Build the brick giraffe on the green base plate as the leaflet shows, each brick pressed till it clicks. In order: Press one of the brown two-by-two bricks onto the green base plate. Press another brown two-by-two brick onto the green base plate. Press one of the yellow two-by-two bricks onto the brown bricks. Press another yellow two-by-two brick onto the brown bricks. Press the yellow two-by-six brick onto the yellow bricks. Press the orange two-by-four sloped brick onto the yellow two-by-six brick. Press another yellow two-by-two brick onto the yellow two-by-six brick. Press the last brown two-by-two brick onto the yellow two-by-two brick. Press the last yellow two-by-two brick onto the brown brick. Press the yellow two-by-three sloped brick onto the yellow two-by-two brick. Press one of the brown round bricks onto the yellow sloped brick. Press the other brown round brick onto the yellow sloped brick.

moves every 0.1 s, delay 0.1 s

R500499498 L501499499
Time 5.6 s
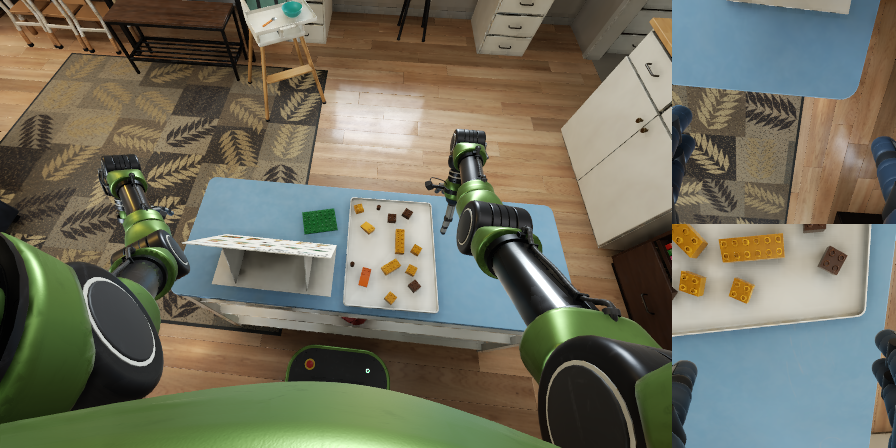C563 R585711370500600500510500599126t500425646i512574647m488574647e571626307 L363712348500600500490500400126t500575645i512426647m488426647e414638296

B500500503
B499499511
B497497523
B496496534
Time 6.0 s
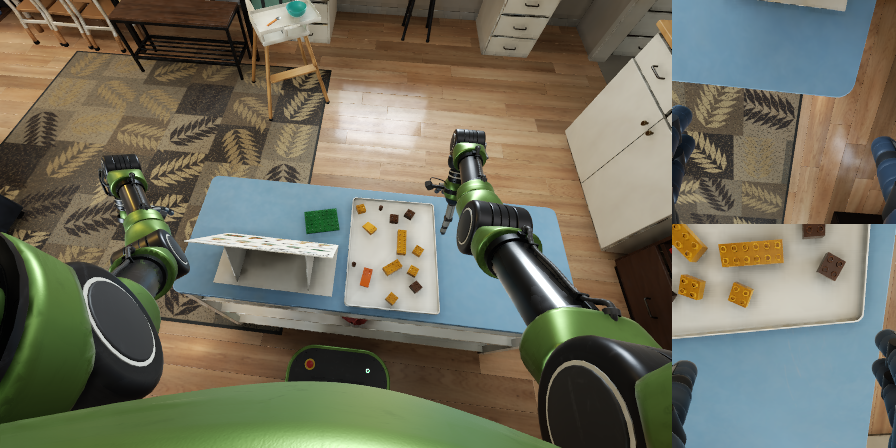C563 R585712369500600500510500599126t500425646i512574647m488574647e571625306 L363712348500600499490499400126t500575645i512426647m488426647e414638296

B495496545
B494495554
L500499498 B493493562
B492492569
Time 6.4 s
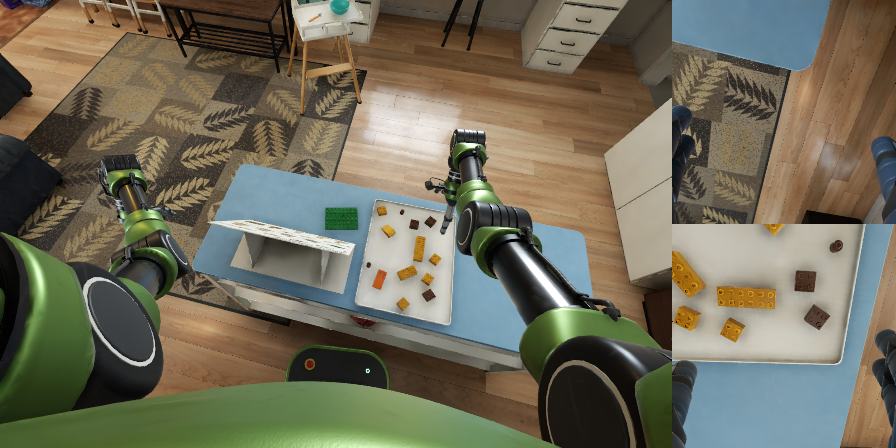C563 R585711369500600500510500599126t500425646i512574647m488574647e572626306 L363712348500600499490499400126t500575645i512426647m488426647e415638298

B491492575
B491492578
B491491579
B491491579
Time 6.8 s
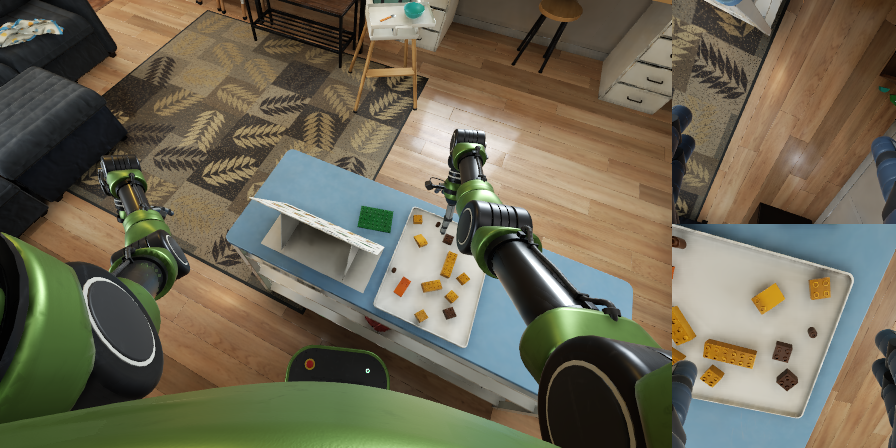C563 R585711370500600500510500599126t500425646i512574647m488574647e573625305 L363712348500600499490499400126t500575645i512426647m488426647e415638299

B492492578
B492492574
B492493569
B493494562
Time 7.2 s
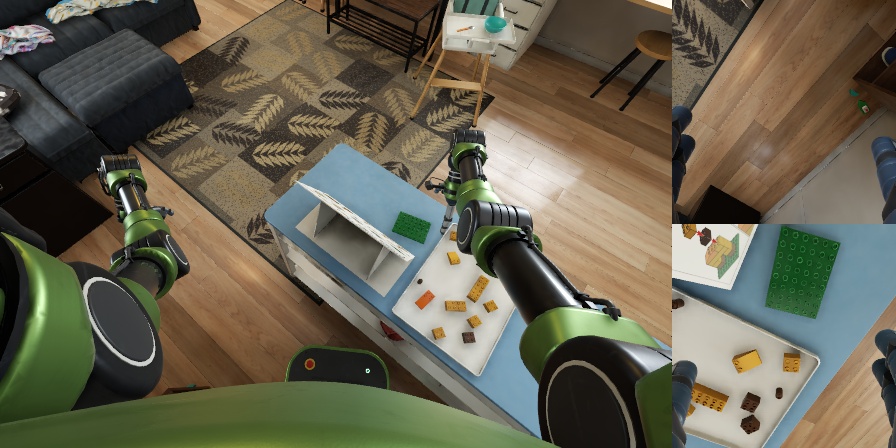C563 R585711370500600500510500599126t500425646i512574647m488574647e573625306 L363712348500600499490499400126t500575645i512426647m488426647e415638298

B494494554
R501499498 B495495545
B496496535
B498498523
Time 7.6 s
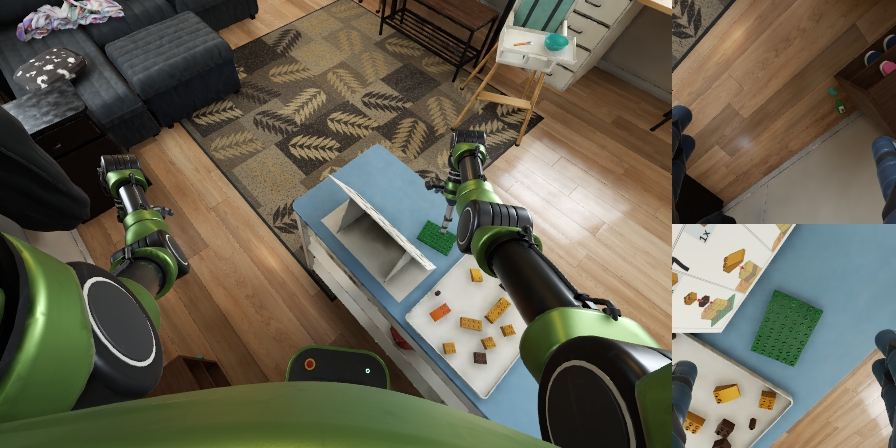C563 R585711370500600500510500600126t500425646i512574647m488574647e572625307 L363712348500600500490500400126t500575645i512426647m488426647e415638297

B499499511
hold
hold
hold
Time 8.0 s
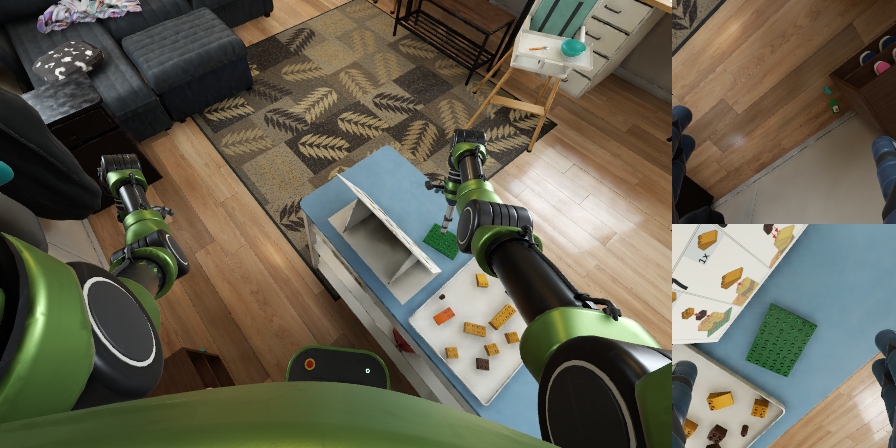C563 R585711370500600500510500599126t500425646i512574647m488574647e571625307 L363712348500600499490500400126t500575645i512426647m488426647e414638296

hold
R509509487500506500500t500501500i500499500m500499500
R518521476500514500500t500510500i500490500m500490500
R529535462500522500500t500512500i500488500m500488500
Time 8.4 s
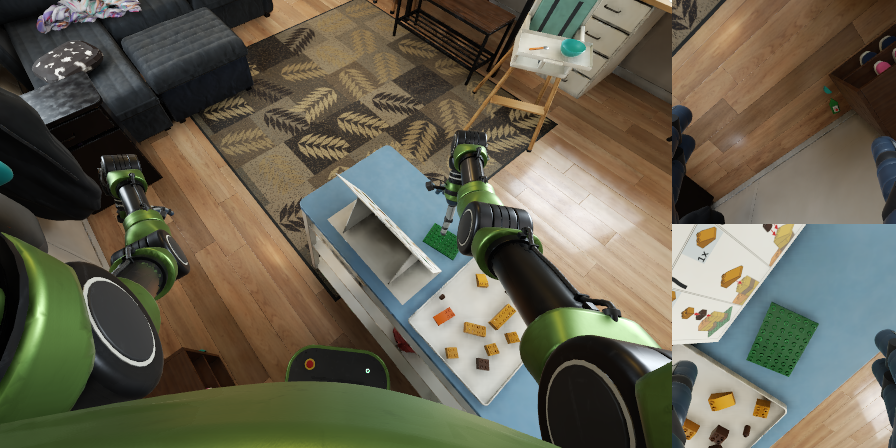C563 R586713368500600500514500599126t500426646i512573647m488573647e571626307 L363712348500600499490499400126t500575645i512426647m488426647e414638296

R535541453500527500500t500511500i500489500m500489500
R537543444500529500500t500510499i500490499m500490499
R536540439501530499500t500511500i500489500m500489500
R531535434501531499500t500511500i500489500m500489500
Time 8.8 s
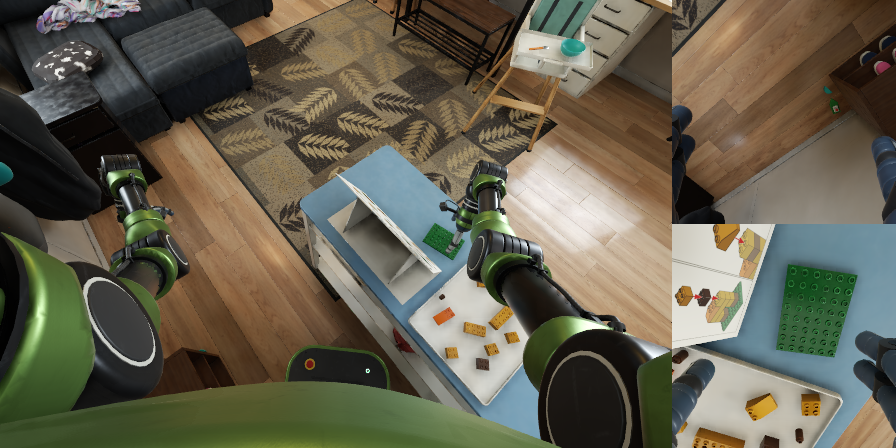C563 R598727352500600499544501590100t500441646i512558647m488558647e577634296 L363712348500600499490499400126t500575645i512426647m488426647e413638296

R527531430502531499500t500512500i500488500m500488500
R522526427502531499500t500511500i500489500m500489500
R518522424502531499500t500511500i500489500m500489500
R514517423501530499500t500511500i500488500m500488500
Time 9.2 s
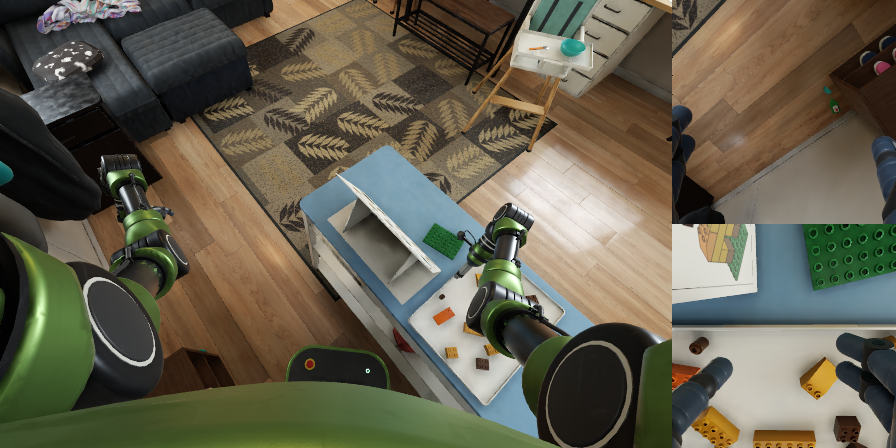C563 R607738328501600501574498567073t500454646i512544647m488544647e578648274 L363712348500600500490500400126t500575645i512426647m488426647e413638296

R511514421500530499500t500512500i500488500m500488500
R510511421500529500500t500504499i500497499m500497499
R509509420499529500500t500515497i500489498m500489498
R508508420499528501500t500504499i500497499m500497499
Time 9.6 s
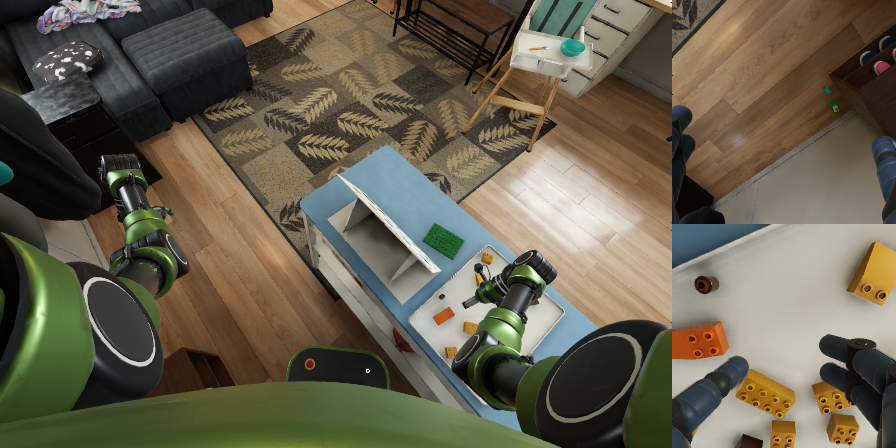C563 R612743301502600501593498537052t500465645i512534646m488534646e571656253 L363712348500600500490500400126t500575645i512426647m488426647e413638296

R507507420499528501500t500515497i500488498m500488498
R507506420500528501500t500496501i500501501m500501501
R506506422500527501500
R505510437499522501500
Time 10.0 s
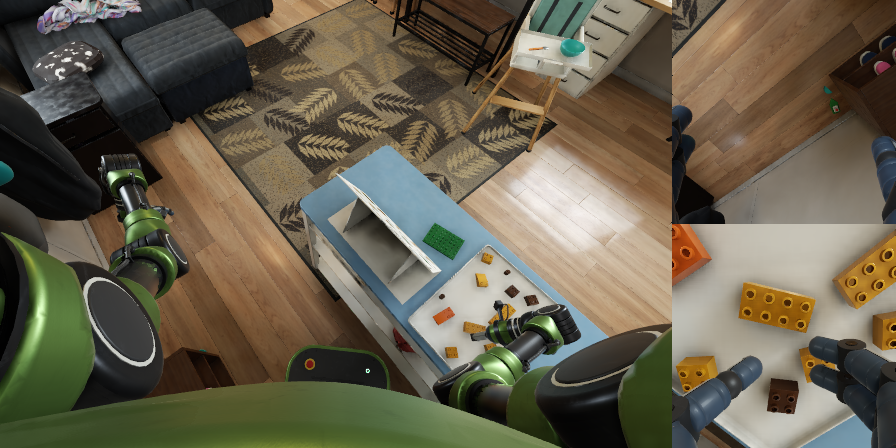C563 R614745274501600501600499503037t500473644i512527646m488527646e560658240 L363712348500600500490500400126t500575645i512426647m488426647e413638297

R503514456499515500500
R502512476499508500500
hold
hold
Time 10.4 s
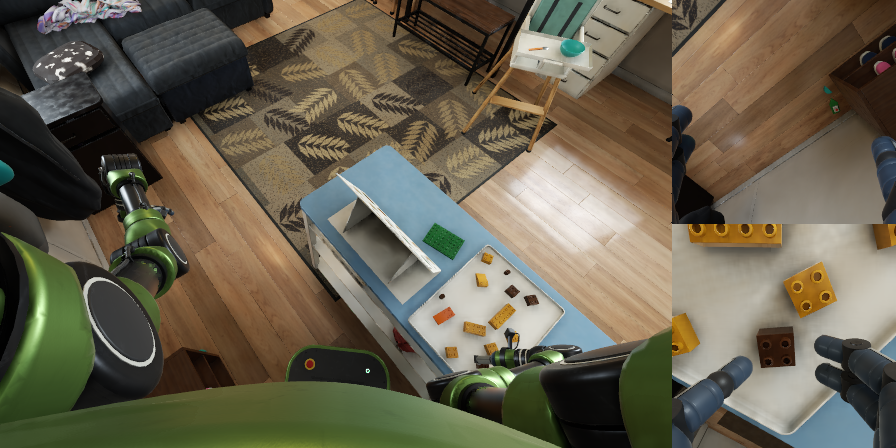C563 R615749259500600501599500485045t500468645i512530646m488530646e556658238 L363712348500600499490500400126t500575645i512426647m488426647e413638297

hold
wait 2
R501500499
R502500499
hold
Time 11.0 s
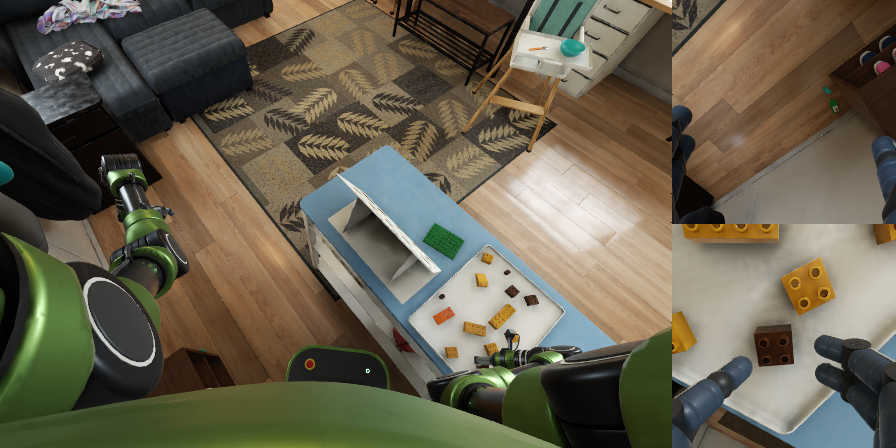C563 R615749259500600500599500485045t500468645i512530646m488530646e557658238 L363712348500600499490499400126t500575645i512426647m488426647e413638297

hold
hold
R497504501t500503500i500498500m500498500
R493508502499501500500t500507499i500494499m500494499
R493514502t500502500i500498500m500498500
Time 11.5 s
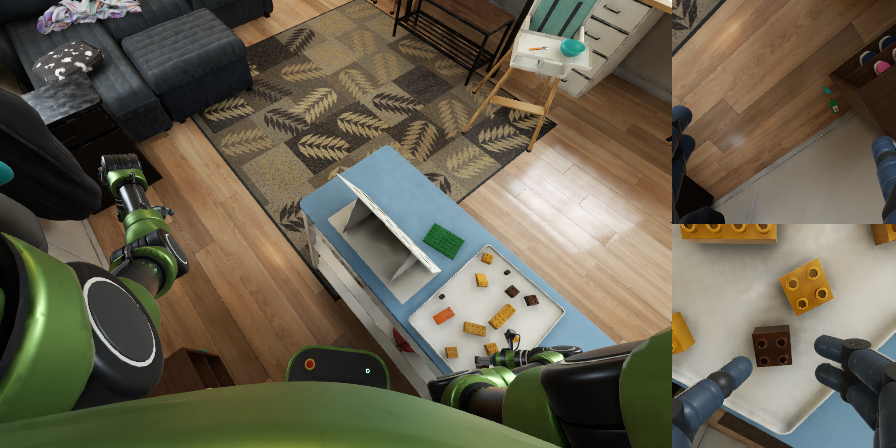C563 R616750259500600500599500485045t500468645i512530646m488530646e557658238 L363712348500600499490499400126t500575645i512426647m488426647e413638297

R496517501t500508499i500493499m500493499
R500513500t500499501i500501501m500501501
R501507499
hold
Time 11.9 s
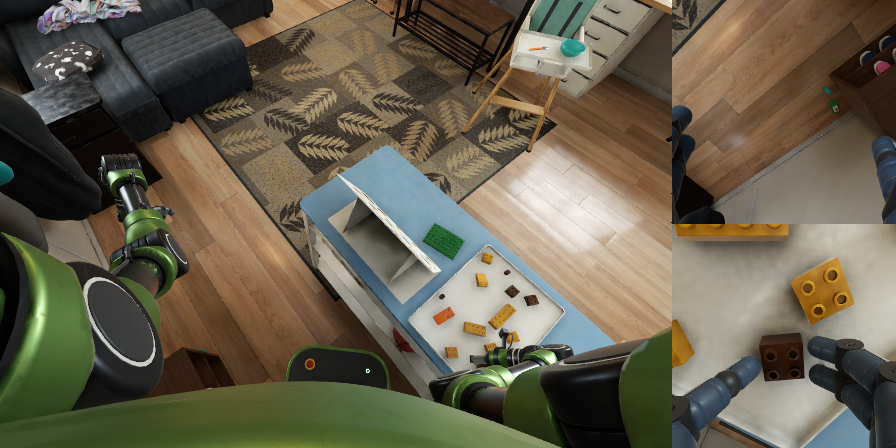C563 R614755260500600499599500484033t500475645i512525646m488525646e558658238 L363712348500600499490499400126t500575645i512426647m488426647e413638297

hold
R500500499t500499500i500501500m500501500
hold
hold
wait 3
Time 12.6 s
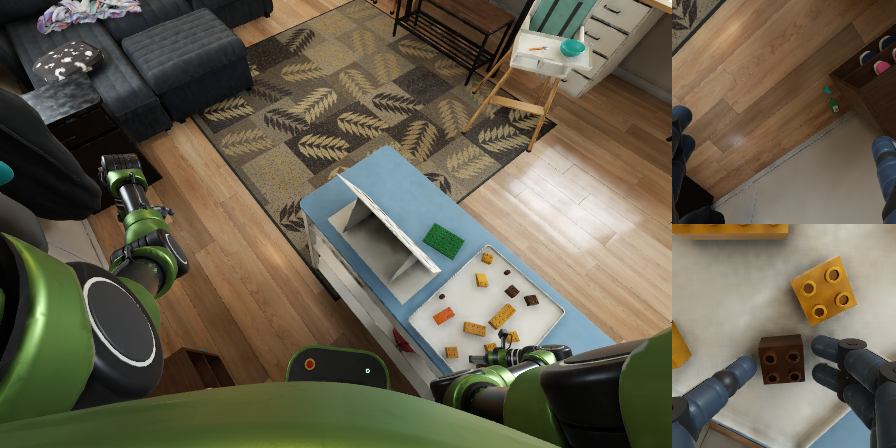C563 R614755260500600499599500484040t500471646i512528647m488528647e558658238 L363712348500600499490499400126t500575645i512426647m488426647e413638297

Rt500505500i500494500m500494500
hold
Rt500505500
Rt500505500i500494500m500494500
Rt500505500i500494500m500494500
Rt500501499i500498499m500498499
Rt500513495i500490496m500490496
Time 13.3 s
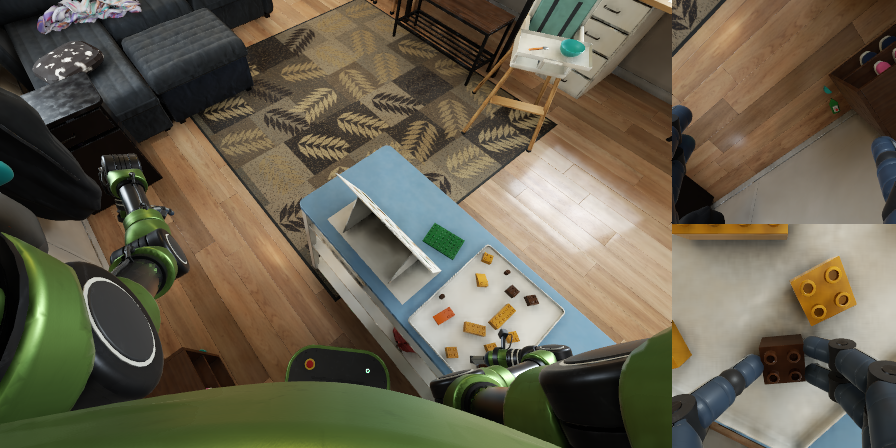C563 R614755260500600499599500484028t500476646i512522648m488522648e558658238 L363712348500600499490499400126t500575645i512426647m488426647e413638297

Rt500525489i500481492m500481492
Rt500532483i500475489m500475489
Rt500531485
R500494499
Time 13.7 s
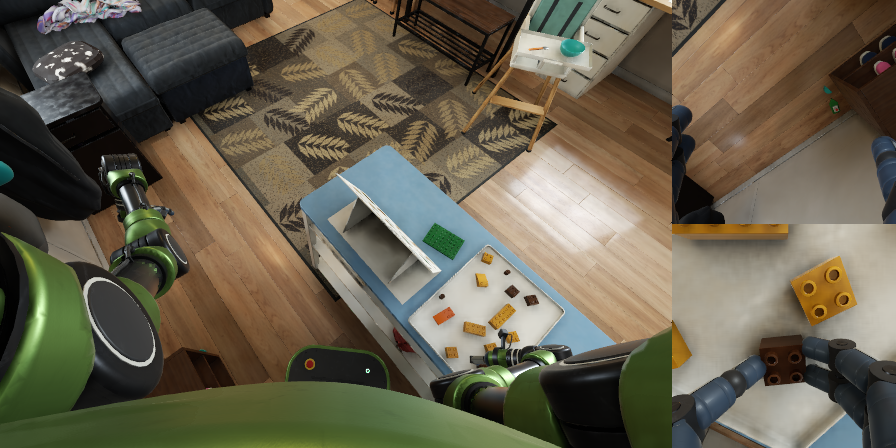C563 R614755260500600499599500484025t500479644i512521646m488521646e558658238 L363712348500600499490499400126t500575645i512426647m488426647e413638297

R500482499t500529486
R499471509500501500500
R498463526500504500500
R497465546500506500500
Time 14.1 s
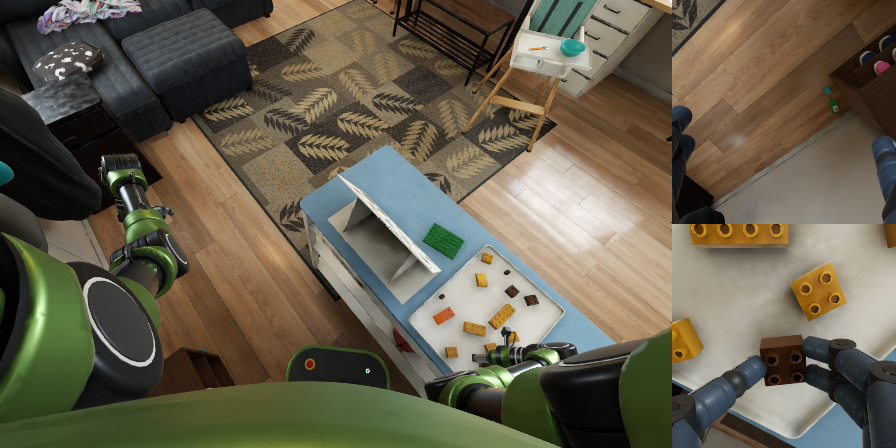C563 R613749262500600499599499484025t500479644i512521646m488521646e555658238 L363712348500600499490499400126t500575645i512426647m488426647e413638297

R496471562500509500500
R496478572501510500500
R496481578501511500500
R496481579501511499500
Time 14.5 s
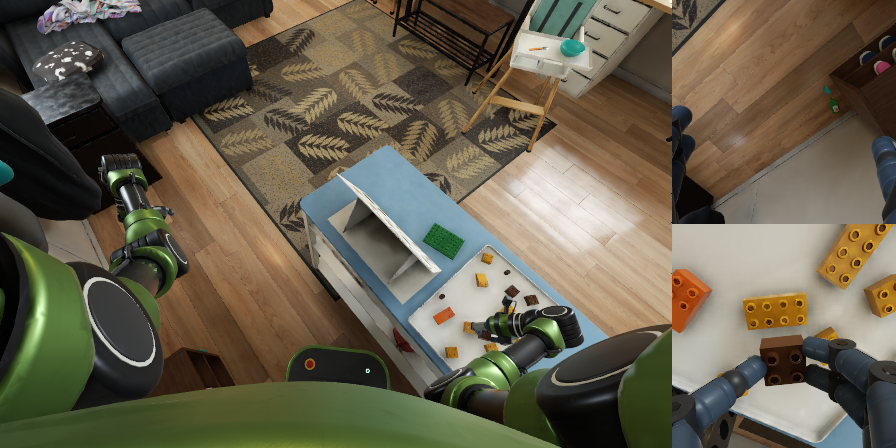C563 R612739283501600498596498474025t500479644i512521646m488521646e556658238 L363712348500600499490499400126t500575645i512426647m488426647e414638297

R495481579501511499500
R495481579501511500500
R495481579501511500500
R495482580501511500500
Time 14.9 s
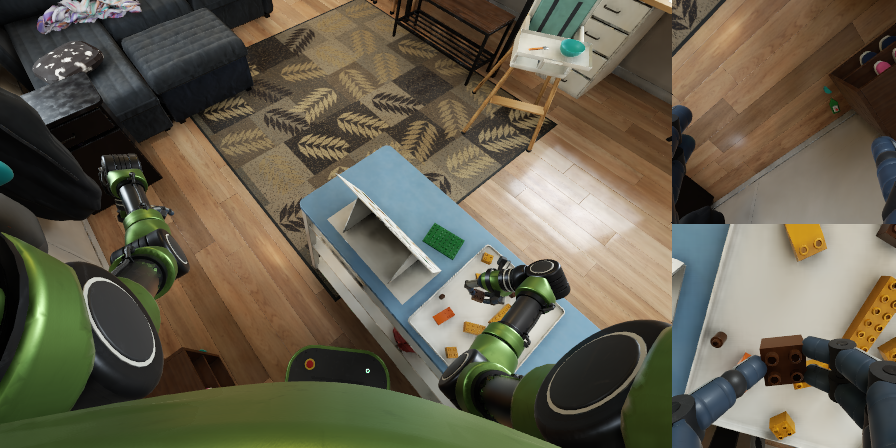C563 R610732310502600498592497461025t500479644i512521646m488521646e564657245 L363712348500600499490499400126t500575645i512426647m488426647e413638297

R495482579501511499500
R495481579501512499500
R496481579501512499500
R496482574501511500500
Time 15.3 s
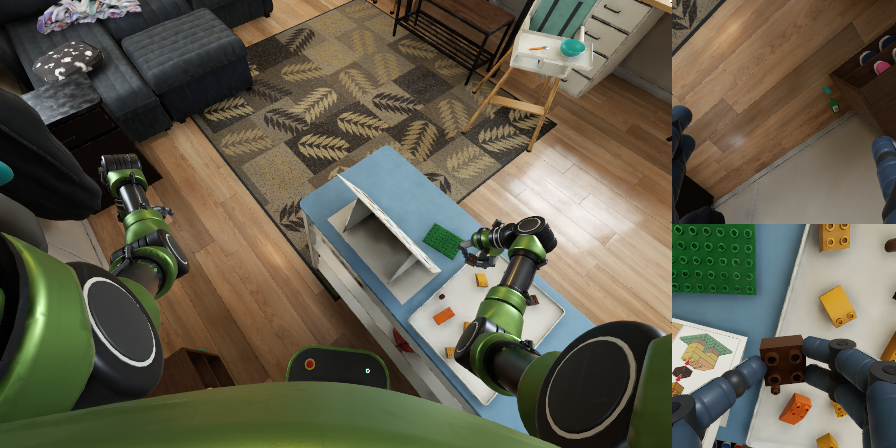C563 R608726338503600497586496449025t500479644i512521646m488521646e572654259 L363712348500600499490499400126t500575645i512426647m488426647e413638296

R496484565501509500500
R497488547501506500500
R499492526
hold
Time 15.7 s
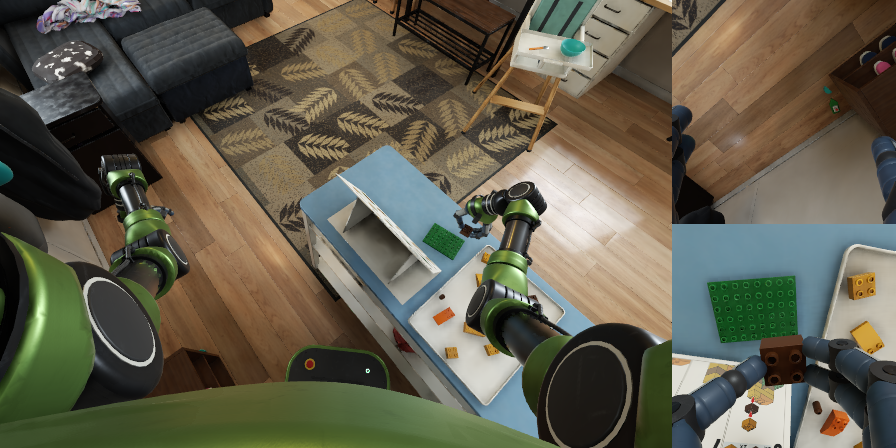C563 R607721359503600497581495441025t500479644i512521646m488521646e578647275 L363712348500600499490499400126t500575645i512426647m488426647e413638296

hold
hold
hold
hold
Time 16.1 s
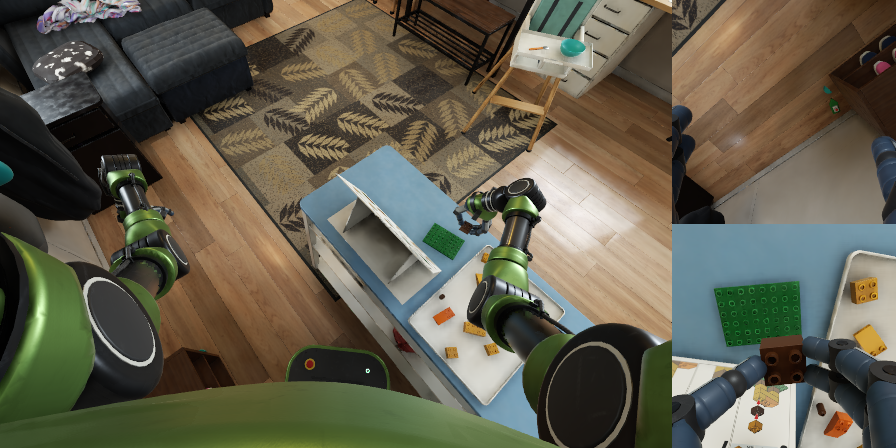C563 R607721360503600497581496441025t500479644i512521646m488521646e578646277 L363712348500600499490499400126t500575645i512426647m488426647e413638296

R500500499
R500503499e500503502 L501503499e499502502
R500510499t500528487i500474489m500474489e500510502 L501509499e499509502
R500519499e500518502 L501518499e499518502
R500526499e501523503 L500526499e499523502
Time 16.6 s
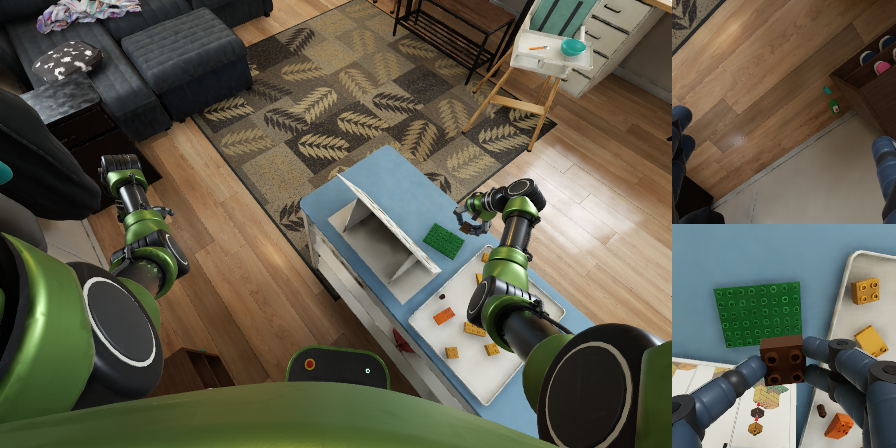C563 R607721360503600497581496441025t500479644i512521646m488521646e578647277 L363712348500600499490499400126t500575645i512426647m488426647e413638296

R500530499e501525503 L500531499e499524503
R501530499e501525503 L500531499e499524503
R501528499e501525502 L500527499e499525502
R500527499e501525502 L501526499e500525501
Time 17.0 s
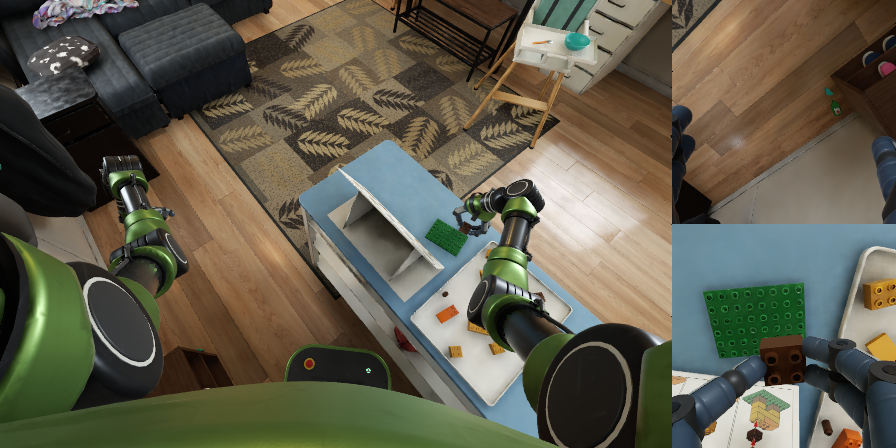C563 R607722360503600497581496441025t500479644i512521646m488521646e579646277 L363713348500600499490499400126t500575645i512426647m488426647e413637297

R500525499e500525502 L501524498e500525501
R500525499e500525502 L501525498e500525501
R500525499e500525502 L500524499e499525502
R500525499e500526501 L500525499e499525502
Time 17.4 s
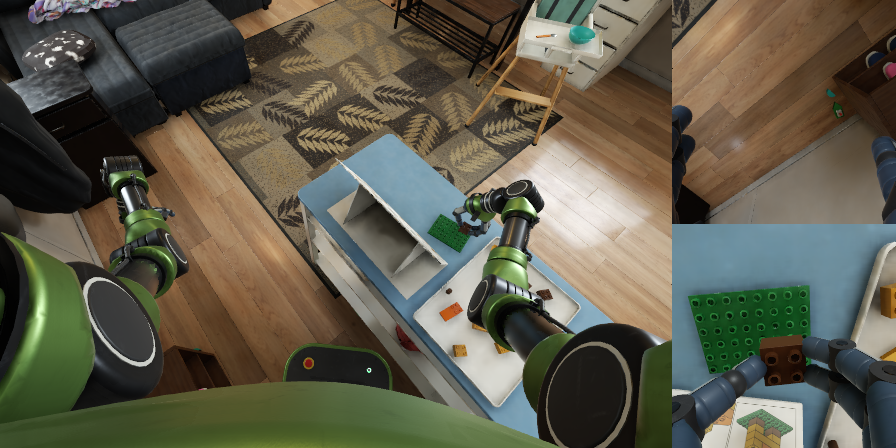C563 R607723360503600497581496441025t500479644i512521646m488521646e579646277 L363714348500600499490499400126t500575645i512426647m488426647e413638297

R500523499e500526501 L500522499e500526501
R500518499e500525500 L501517499e501525500
Re500516500 L501509499e501516500
hold
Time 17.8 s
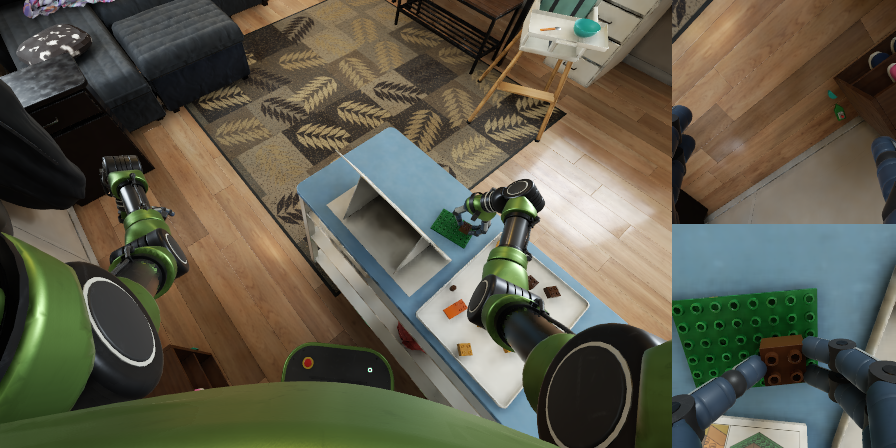C563 R607722360503600497581496441025t500479644i512521646m488521646e579646277 L363713348500600499490499400126t500575645i512426647m488426647e413638296

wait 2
L500500499
R501500499
R501500499500501500500
R501504498
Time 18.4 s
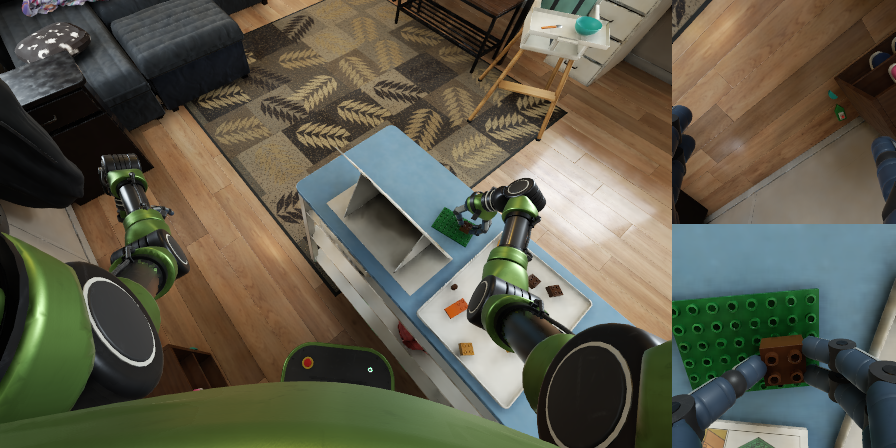C563 R607721360503600497581496441025t500479644i512521646m488521646e578646277 L363712348500600499490499400126t500575645i512426647m488426647e413638296

R502508498500501499500
R502510498500501499500
R501507499
R500504499
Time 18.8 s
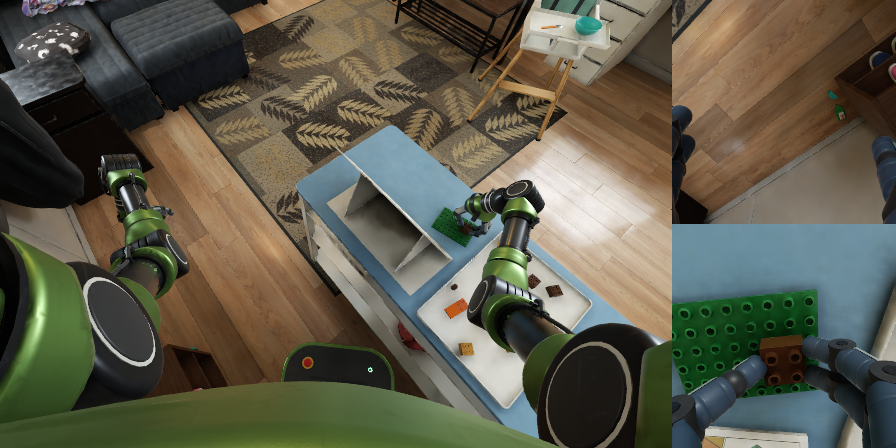C563 R608723360504600497580495440025t500479644i512521646m488521646e579646277 L363712348500600499490499400126t500575645i512426647m488426647e413638296

hold
hold
R500500499500500501500
R500500499501500501500
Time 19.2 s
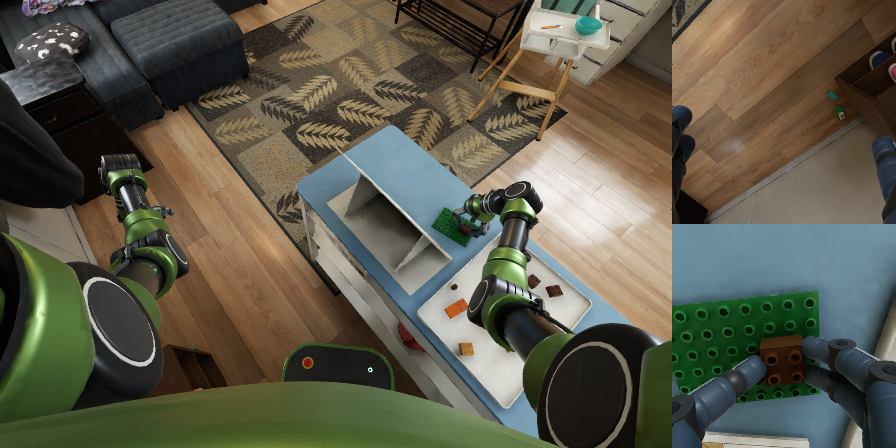C563 R608724360504600497580495440025t500479644i512521646m488521646e579646277 L363712348500600499490499400126t500575645i512426647m488426647e413638296

hold
R500500498
hold
hold
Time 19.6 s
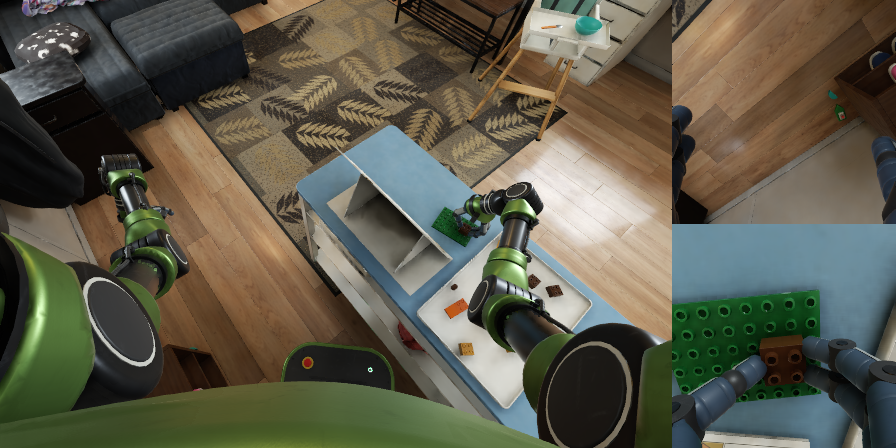C563 R607724360503600498580496440025t500479644i512521646m488521646e579646277 L363712348500600499490499400126t500575645i512426647m488426647e413638296

R500500499
R500501499
R500504499
R500508499t500527488i500474488m500474488
R500512499499500500500
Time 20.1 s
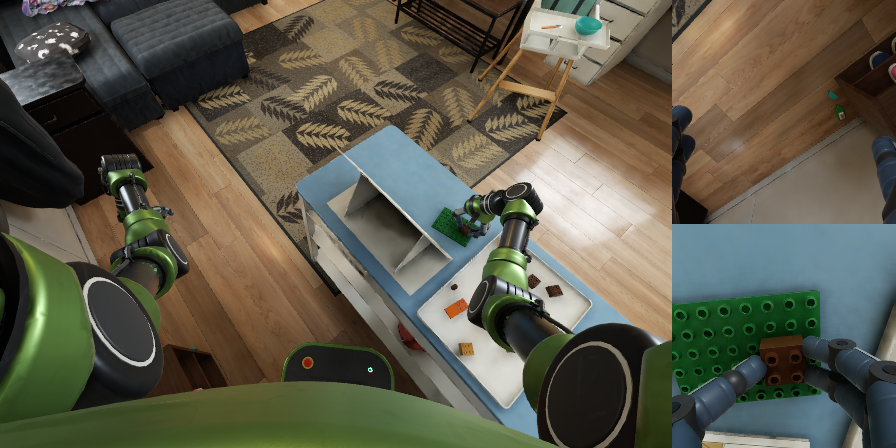C563 R607724360503600498580496440025t500479644i512521646m488521646e579646277 L363712348500600499490499400126t500575645i512426647m488426647e413638296

R500515499
R500513499
R500511498t500529486i500475491m500475491
R500506498
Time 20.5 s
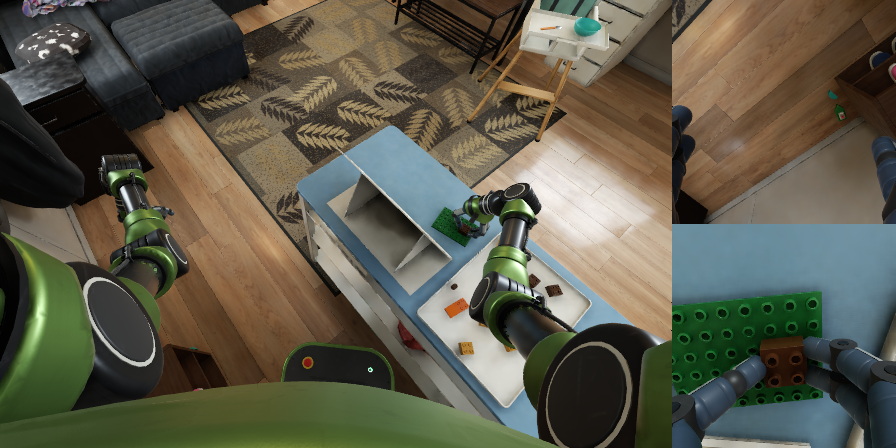C563 R608726361503600498579496439025t500479644i512521646m488521646e580645280 L364712349500600500490500400126t500575645i512426647m488426647e414638298

R500501498
R500501498
R500501498
hold
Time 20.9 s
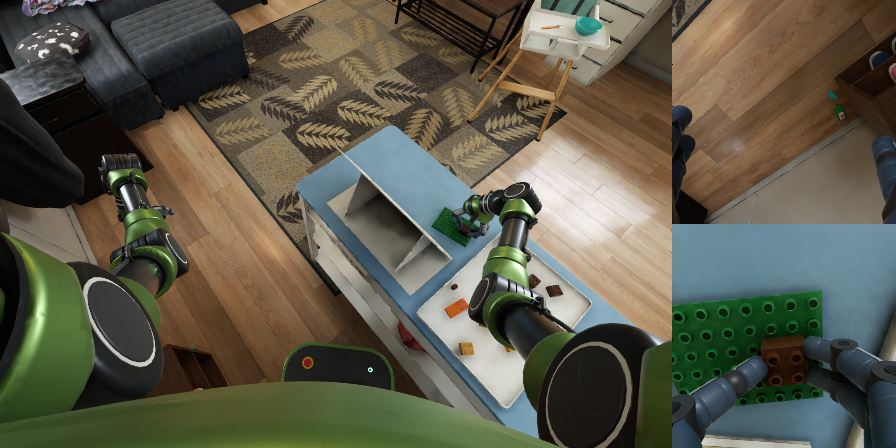C563 R607725360503600497580495440025t500480643i512522646m488522646e579646278 L363712348500600499490499400126t500575645i512426647m488426647e413638297

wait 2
R500501498t500522491i500480493m500480493
R500500498t500508497i500493498m500493498
Rt500499500i500501500m500501500
R500499498t500498500i500502500m500502500
Rt500497500i500503500m500503500
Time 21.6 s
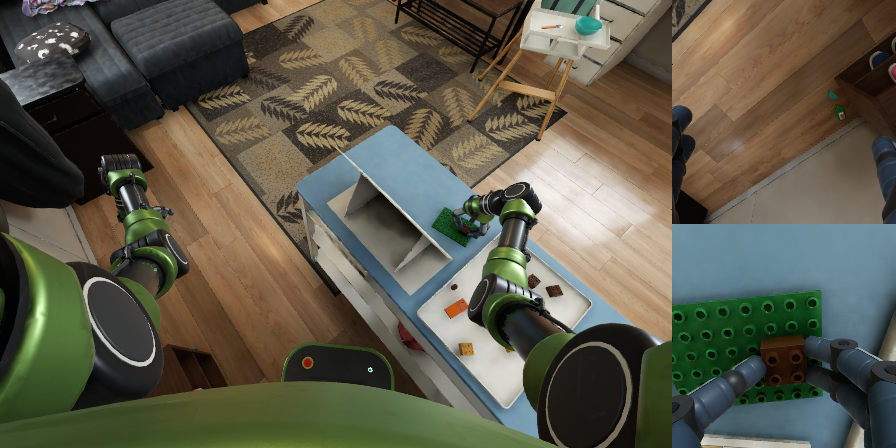C563 R607725360504600497580495440027t500478644i512522646m488522646e579646278 L363712348500600499490499400126t500575645i512426647m488426647e413638296

R501497499t500497500i500504500m500504500
R501486499t500492501i500507500m500507500
R504475496
R518472481501503501500
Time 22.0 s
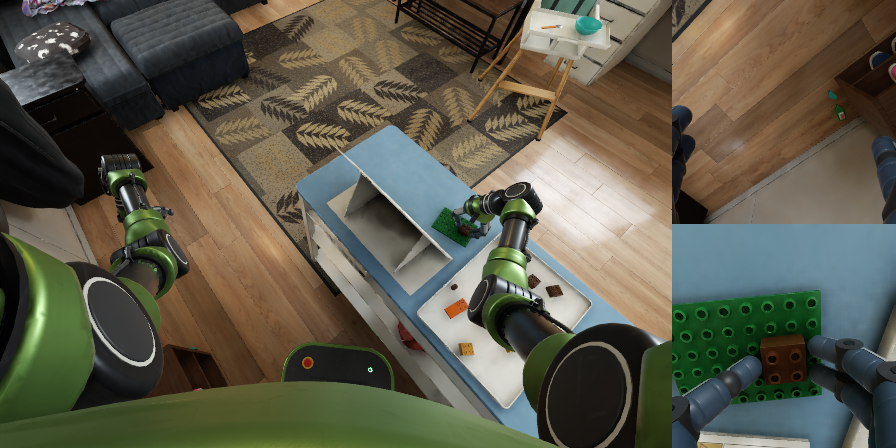C563 R607724360503600497580496440036t500474644i512527647m488527647e579646277 L363712348500600499490499400126t500575645i512426647m488426647e413638296

R535477465501506501500
R550486450501509501500t500499501
R557493444501509501500
R559497441501510501500
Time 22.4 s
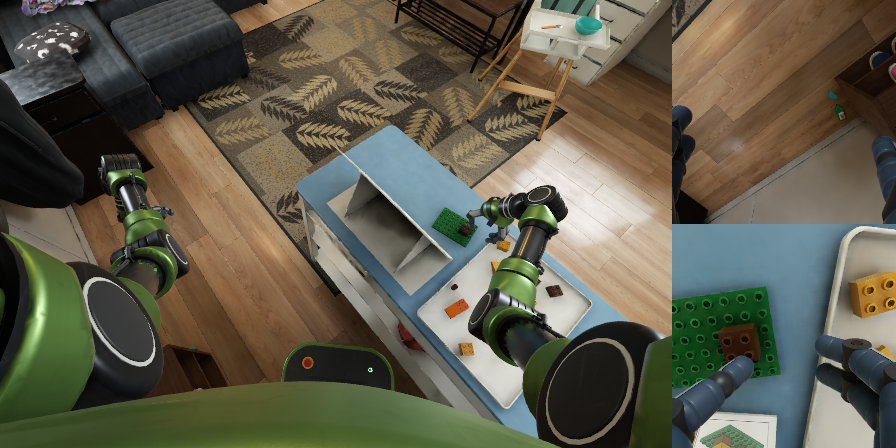C563 R617715350502600498576497435045t500469645i512531647m488531647e580649270 L363712348500600499490499400126t500575645i512426647m488426647e414638296

R559498441501510501500
R559498441501510501500
R557499443501509501500
R546504454500508501500
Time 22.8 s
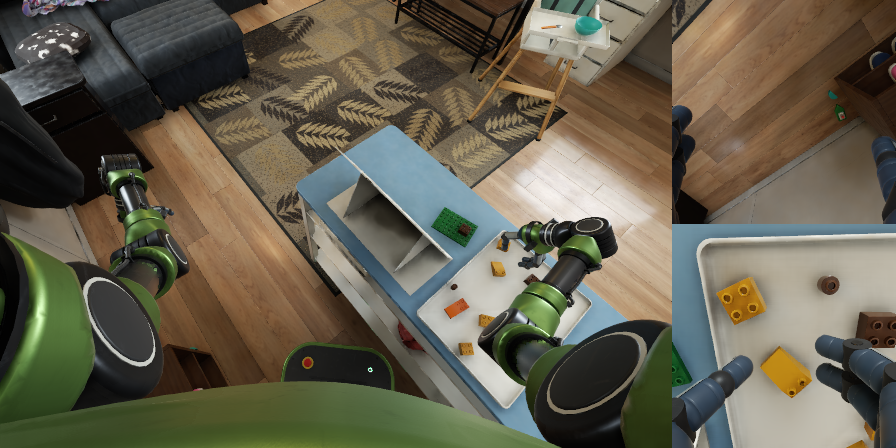C563 R637715330500600500568500426046t500468646i512531647m488531647e584651261 L363712348500600499490500400126t500575645i512426647m488426647e413638297

R532509467
R517509482500503500500
hold
R502501497
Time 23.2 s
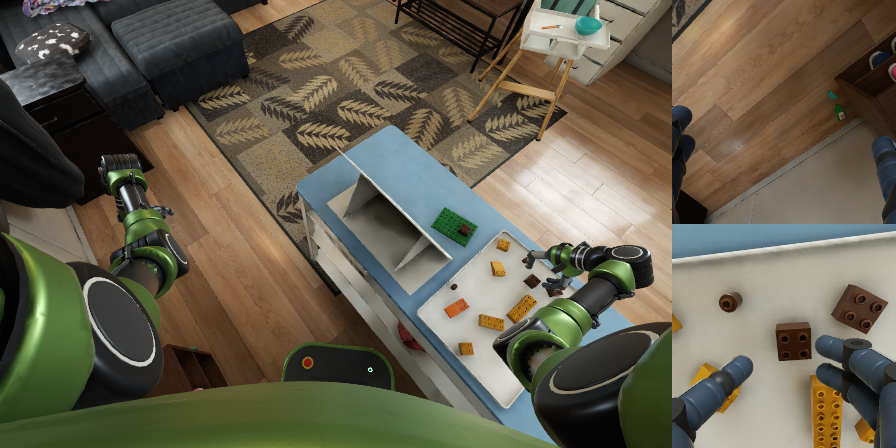C563 R650717318499600501562501422046t500468646i512531647m488531647e589650258 L363712348500600500490500400126t500575645i512426647m488426647e413638297

hold
hold
R500507498499500499500t500503500i500497500m500497500
R500515498499501499500t500508498i500495499m500495499
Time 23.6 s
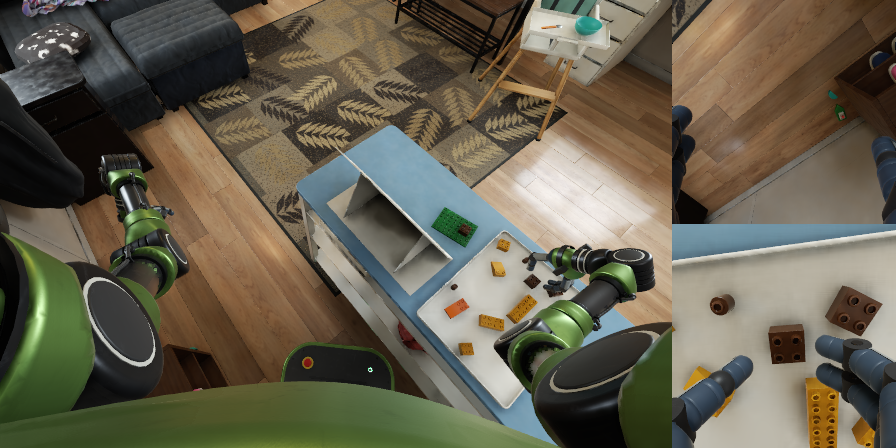C563 R651717317499600501562501421046t500468646i512531647m488531647e589650258 L363712348500600499490499400126t500575645i512426647m488426647e413638297

R499521498t500502500i500497500m500497500
R499521499t500509498i500493499m500493499
R499515499t500498501i500500501m500500501
hold
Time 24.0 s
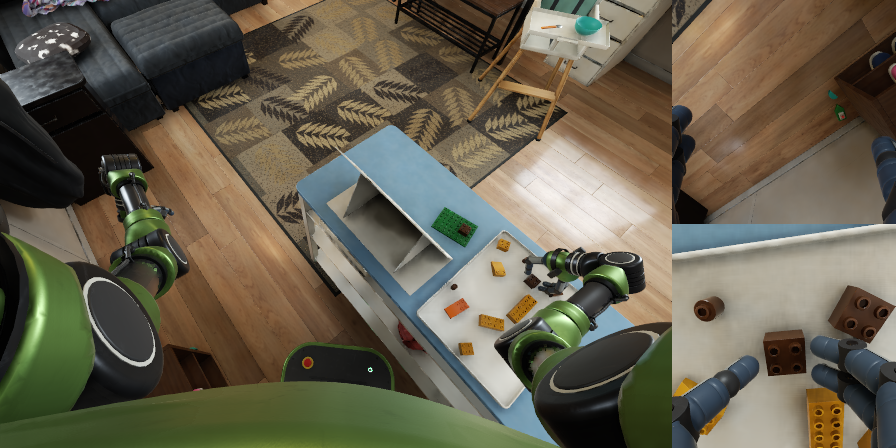C563 R651723316500600500561500421036t500473645i512527646m488527646e590649258 L363712348500600499490499400126t500575645i512426647m488426647e413638297

Rt500495501
Ri500502500m500502500
hold
hold
hold
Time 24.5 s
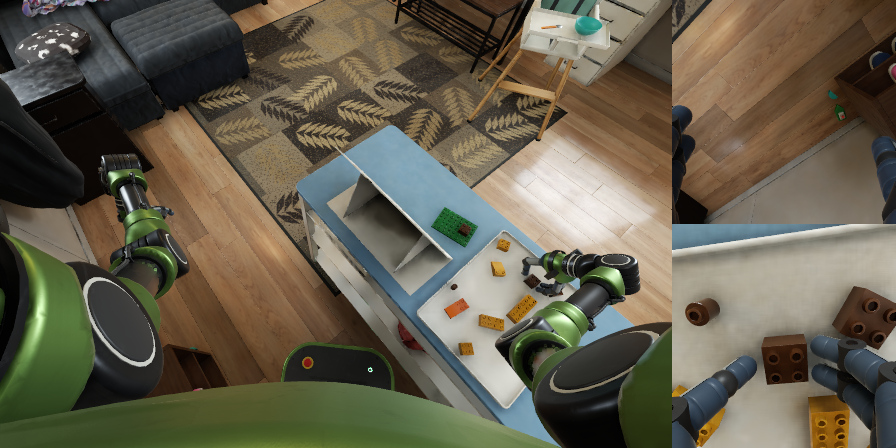C563 R651725316500600500561500421040t500471645i512528647m488528647e590649258 L363712348500600499490499400126t500575645i512426647m488426647e413638297

Rt500505500i500495500m500495500
hold
Rt500505500i500495500m500495500
Rt500505500i500495500m500495500
Rt500505500i500495500m500495500
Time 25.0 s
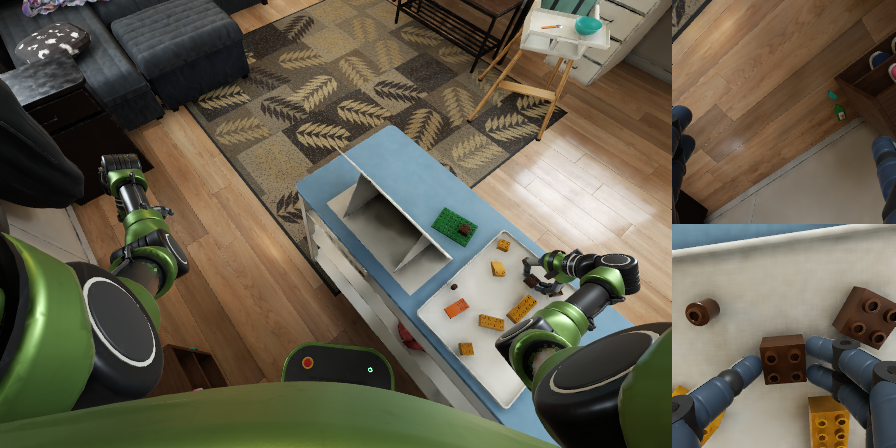C563 R651725316500600500561500421030t500476646i512523647m488523647e590649258 L363712348500600499490499400126t500575645i512426647m488426647e413638297

Rt500500499i500498500m500498500
Rt500512496i500491497m500491497
Rt500524490i500482493m500482493
Rt500532484i500475489m500475489
hold
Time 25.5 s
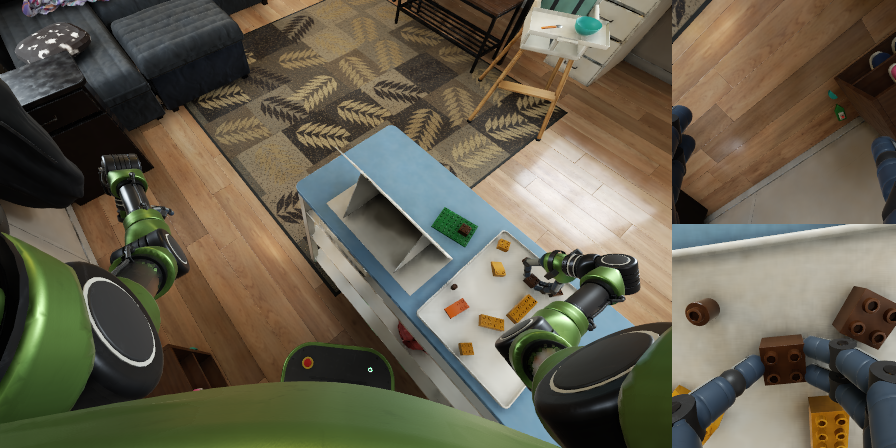C563 R651725316500600500561500421026t500478645i512521647m488521647e590649258 L363712348500600499490499400126t500575645i512426647m488426647e413638297

R500493499i500474489m500474489
R500482499
R493473506500499500500t500529486
R481470518499497500500
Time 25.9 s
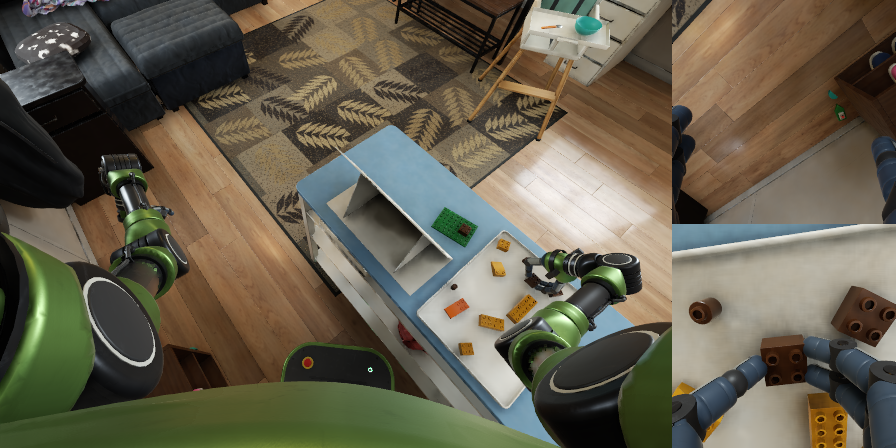C563 R651723316500600500561500421025t500479644i512521646m488521646e589650258 L363712348500600499490499400126t500575645i512426647m488426647e413638297

R466476532499495500500
R454486543499494499500
R447496549499493499500
R444501552499493499500
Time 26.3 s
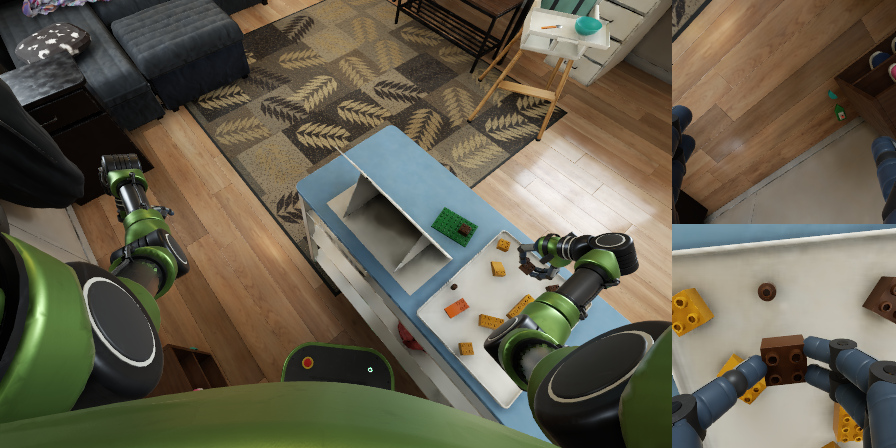C563 R641715326501600499565498424025t500479644i512521646m488521646e584651260 L363712348500600499490499400126t500575645i512426647m488426647e413638297

R444502553500492500500
R444502553500492500500
R443502553500492500500
R443502553500493500500
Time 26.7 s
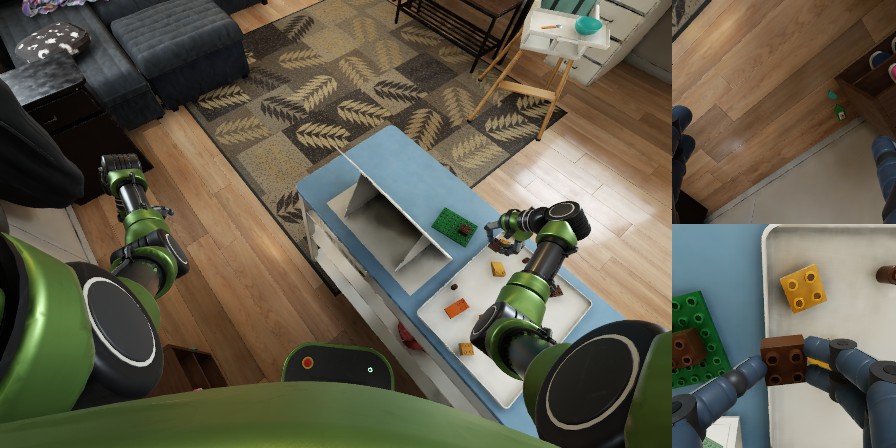C563 R622715344502600497571496430025t500479644i512521646m488521646e579651266 L363712348500600499490499400126t500575645i512426647m488426647e413638296

R444503552500493499500
R446505551500493499500
R456510541500494500500
R472516525501496500500
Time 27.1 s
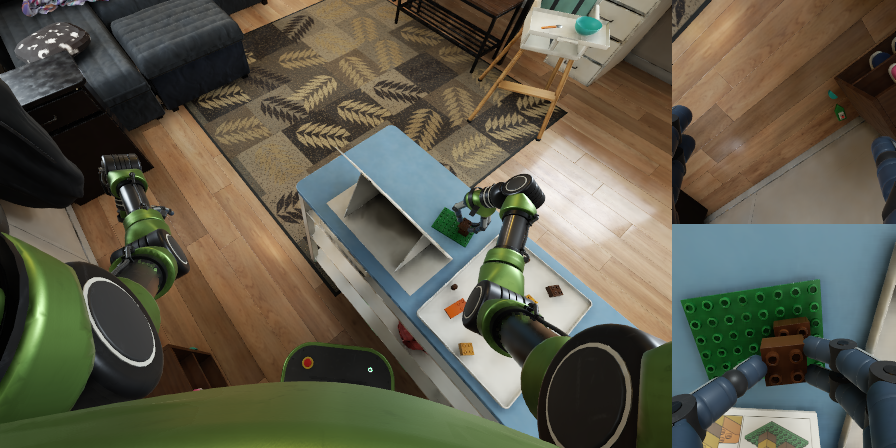C563 R602717363504600496577495437025t500479644i512521646m488521646e576647277 L363712348500600499490499400126t500575645i512426647m488426647e413638296

R488517510
hold
hold
hold
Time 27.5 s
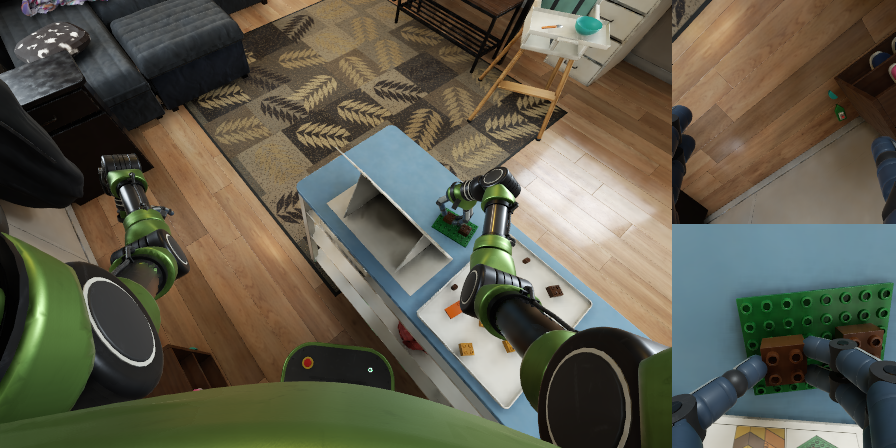C563 R595722369504600497579495439025t500479644i512521646m488521646e575644282 L363712348500600499490499400126t500575645i512426647m488426647e413638296

hold
hold
R499502499
R498504499
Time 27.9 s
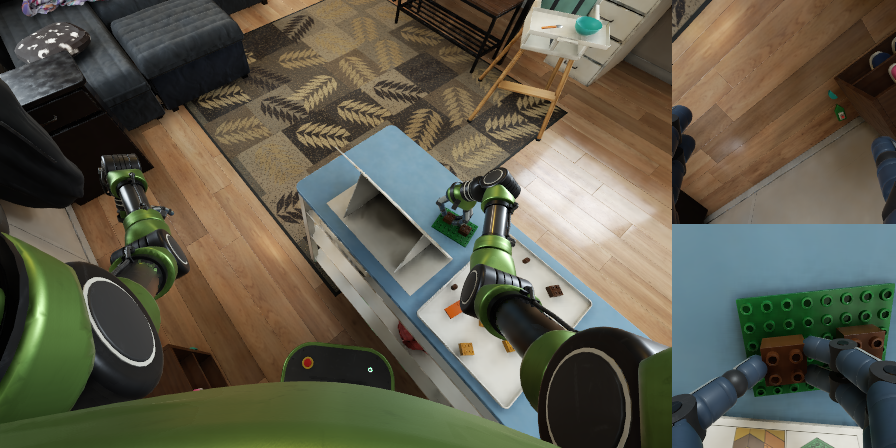C563 R595722369504600497579495439025t500479644i512521646m488521646e575645282 L363712348500600499490499400126t500575645i512426647m488426647e413638296

R498505498
R499505499
R500503499
hold
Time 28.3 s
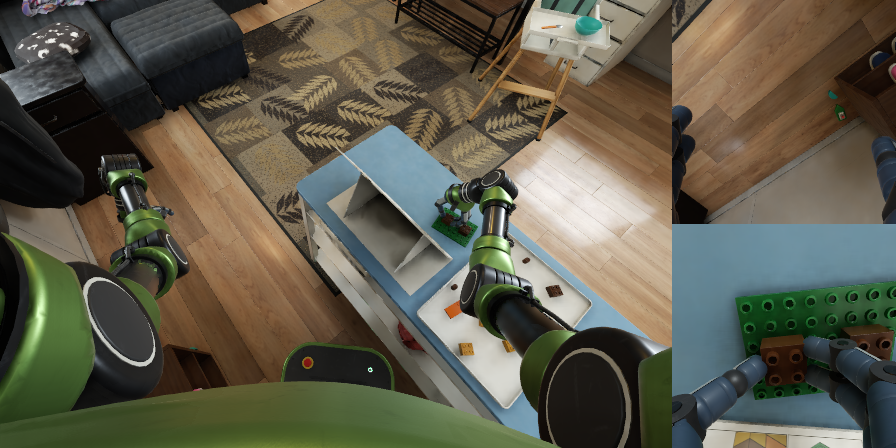C563 R594724369504600497579495439025t500479644i512521646m488521646e575644283 L363712348500600499490499400126t500575645i512426647m488426647e413638296

hold
R500504499
R500508499
R500512498
R500515498
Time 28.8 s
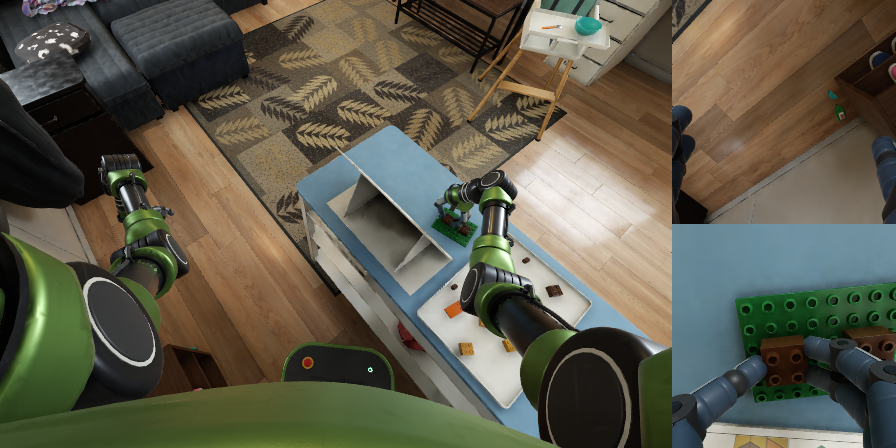C563 R595725370504600497579495439025t500480644i512521646m488521646e575644284 L363712348500600500490500400126t500575645i512426647m488426647e414638297

Rt500528487
Rt500529486i500474490m500474490
R501506498499500501500
R501501498
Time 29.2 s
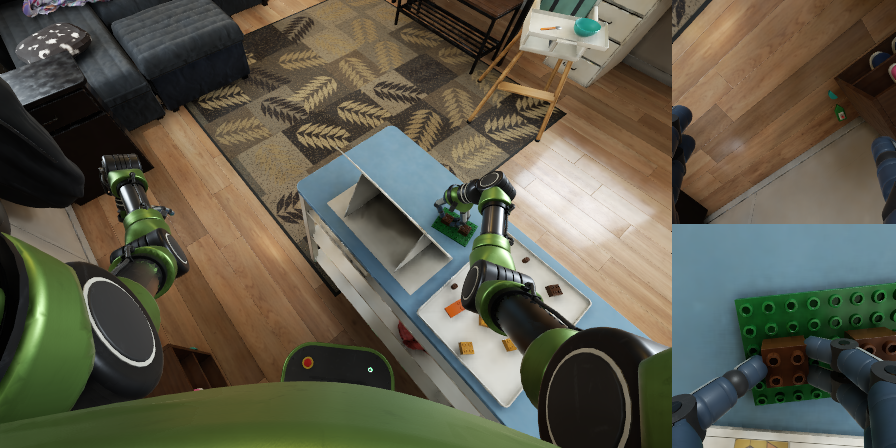C563 R595726371504600498579495439025t500480644i512522646m488522646e576643286 L364712349500600500490500400126t500575645i512426647m488426647e414638298

R501501498
R501501498
hold
hold
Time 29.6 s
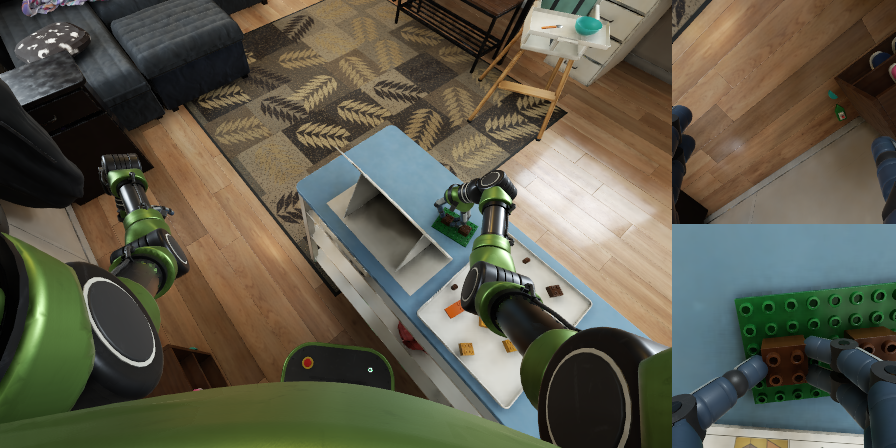C563 R594725370504600497579495439025t500480644i512522646m488522646e575644284 L363712348500600499490499400126t500575645i512426647m488426647e413638296

hold
Rt500522490i500480493m500480493
R500500498t500508497i500493498m500493498
Rt500499500i500501500m500501500
R500499498t500498500i500502500m500502500
Rt500497500i500503500m500503500
R501497499t500497500i500504500m500504500
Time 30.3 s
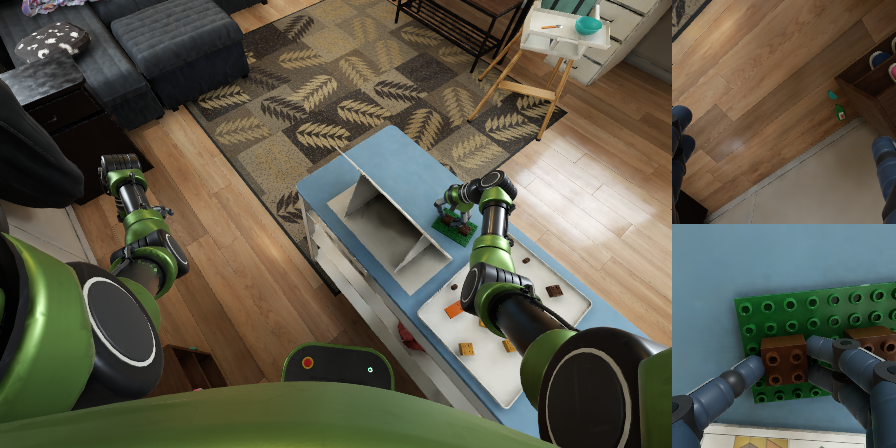C563 R594725369504600497579495439030t500477644i512524647m488524647e575644283 L363712348500600499490499400126t500575645i512426647m488426647e413638296

R501487499t500492501i500507500m500507500
R504476497500503500500
R515473490500514500500t500494501i500504500m500504500
R529477483501527501500
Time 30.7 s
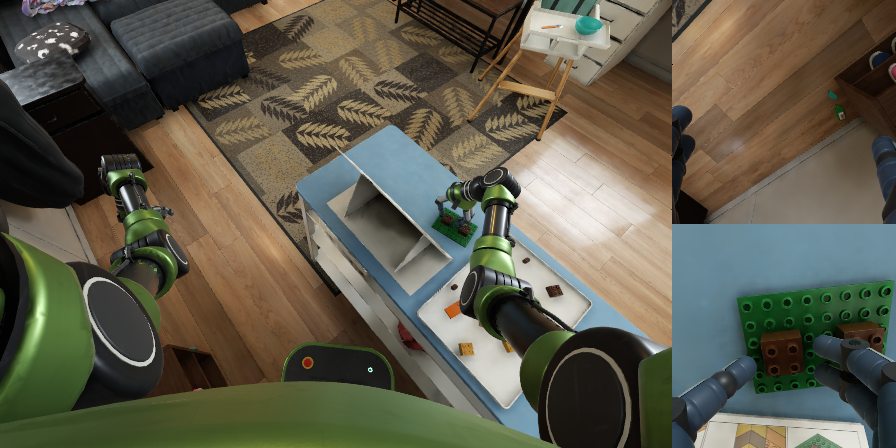C563 R595720369504600497578495438043t500470645i512530647m488530647e575645282 L363712348500600499490499400126t500575645i512426647m488426647e413638296

R540486477501537501500
R545493474502542501500
R546498473501543500500
R546499473501543500500
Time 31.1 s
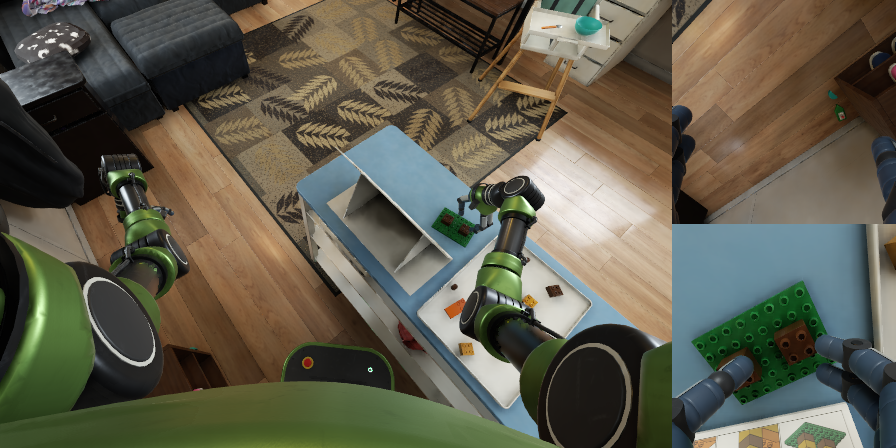C563 R608716362501600497545497411045t500469645i512531647m488531647e575649273 L363712348500600499490499400126t500575645i512426647m488426647e413638296

R545499474501543500500
R545499473502543499500
R545499473502543499500
R544500474502542499500
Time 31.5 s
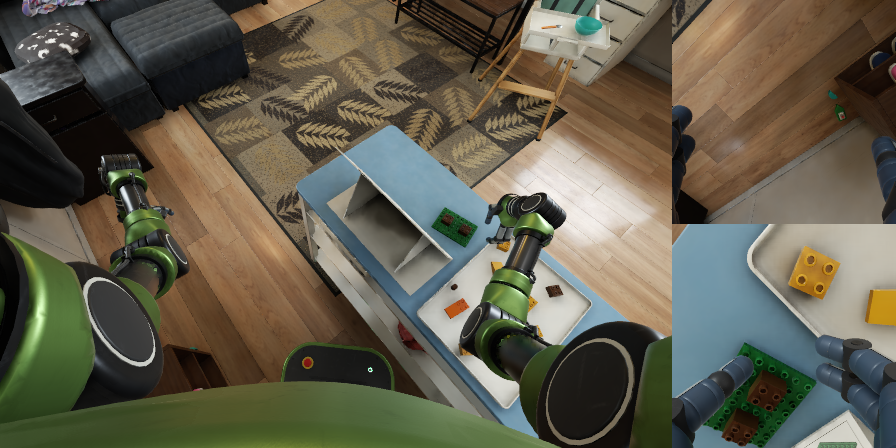C563 R624715353499600499494498400045t500469645i512531647m488531647e575652265 L363712348500600499490499400126t500575645i512426647m488426647e413638296

R536505479501534499500
R526510485500525499500
R514509491500514499500
R507505496
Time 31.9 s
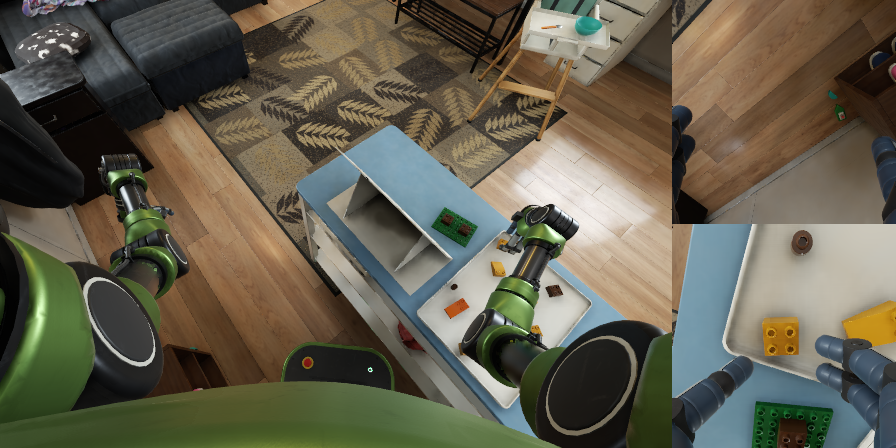C563 R636717346499600500456500410045t500469645i512531647m488531647e575653262 L363712348500600499490499400126t500575645i512426647m488426647e413638297

hold
R500500499
hold
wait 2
R500507500t500502500i500497500m500498500
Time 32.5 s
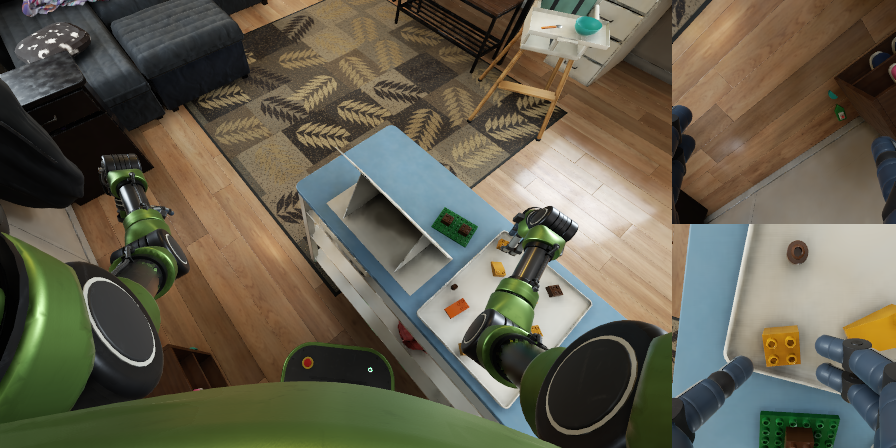C563 R637718346500600500454500411045t500469645i512531647m488531647e576653262 L363712348500600499490499400126t500575645i512426647m488426647e413638296

R499515500t500513497i500490498m500490498
R499521500500501500500t500504499i500496499m500496499
R500521499t500515496i500488497m500487497
R500515499t500495502i500503501m500503501
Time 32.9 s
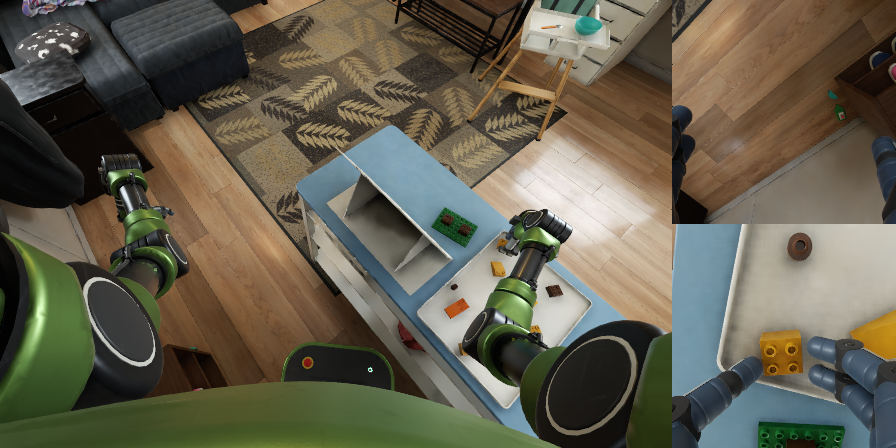C563 R636723346500600500453500412032t500476644i512525645m488525645e576652263 L363712348500600499490499400126t500575645i512426647m488426647e413638296

hold
Rt500491503i500505502m500505502
hold
Rt500499500i500501500m500501500
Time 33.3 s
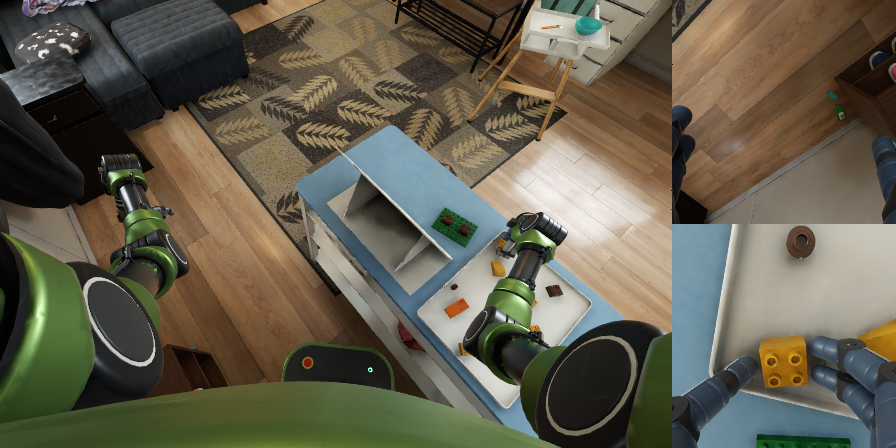C563 R636726346500600500453500412039t500471646i512527647m488528647e576652263 L363712348500600499490499400126t500575645i512426647m488426647e413638296

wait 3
R500499499
hold
hold
Rt500505500i500495500m500495500
hold
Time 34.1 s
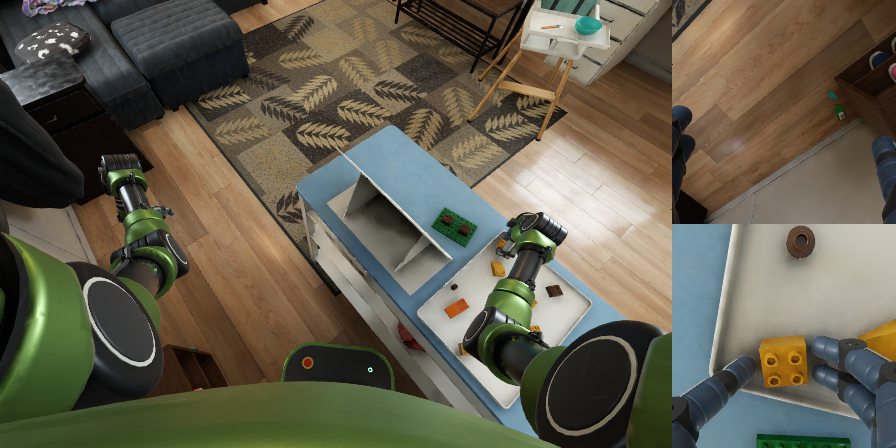C563 R636726346500600500453500412040t500471645i512528647m488528646e576652263 L363712348500600499490499400126t500575645i512426647m488426647e413638296

Rt500505500i500495500
Rt500505500i500495500m500495500
Rt500505500i500495500m500495500
Rt500499500i500499500m500499500
Rt500511496i500491497m500492497
Rt500523489i500482493m500483493
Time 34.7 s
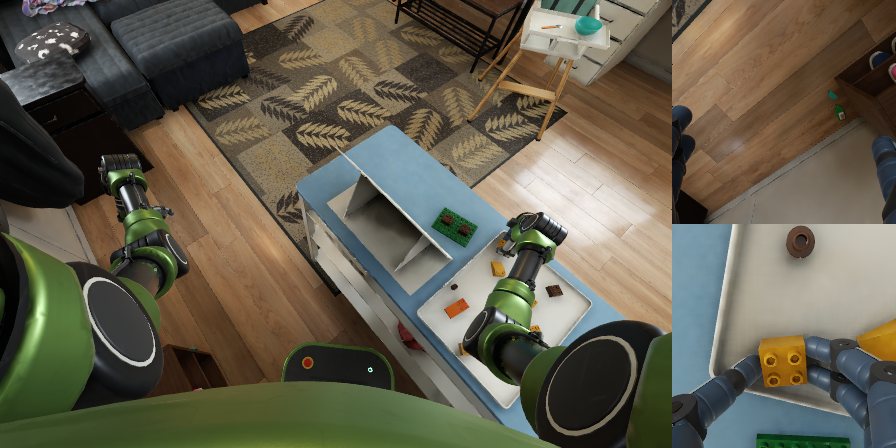C563 R636726346500600500453500412029t500477646i512522647m488523647e576652263 L363712348500600499490499400126t500575645i512426647m488426647e413638296

Rt500532483i500475490m500476490
Rt500530485
R501494499i500475490m500476490
R500484499m500475490
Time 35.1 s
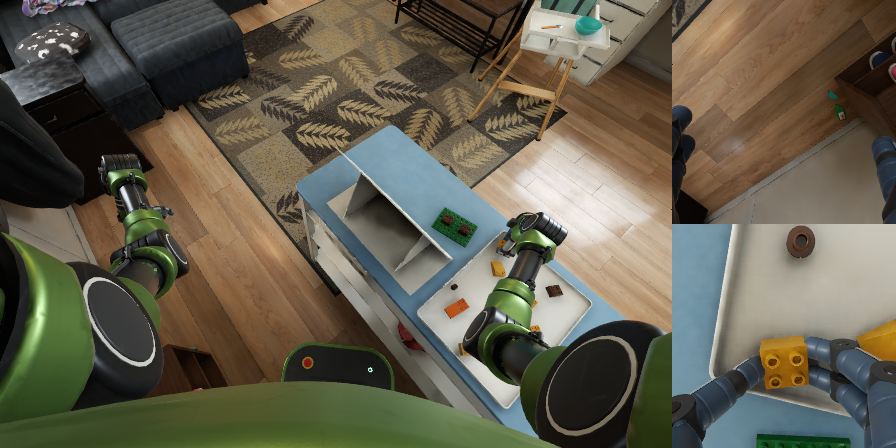C563 R636726346500600500453500412025t500480644i512522646m488522646e576652263 L363712348500600499490499400126t500575645i512426647m488426647e413638296

R497474501500494500500
R490468504499485500500
R482471508499475500500
R476481511499467501500
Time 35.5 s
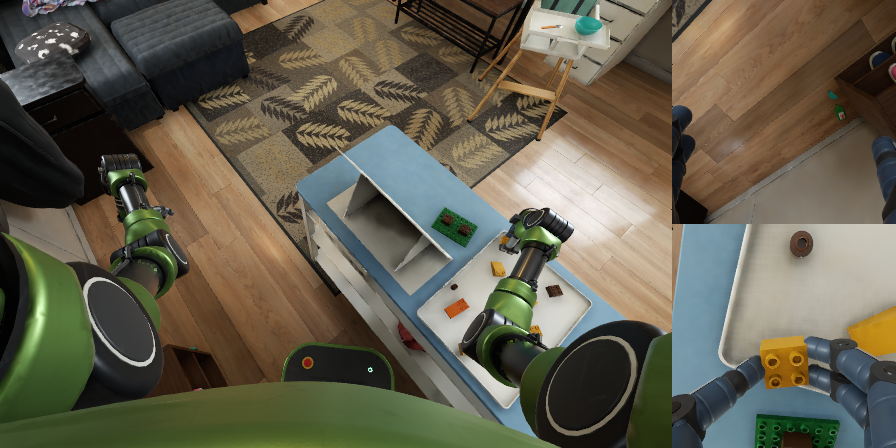C563 R635719346500600500459500409025t500480644i512522646m488522646e575653262 L363712348500600499490499400126t500575645i512426647m488426647e413638296

R473491512499462501500
R472496513499460501500
R472497514499460500500
R472497514499460500500
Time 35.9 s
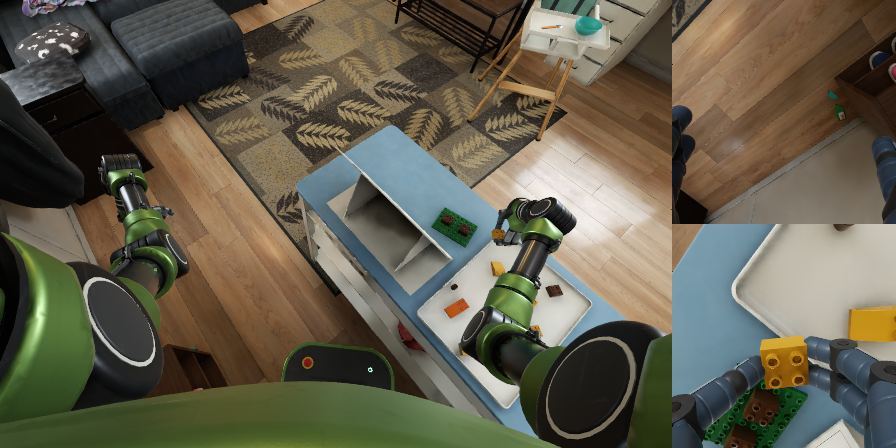C563 R626714350501600498500498400025t500480644i512522646m488522646e575652264 L363712348500600499490499400126t500575645i512426647m488426647e413638297

R472497513499460500500
R472497513499460501500
R472499513499460500500
R472501513499460500500
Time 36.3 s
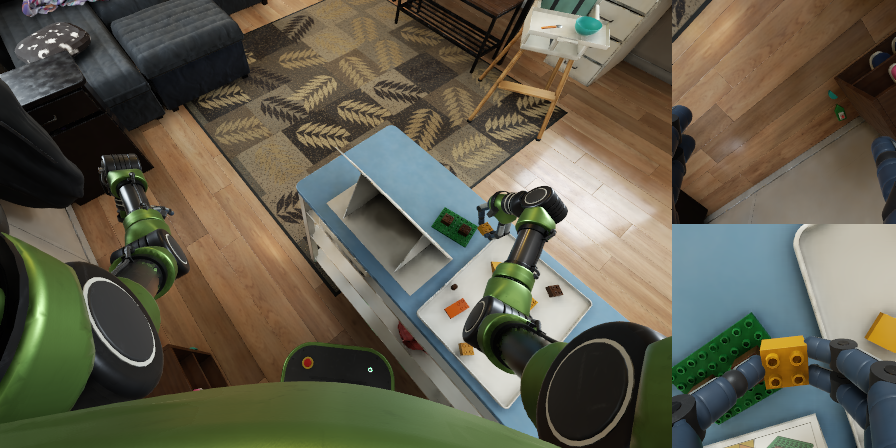C563 R616713355502600497546496412025t500480644i512522646m488522646e577650269 L363712348500600499490499400126t500575645i512426647m488426647e413638296

R477507510499467500500
R485513507499479501500
R493515502t500528487i500474489
R498510500500497500500
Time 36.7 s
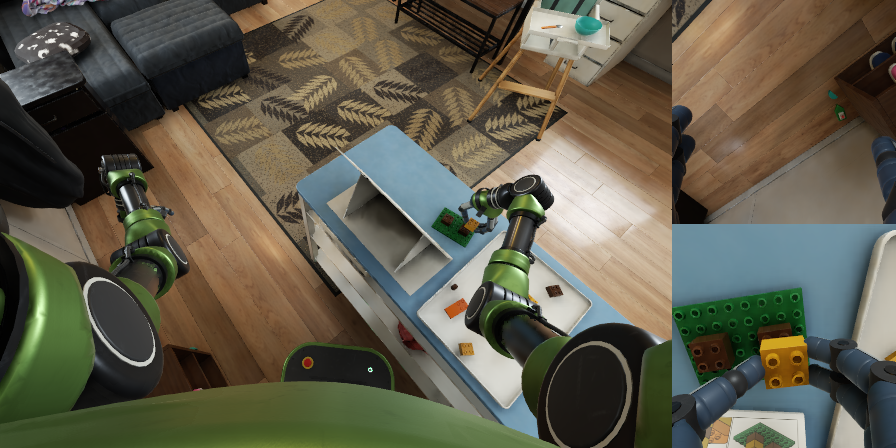C563 R608716359504600497578495437025t500480644i512522646m488522646e578648275 L363712348500600499490499400126t500575645i512426647m488426647e413638296

hold
hold
hold
R500501499
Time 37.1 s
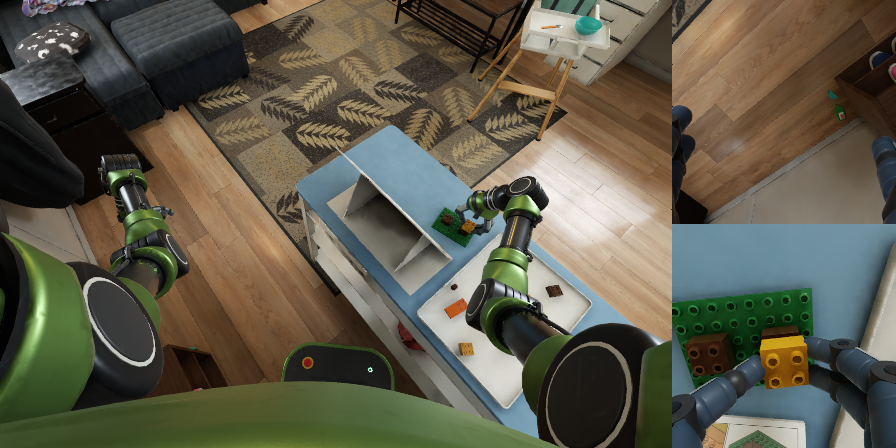C563 R607718360504600497579495439025t500480644i512522646m488522646e578647276 L363712348500600499490499400126t500575645i512426647m488426647e413638296

R499504499501501501500
R499505499
R499505499
R500503499500500500500
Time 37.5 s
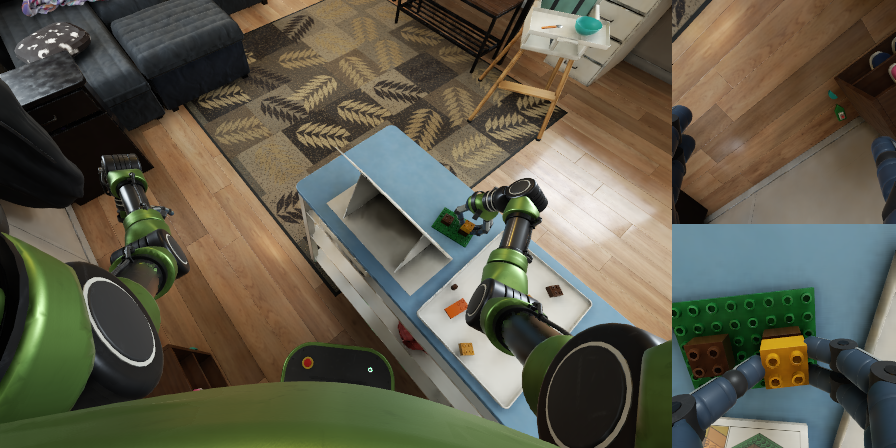C563 R607720360503600498579496439025t500480644i512522646m488522646e578647276 L363712348500600499490499400126t500575645i512426647m488426647e413638296

hold
hold
R500504499500500499500
R500508499
R500512499500500499500
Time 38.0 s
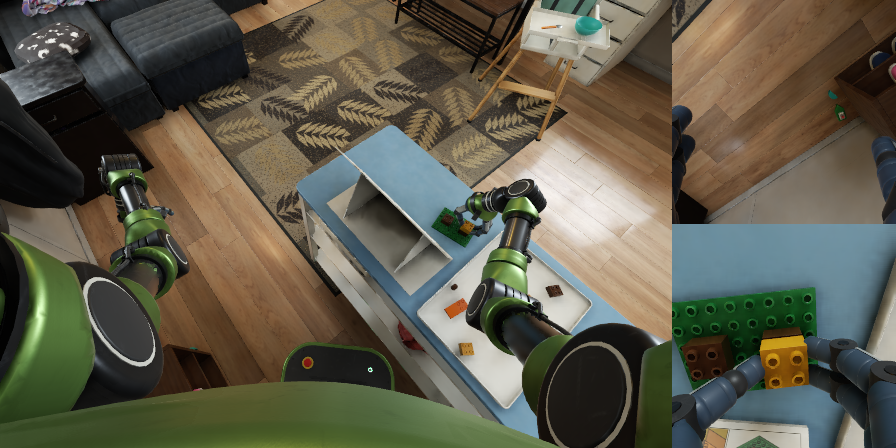C563 R607720360504600497579496439025t500480644i512522646m488522646e578647276 L363712348500600499490499400126t500575645i512426647m488426647e413638296

R500515498500500499500
hold
Rt500528486i500475490
R501506498
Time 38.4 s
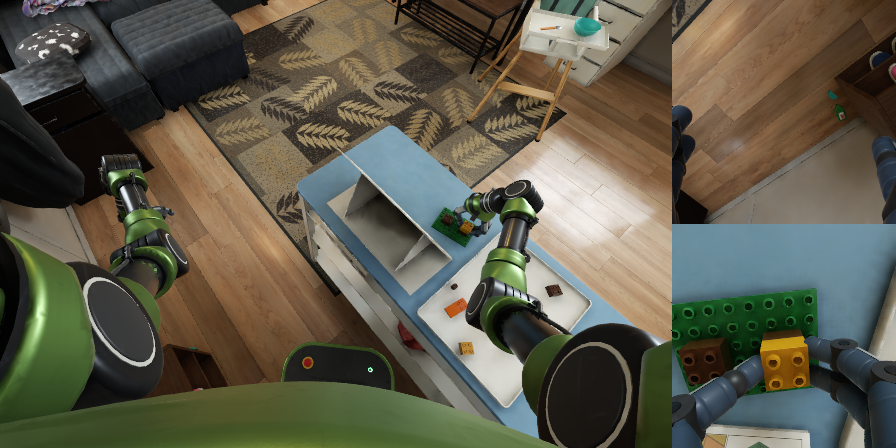C563 R608722361505600498579495439025t500480643i512522646m488522646e579647277 L364712349500600500490500400126t500575645i512426647m488426647e414638298

R501501498
R501500498
hold
hold
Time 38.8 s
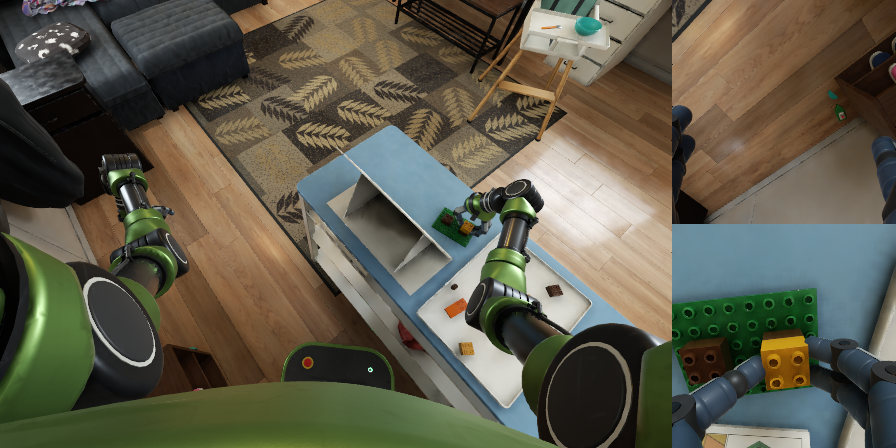C563 R607721360505600497579494439025t500480643i512522646m488522646e578647276 L363712348500600499490499400126t500575645i512426647m488426647e413638297

hold
Rt500515494i500487496m500487496
R501500498t500501500i500499500m500499500
Rt500499500i500501500m500501500
R500499499t500498500i500503500m500503500
R500499499t500497500i500504500m500504500
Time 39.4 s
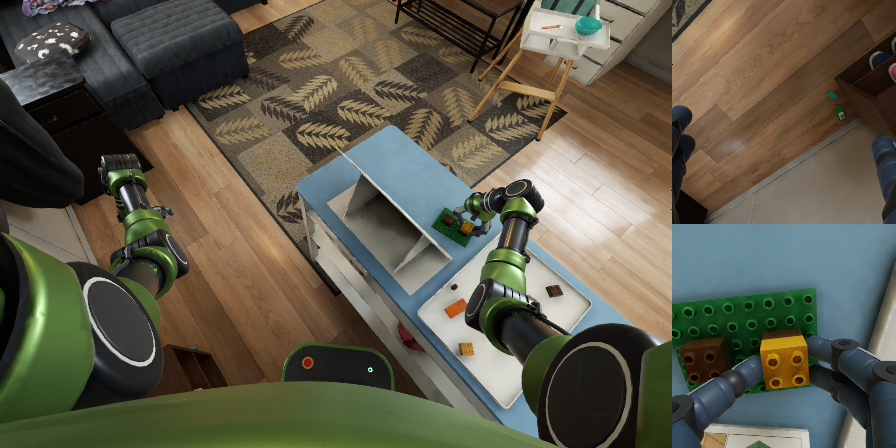C563 R607721360505600497579494439029t500478644i512524646m488524646e578647276 L363712348500600499490499400126t500575645i512426647m488426647e413638296

Rt500494500i500507500m500506500
Rt500492501
Rm500504500
R501499499t500496501
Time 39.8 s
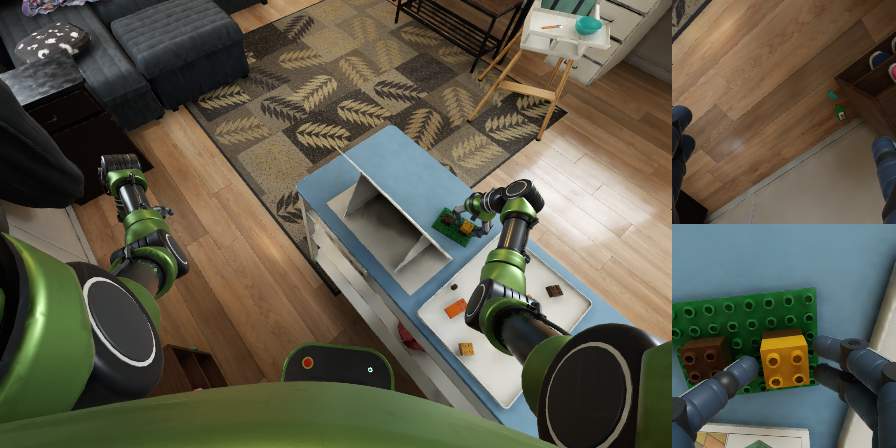C563 R607721360505600497579494439041t500471644i512530646m488529646e577647276 L363712348500600499490499400126t500575645i512426647m488426647e413638296

Rt500498501
hold
R500499499
R500495499e500496501 L501495499e500495501
R500489499e500489501 L500488499e500488501
R500480499e501481501 L500480499e500480501
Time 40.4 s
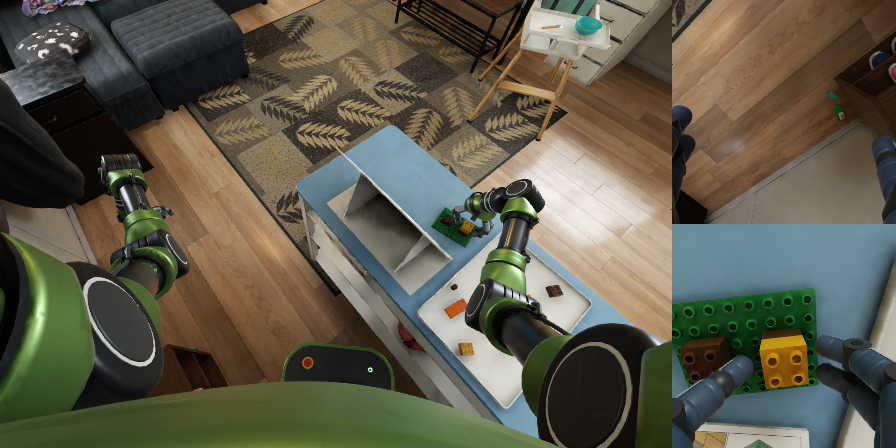C563 R607721360505600497579494439045t500468645i512531646m488531646e577647275 L363712348500600499490499400126t500575645i512426647m488426647e413638296

R500473498e500476501 L500472499e500476501
R500468498e500474500 L501467499e500474500
R500470499e501473501 L501469499e500473501
R501472499e501473502 L501472499e500473501
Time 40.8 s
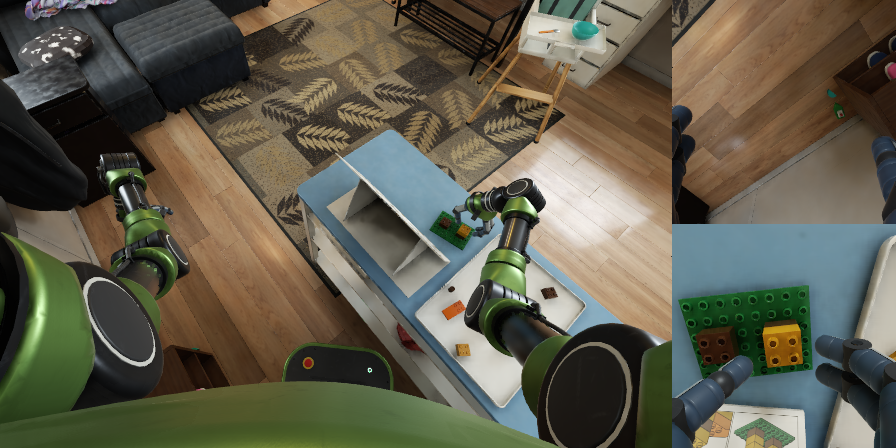C563 R607720359505600497579494439045t500468645i512531646m488531646e577648275 L363710348500600500490500400126t500575645i512426647m488426647e414638296

R501473499e501473502 L500473499e499473502
R501474499e501473502 L500474499e499473502
R500474499e501473502 L500473499e499473501
R500475499e501473502 L500474498e499473502
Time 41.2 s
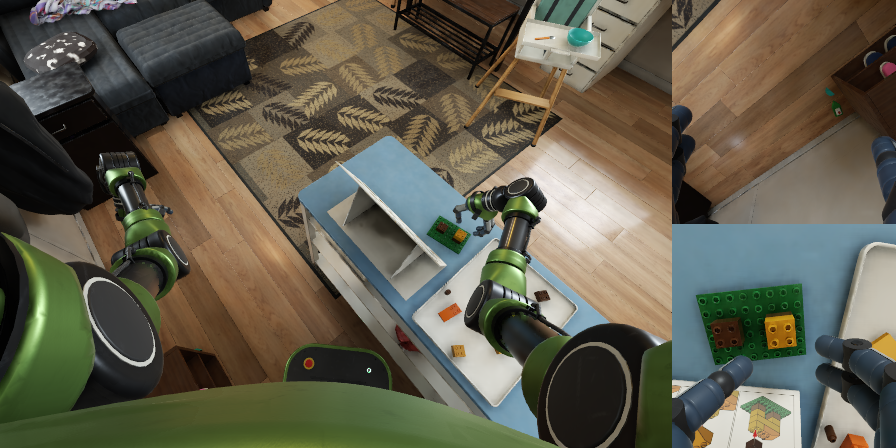C563 R607719359505600497579494439045t500468645i512531646m488531646e577648275 L363710348500600499490499400126t500575645i512426647m488426647e414638296

R500474499e501473502 L501474498e500473501
R500475499e501473502 L501476499e499472502
R500479499e502472503 L501480499e499471503
Re502480503 L500487499e498479503
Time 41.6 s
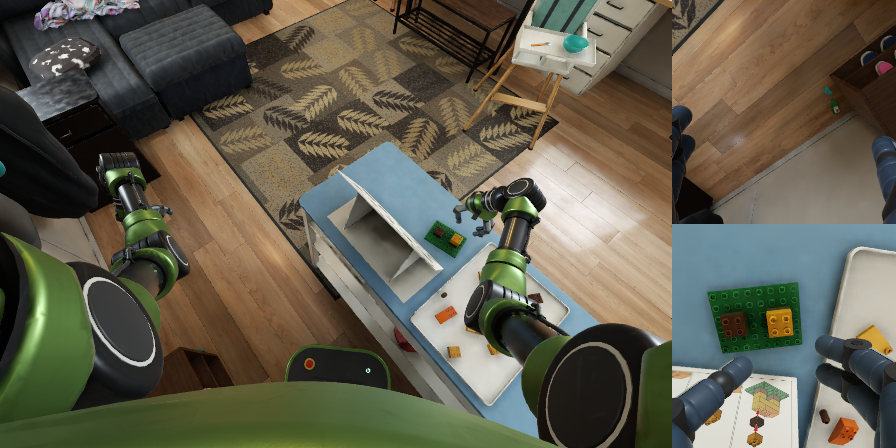C563 R607719359505600497579494439045t500468645i512531646m488531646e577648275 L363710348500600499490499400126t500575645i512426647m488426647e414638296

hold
R500499499
hold
R501498499 L501498499
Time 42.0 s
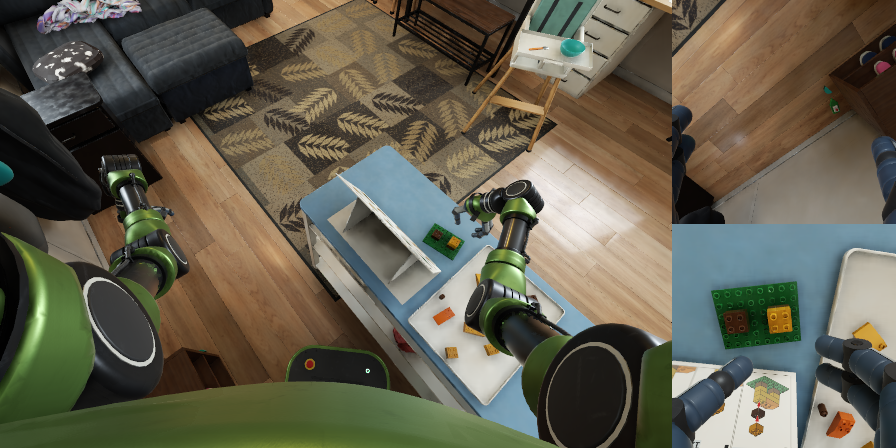C563 R607721360505600497579494439045t500468645i512531646m488531646e577647276 L363712348500600499490499400126t500575645i512426647m488426647e413638296

hold
hold
R499502489500494500500
R498506477500485499500
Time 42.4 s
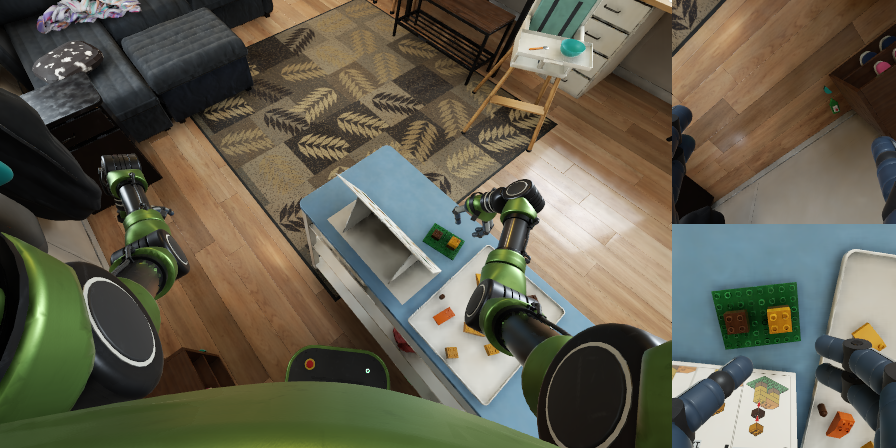C563 R607721359505600497579494439045t500468645i512531646m488531646e577647275 L363712348500600499490499400126t500575645i512426647m488426647e413638296

R497512461499474498500
R497515449499466498500
R495518441499461497500
R495518438499459497500
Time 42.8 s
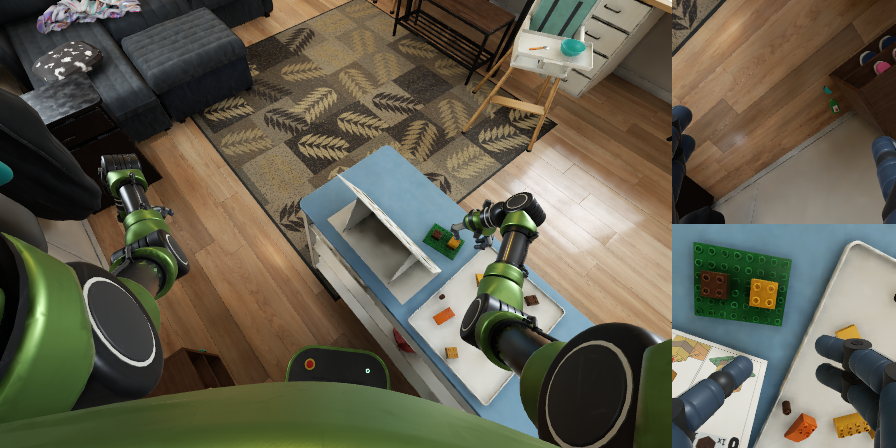C563 R606725346508600499594492466045t500468645i512531646m488531646e575650269 L363712348500600499490499400126t500575645i512426647m488426647e413638296

R493519438499458497500
R493519438499458497500
R491519439500458497500
R490519439500458497500
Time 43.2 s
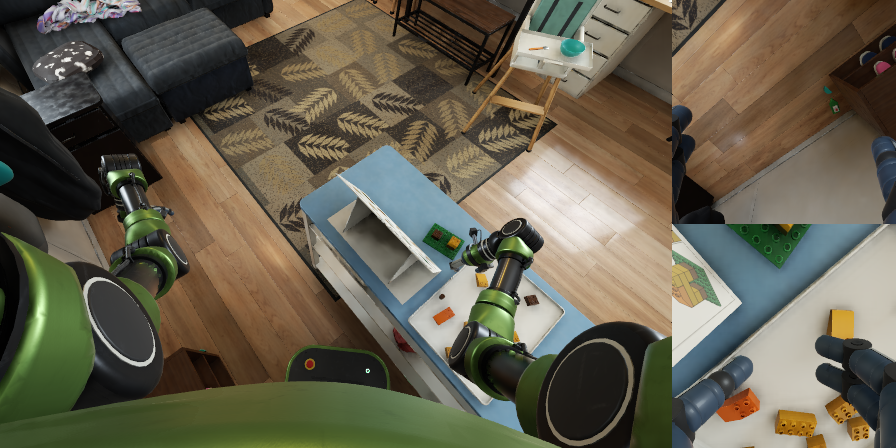C563 R604732325512599504598488516045t500468645i512531646m488531646e569655257 L363712348500600499490499400126t500575645i512426647m488426647e413638296

R489519439500458498500
R488519439499458499500
R488517439499458500500
R487515440498458501500
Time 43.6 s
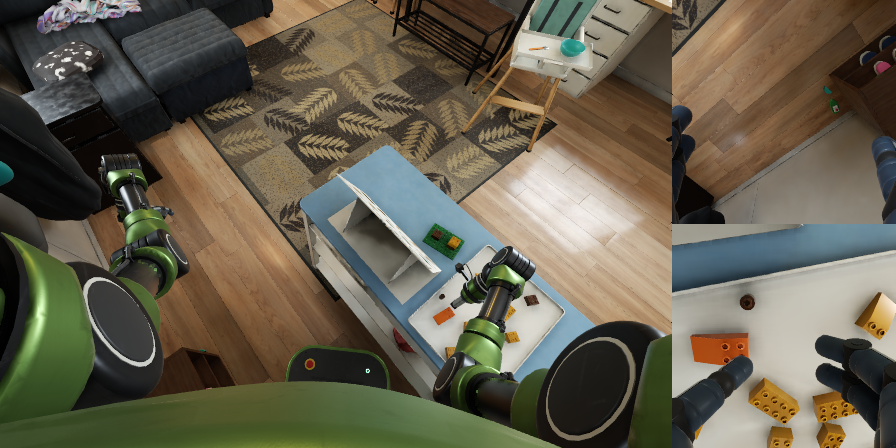C563 R600739304510599510578486561045t500468645i512531646m488531646e561658243 L363712348500600499490499400126t500575645i512426647m488426647e413638297

R487512440496458501500
R487510441494458502500
R487507442492458502500
R487506444491459501500
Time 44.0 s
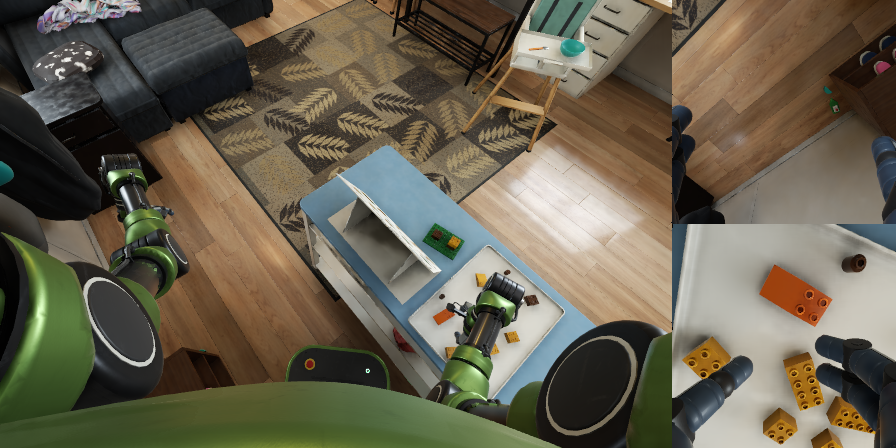C563 R596743284503600510538490592045t500468645i512531646m488531646e552657232 L363712348500600499490499400126t500575645i512426647m488426647e413638297

R489509452492465500500
R492513464493474500500
R495513479496485500500
R498508490498493499500
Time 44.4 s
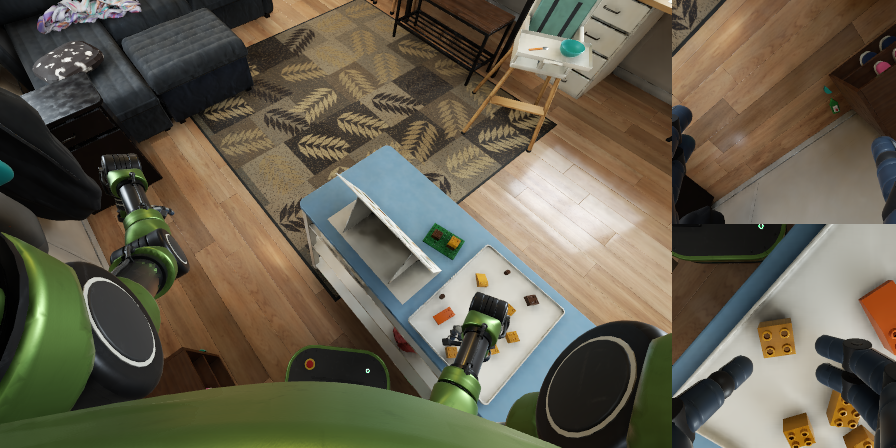C563 R592746268500600501500499600045t500468645i512531646m488531646e545656223 L364712348500600499490500400126t500575645i512426647m488426647e414638297

hold
hold
R501500500500500500500
Rt500501500i500499500m500499500
R500503501t500505500i500496500m500497500
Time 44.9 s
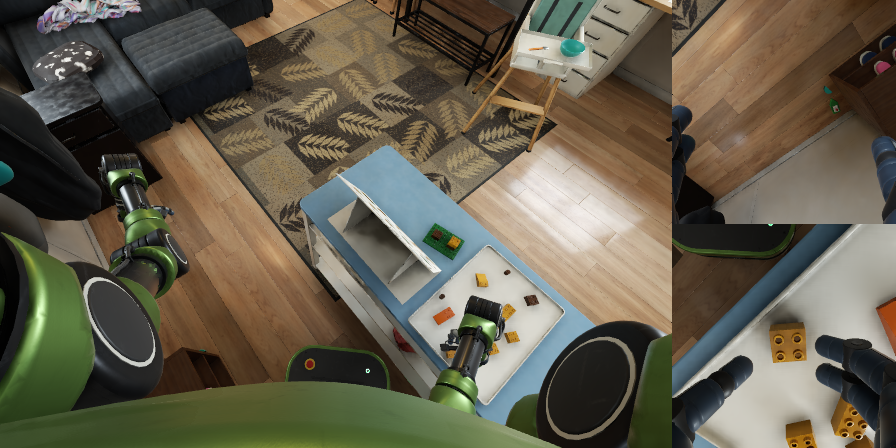C563 R591748267500600500496500600045t500468645i512531646m488531646e544655221 L363712348500600499490499400126t500575645i512426647m488426647e413638297

R500506502t500501500i500499500m500500501
R500513502t500507498i500495499m500495499
R500518502500501500500t500500501i500499500m500499500
R500520501t500499500
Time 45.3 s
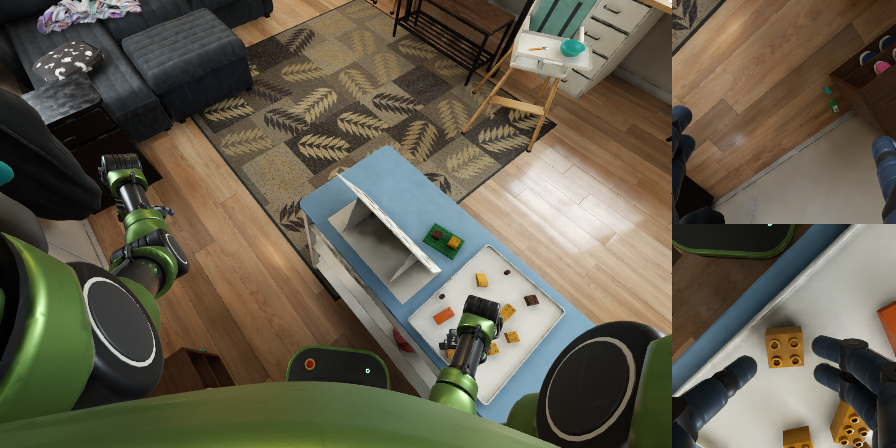C563 R591750268500600500496500600038t500473645i512528646m488528646e545656222 L363712348500600499490499400126t500575645i512426647m488426647e414638297

R500517500
R501512499t500499500
hold
hold
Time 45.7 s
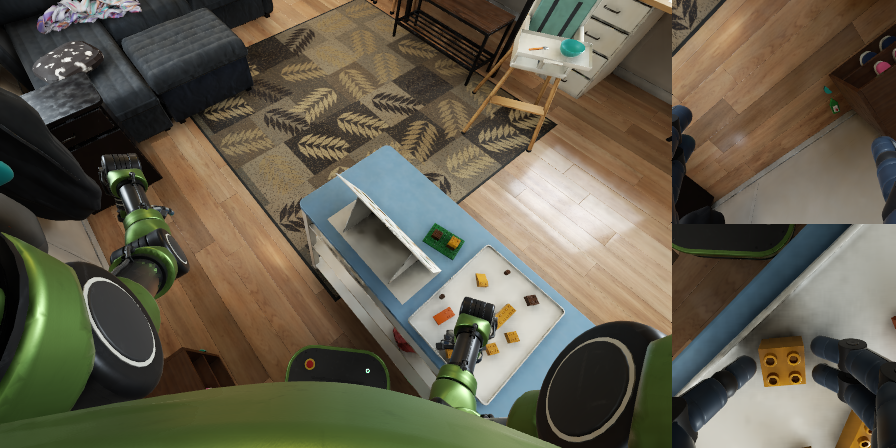C563 R591756268500600500497500600040t500471645i512528646m488528646e547656225 L363712348500600499490499400126t500575645i512426647m488426647e413638297

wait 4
R501500500
hold
hold
hold
Rt500505500i500495500m500496500
hold
Rm500496500
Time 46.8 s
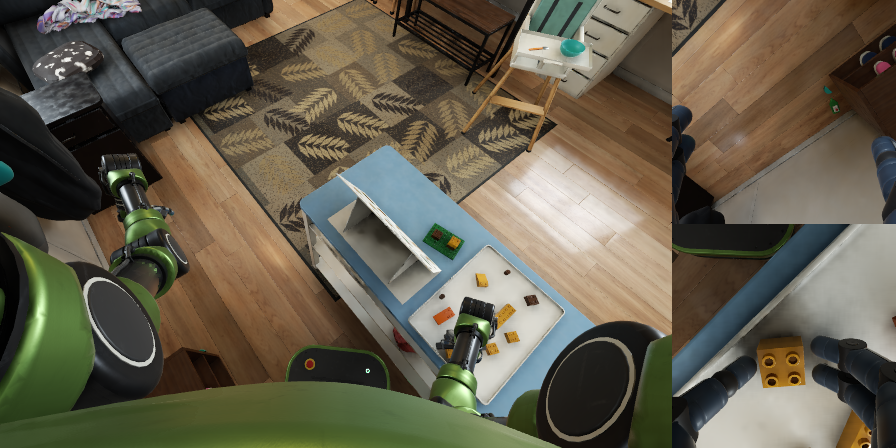C563 R591756268500600500497500600038t500472645i512527646m488528646e548657225 L363712348500600499490499400126t500575645i512426647m488426647e413638297

Rt500505500i500495500m500496500
Ri500495500m500496500
Rt500499500i500499500m500496500
Rt500502499i500498499m500499499
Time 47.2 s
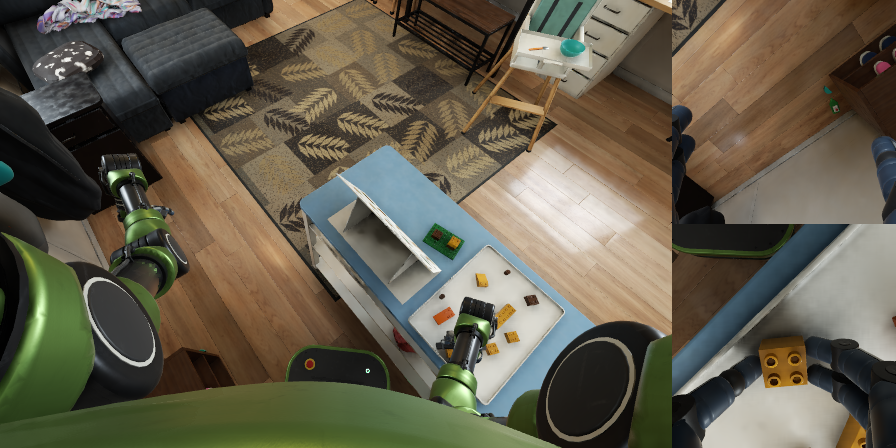C563 R591756268500600500497500600029t500477646i512522647m488523646e548657225 L363712348500600499490499400126t500575645i512426647m488426647e414638297

Rt500516494i500489496m500490496
Rt500528488i500480493m500482493
Rt500532484i500475490m500476491
R501497499t500530485
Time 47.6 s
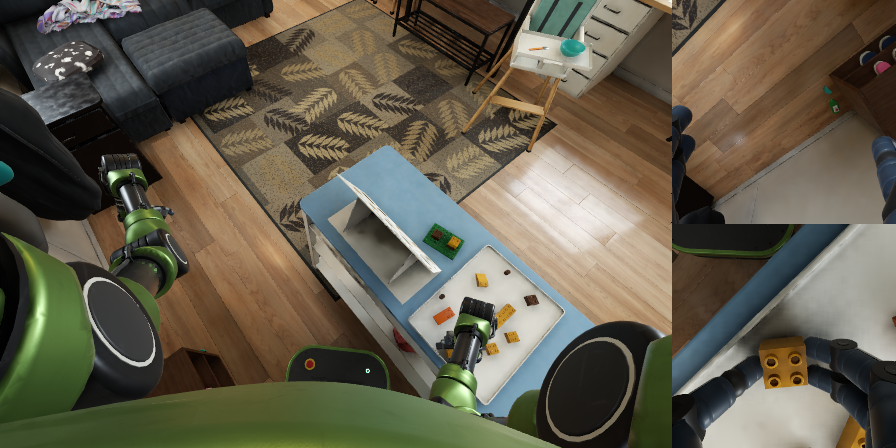C563 R591756268500600500497500600026t500479644i512522646m488522646e548657225 L363712348500600499490499400126t500575645i512426647m488426647e414638297

R501486499t500528486
R502475504500497501500
R505467516501488501500
R509467530501477501500
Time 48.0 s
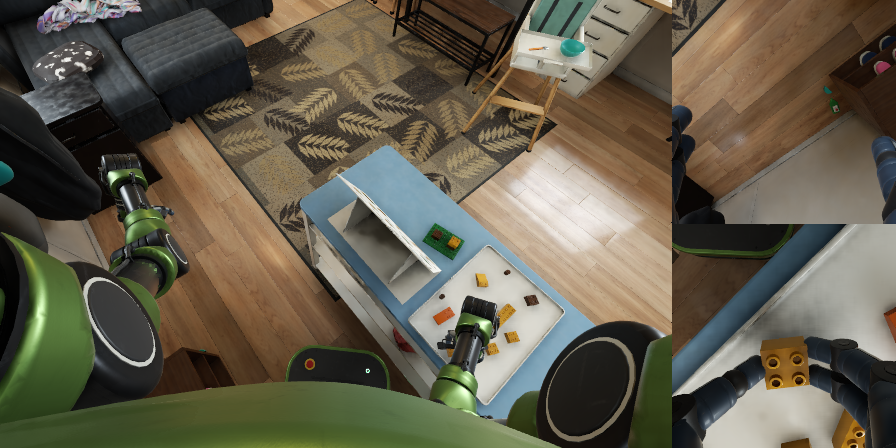C563 R591752269500600500496500600025t500480644i512522646m488522646e547656224 L363712348500600499490499400126t500575645i512426647m488426647e413638297

R513474544502467500500
R515482553502461501500
R516487558502458501500
R516489559502457501500
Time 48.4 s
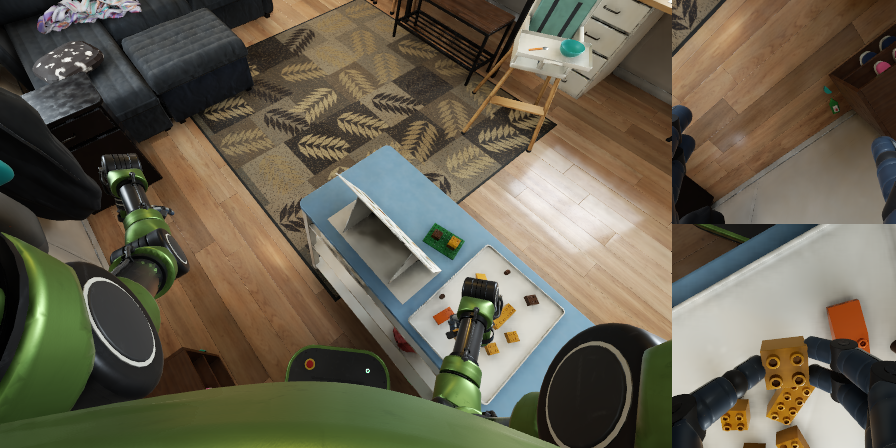C563 R595743282499600501463498593025t500480644i512522646m488522646e550657226 L364712348500600499490499400126t500575645i512426647m488426647e414638297

R515489559502456501500
R514490559502456502500
R512490559501456502500
R510491559501457501500
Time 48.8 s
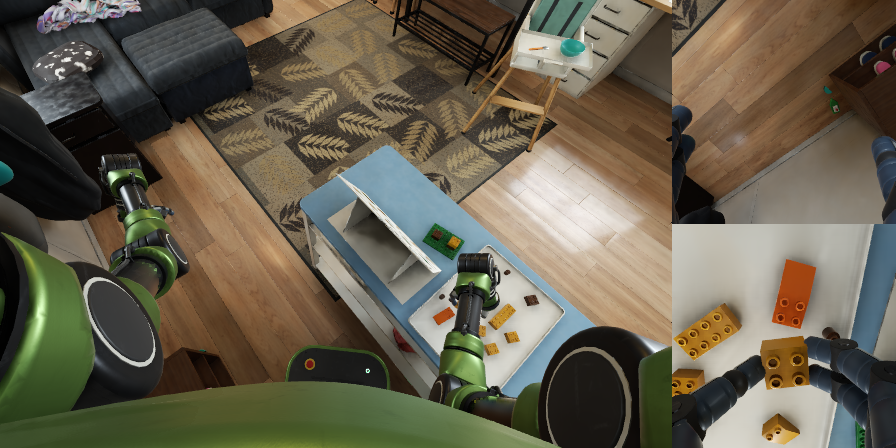C563 R600739303496600502421496561025t500480644i512522646m488522646e556658236 L363712348500600499490499400126t500575645i512426647m488426647e413638297

R507493560501457501500
R503495561501457500500
R499496563501457500500
R495498564501457500500
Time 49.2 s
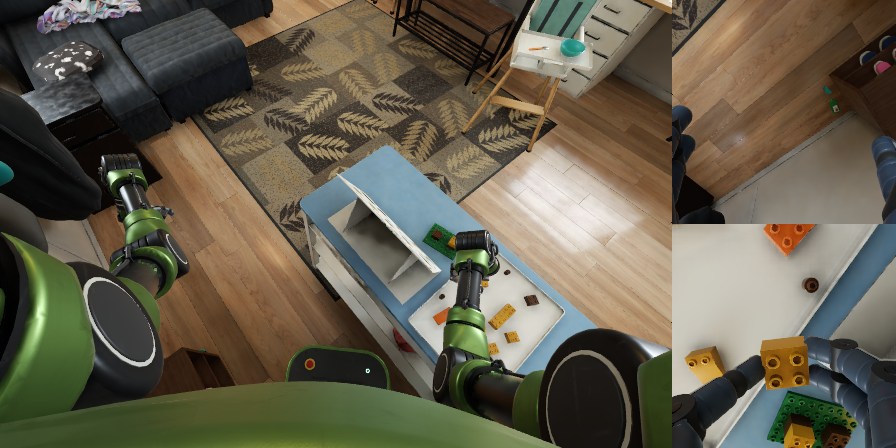C563 R602737324494600499401494514025t500480644i512522646m488522646e560657248 L363712348500600499490499400126t500575645i512426647m488426647e413638297

R492500564502457500500
R489503564502457500500
R488506564502457500500
R488508562502458500500
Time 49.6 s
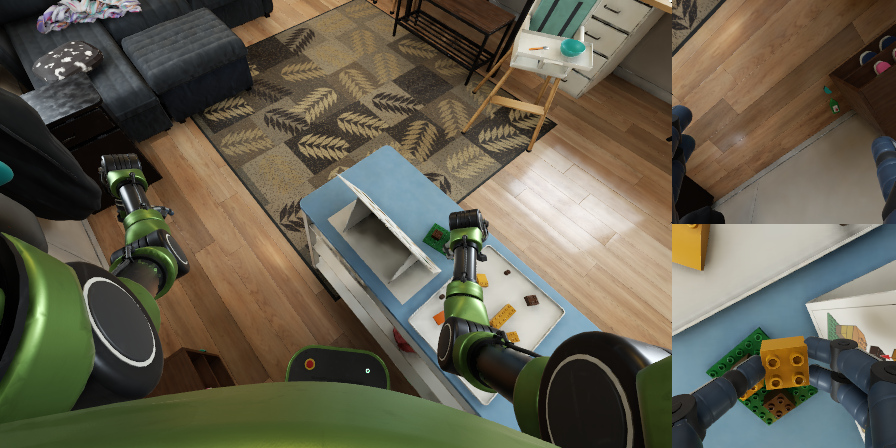C563 R600737347495600497408495462025t500480644i512522646m488522646e564654262 L363712348500600499490499400126t500575645i512426647m488426647e414638296

R489508555502463500500
R491507543502471500500
R495504525501483500500
R498502510501492501500
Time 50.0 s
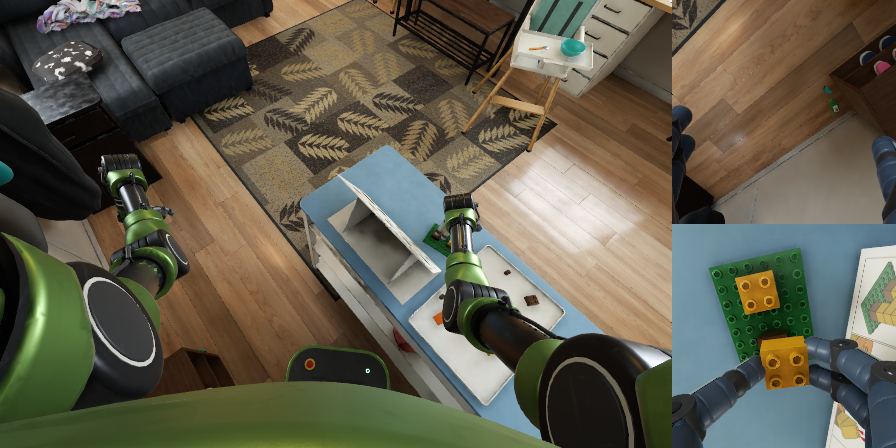C563 R596739367498600496434495425025t500480644i512522646m488522646e567648278 L363712348500600499490499400126t500575645i512426647m488426647e414638296

Rt500527487i500474489m500475490
hold
hold
R500501499 L501500499
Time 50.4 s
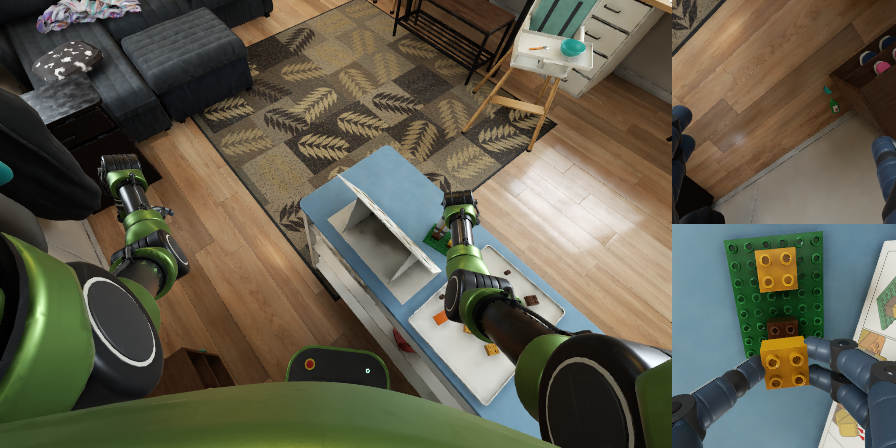C563 R595740370497600496439495421025t500480644i512522646m488522646e567646281 L363712348500600499490499400126t500575645i512426647m488426647e414638296

R500506499e500506502 L501506500e499505502
R500513499e500514502 L501513499e499513502
R501520498e500521501 L501520499e499520501
R501519499e500520501 L500519499e500520501
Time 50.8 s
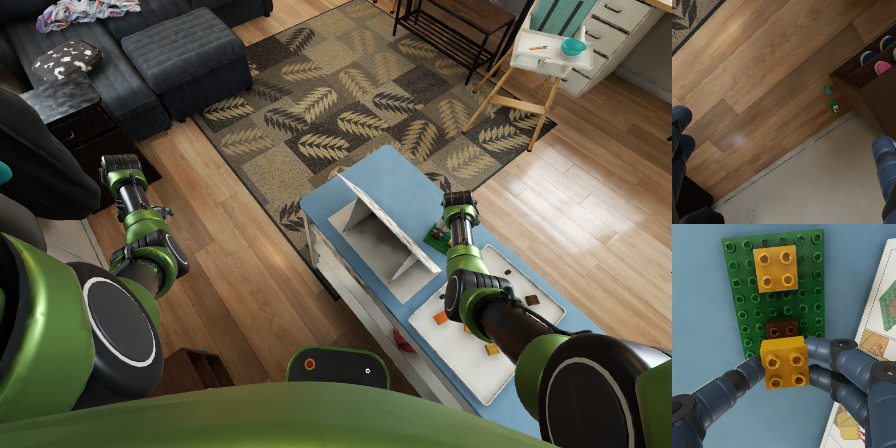C563 R595740370497600496439495421025t500480644i512522646m488522646e567646281 L363712348500600499490499400126t500575645i512426647m488426647e413638296

R501513499e500514502 L500513499e499514501
Re500506502 Le499506501
L501500498
hold
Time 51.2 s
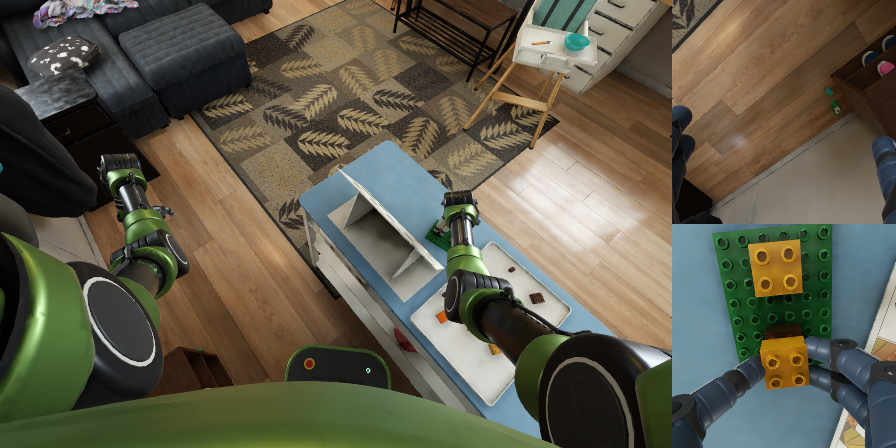C563 R595740369497600496439495421025t500480644i512522646m488522646e567646281 L363712348500600499490500400126t500575645i512426647m488426647e413638296

hold
hold
R500503499500501499500
R500506499500502499500
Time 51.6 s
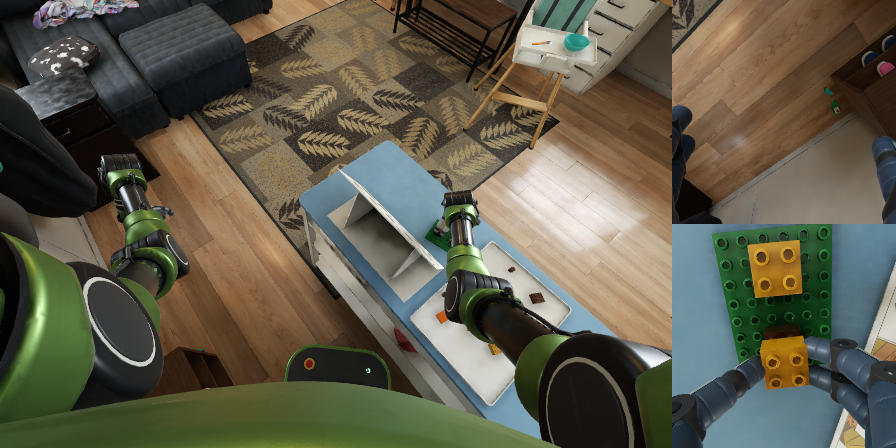C563 R595740370497600496439495421025t500480644i512522646m488522646e567646281 L363712348500600499490499400126t500575645i512426647m488426647e414638296

R500507498500502499500
R501505498
R500503498
hold
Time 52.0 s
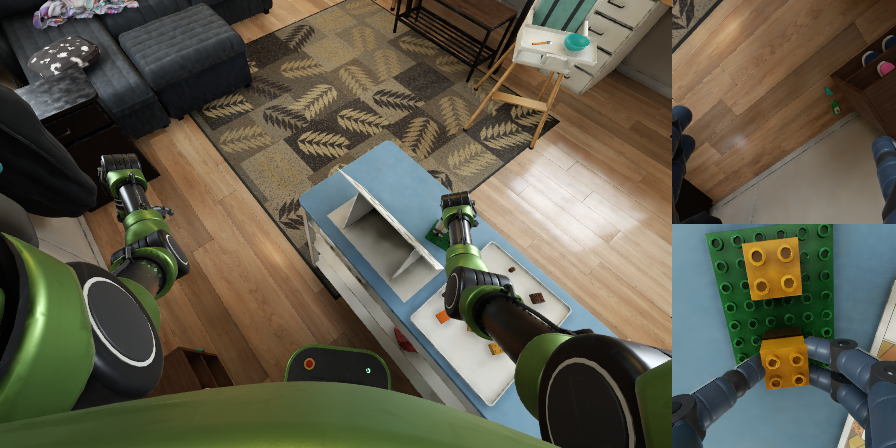C563 R595742369498600496438496422025t500480644i512522646m488522646e567646283 L363712348500600499490499400126t500575645i512426647m488426647e414638296

hold
hold
Rt500527488
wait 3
R500503498
R500507498501500500500
R500511498
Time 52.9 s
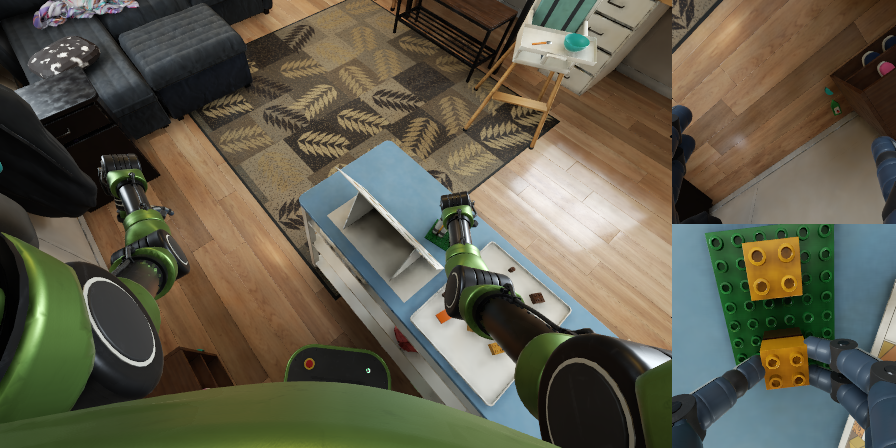C563 R595743370498600496438496422025t500480644i512522646m488522646e567645283 L363712348500600499490499400126t500575645i512426647m488426647e414638296

R500514498
R501512498
Rt500528486i500475491m500476491
R501505498
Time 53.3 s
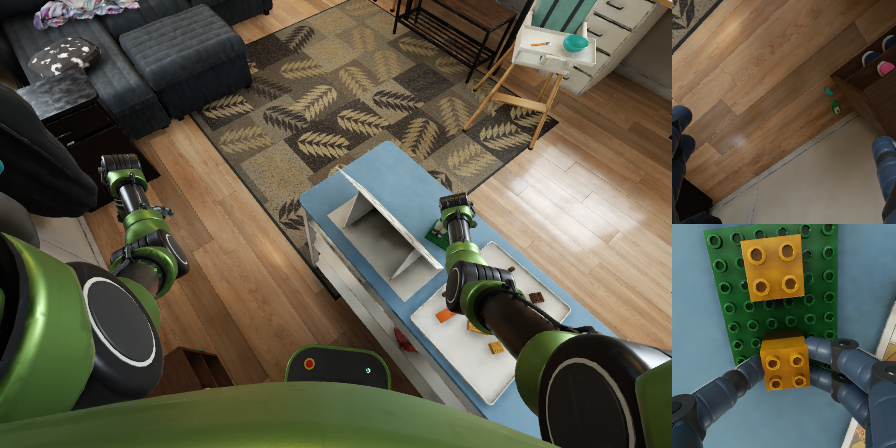C563 R596744371499600498438497422025t500480644i512522646m488522645e569644287 L364712349500600500490500400126t500575645i512426647m488426647e414638298

R500500497
R500499497
hold
hold
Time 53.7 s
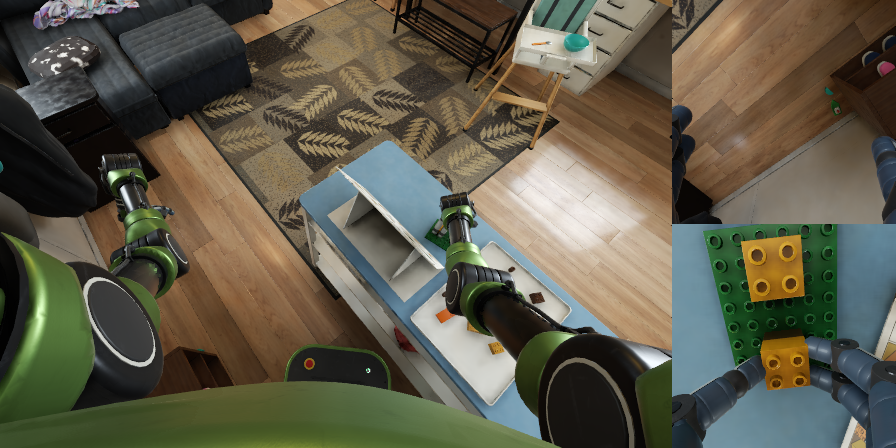C563 R595743370498600497438496422025t500480643i512522646m488523646e568645284 L364712348500600499490499400126t500575645i512426647m488426647e414638297

hold
hold
hold
hold
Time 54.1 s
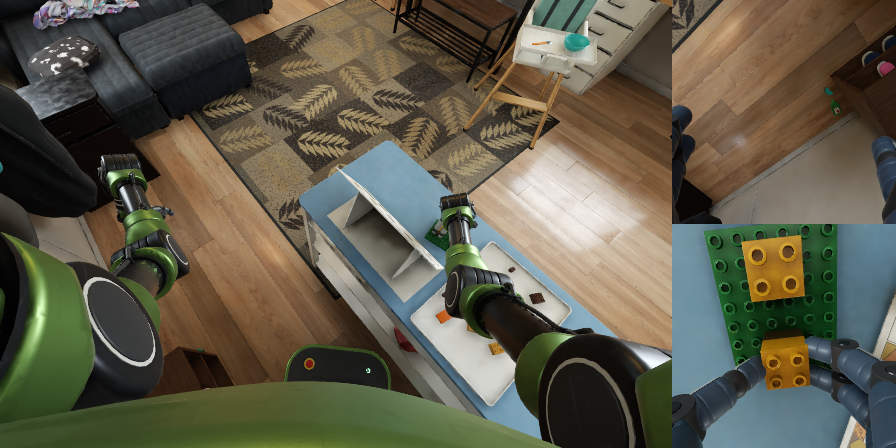C563 R595743370498600497438497422025t500480643i512522646m488522646e568645283 L363712348500600499490499400126t500575645i512426647m488426647e414638296

Rt500522491i500481493m500481494
R501499499t500508497i500493498m500493498
Rt500499500i500501500m500501500
R501498499t500498500i500502500m500502500
Rt500497500i500503500m500503500
R501496499t500497500i500504500m500504500
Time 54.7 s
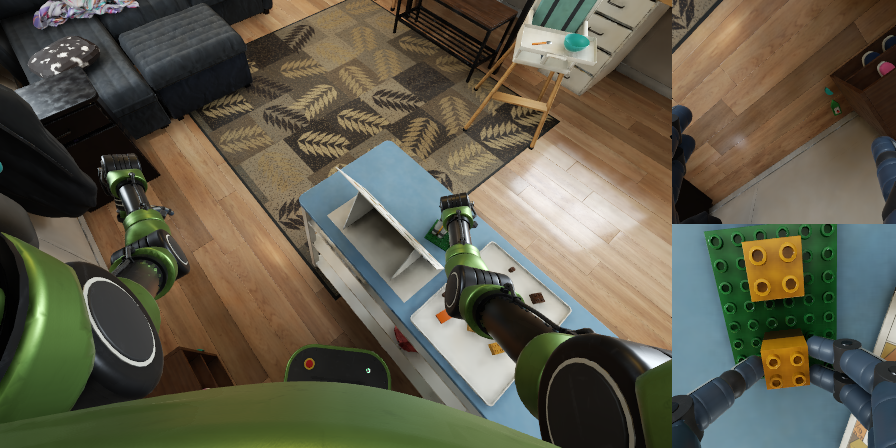C563 R595743369498600497438497422030t500478644i512525646m488525646e568645283 L363712348500600499490499400126t500575645i512426647m488426647e414638296

R501487499t500492501i500506500m500506500
R502478495500502500500m500504500
R510474481500512500500t500494501m500503500
R519478464500524500500t500497501
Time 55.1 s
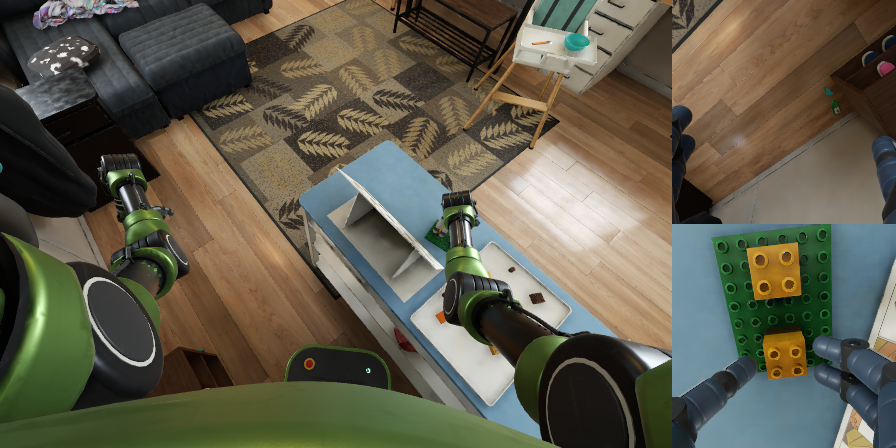C563 R595739369499600497436497423042t500471645i512530646m488530646e567647280 L363712348500600499490499400126t500575645i512426647m488426647e414638296

R528487450500534500500
R533495443500539499500
R535500440500541499500t500499500
R535502440500542499500
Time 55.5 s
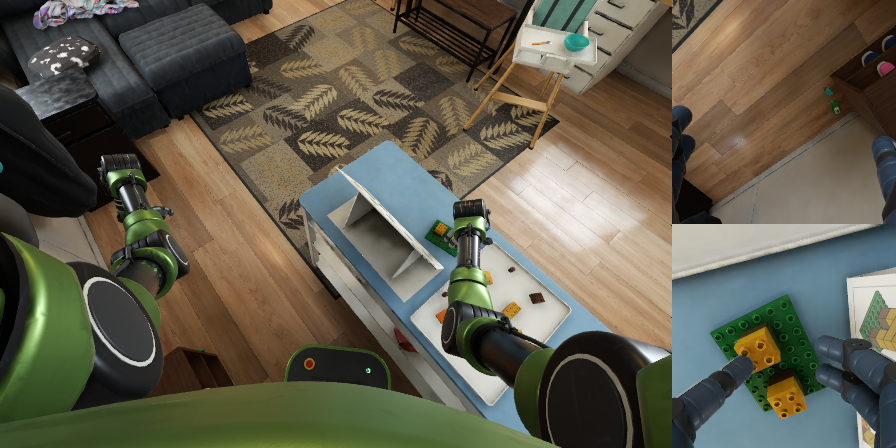C563 R604734353497600498412497453045t500468645i512531646m488531646e566653267 L363712348500600499490499400126t500575645i512426647m488426647e414638296

R535503439500542499500
R535503439500542499500
R534503439499542499500
R534502439499542498500
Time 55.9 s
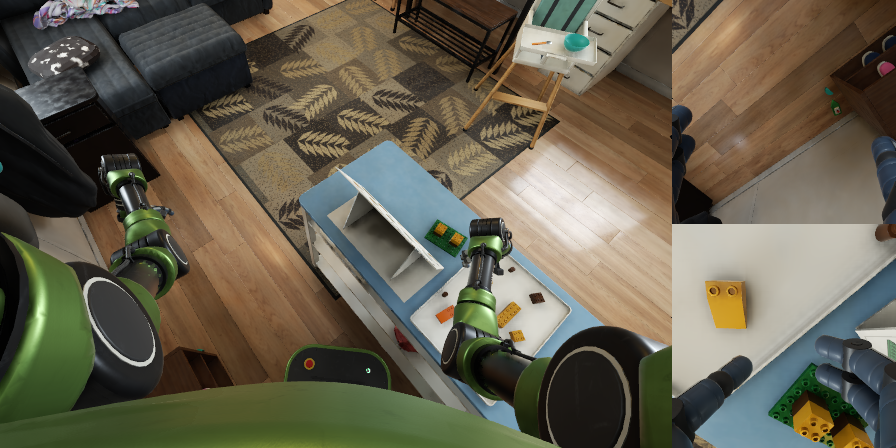C563 R616735332498600500400498501046t500468645i512531646m488531646e565655257 L363712348500600499490499400126t500575645i512426647m488426647e413638296

R535502439499542498500
R535502439499542499500
R535502440499542499500
R533503442498540499500
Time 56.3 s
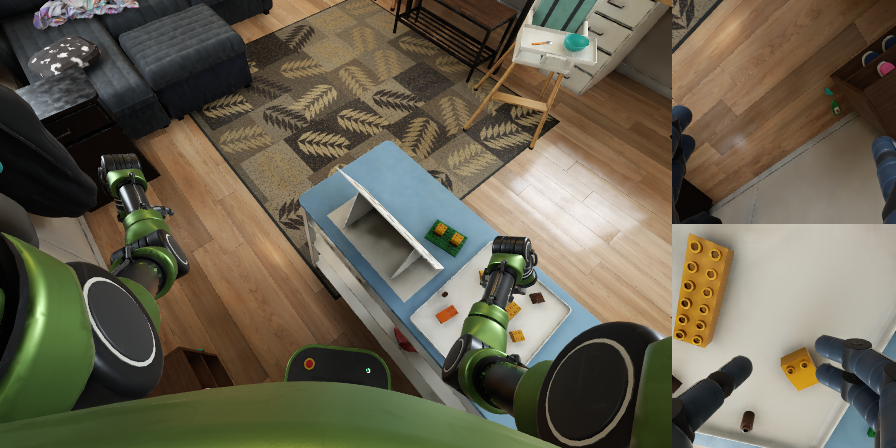C563 R628736312499600501413498549046t500468645i512531646m488531646e566656251 L363712348500600499490500400126t500575645i512426647m488426647e413638296

R527508452498533499500
R519512466499523500500
R510511481499512500500
R505506492499505500500
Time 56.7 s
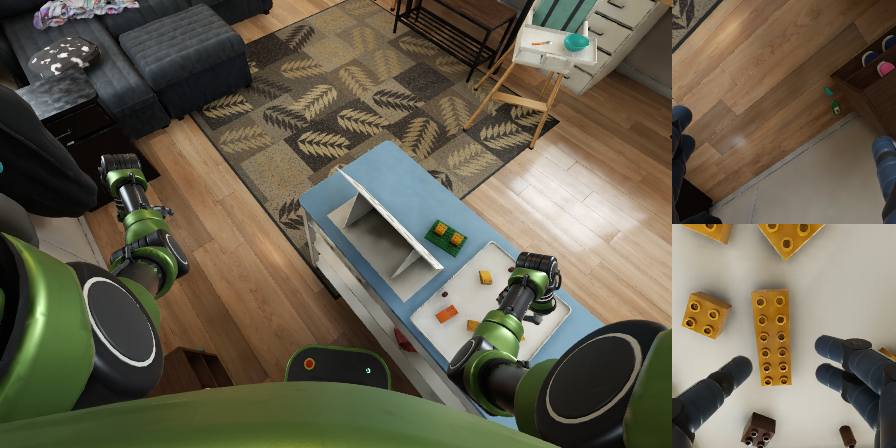C563 R636738296499600500436499577046t500468645i512531646m488531646e568656250 L363712348500600499490500400126t500575645i512426647m488426647e413638297

hold
hold
hold
R499504498t500503500i500497500m500497500
R499508498501501499500t500508498i500494499m500495499
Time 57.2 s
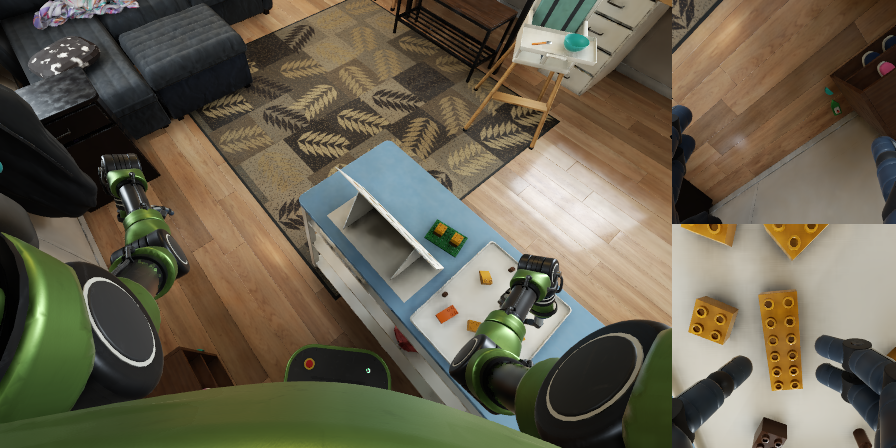C563 R637739295500600500438500579046t500468645i512531646m488531646e569656251 L363712348500600499490499400126t500575645i512426647m488426647e413638296

R499514498t500503500i500497500m500498500
R500518499t500510498i500492499m500493499
R500519499t500498501i500501501m500501501
R501516499m500501501
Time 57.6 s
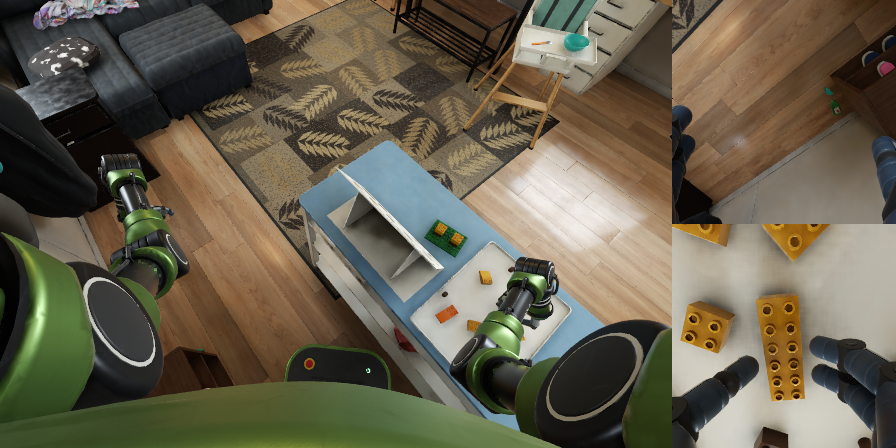C563 R637743295500600500439500579036t500473645i512526646m488527646e570656251 L363712348500600499490499400126t500575645i512426647m488426647e413638297

hold
Ri500502500
hold
hold
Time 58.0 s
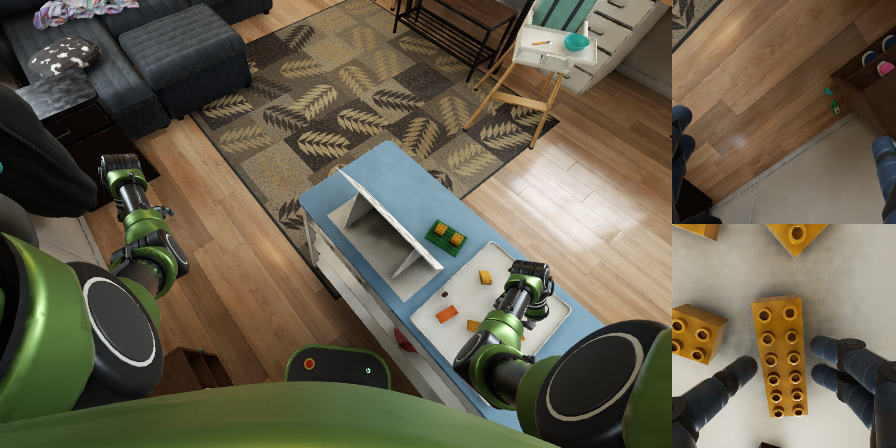C563 R637748295501600500439500579039t500471645i512528647m488528647e571656253 L363712348500600499490499400126t500575645i512426647m488426647e413638296

R499500499t500505500i500495500m500495500
hold
R500500499i500495500m500495500
Rt500505500i500495500m500495500
Rt500505500i500495500m500495500
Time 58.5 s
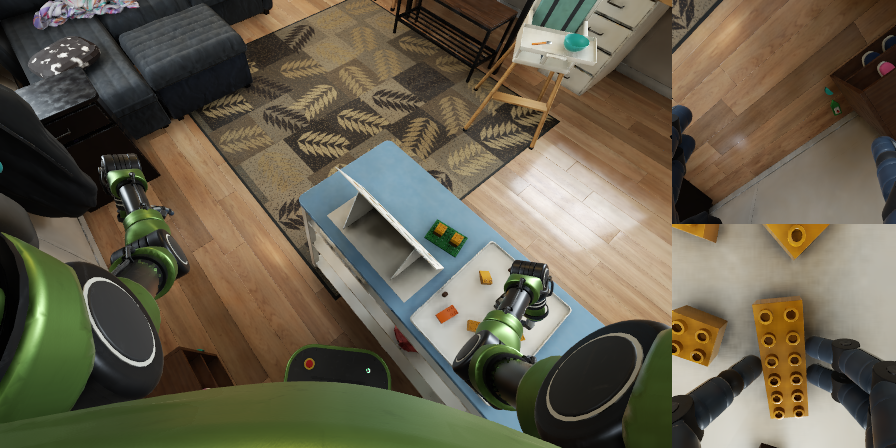C563 R637748295501600500439500579030t500476645i512523647m488523647e571656253 L363712348500600499490499400126t500575645i512426647m488426647e413638296

Rt500501500i500499500m500499500
Rt500511496i500491497m500491497
Rt500523490i500482493m500482493
Rt500532483i500475489m500475489
Rt500530485
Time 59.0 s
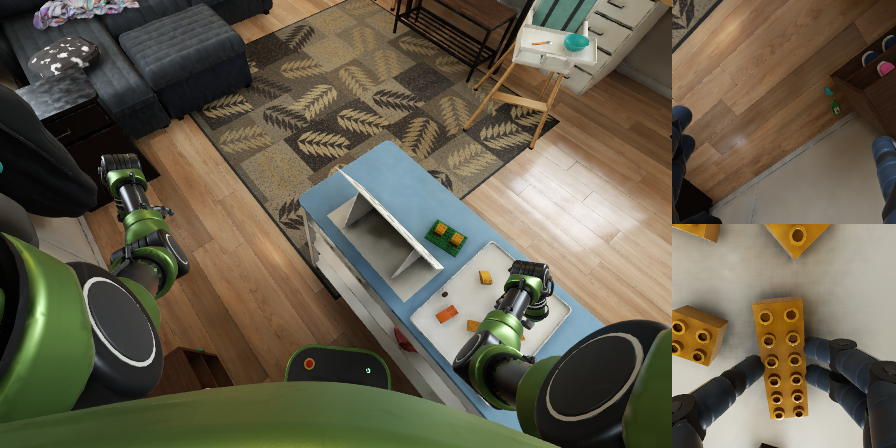C563 R637748295501600500439500579026t500478645i512521647m488521647e571656253 L363712348500600499490499400126t500575645i512426647m488426647e413638296

R500493499i500474489m500474489
R500482500
R496472508500494500500
R489467522500483501500
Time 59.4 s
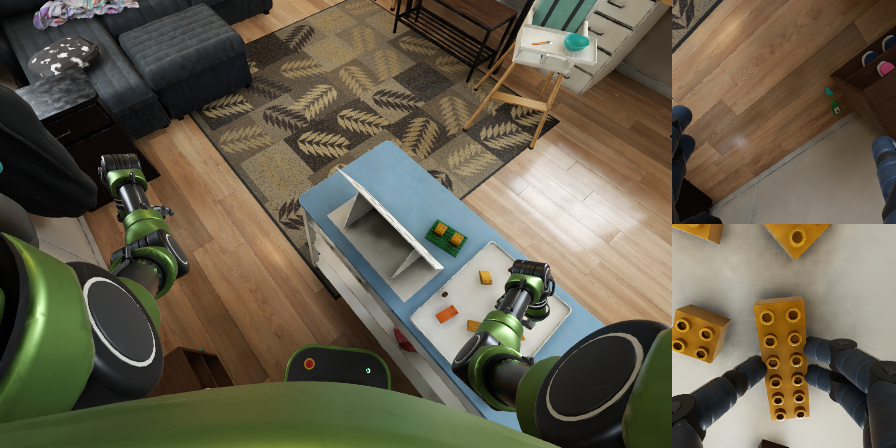C563 R637746295501600500439500579025t500479644i512521646m488522646e570656252 L363712348500600499490499400126t500575645i512426647m488426647e413638296

R480471537500471501500
R474480548501463501500
R472489554501459501500
R471493556501457501500
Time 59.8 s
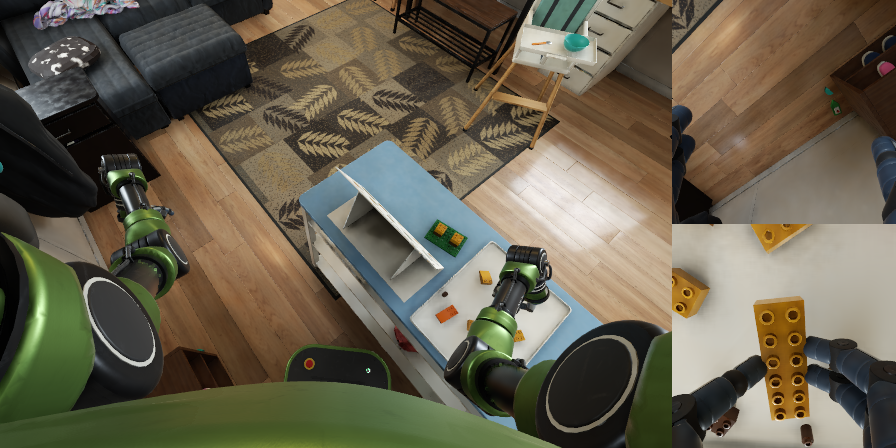C563 R631736306500600500419500559025t500479644i512521646m488521646e566657250 L363712348500600499490499400126t500575645i512426647m488426647e413638297

R471494557501456501500
R470494557501456502500
R470494557501456502500
R470494557501456502500
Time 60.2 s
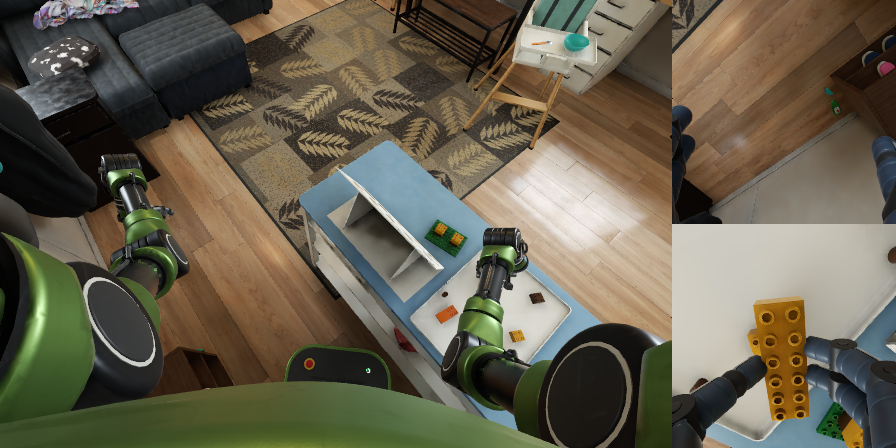C563 R621733326498600500401498511025t500479644i512521646m488521646e565656254 L363712348500600499490499400126t500575645i512426647m488426647e413638296

R470494557501456501500
R471494558501456501500
R471495557501456502500
R471496557500456502500
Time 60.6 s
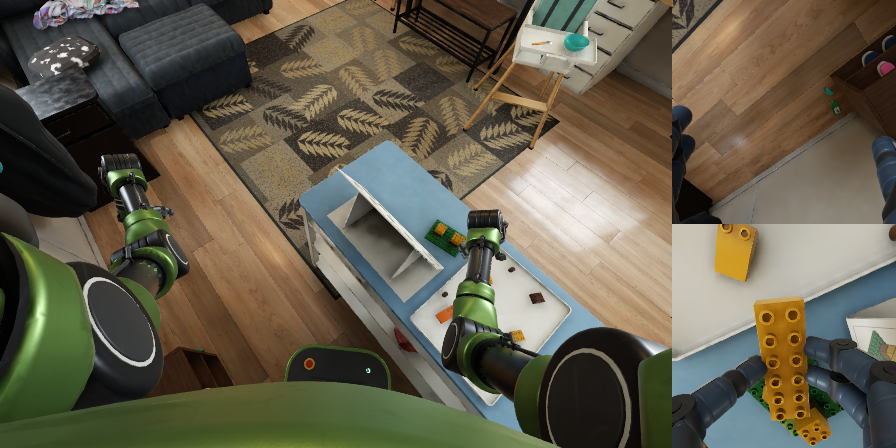C563 R610731346498600498409497459025t500479644i512521646m488521646e566655261 L363712348500600499490499400126t500575645i512426647m488426647e414638296

R475502548501463502500
R484511531501476501500
R493515514501489501500
R498511503
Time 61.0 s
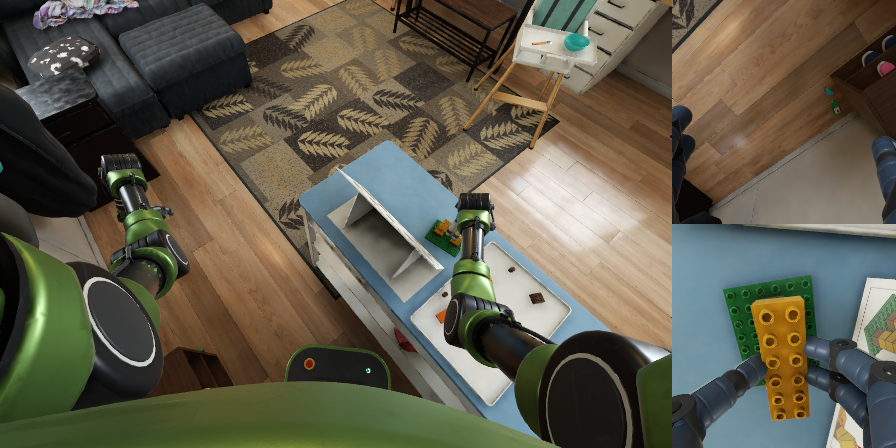C563 R601732363497600496436495423025t500479644i512521646m488521646e567651272 L363712348500600499490499400126t500575645i512426647m488426647e414638296

R500504500
hold
hold
hold
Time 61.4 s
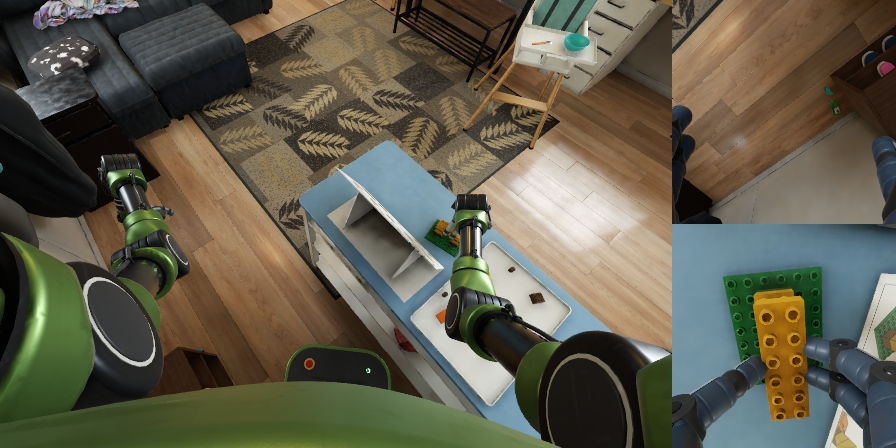C563 R600735364497600497438495421025t500480644i512521646m488521646e568650274 L363712348500600499490499400126t500575645i512426647m488426647e413638296

R503502500501499500500
R504504500t500528487m500473489
hold
hold
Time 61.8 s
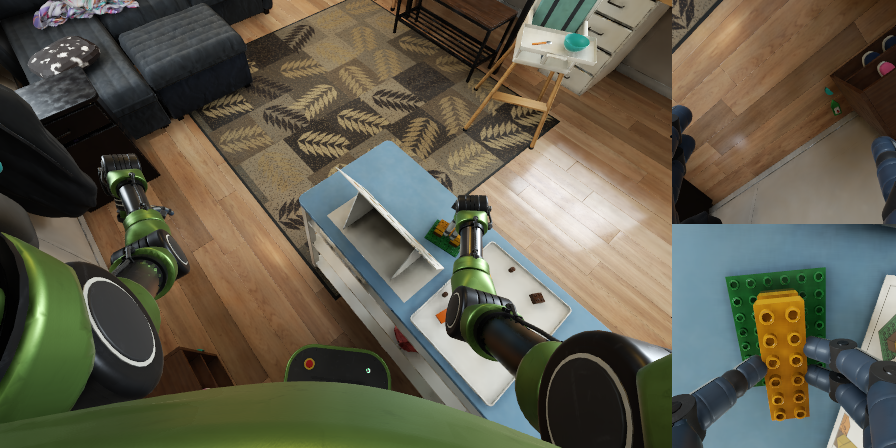C563 R601736364497600497439496421025t500479644i512521646m488521646e568650274 L363712348500600499490499400126t500575645i512426647m488426647e414638296

R501501499
R501503499
hold
hold
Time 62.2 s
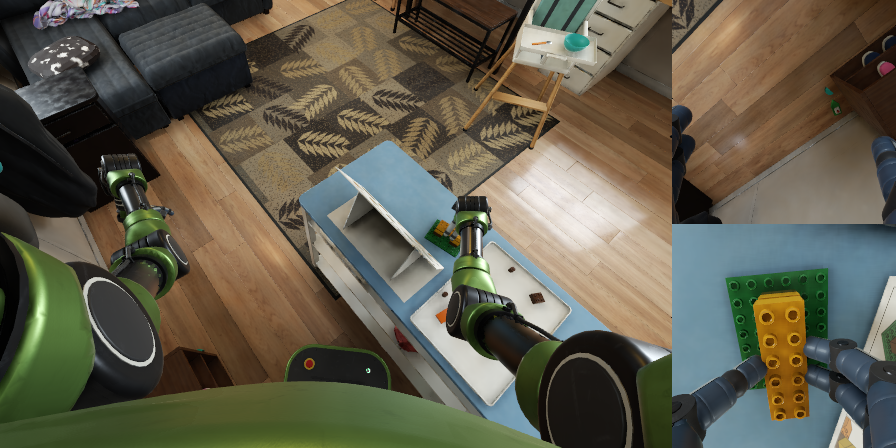C563 R601737364497600497439496421025t500479644i512521646m488521646e568650274 L363712348500600499490499400126t500575645i512426647m488426647e414638296

hold
R501505499
R500510499
R500514498
R500518498
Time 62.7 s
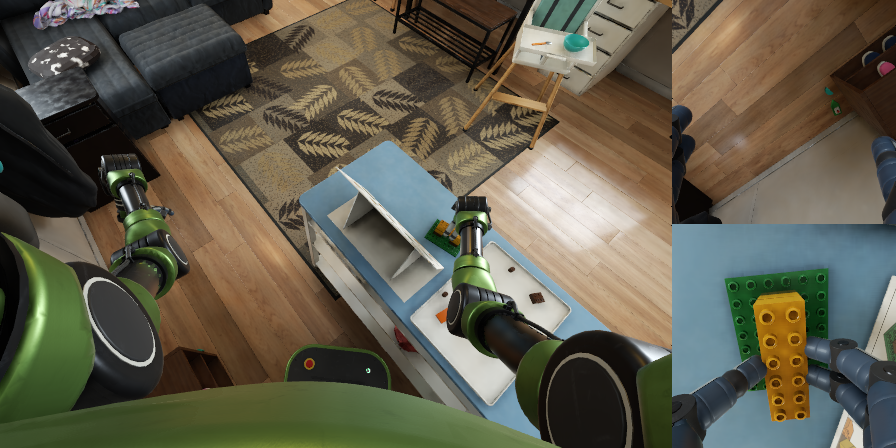C563 R602737365497600498439496421025t500480644i512522646m488522646e569649276 L364712348500600500490500400126t500575645i512426647m488426647e414638297

R501520498t500529486i500475490m500474490
R501518498
R500518497
R500516497
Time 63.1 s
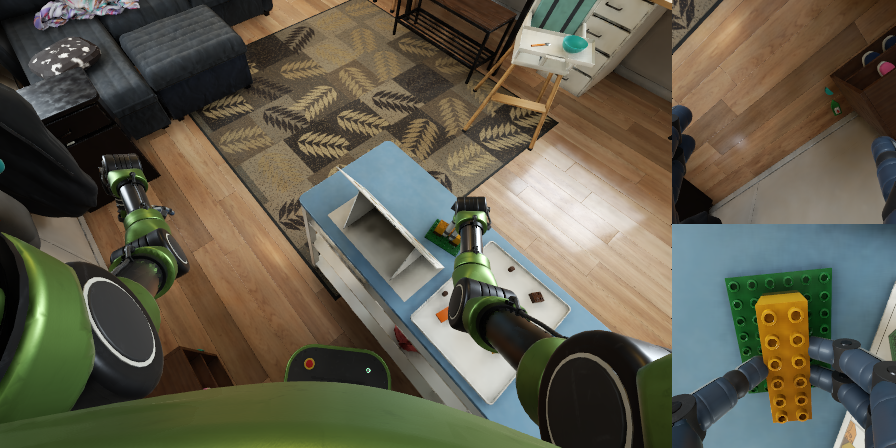C562 R603739367497600498439497421025t500481643i512523646m488523646e570648279 L364712349500600500490500400126t500575645i512426647m488426647e415638299

R500509496
R500502496
R500501496
R499501497
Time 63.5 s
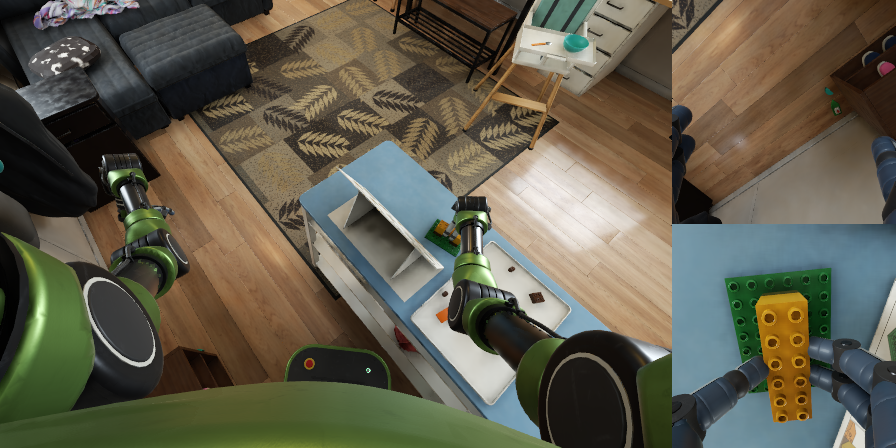C563 R602738365497600497439496421025t500481643i512523646m488523646e569649277 L364712349500600499490499400126t500575645i512426647m488426647e414638297

hold
hold
hold
Rt500521491i500480494m500480493
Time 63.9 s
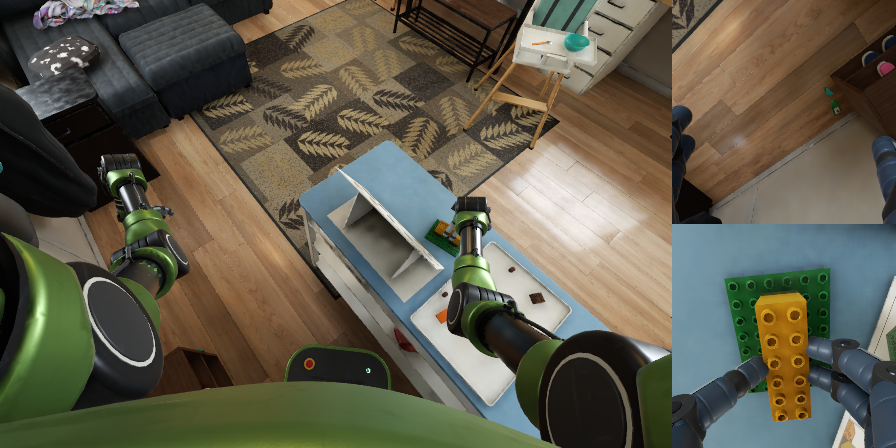C563 R602738365497600497439496421025t500481643i512523646m488523646e569649275 L363712348500600499490499400126t500575645i512426647m488426647e414638296

R500501498t500508497i500493498m500493498
Rt500499500i500501500m500501500
R501500498t500498500i500502500m500502500
Rt500498500i500503500m500503500
R501497498t500497500i500504500m500504500
R500488499t500492501i500506500m500506500
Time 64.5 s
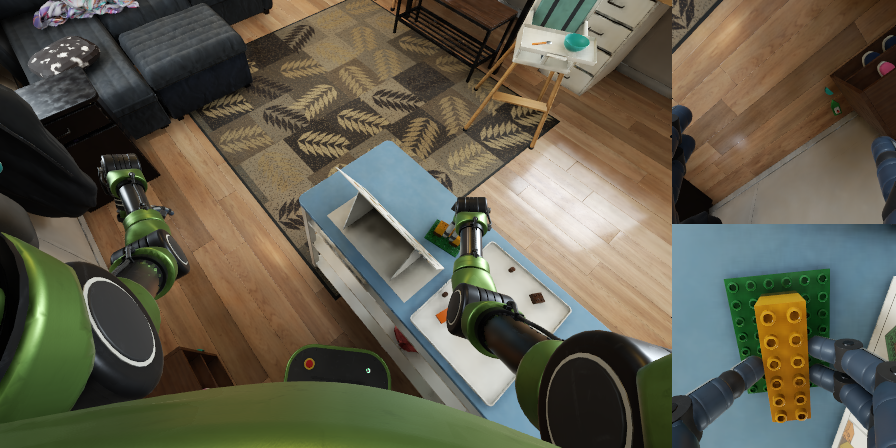C563 R602738364497600497439496421031t500477643i512525646m488525647e568649275 L363712348500600499490499400126t500575645i512426647m488426647e414638296

R501477497500502500500t500492501
R502470486500511500500t500493502
R504468473499521501500
R506476461499531501500
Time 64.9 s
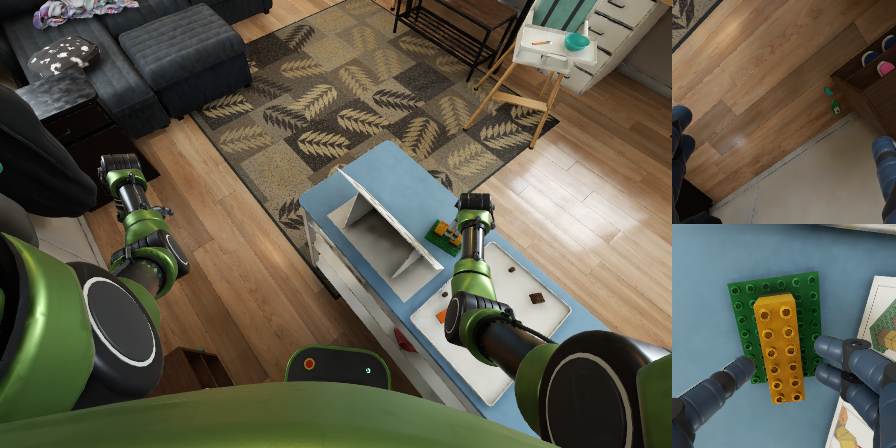C563 R602731362497600498434496425044t500469645i512531646m488531647e567651271 L363712348500600499490499400126t500575645i512426647m488426647e413638296

R506485453498537502500
R505495448498540502500
R504499447498541502500
R503503446498541503500
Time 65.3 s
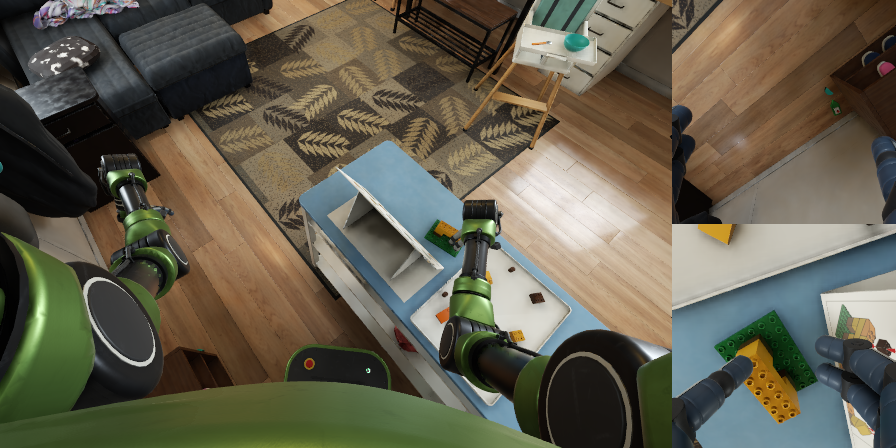C563 R603726346493600498409493460046t500468646i512531646m488531647e564655260 L363712348500600499490499400126t500575645i512426647m488426647e414638296

R502505446499541503500
R499507446499540503500
R496508446499540503500
R492510447499540503500
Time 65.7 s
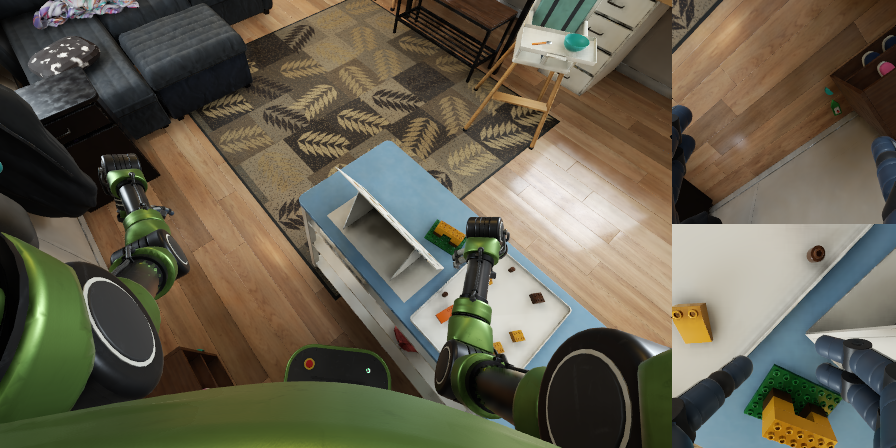C563 R603727328490599502401489508046t500468646i512531646m488531647e561657249 L363712348500600499490499400126t500575645i512426647m488426647e413638296

R488512449500541502500
R483514451500541502500
R479515452500540501500
R475516453499540501500
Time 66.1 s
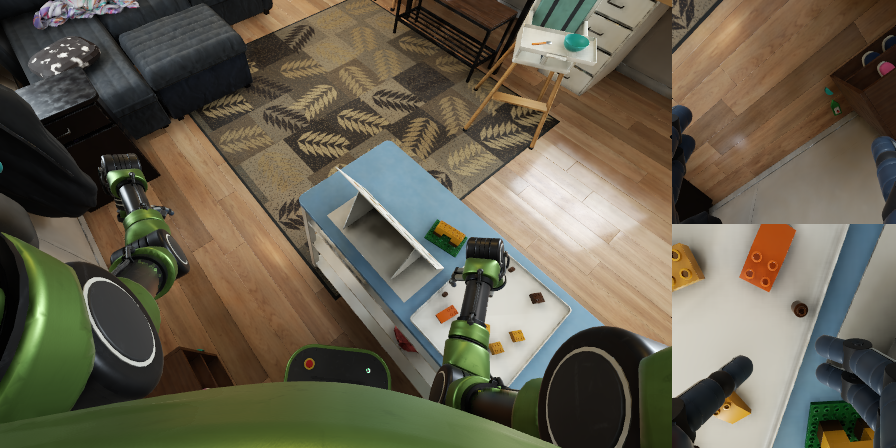C563 R599731311489599508417487554046t500468646i512531646m488531647e557658239 L363712348500600499490499400126t500575645i512426647m488426647e413638297

R474517456499538501500
R478519465500531501500
R485520476500521501500
R492515487500512500500
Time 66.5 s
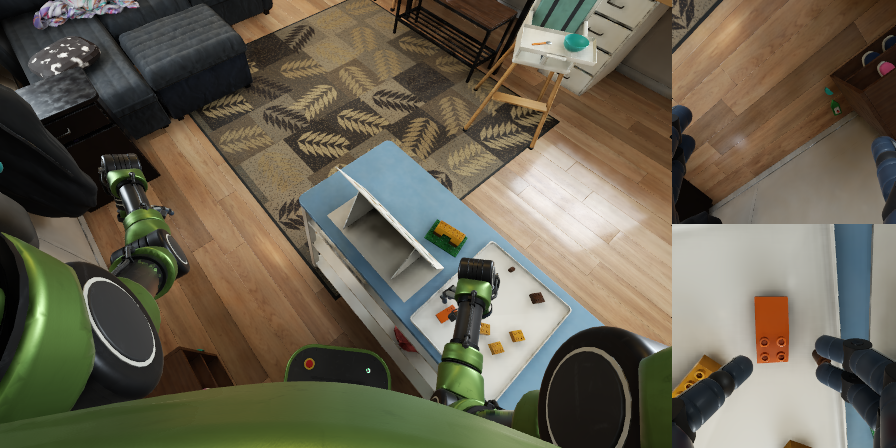C563 R591738297493599512446486583046t500468646i512531646m488531647e553657229 L363712348500600499490499400126t500575645i512426647m488426647e414638297

hold
hold
hold
hold
R502507501t500503499i500498500m500498499
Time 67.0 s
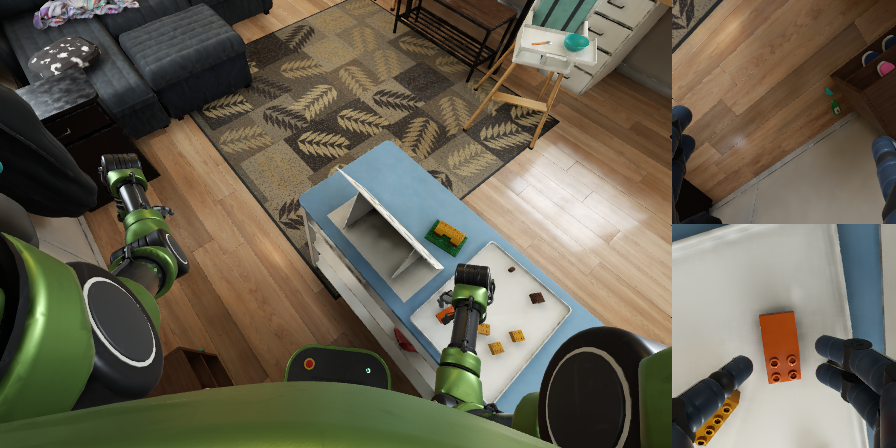C563 R589741295494599512453487587046t500468646i512531646m488531647e552657227 L363712348500600499490499400126t500575645i512426647m488426647e413638297

R503514503499500501500t500513497i500491499m500490498
R502521503t500505499i500497500m500496500
R502521501499500500500t500514496i500489498m500489498
R503515496498500499500t500495502i500502501m500503501
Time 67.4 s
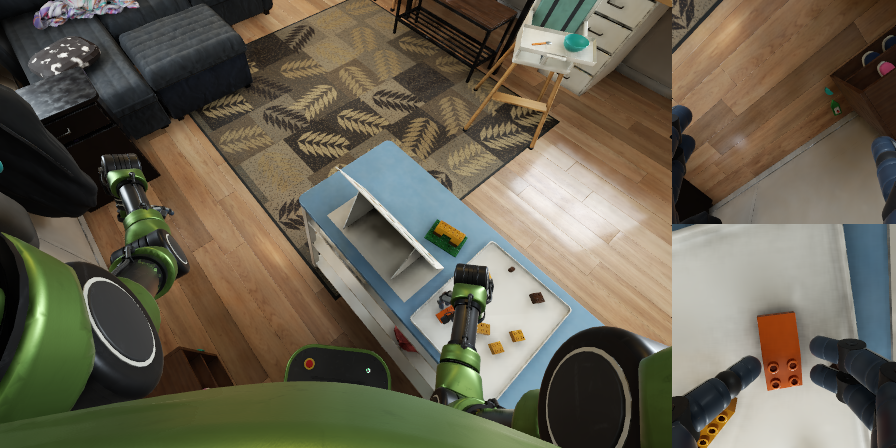C563 R590744296493599511453487587032t500476644i512526646m488525646e553657230 L363712348500600499490499400126t500575645i512426647m488426647e414638297

R504507492497500498500t500494502
R506503487495500497500t500490502m500505501
R508501484493500496500t500496501m500502501
R509500484493500496500m500501500
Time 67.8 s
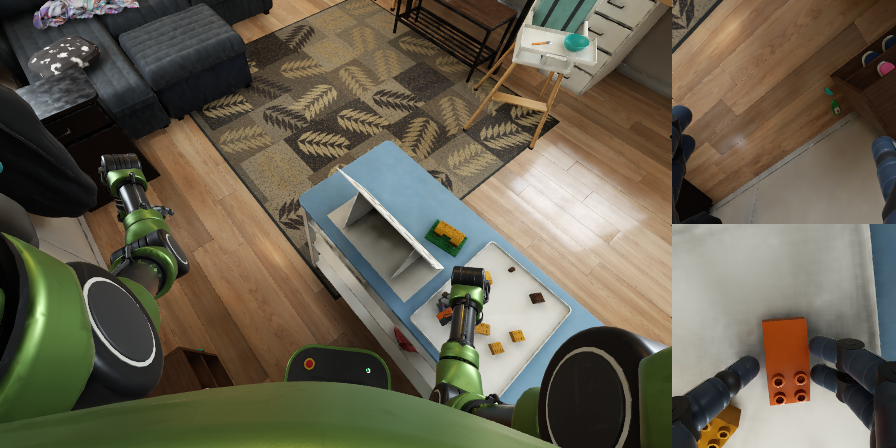C563 R591748294495600508453491588038t500472645i512527647m488527646e554658231 L363712348500600499490499400126t500575645i512426647m488426647e414638297

R508500486494500497500
R505500492496500498500
R503500495
hold
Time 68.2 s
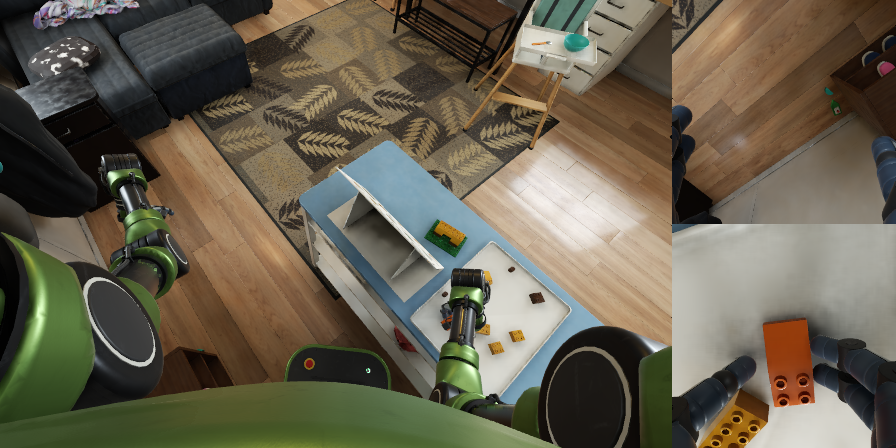C563 R593749289499600501452499588040t500471646i512528647m488528646e554658232 L363712348500600499490499400126t500575645i512426647m488426647e414638297

hold
hold
Rt500505500i500495500m500496500
Rm500495500
Rt500506500i500494500
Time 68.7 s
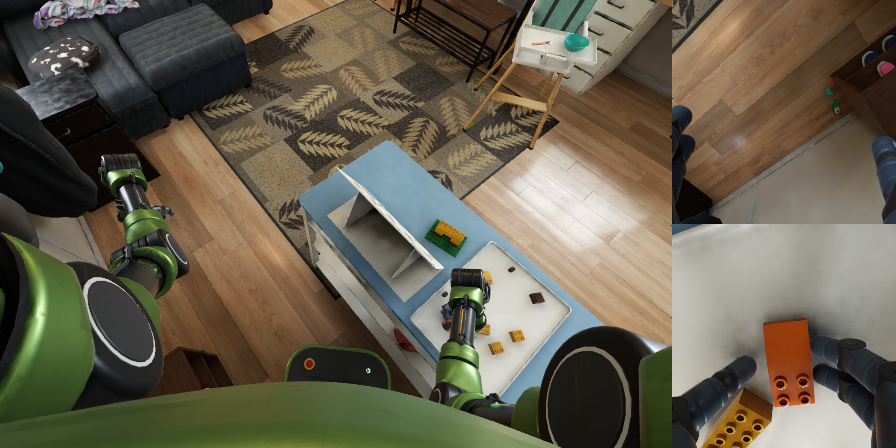C563 R593748289499600500452500588039t500471646i512527647m488528646e554658232 L363712348500600499490499400126t500575645i512426647m488426647e414638297

Rt500506500i500494500m500495500
Rt500506500i500494500m500495500
Rt500501500i500499500m500499500
Rt500513495i500490496m500492497
Rt500524489i500481493m500483494
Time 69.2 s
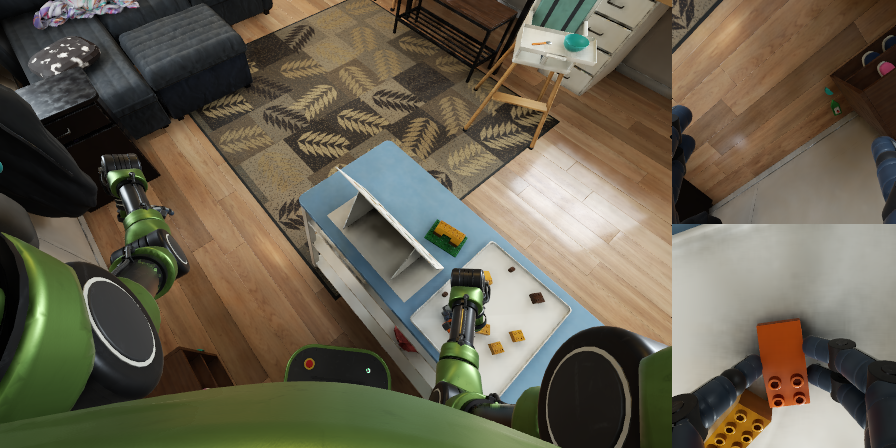C563 R593748289499600500452500588028t500477646i512522647m488523647e554658232 L363712348500600499490499400126t500575645i512426647m488426647e414638297

R501498499t500533483i500474489m500475490
R501488499t500531484i500474489
R501477501500498500500i500473489m500475490
R504467511501491501500t500529485
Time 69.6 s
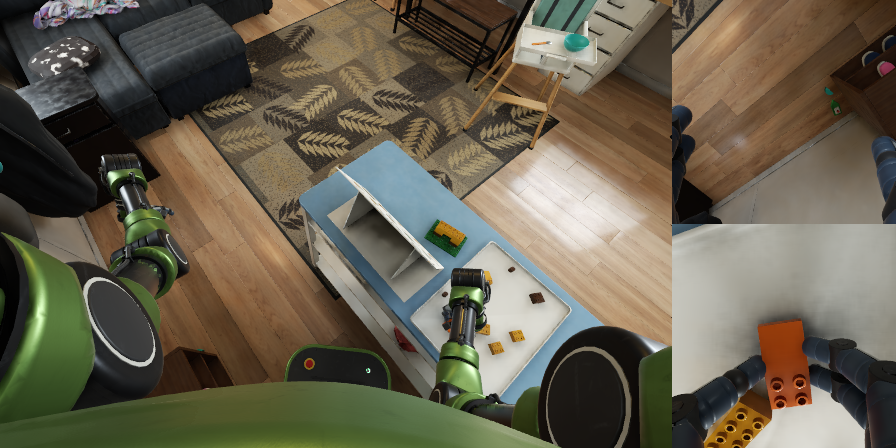C563 R593747288499600500452500588025t500480644i512521647m488523646e554658231 L363712348500600499490499400126t500575645i512426647m488426647e413638297

R508464522501482502500
R513469536501471502500
R515477545501464502500
R516484551501459502500
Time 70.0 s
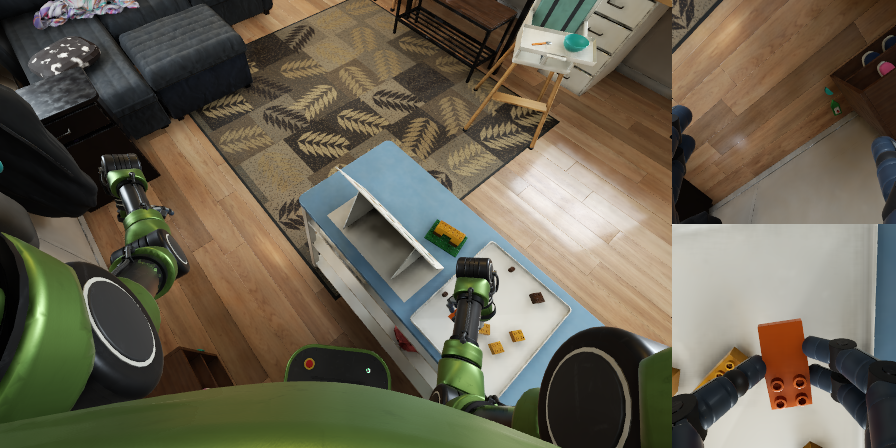C563 R596736295498600500437498578025t500480644i512521647m488523646e554658232 L363712348500600499490500400126t500575645i512426647m488426647e414638297

R515486552501458502500
R513487552501458501500
R511487553502458501500
R509488553502458500500
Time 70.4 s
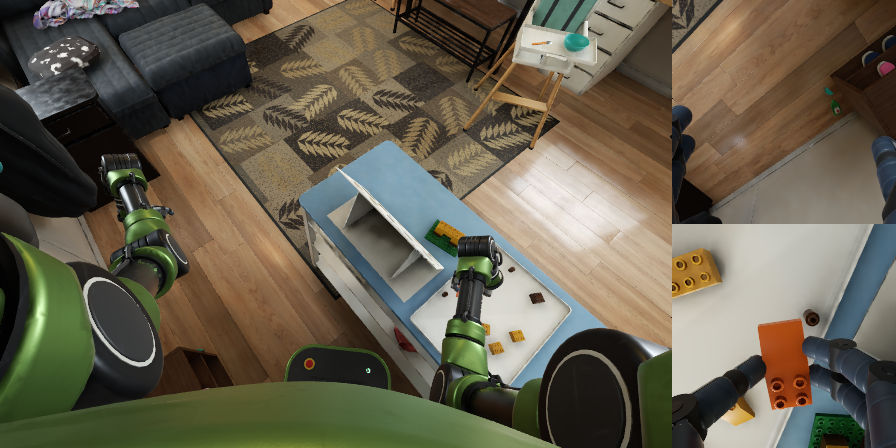C563 R600731313495600499408496538025t500480644i512521647m488523646e558658241 L363712348500600499490499400126t500575645i512426647m488426647e413638296

R508489554501458500500
R506491554501458500500
R505492555501458500500
R503493555502458500500
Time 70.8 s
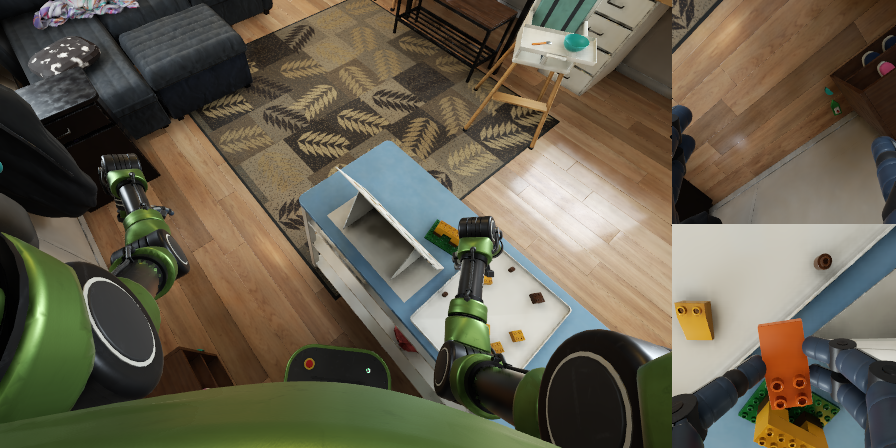C563 R603727333495600497401495488025t500480644i512521647m488523646e561657251 L363712348500600499490499400126t500575645i512426647m488426647e414638297

R503495555502458500500
R503499554502458500500
R503505551501461501500
R502513536501472501500
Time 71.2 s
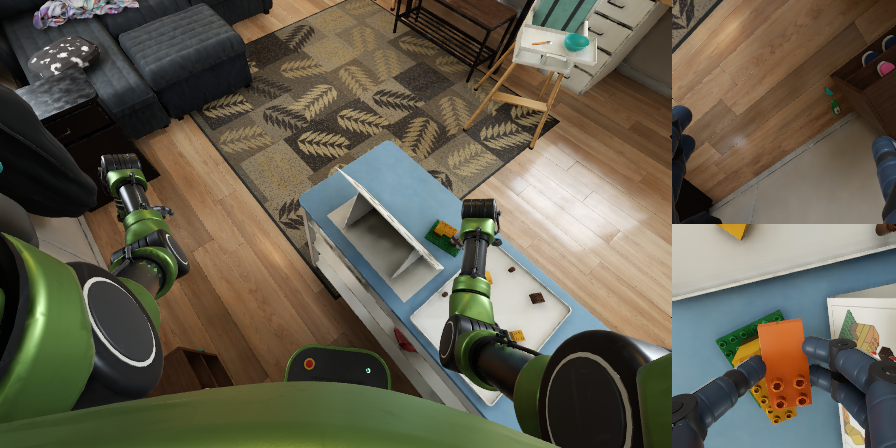C563 R604726352497600496419495441025t500480644i512521647m488523646e565654263 L363712348500600499490499400126t500575645i512426647m488426647e414638296

R501518519501484501500
R500515505
hold
Rt500528486i500472488m500474489
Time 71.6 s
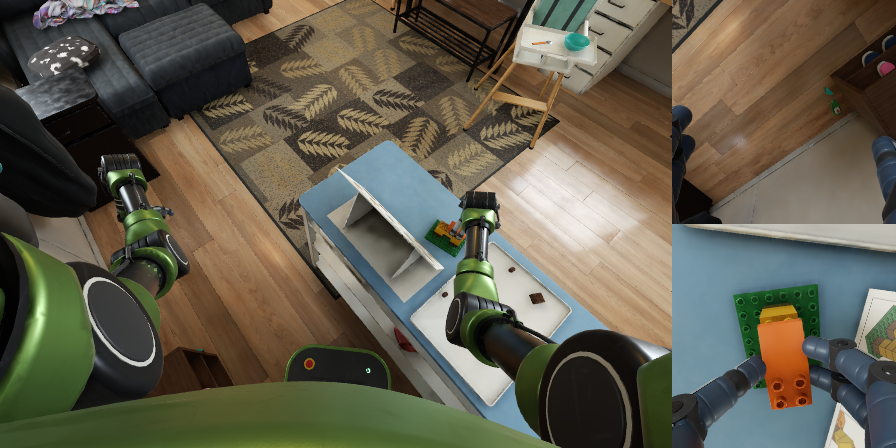C563 R604731361497600495437495422025t500480644i512521647m488523646e568651271 L363712348500600499490499400126t500575645i512426647m488426647e413638296

hold
hold
hold
R501502499501502500500
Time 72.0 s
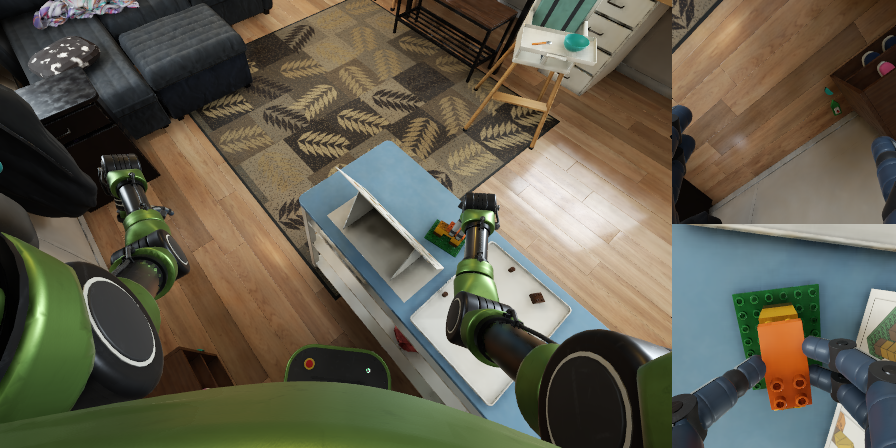C563 R604731362497600496437495422025t500480644i512521647m488522646e568651271 L363712348500600499490499400126t500575645i512426647m488426647e414638296

R502504499501503500500
R502505498
R502505499
R501503499
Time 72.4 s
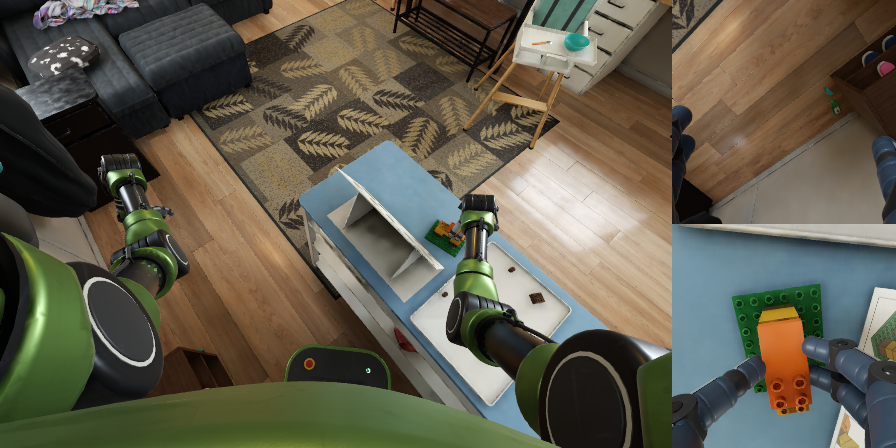C563 R605733361497600496435496424025t500480644i512521647m488522646e568651271 L363712348500600499490499400126t500575645i512426647m488426647e413638296

hold
hold
R500505499
R500510499
R500515499
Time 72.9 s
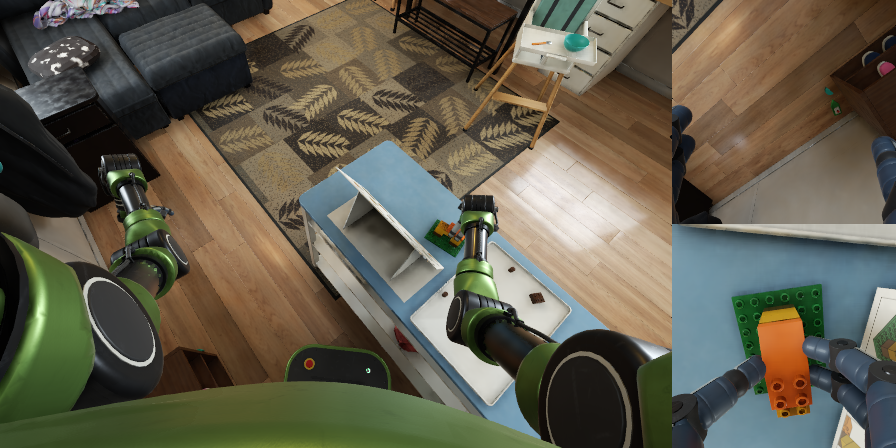C563 R605733362497600497435496424025t500480644i512521647m488523646e568651272 L363712348500600499490500400126t500575645i512426647m488426647e414638296

R500519498
R500520498t500529485i500474489m500475490
R500519498
hold
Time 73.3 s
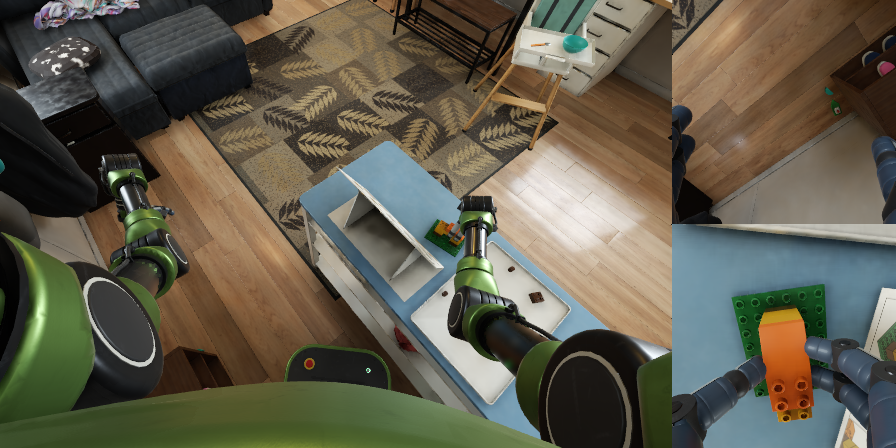C563 R606735364498600497435496424025t500481643i512523646m488524645e570650275 L364712349500600500490500400126t500575645i512426647m488426647e414638298

R500517497
R499509497
R499501496
R499500497
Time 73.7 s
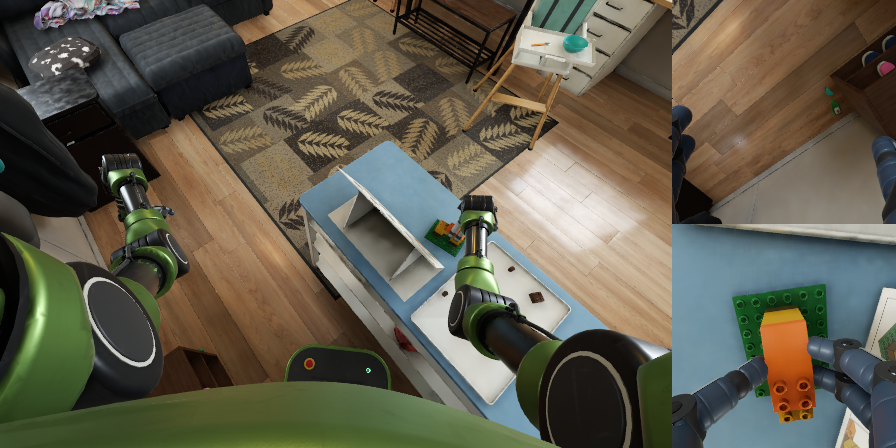C563 R606735364497600497435496424025t500482642i512523646m488524645e570650276 L364712349500600500490500400126t500575645i512426647m488426647e414638298

hold
hold
hold
hold
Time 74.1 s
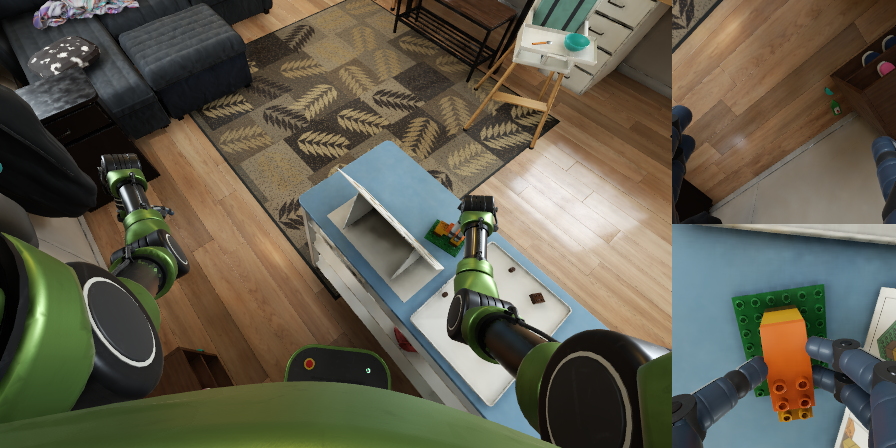C563 R605734362497600497435495424025t500482643i512523646m488524645e569650272 L363712348500600499490499400126t500575645i512426647m488426647e413638296

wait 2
Rt500520492i500480494m500481495
R500500498t500506498i500494499m500494499
Rt500499500i500501500m500501500
R501500498t500498500i500502500m500502500
R501499498t500498500i500503500m500503500
R501497498t500495500i500504500m500504500
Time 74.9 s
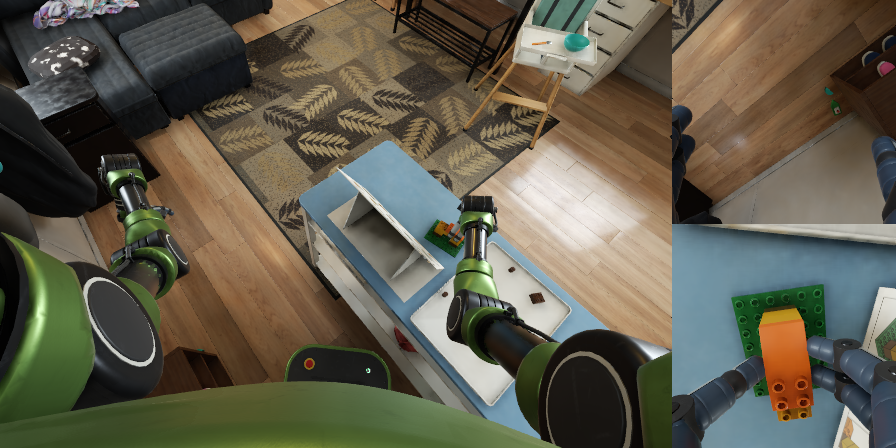C563 R605734362497600497435496424029t500479643i512525646m488526646e568651272 L363712348500600499490499400126t500575645i512426647m488426647e414638296

R500488499t500491501i500505500m500506500
R502479496500501500500t500491502m500503501
R508477481500504500500i500503500
R516482462500509500500
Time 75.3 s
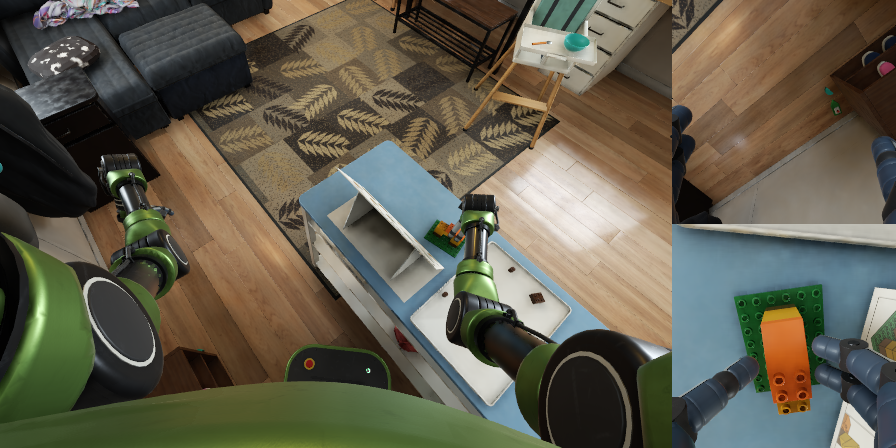C563 R605731361497600497435496424041t500471644i512529646m488531646e568651271 L363712348500600499490499400126t500575645i512426647m488426647e413638296

R524493446500513499500
R528502437501515499500
R529508433501516499500t500499500
R530510432500516499500
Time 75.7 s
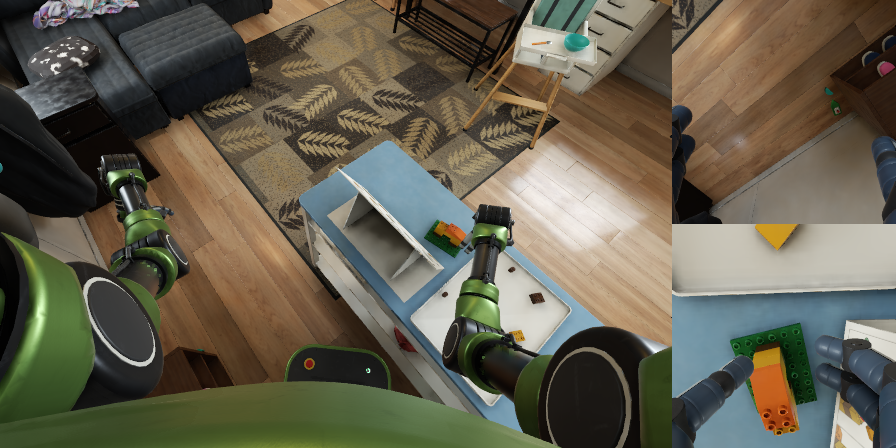C563 R612727346498600498426497433045t500469645i512531646m488531647e566655257 L363712348500600499490499400126t500575645i512426647m488426647e414638296

R529511432500516499500
R529511432500516499500
R529511431500516499500
R530510432500516499500
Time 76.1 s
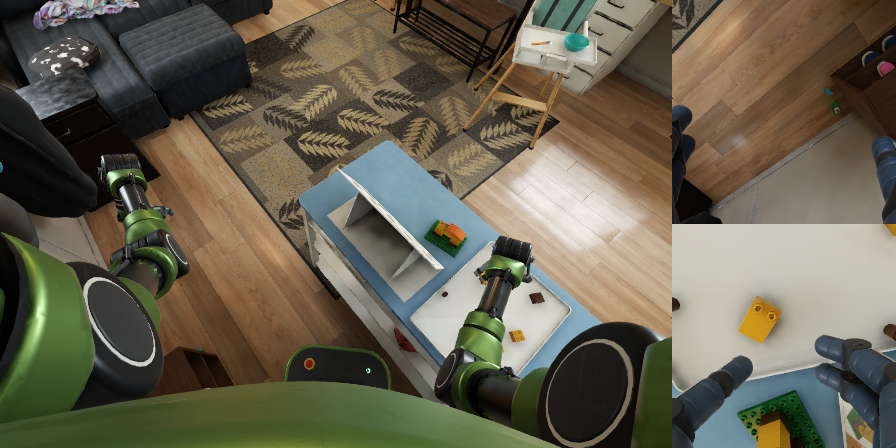C563 R622731323498600499414498449045t500468645i512531646m488530647e561658244 L363712348500600499490499400126t500575645i512426647m488426647e413638296

R530510432500516498500
R529510432500516498500
R529511431500516498500
R528511434500516499500
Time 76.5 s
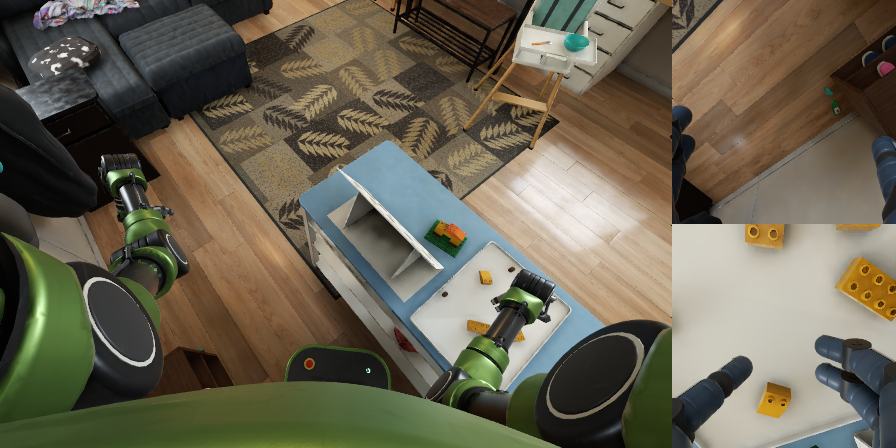C563 R632734299499600500406499466046t500468645i512531646m488530647e555658236 L363712348500600499490500400126t500575645i512426647m488426647e413638297

R523513448499512499500
R515516466499508499500
R508513483499504499500
hold
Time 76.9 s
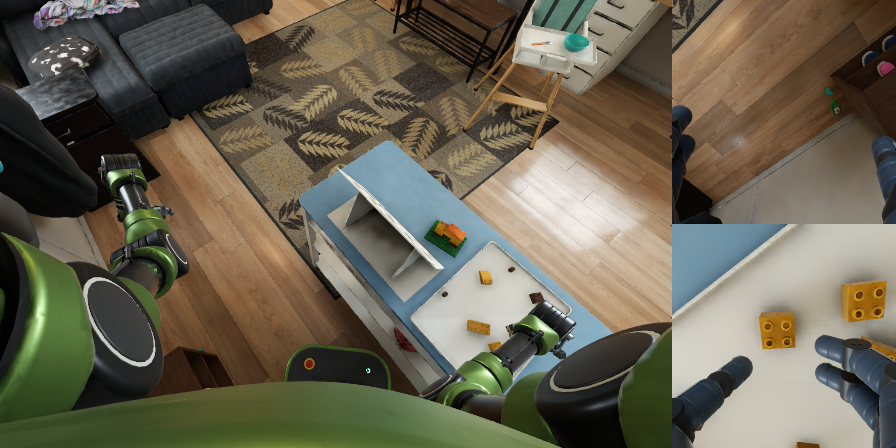C563 R640739281500600500402500481046t500468645i512531646m488530647e552658236 L363712348500600500490500400126t500575645i512426647m488426647e413638297

hold
hold
hold
R501507498t500503500i500498500m500497500
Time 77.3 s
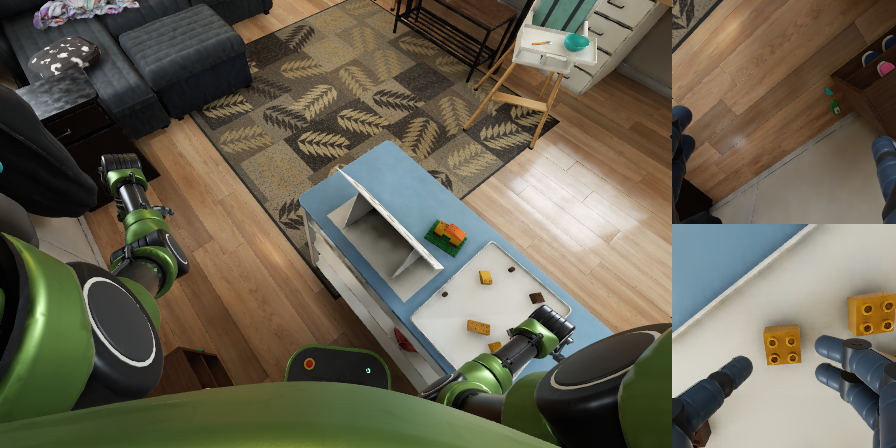C563 R641740279500600500401500483046t500468645i512531646m488530647e552658236 L363712348500600499490499400126t500575645i512426647m488426647e413638297

R501515498500501500500t500513497i500490498m500490498
R501521498t500504499i500496499m500496499
R501522499t500514496i500488497m500488497
R500515499t500495502i500503501m500504501
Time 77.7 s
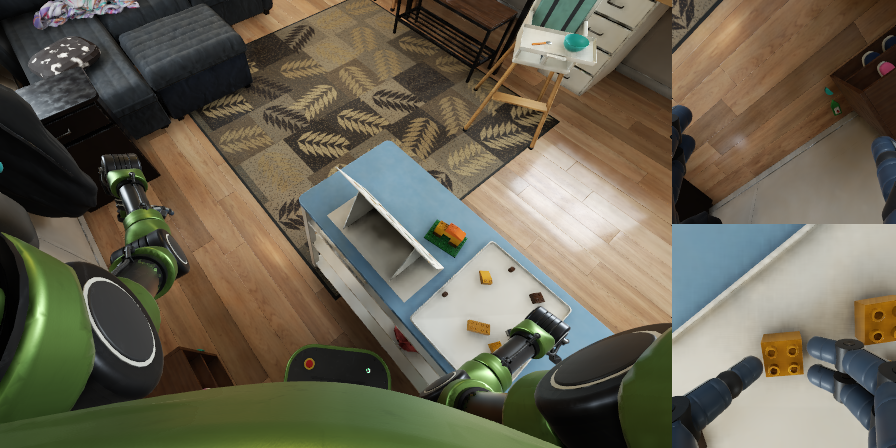C563 R641745279500600500401500484032t500475644i512525645m488524646e554658236 L363712348500600499490499400126t500575645i512426647m488426647e413638297

R500508499
Rt500492503i500506502
Rt500496501i500503501
Rt500499500
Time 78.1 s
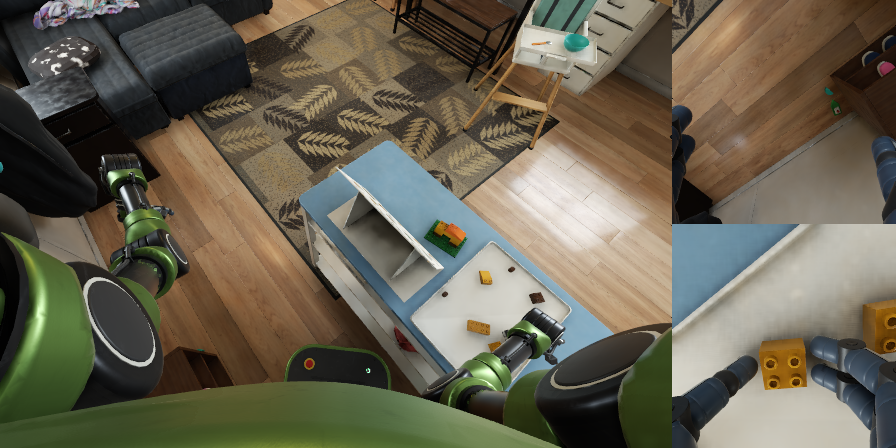C563 R641749279500600500401500484039t500471646i512528647m488528647e555658237 L363712348500600499490499400126t500575645i512426647m488426647e413638297

Rt500505500i500496500m500496500
Rt500506500i500495500m500495500
Ri500495500m500495500
Rt500506500i500495500m500495500
Rt500506500i500495500m500495500
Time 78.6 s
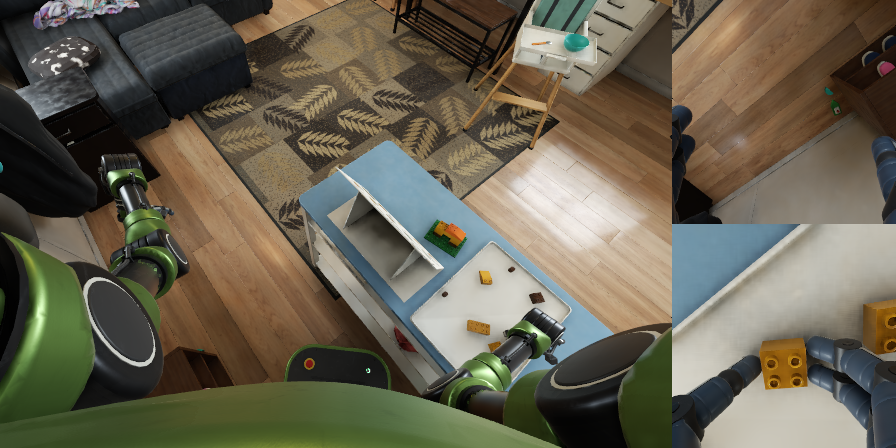C563 R641748279500600500401500484031t500476646i512524647m488524647e555658237 L363712348500600499490499400126t500575645i512426647m488426647e413638297

Rt500501500i500498500m500499500
Rt500512495i500491497m500491497
Rt500524489i500481493m500481493
R500498499t500532483i500474489m500474489
R500488499
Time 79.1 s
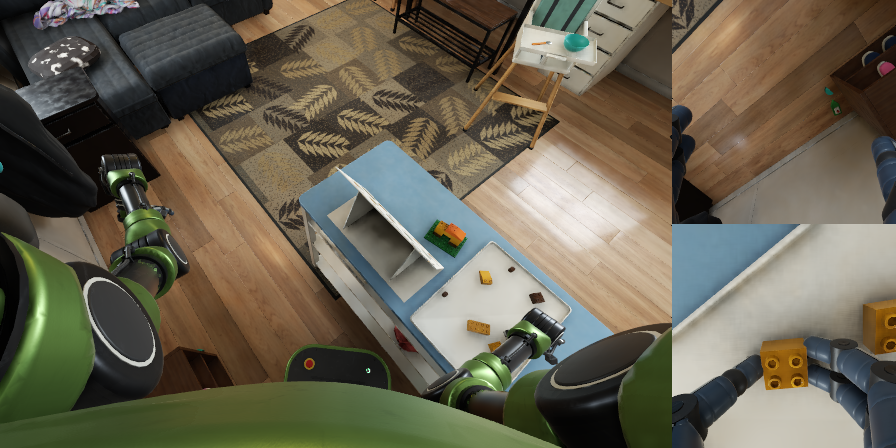C563 R641748279500600500401500484026t500479645i512522647m488522647e555658237 L363712348500600499490499400126t500575645i512426647m488426647e413638297

R499477502500499500500i500474489m500473489
R492468515500496500500t500529486i500473489
R484465532500492501500
R475471550500488501500
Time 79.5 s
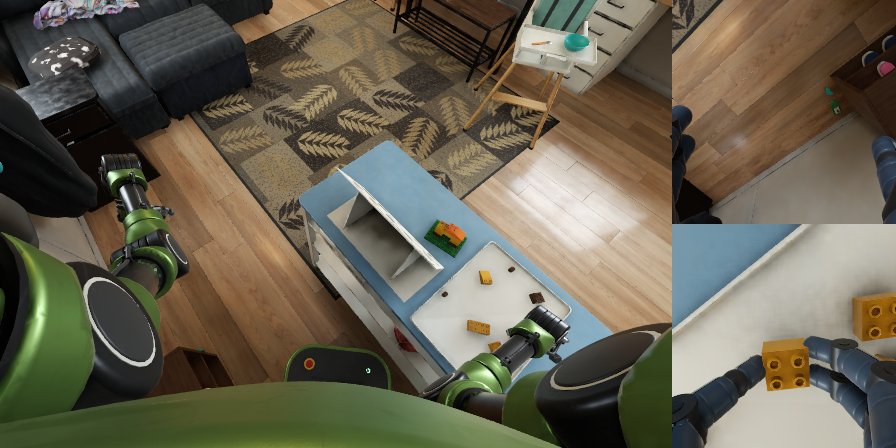C563 R640742280500600500402500483025t500480644i512522647m488522647e553658236 L363712348500600499490499400126t500575645i512426647m488426647e413638297

R468480561500486501500
R465486567500484501500
R464488570500483502500
R464488571500483502500
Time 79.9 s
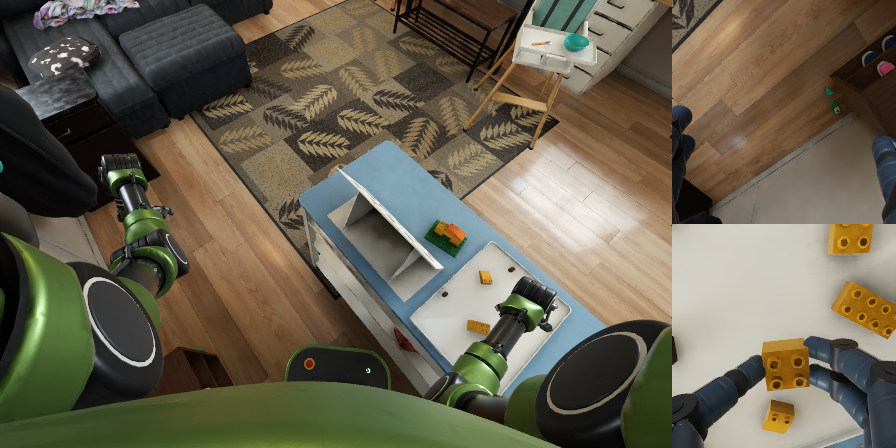C563 R630734300500600499405500467025t500480644i512522647m488522647e554658235 L363712348500600499490499400126t500575645i512426647m488426647e414638297

R463489571500483502500
R463488571500483502500
R463488570500483502500
R463488571500483502500
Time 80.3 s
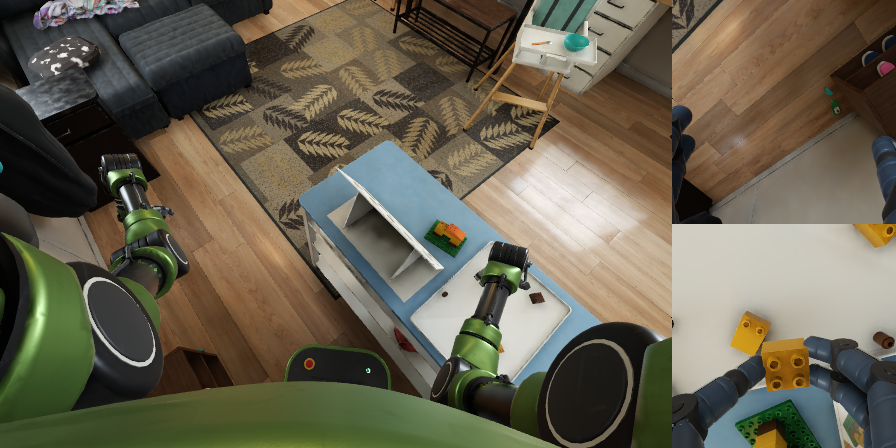C563 R617730324499600498414498449025t500480644i512522647m488522647e560658243 L363712348500600499490499400126t500575645i512426647m488426647e413638297

R463488571500484502500
R464488571500484502500
R464489569500484501500
R467497563500485501500
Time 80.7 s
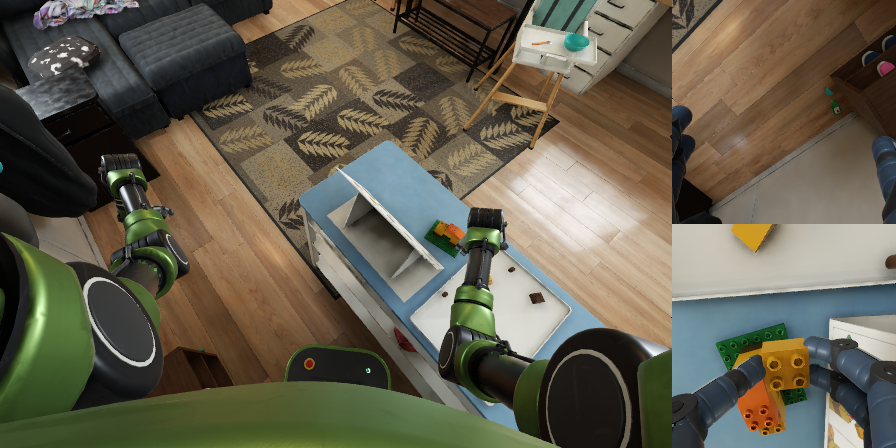C563 R604726349498600497426496433025t500480644i512522647m488522647e564655258 L363712348500600499490499400126t500575645i512426647m488426647e413638296

R472506553501487501500
R482516533501491501500
R492520516
R498516503
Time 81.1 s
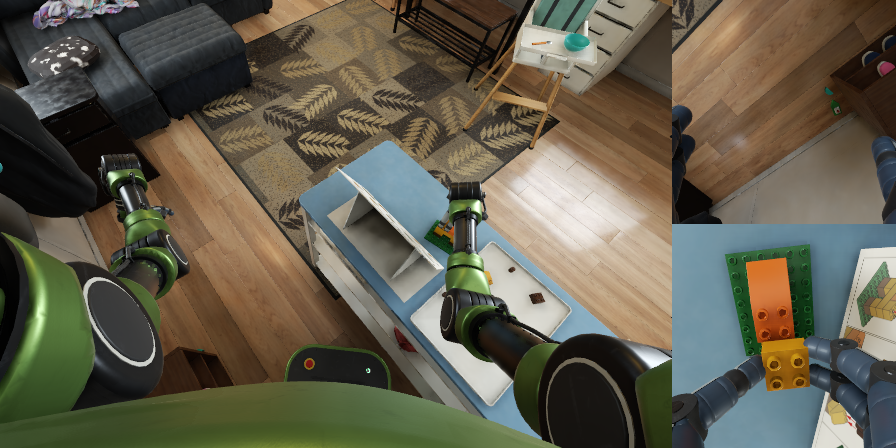C563 R594727368498600496438496422025t500480644i512522647m488522647e565650274 L363712348500600499490499400126t500575645i512426647m488426647e414638296

hold
hold
hold
hold
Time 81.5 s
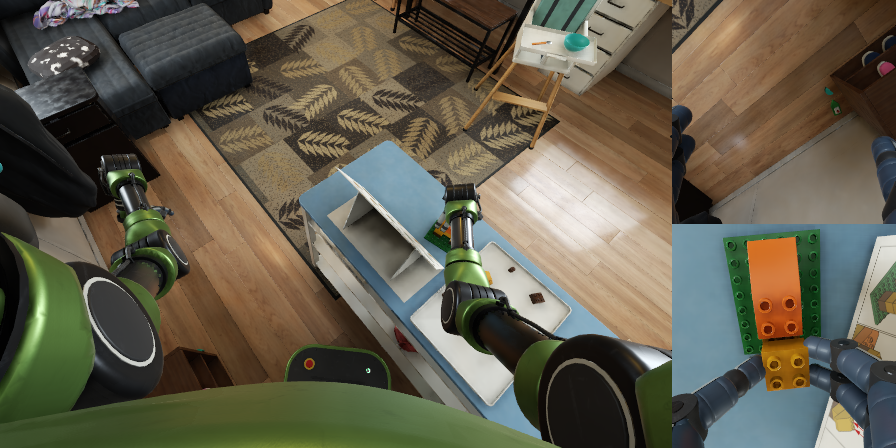C563 R593731369498600496439496421025t500480644i512522647m488522647e565649277 L363712348500600499490499400126t500575645i512426647m488426647e413638296

R503501499500501501500
R506502498499501501500t500528487i500473488m500473488
hold
R504501498
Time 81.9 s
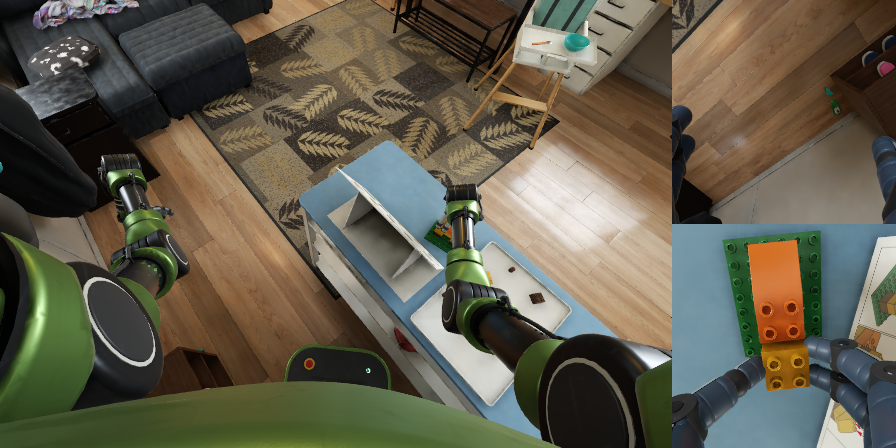C563 R595732369497600496438495422025t500480644i512522647m488522647e566649277 L363712348500600499490499400126t500575645i512426647m488426647e414638296

R501502498
R501503498
hold
hold
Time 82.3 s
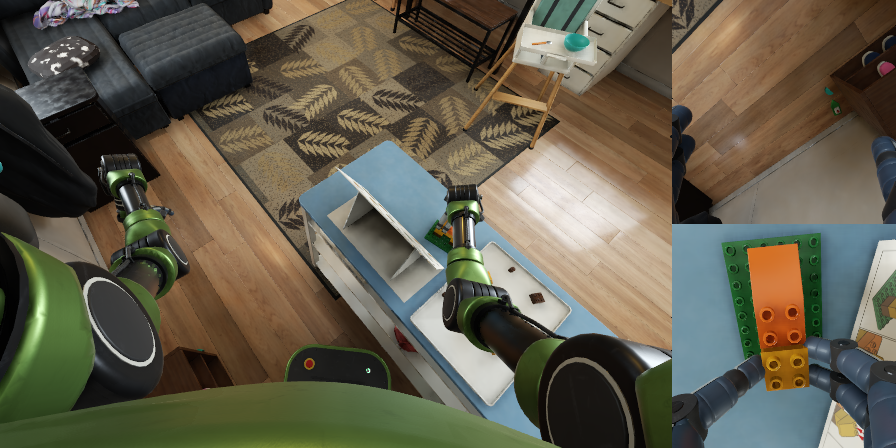C563 R595733369497600495438495422025t500480644i512522646m488522646e566648278 L363712348500600499490499400126t500575645i512426647m488426647e414638296

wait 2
R501499499501500500500
hold
R501500499
hold
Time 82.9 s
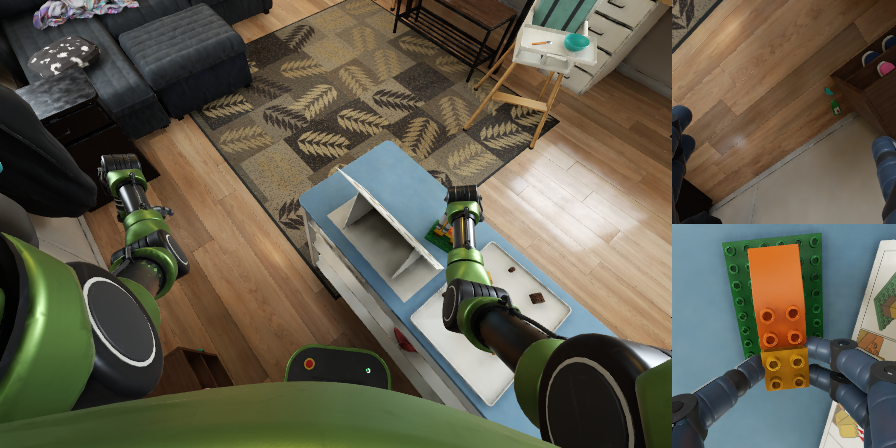C563 R595733369497600496438495422025t500480644i512522646m488522646e566649277 L363712348500600499490499400126t500575645i512426647m488426647e414638296

R501500499
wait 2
R501504499501500499500
R501508499
R500511499
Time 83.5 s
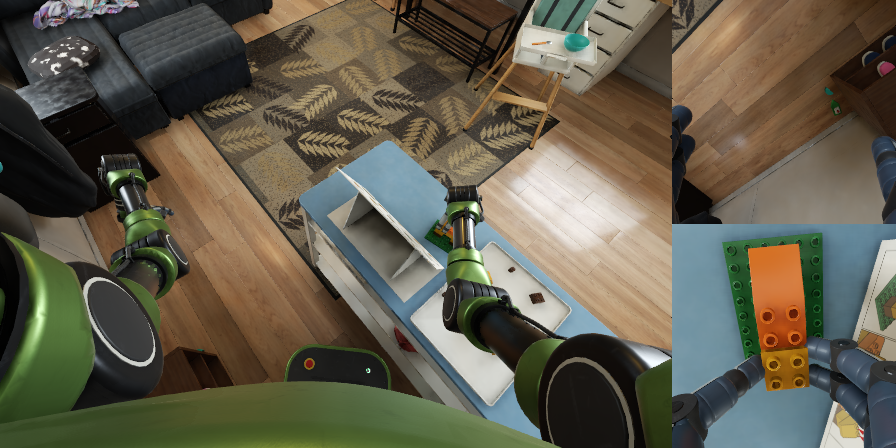C563 R595733369497600497438496422025t500480644i512522646m488522646e566649277 L363712348500600499490499400126t500575645i512426647m488426647e414638296

R500514498
R500512498
Rt500530484i500475490m500475490
R500506498
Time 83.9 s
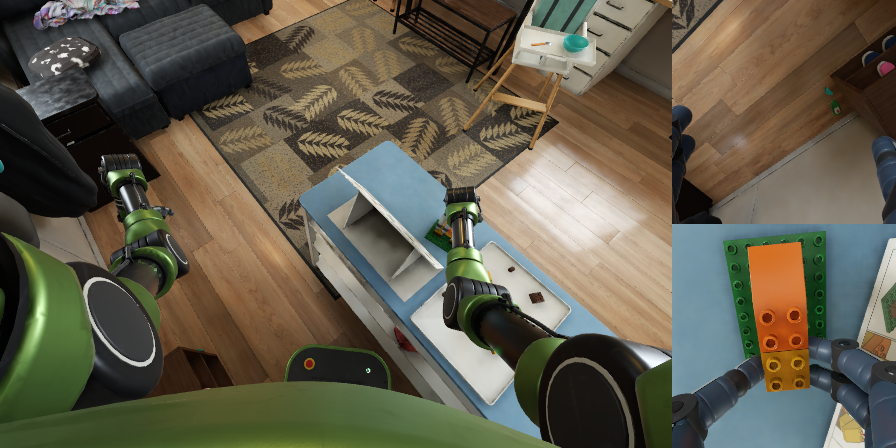C563 R596734371498600498438497422025t500480644i512522646m488522646e567648280 L364712349500600500490500400126t500575645i512426647m488426647e414638298

R500501498
R500500497
hold
hold
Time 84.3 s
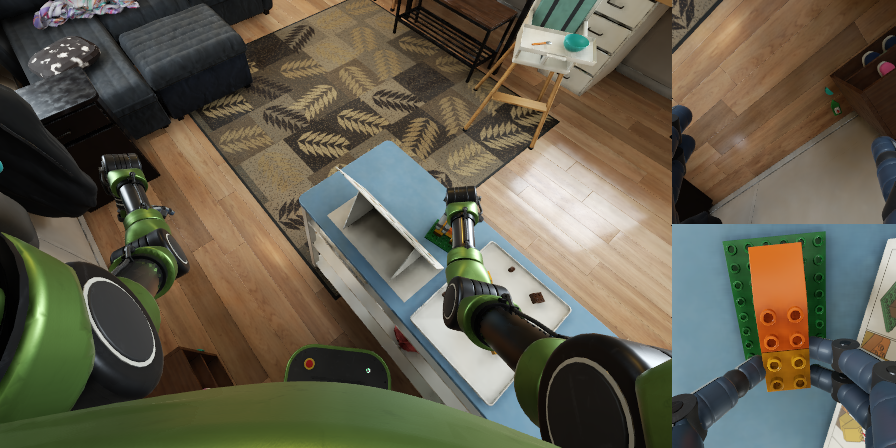C563 R595734370498600497438496422025t500481644i512523646m488523646e567648278 L363712348500600499490499400126t500575645i512426647m488426647e414638297

hold
hold
hold
hold
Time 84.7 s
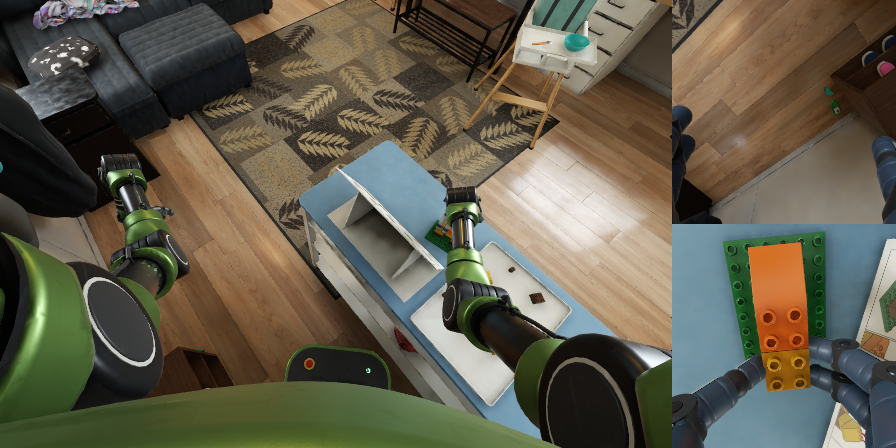C563 R595734369498600497438496422025t500481644i512523646m488523646e566648278 L363712348500600499490499400126t500575645i512426647m488426647e414638296

R500500499t500520492i500483495m500483495
R500499499t500505498i500496499m500496499
Rt500499500i500501500m500501500
R501499499t500498500i500502500m500502500
R501498499t500497500i500503500m500503500
R501496499t500494500i500505500m500505500
R501487498t500491501i500507500m500507500
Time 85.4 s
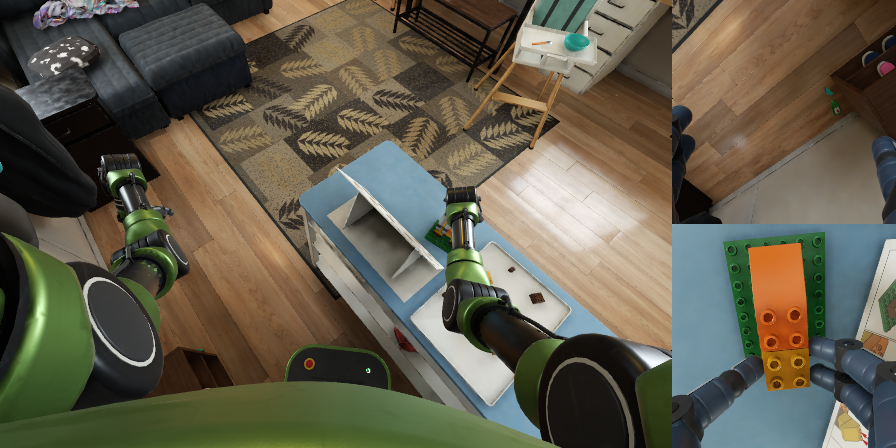C563 R595734369498600497438496422032t500477644i512526646m488526646e566649277 L363712348500600499490499400126t500575645i512426647m488426647e414638296

R503479496i500504500m500504500
R516477485501505500500
R532482472501510500500
R546493459501514500500
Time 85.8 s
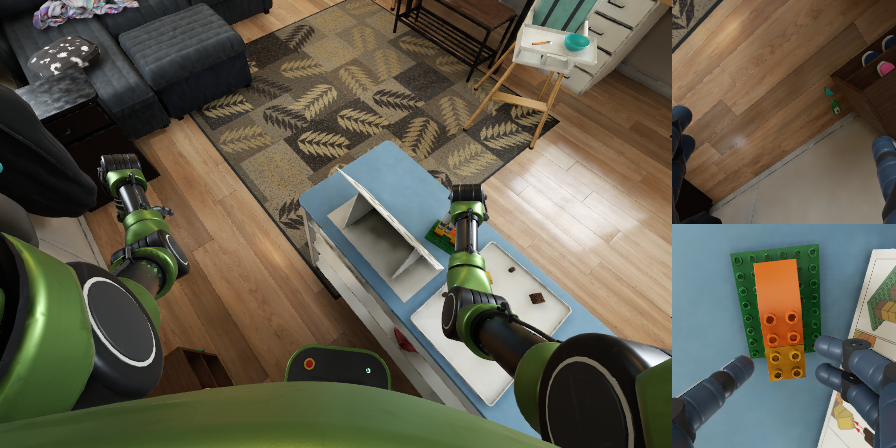C563 R598727366498600498436497423044t500469645i512531646m488530646e566650274 L363712348500600499490499400126t500575645i512426647m488426647e414638296

R553502453500516500500
R556509450500517499500
R557510450500517499500
R557511450500517499500t500499500
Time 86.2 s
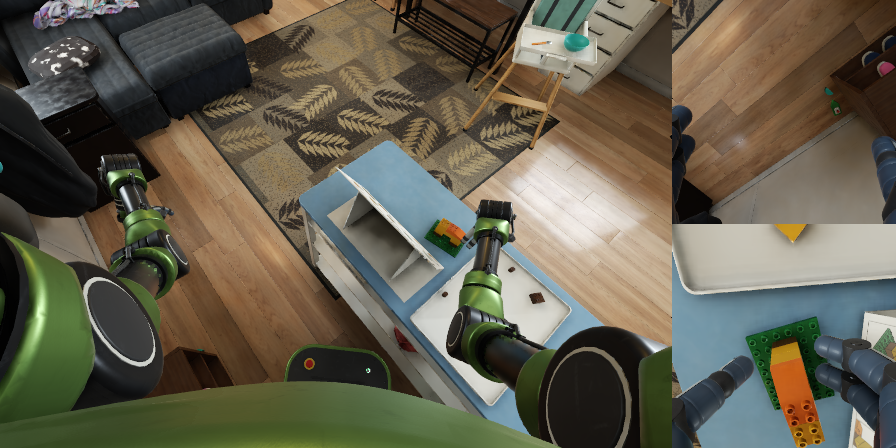C563 R616728351498600499422497437045t500469645i512531646m488530646e568653265 L363712348500600499490500400126t500575645i512426647m488426647e413638296

R557510450500518499500
R556511449500518499500
R556510449500518498500
R557510450500517498500
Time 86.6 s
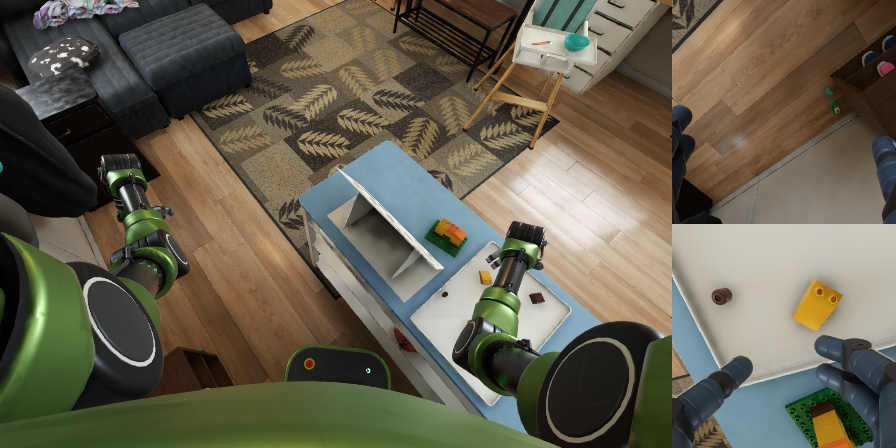C563 R636732334498600500411498455045t500468645i512531646m488530646e571654259 L363712348500600499490499400126t500575645i512426647m488426647e413638296

R557510450500517498500
R557510450500517499500
R554510451500517499500
R542513461500513499500
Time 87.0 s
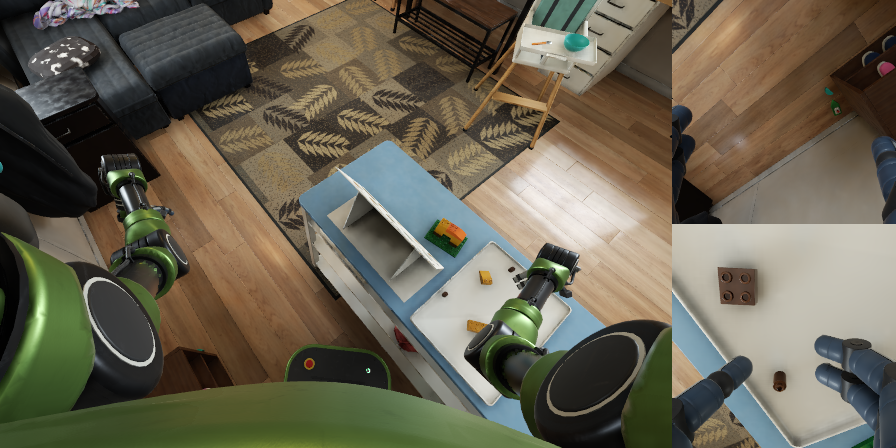C563 R655736317499600500403499474045t500468645i512531646m488530646e577654257 L363712348500600499490500400126t500575645i512426647m488426647e413638296

R528515474500509499500
R514512487
R506505495500502499500
hold
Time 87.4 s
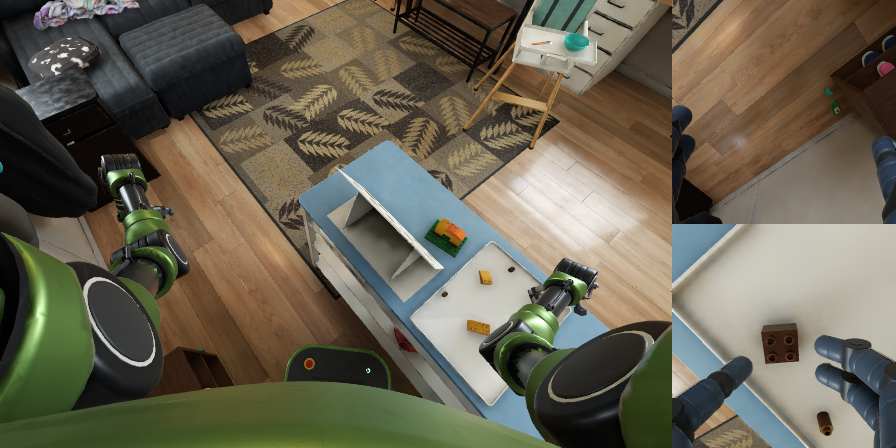C563 R665740308499600501401500485045t500468645i512531646m488530646e583652258 L363712348500600499490499400126t500575645i512426647m488426647e413638297

R500499499
hold
R500500499t500503500i500497500m500498500
R500504499t500507499i500495499m500495499
R500508499500501500500t500502500i500498500m500498500
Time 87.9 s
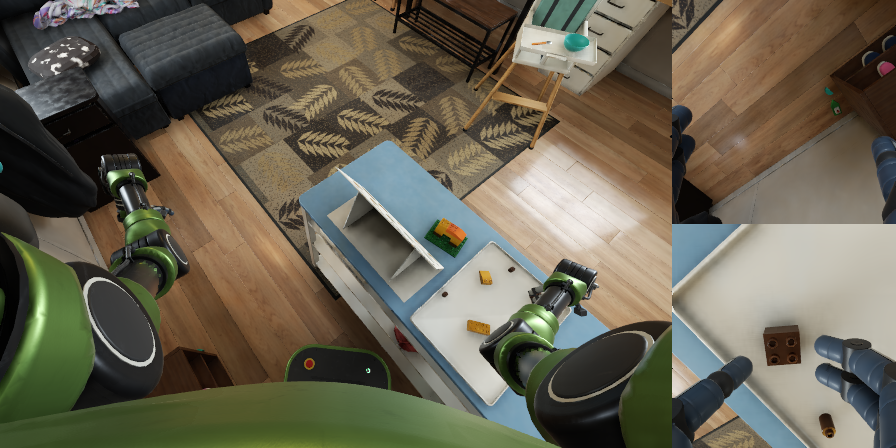C563 R665740308500600500401500485045t500468645i512530646m488530646e583652258 L363712348500600499490499400126t500575645i512426647m488426647e413638296

R500514500t500508498i500493499m500493499
R500517500t500499501i500501501m500501501
R499518499
R500515499m500503501
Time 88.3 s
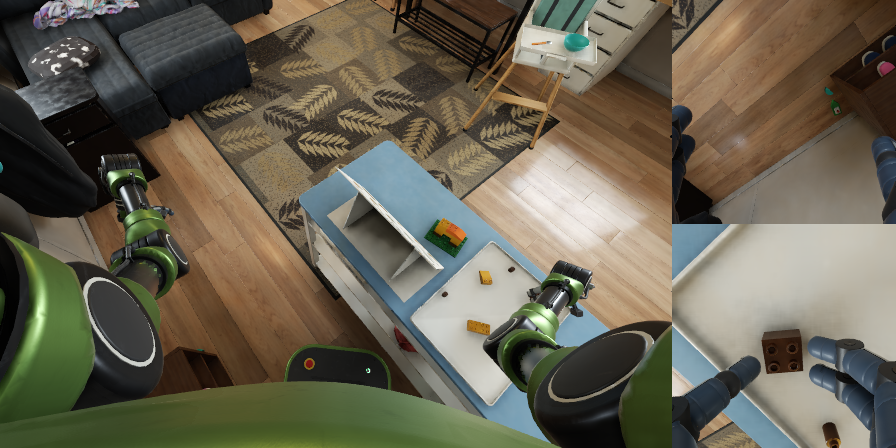C563 R665744308500600500401500486033t500475644i512525646m488525646e585651259 L363712348500600499490499400126t500575645i512426647m488426647e413638296

R500509499500500500500m500501500
Rt500499500
hold
hold
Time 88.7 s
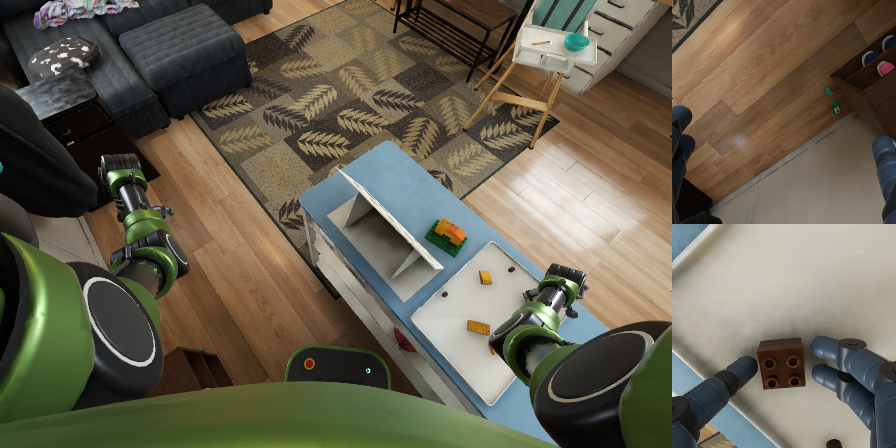C563 R665749308500600500401500486039t500471646i512528647m488528647e588649261 L363712348500600499490499400126t500575645i512426647m488426647e413638296

Rt500505500i500495500m500496500
Rm500495500
Rt500505500i500494500m500495500
Rt500505500i500494500m500495500
Rt500505500i500494500m500495500
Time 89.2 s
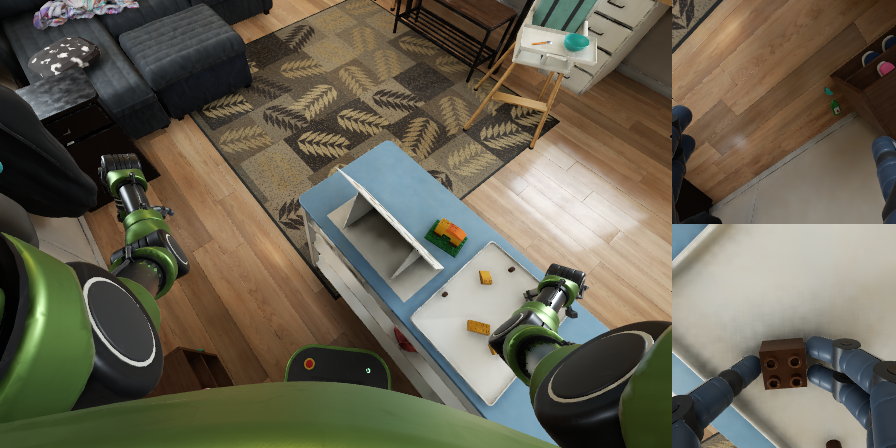C563 R665749308500600500401500486031t500476646i512524647m488524647e588650261 L363712348500600499490499400126t500575645i512426647m488426647e413638296

Rt500501500i500499500m500499500
Rt500512495i500490496m500491497
Rt500524489i500481492m500482493
R500498500t500532483i500474488m500475489
R501488500t500530485
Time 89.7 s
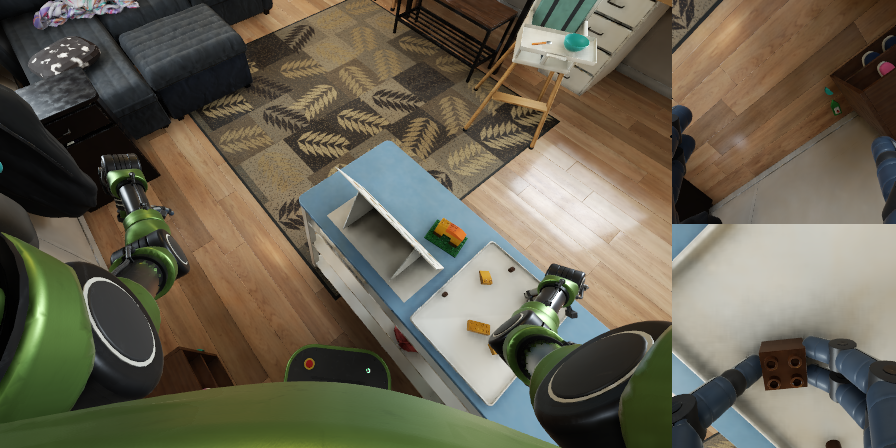C563 R665749308500600500401500486026t500478645i512521647m488522646e588650261 L363712348500600499490499400126t500575645i512426647m488426647e413638296

R498476501500499500500i500474489m500475489
R487466510500496500500
R472463523500492500500
R456469536500487501500
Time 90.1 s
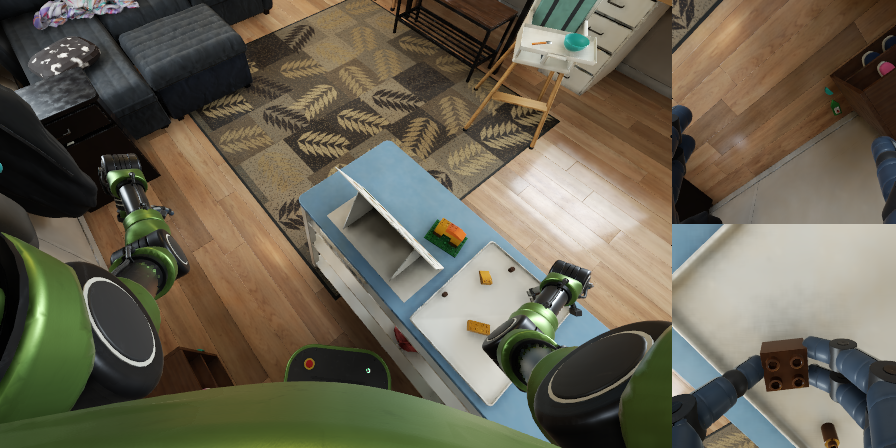C563 R664742309500600500401500485025t500480644i512521647m488522646e583651258 L363712348500600499490499400126t500575645i512426647m488426647e413638296

R446477545500483501500
R441484549499482502500
R440486551500481502500
R440486551500481502500
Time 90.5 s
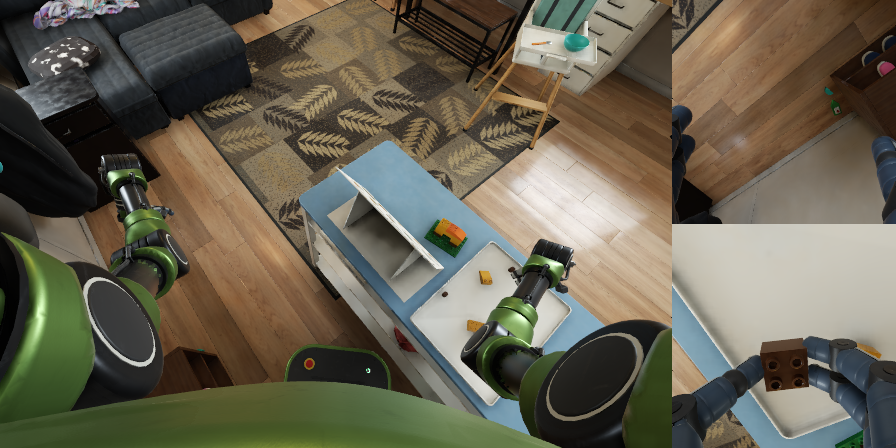C563 R647733324500600499405500467025t500480644i512521647m488522646e574654257 L363712348500600499490499400126t500575645i512426647m488426647e413638297

R440486551500481502500
R440486552500481502500
R440485552500481502500
R440485552500481501500
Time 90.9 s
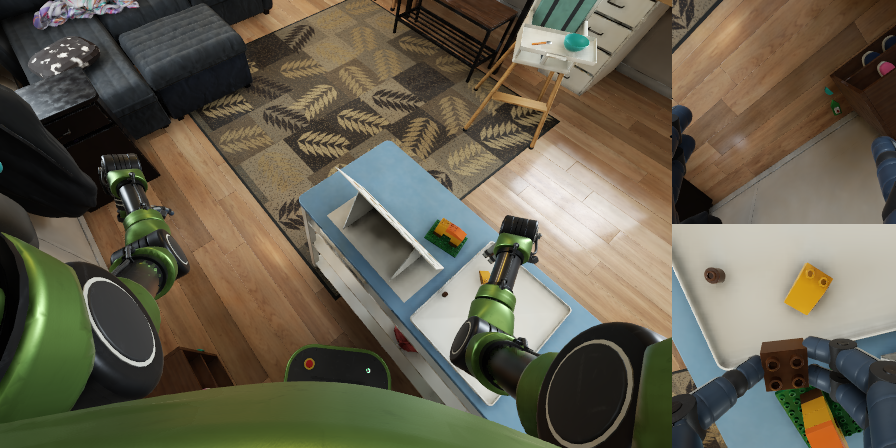C563 R626728342499600498415498447025t500480644i512521647m488522646e569654260 L363712348500600499490499400126t500575645i512426647m488426647e413638296

R440486551500482502500
R441488550499482502500
R445490547499483502500
R460501534500487501500
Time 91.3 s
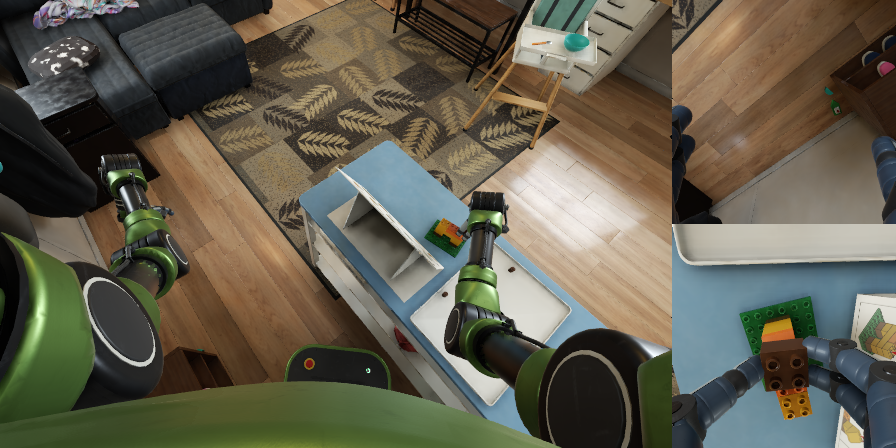C563 R605724360498600497429496429025t500480644i512521647m488522646e567652268 L363712348500600499490499400126t500575645i512426647m488426647e414638296

R478512519
R492514506
hold
hold
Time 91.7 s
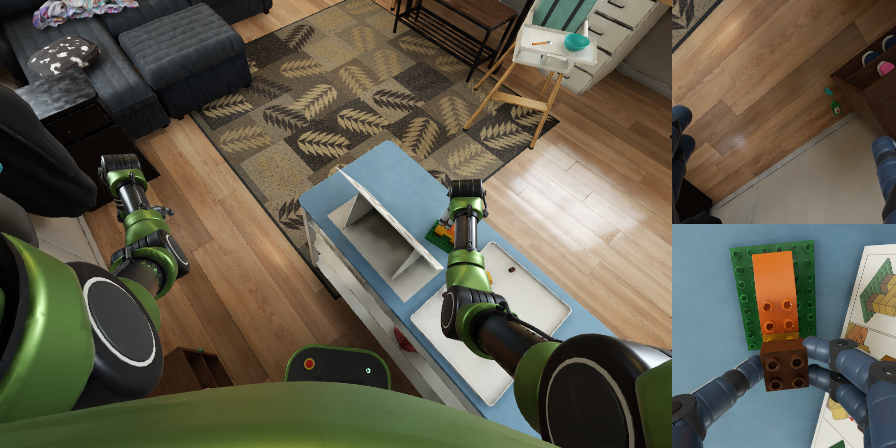C563 R595726369498600496438496422025t500480644i512521647m488522646e566650274 L363712348500600499490499400126t500575645i512426647m488426647e414638296

hold
hold
hold
R501501499
R502503499500501501500
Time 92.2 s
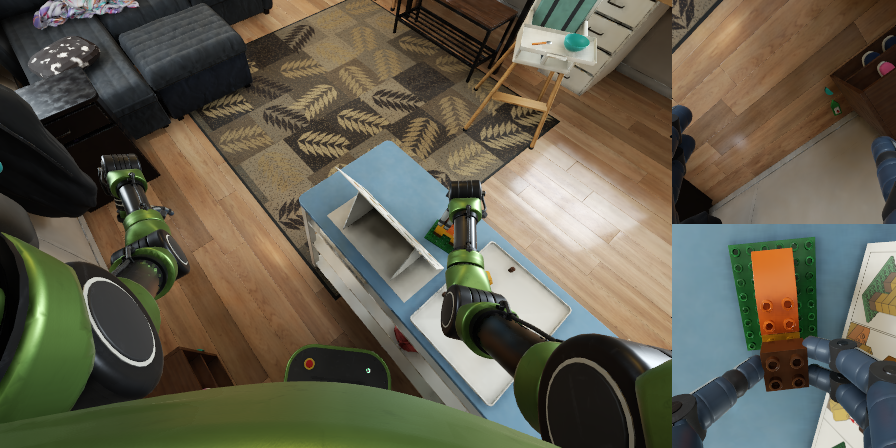C563 R595726369498600497438496422025t500480644i512521647m488522646e566650275 L363712348500600499490499400126t500575645i512426647m488426647e414638296

R503504499
R502504499
Rt500528487i500473489m500474489
R501501499
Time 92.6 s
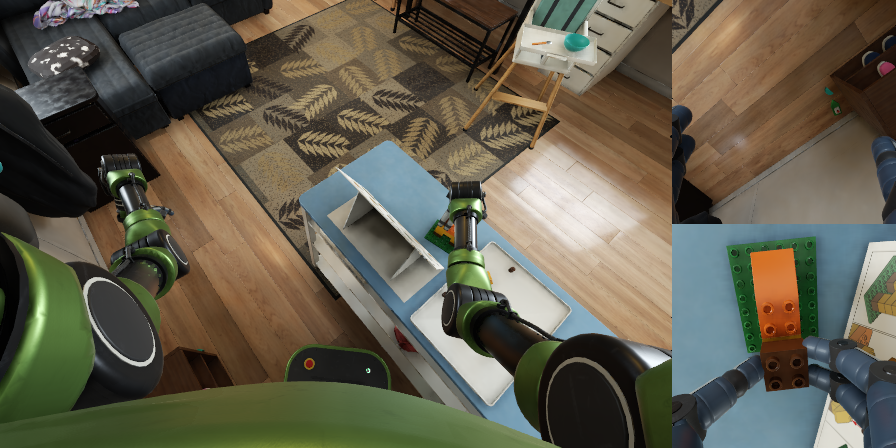C563 R595728369497600496437495422025t500480644i512521647m488522646e566649275 L363712348500600499490499400126t500575645i512426647m488426647e413638296

hold
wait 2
R500503499500500499500
R500508499
R500511499
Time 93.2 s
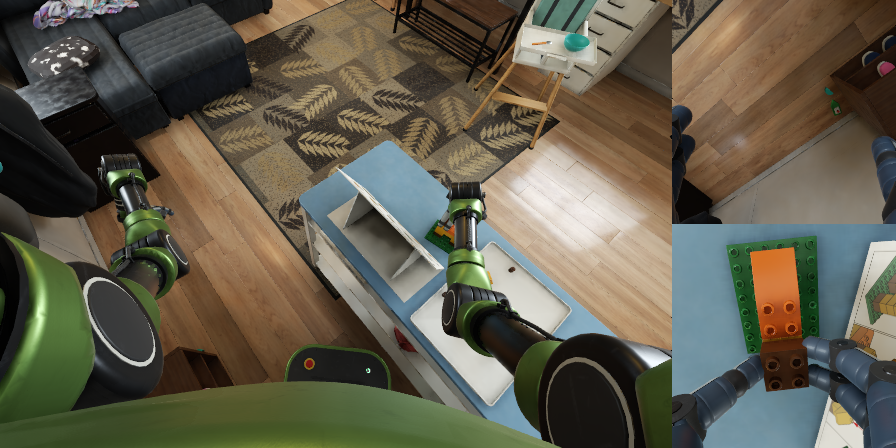C563 R595728369497600497437495422025t500480644i512521647m488522646e566649276 L363712348500600499490499400126t500575645i512426647m488426647e414638296

R501514498
R501513498500500500500
R501511498t500529485i500474489m500475490
R500506498
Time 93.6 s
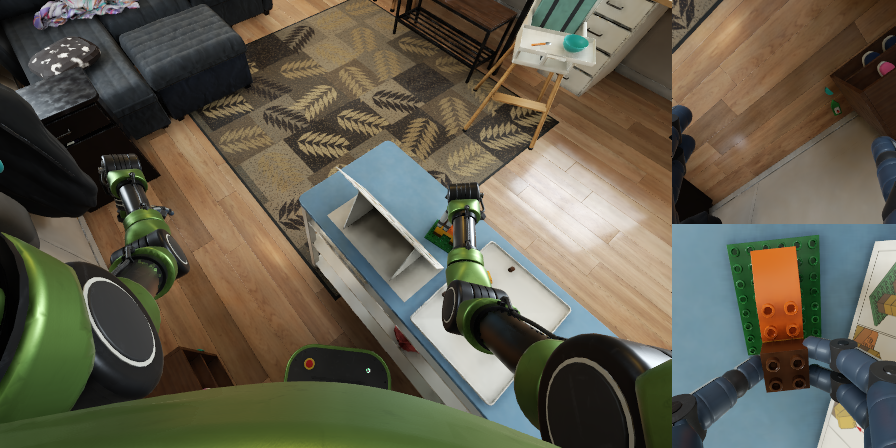C563 R596730370498600497437496422025t500480644i512522646m488522646e567649278 L364712349500600500490500400126t500575645i512426647m488426647e414638297

R500501498
R500500497
hold
hold
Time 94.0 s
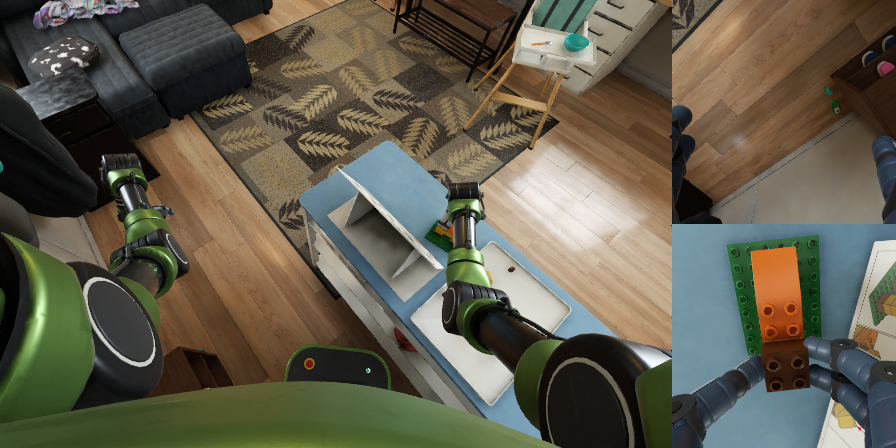C563 R595729369498600497437496422025t500480644i512522646m488522646e566649276 L364712348500600499490499400126t500575645i512426647m488426647e414638297

hold
hold
R500500498t500522490i500480493m500481493
R501500499t500508497i500493498m500493498
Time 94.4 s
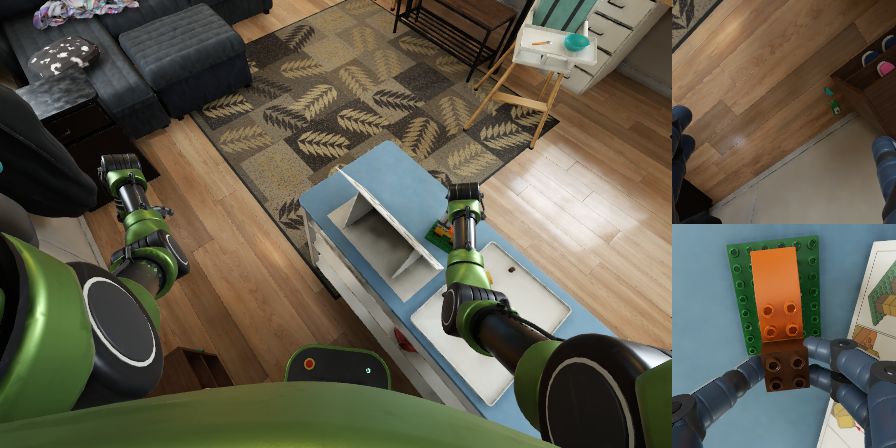C563 R595729369498600497437496422025t500480644i512522646m488522646e566649276 L363712348500600499490499400126t500575645i512426647m488426647e414638296

R501499499t500499500i500501500m500501500
Rt500498500i500502500m500502500
R501498499t500497500i500503500m500503500
R501496499t500497500i500504500m500504500
R501486498t500492501i500507500m500507500
R502476494500501500500m500505500
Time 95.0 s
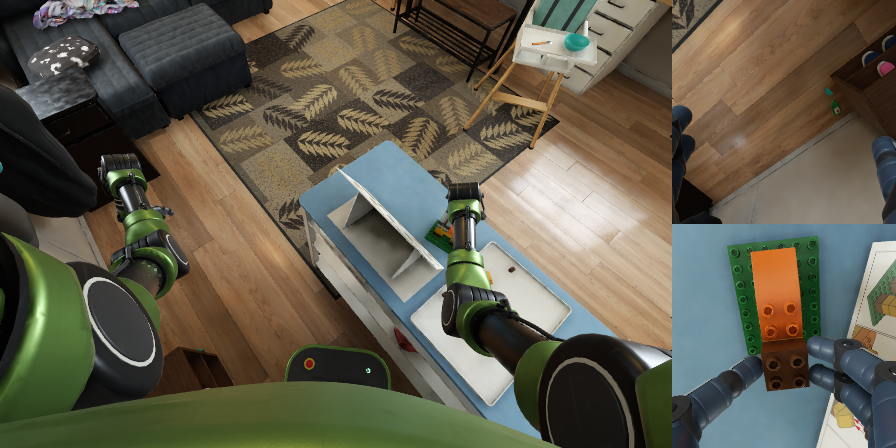C563 R595729369498600497437496422032t500476644i512525647m488526646e566649275 L363712348500600499490499400126t500575645i512426647m488426647e414638296

R507477474501504500500t500494501i500504500
R513487451501509500500
R519500431501512499500
R522508423500514499500
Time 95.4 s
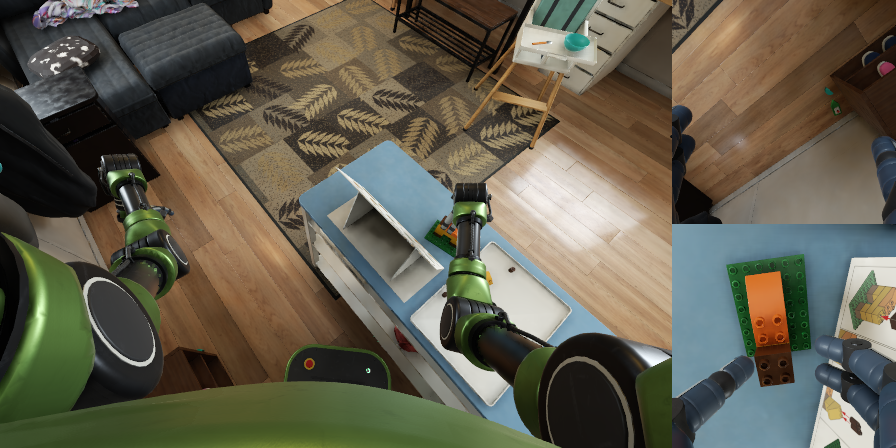C563 R597722361498600497434497425045t500469645i512531647m488530646e565653266 L363712348500600499490499400126t500575645i512426647m488426647e414638296

R523513420500515499500
R522514420500515499500
R522514421500515499500
R522514420500515499500
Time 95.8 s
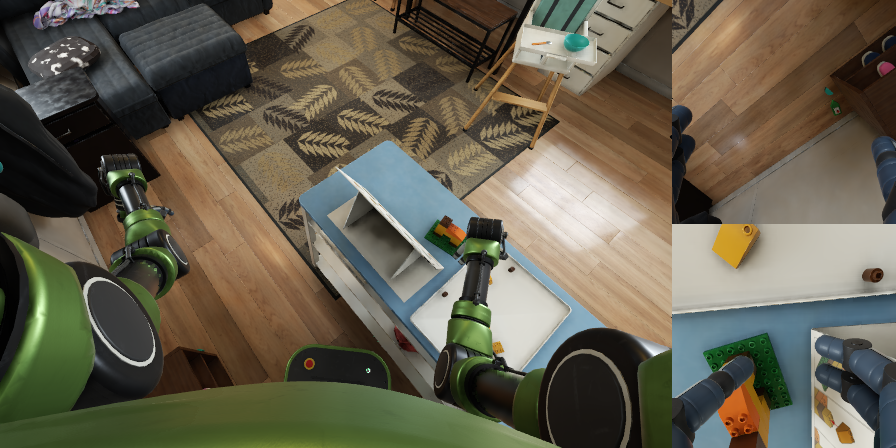C563 R605725336499600499422498438045t500469645i512531647m488530646e560657246 L363712348500600500490500400126t500575645i512426647m488426647e413638297

R522514420500515499500
R521514420500515499500
R521514421500515499500
R522514421500515499500
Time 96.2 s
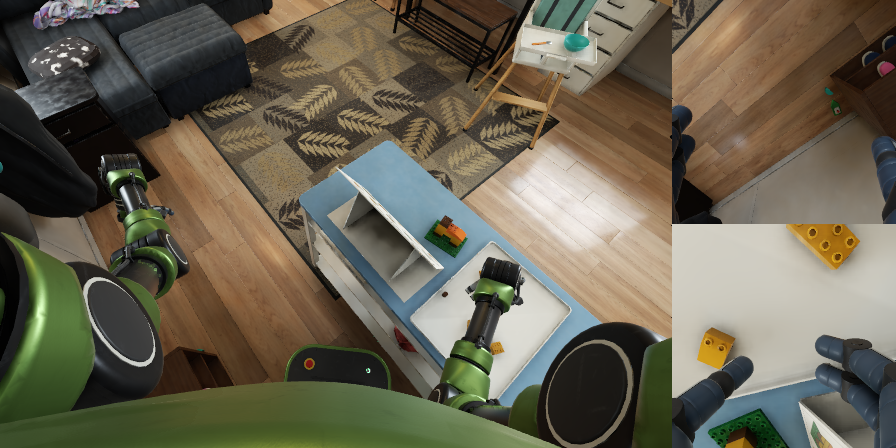C563 R612730308499600500412499453045t500469645i512531647m488530646e551657229 L363712348500600499490500400126t500575645i512426647m488426647e413638297

R522514421500515499500
R521515424499514499500
R517517438499511499500
R512519456499508499500
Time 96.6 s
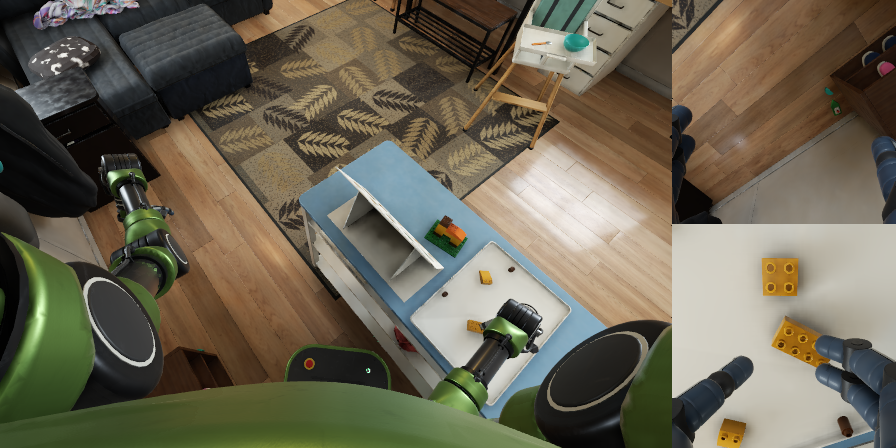C563 R620735281499600501405499469045t500469645i512531647m488530646e539655224 L363712348500600500490500400126t500575645i512426647m488426647e413638297

R507514475
R504508489
hold
hold
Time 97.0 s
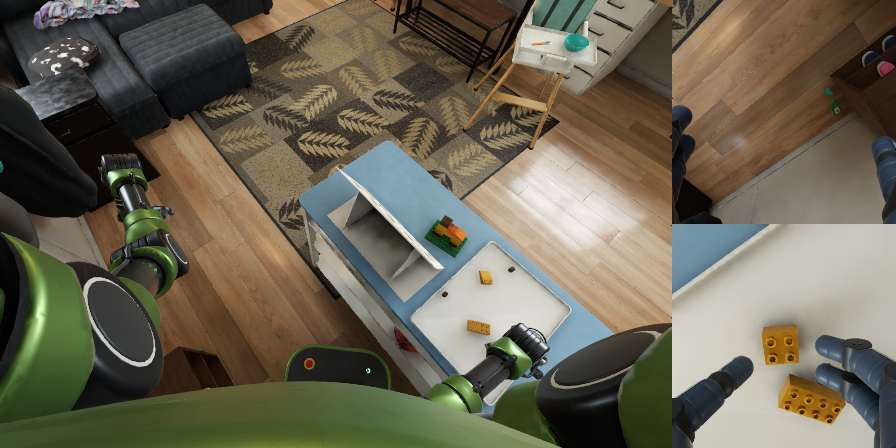C563 R623740270500600500403500476045t500469645i512531647m488530646e535655226 L363712348500600499490499400126t500575645i512426647m488426647e413638297

hold
hold
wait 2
R502501500
hold
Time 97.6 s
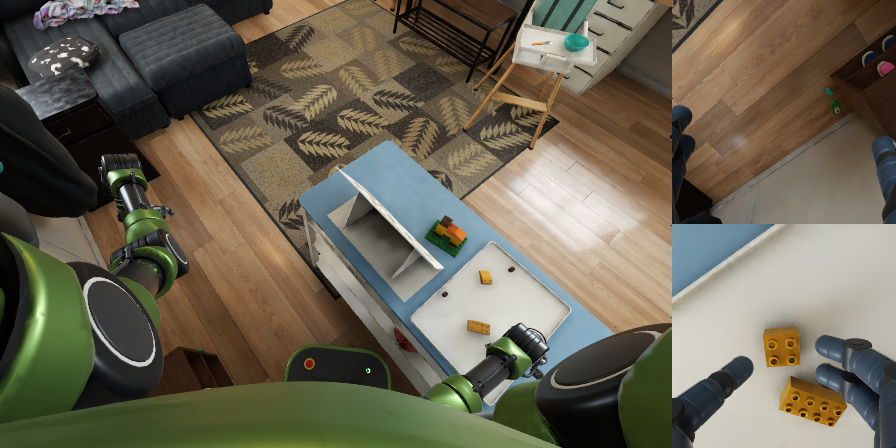C563 R623740270500600500403500476045t500469645i512531647m488530646e535655226 L363712348500600499490499400126t500575645i512426647m488426647e414638297

hold
hold
R500507499501501500500t500502500i500497500m500498500
R500515500501502500500t500507499i500494499m500494499
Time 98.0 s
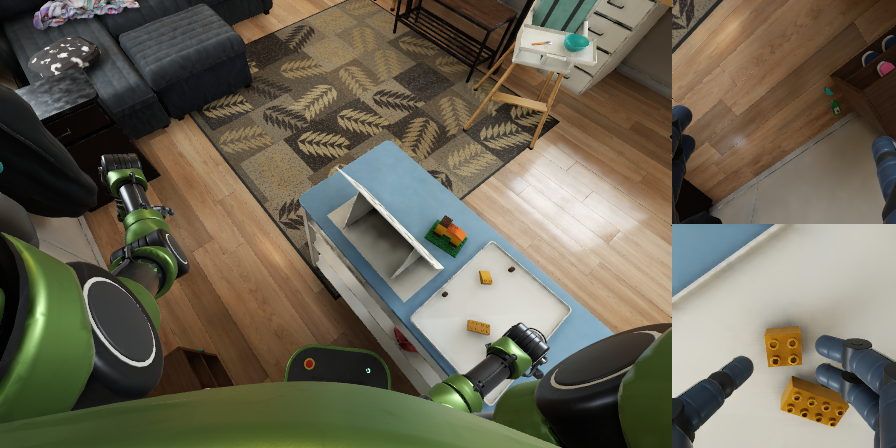C563 R623741270500600500403500476045t500469645i512531647m488530646e536655226 L363712348500600499490499400126t500575645i512426647m488426647e414638297

R500522500t500502500i500497500m500498500
R501522500t500510498i500492498m500493499
R501516499t500498501i500501501m500501501
hold
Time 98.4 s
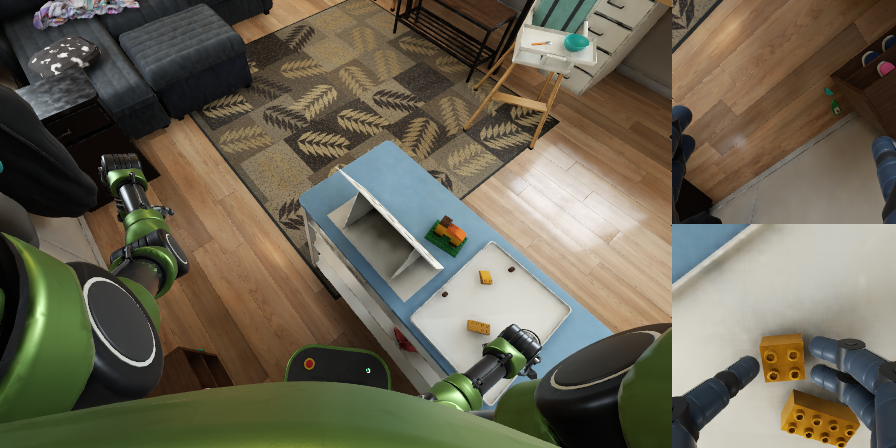C563 R623747270500600500403500478033t500475644i512525646m488526646e538655227 L363712348500600499490499400126t500575645i512426647m488426647e414638297

hold
R500500499i500502500
hold
Rt500504500i500495500m500495500
Rt500505500
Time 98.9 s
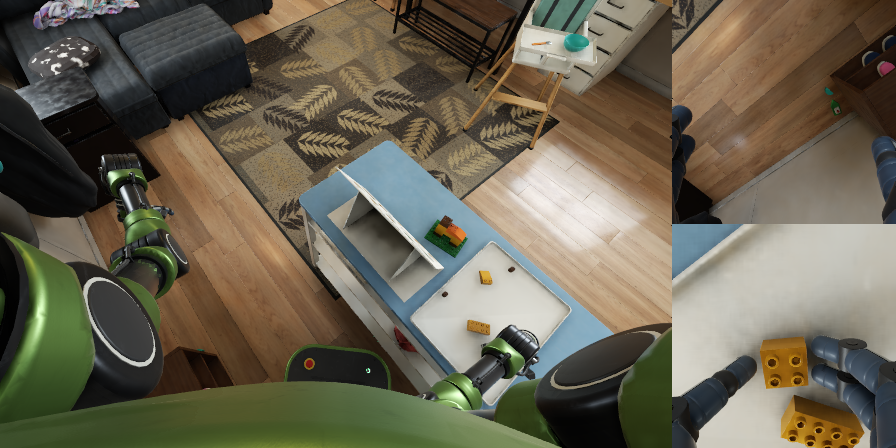C563 R623748270500600500403500478040t500471646i512528647m488528647e538655228 L363712348500600499490499400126t500575645i512426647m488426647e414638297

Rt500505500i500495500m500495500
Rt500505500i500494500m500495500
Rt500505500i500494500m500495500
Rt500501500i500499500m500499500
Rt500512496i500491497m500491497
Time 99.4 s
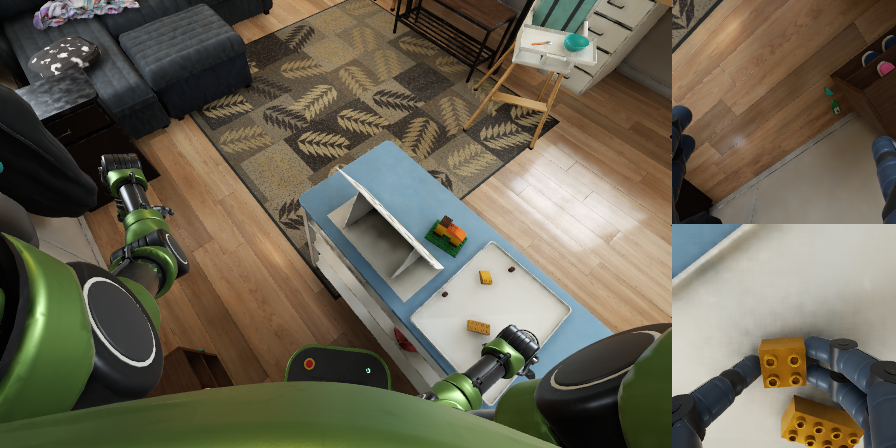C563 R623748270500600500403500478028t500476646i512522647m488522647e538655228 L363712348500600499490499400126t500575645i512426647m488426647e414638297

Rt500524489i500482492m500482492
R501498499t500532483i500474489m500475489
R501489499
R500477501t500530485i500474489m500474489
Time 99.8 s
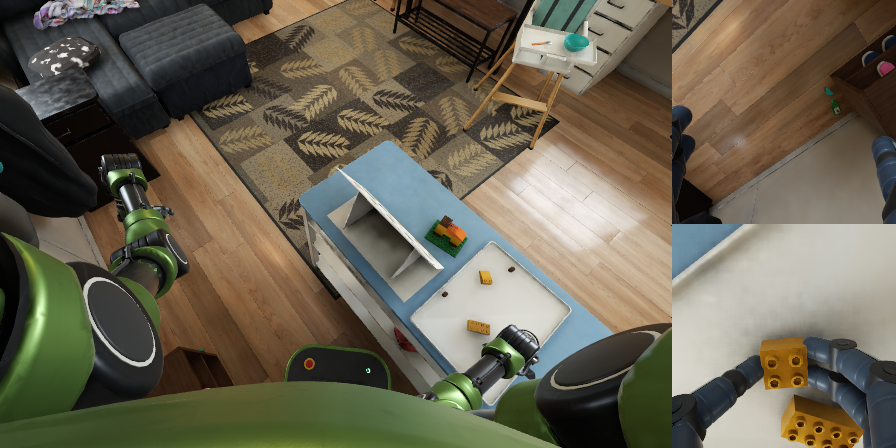C563 R623748270500600500403500478025t500479644i512521647m488521646e538655228 L363712348500600499490499400126t500575645i512426647m488426647e413638297

R496467514500497500500t500529486
R491464531500494500500
R486469550500490501500
R483476563500487501500
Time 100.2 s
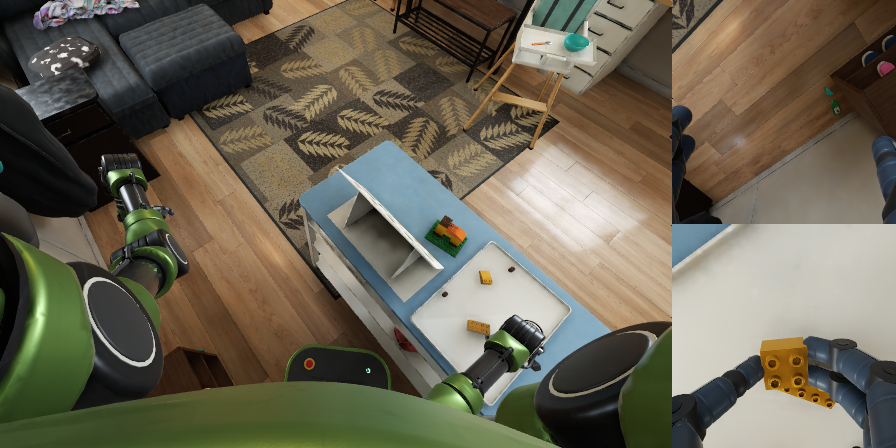C563 R621737277501600500404501473025t500479644i512521646m488521646e537655225 L363712348500600499490499400126t500575645i512426647m488426647e414638297

R481482571500486502500
R480484574500486502500
R480484574500486502500
R479484574500485502500
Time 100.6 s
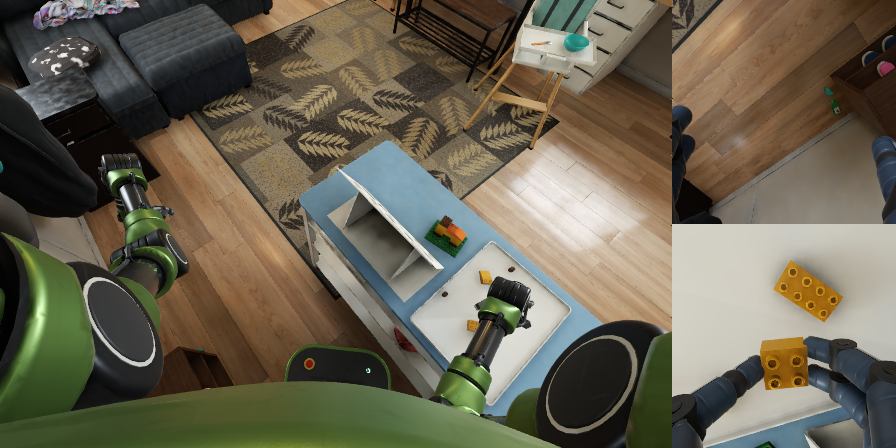C563 R614731301500600499409499458025t500479644i512521646m488521646e546656225 L363712348500600499490499400126t500575645i512426647m488426647e413638297

R479484574500485502500
R479484574500485502500
R479484574500485501500
R480484574500486501500
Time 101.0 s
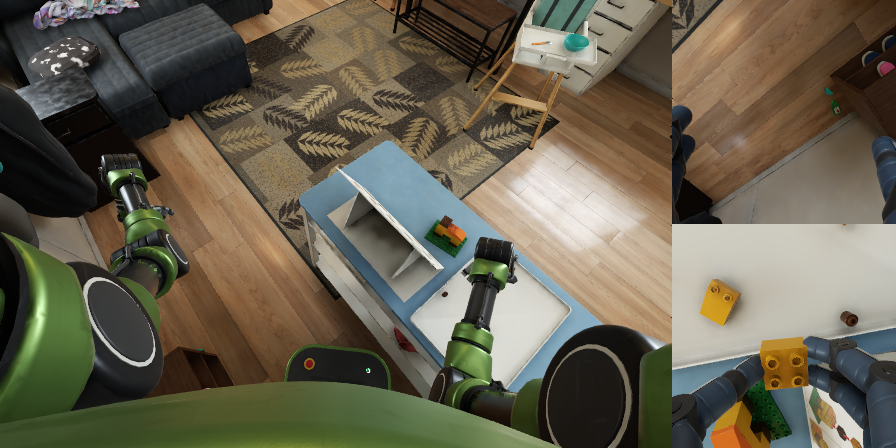C563 R607725327499600498418498443025t500479644i512521646m488521646e557658238 L363712348500600499490499400126t500575645i512426647m488426647e414638297

R480483573500486501500
R480483573500486502500
R479485572500486502500
R481489567500486501500
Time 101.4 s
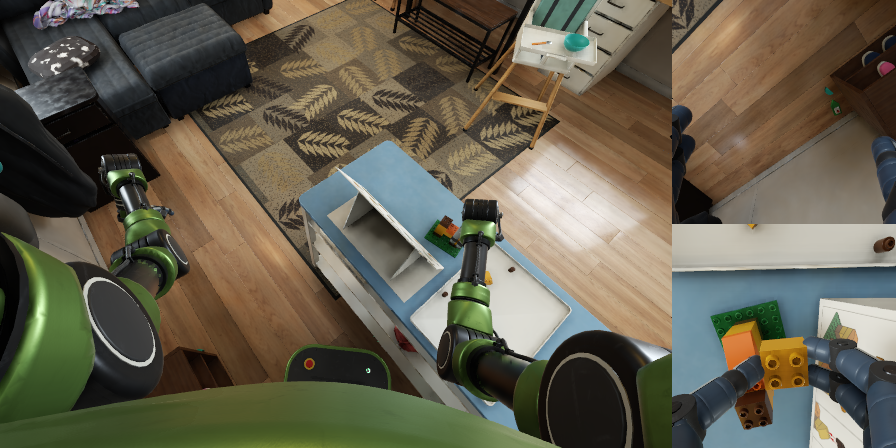C563 R599720353498600497429496429025t500479644i512521646m488521646e563656257 L363712348500600499490499400126t500575645i512426647m488426647e413638296

R486500548501490501500
R493510526
R498512508
R500507500
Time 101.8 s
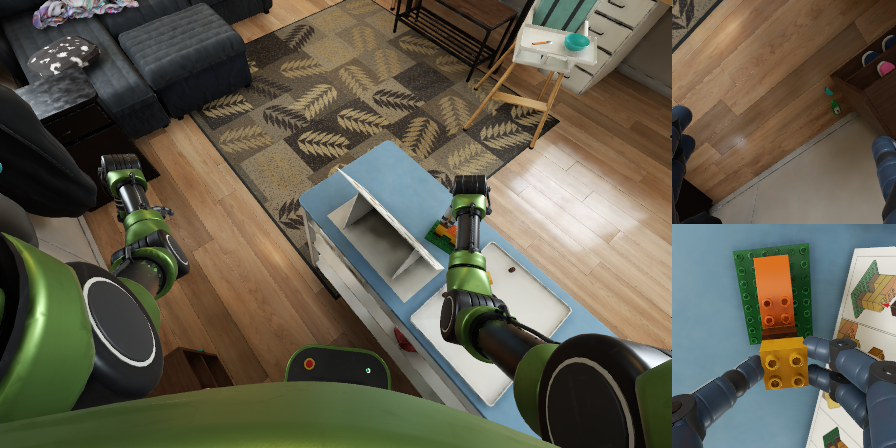C563 R595721368497600496437495422025t500479644i512521646m488521646e565651272 L363712348500600499490499400126t500575645i512426647m488426647e414638296

hold
hold
hold
hold
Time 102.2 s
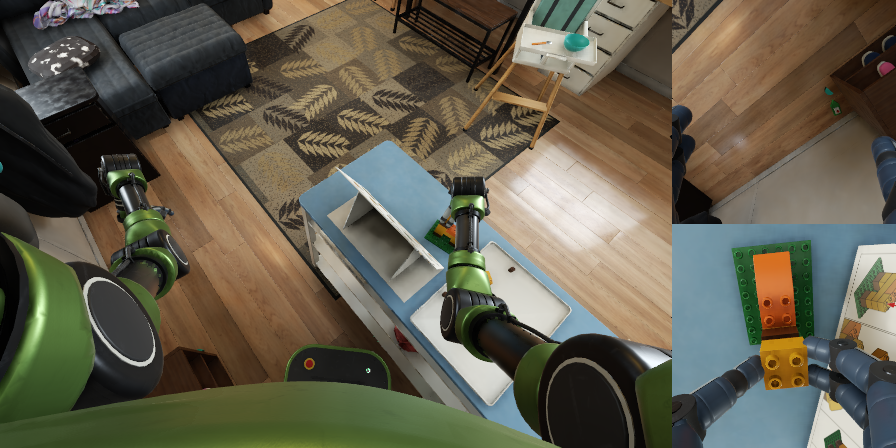C563 R595722369497600497437496422025t500479644i512521646m488521646e565650273 L363712348500600499490499400126t500575645i512426647m488426647e414638296

R501501500500499499500
R501503500
R501504500
R501504500500499500500
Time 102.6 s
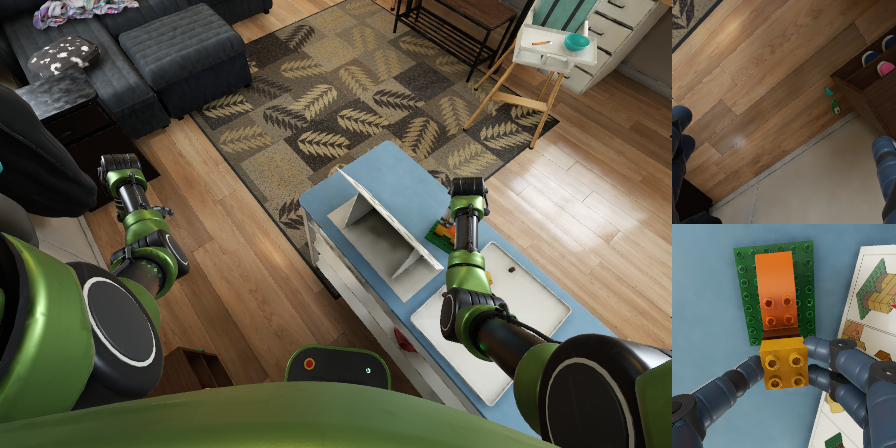C563 R595722369498600497438496422025t500479644i512521647m488521646e565650273 L363712348500600499490499400126t500575645i512426647m488426647e414638296

hold
Rt500528487i500473488
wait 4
R500500498
hold
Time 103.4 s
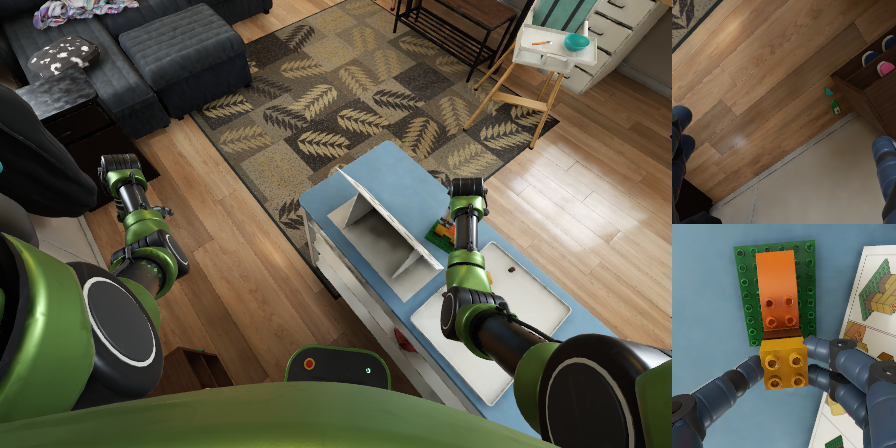C563 R595723369498600497439496421025t500479644i512521646m488521646e565650274 L363712348500600499490499400126t500575645i512426647m488426647e414638296

hold
hold
R500504499
R500508499
R500512499
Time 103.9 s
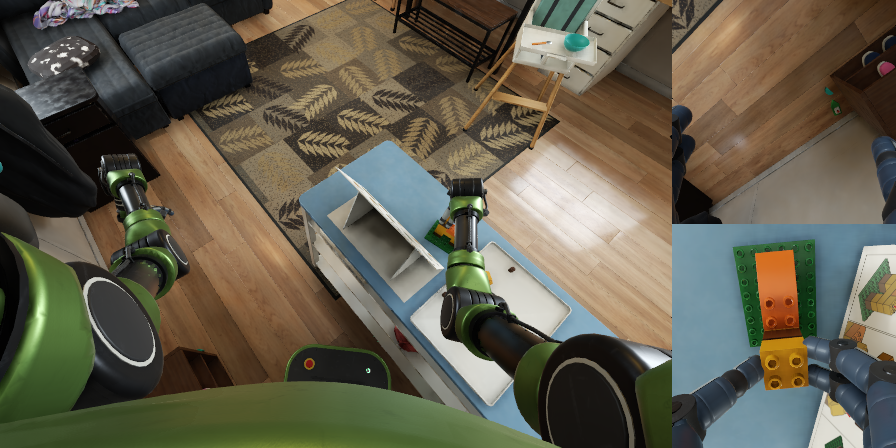C563 R595724369498600497439496421025t500479644i512521646m488521646e565650274 L363712348500600499490500400126t500575645i512426647m488426647e414638296

R500515498
R501513498500500500500
R500511498t500529486i500474490m500475490
R500506498
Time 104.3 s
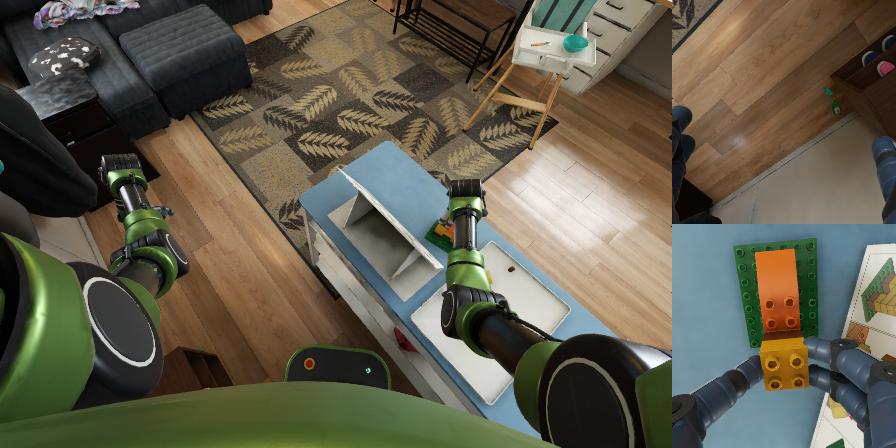C563 R595725370499600497439497421025t500480644i512522646m488521646e566650276 L364712349500600500490500400126t500575645i512426647m488426647e414638298

R500501498
R500500498
hold
hold
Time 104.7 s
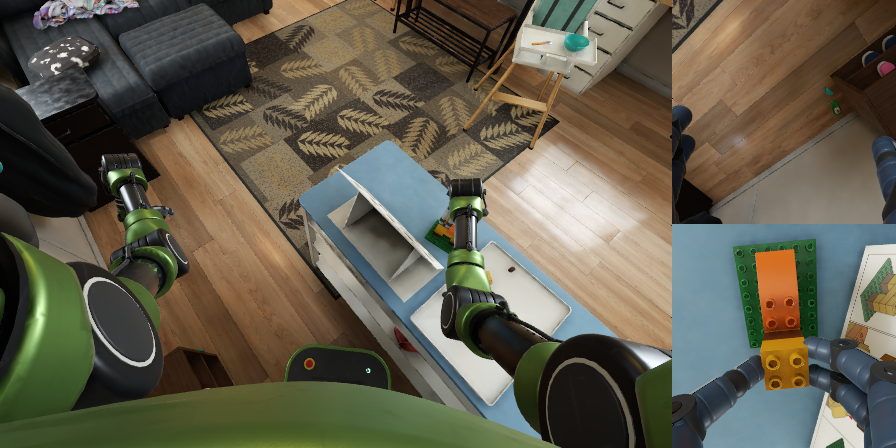C563 R595724369498600497438496421025t500480644i512522646m488522646e565650274 L363712348500600499490499400126t500575645i512426647m488426647e413638297

hold
Rt500515494i500486496m500487496
R500500499t500501500i500499500m500499500
Rt500499500i500501500m500501500
R501499499t500498500i500503500m500503500
Rt500497500i500504500m500504500
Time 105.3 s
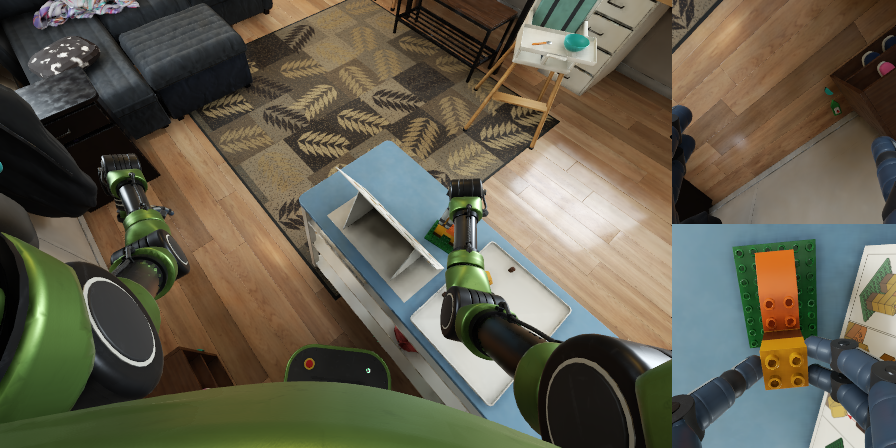C563 R595724369499600497438496421029t500477644i512523647m488523646e565650274 L363712348500600499490499400126t500575645i512426647m488426647e414638296

R501496499t500493500i500507500m500507500
R501486498t500492501
R503478495500502500500
R514483479500512500500
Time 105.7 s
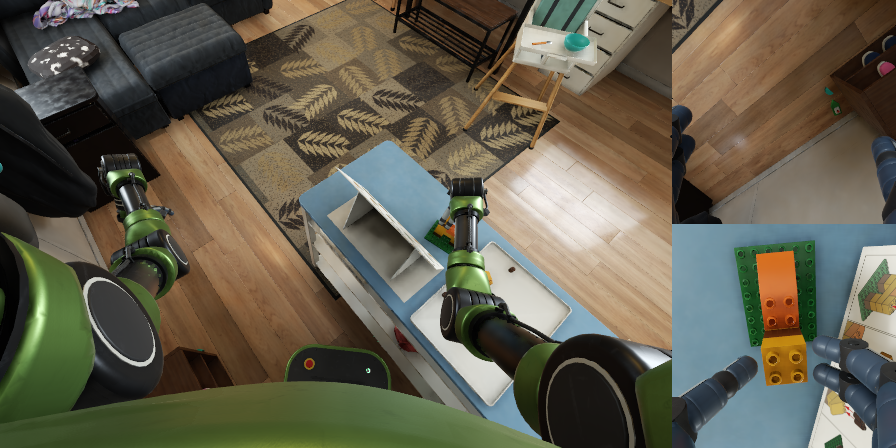C563 R595722369498600497438497421042t500471645i512530647m488530646e565650273 L363712348500600499490499400126t500575645i512426647m488426647e414638296

R528497461501524499500
R538514446501533499500
R543523441501536499500
R544528439501537499500
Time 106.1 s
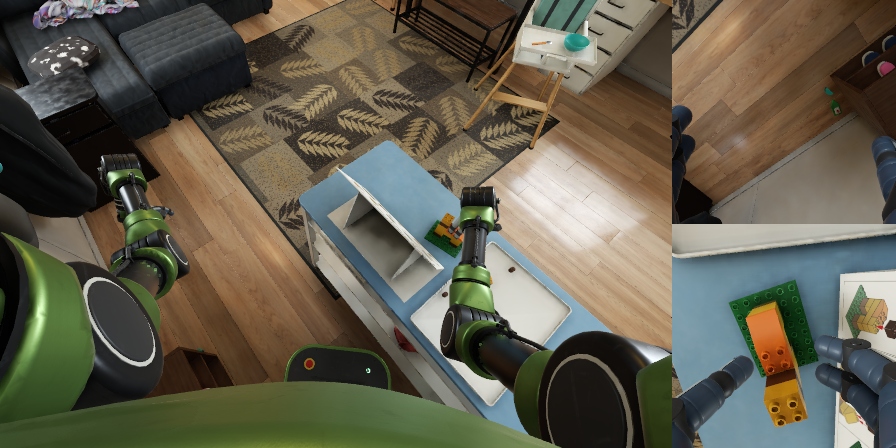C563 R604721356498600498419498442045t500469645i512531647m488531646e565653266 L363712348500600499490499400126t500575645i512426647m488426647e414638296

R544530438500538499500
R544531439500538498500
R542531441500536498500
R533529452500529498500
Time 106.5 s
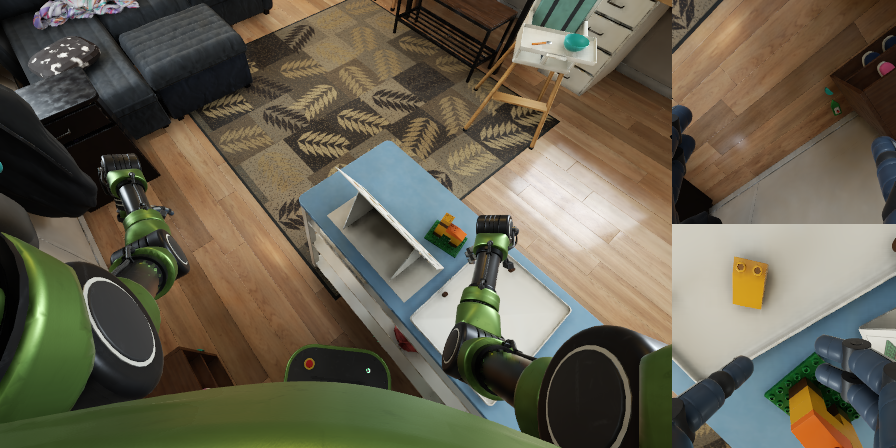C563 R619732335499600500401499483045t500469645i512531647m488531646e566655257 L363712348500600499490500400126t500575645i512426647m488426647e413638296

R523526466500520499500
R512517482499511499500
hold
R501502498
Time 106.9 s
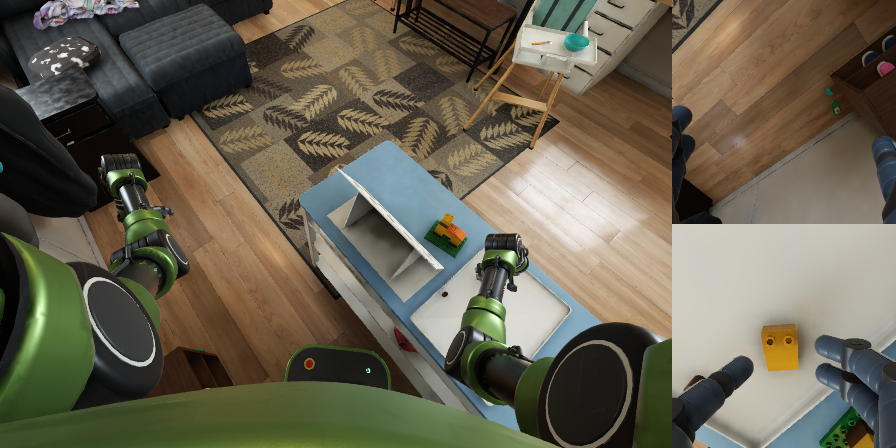C563 R627740324500600500400500506045t500469645i512531647m488531646e567656255 L363712348500600499490500400126t500575645i512426647m488426647e413638297

hold
hold
hold
R501504499t500502500i500497500m500497500
R501509500501500500500t500507499i500494499m500495499
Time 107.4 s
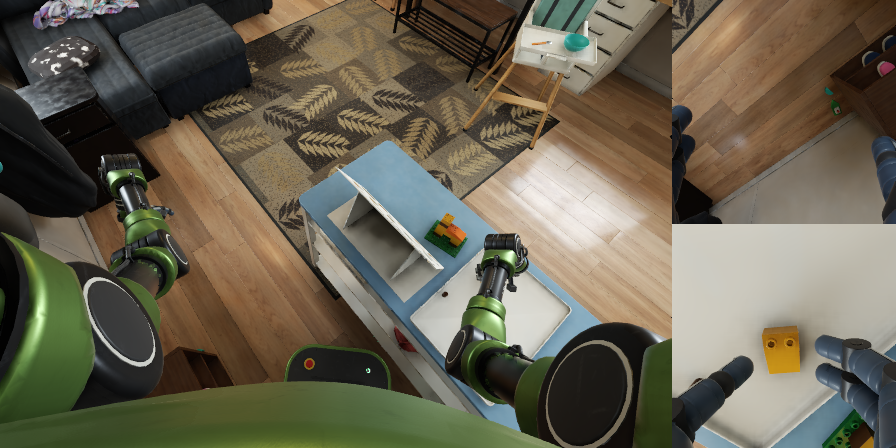C563 R627740324500600500400500507045t500469645i512531647m488531646e567656255 L363712348500600499490499400126t500575645i512426647m488426647e413638296

R501515500t500502500i500498500m500498500
R501518499t500509498i500493498m500493499
R501518499t500498501i500501501m500501501
R500514499
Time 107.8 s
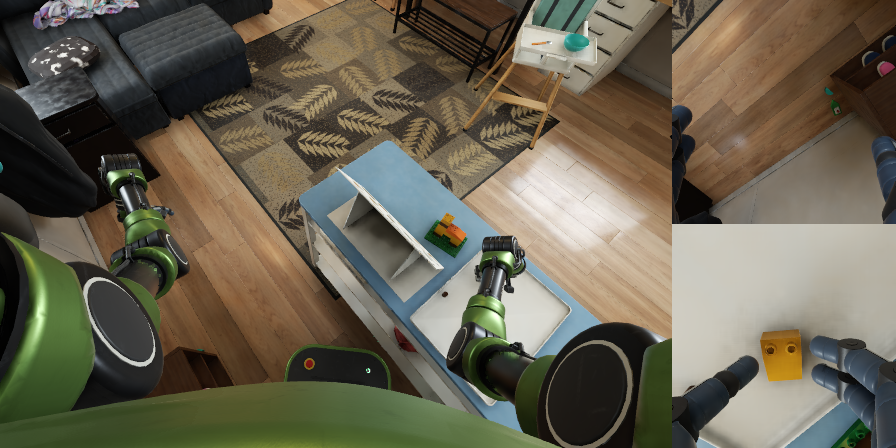C563 R627745324500600500400500507037t500473645i512527646m488527646e568655257 L363712348500600499490499400126t500575645i512426647m488426647e413638296

R500509499i500503501
hold
hold
hold
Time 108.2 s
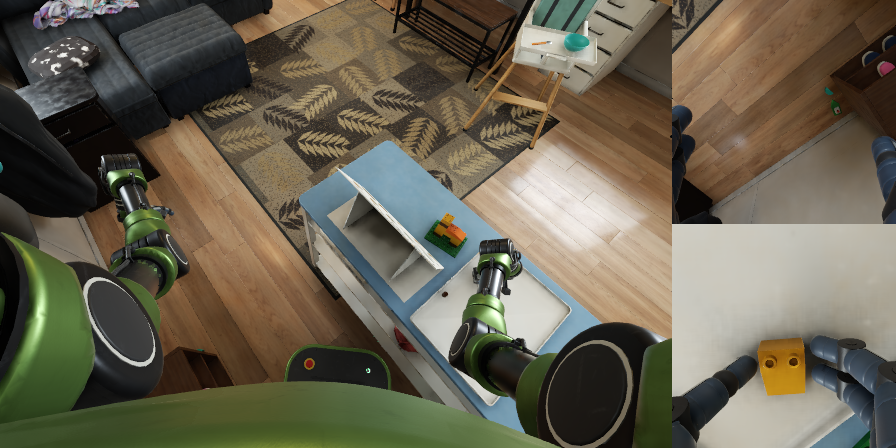C563 R627749324500600500400500507039t500471646i512528647m488528647e569655259 L363712348500600499490499400126t500575645i512426647m488426647e413638296

Rt500505500i500495500m500495500
Rm500494500
Rt500505500i500494500
Rt500505500i500494500m500494500
Rt500505500i500494500m500494500
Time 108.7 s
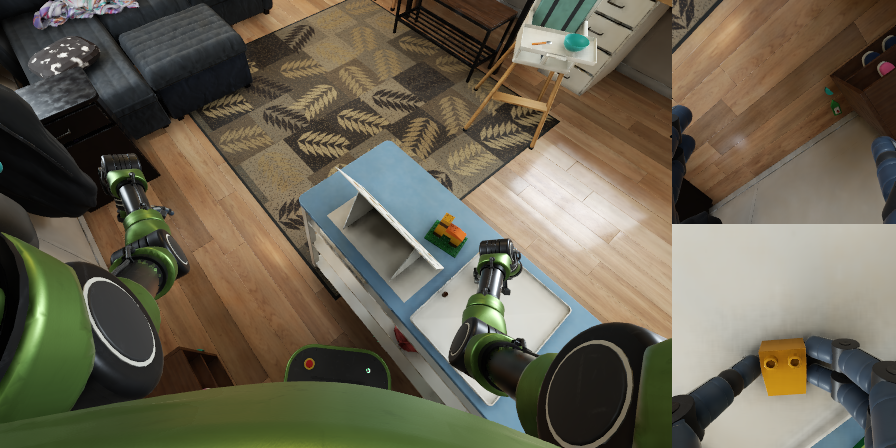C563 R627749324500600500400500507030t500476646i512523647m488523647e569655259 L363712348500600499490499400126t500575645i512426647m488426647e413638296

Rt500501499i500499499m500499499
Rt500513495i500490496m500490496
Rt500525489i500481493m500481493
R501498499t500532483i500475489m500475489
R501488499t500531485i500475490
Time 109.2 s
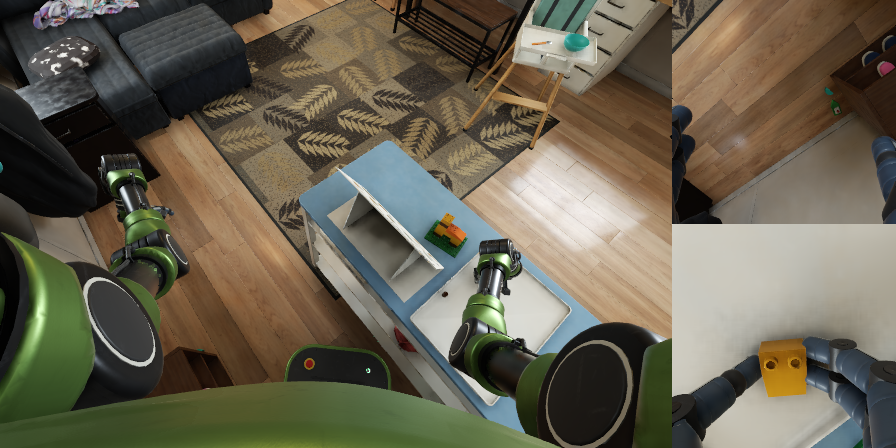C563 R627749324500600500400500507026t500478645i512521646m488521646e569655259 L363712348500600499490499400126t500575645i512426647m488426647e413638296

R499477501500499500500
R493464510500494501500t500529486i500474489m500474489
R485457521500487501500
R475457535500478501500
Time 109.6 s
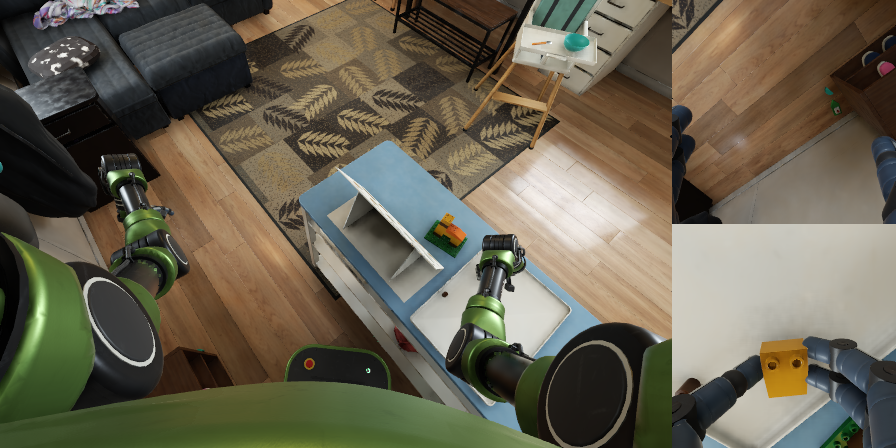C563 R626740326500600500400500503025t500479644i512521646m488521646e567655256 L363712348500600499490499400126t500575645i512426647m488426647e413638296

R466462545500471502500
R462466553500466502500
R460467555500465502500
R460467555500465502500
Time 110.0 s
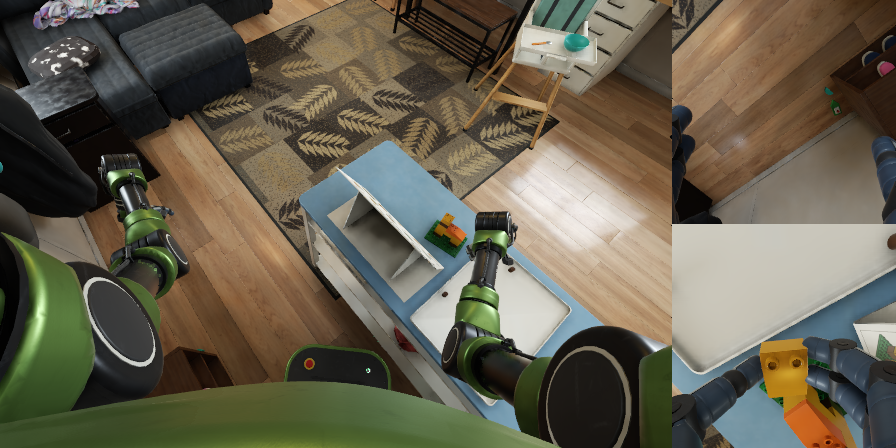C563 R614727342498600499405498469025t500479644i512521646m488521646e565655257 L363712348500600499490499400126t500575645i512426647m488426647e413638296

R460467555500465502500
R460469555499465502500
R463474552499467502500
R473489537500476502500
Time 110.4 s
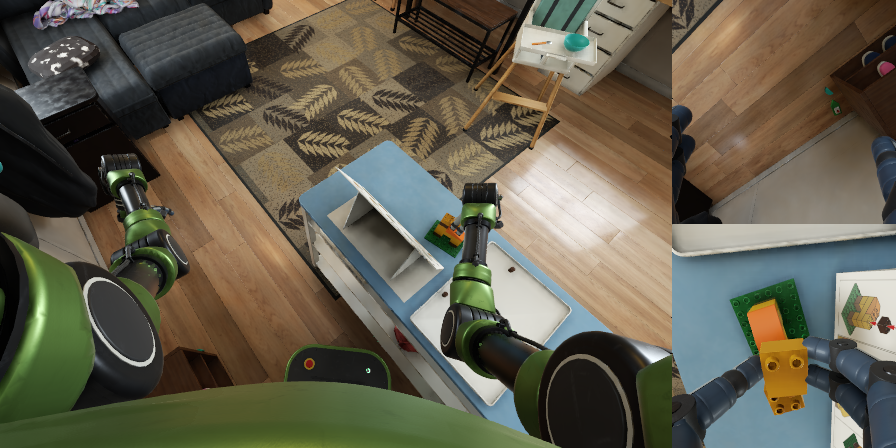C563 R600716361498600497426496433025t500479644i512521646m488521646e565653266 L363712348500600499490499400126t500575645i512426647m488426647e414638296

R486505519500486501500
R495510505
hold
R501501499
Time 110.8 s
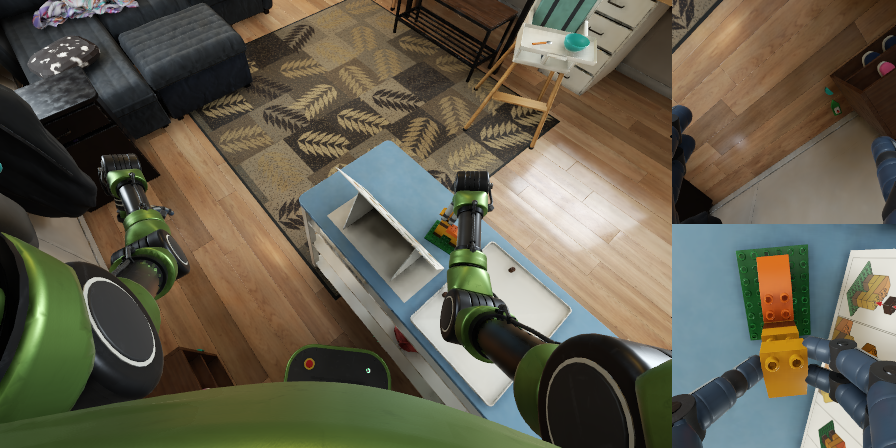C563 R594717368497600496439495421025t500479644i512521646m488521646e565651273 L363712348500600499490499400126t500575645i512426647m488426647e414638296

hold
hold
hold
hold
R501501499501501500500
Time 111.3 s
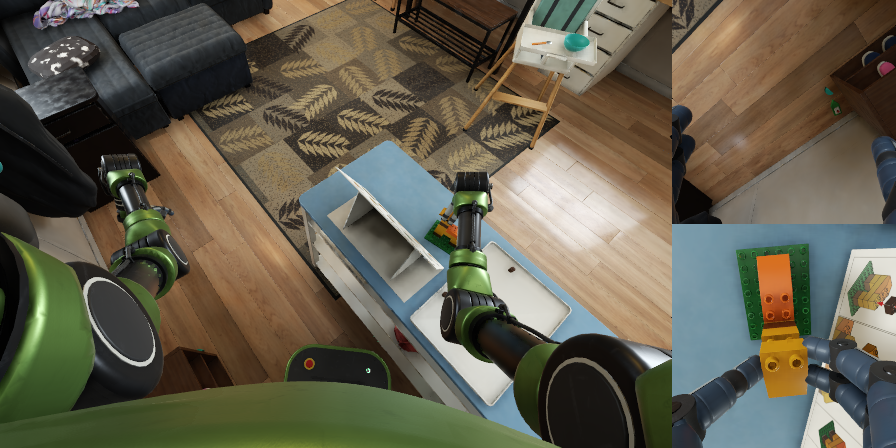C563 R594717369497600496439495421025t500479644i512521646m488521646e565651273 L363712348500600499490499400126t500575645i512426647m488426647e414638296

R501503500
R501505499t500528487
R501505500501500500500
R501503499
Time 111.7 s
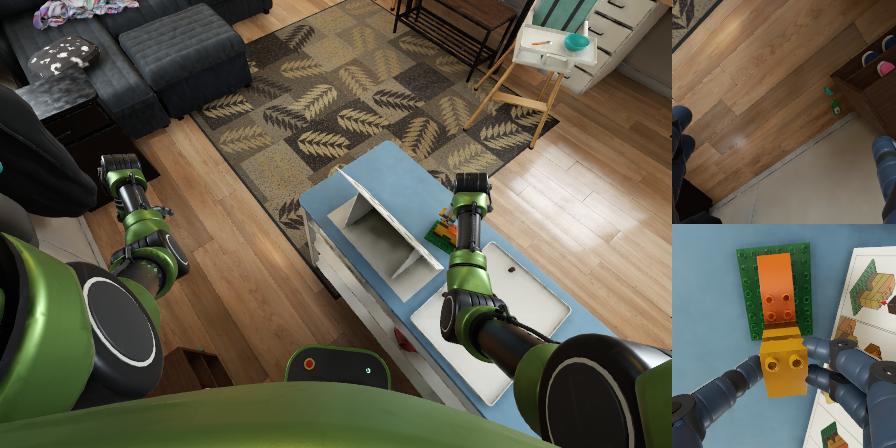C563 R595718369497600497438496422025t500479644i512521646m488521646e565651273 L363712348500600499490499400126t500575645i512426647m488426647e414638296

hold
hold
R501499499500500499500
hold
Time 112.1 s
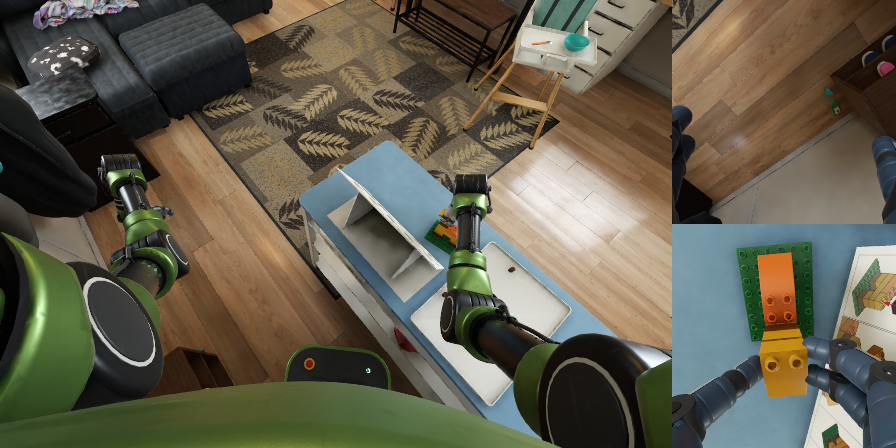C563 R595719369497600497438496421025t500479644i512521646m488521646e565651273 L363712348500600499490499400126t500575645i512426647m488426647e414638296

R500500498
hold
hold
hold
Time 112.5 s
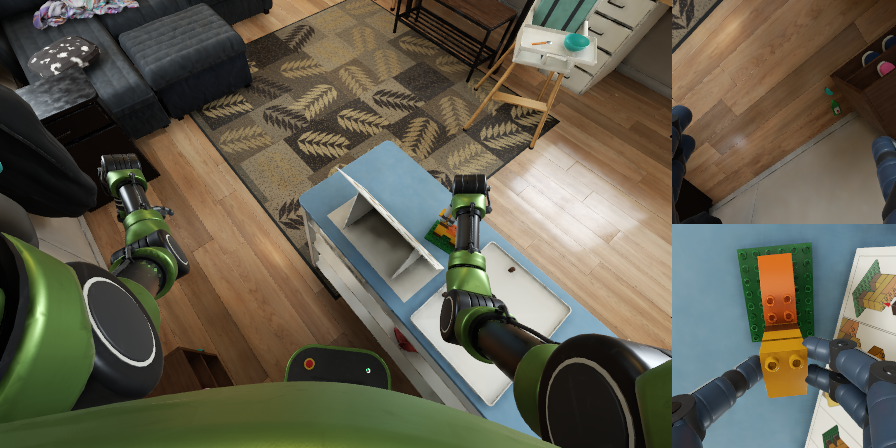C563 R595719369498600497438497421025t500479644i512521646m488521646e565651273 L363712348500600499490499400126t500575645i512426647m488426647e414638296

R501504499
R501508499
R501512498
R501515498499500500500
R501513498
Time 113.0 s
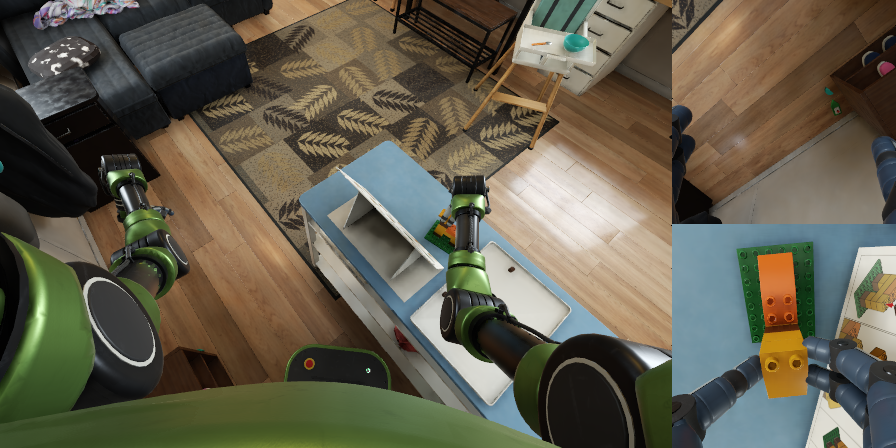C563 R595720369499600498438497421025t500479644i512521646m488521646e566651274 L364712348500600500490500400126t500575645i512426647m488426647e414638297

Rt500529485i500475490m500475490
R501506498
R501501498
hold
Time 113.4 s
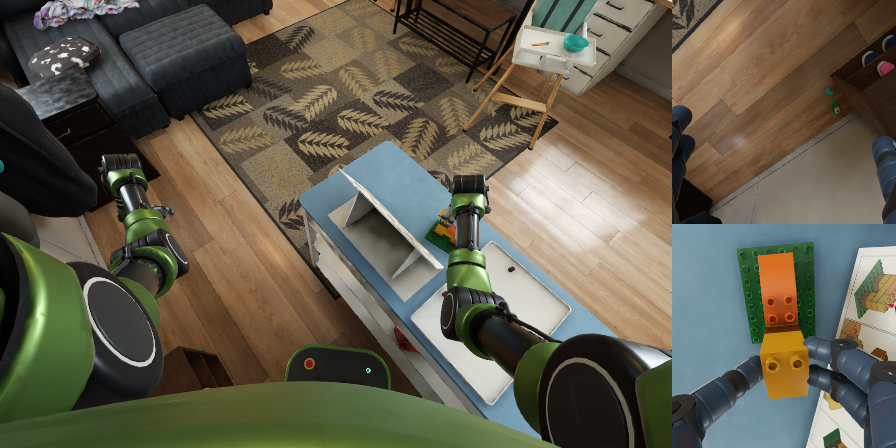C563 R595720370498600497438497421025t500480643i512522646m488522646e566650275 L364712349500600500490500400126t500575645i512426647m488426647e414638297

R501501497
hold
R500501498
hold
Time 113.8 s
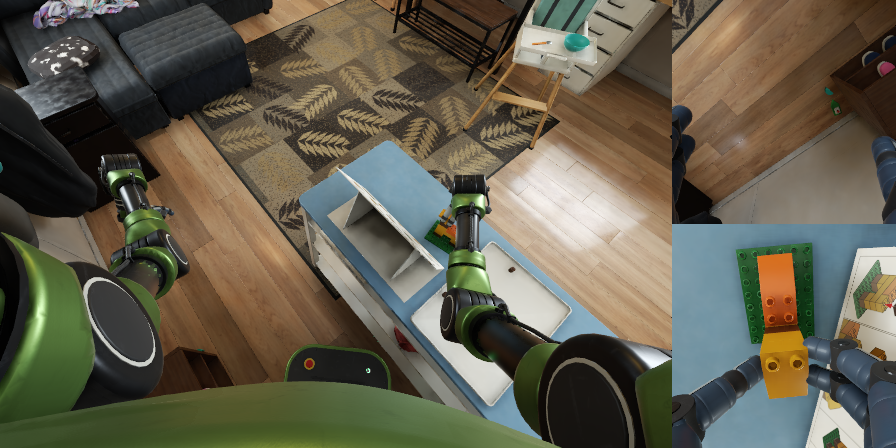C563 R595720369498600496438496421025t500480643i512522646m488521646e565650273 L363712348500600499490499400126t500575645i512426647m488426647e414638296

Rt500522490i500481493m500481493
R501500498t500508497i500493498m500493498
Rt500499500i500501500m500501500
Rt500498500i500502500m500502500
R501499499t500498500i500503500m500503500
hold
R501496499
R501486499
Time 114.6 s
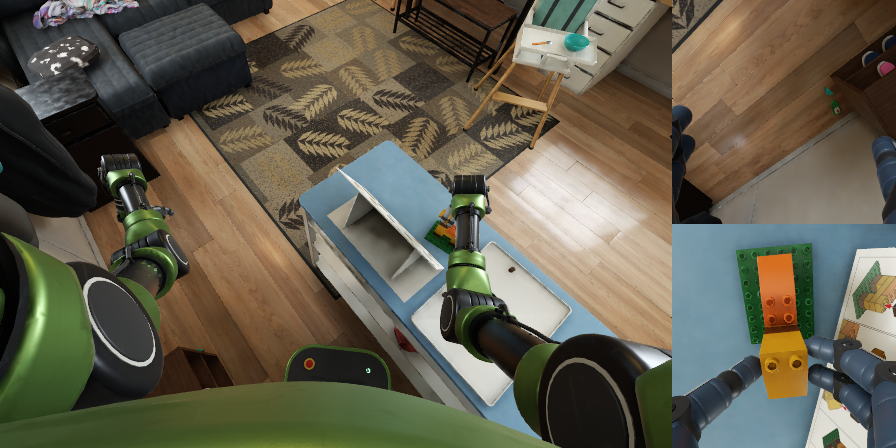C563 R595720368498600496438496421031t500476644i512525646m488525646e565651273 L363712348500600499490499400126t500575645i512426647m488426647e414638296

R501476495i500501500m500501500
R505469480501499499500t500498501
R510471460502499499500t500497501i500501500m500502500
R513486441502498499500i500501500
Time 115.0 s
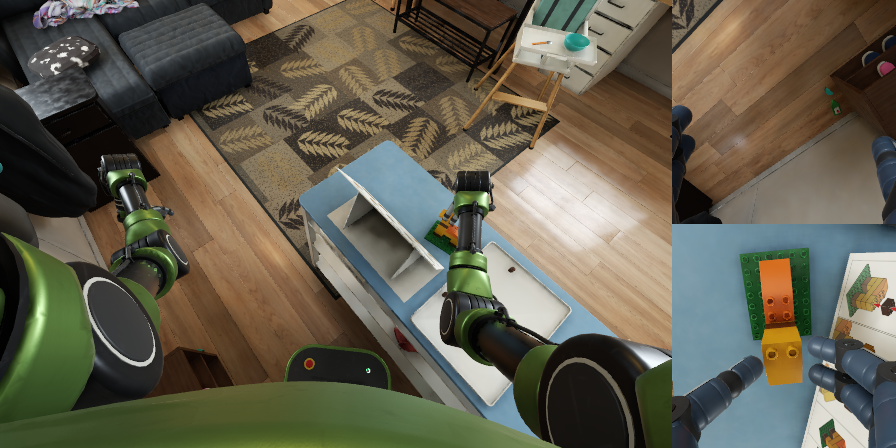C563 R595713367499600497438497421033t500476644i512526646m488525646e565652270 L363712348500600499490499400126t500575645i512426647m488426647e414638296

R513504430t500498501
R510522427501498500500t500498501
R506532428
R500539431
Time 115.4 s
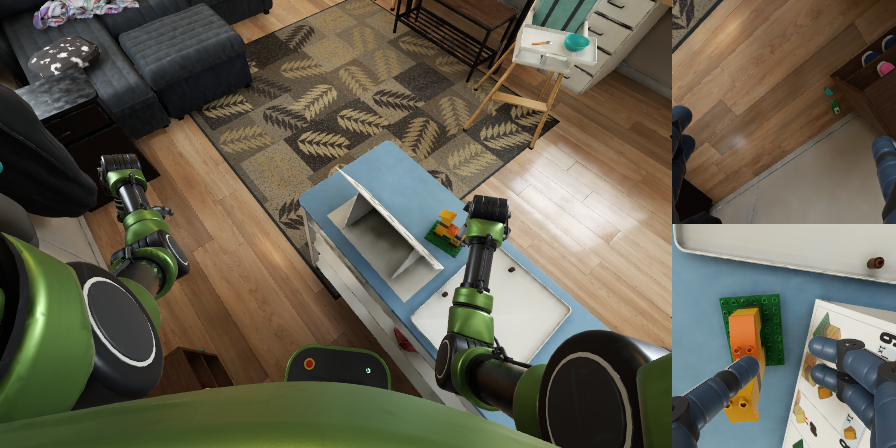C563 R599712346500600499440499420037t500473645i512526646m488527646e561657250 L363712348500600499490500400126t500575645i512426647m488426647e414638296

R493543434500499500500
R483546439
R476547446501500500500
R477543459
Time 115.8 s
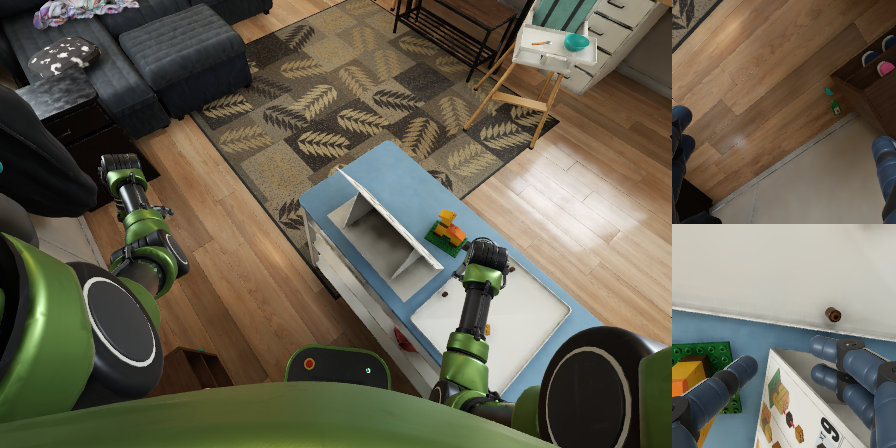C563 R598727323500600500441500419038t500472645i512526646m488527646e553657230 L363712348500600499490499400126t500575645i512426647m488426647e413638297

R483536473
R491522487500501500500
R496511495
hold
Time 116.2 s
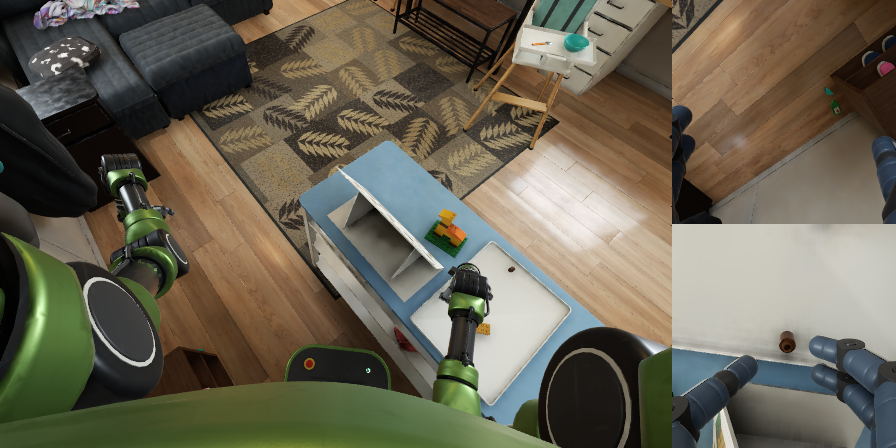C563 R591740312500600500441500420038t500472645i512526646m488527646e550656222 L363712348500600500490500400126t500575645i512426647m488426647e414638297

hold
hold
R502502499t500504500i500496500m500497500
R502505499t500505500m500496500
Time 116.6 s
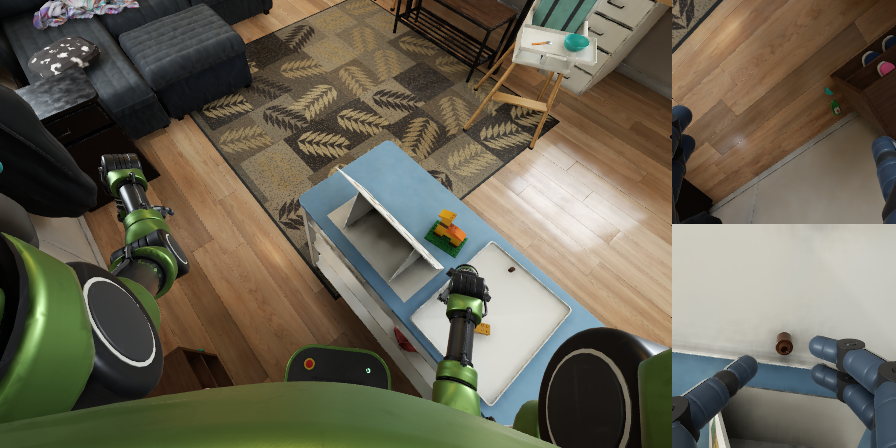C563 R590740312500600500440500420038t500472645i512526646m488527646e550656221 L363712348500600499490499400126t500575645i512426647m488426647e414638297

R502509500t500505500i500496500
R502513500t500505500i500496500m500496500
R502515499t500505500i500496500m500496500
R501515499i500496500m500496500
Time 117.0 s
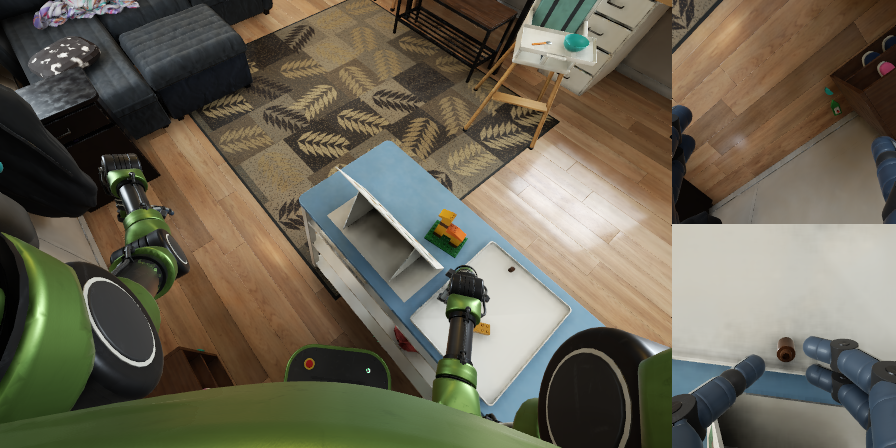C563 R591744312500600500440500420027t500478645i512522646m488523646e551656223 L363712348500600499490499400126t500575645i512426647m488426647e414638297

R501512499t500501500i500500501m500499500
R500510499t500507498i500495499m500495499
Rt500501500i500499500m500498500
Rt500506498i500495498m500496499
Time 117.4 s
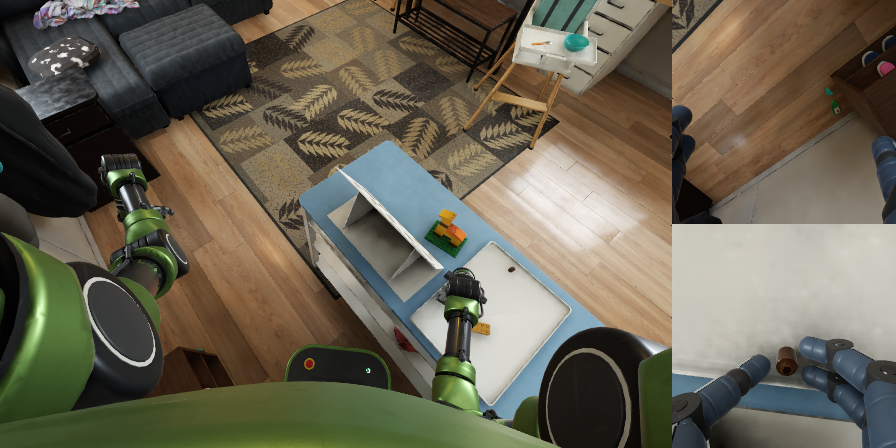C563 R591748312500600500440500420018t500483645i512518646m488519646e551657224 L363712348500600499490499400126t500575645i512426647m488426647e414638297

Rt500497501i500500501m500500501
R501500499
Ri500502501
Rt500503500i500496500m500497500
Ri500494500m500495500
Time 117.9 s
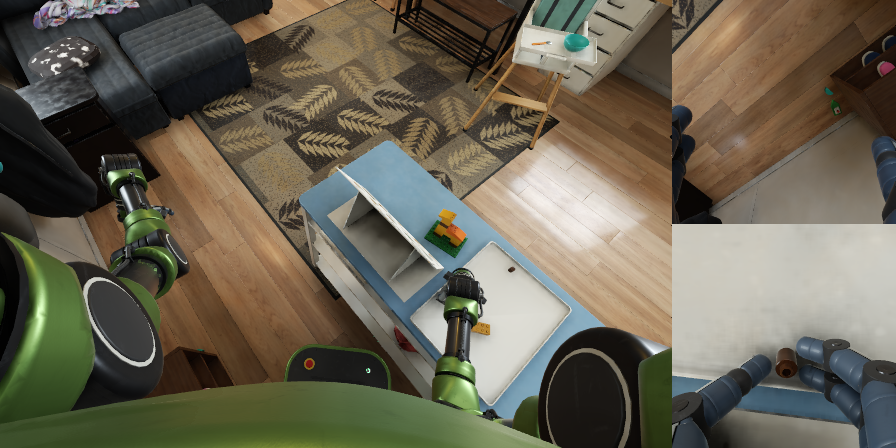C563 R591748312500600500440500420019t500482645i512518647m488518647e551657225 L363712348500600499490499400126t500575645i512426647m488426647e414638297

Rt500505500m500495500
Rt500504500i500495500m500495500
Rt500504501i500494500m500495500
Rt500502500i500494500m500495500
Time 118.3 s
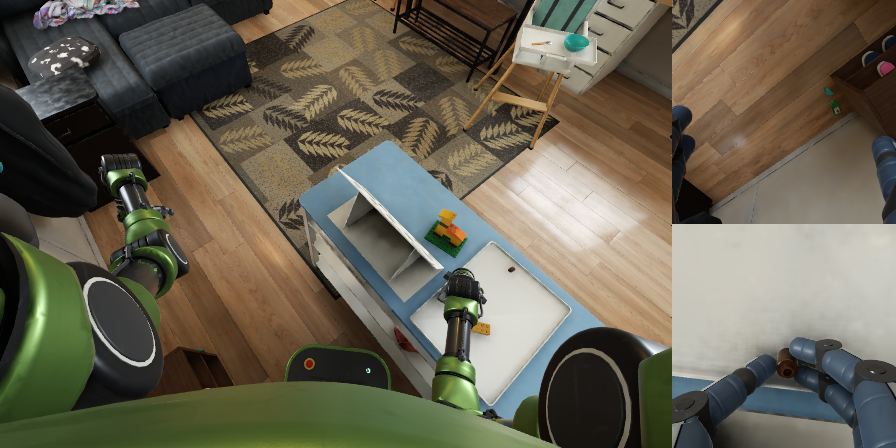C563 R591748312500600500440500420009t500486645i512512647m488514647e551657225 L363712348500600499490499400126t500575645i512426647m488426647e414638297

Rt500499500i500497500m500500499
Rt500504498i500497498m500496498
Rt500509496i500495497m500494497
hold
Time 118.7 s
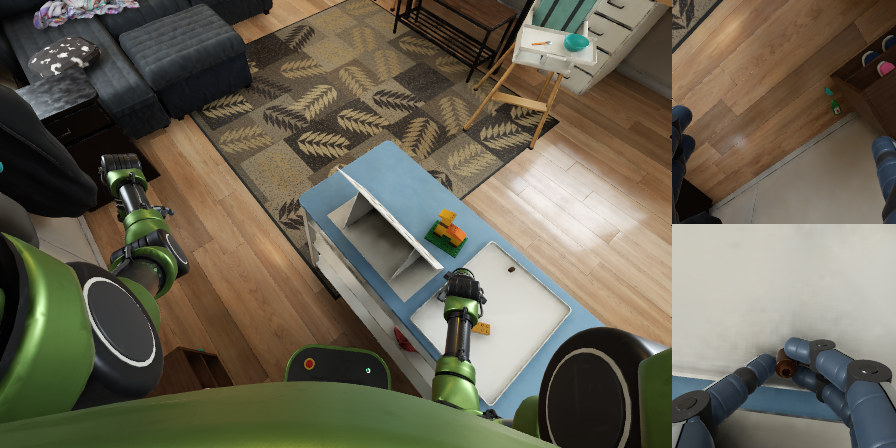C563 R591748312500600500440500420007t500486646i512509647m488512647e551657225 L363712348500600499490499400126t500575645i512426647m488426647e414638297

R501498500
R501489499m500493498
R501478500
R506464506m500492497
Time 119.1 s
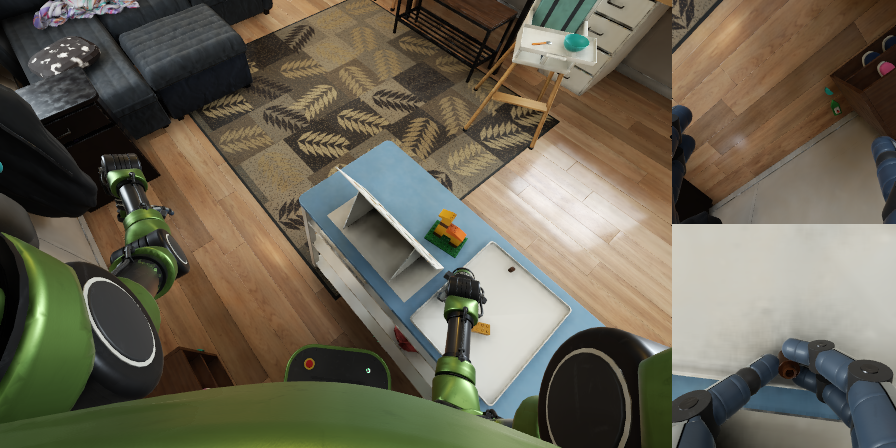C563 R591748312500600500440500420004t500489645i512507646m488512647e551657224 L363712348500600499490499400126t500575645i512426647m488426647e413638297

R512454515
R520450528499499500500m500491497
R525452540
R523455551
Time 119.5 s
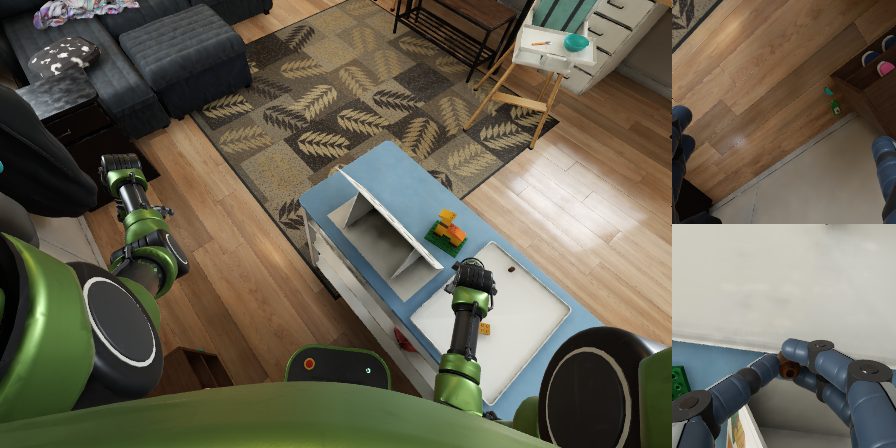C563 R594733317500600500440500420004t500489645i512507646m488512647e551657225 L364712348500600499490500400126t500575645i512426647m488426647e414638297

R517458557499501501500
R509460561
R504462563
R500465564499501501500
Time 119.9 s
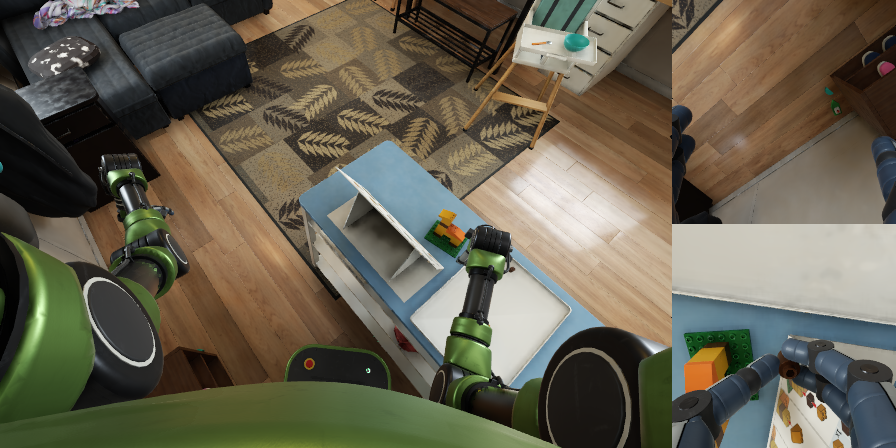C563 R600719335499600499440499420004t500489645i512507646m488512647e558658242 L363712348500600499490499400126t500575645i512426647m488426647e413638296

R497470566499502501500
R494481566499502501500
R493493562499502501500
R494506542
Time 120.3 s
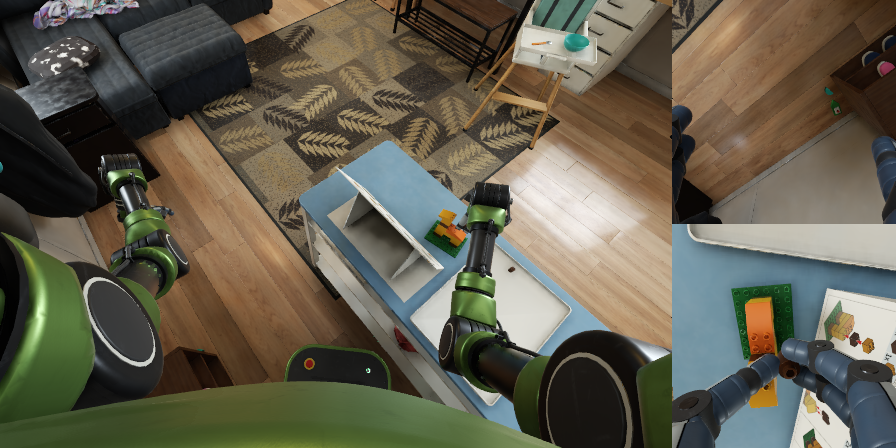C563 R600708358498600497439497421004t500489645i512507646m488512647e565654263 L363712348500600499490499400126t500575645i512426647m488426647e414638296

R497513521t500508497m500490496
R499512505501500501500t500509496i500496498m500489495
R500506499
Ri500496499
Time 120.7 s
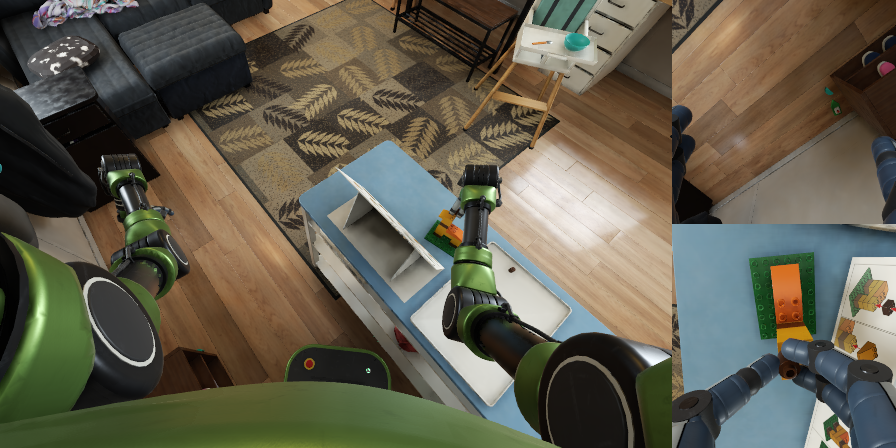C563 R598711369498600496438495422003t500489644i512507646m488512647e566650273 L363712348500600499490499400126t500575645i512426647m488426647e414638295

hold
hold
R501502500
R502503500
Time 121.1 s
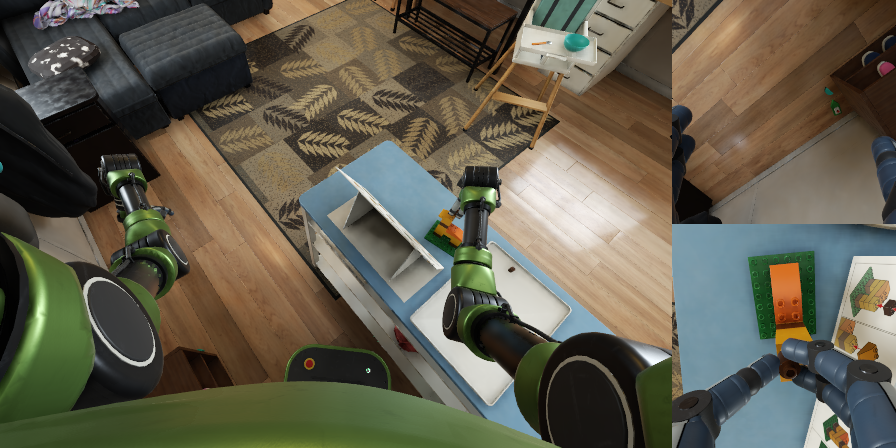C563 R598712369497600497438496422003t500489644i512507646m488512647e566650274 L363712348500600499490499400126t500575645i512426647m488426647e414638296

R502504499499500500500
R501505499
hold
R500502499
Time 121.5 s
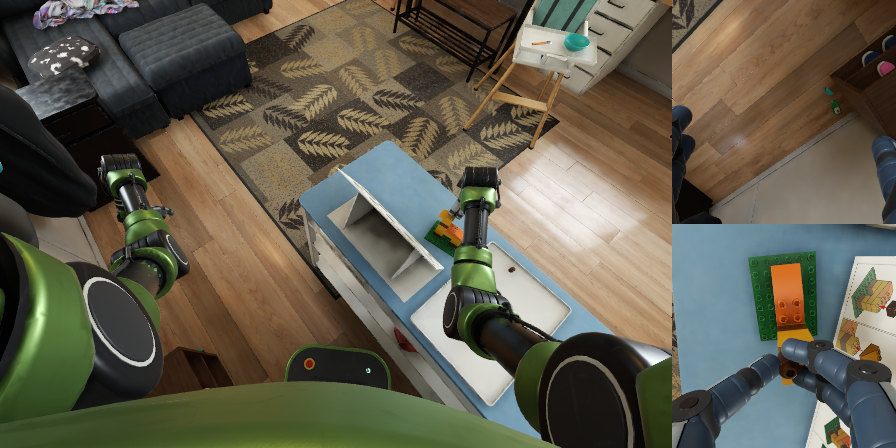C563 R598713370497600496438495422003t500489644i512507646m488512647e567650274 L363712348500600499490499400126t500575645i512426647m488426647e414638296

hold
hold
R500501498
R500500498501501501500
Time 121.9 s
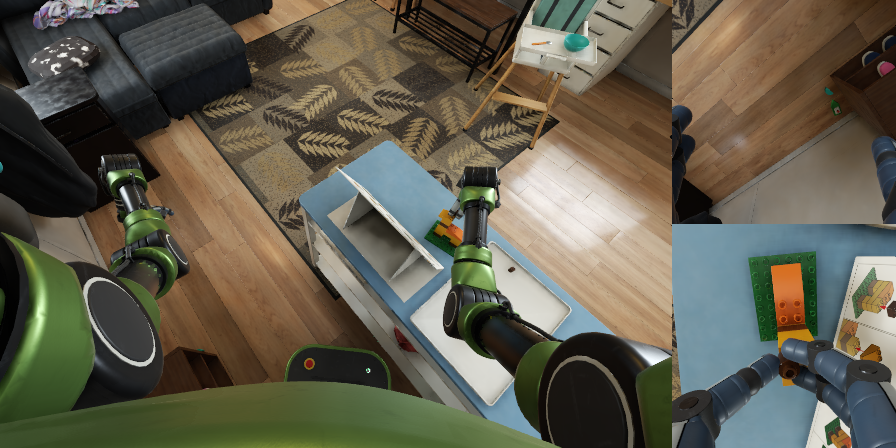C563 R598714370497600496438495422003t500489644i512507646m488512646e567650275 L363712348500600499490499400126t500575645i512426647m488426647e414638296

hold
R500501498
R500501498500500500500
hold
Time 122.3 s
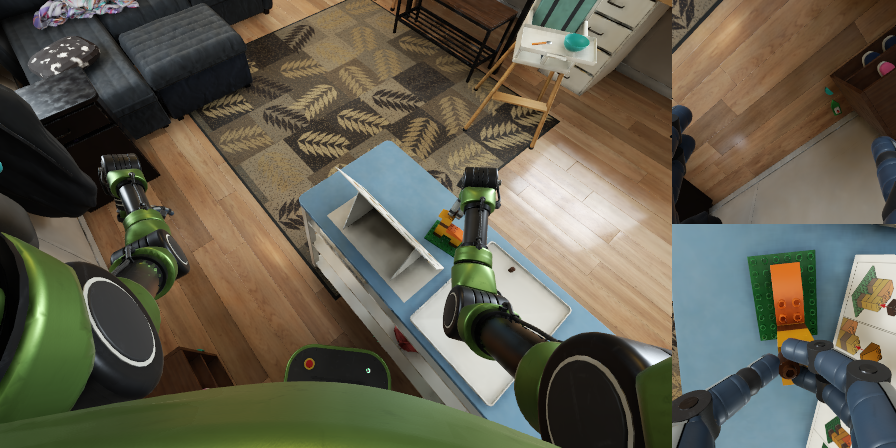C563 R598713370496600497438495422003t500489644i512507646m488512646e567650274 L363712348500600499490499400126t500575645i512426647m488426647e413638296

hold
R500500498
hold
R500500498500499500500
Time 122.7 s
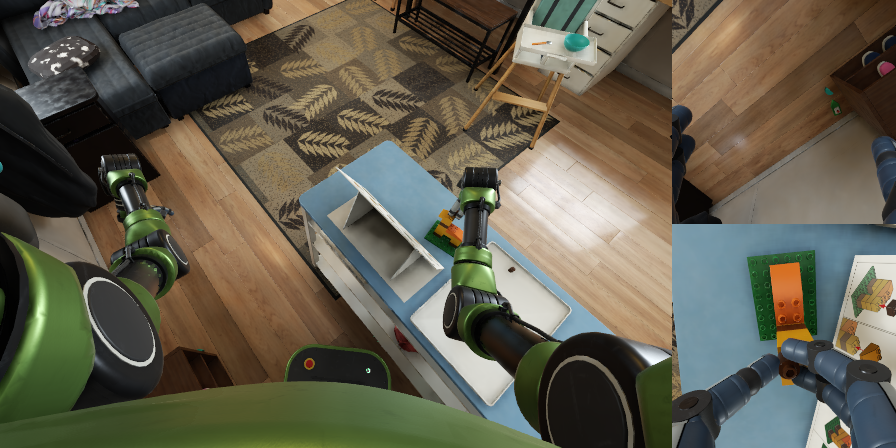C563 R598714369497600496438495422003t500489644i512507646m488512646e567650274 L363712348500600499490499400126t500575645i512426647m488426647e414638296

R500500498
hold
hold
hold
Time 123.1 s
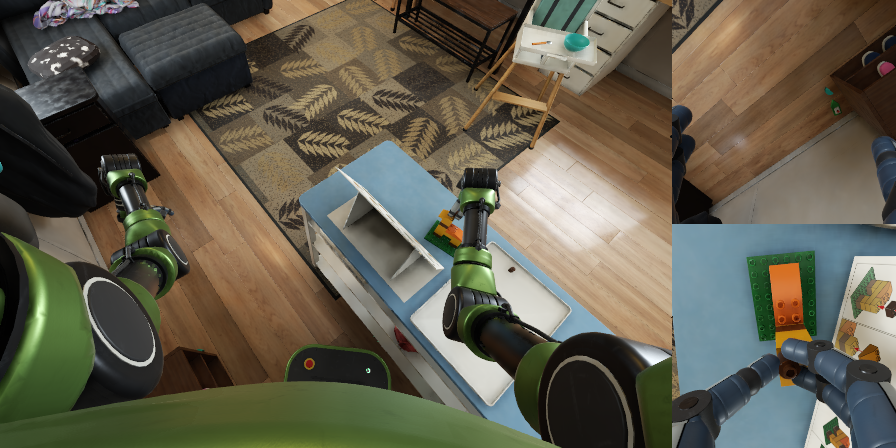C563 R598714369497600496438495421003t500489644i512507646m488512646e566650274 L363712348500600499490499400126t500575645i512426647m488426647e414638296

hold
R501503499
R501506499
R501508499
R501508499t500508497m500488495
R500507498
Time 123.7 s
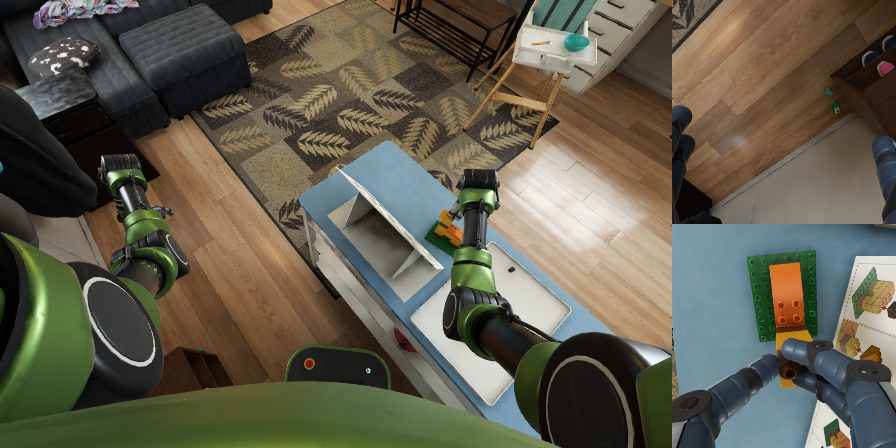C563 R598715369497600497438495421003t500489644i512507646m488512646e567650274 L363712348500600499490499400126t500575645i512426647m488426647e414638296

Rm500489496
R500504498
R501501498
hold
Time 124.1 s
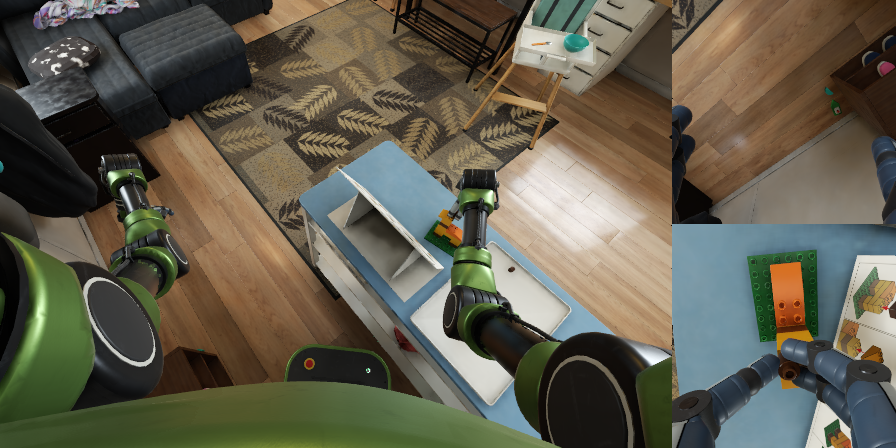C563 R598715370497600497438496421003t500489644i512507646m488512646e567650275 L364712348500600500490500400126t500575645i512426647m488426647e414638297

hold
hold
R500501498t500506498i500497499m500491497
Rt500502499i500499499m500497499
R500500498t500499500i500501500m500501500
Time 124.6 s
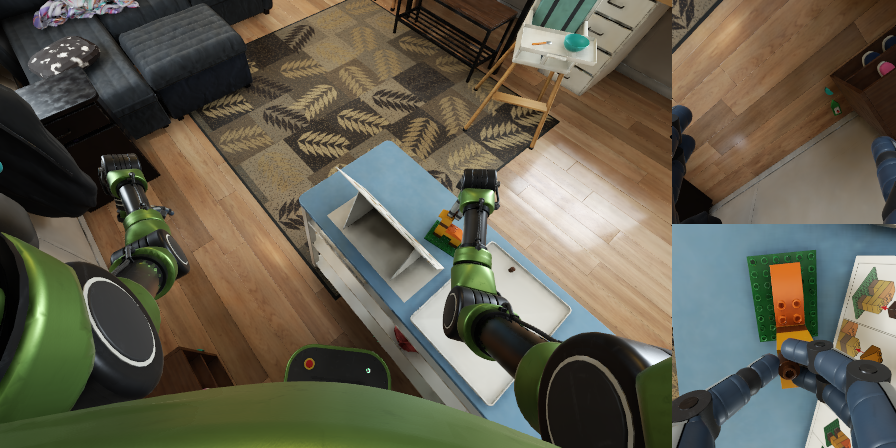C563 R598715369497600497438495421004t500488645i512507646m488512646e567650274 L363712348500600499490499400126t500575645i512426647m488426647e414638296

Rt500498500i500502500m500502500
R501499499t500497500i500504500m500503500
R501497499t500496500i500505500m500504500
R501486499t500490500i500516501m500510500
R503476497500501500500t500492501i500516501m500510500
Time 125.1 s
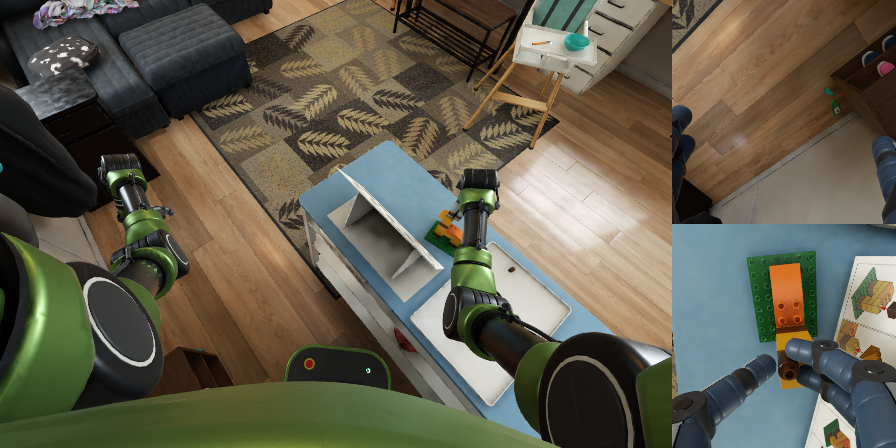C563 R598714369497600496438495421012t500485645i512511646m488516646e566650274 L363712348500600499490499400126t500575645i512426647m488426647e413638296

R517477488500502499500i500510501m500505500
R533488477500504499500i500503500
R548508467501506499500t500499500
R556525462501507499500m500499500
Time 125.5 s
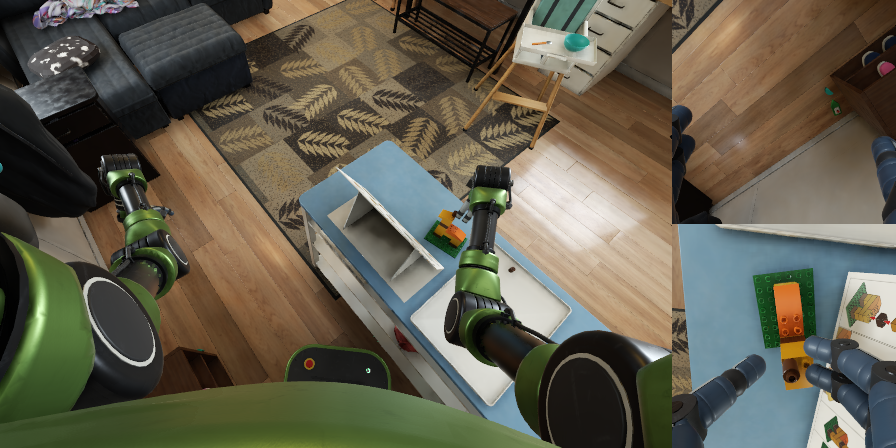C563 R605708365498600497436496423028t500478646i512523647m488523646e567651271 L363712348500600499490499400126t500575645i512426647m488426647e414638296

R560535459501508499500
R561539459501508499500
R561539458501508499500
R561539459501508498500
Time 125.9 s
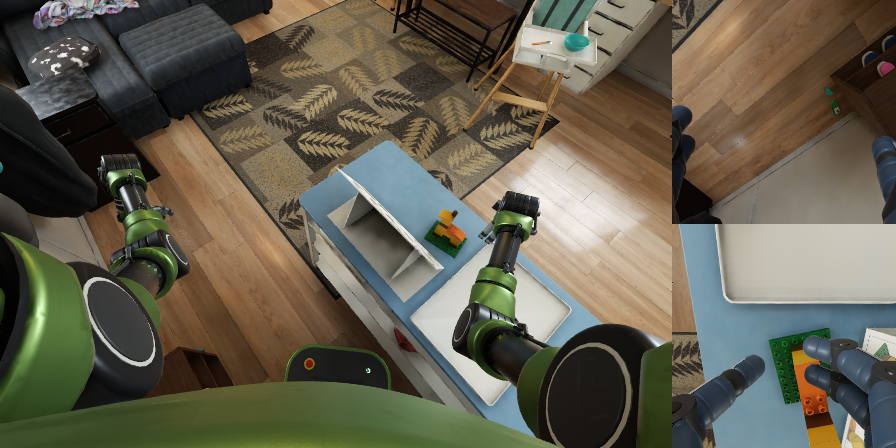C563 R625720351498600498429497430028t500477645i512522647m488522646e571653265 L363712348500600499490500400126t500575645i512426647m488426647e413638296

R561538458501508498500
R559538460501507498500
R547535467501506498500
R532530477
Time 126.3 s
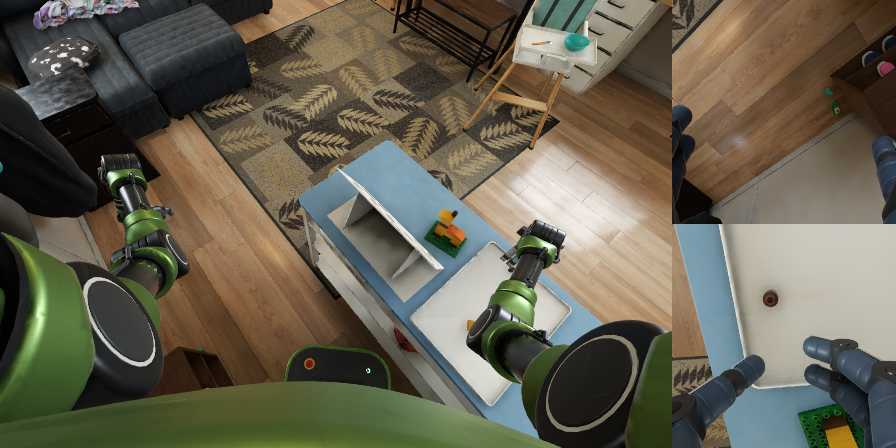C563 R646734337499600499423498436028t500477645i512522647m488522646e578652264 L363712348500600499490500400126t500575645i512426647m488426647e413638296

R516520488
R507509495500501499500
hold
hold
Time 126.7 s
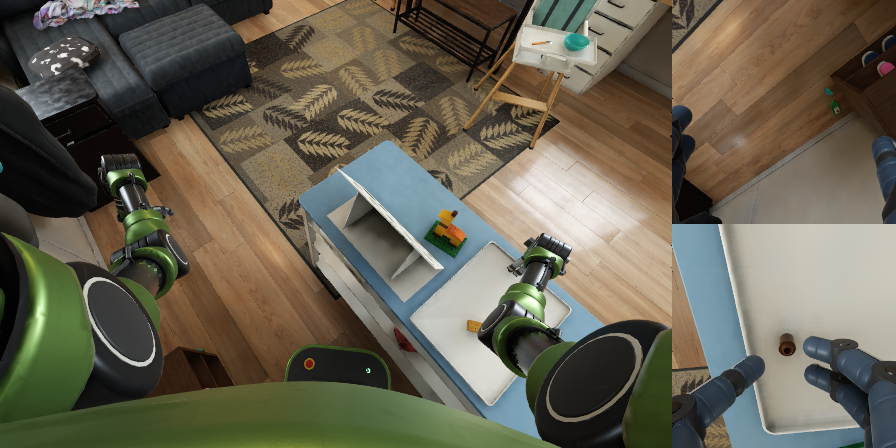C563 R652740333500600499421499438028t500477645i512522647m488522646e583650265 L363712348500600499490499400126t500575645i512426647m488426647e413638296

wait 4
R500499500
hold
hold
hold
R499507498501500500500t500504500i500496500m500496500
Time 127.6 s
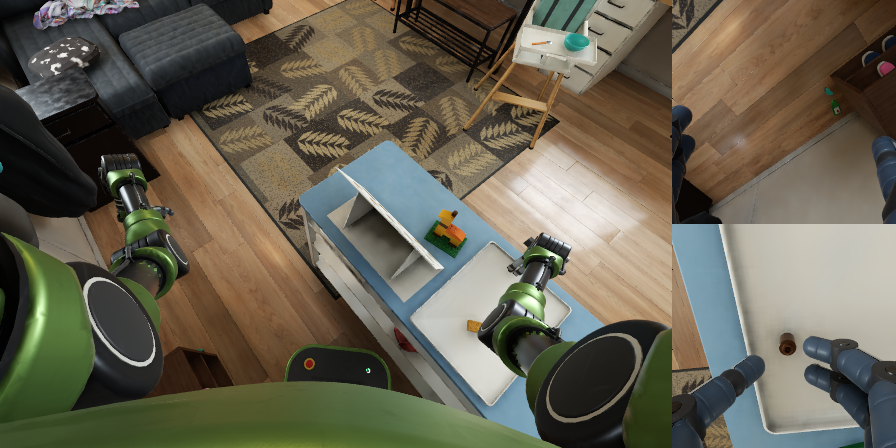C563 R652740334500600499421500438028t500477645i512522647m488522646e583650266 L363712348500600499490499400126t500575645i512426647m488426647e413638296

R499515498t500504499i500497499m500497499
R499521498501499501500t500514495i500489497m500490497
R500520499t500503499i500498499m500498499
R500514499t500511496i500491498m500491498
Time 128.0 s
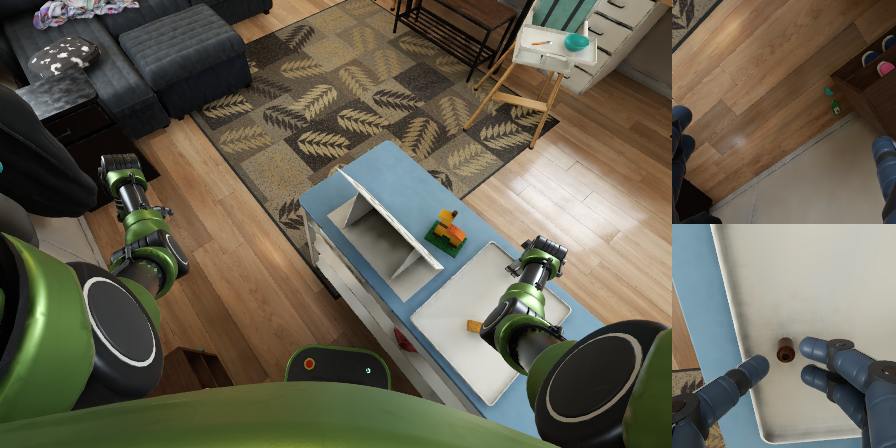C563 R652744334500600500421500438019t500482644i512518646m488518646e585649267 L363712348500600499490499400126t500575645i512426647m488426647e413638296

R500507499t500494503i500503502m500502502
Rt500503500i500497500m500498500
Rt500492503i500505502m500505502
Rt500495502i500503501m500503501
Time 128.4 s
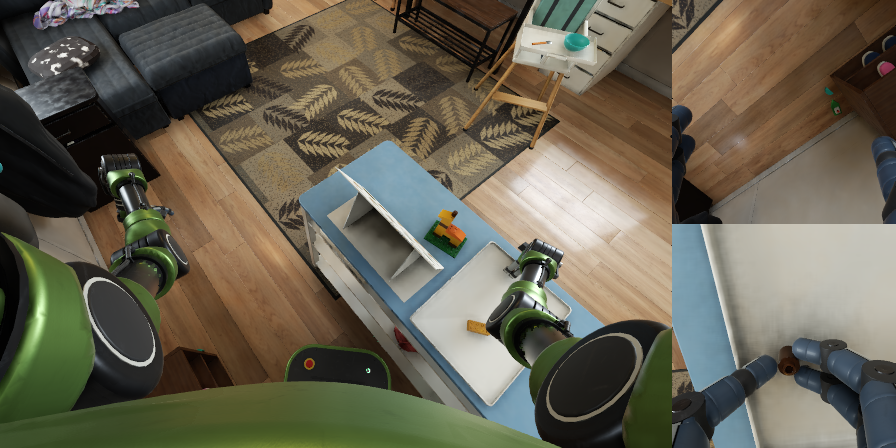C563 R652748333499600500422500438012t500485644i512515646m488515646e587647269 L363712348500600499490499400126t500575645i512426647m488426647e413638296

Rt500500502i500498501m500498501
hold
Rt500505500i500495500m500495500
Rt500506500i500495500m500495500
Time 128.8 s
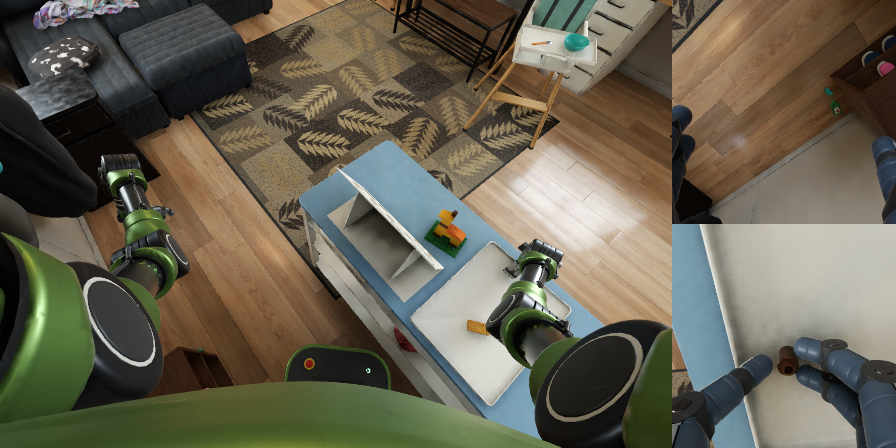C563 R652748333499600500422500438014t500484646i512515647m488515647e587647269 L363712348500600499490499400126t500575645i512426647m488426647e413638296

Rt500506500i500495500m500495500
Rt500501500i500495500m500495500
Rt500503498i500498499m500498499
Rt500506497i500496498m500496498
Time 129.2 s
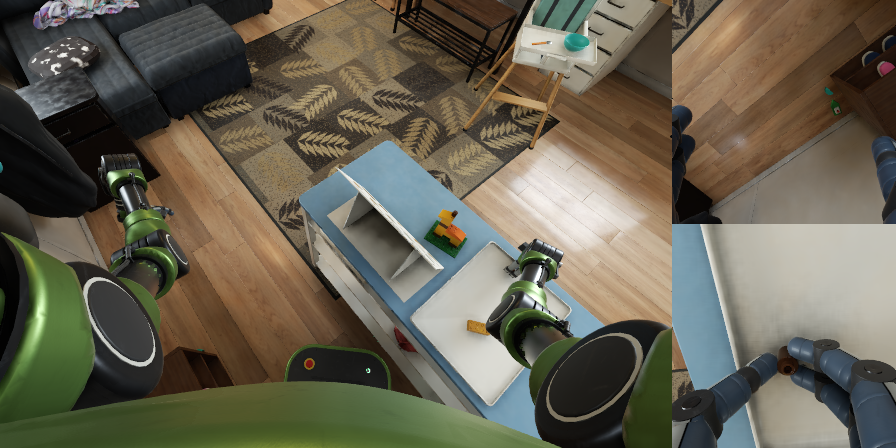C563 R652748333499600500422500438007t500487647i512511647m488511647e587647269 L363712348500600499490499400126t500575645i512426647m488426647e413638296

R500498499t500507497m500497498
R501488499t500507497i500495498m500496498
R499476500500501500500m500495498
R489463505500505500500t500506498
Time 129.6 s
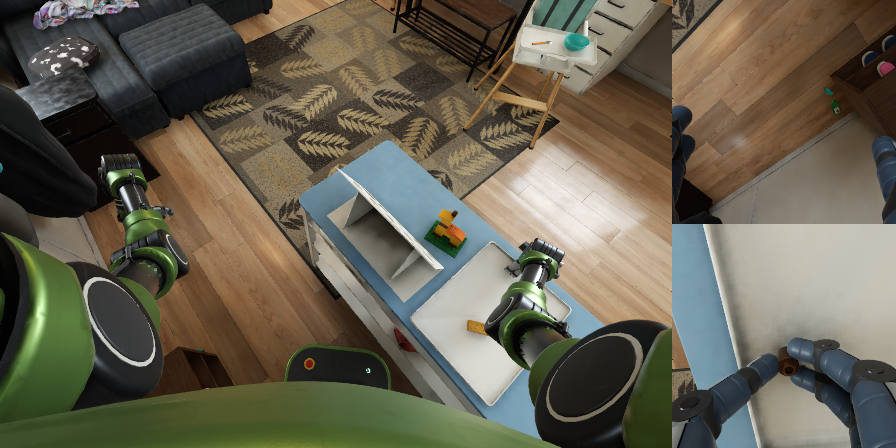C563 R652746333499600500422500438006t500488645i512511647m488511647e586648268 L363712348500600499490499400126t500575645i512426647m488426647e413638296

R477456511500510500500
R464458518500516500500
R456463523499520501500
R452467526499523501500
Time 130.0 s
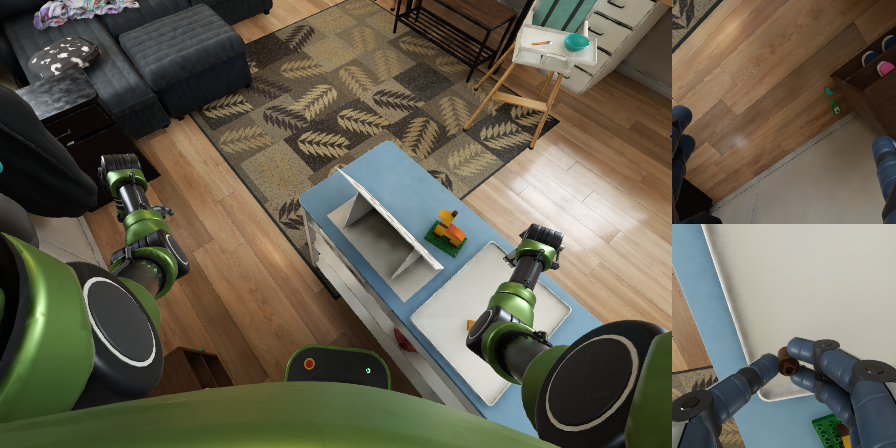C563 R643732338500600500414500448005t500489645i512511647m488511647e578652264 L363712348500600499490499400126t500575645i512426647m488426647e413638296

R450469527499523501500
R450470527500523501500
R450470527500523502500
R451469527500523502500
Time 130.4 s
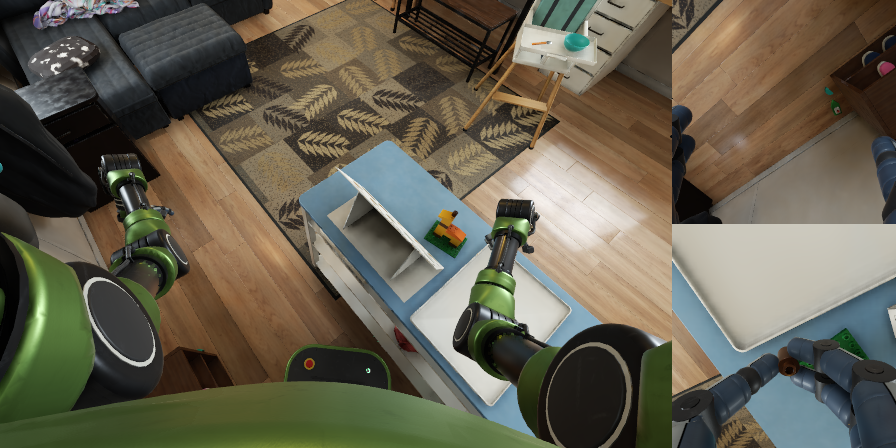C563 R626722347499600500404499474005t500489645i512511647m488511647e571652265 L363712348500600499490499400126t500575645i512426647m488426647e413638296

R451469527499523502500
R450469527499523502500
R450471527499523502500
R453480526500522502500
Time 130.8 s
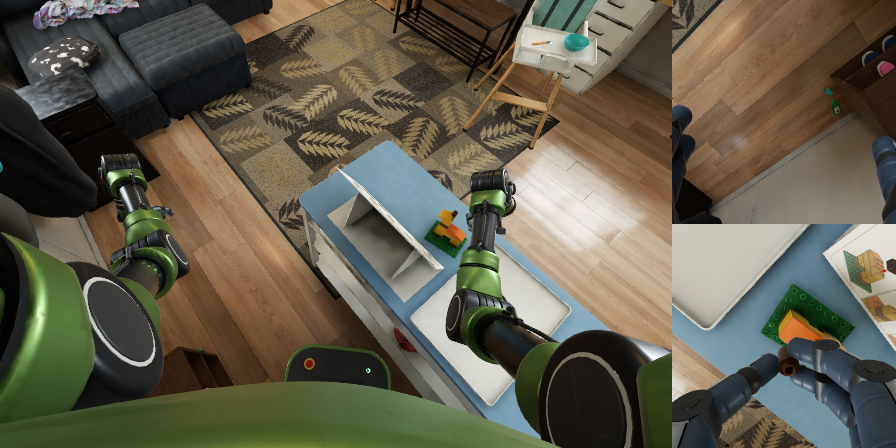C563 R608711357497600501400497501005t500489645i512511647m488511647e568650272 L363712348500600499490499400126t500575645i512426647m488426647e413638296

R458491522500519502500
R472505515500513501500
R486514507
R497514501
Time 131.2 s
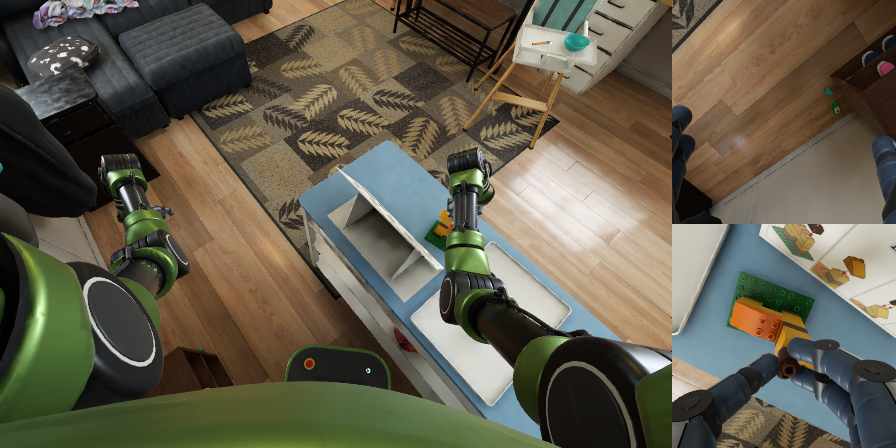C563 R595709364497600502403496522005t500489645i512511647m488511647e565647281 L363712348500600499490499400126t500575645i512426647m488426647e414638296

hold
R501502499500500501500
hold
hold
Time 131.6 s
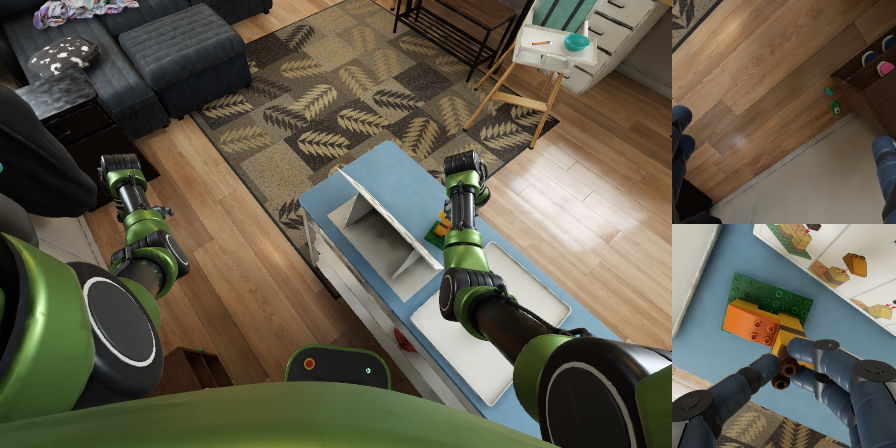C563 R595712364496600501403496523005t500489645i512511647m488511647e565646282 L363712348500600499490499400126t500575645i512426647m488426647e413638296

hold
R502501501
R503503502500499501500
R503503502
R502502501500500501500
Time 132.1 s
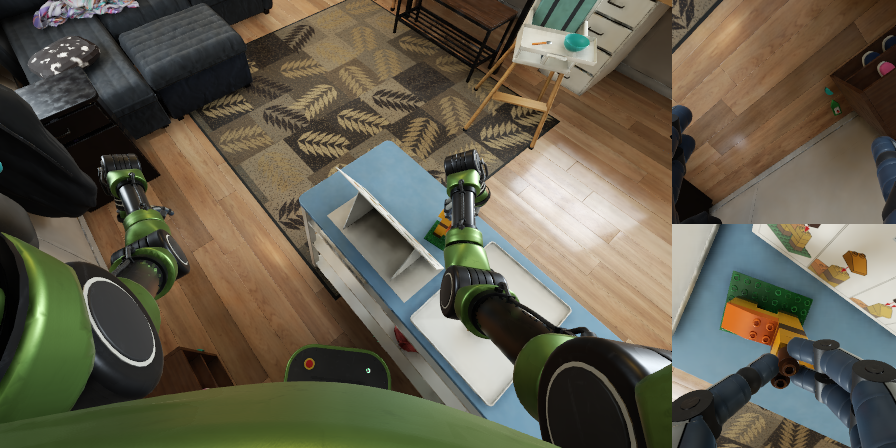C563 R595712365495600501403495523005t500489645i512511647m488511647e565646283 L363712348500600499490499400126t500575645i512426647m488426647e414638296

R501502500
R500503499
hold
hold
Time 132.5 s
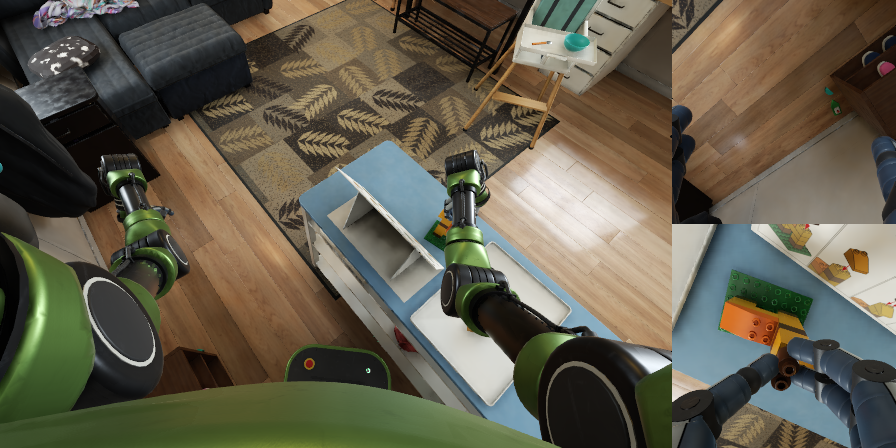C563 R595713365495600501403495523005t500489645i512511647m488511647e565645284 L363712348500600499490499400126t500575645i512426647m488426647e414638296

R501501499
hold
hold
hold
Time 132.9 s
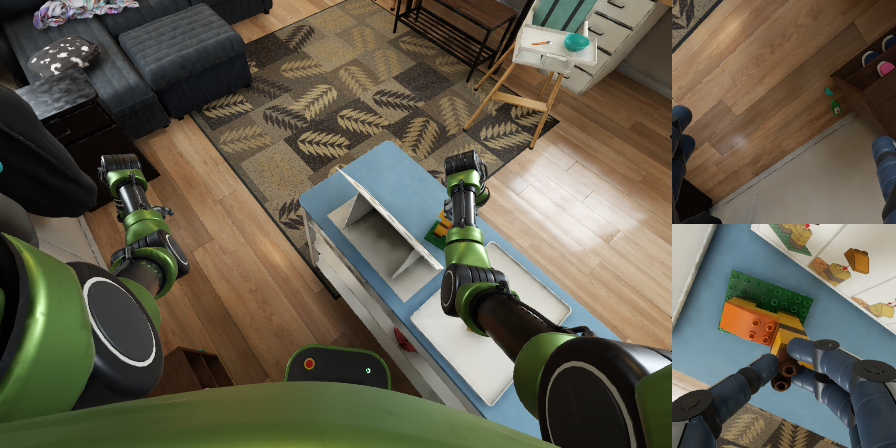C563 R595713366495600501403495523005t500489645i512511647m488511646e565645284 L363712348500600499490499400126t500575645i512426647m488426647e414638296

R501500499
R501499499
R501500499
hold
R501501500
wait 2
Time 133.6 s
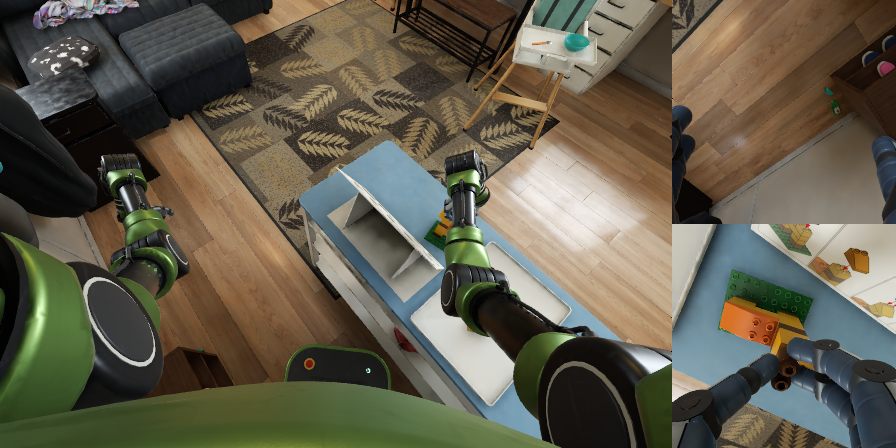C563 R595714366495600501403495523005t500489645i512511647m488511646e566645284 L363712348500600499490499400126t500575645i512426647m488426647e414638296

R501500499
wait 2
R501503499500500499500i500494497
R501506499
R500508499
R501508499
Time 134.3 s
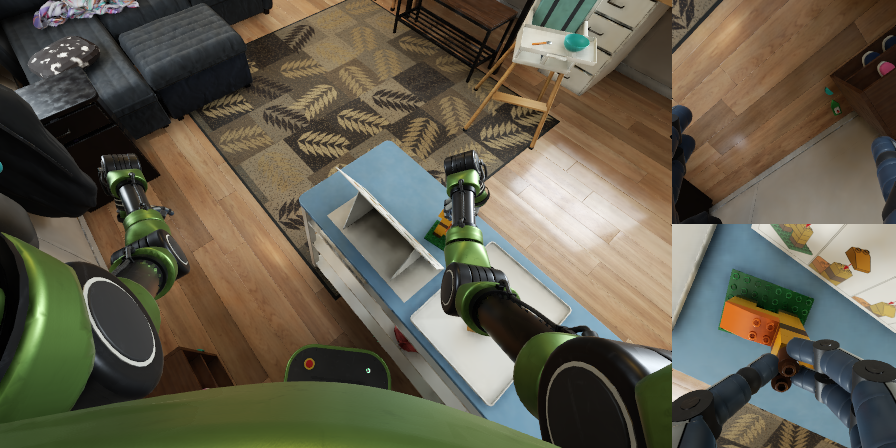C563 R595714366496600501403495523005t500489645i512511646m488511646e566645285 L363712348500600499490499400126t500575645i512426647m488426647e414638296

R501507499
hold
R501503499
R501500499
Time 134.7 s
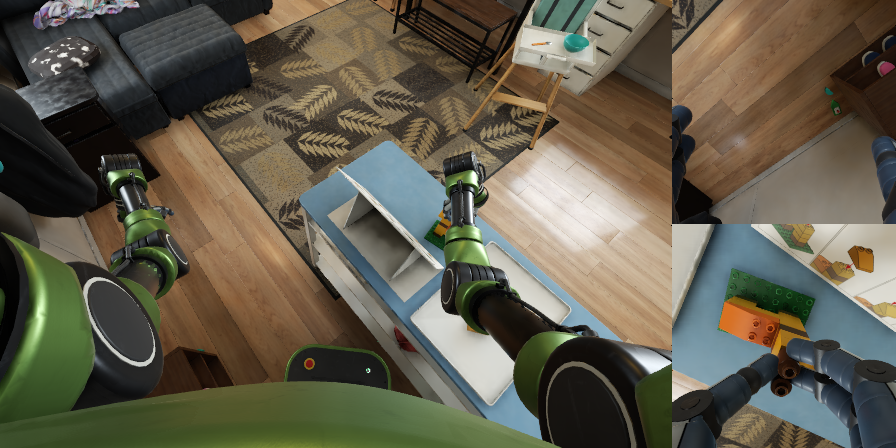C563 R596715366496600501403496523005t500489645i512510645m488511646e566645286 L364712348500600500490500400126t500575645i512426647m488426647e414638297

hold
R501500498
hold
hold
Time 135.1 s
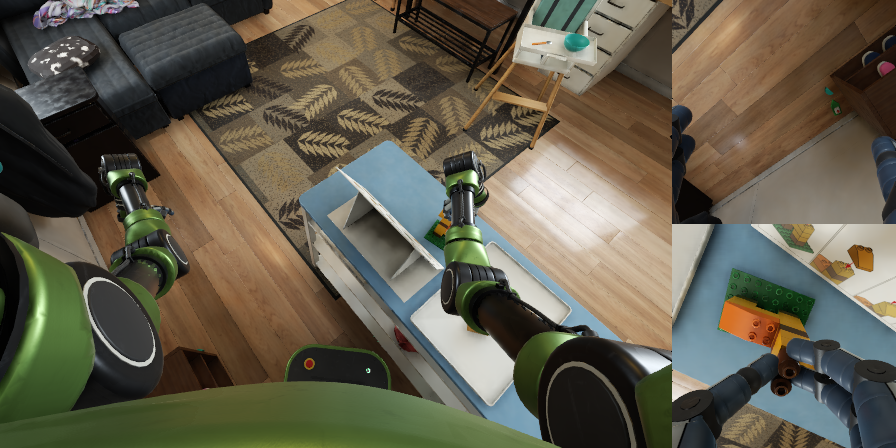C563 R595715366496600501403496523005t500489645i512511646m488511646e565645285 L363712348500600499490499400126t500575645i512426647m488426647e414638296

R500500498t500504499i500496499m500496499
R500499498t500501500i500499500m500499500
Rt500499500i500501500m500501500
R501498499t500498500i500502500m500502500
R501498499t500497500i500503500m500504500
R501496499t500496500i500505500m500505500
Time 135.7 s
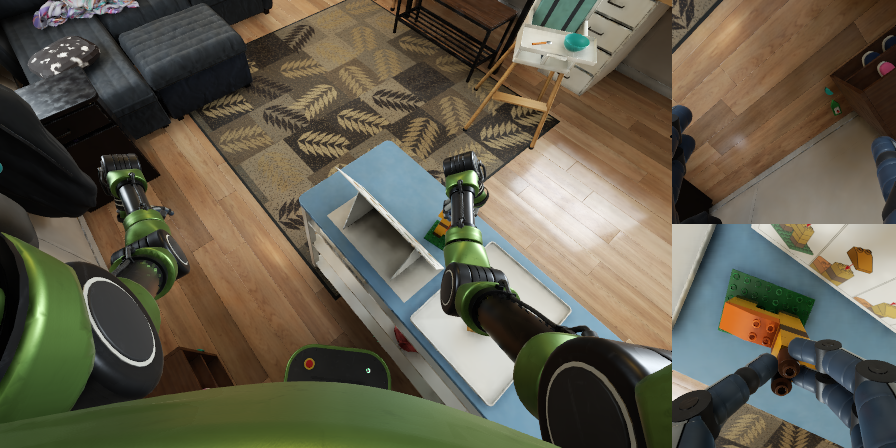C563 R595715366496600501403496523008t500487646i512512646m488512647e565645285 L363712348500600499490499400126t500575645i512426647m488426647e414638296

R501490499t500488500i500514500m500514500
R501481499t500480500i500521500m500520500
R501466499t500478500i500522501m500521500
R501452499i500515501
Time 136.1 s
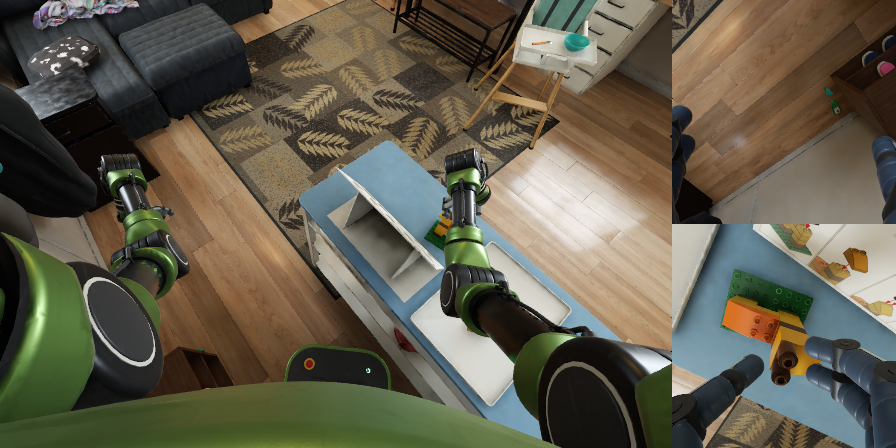C563 R595710366496600501403496523038t500472646i512527646m488527647e565645284 L363712348500600499490499400126t500575645i512426647m488426647e414638296

R500440499i500507500
R500435499
R500440499
R501450499
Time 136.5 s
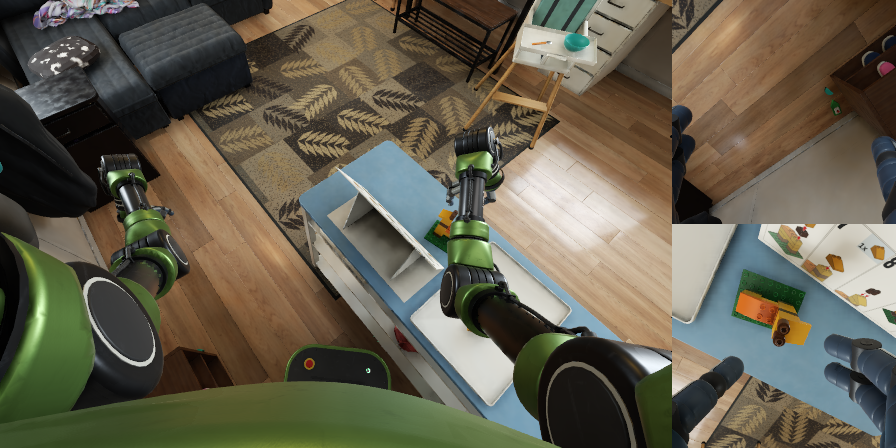C563 R595690366496600502403496523059t500461646i512537647m488538647e565645284 L363712348500600499490499400126t500575645i512426647m488426647e414638296

R501469499
hold
hold
hold
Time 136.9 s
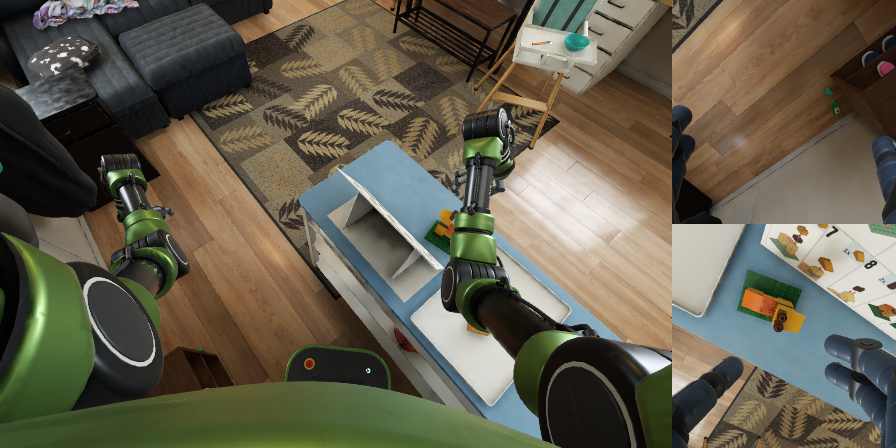C563 R595680366496600501403496523059t500461646i512538646m488538647e566644286 L363712348500600499490499400126t500575645i512426647m488426647e414638296

hold
hold
hold
hold
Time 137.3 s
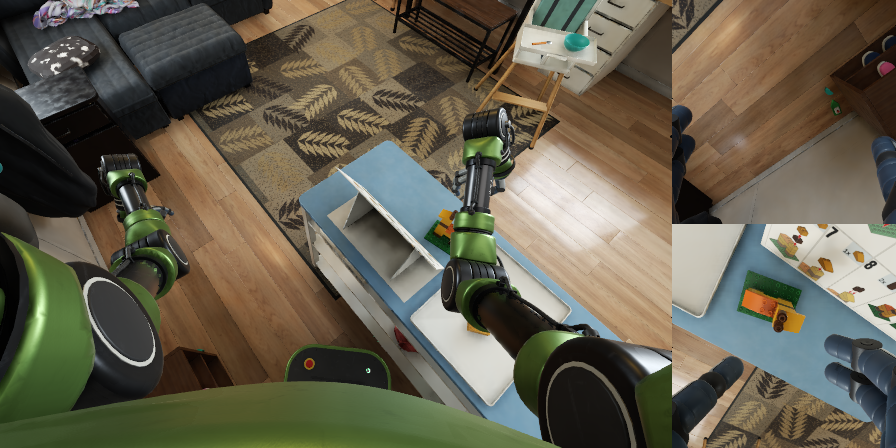C563 R595680366496600501403496523059t500461646i512538646m488538647e566644286 L363712348500600499490499400126t500575645i512426647m488426647e414638296

hold
hold
hold
hold
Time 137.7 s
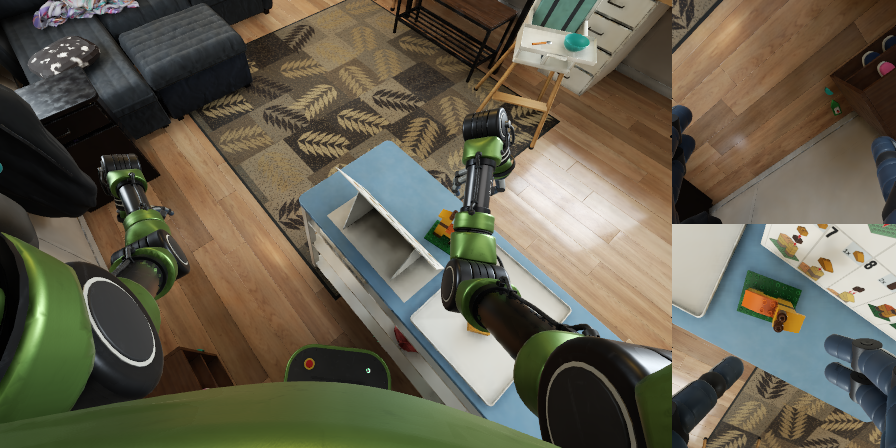C563 R595680366496600501403496523059t500461646i512538646m488538647e566644286 L363712348500600499490499400126t500575645i512426647m488426647e414638296

done
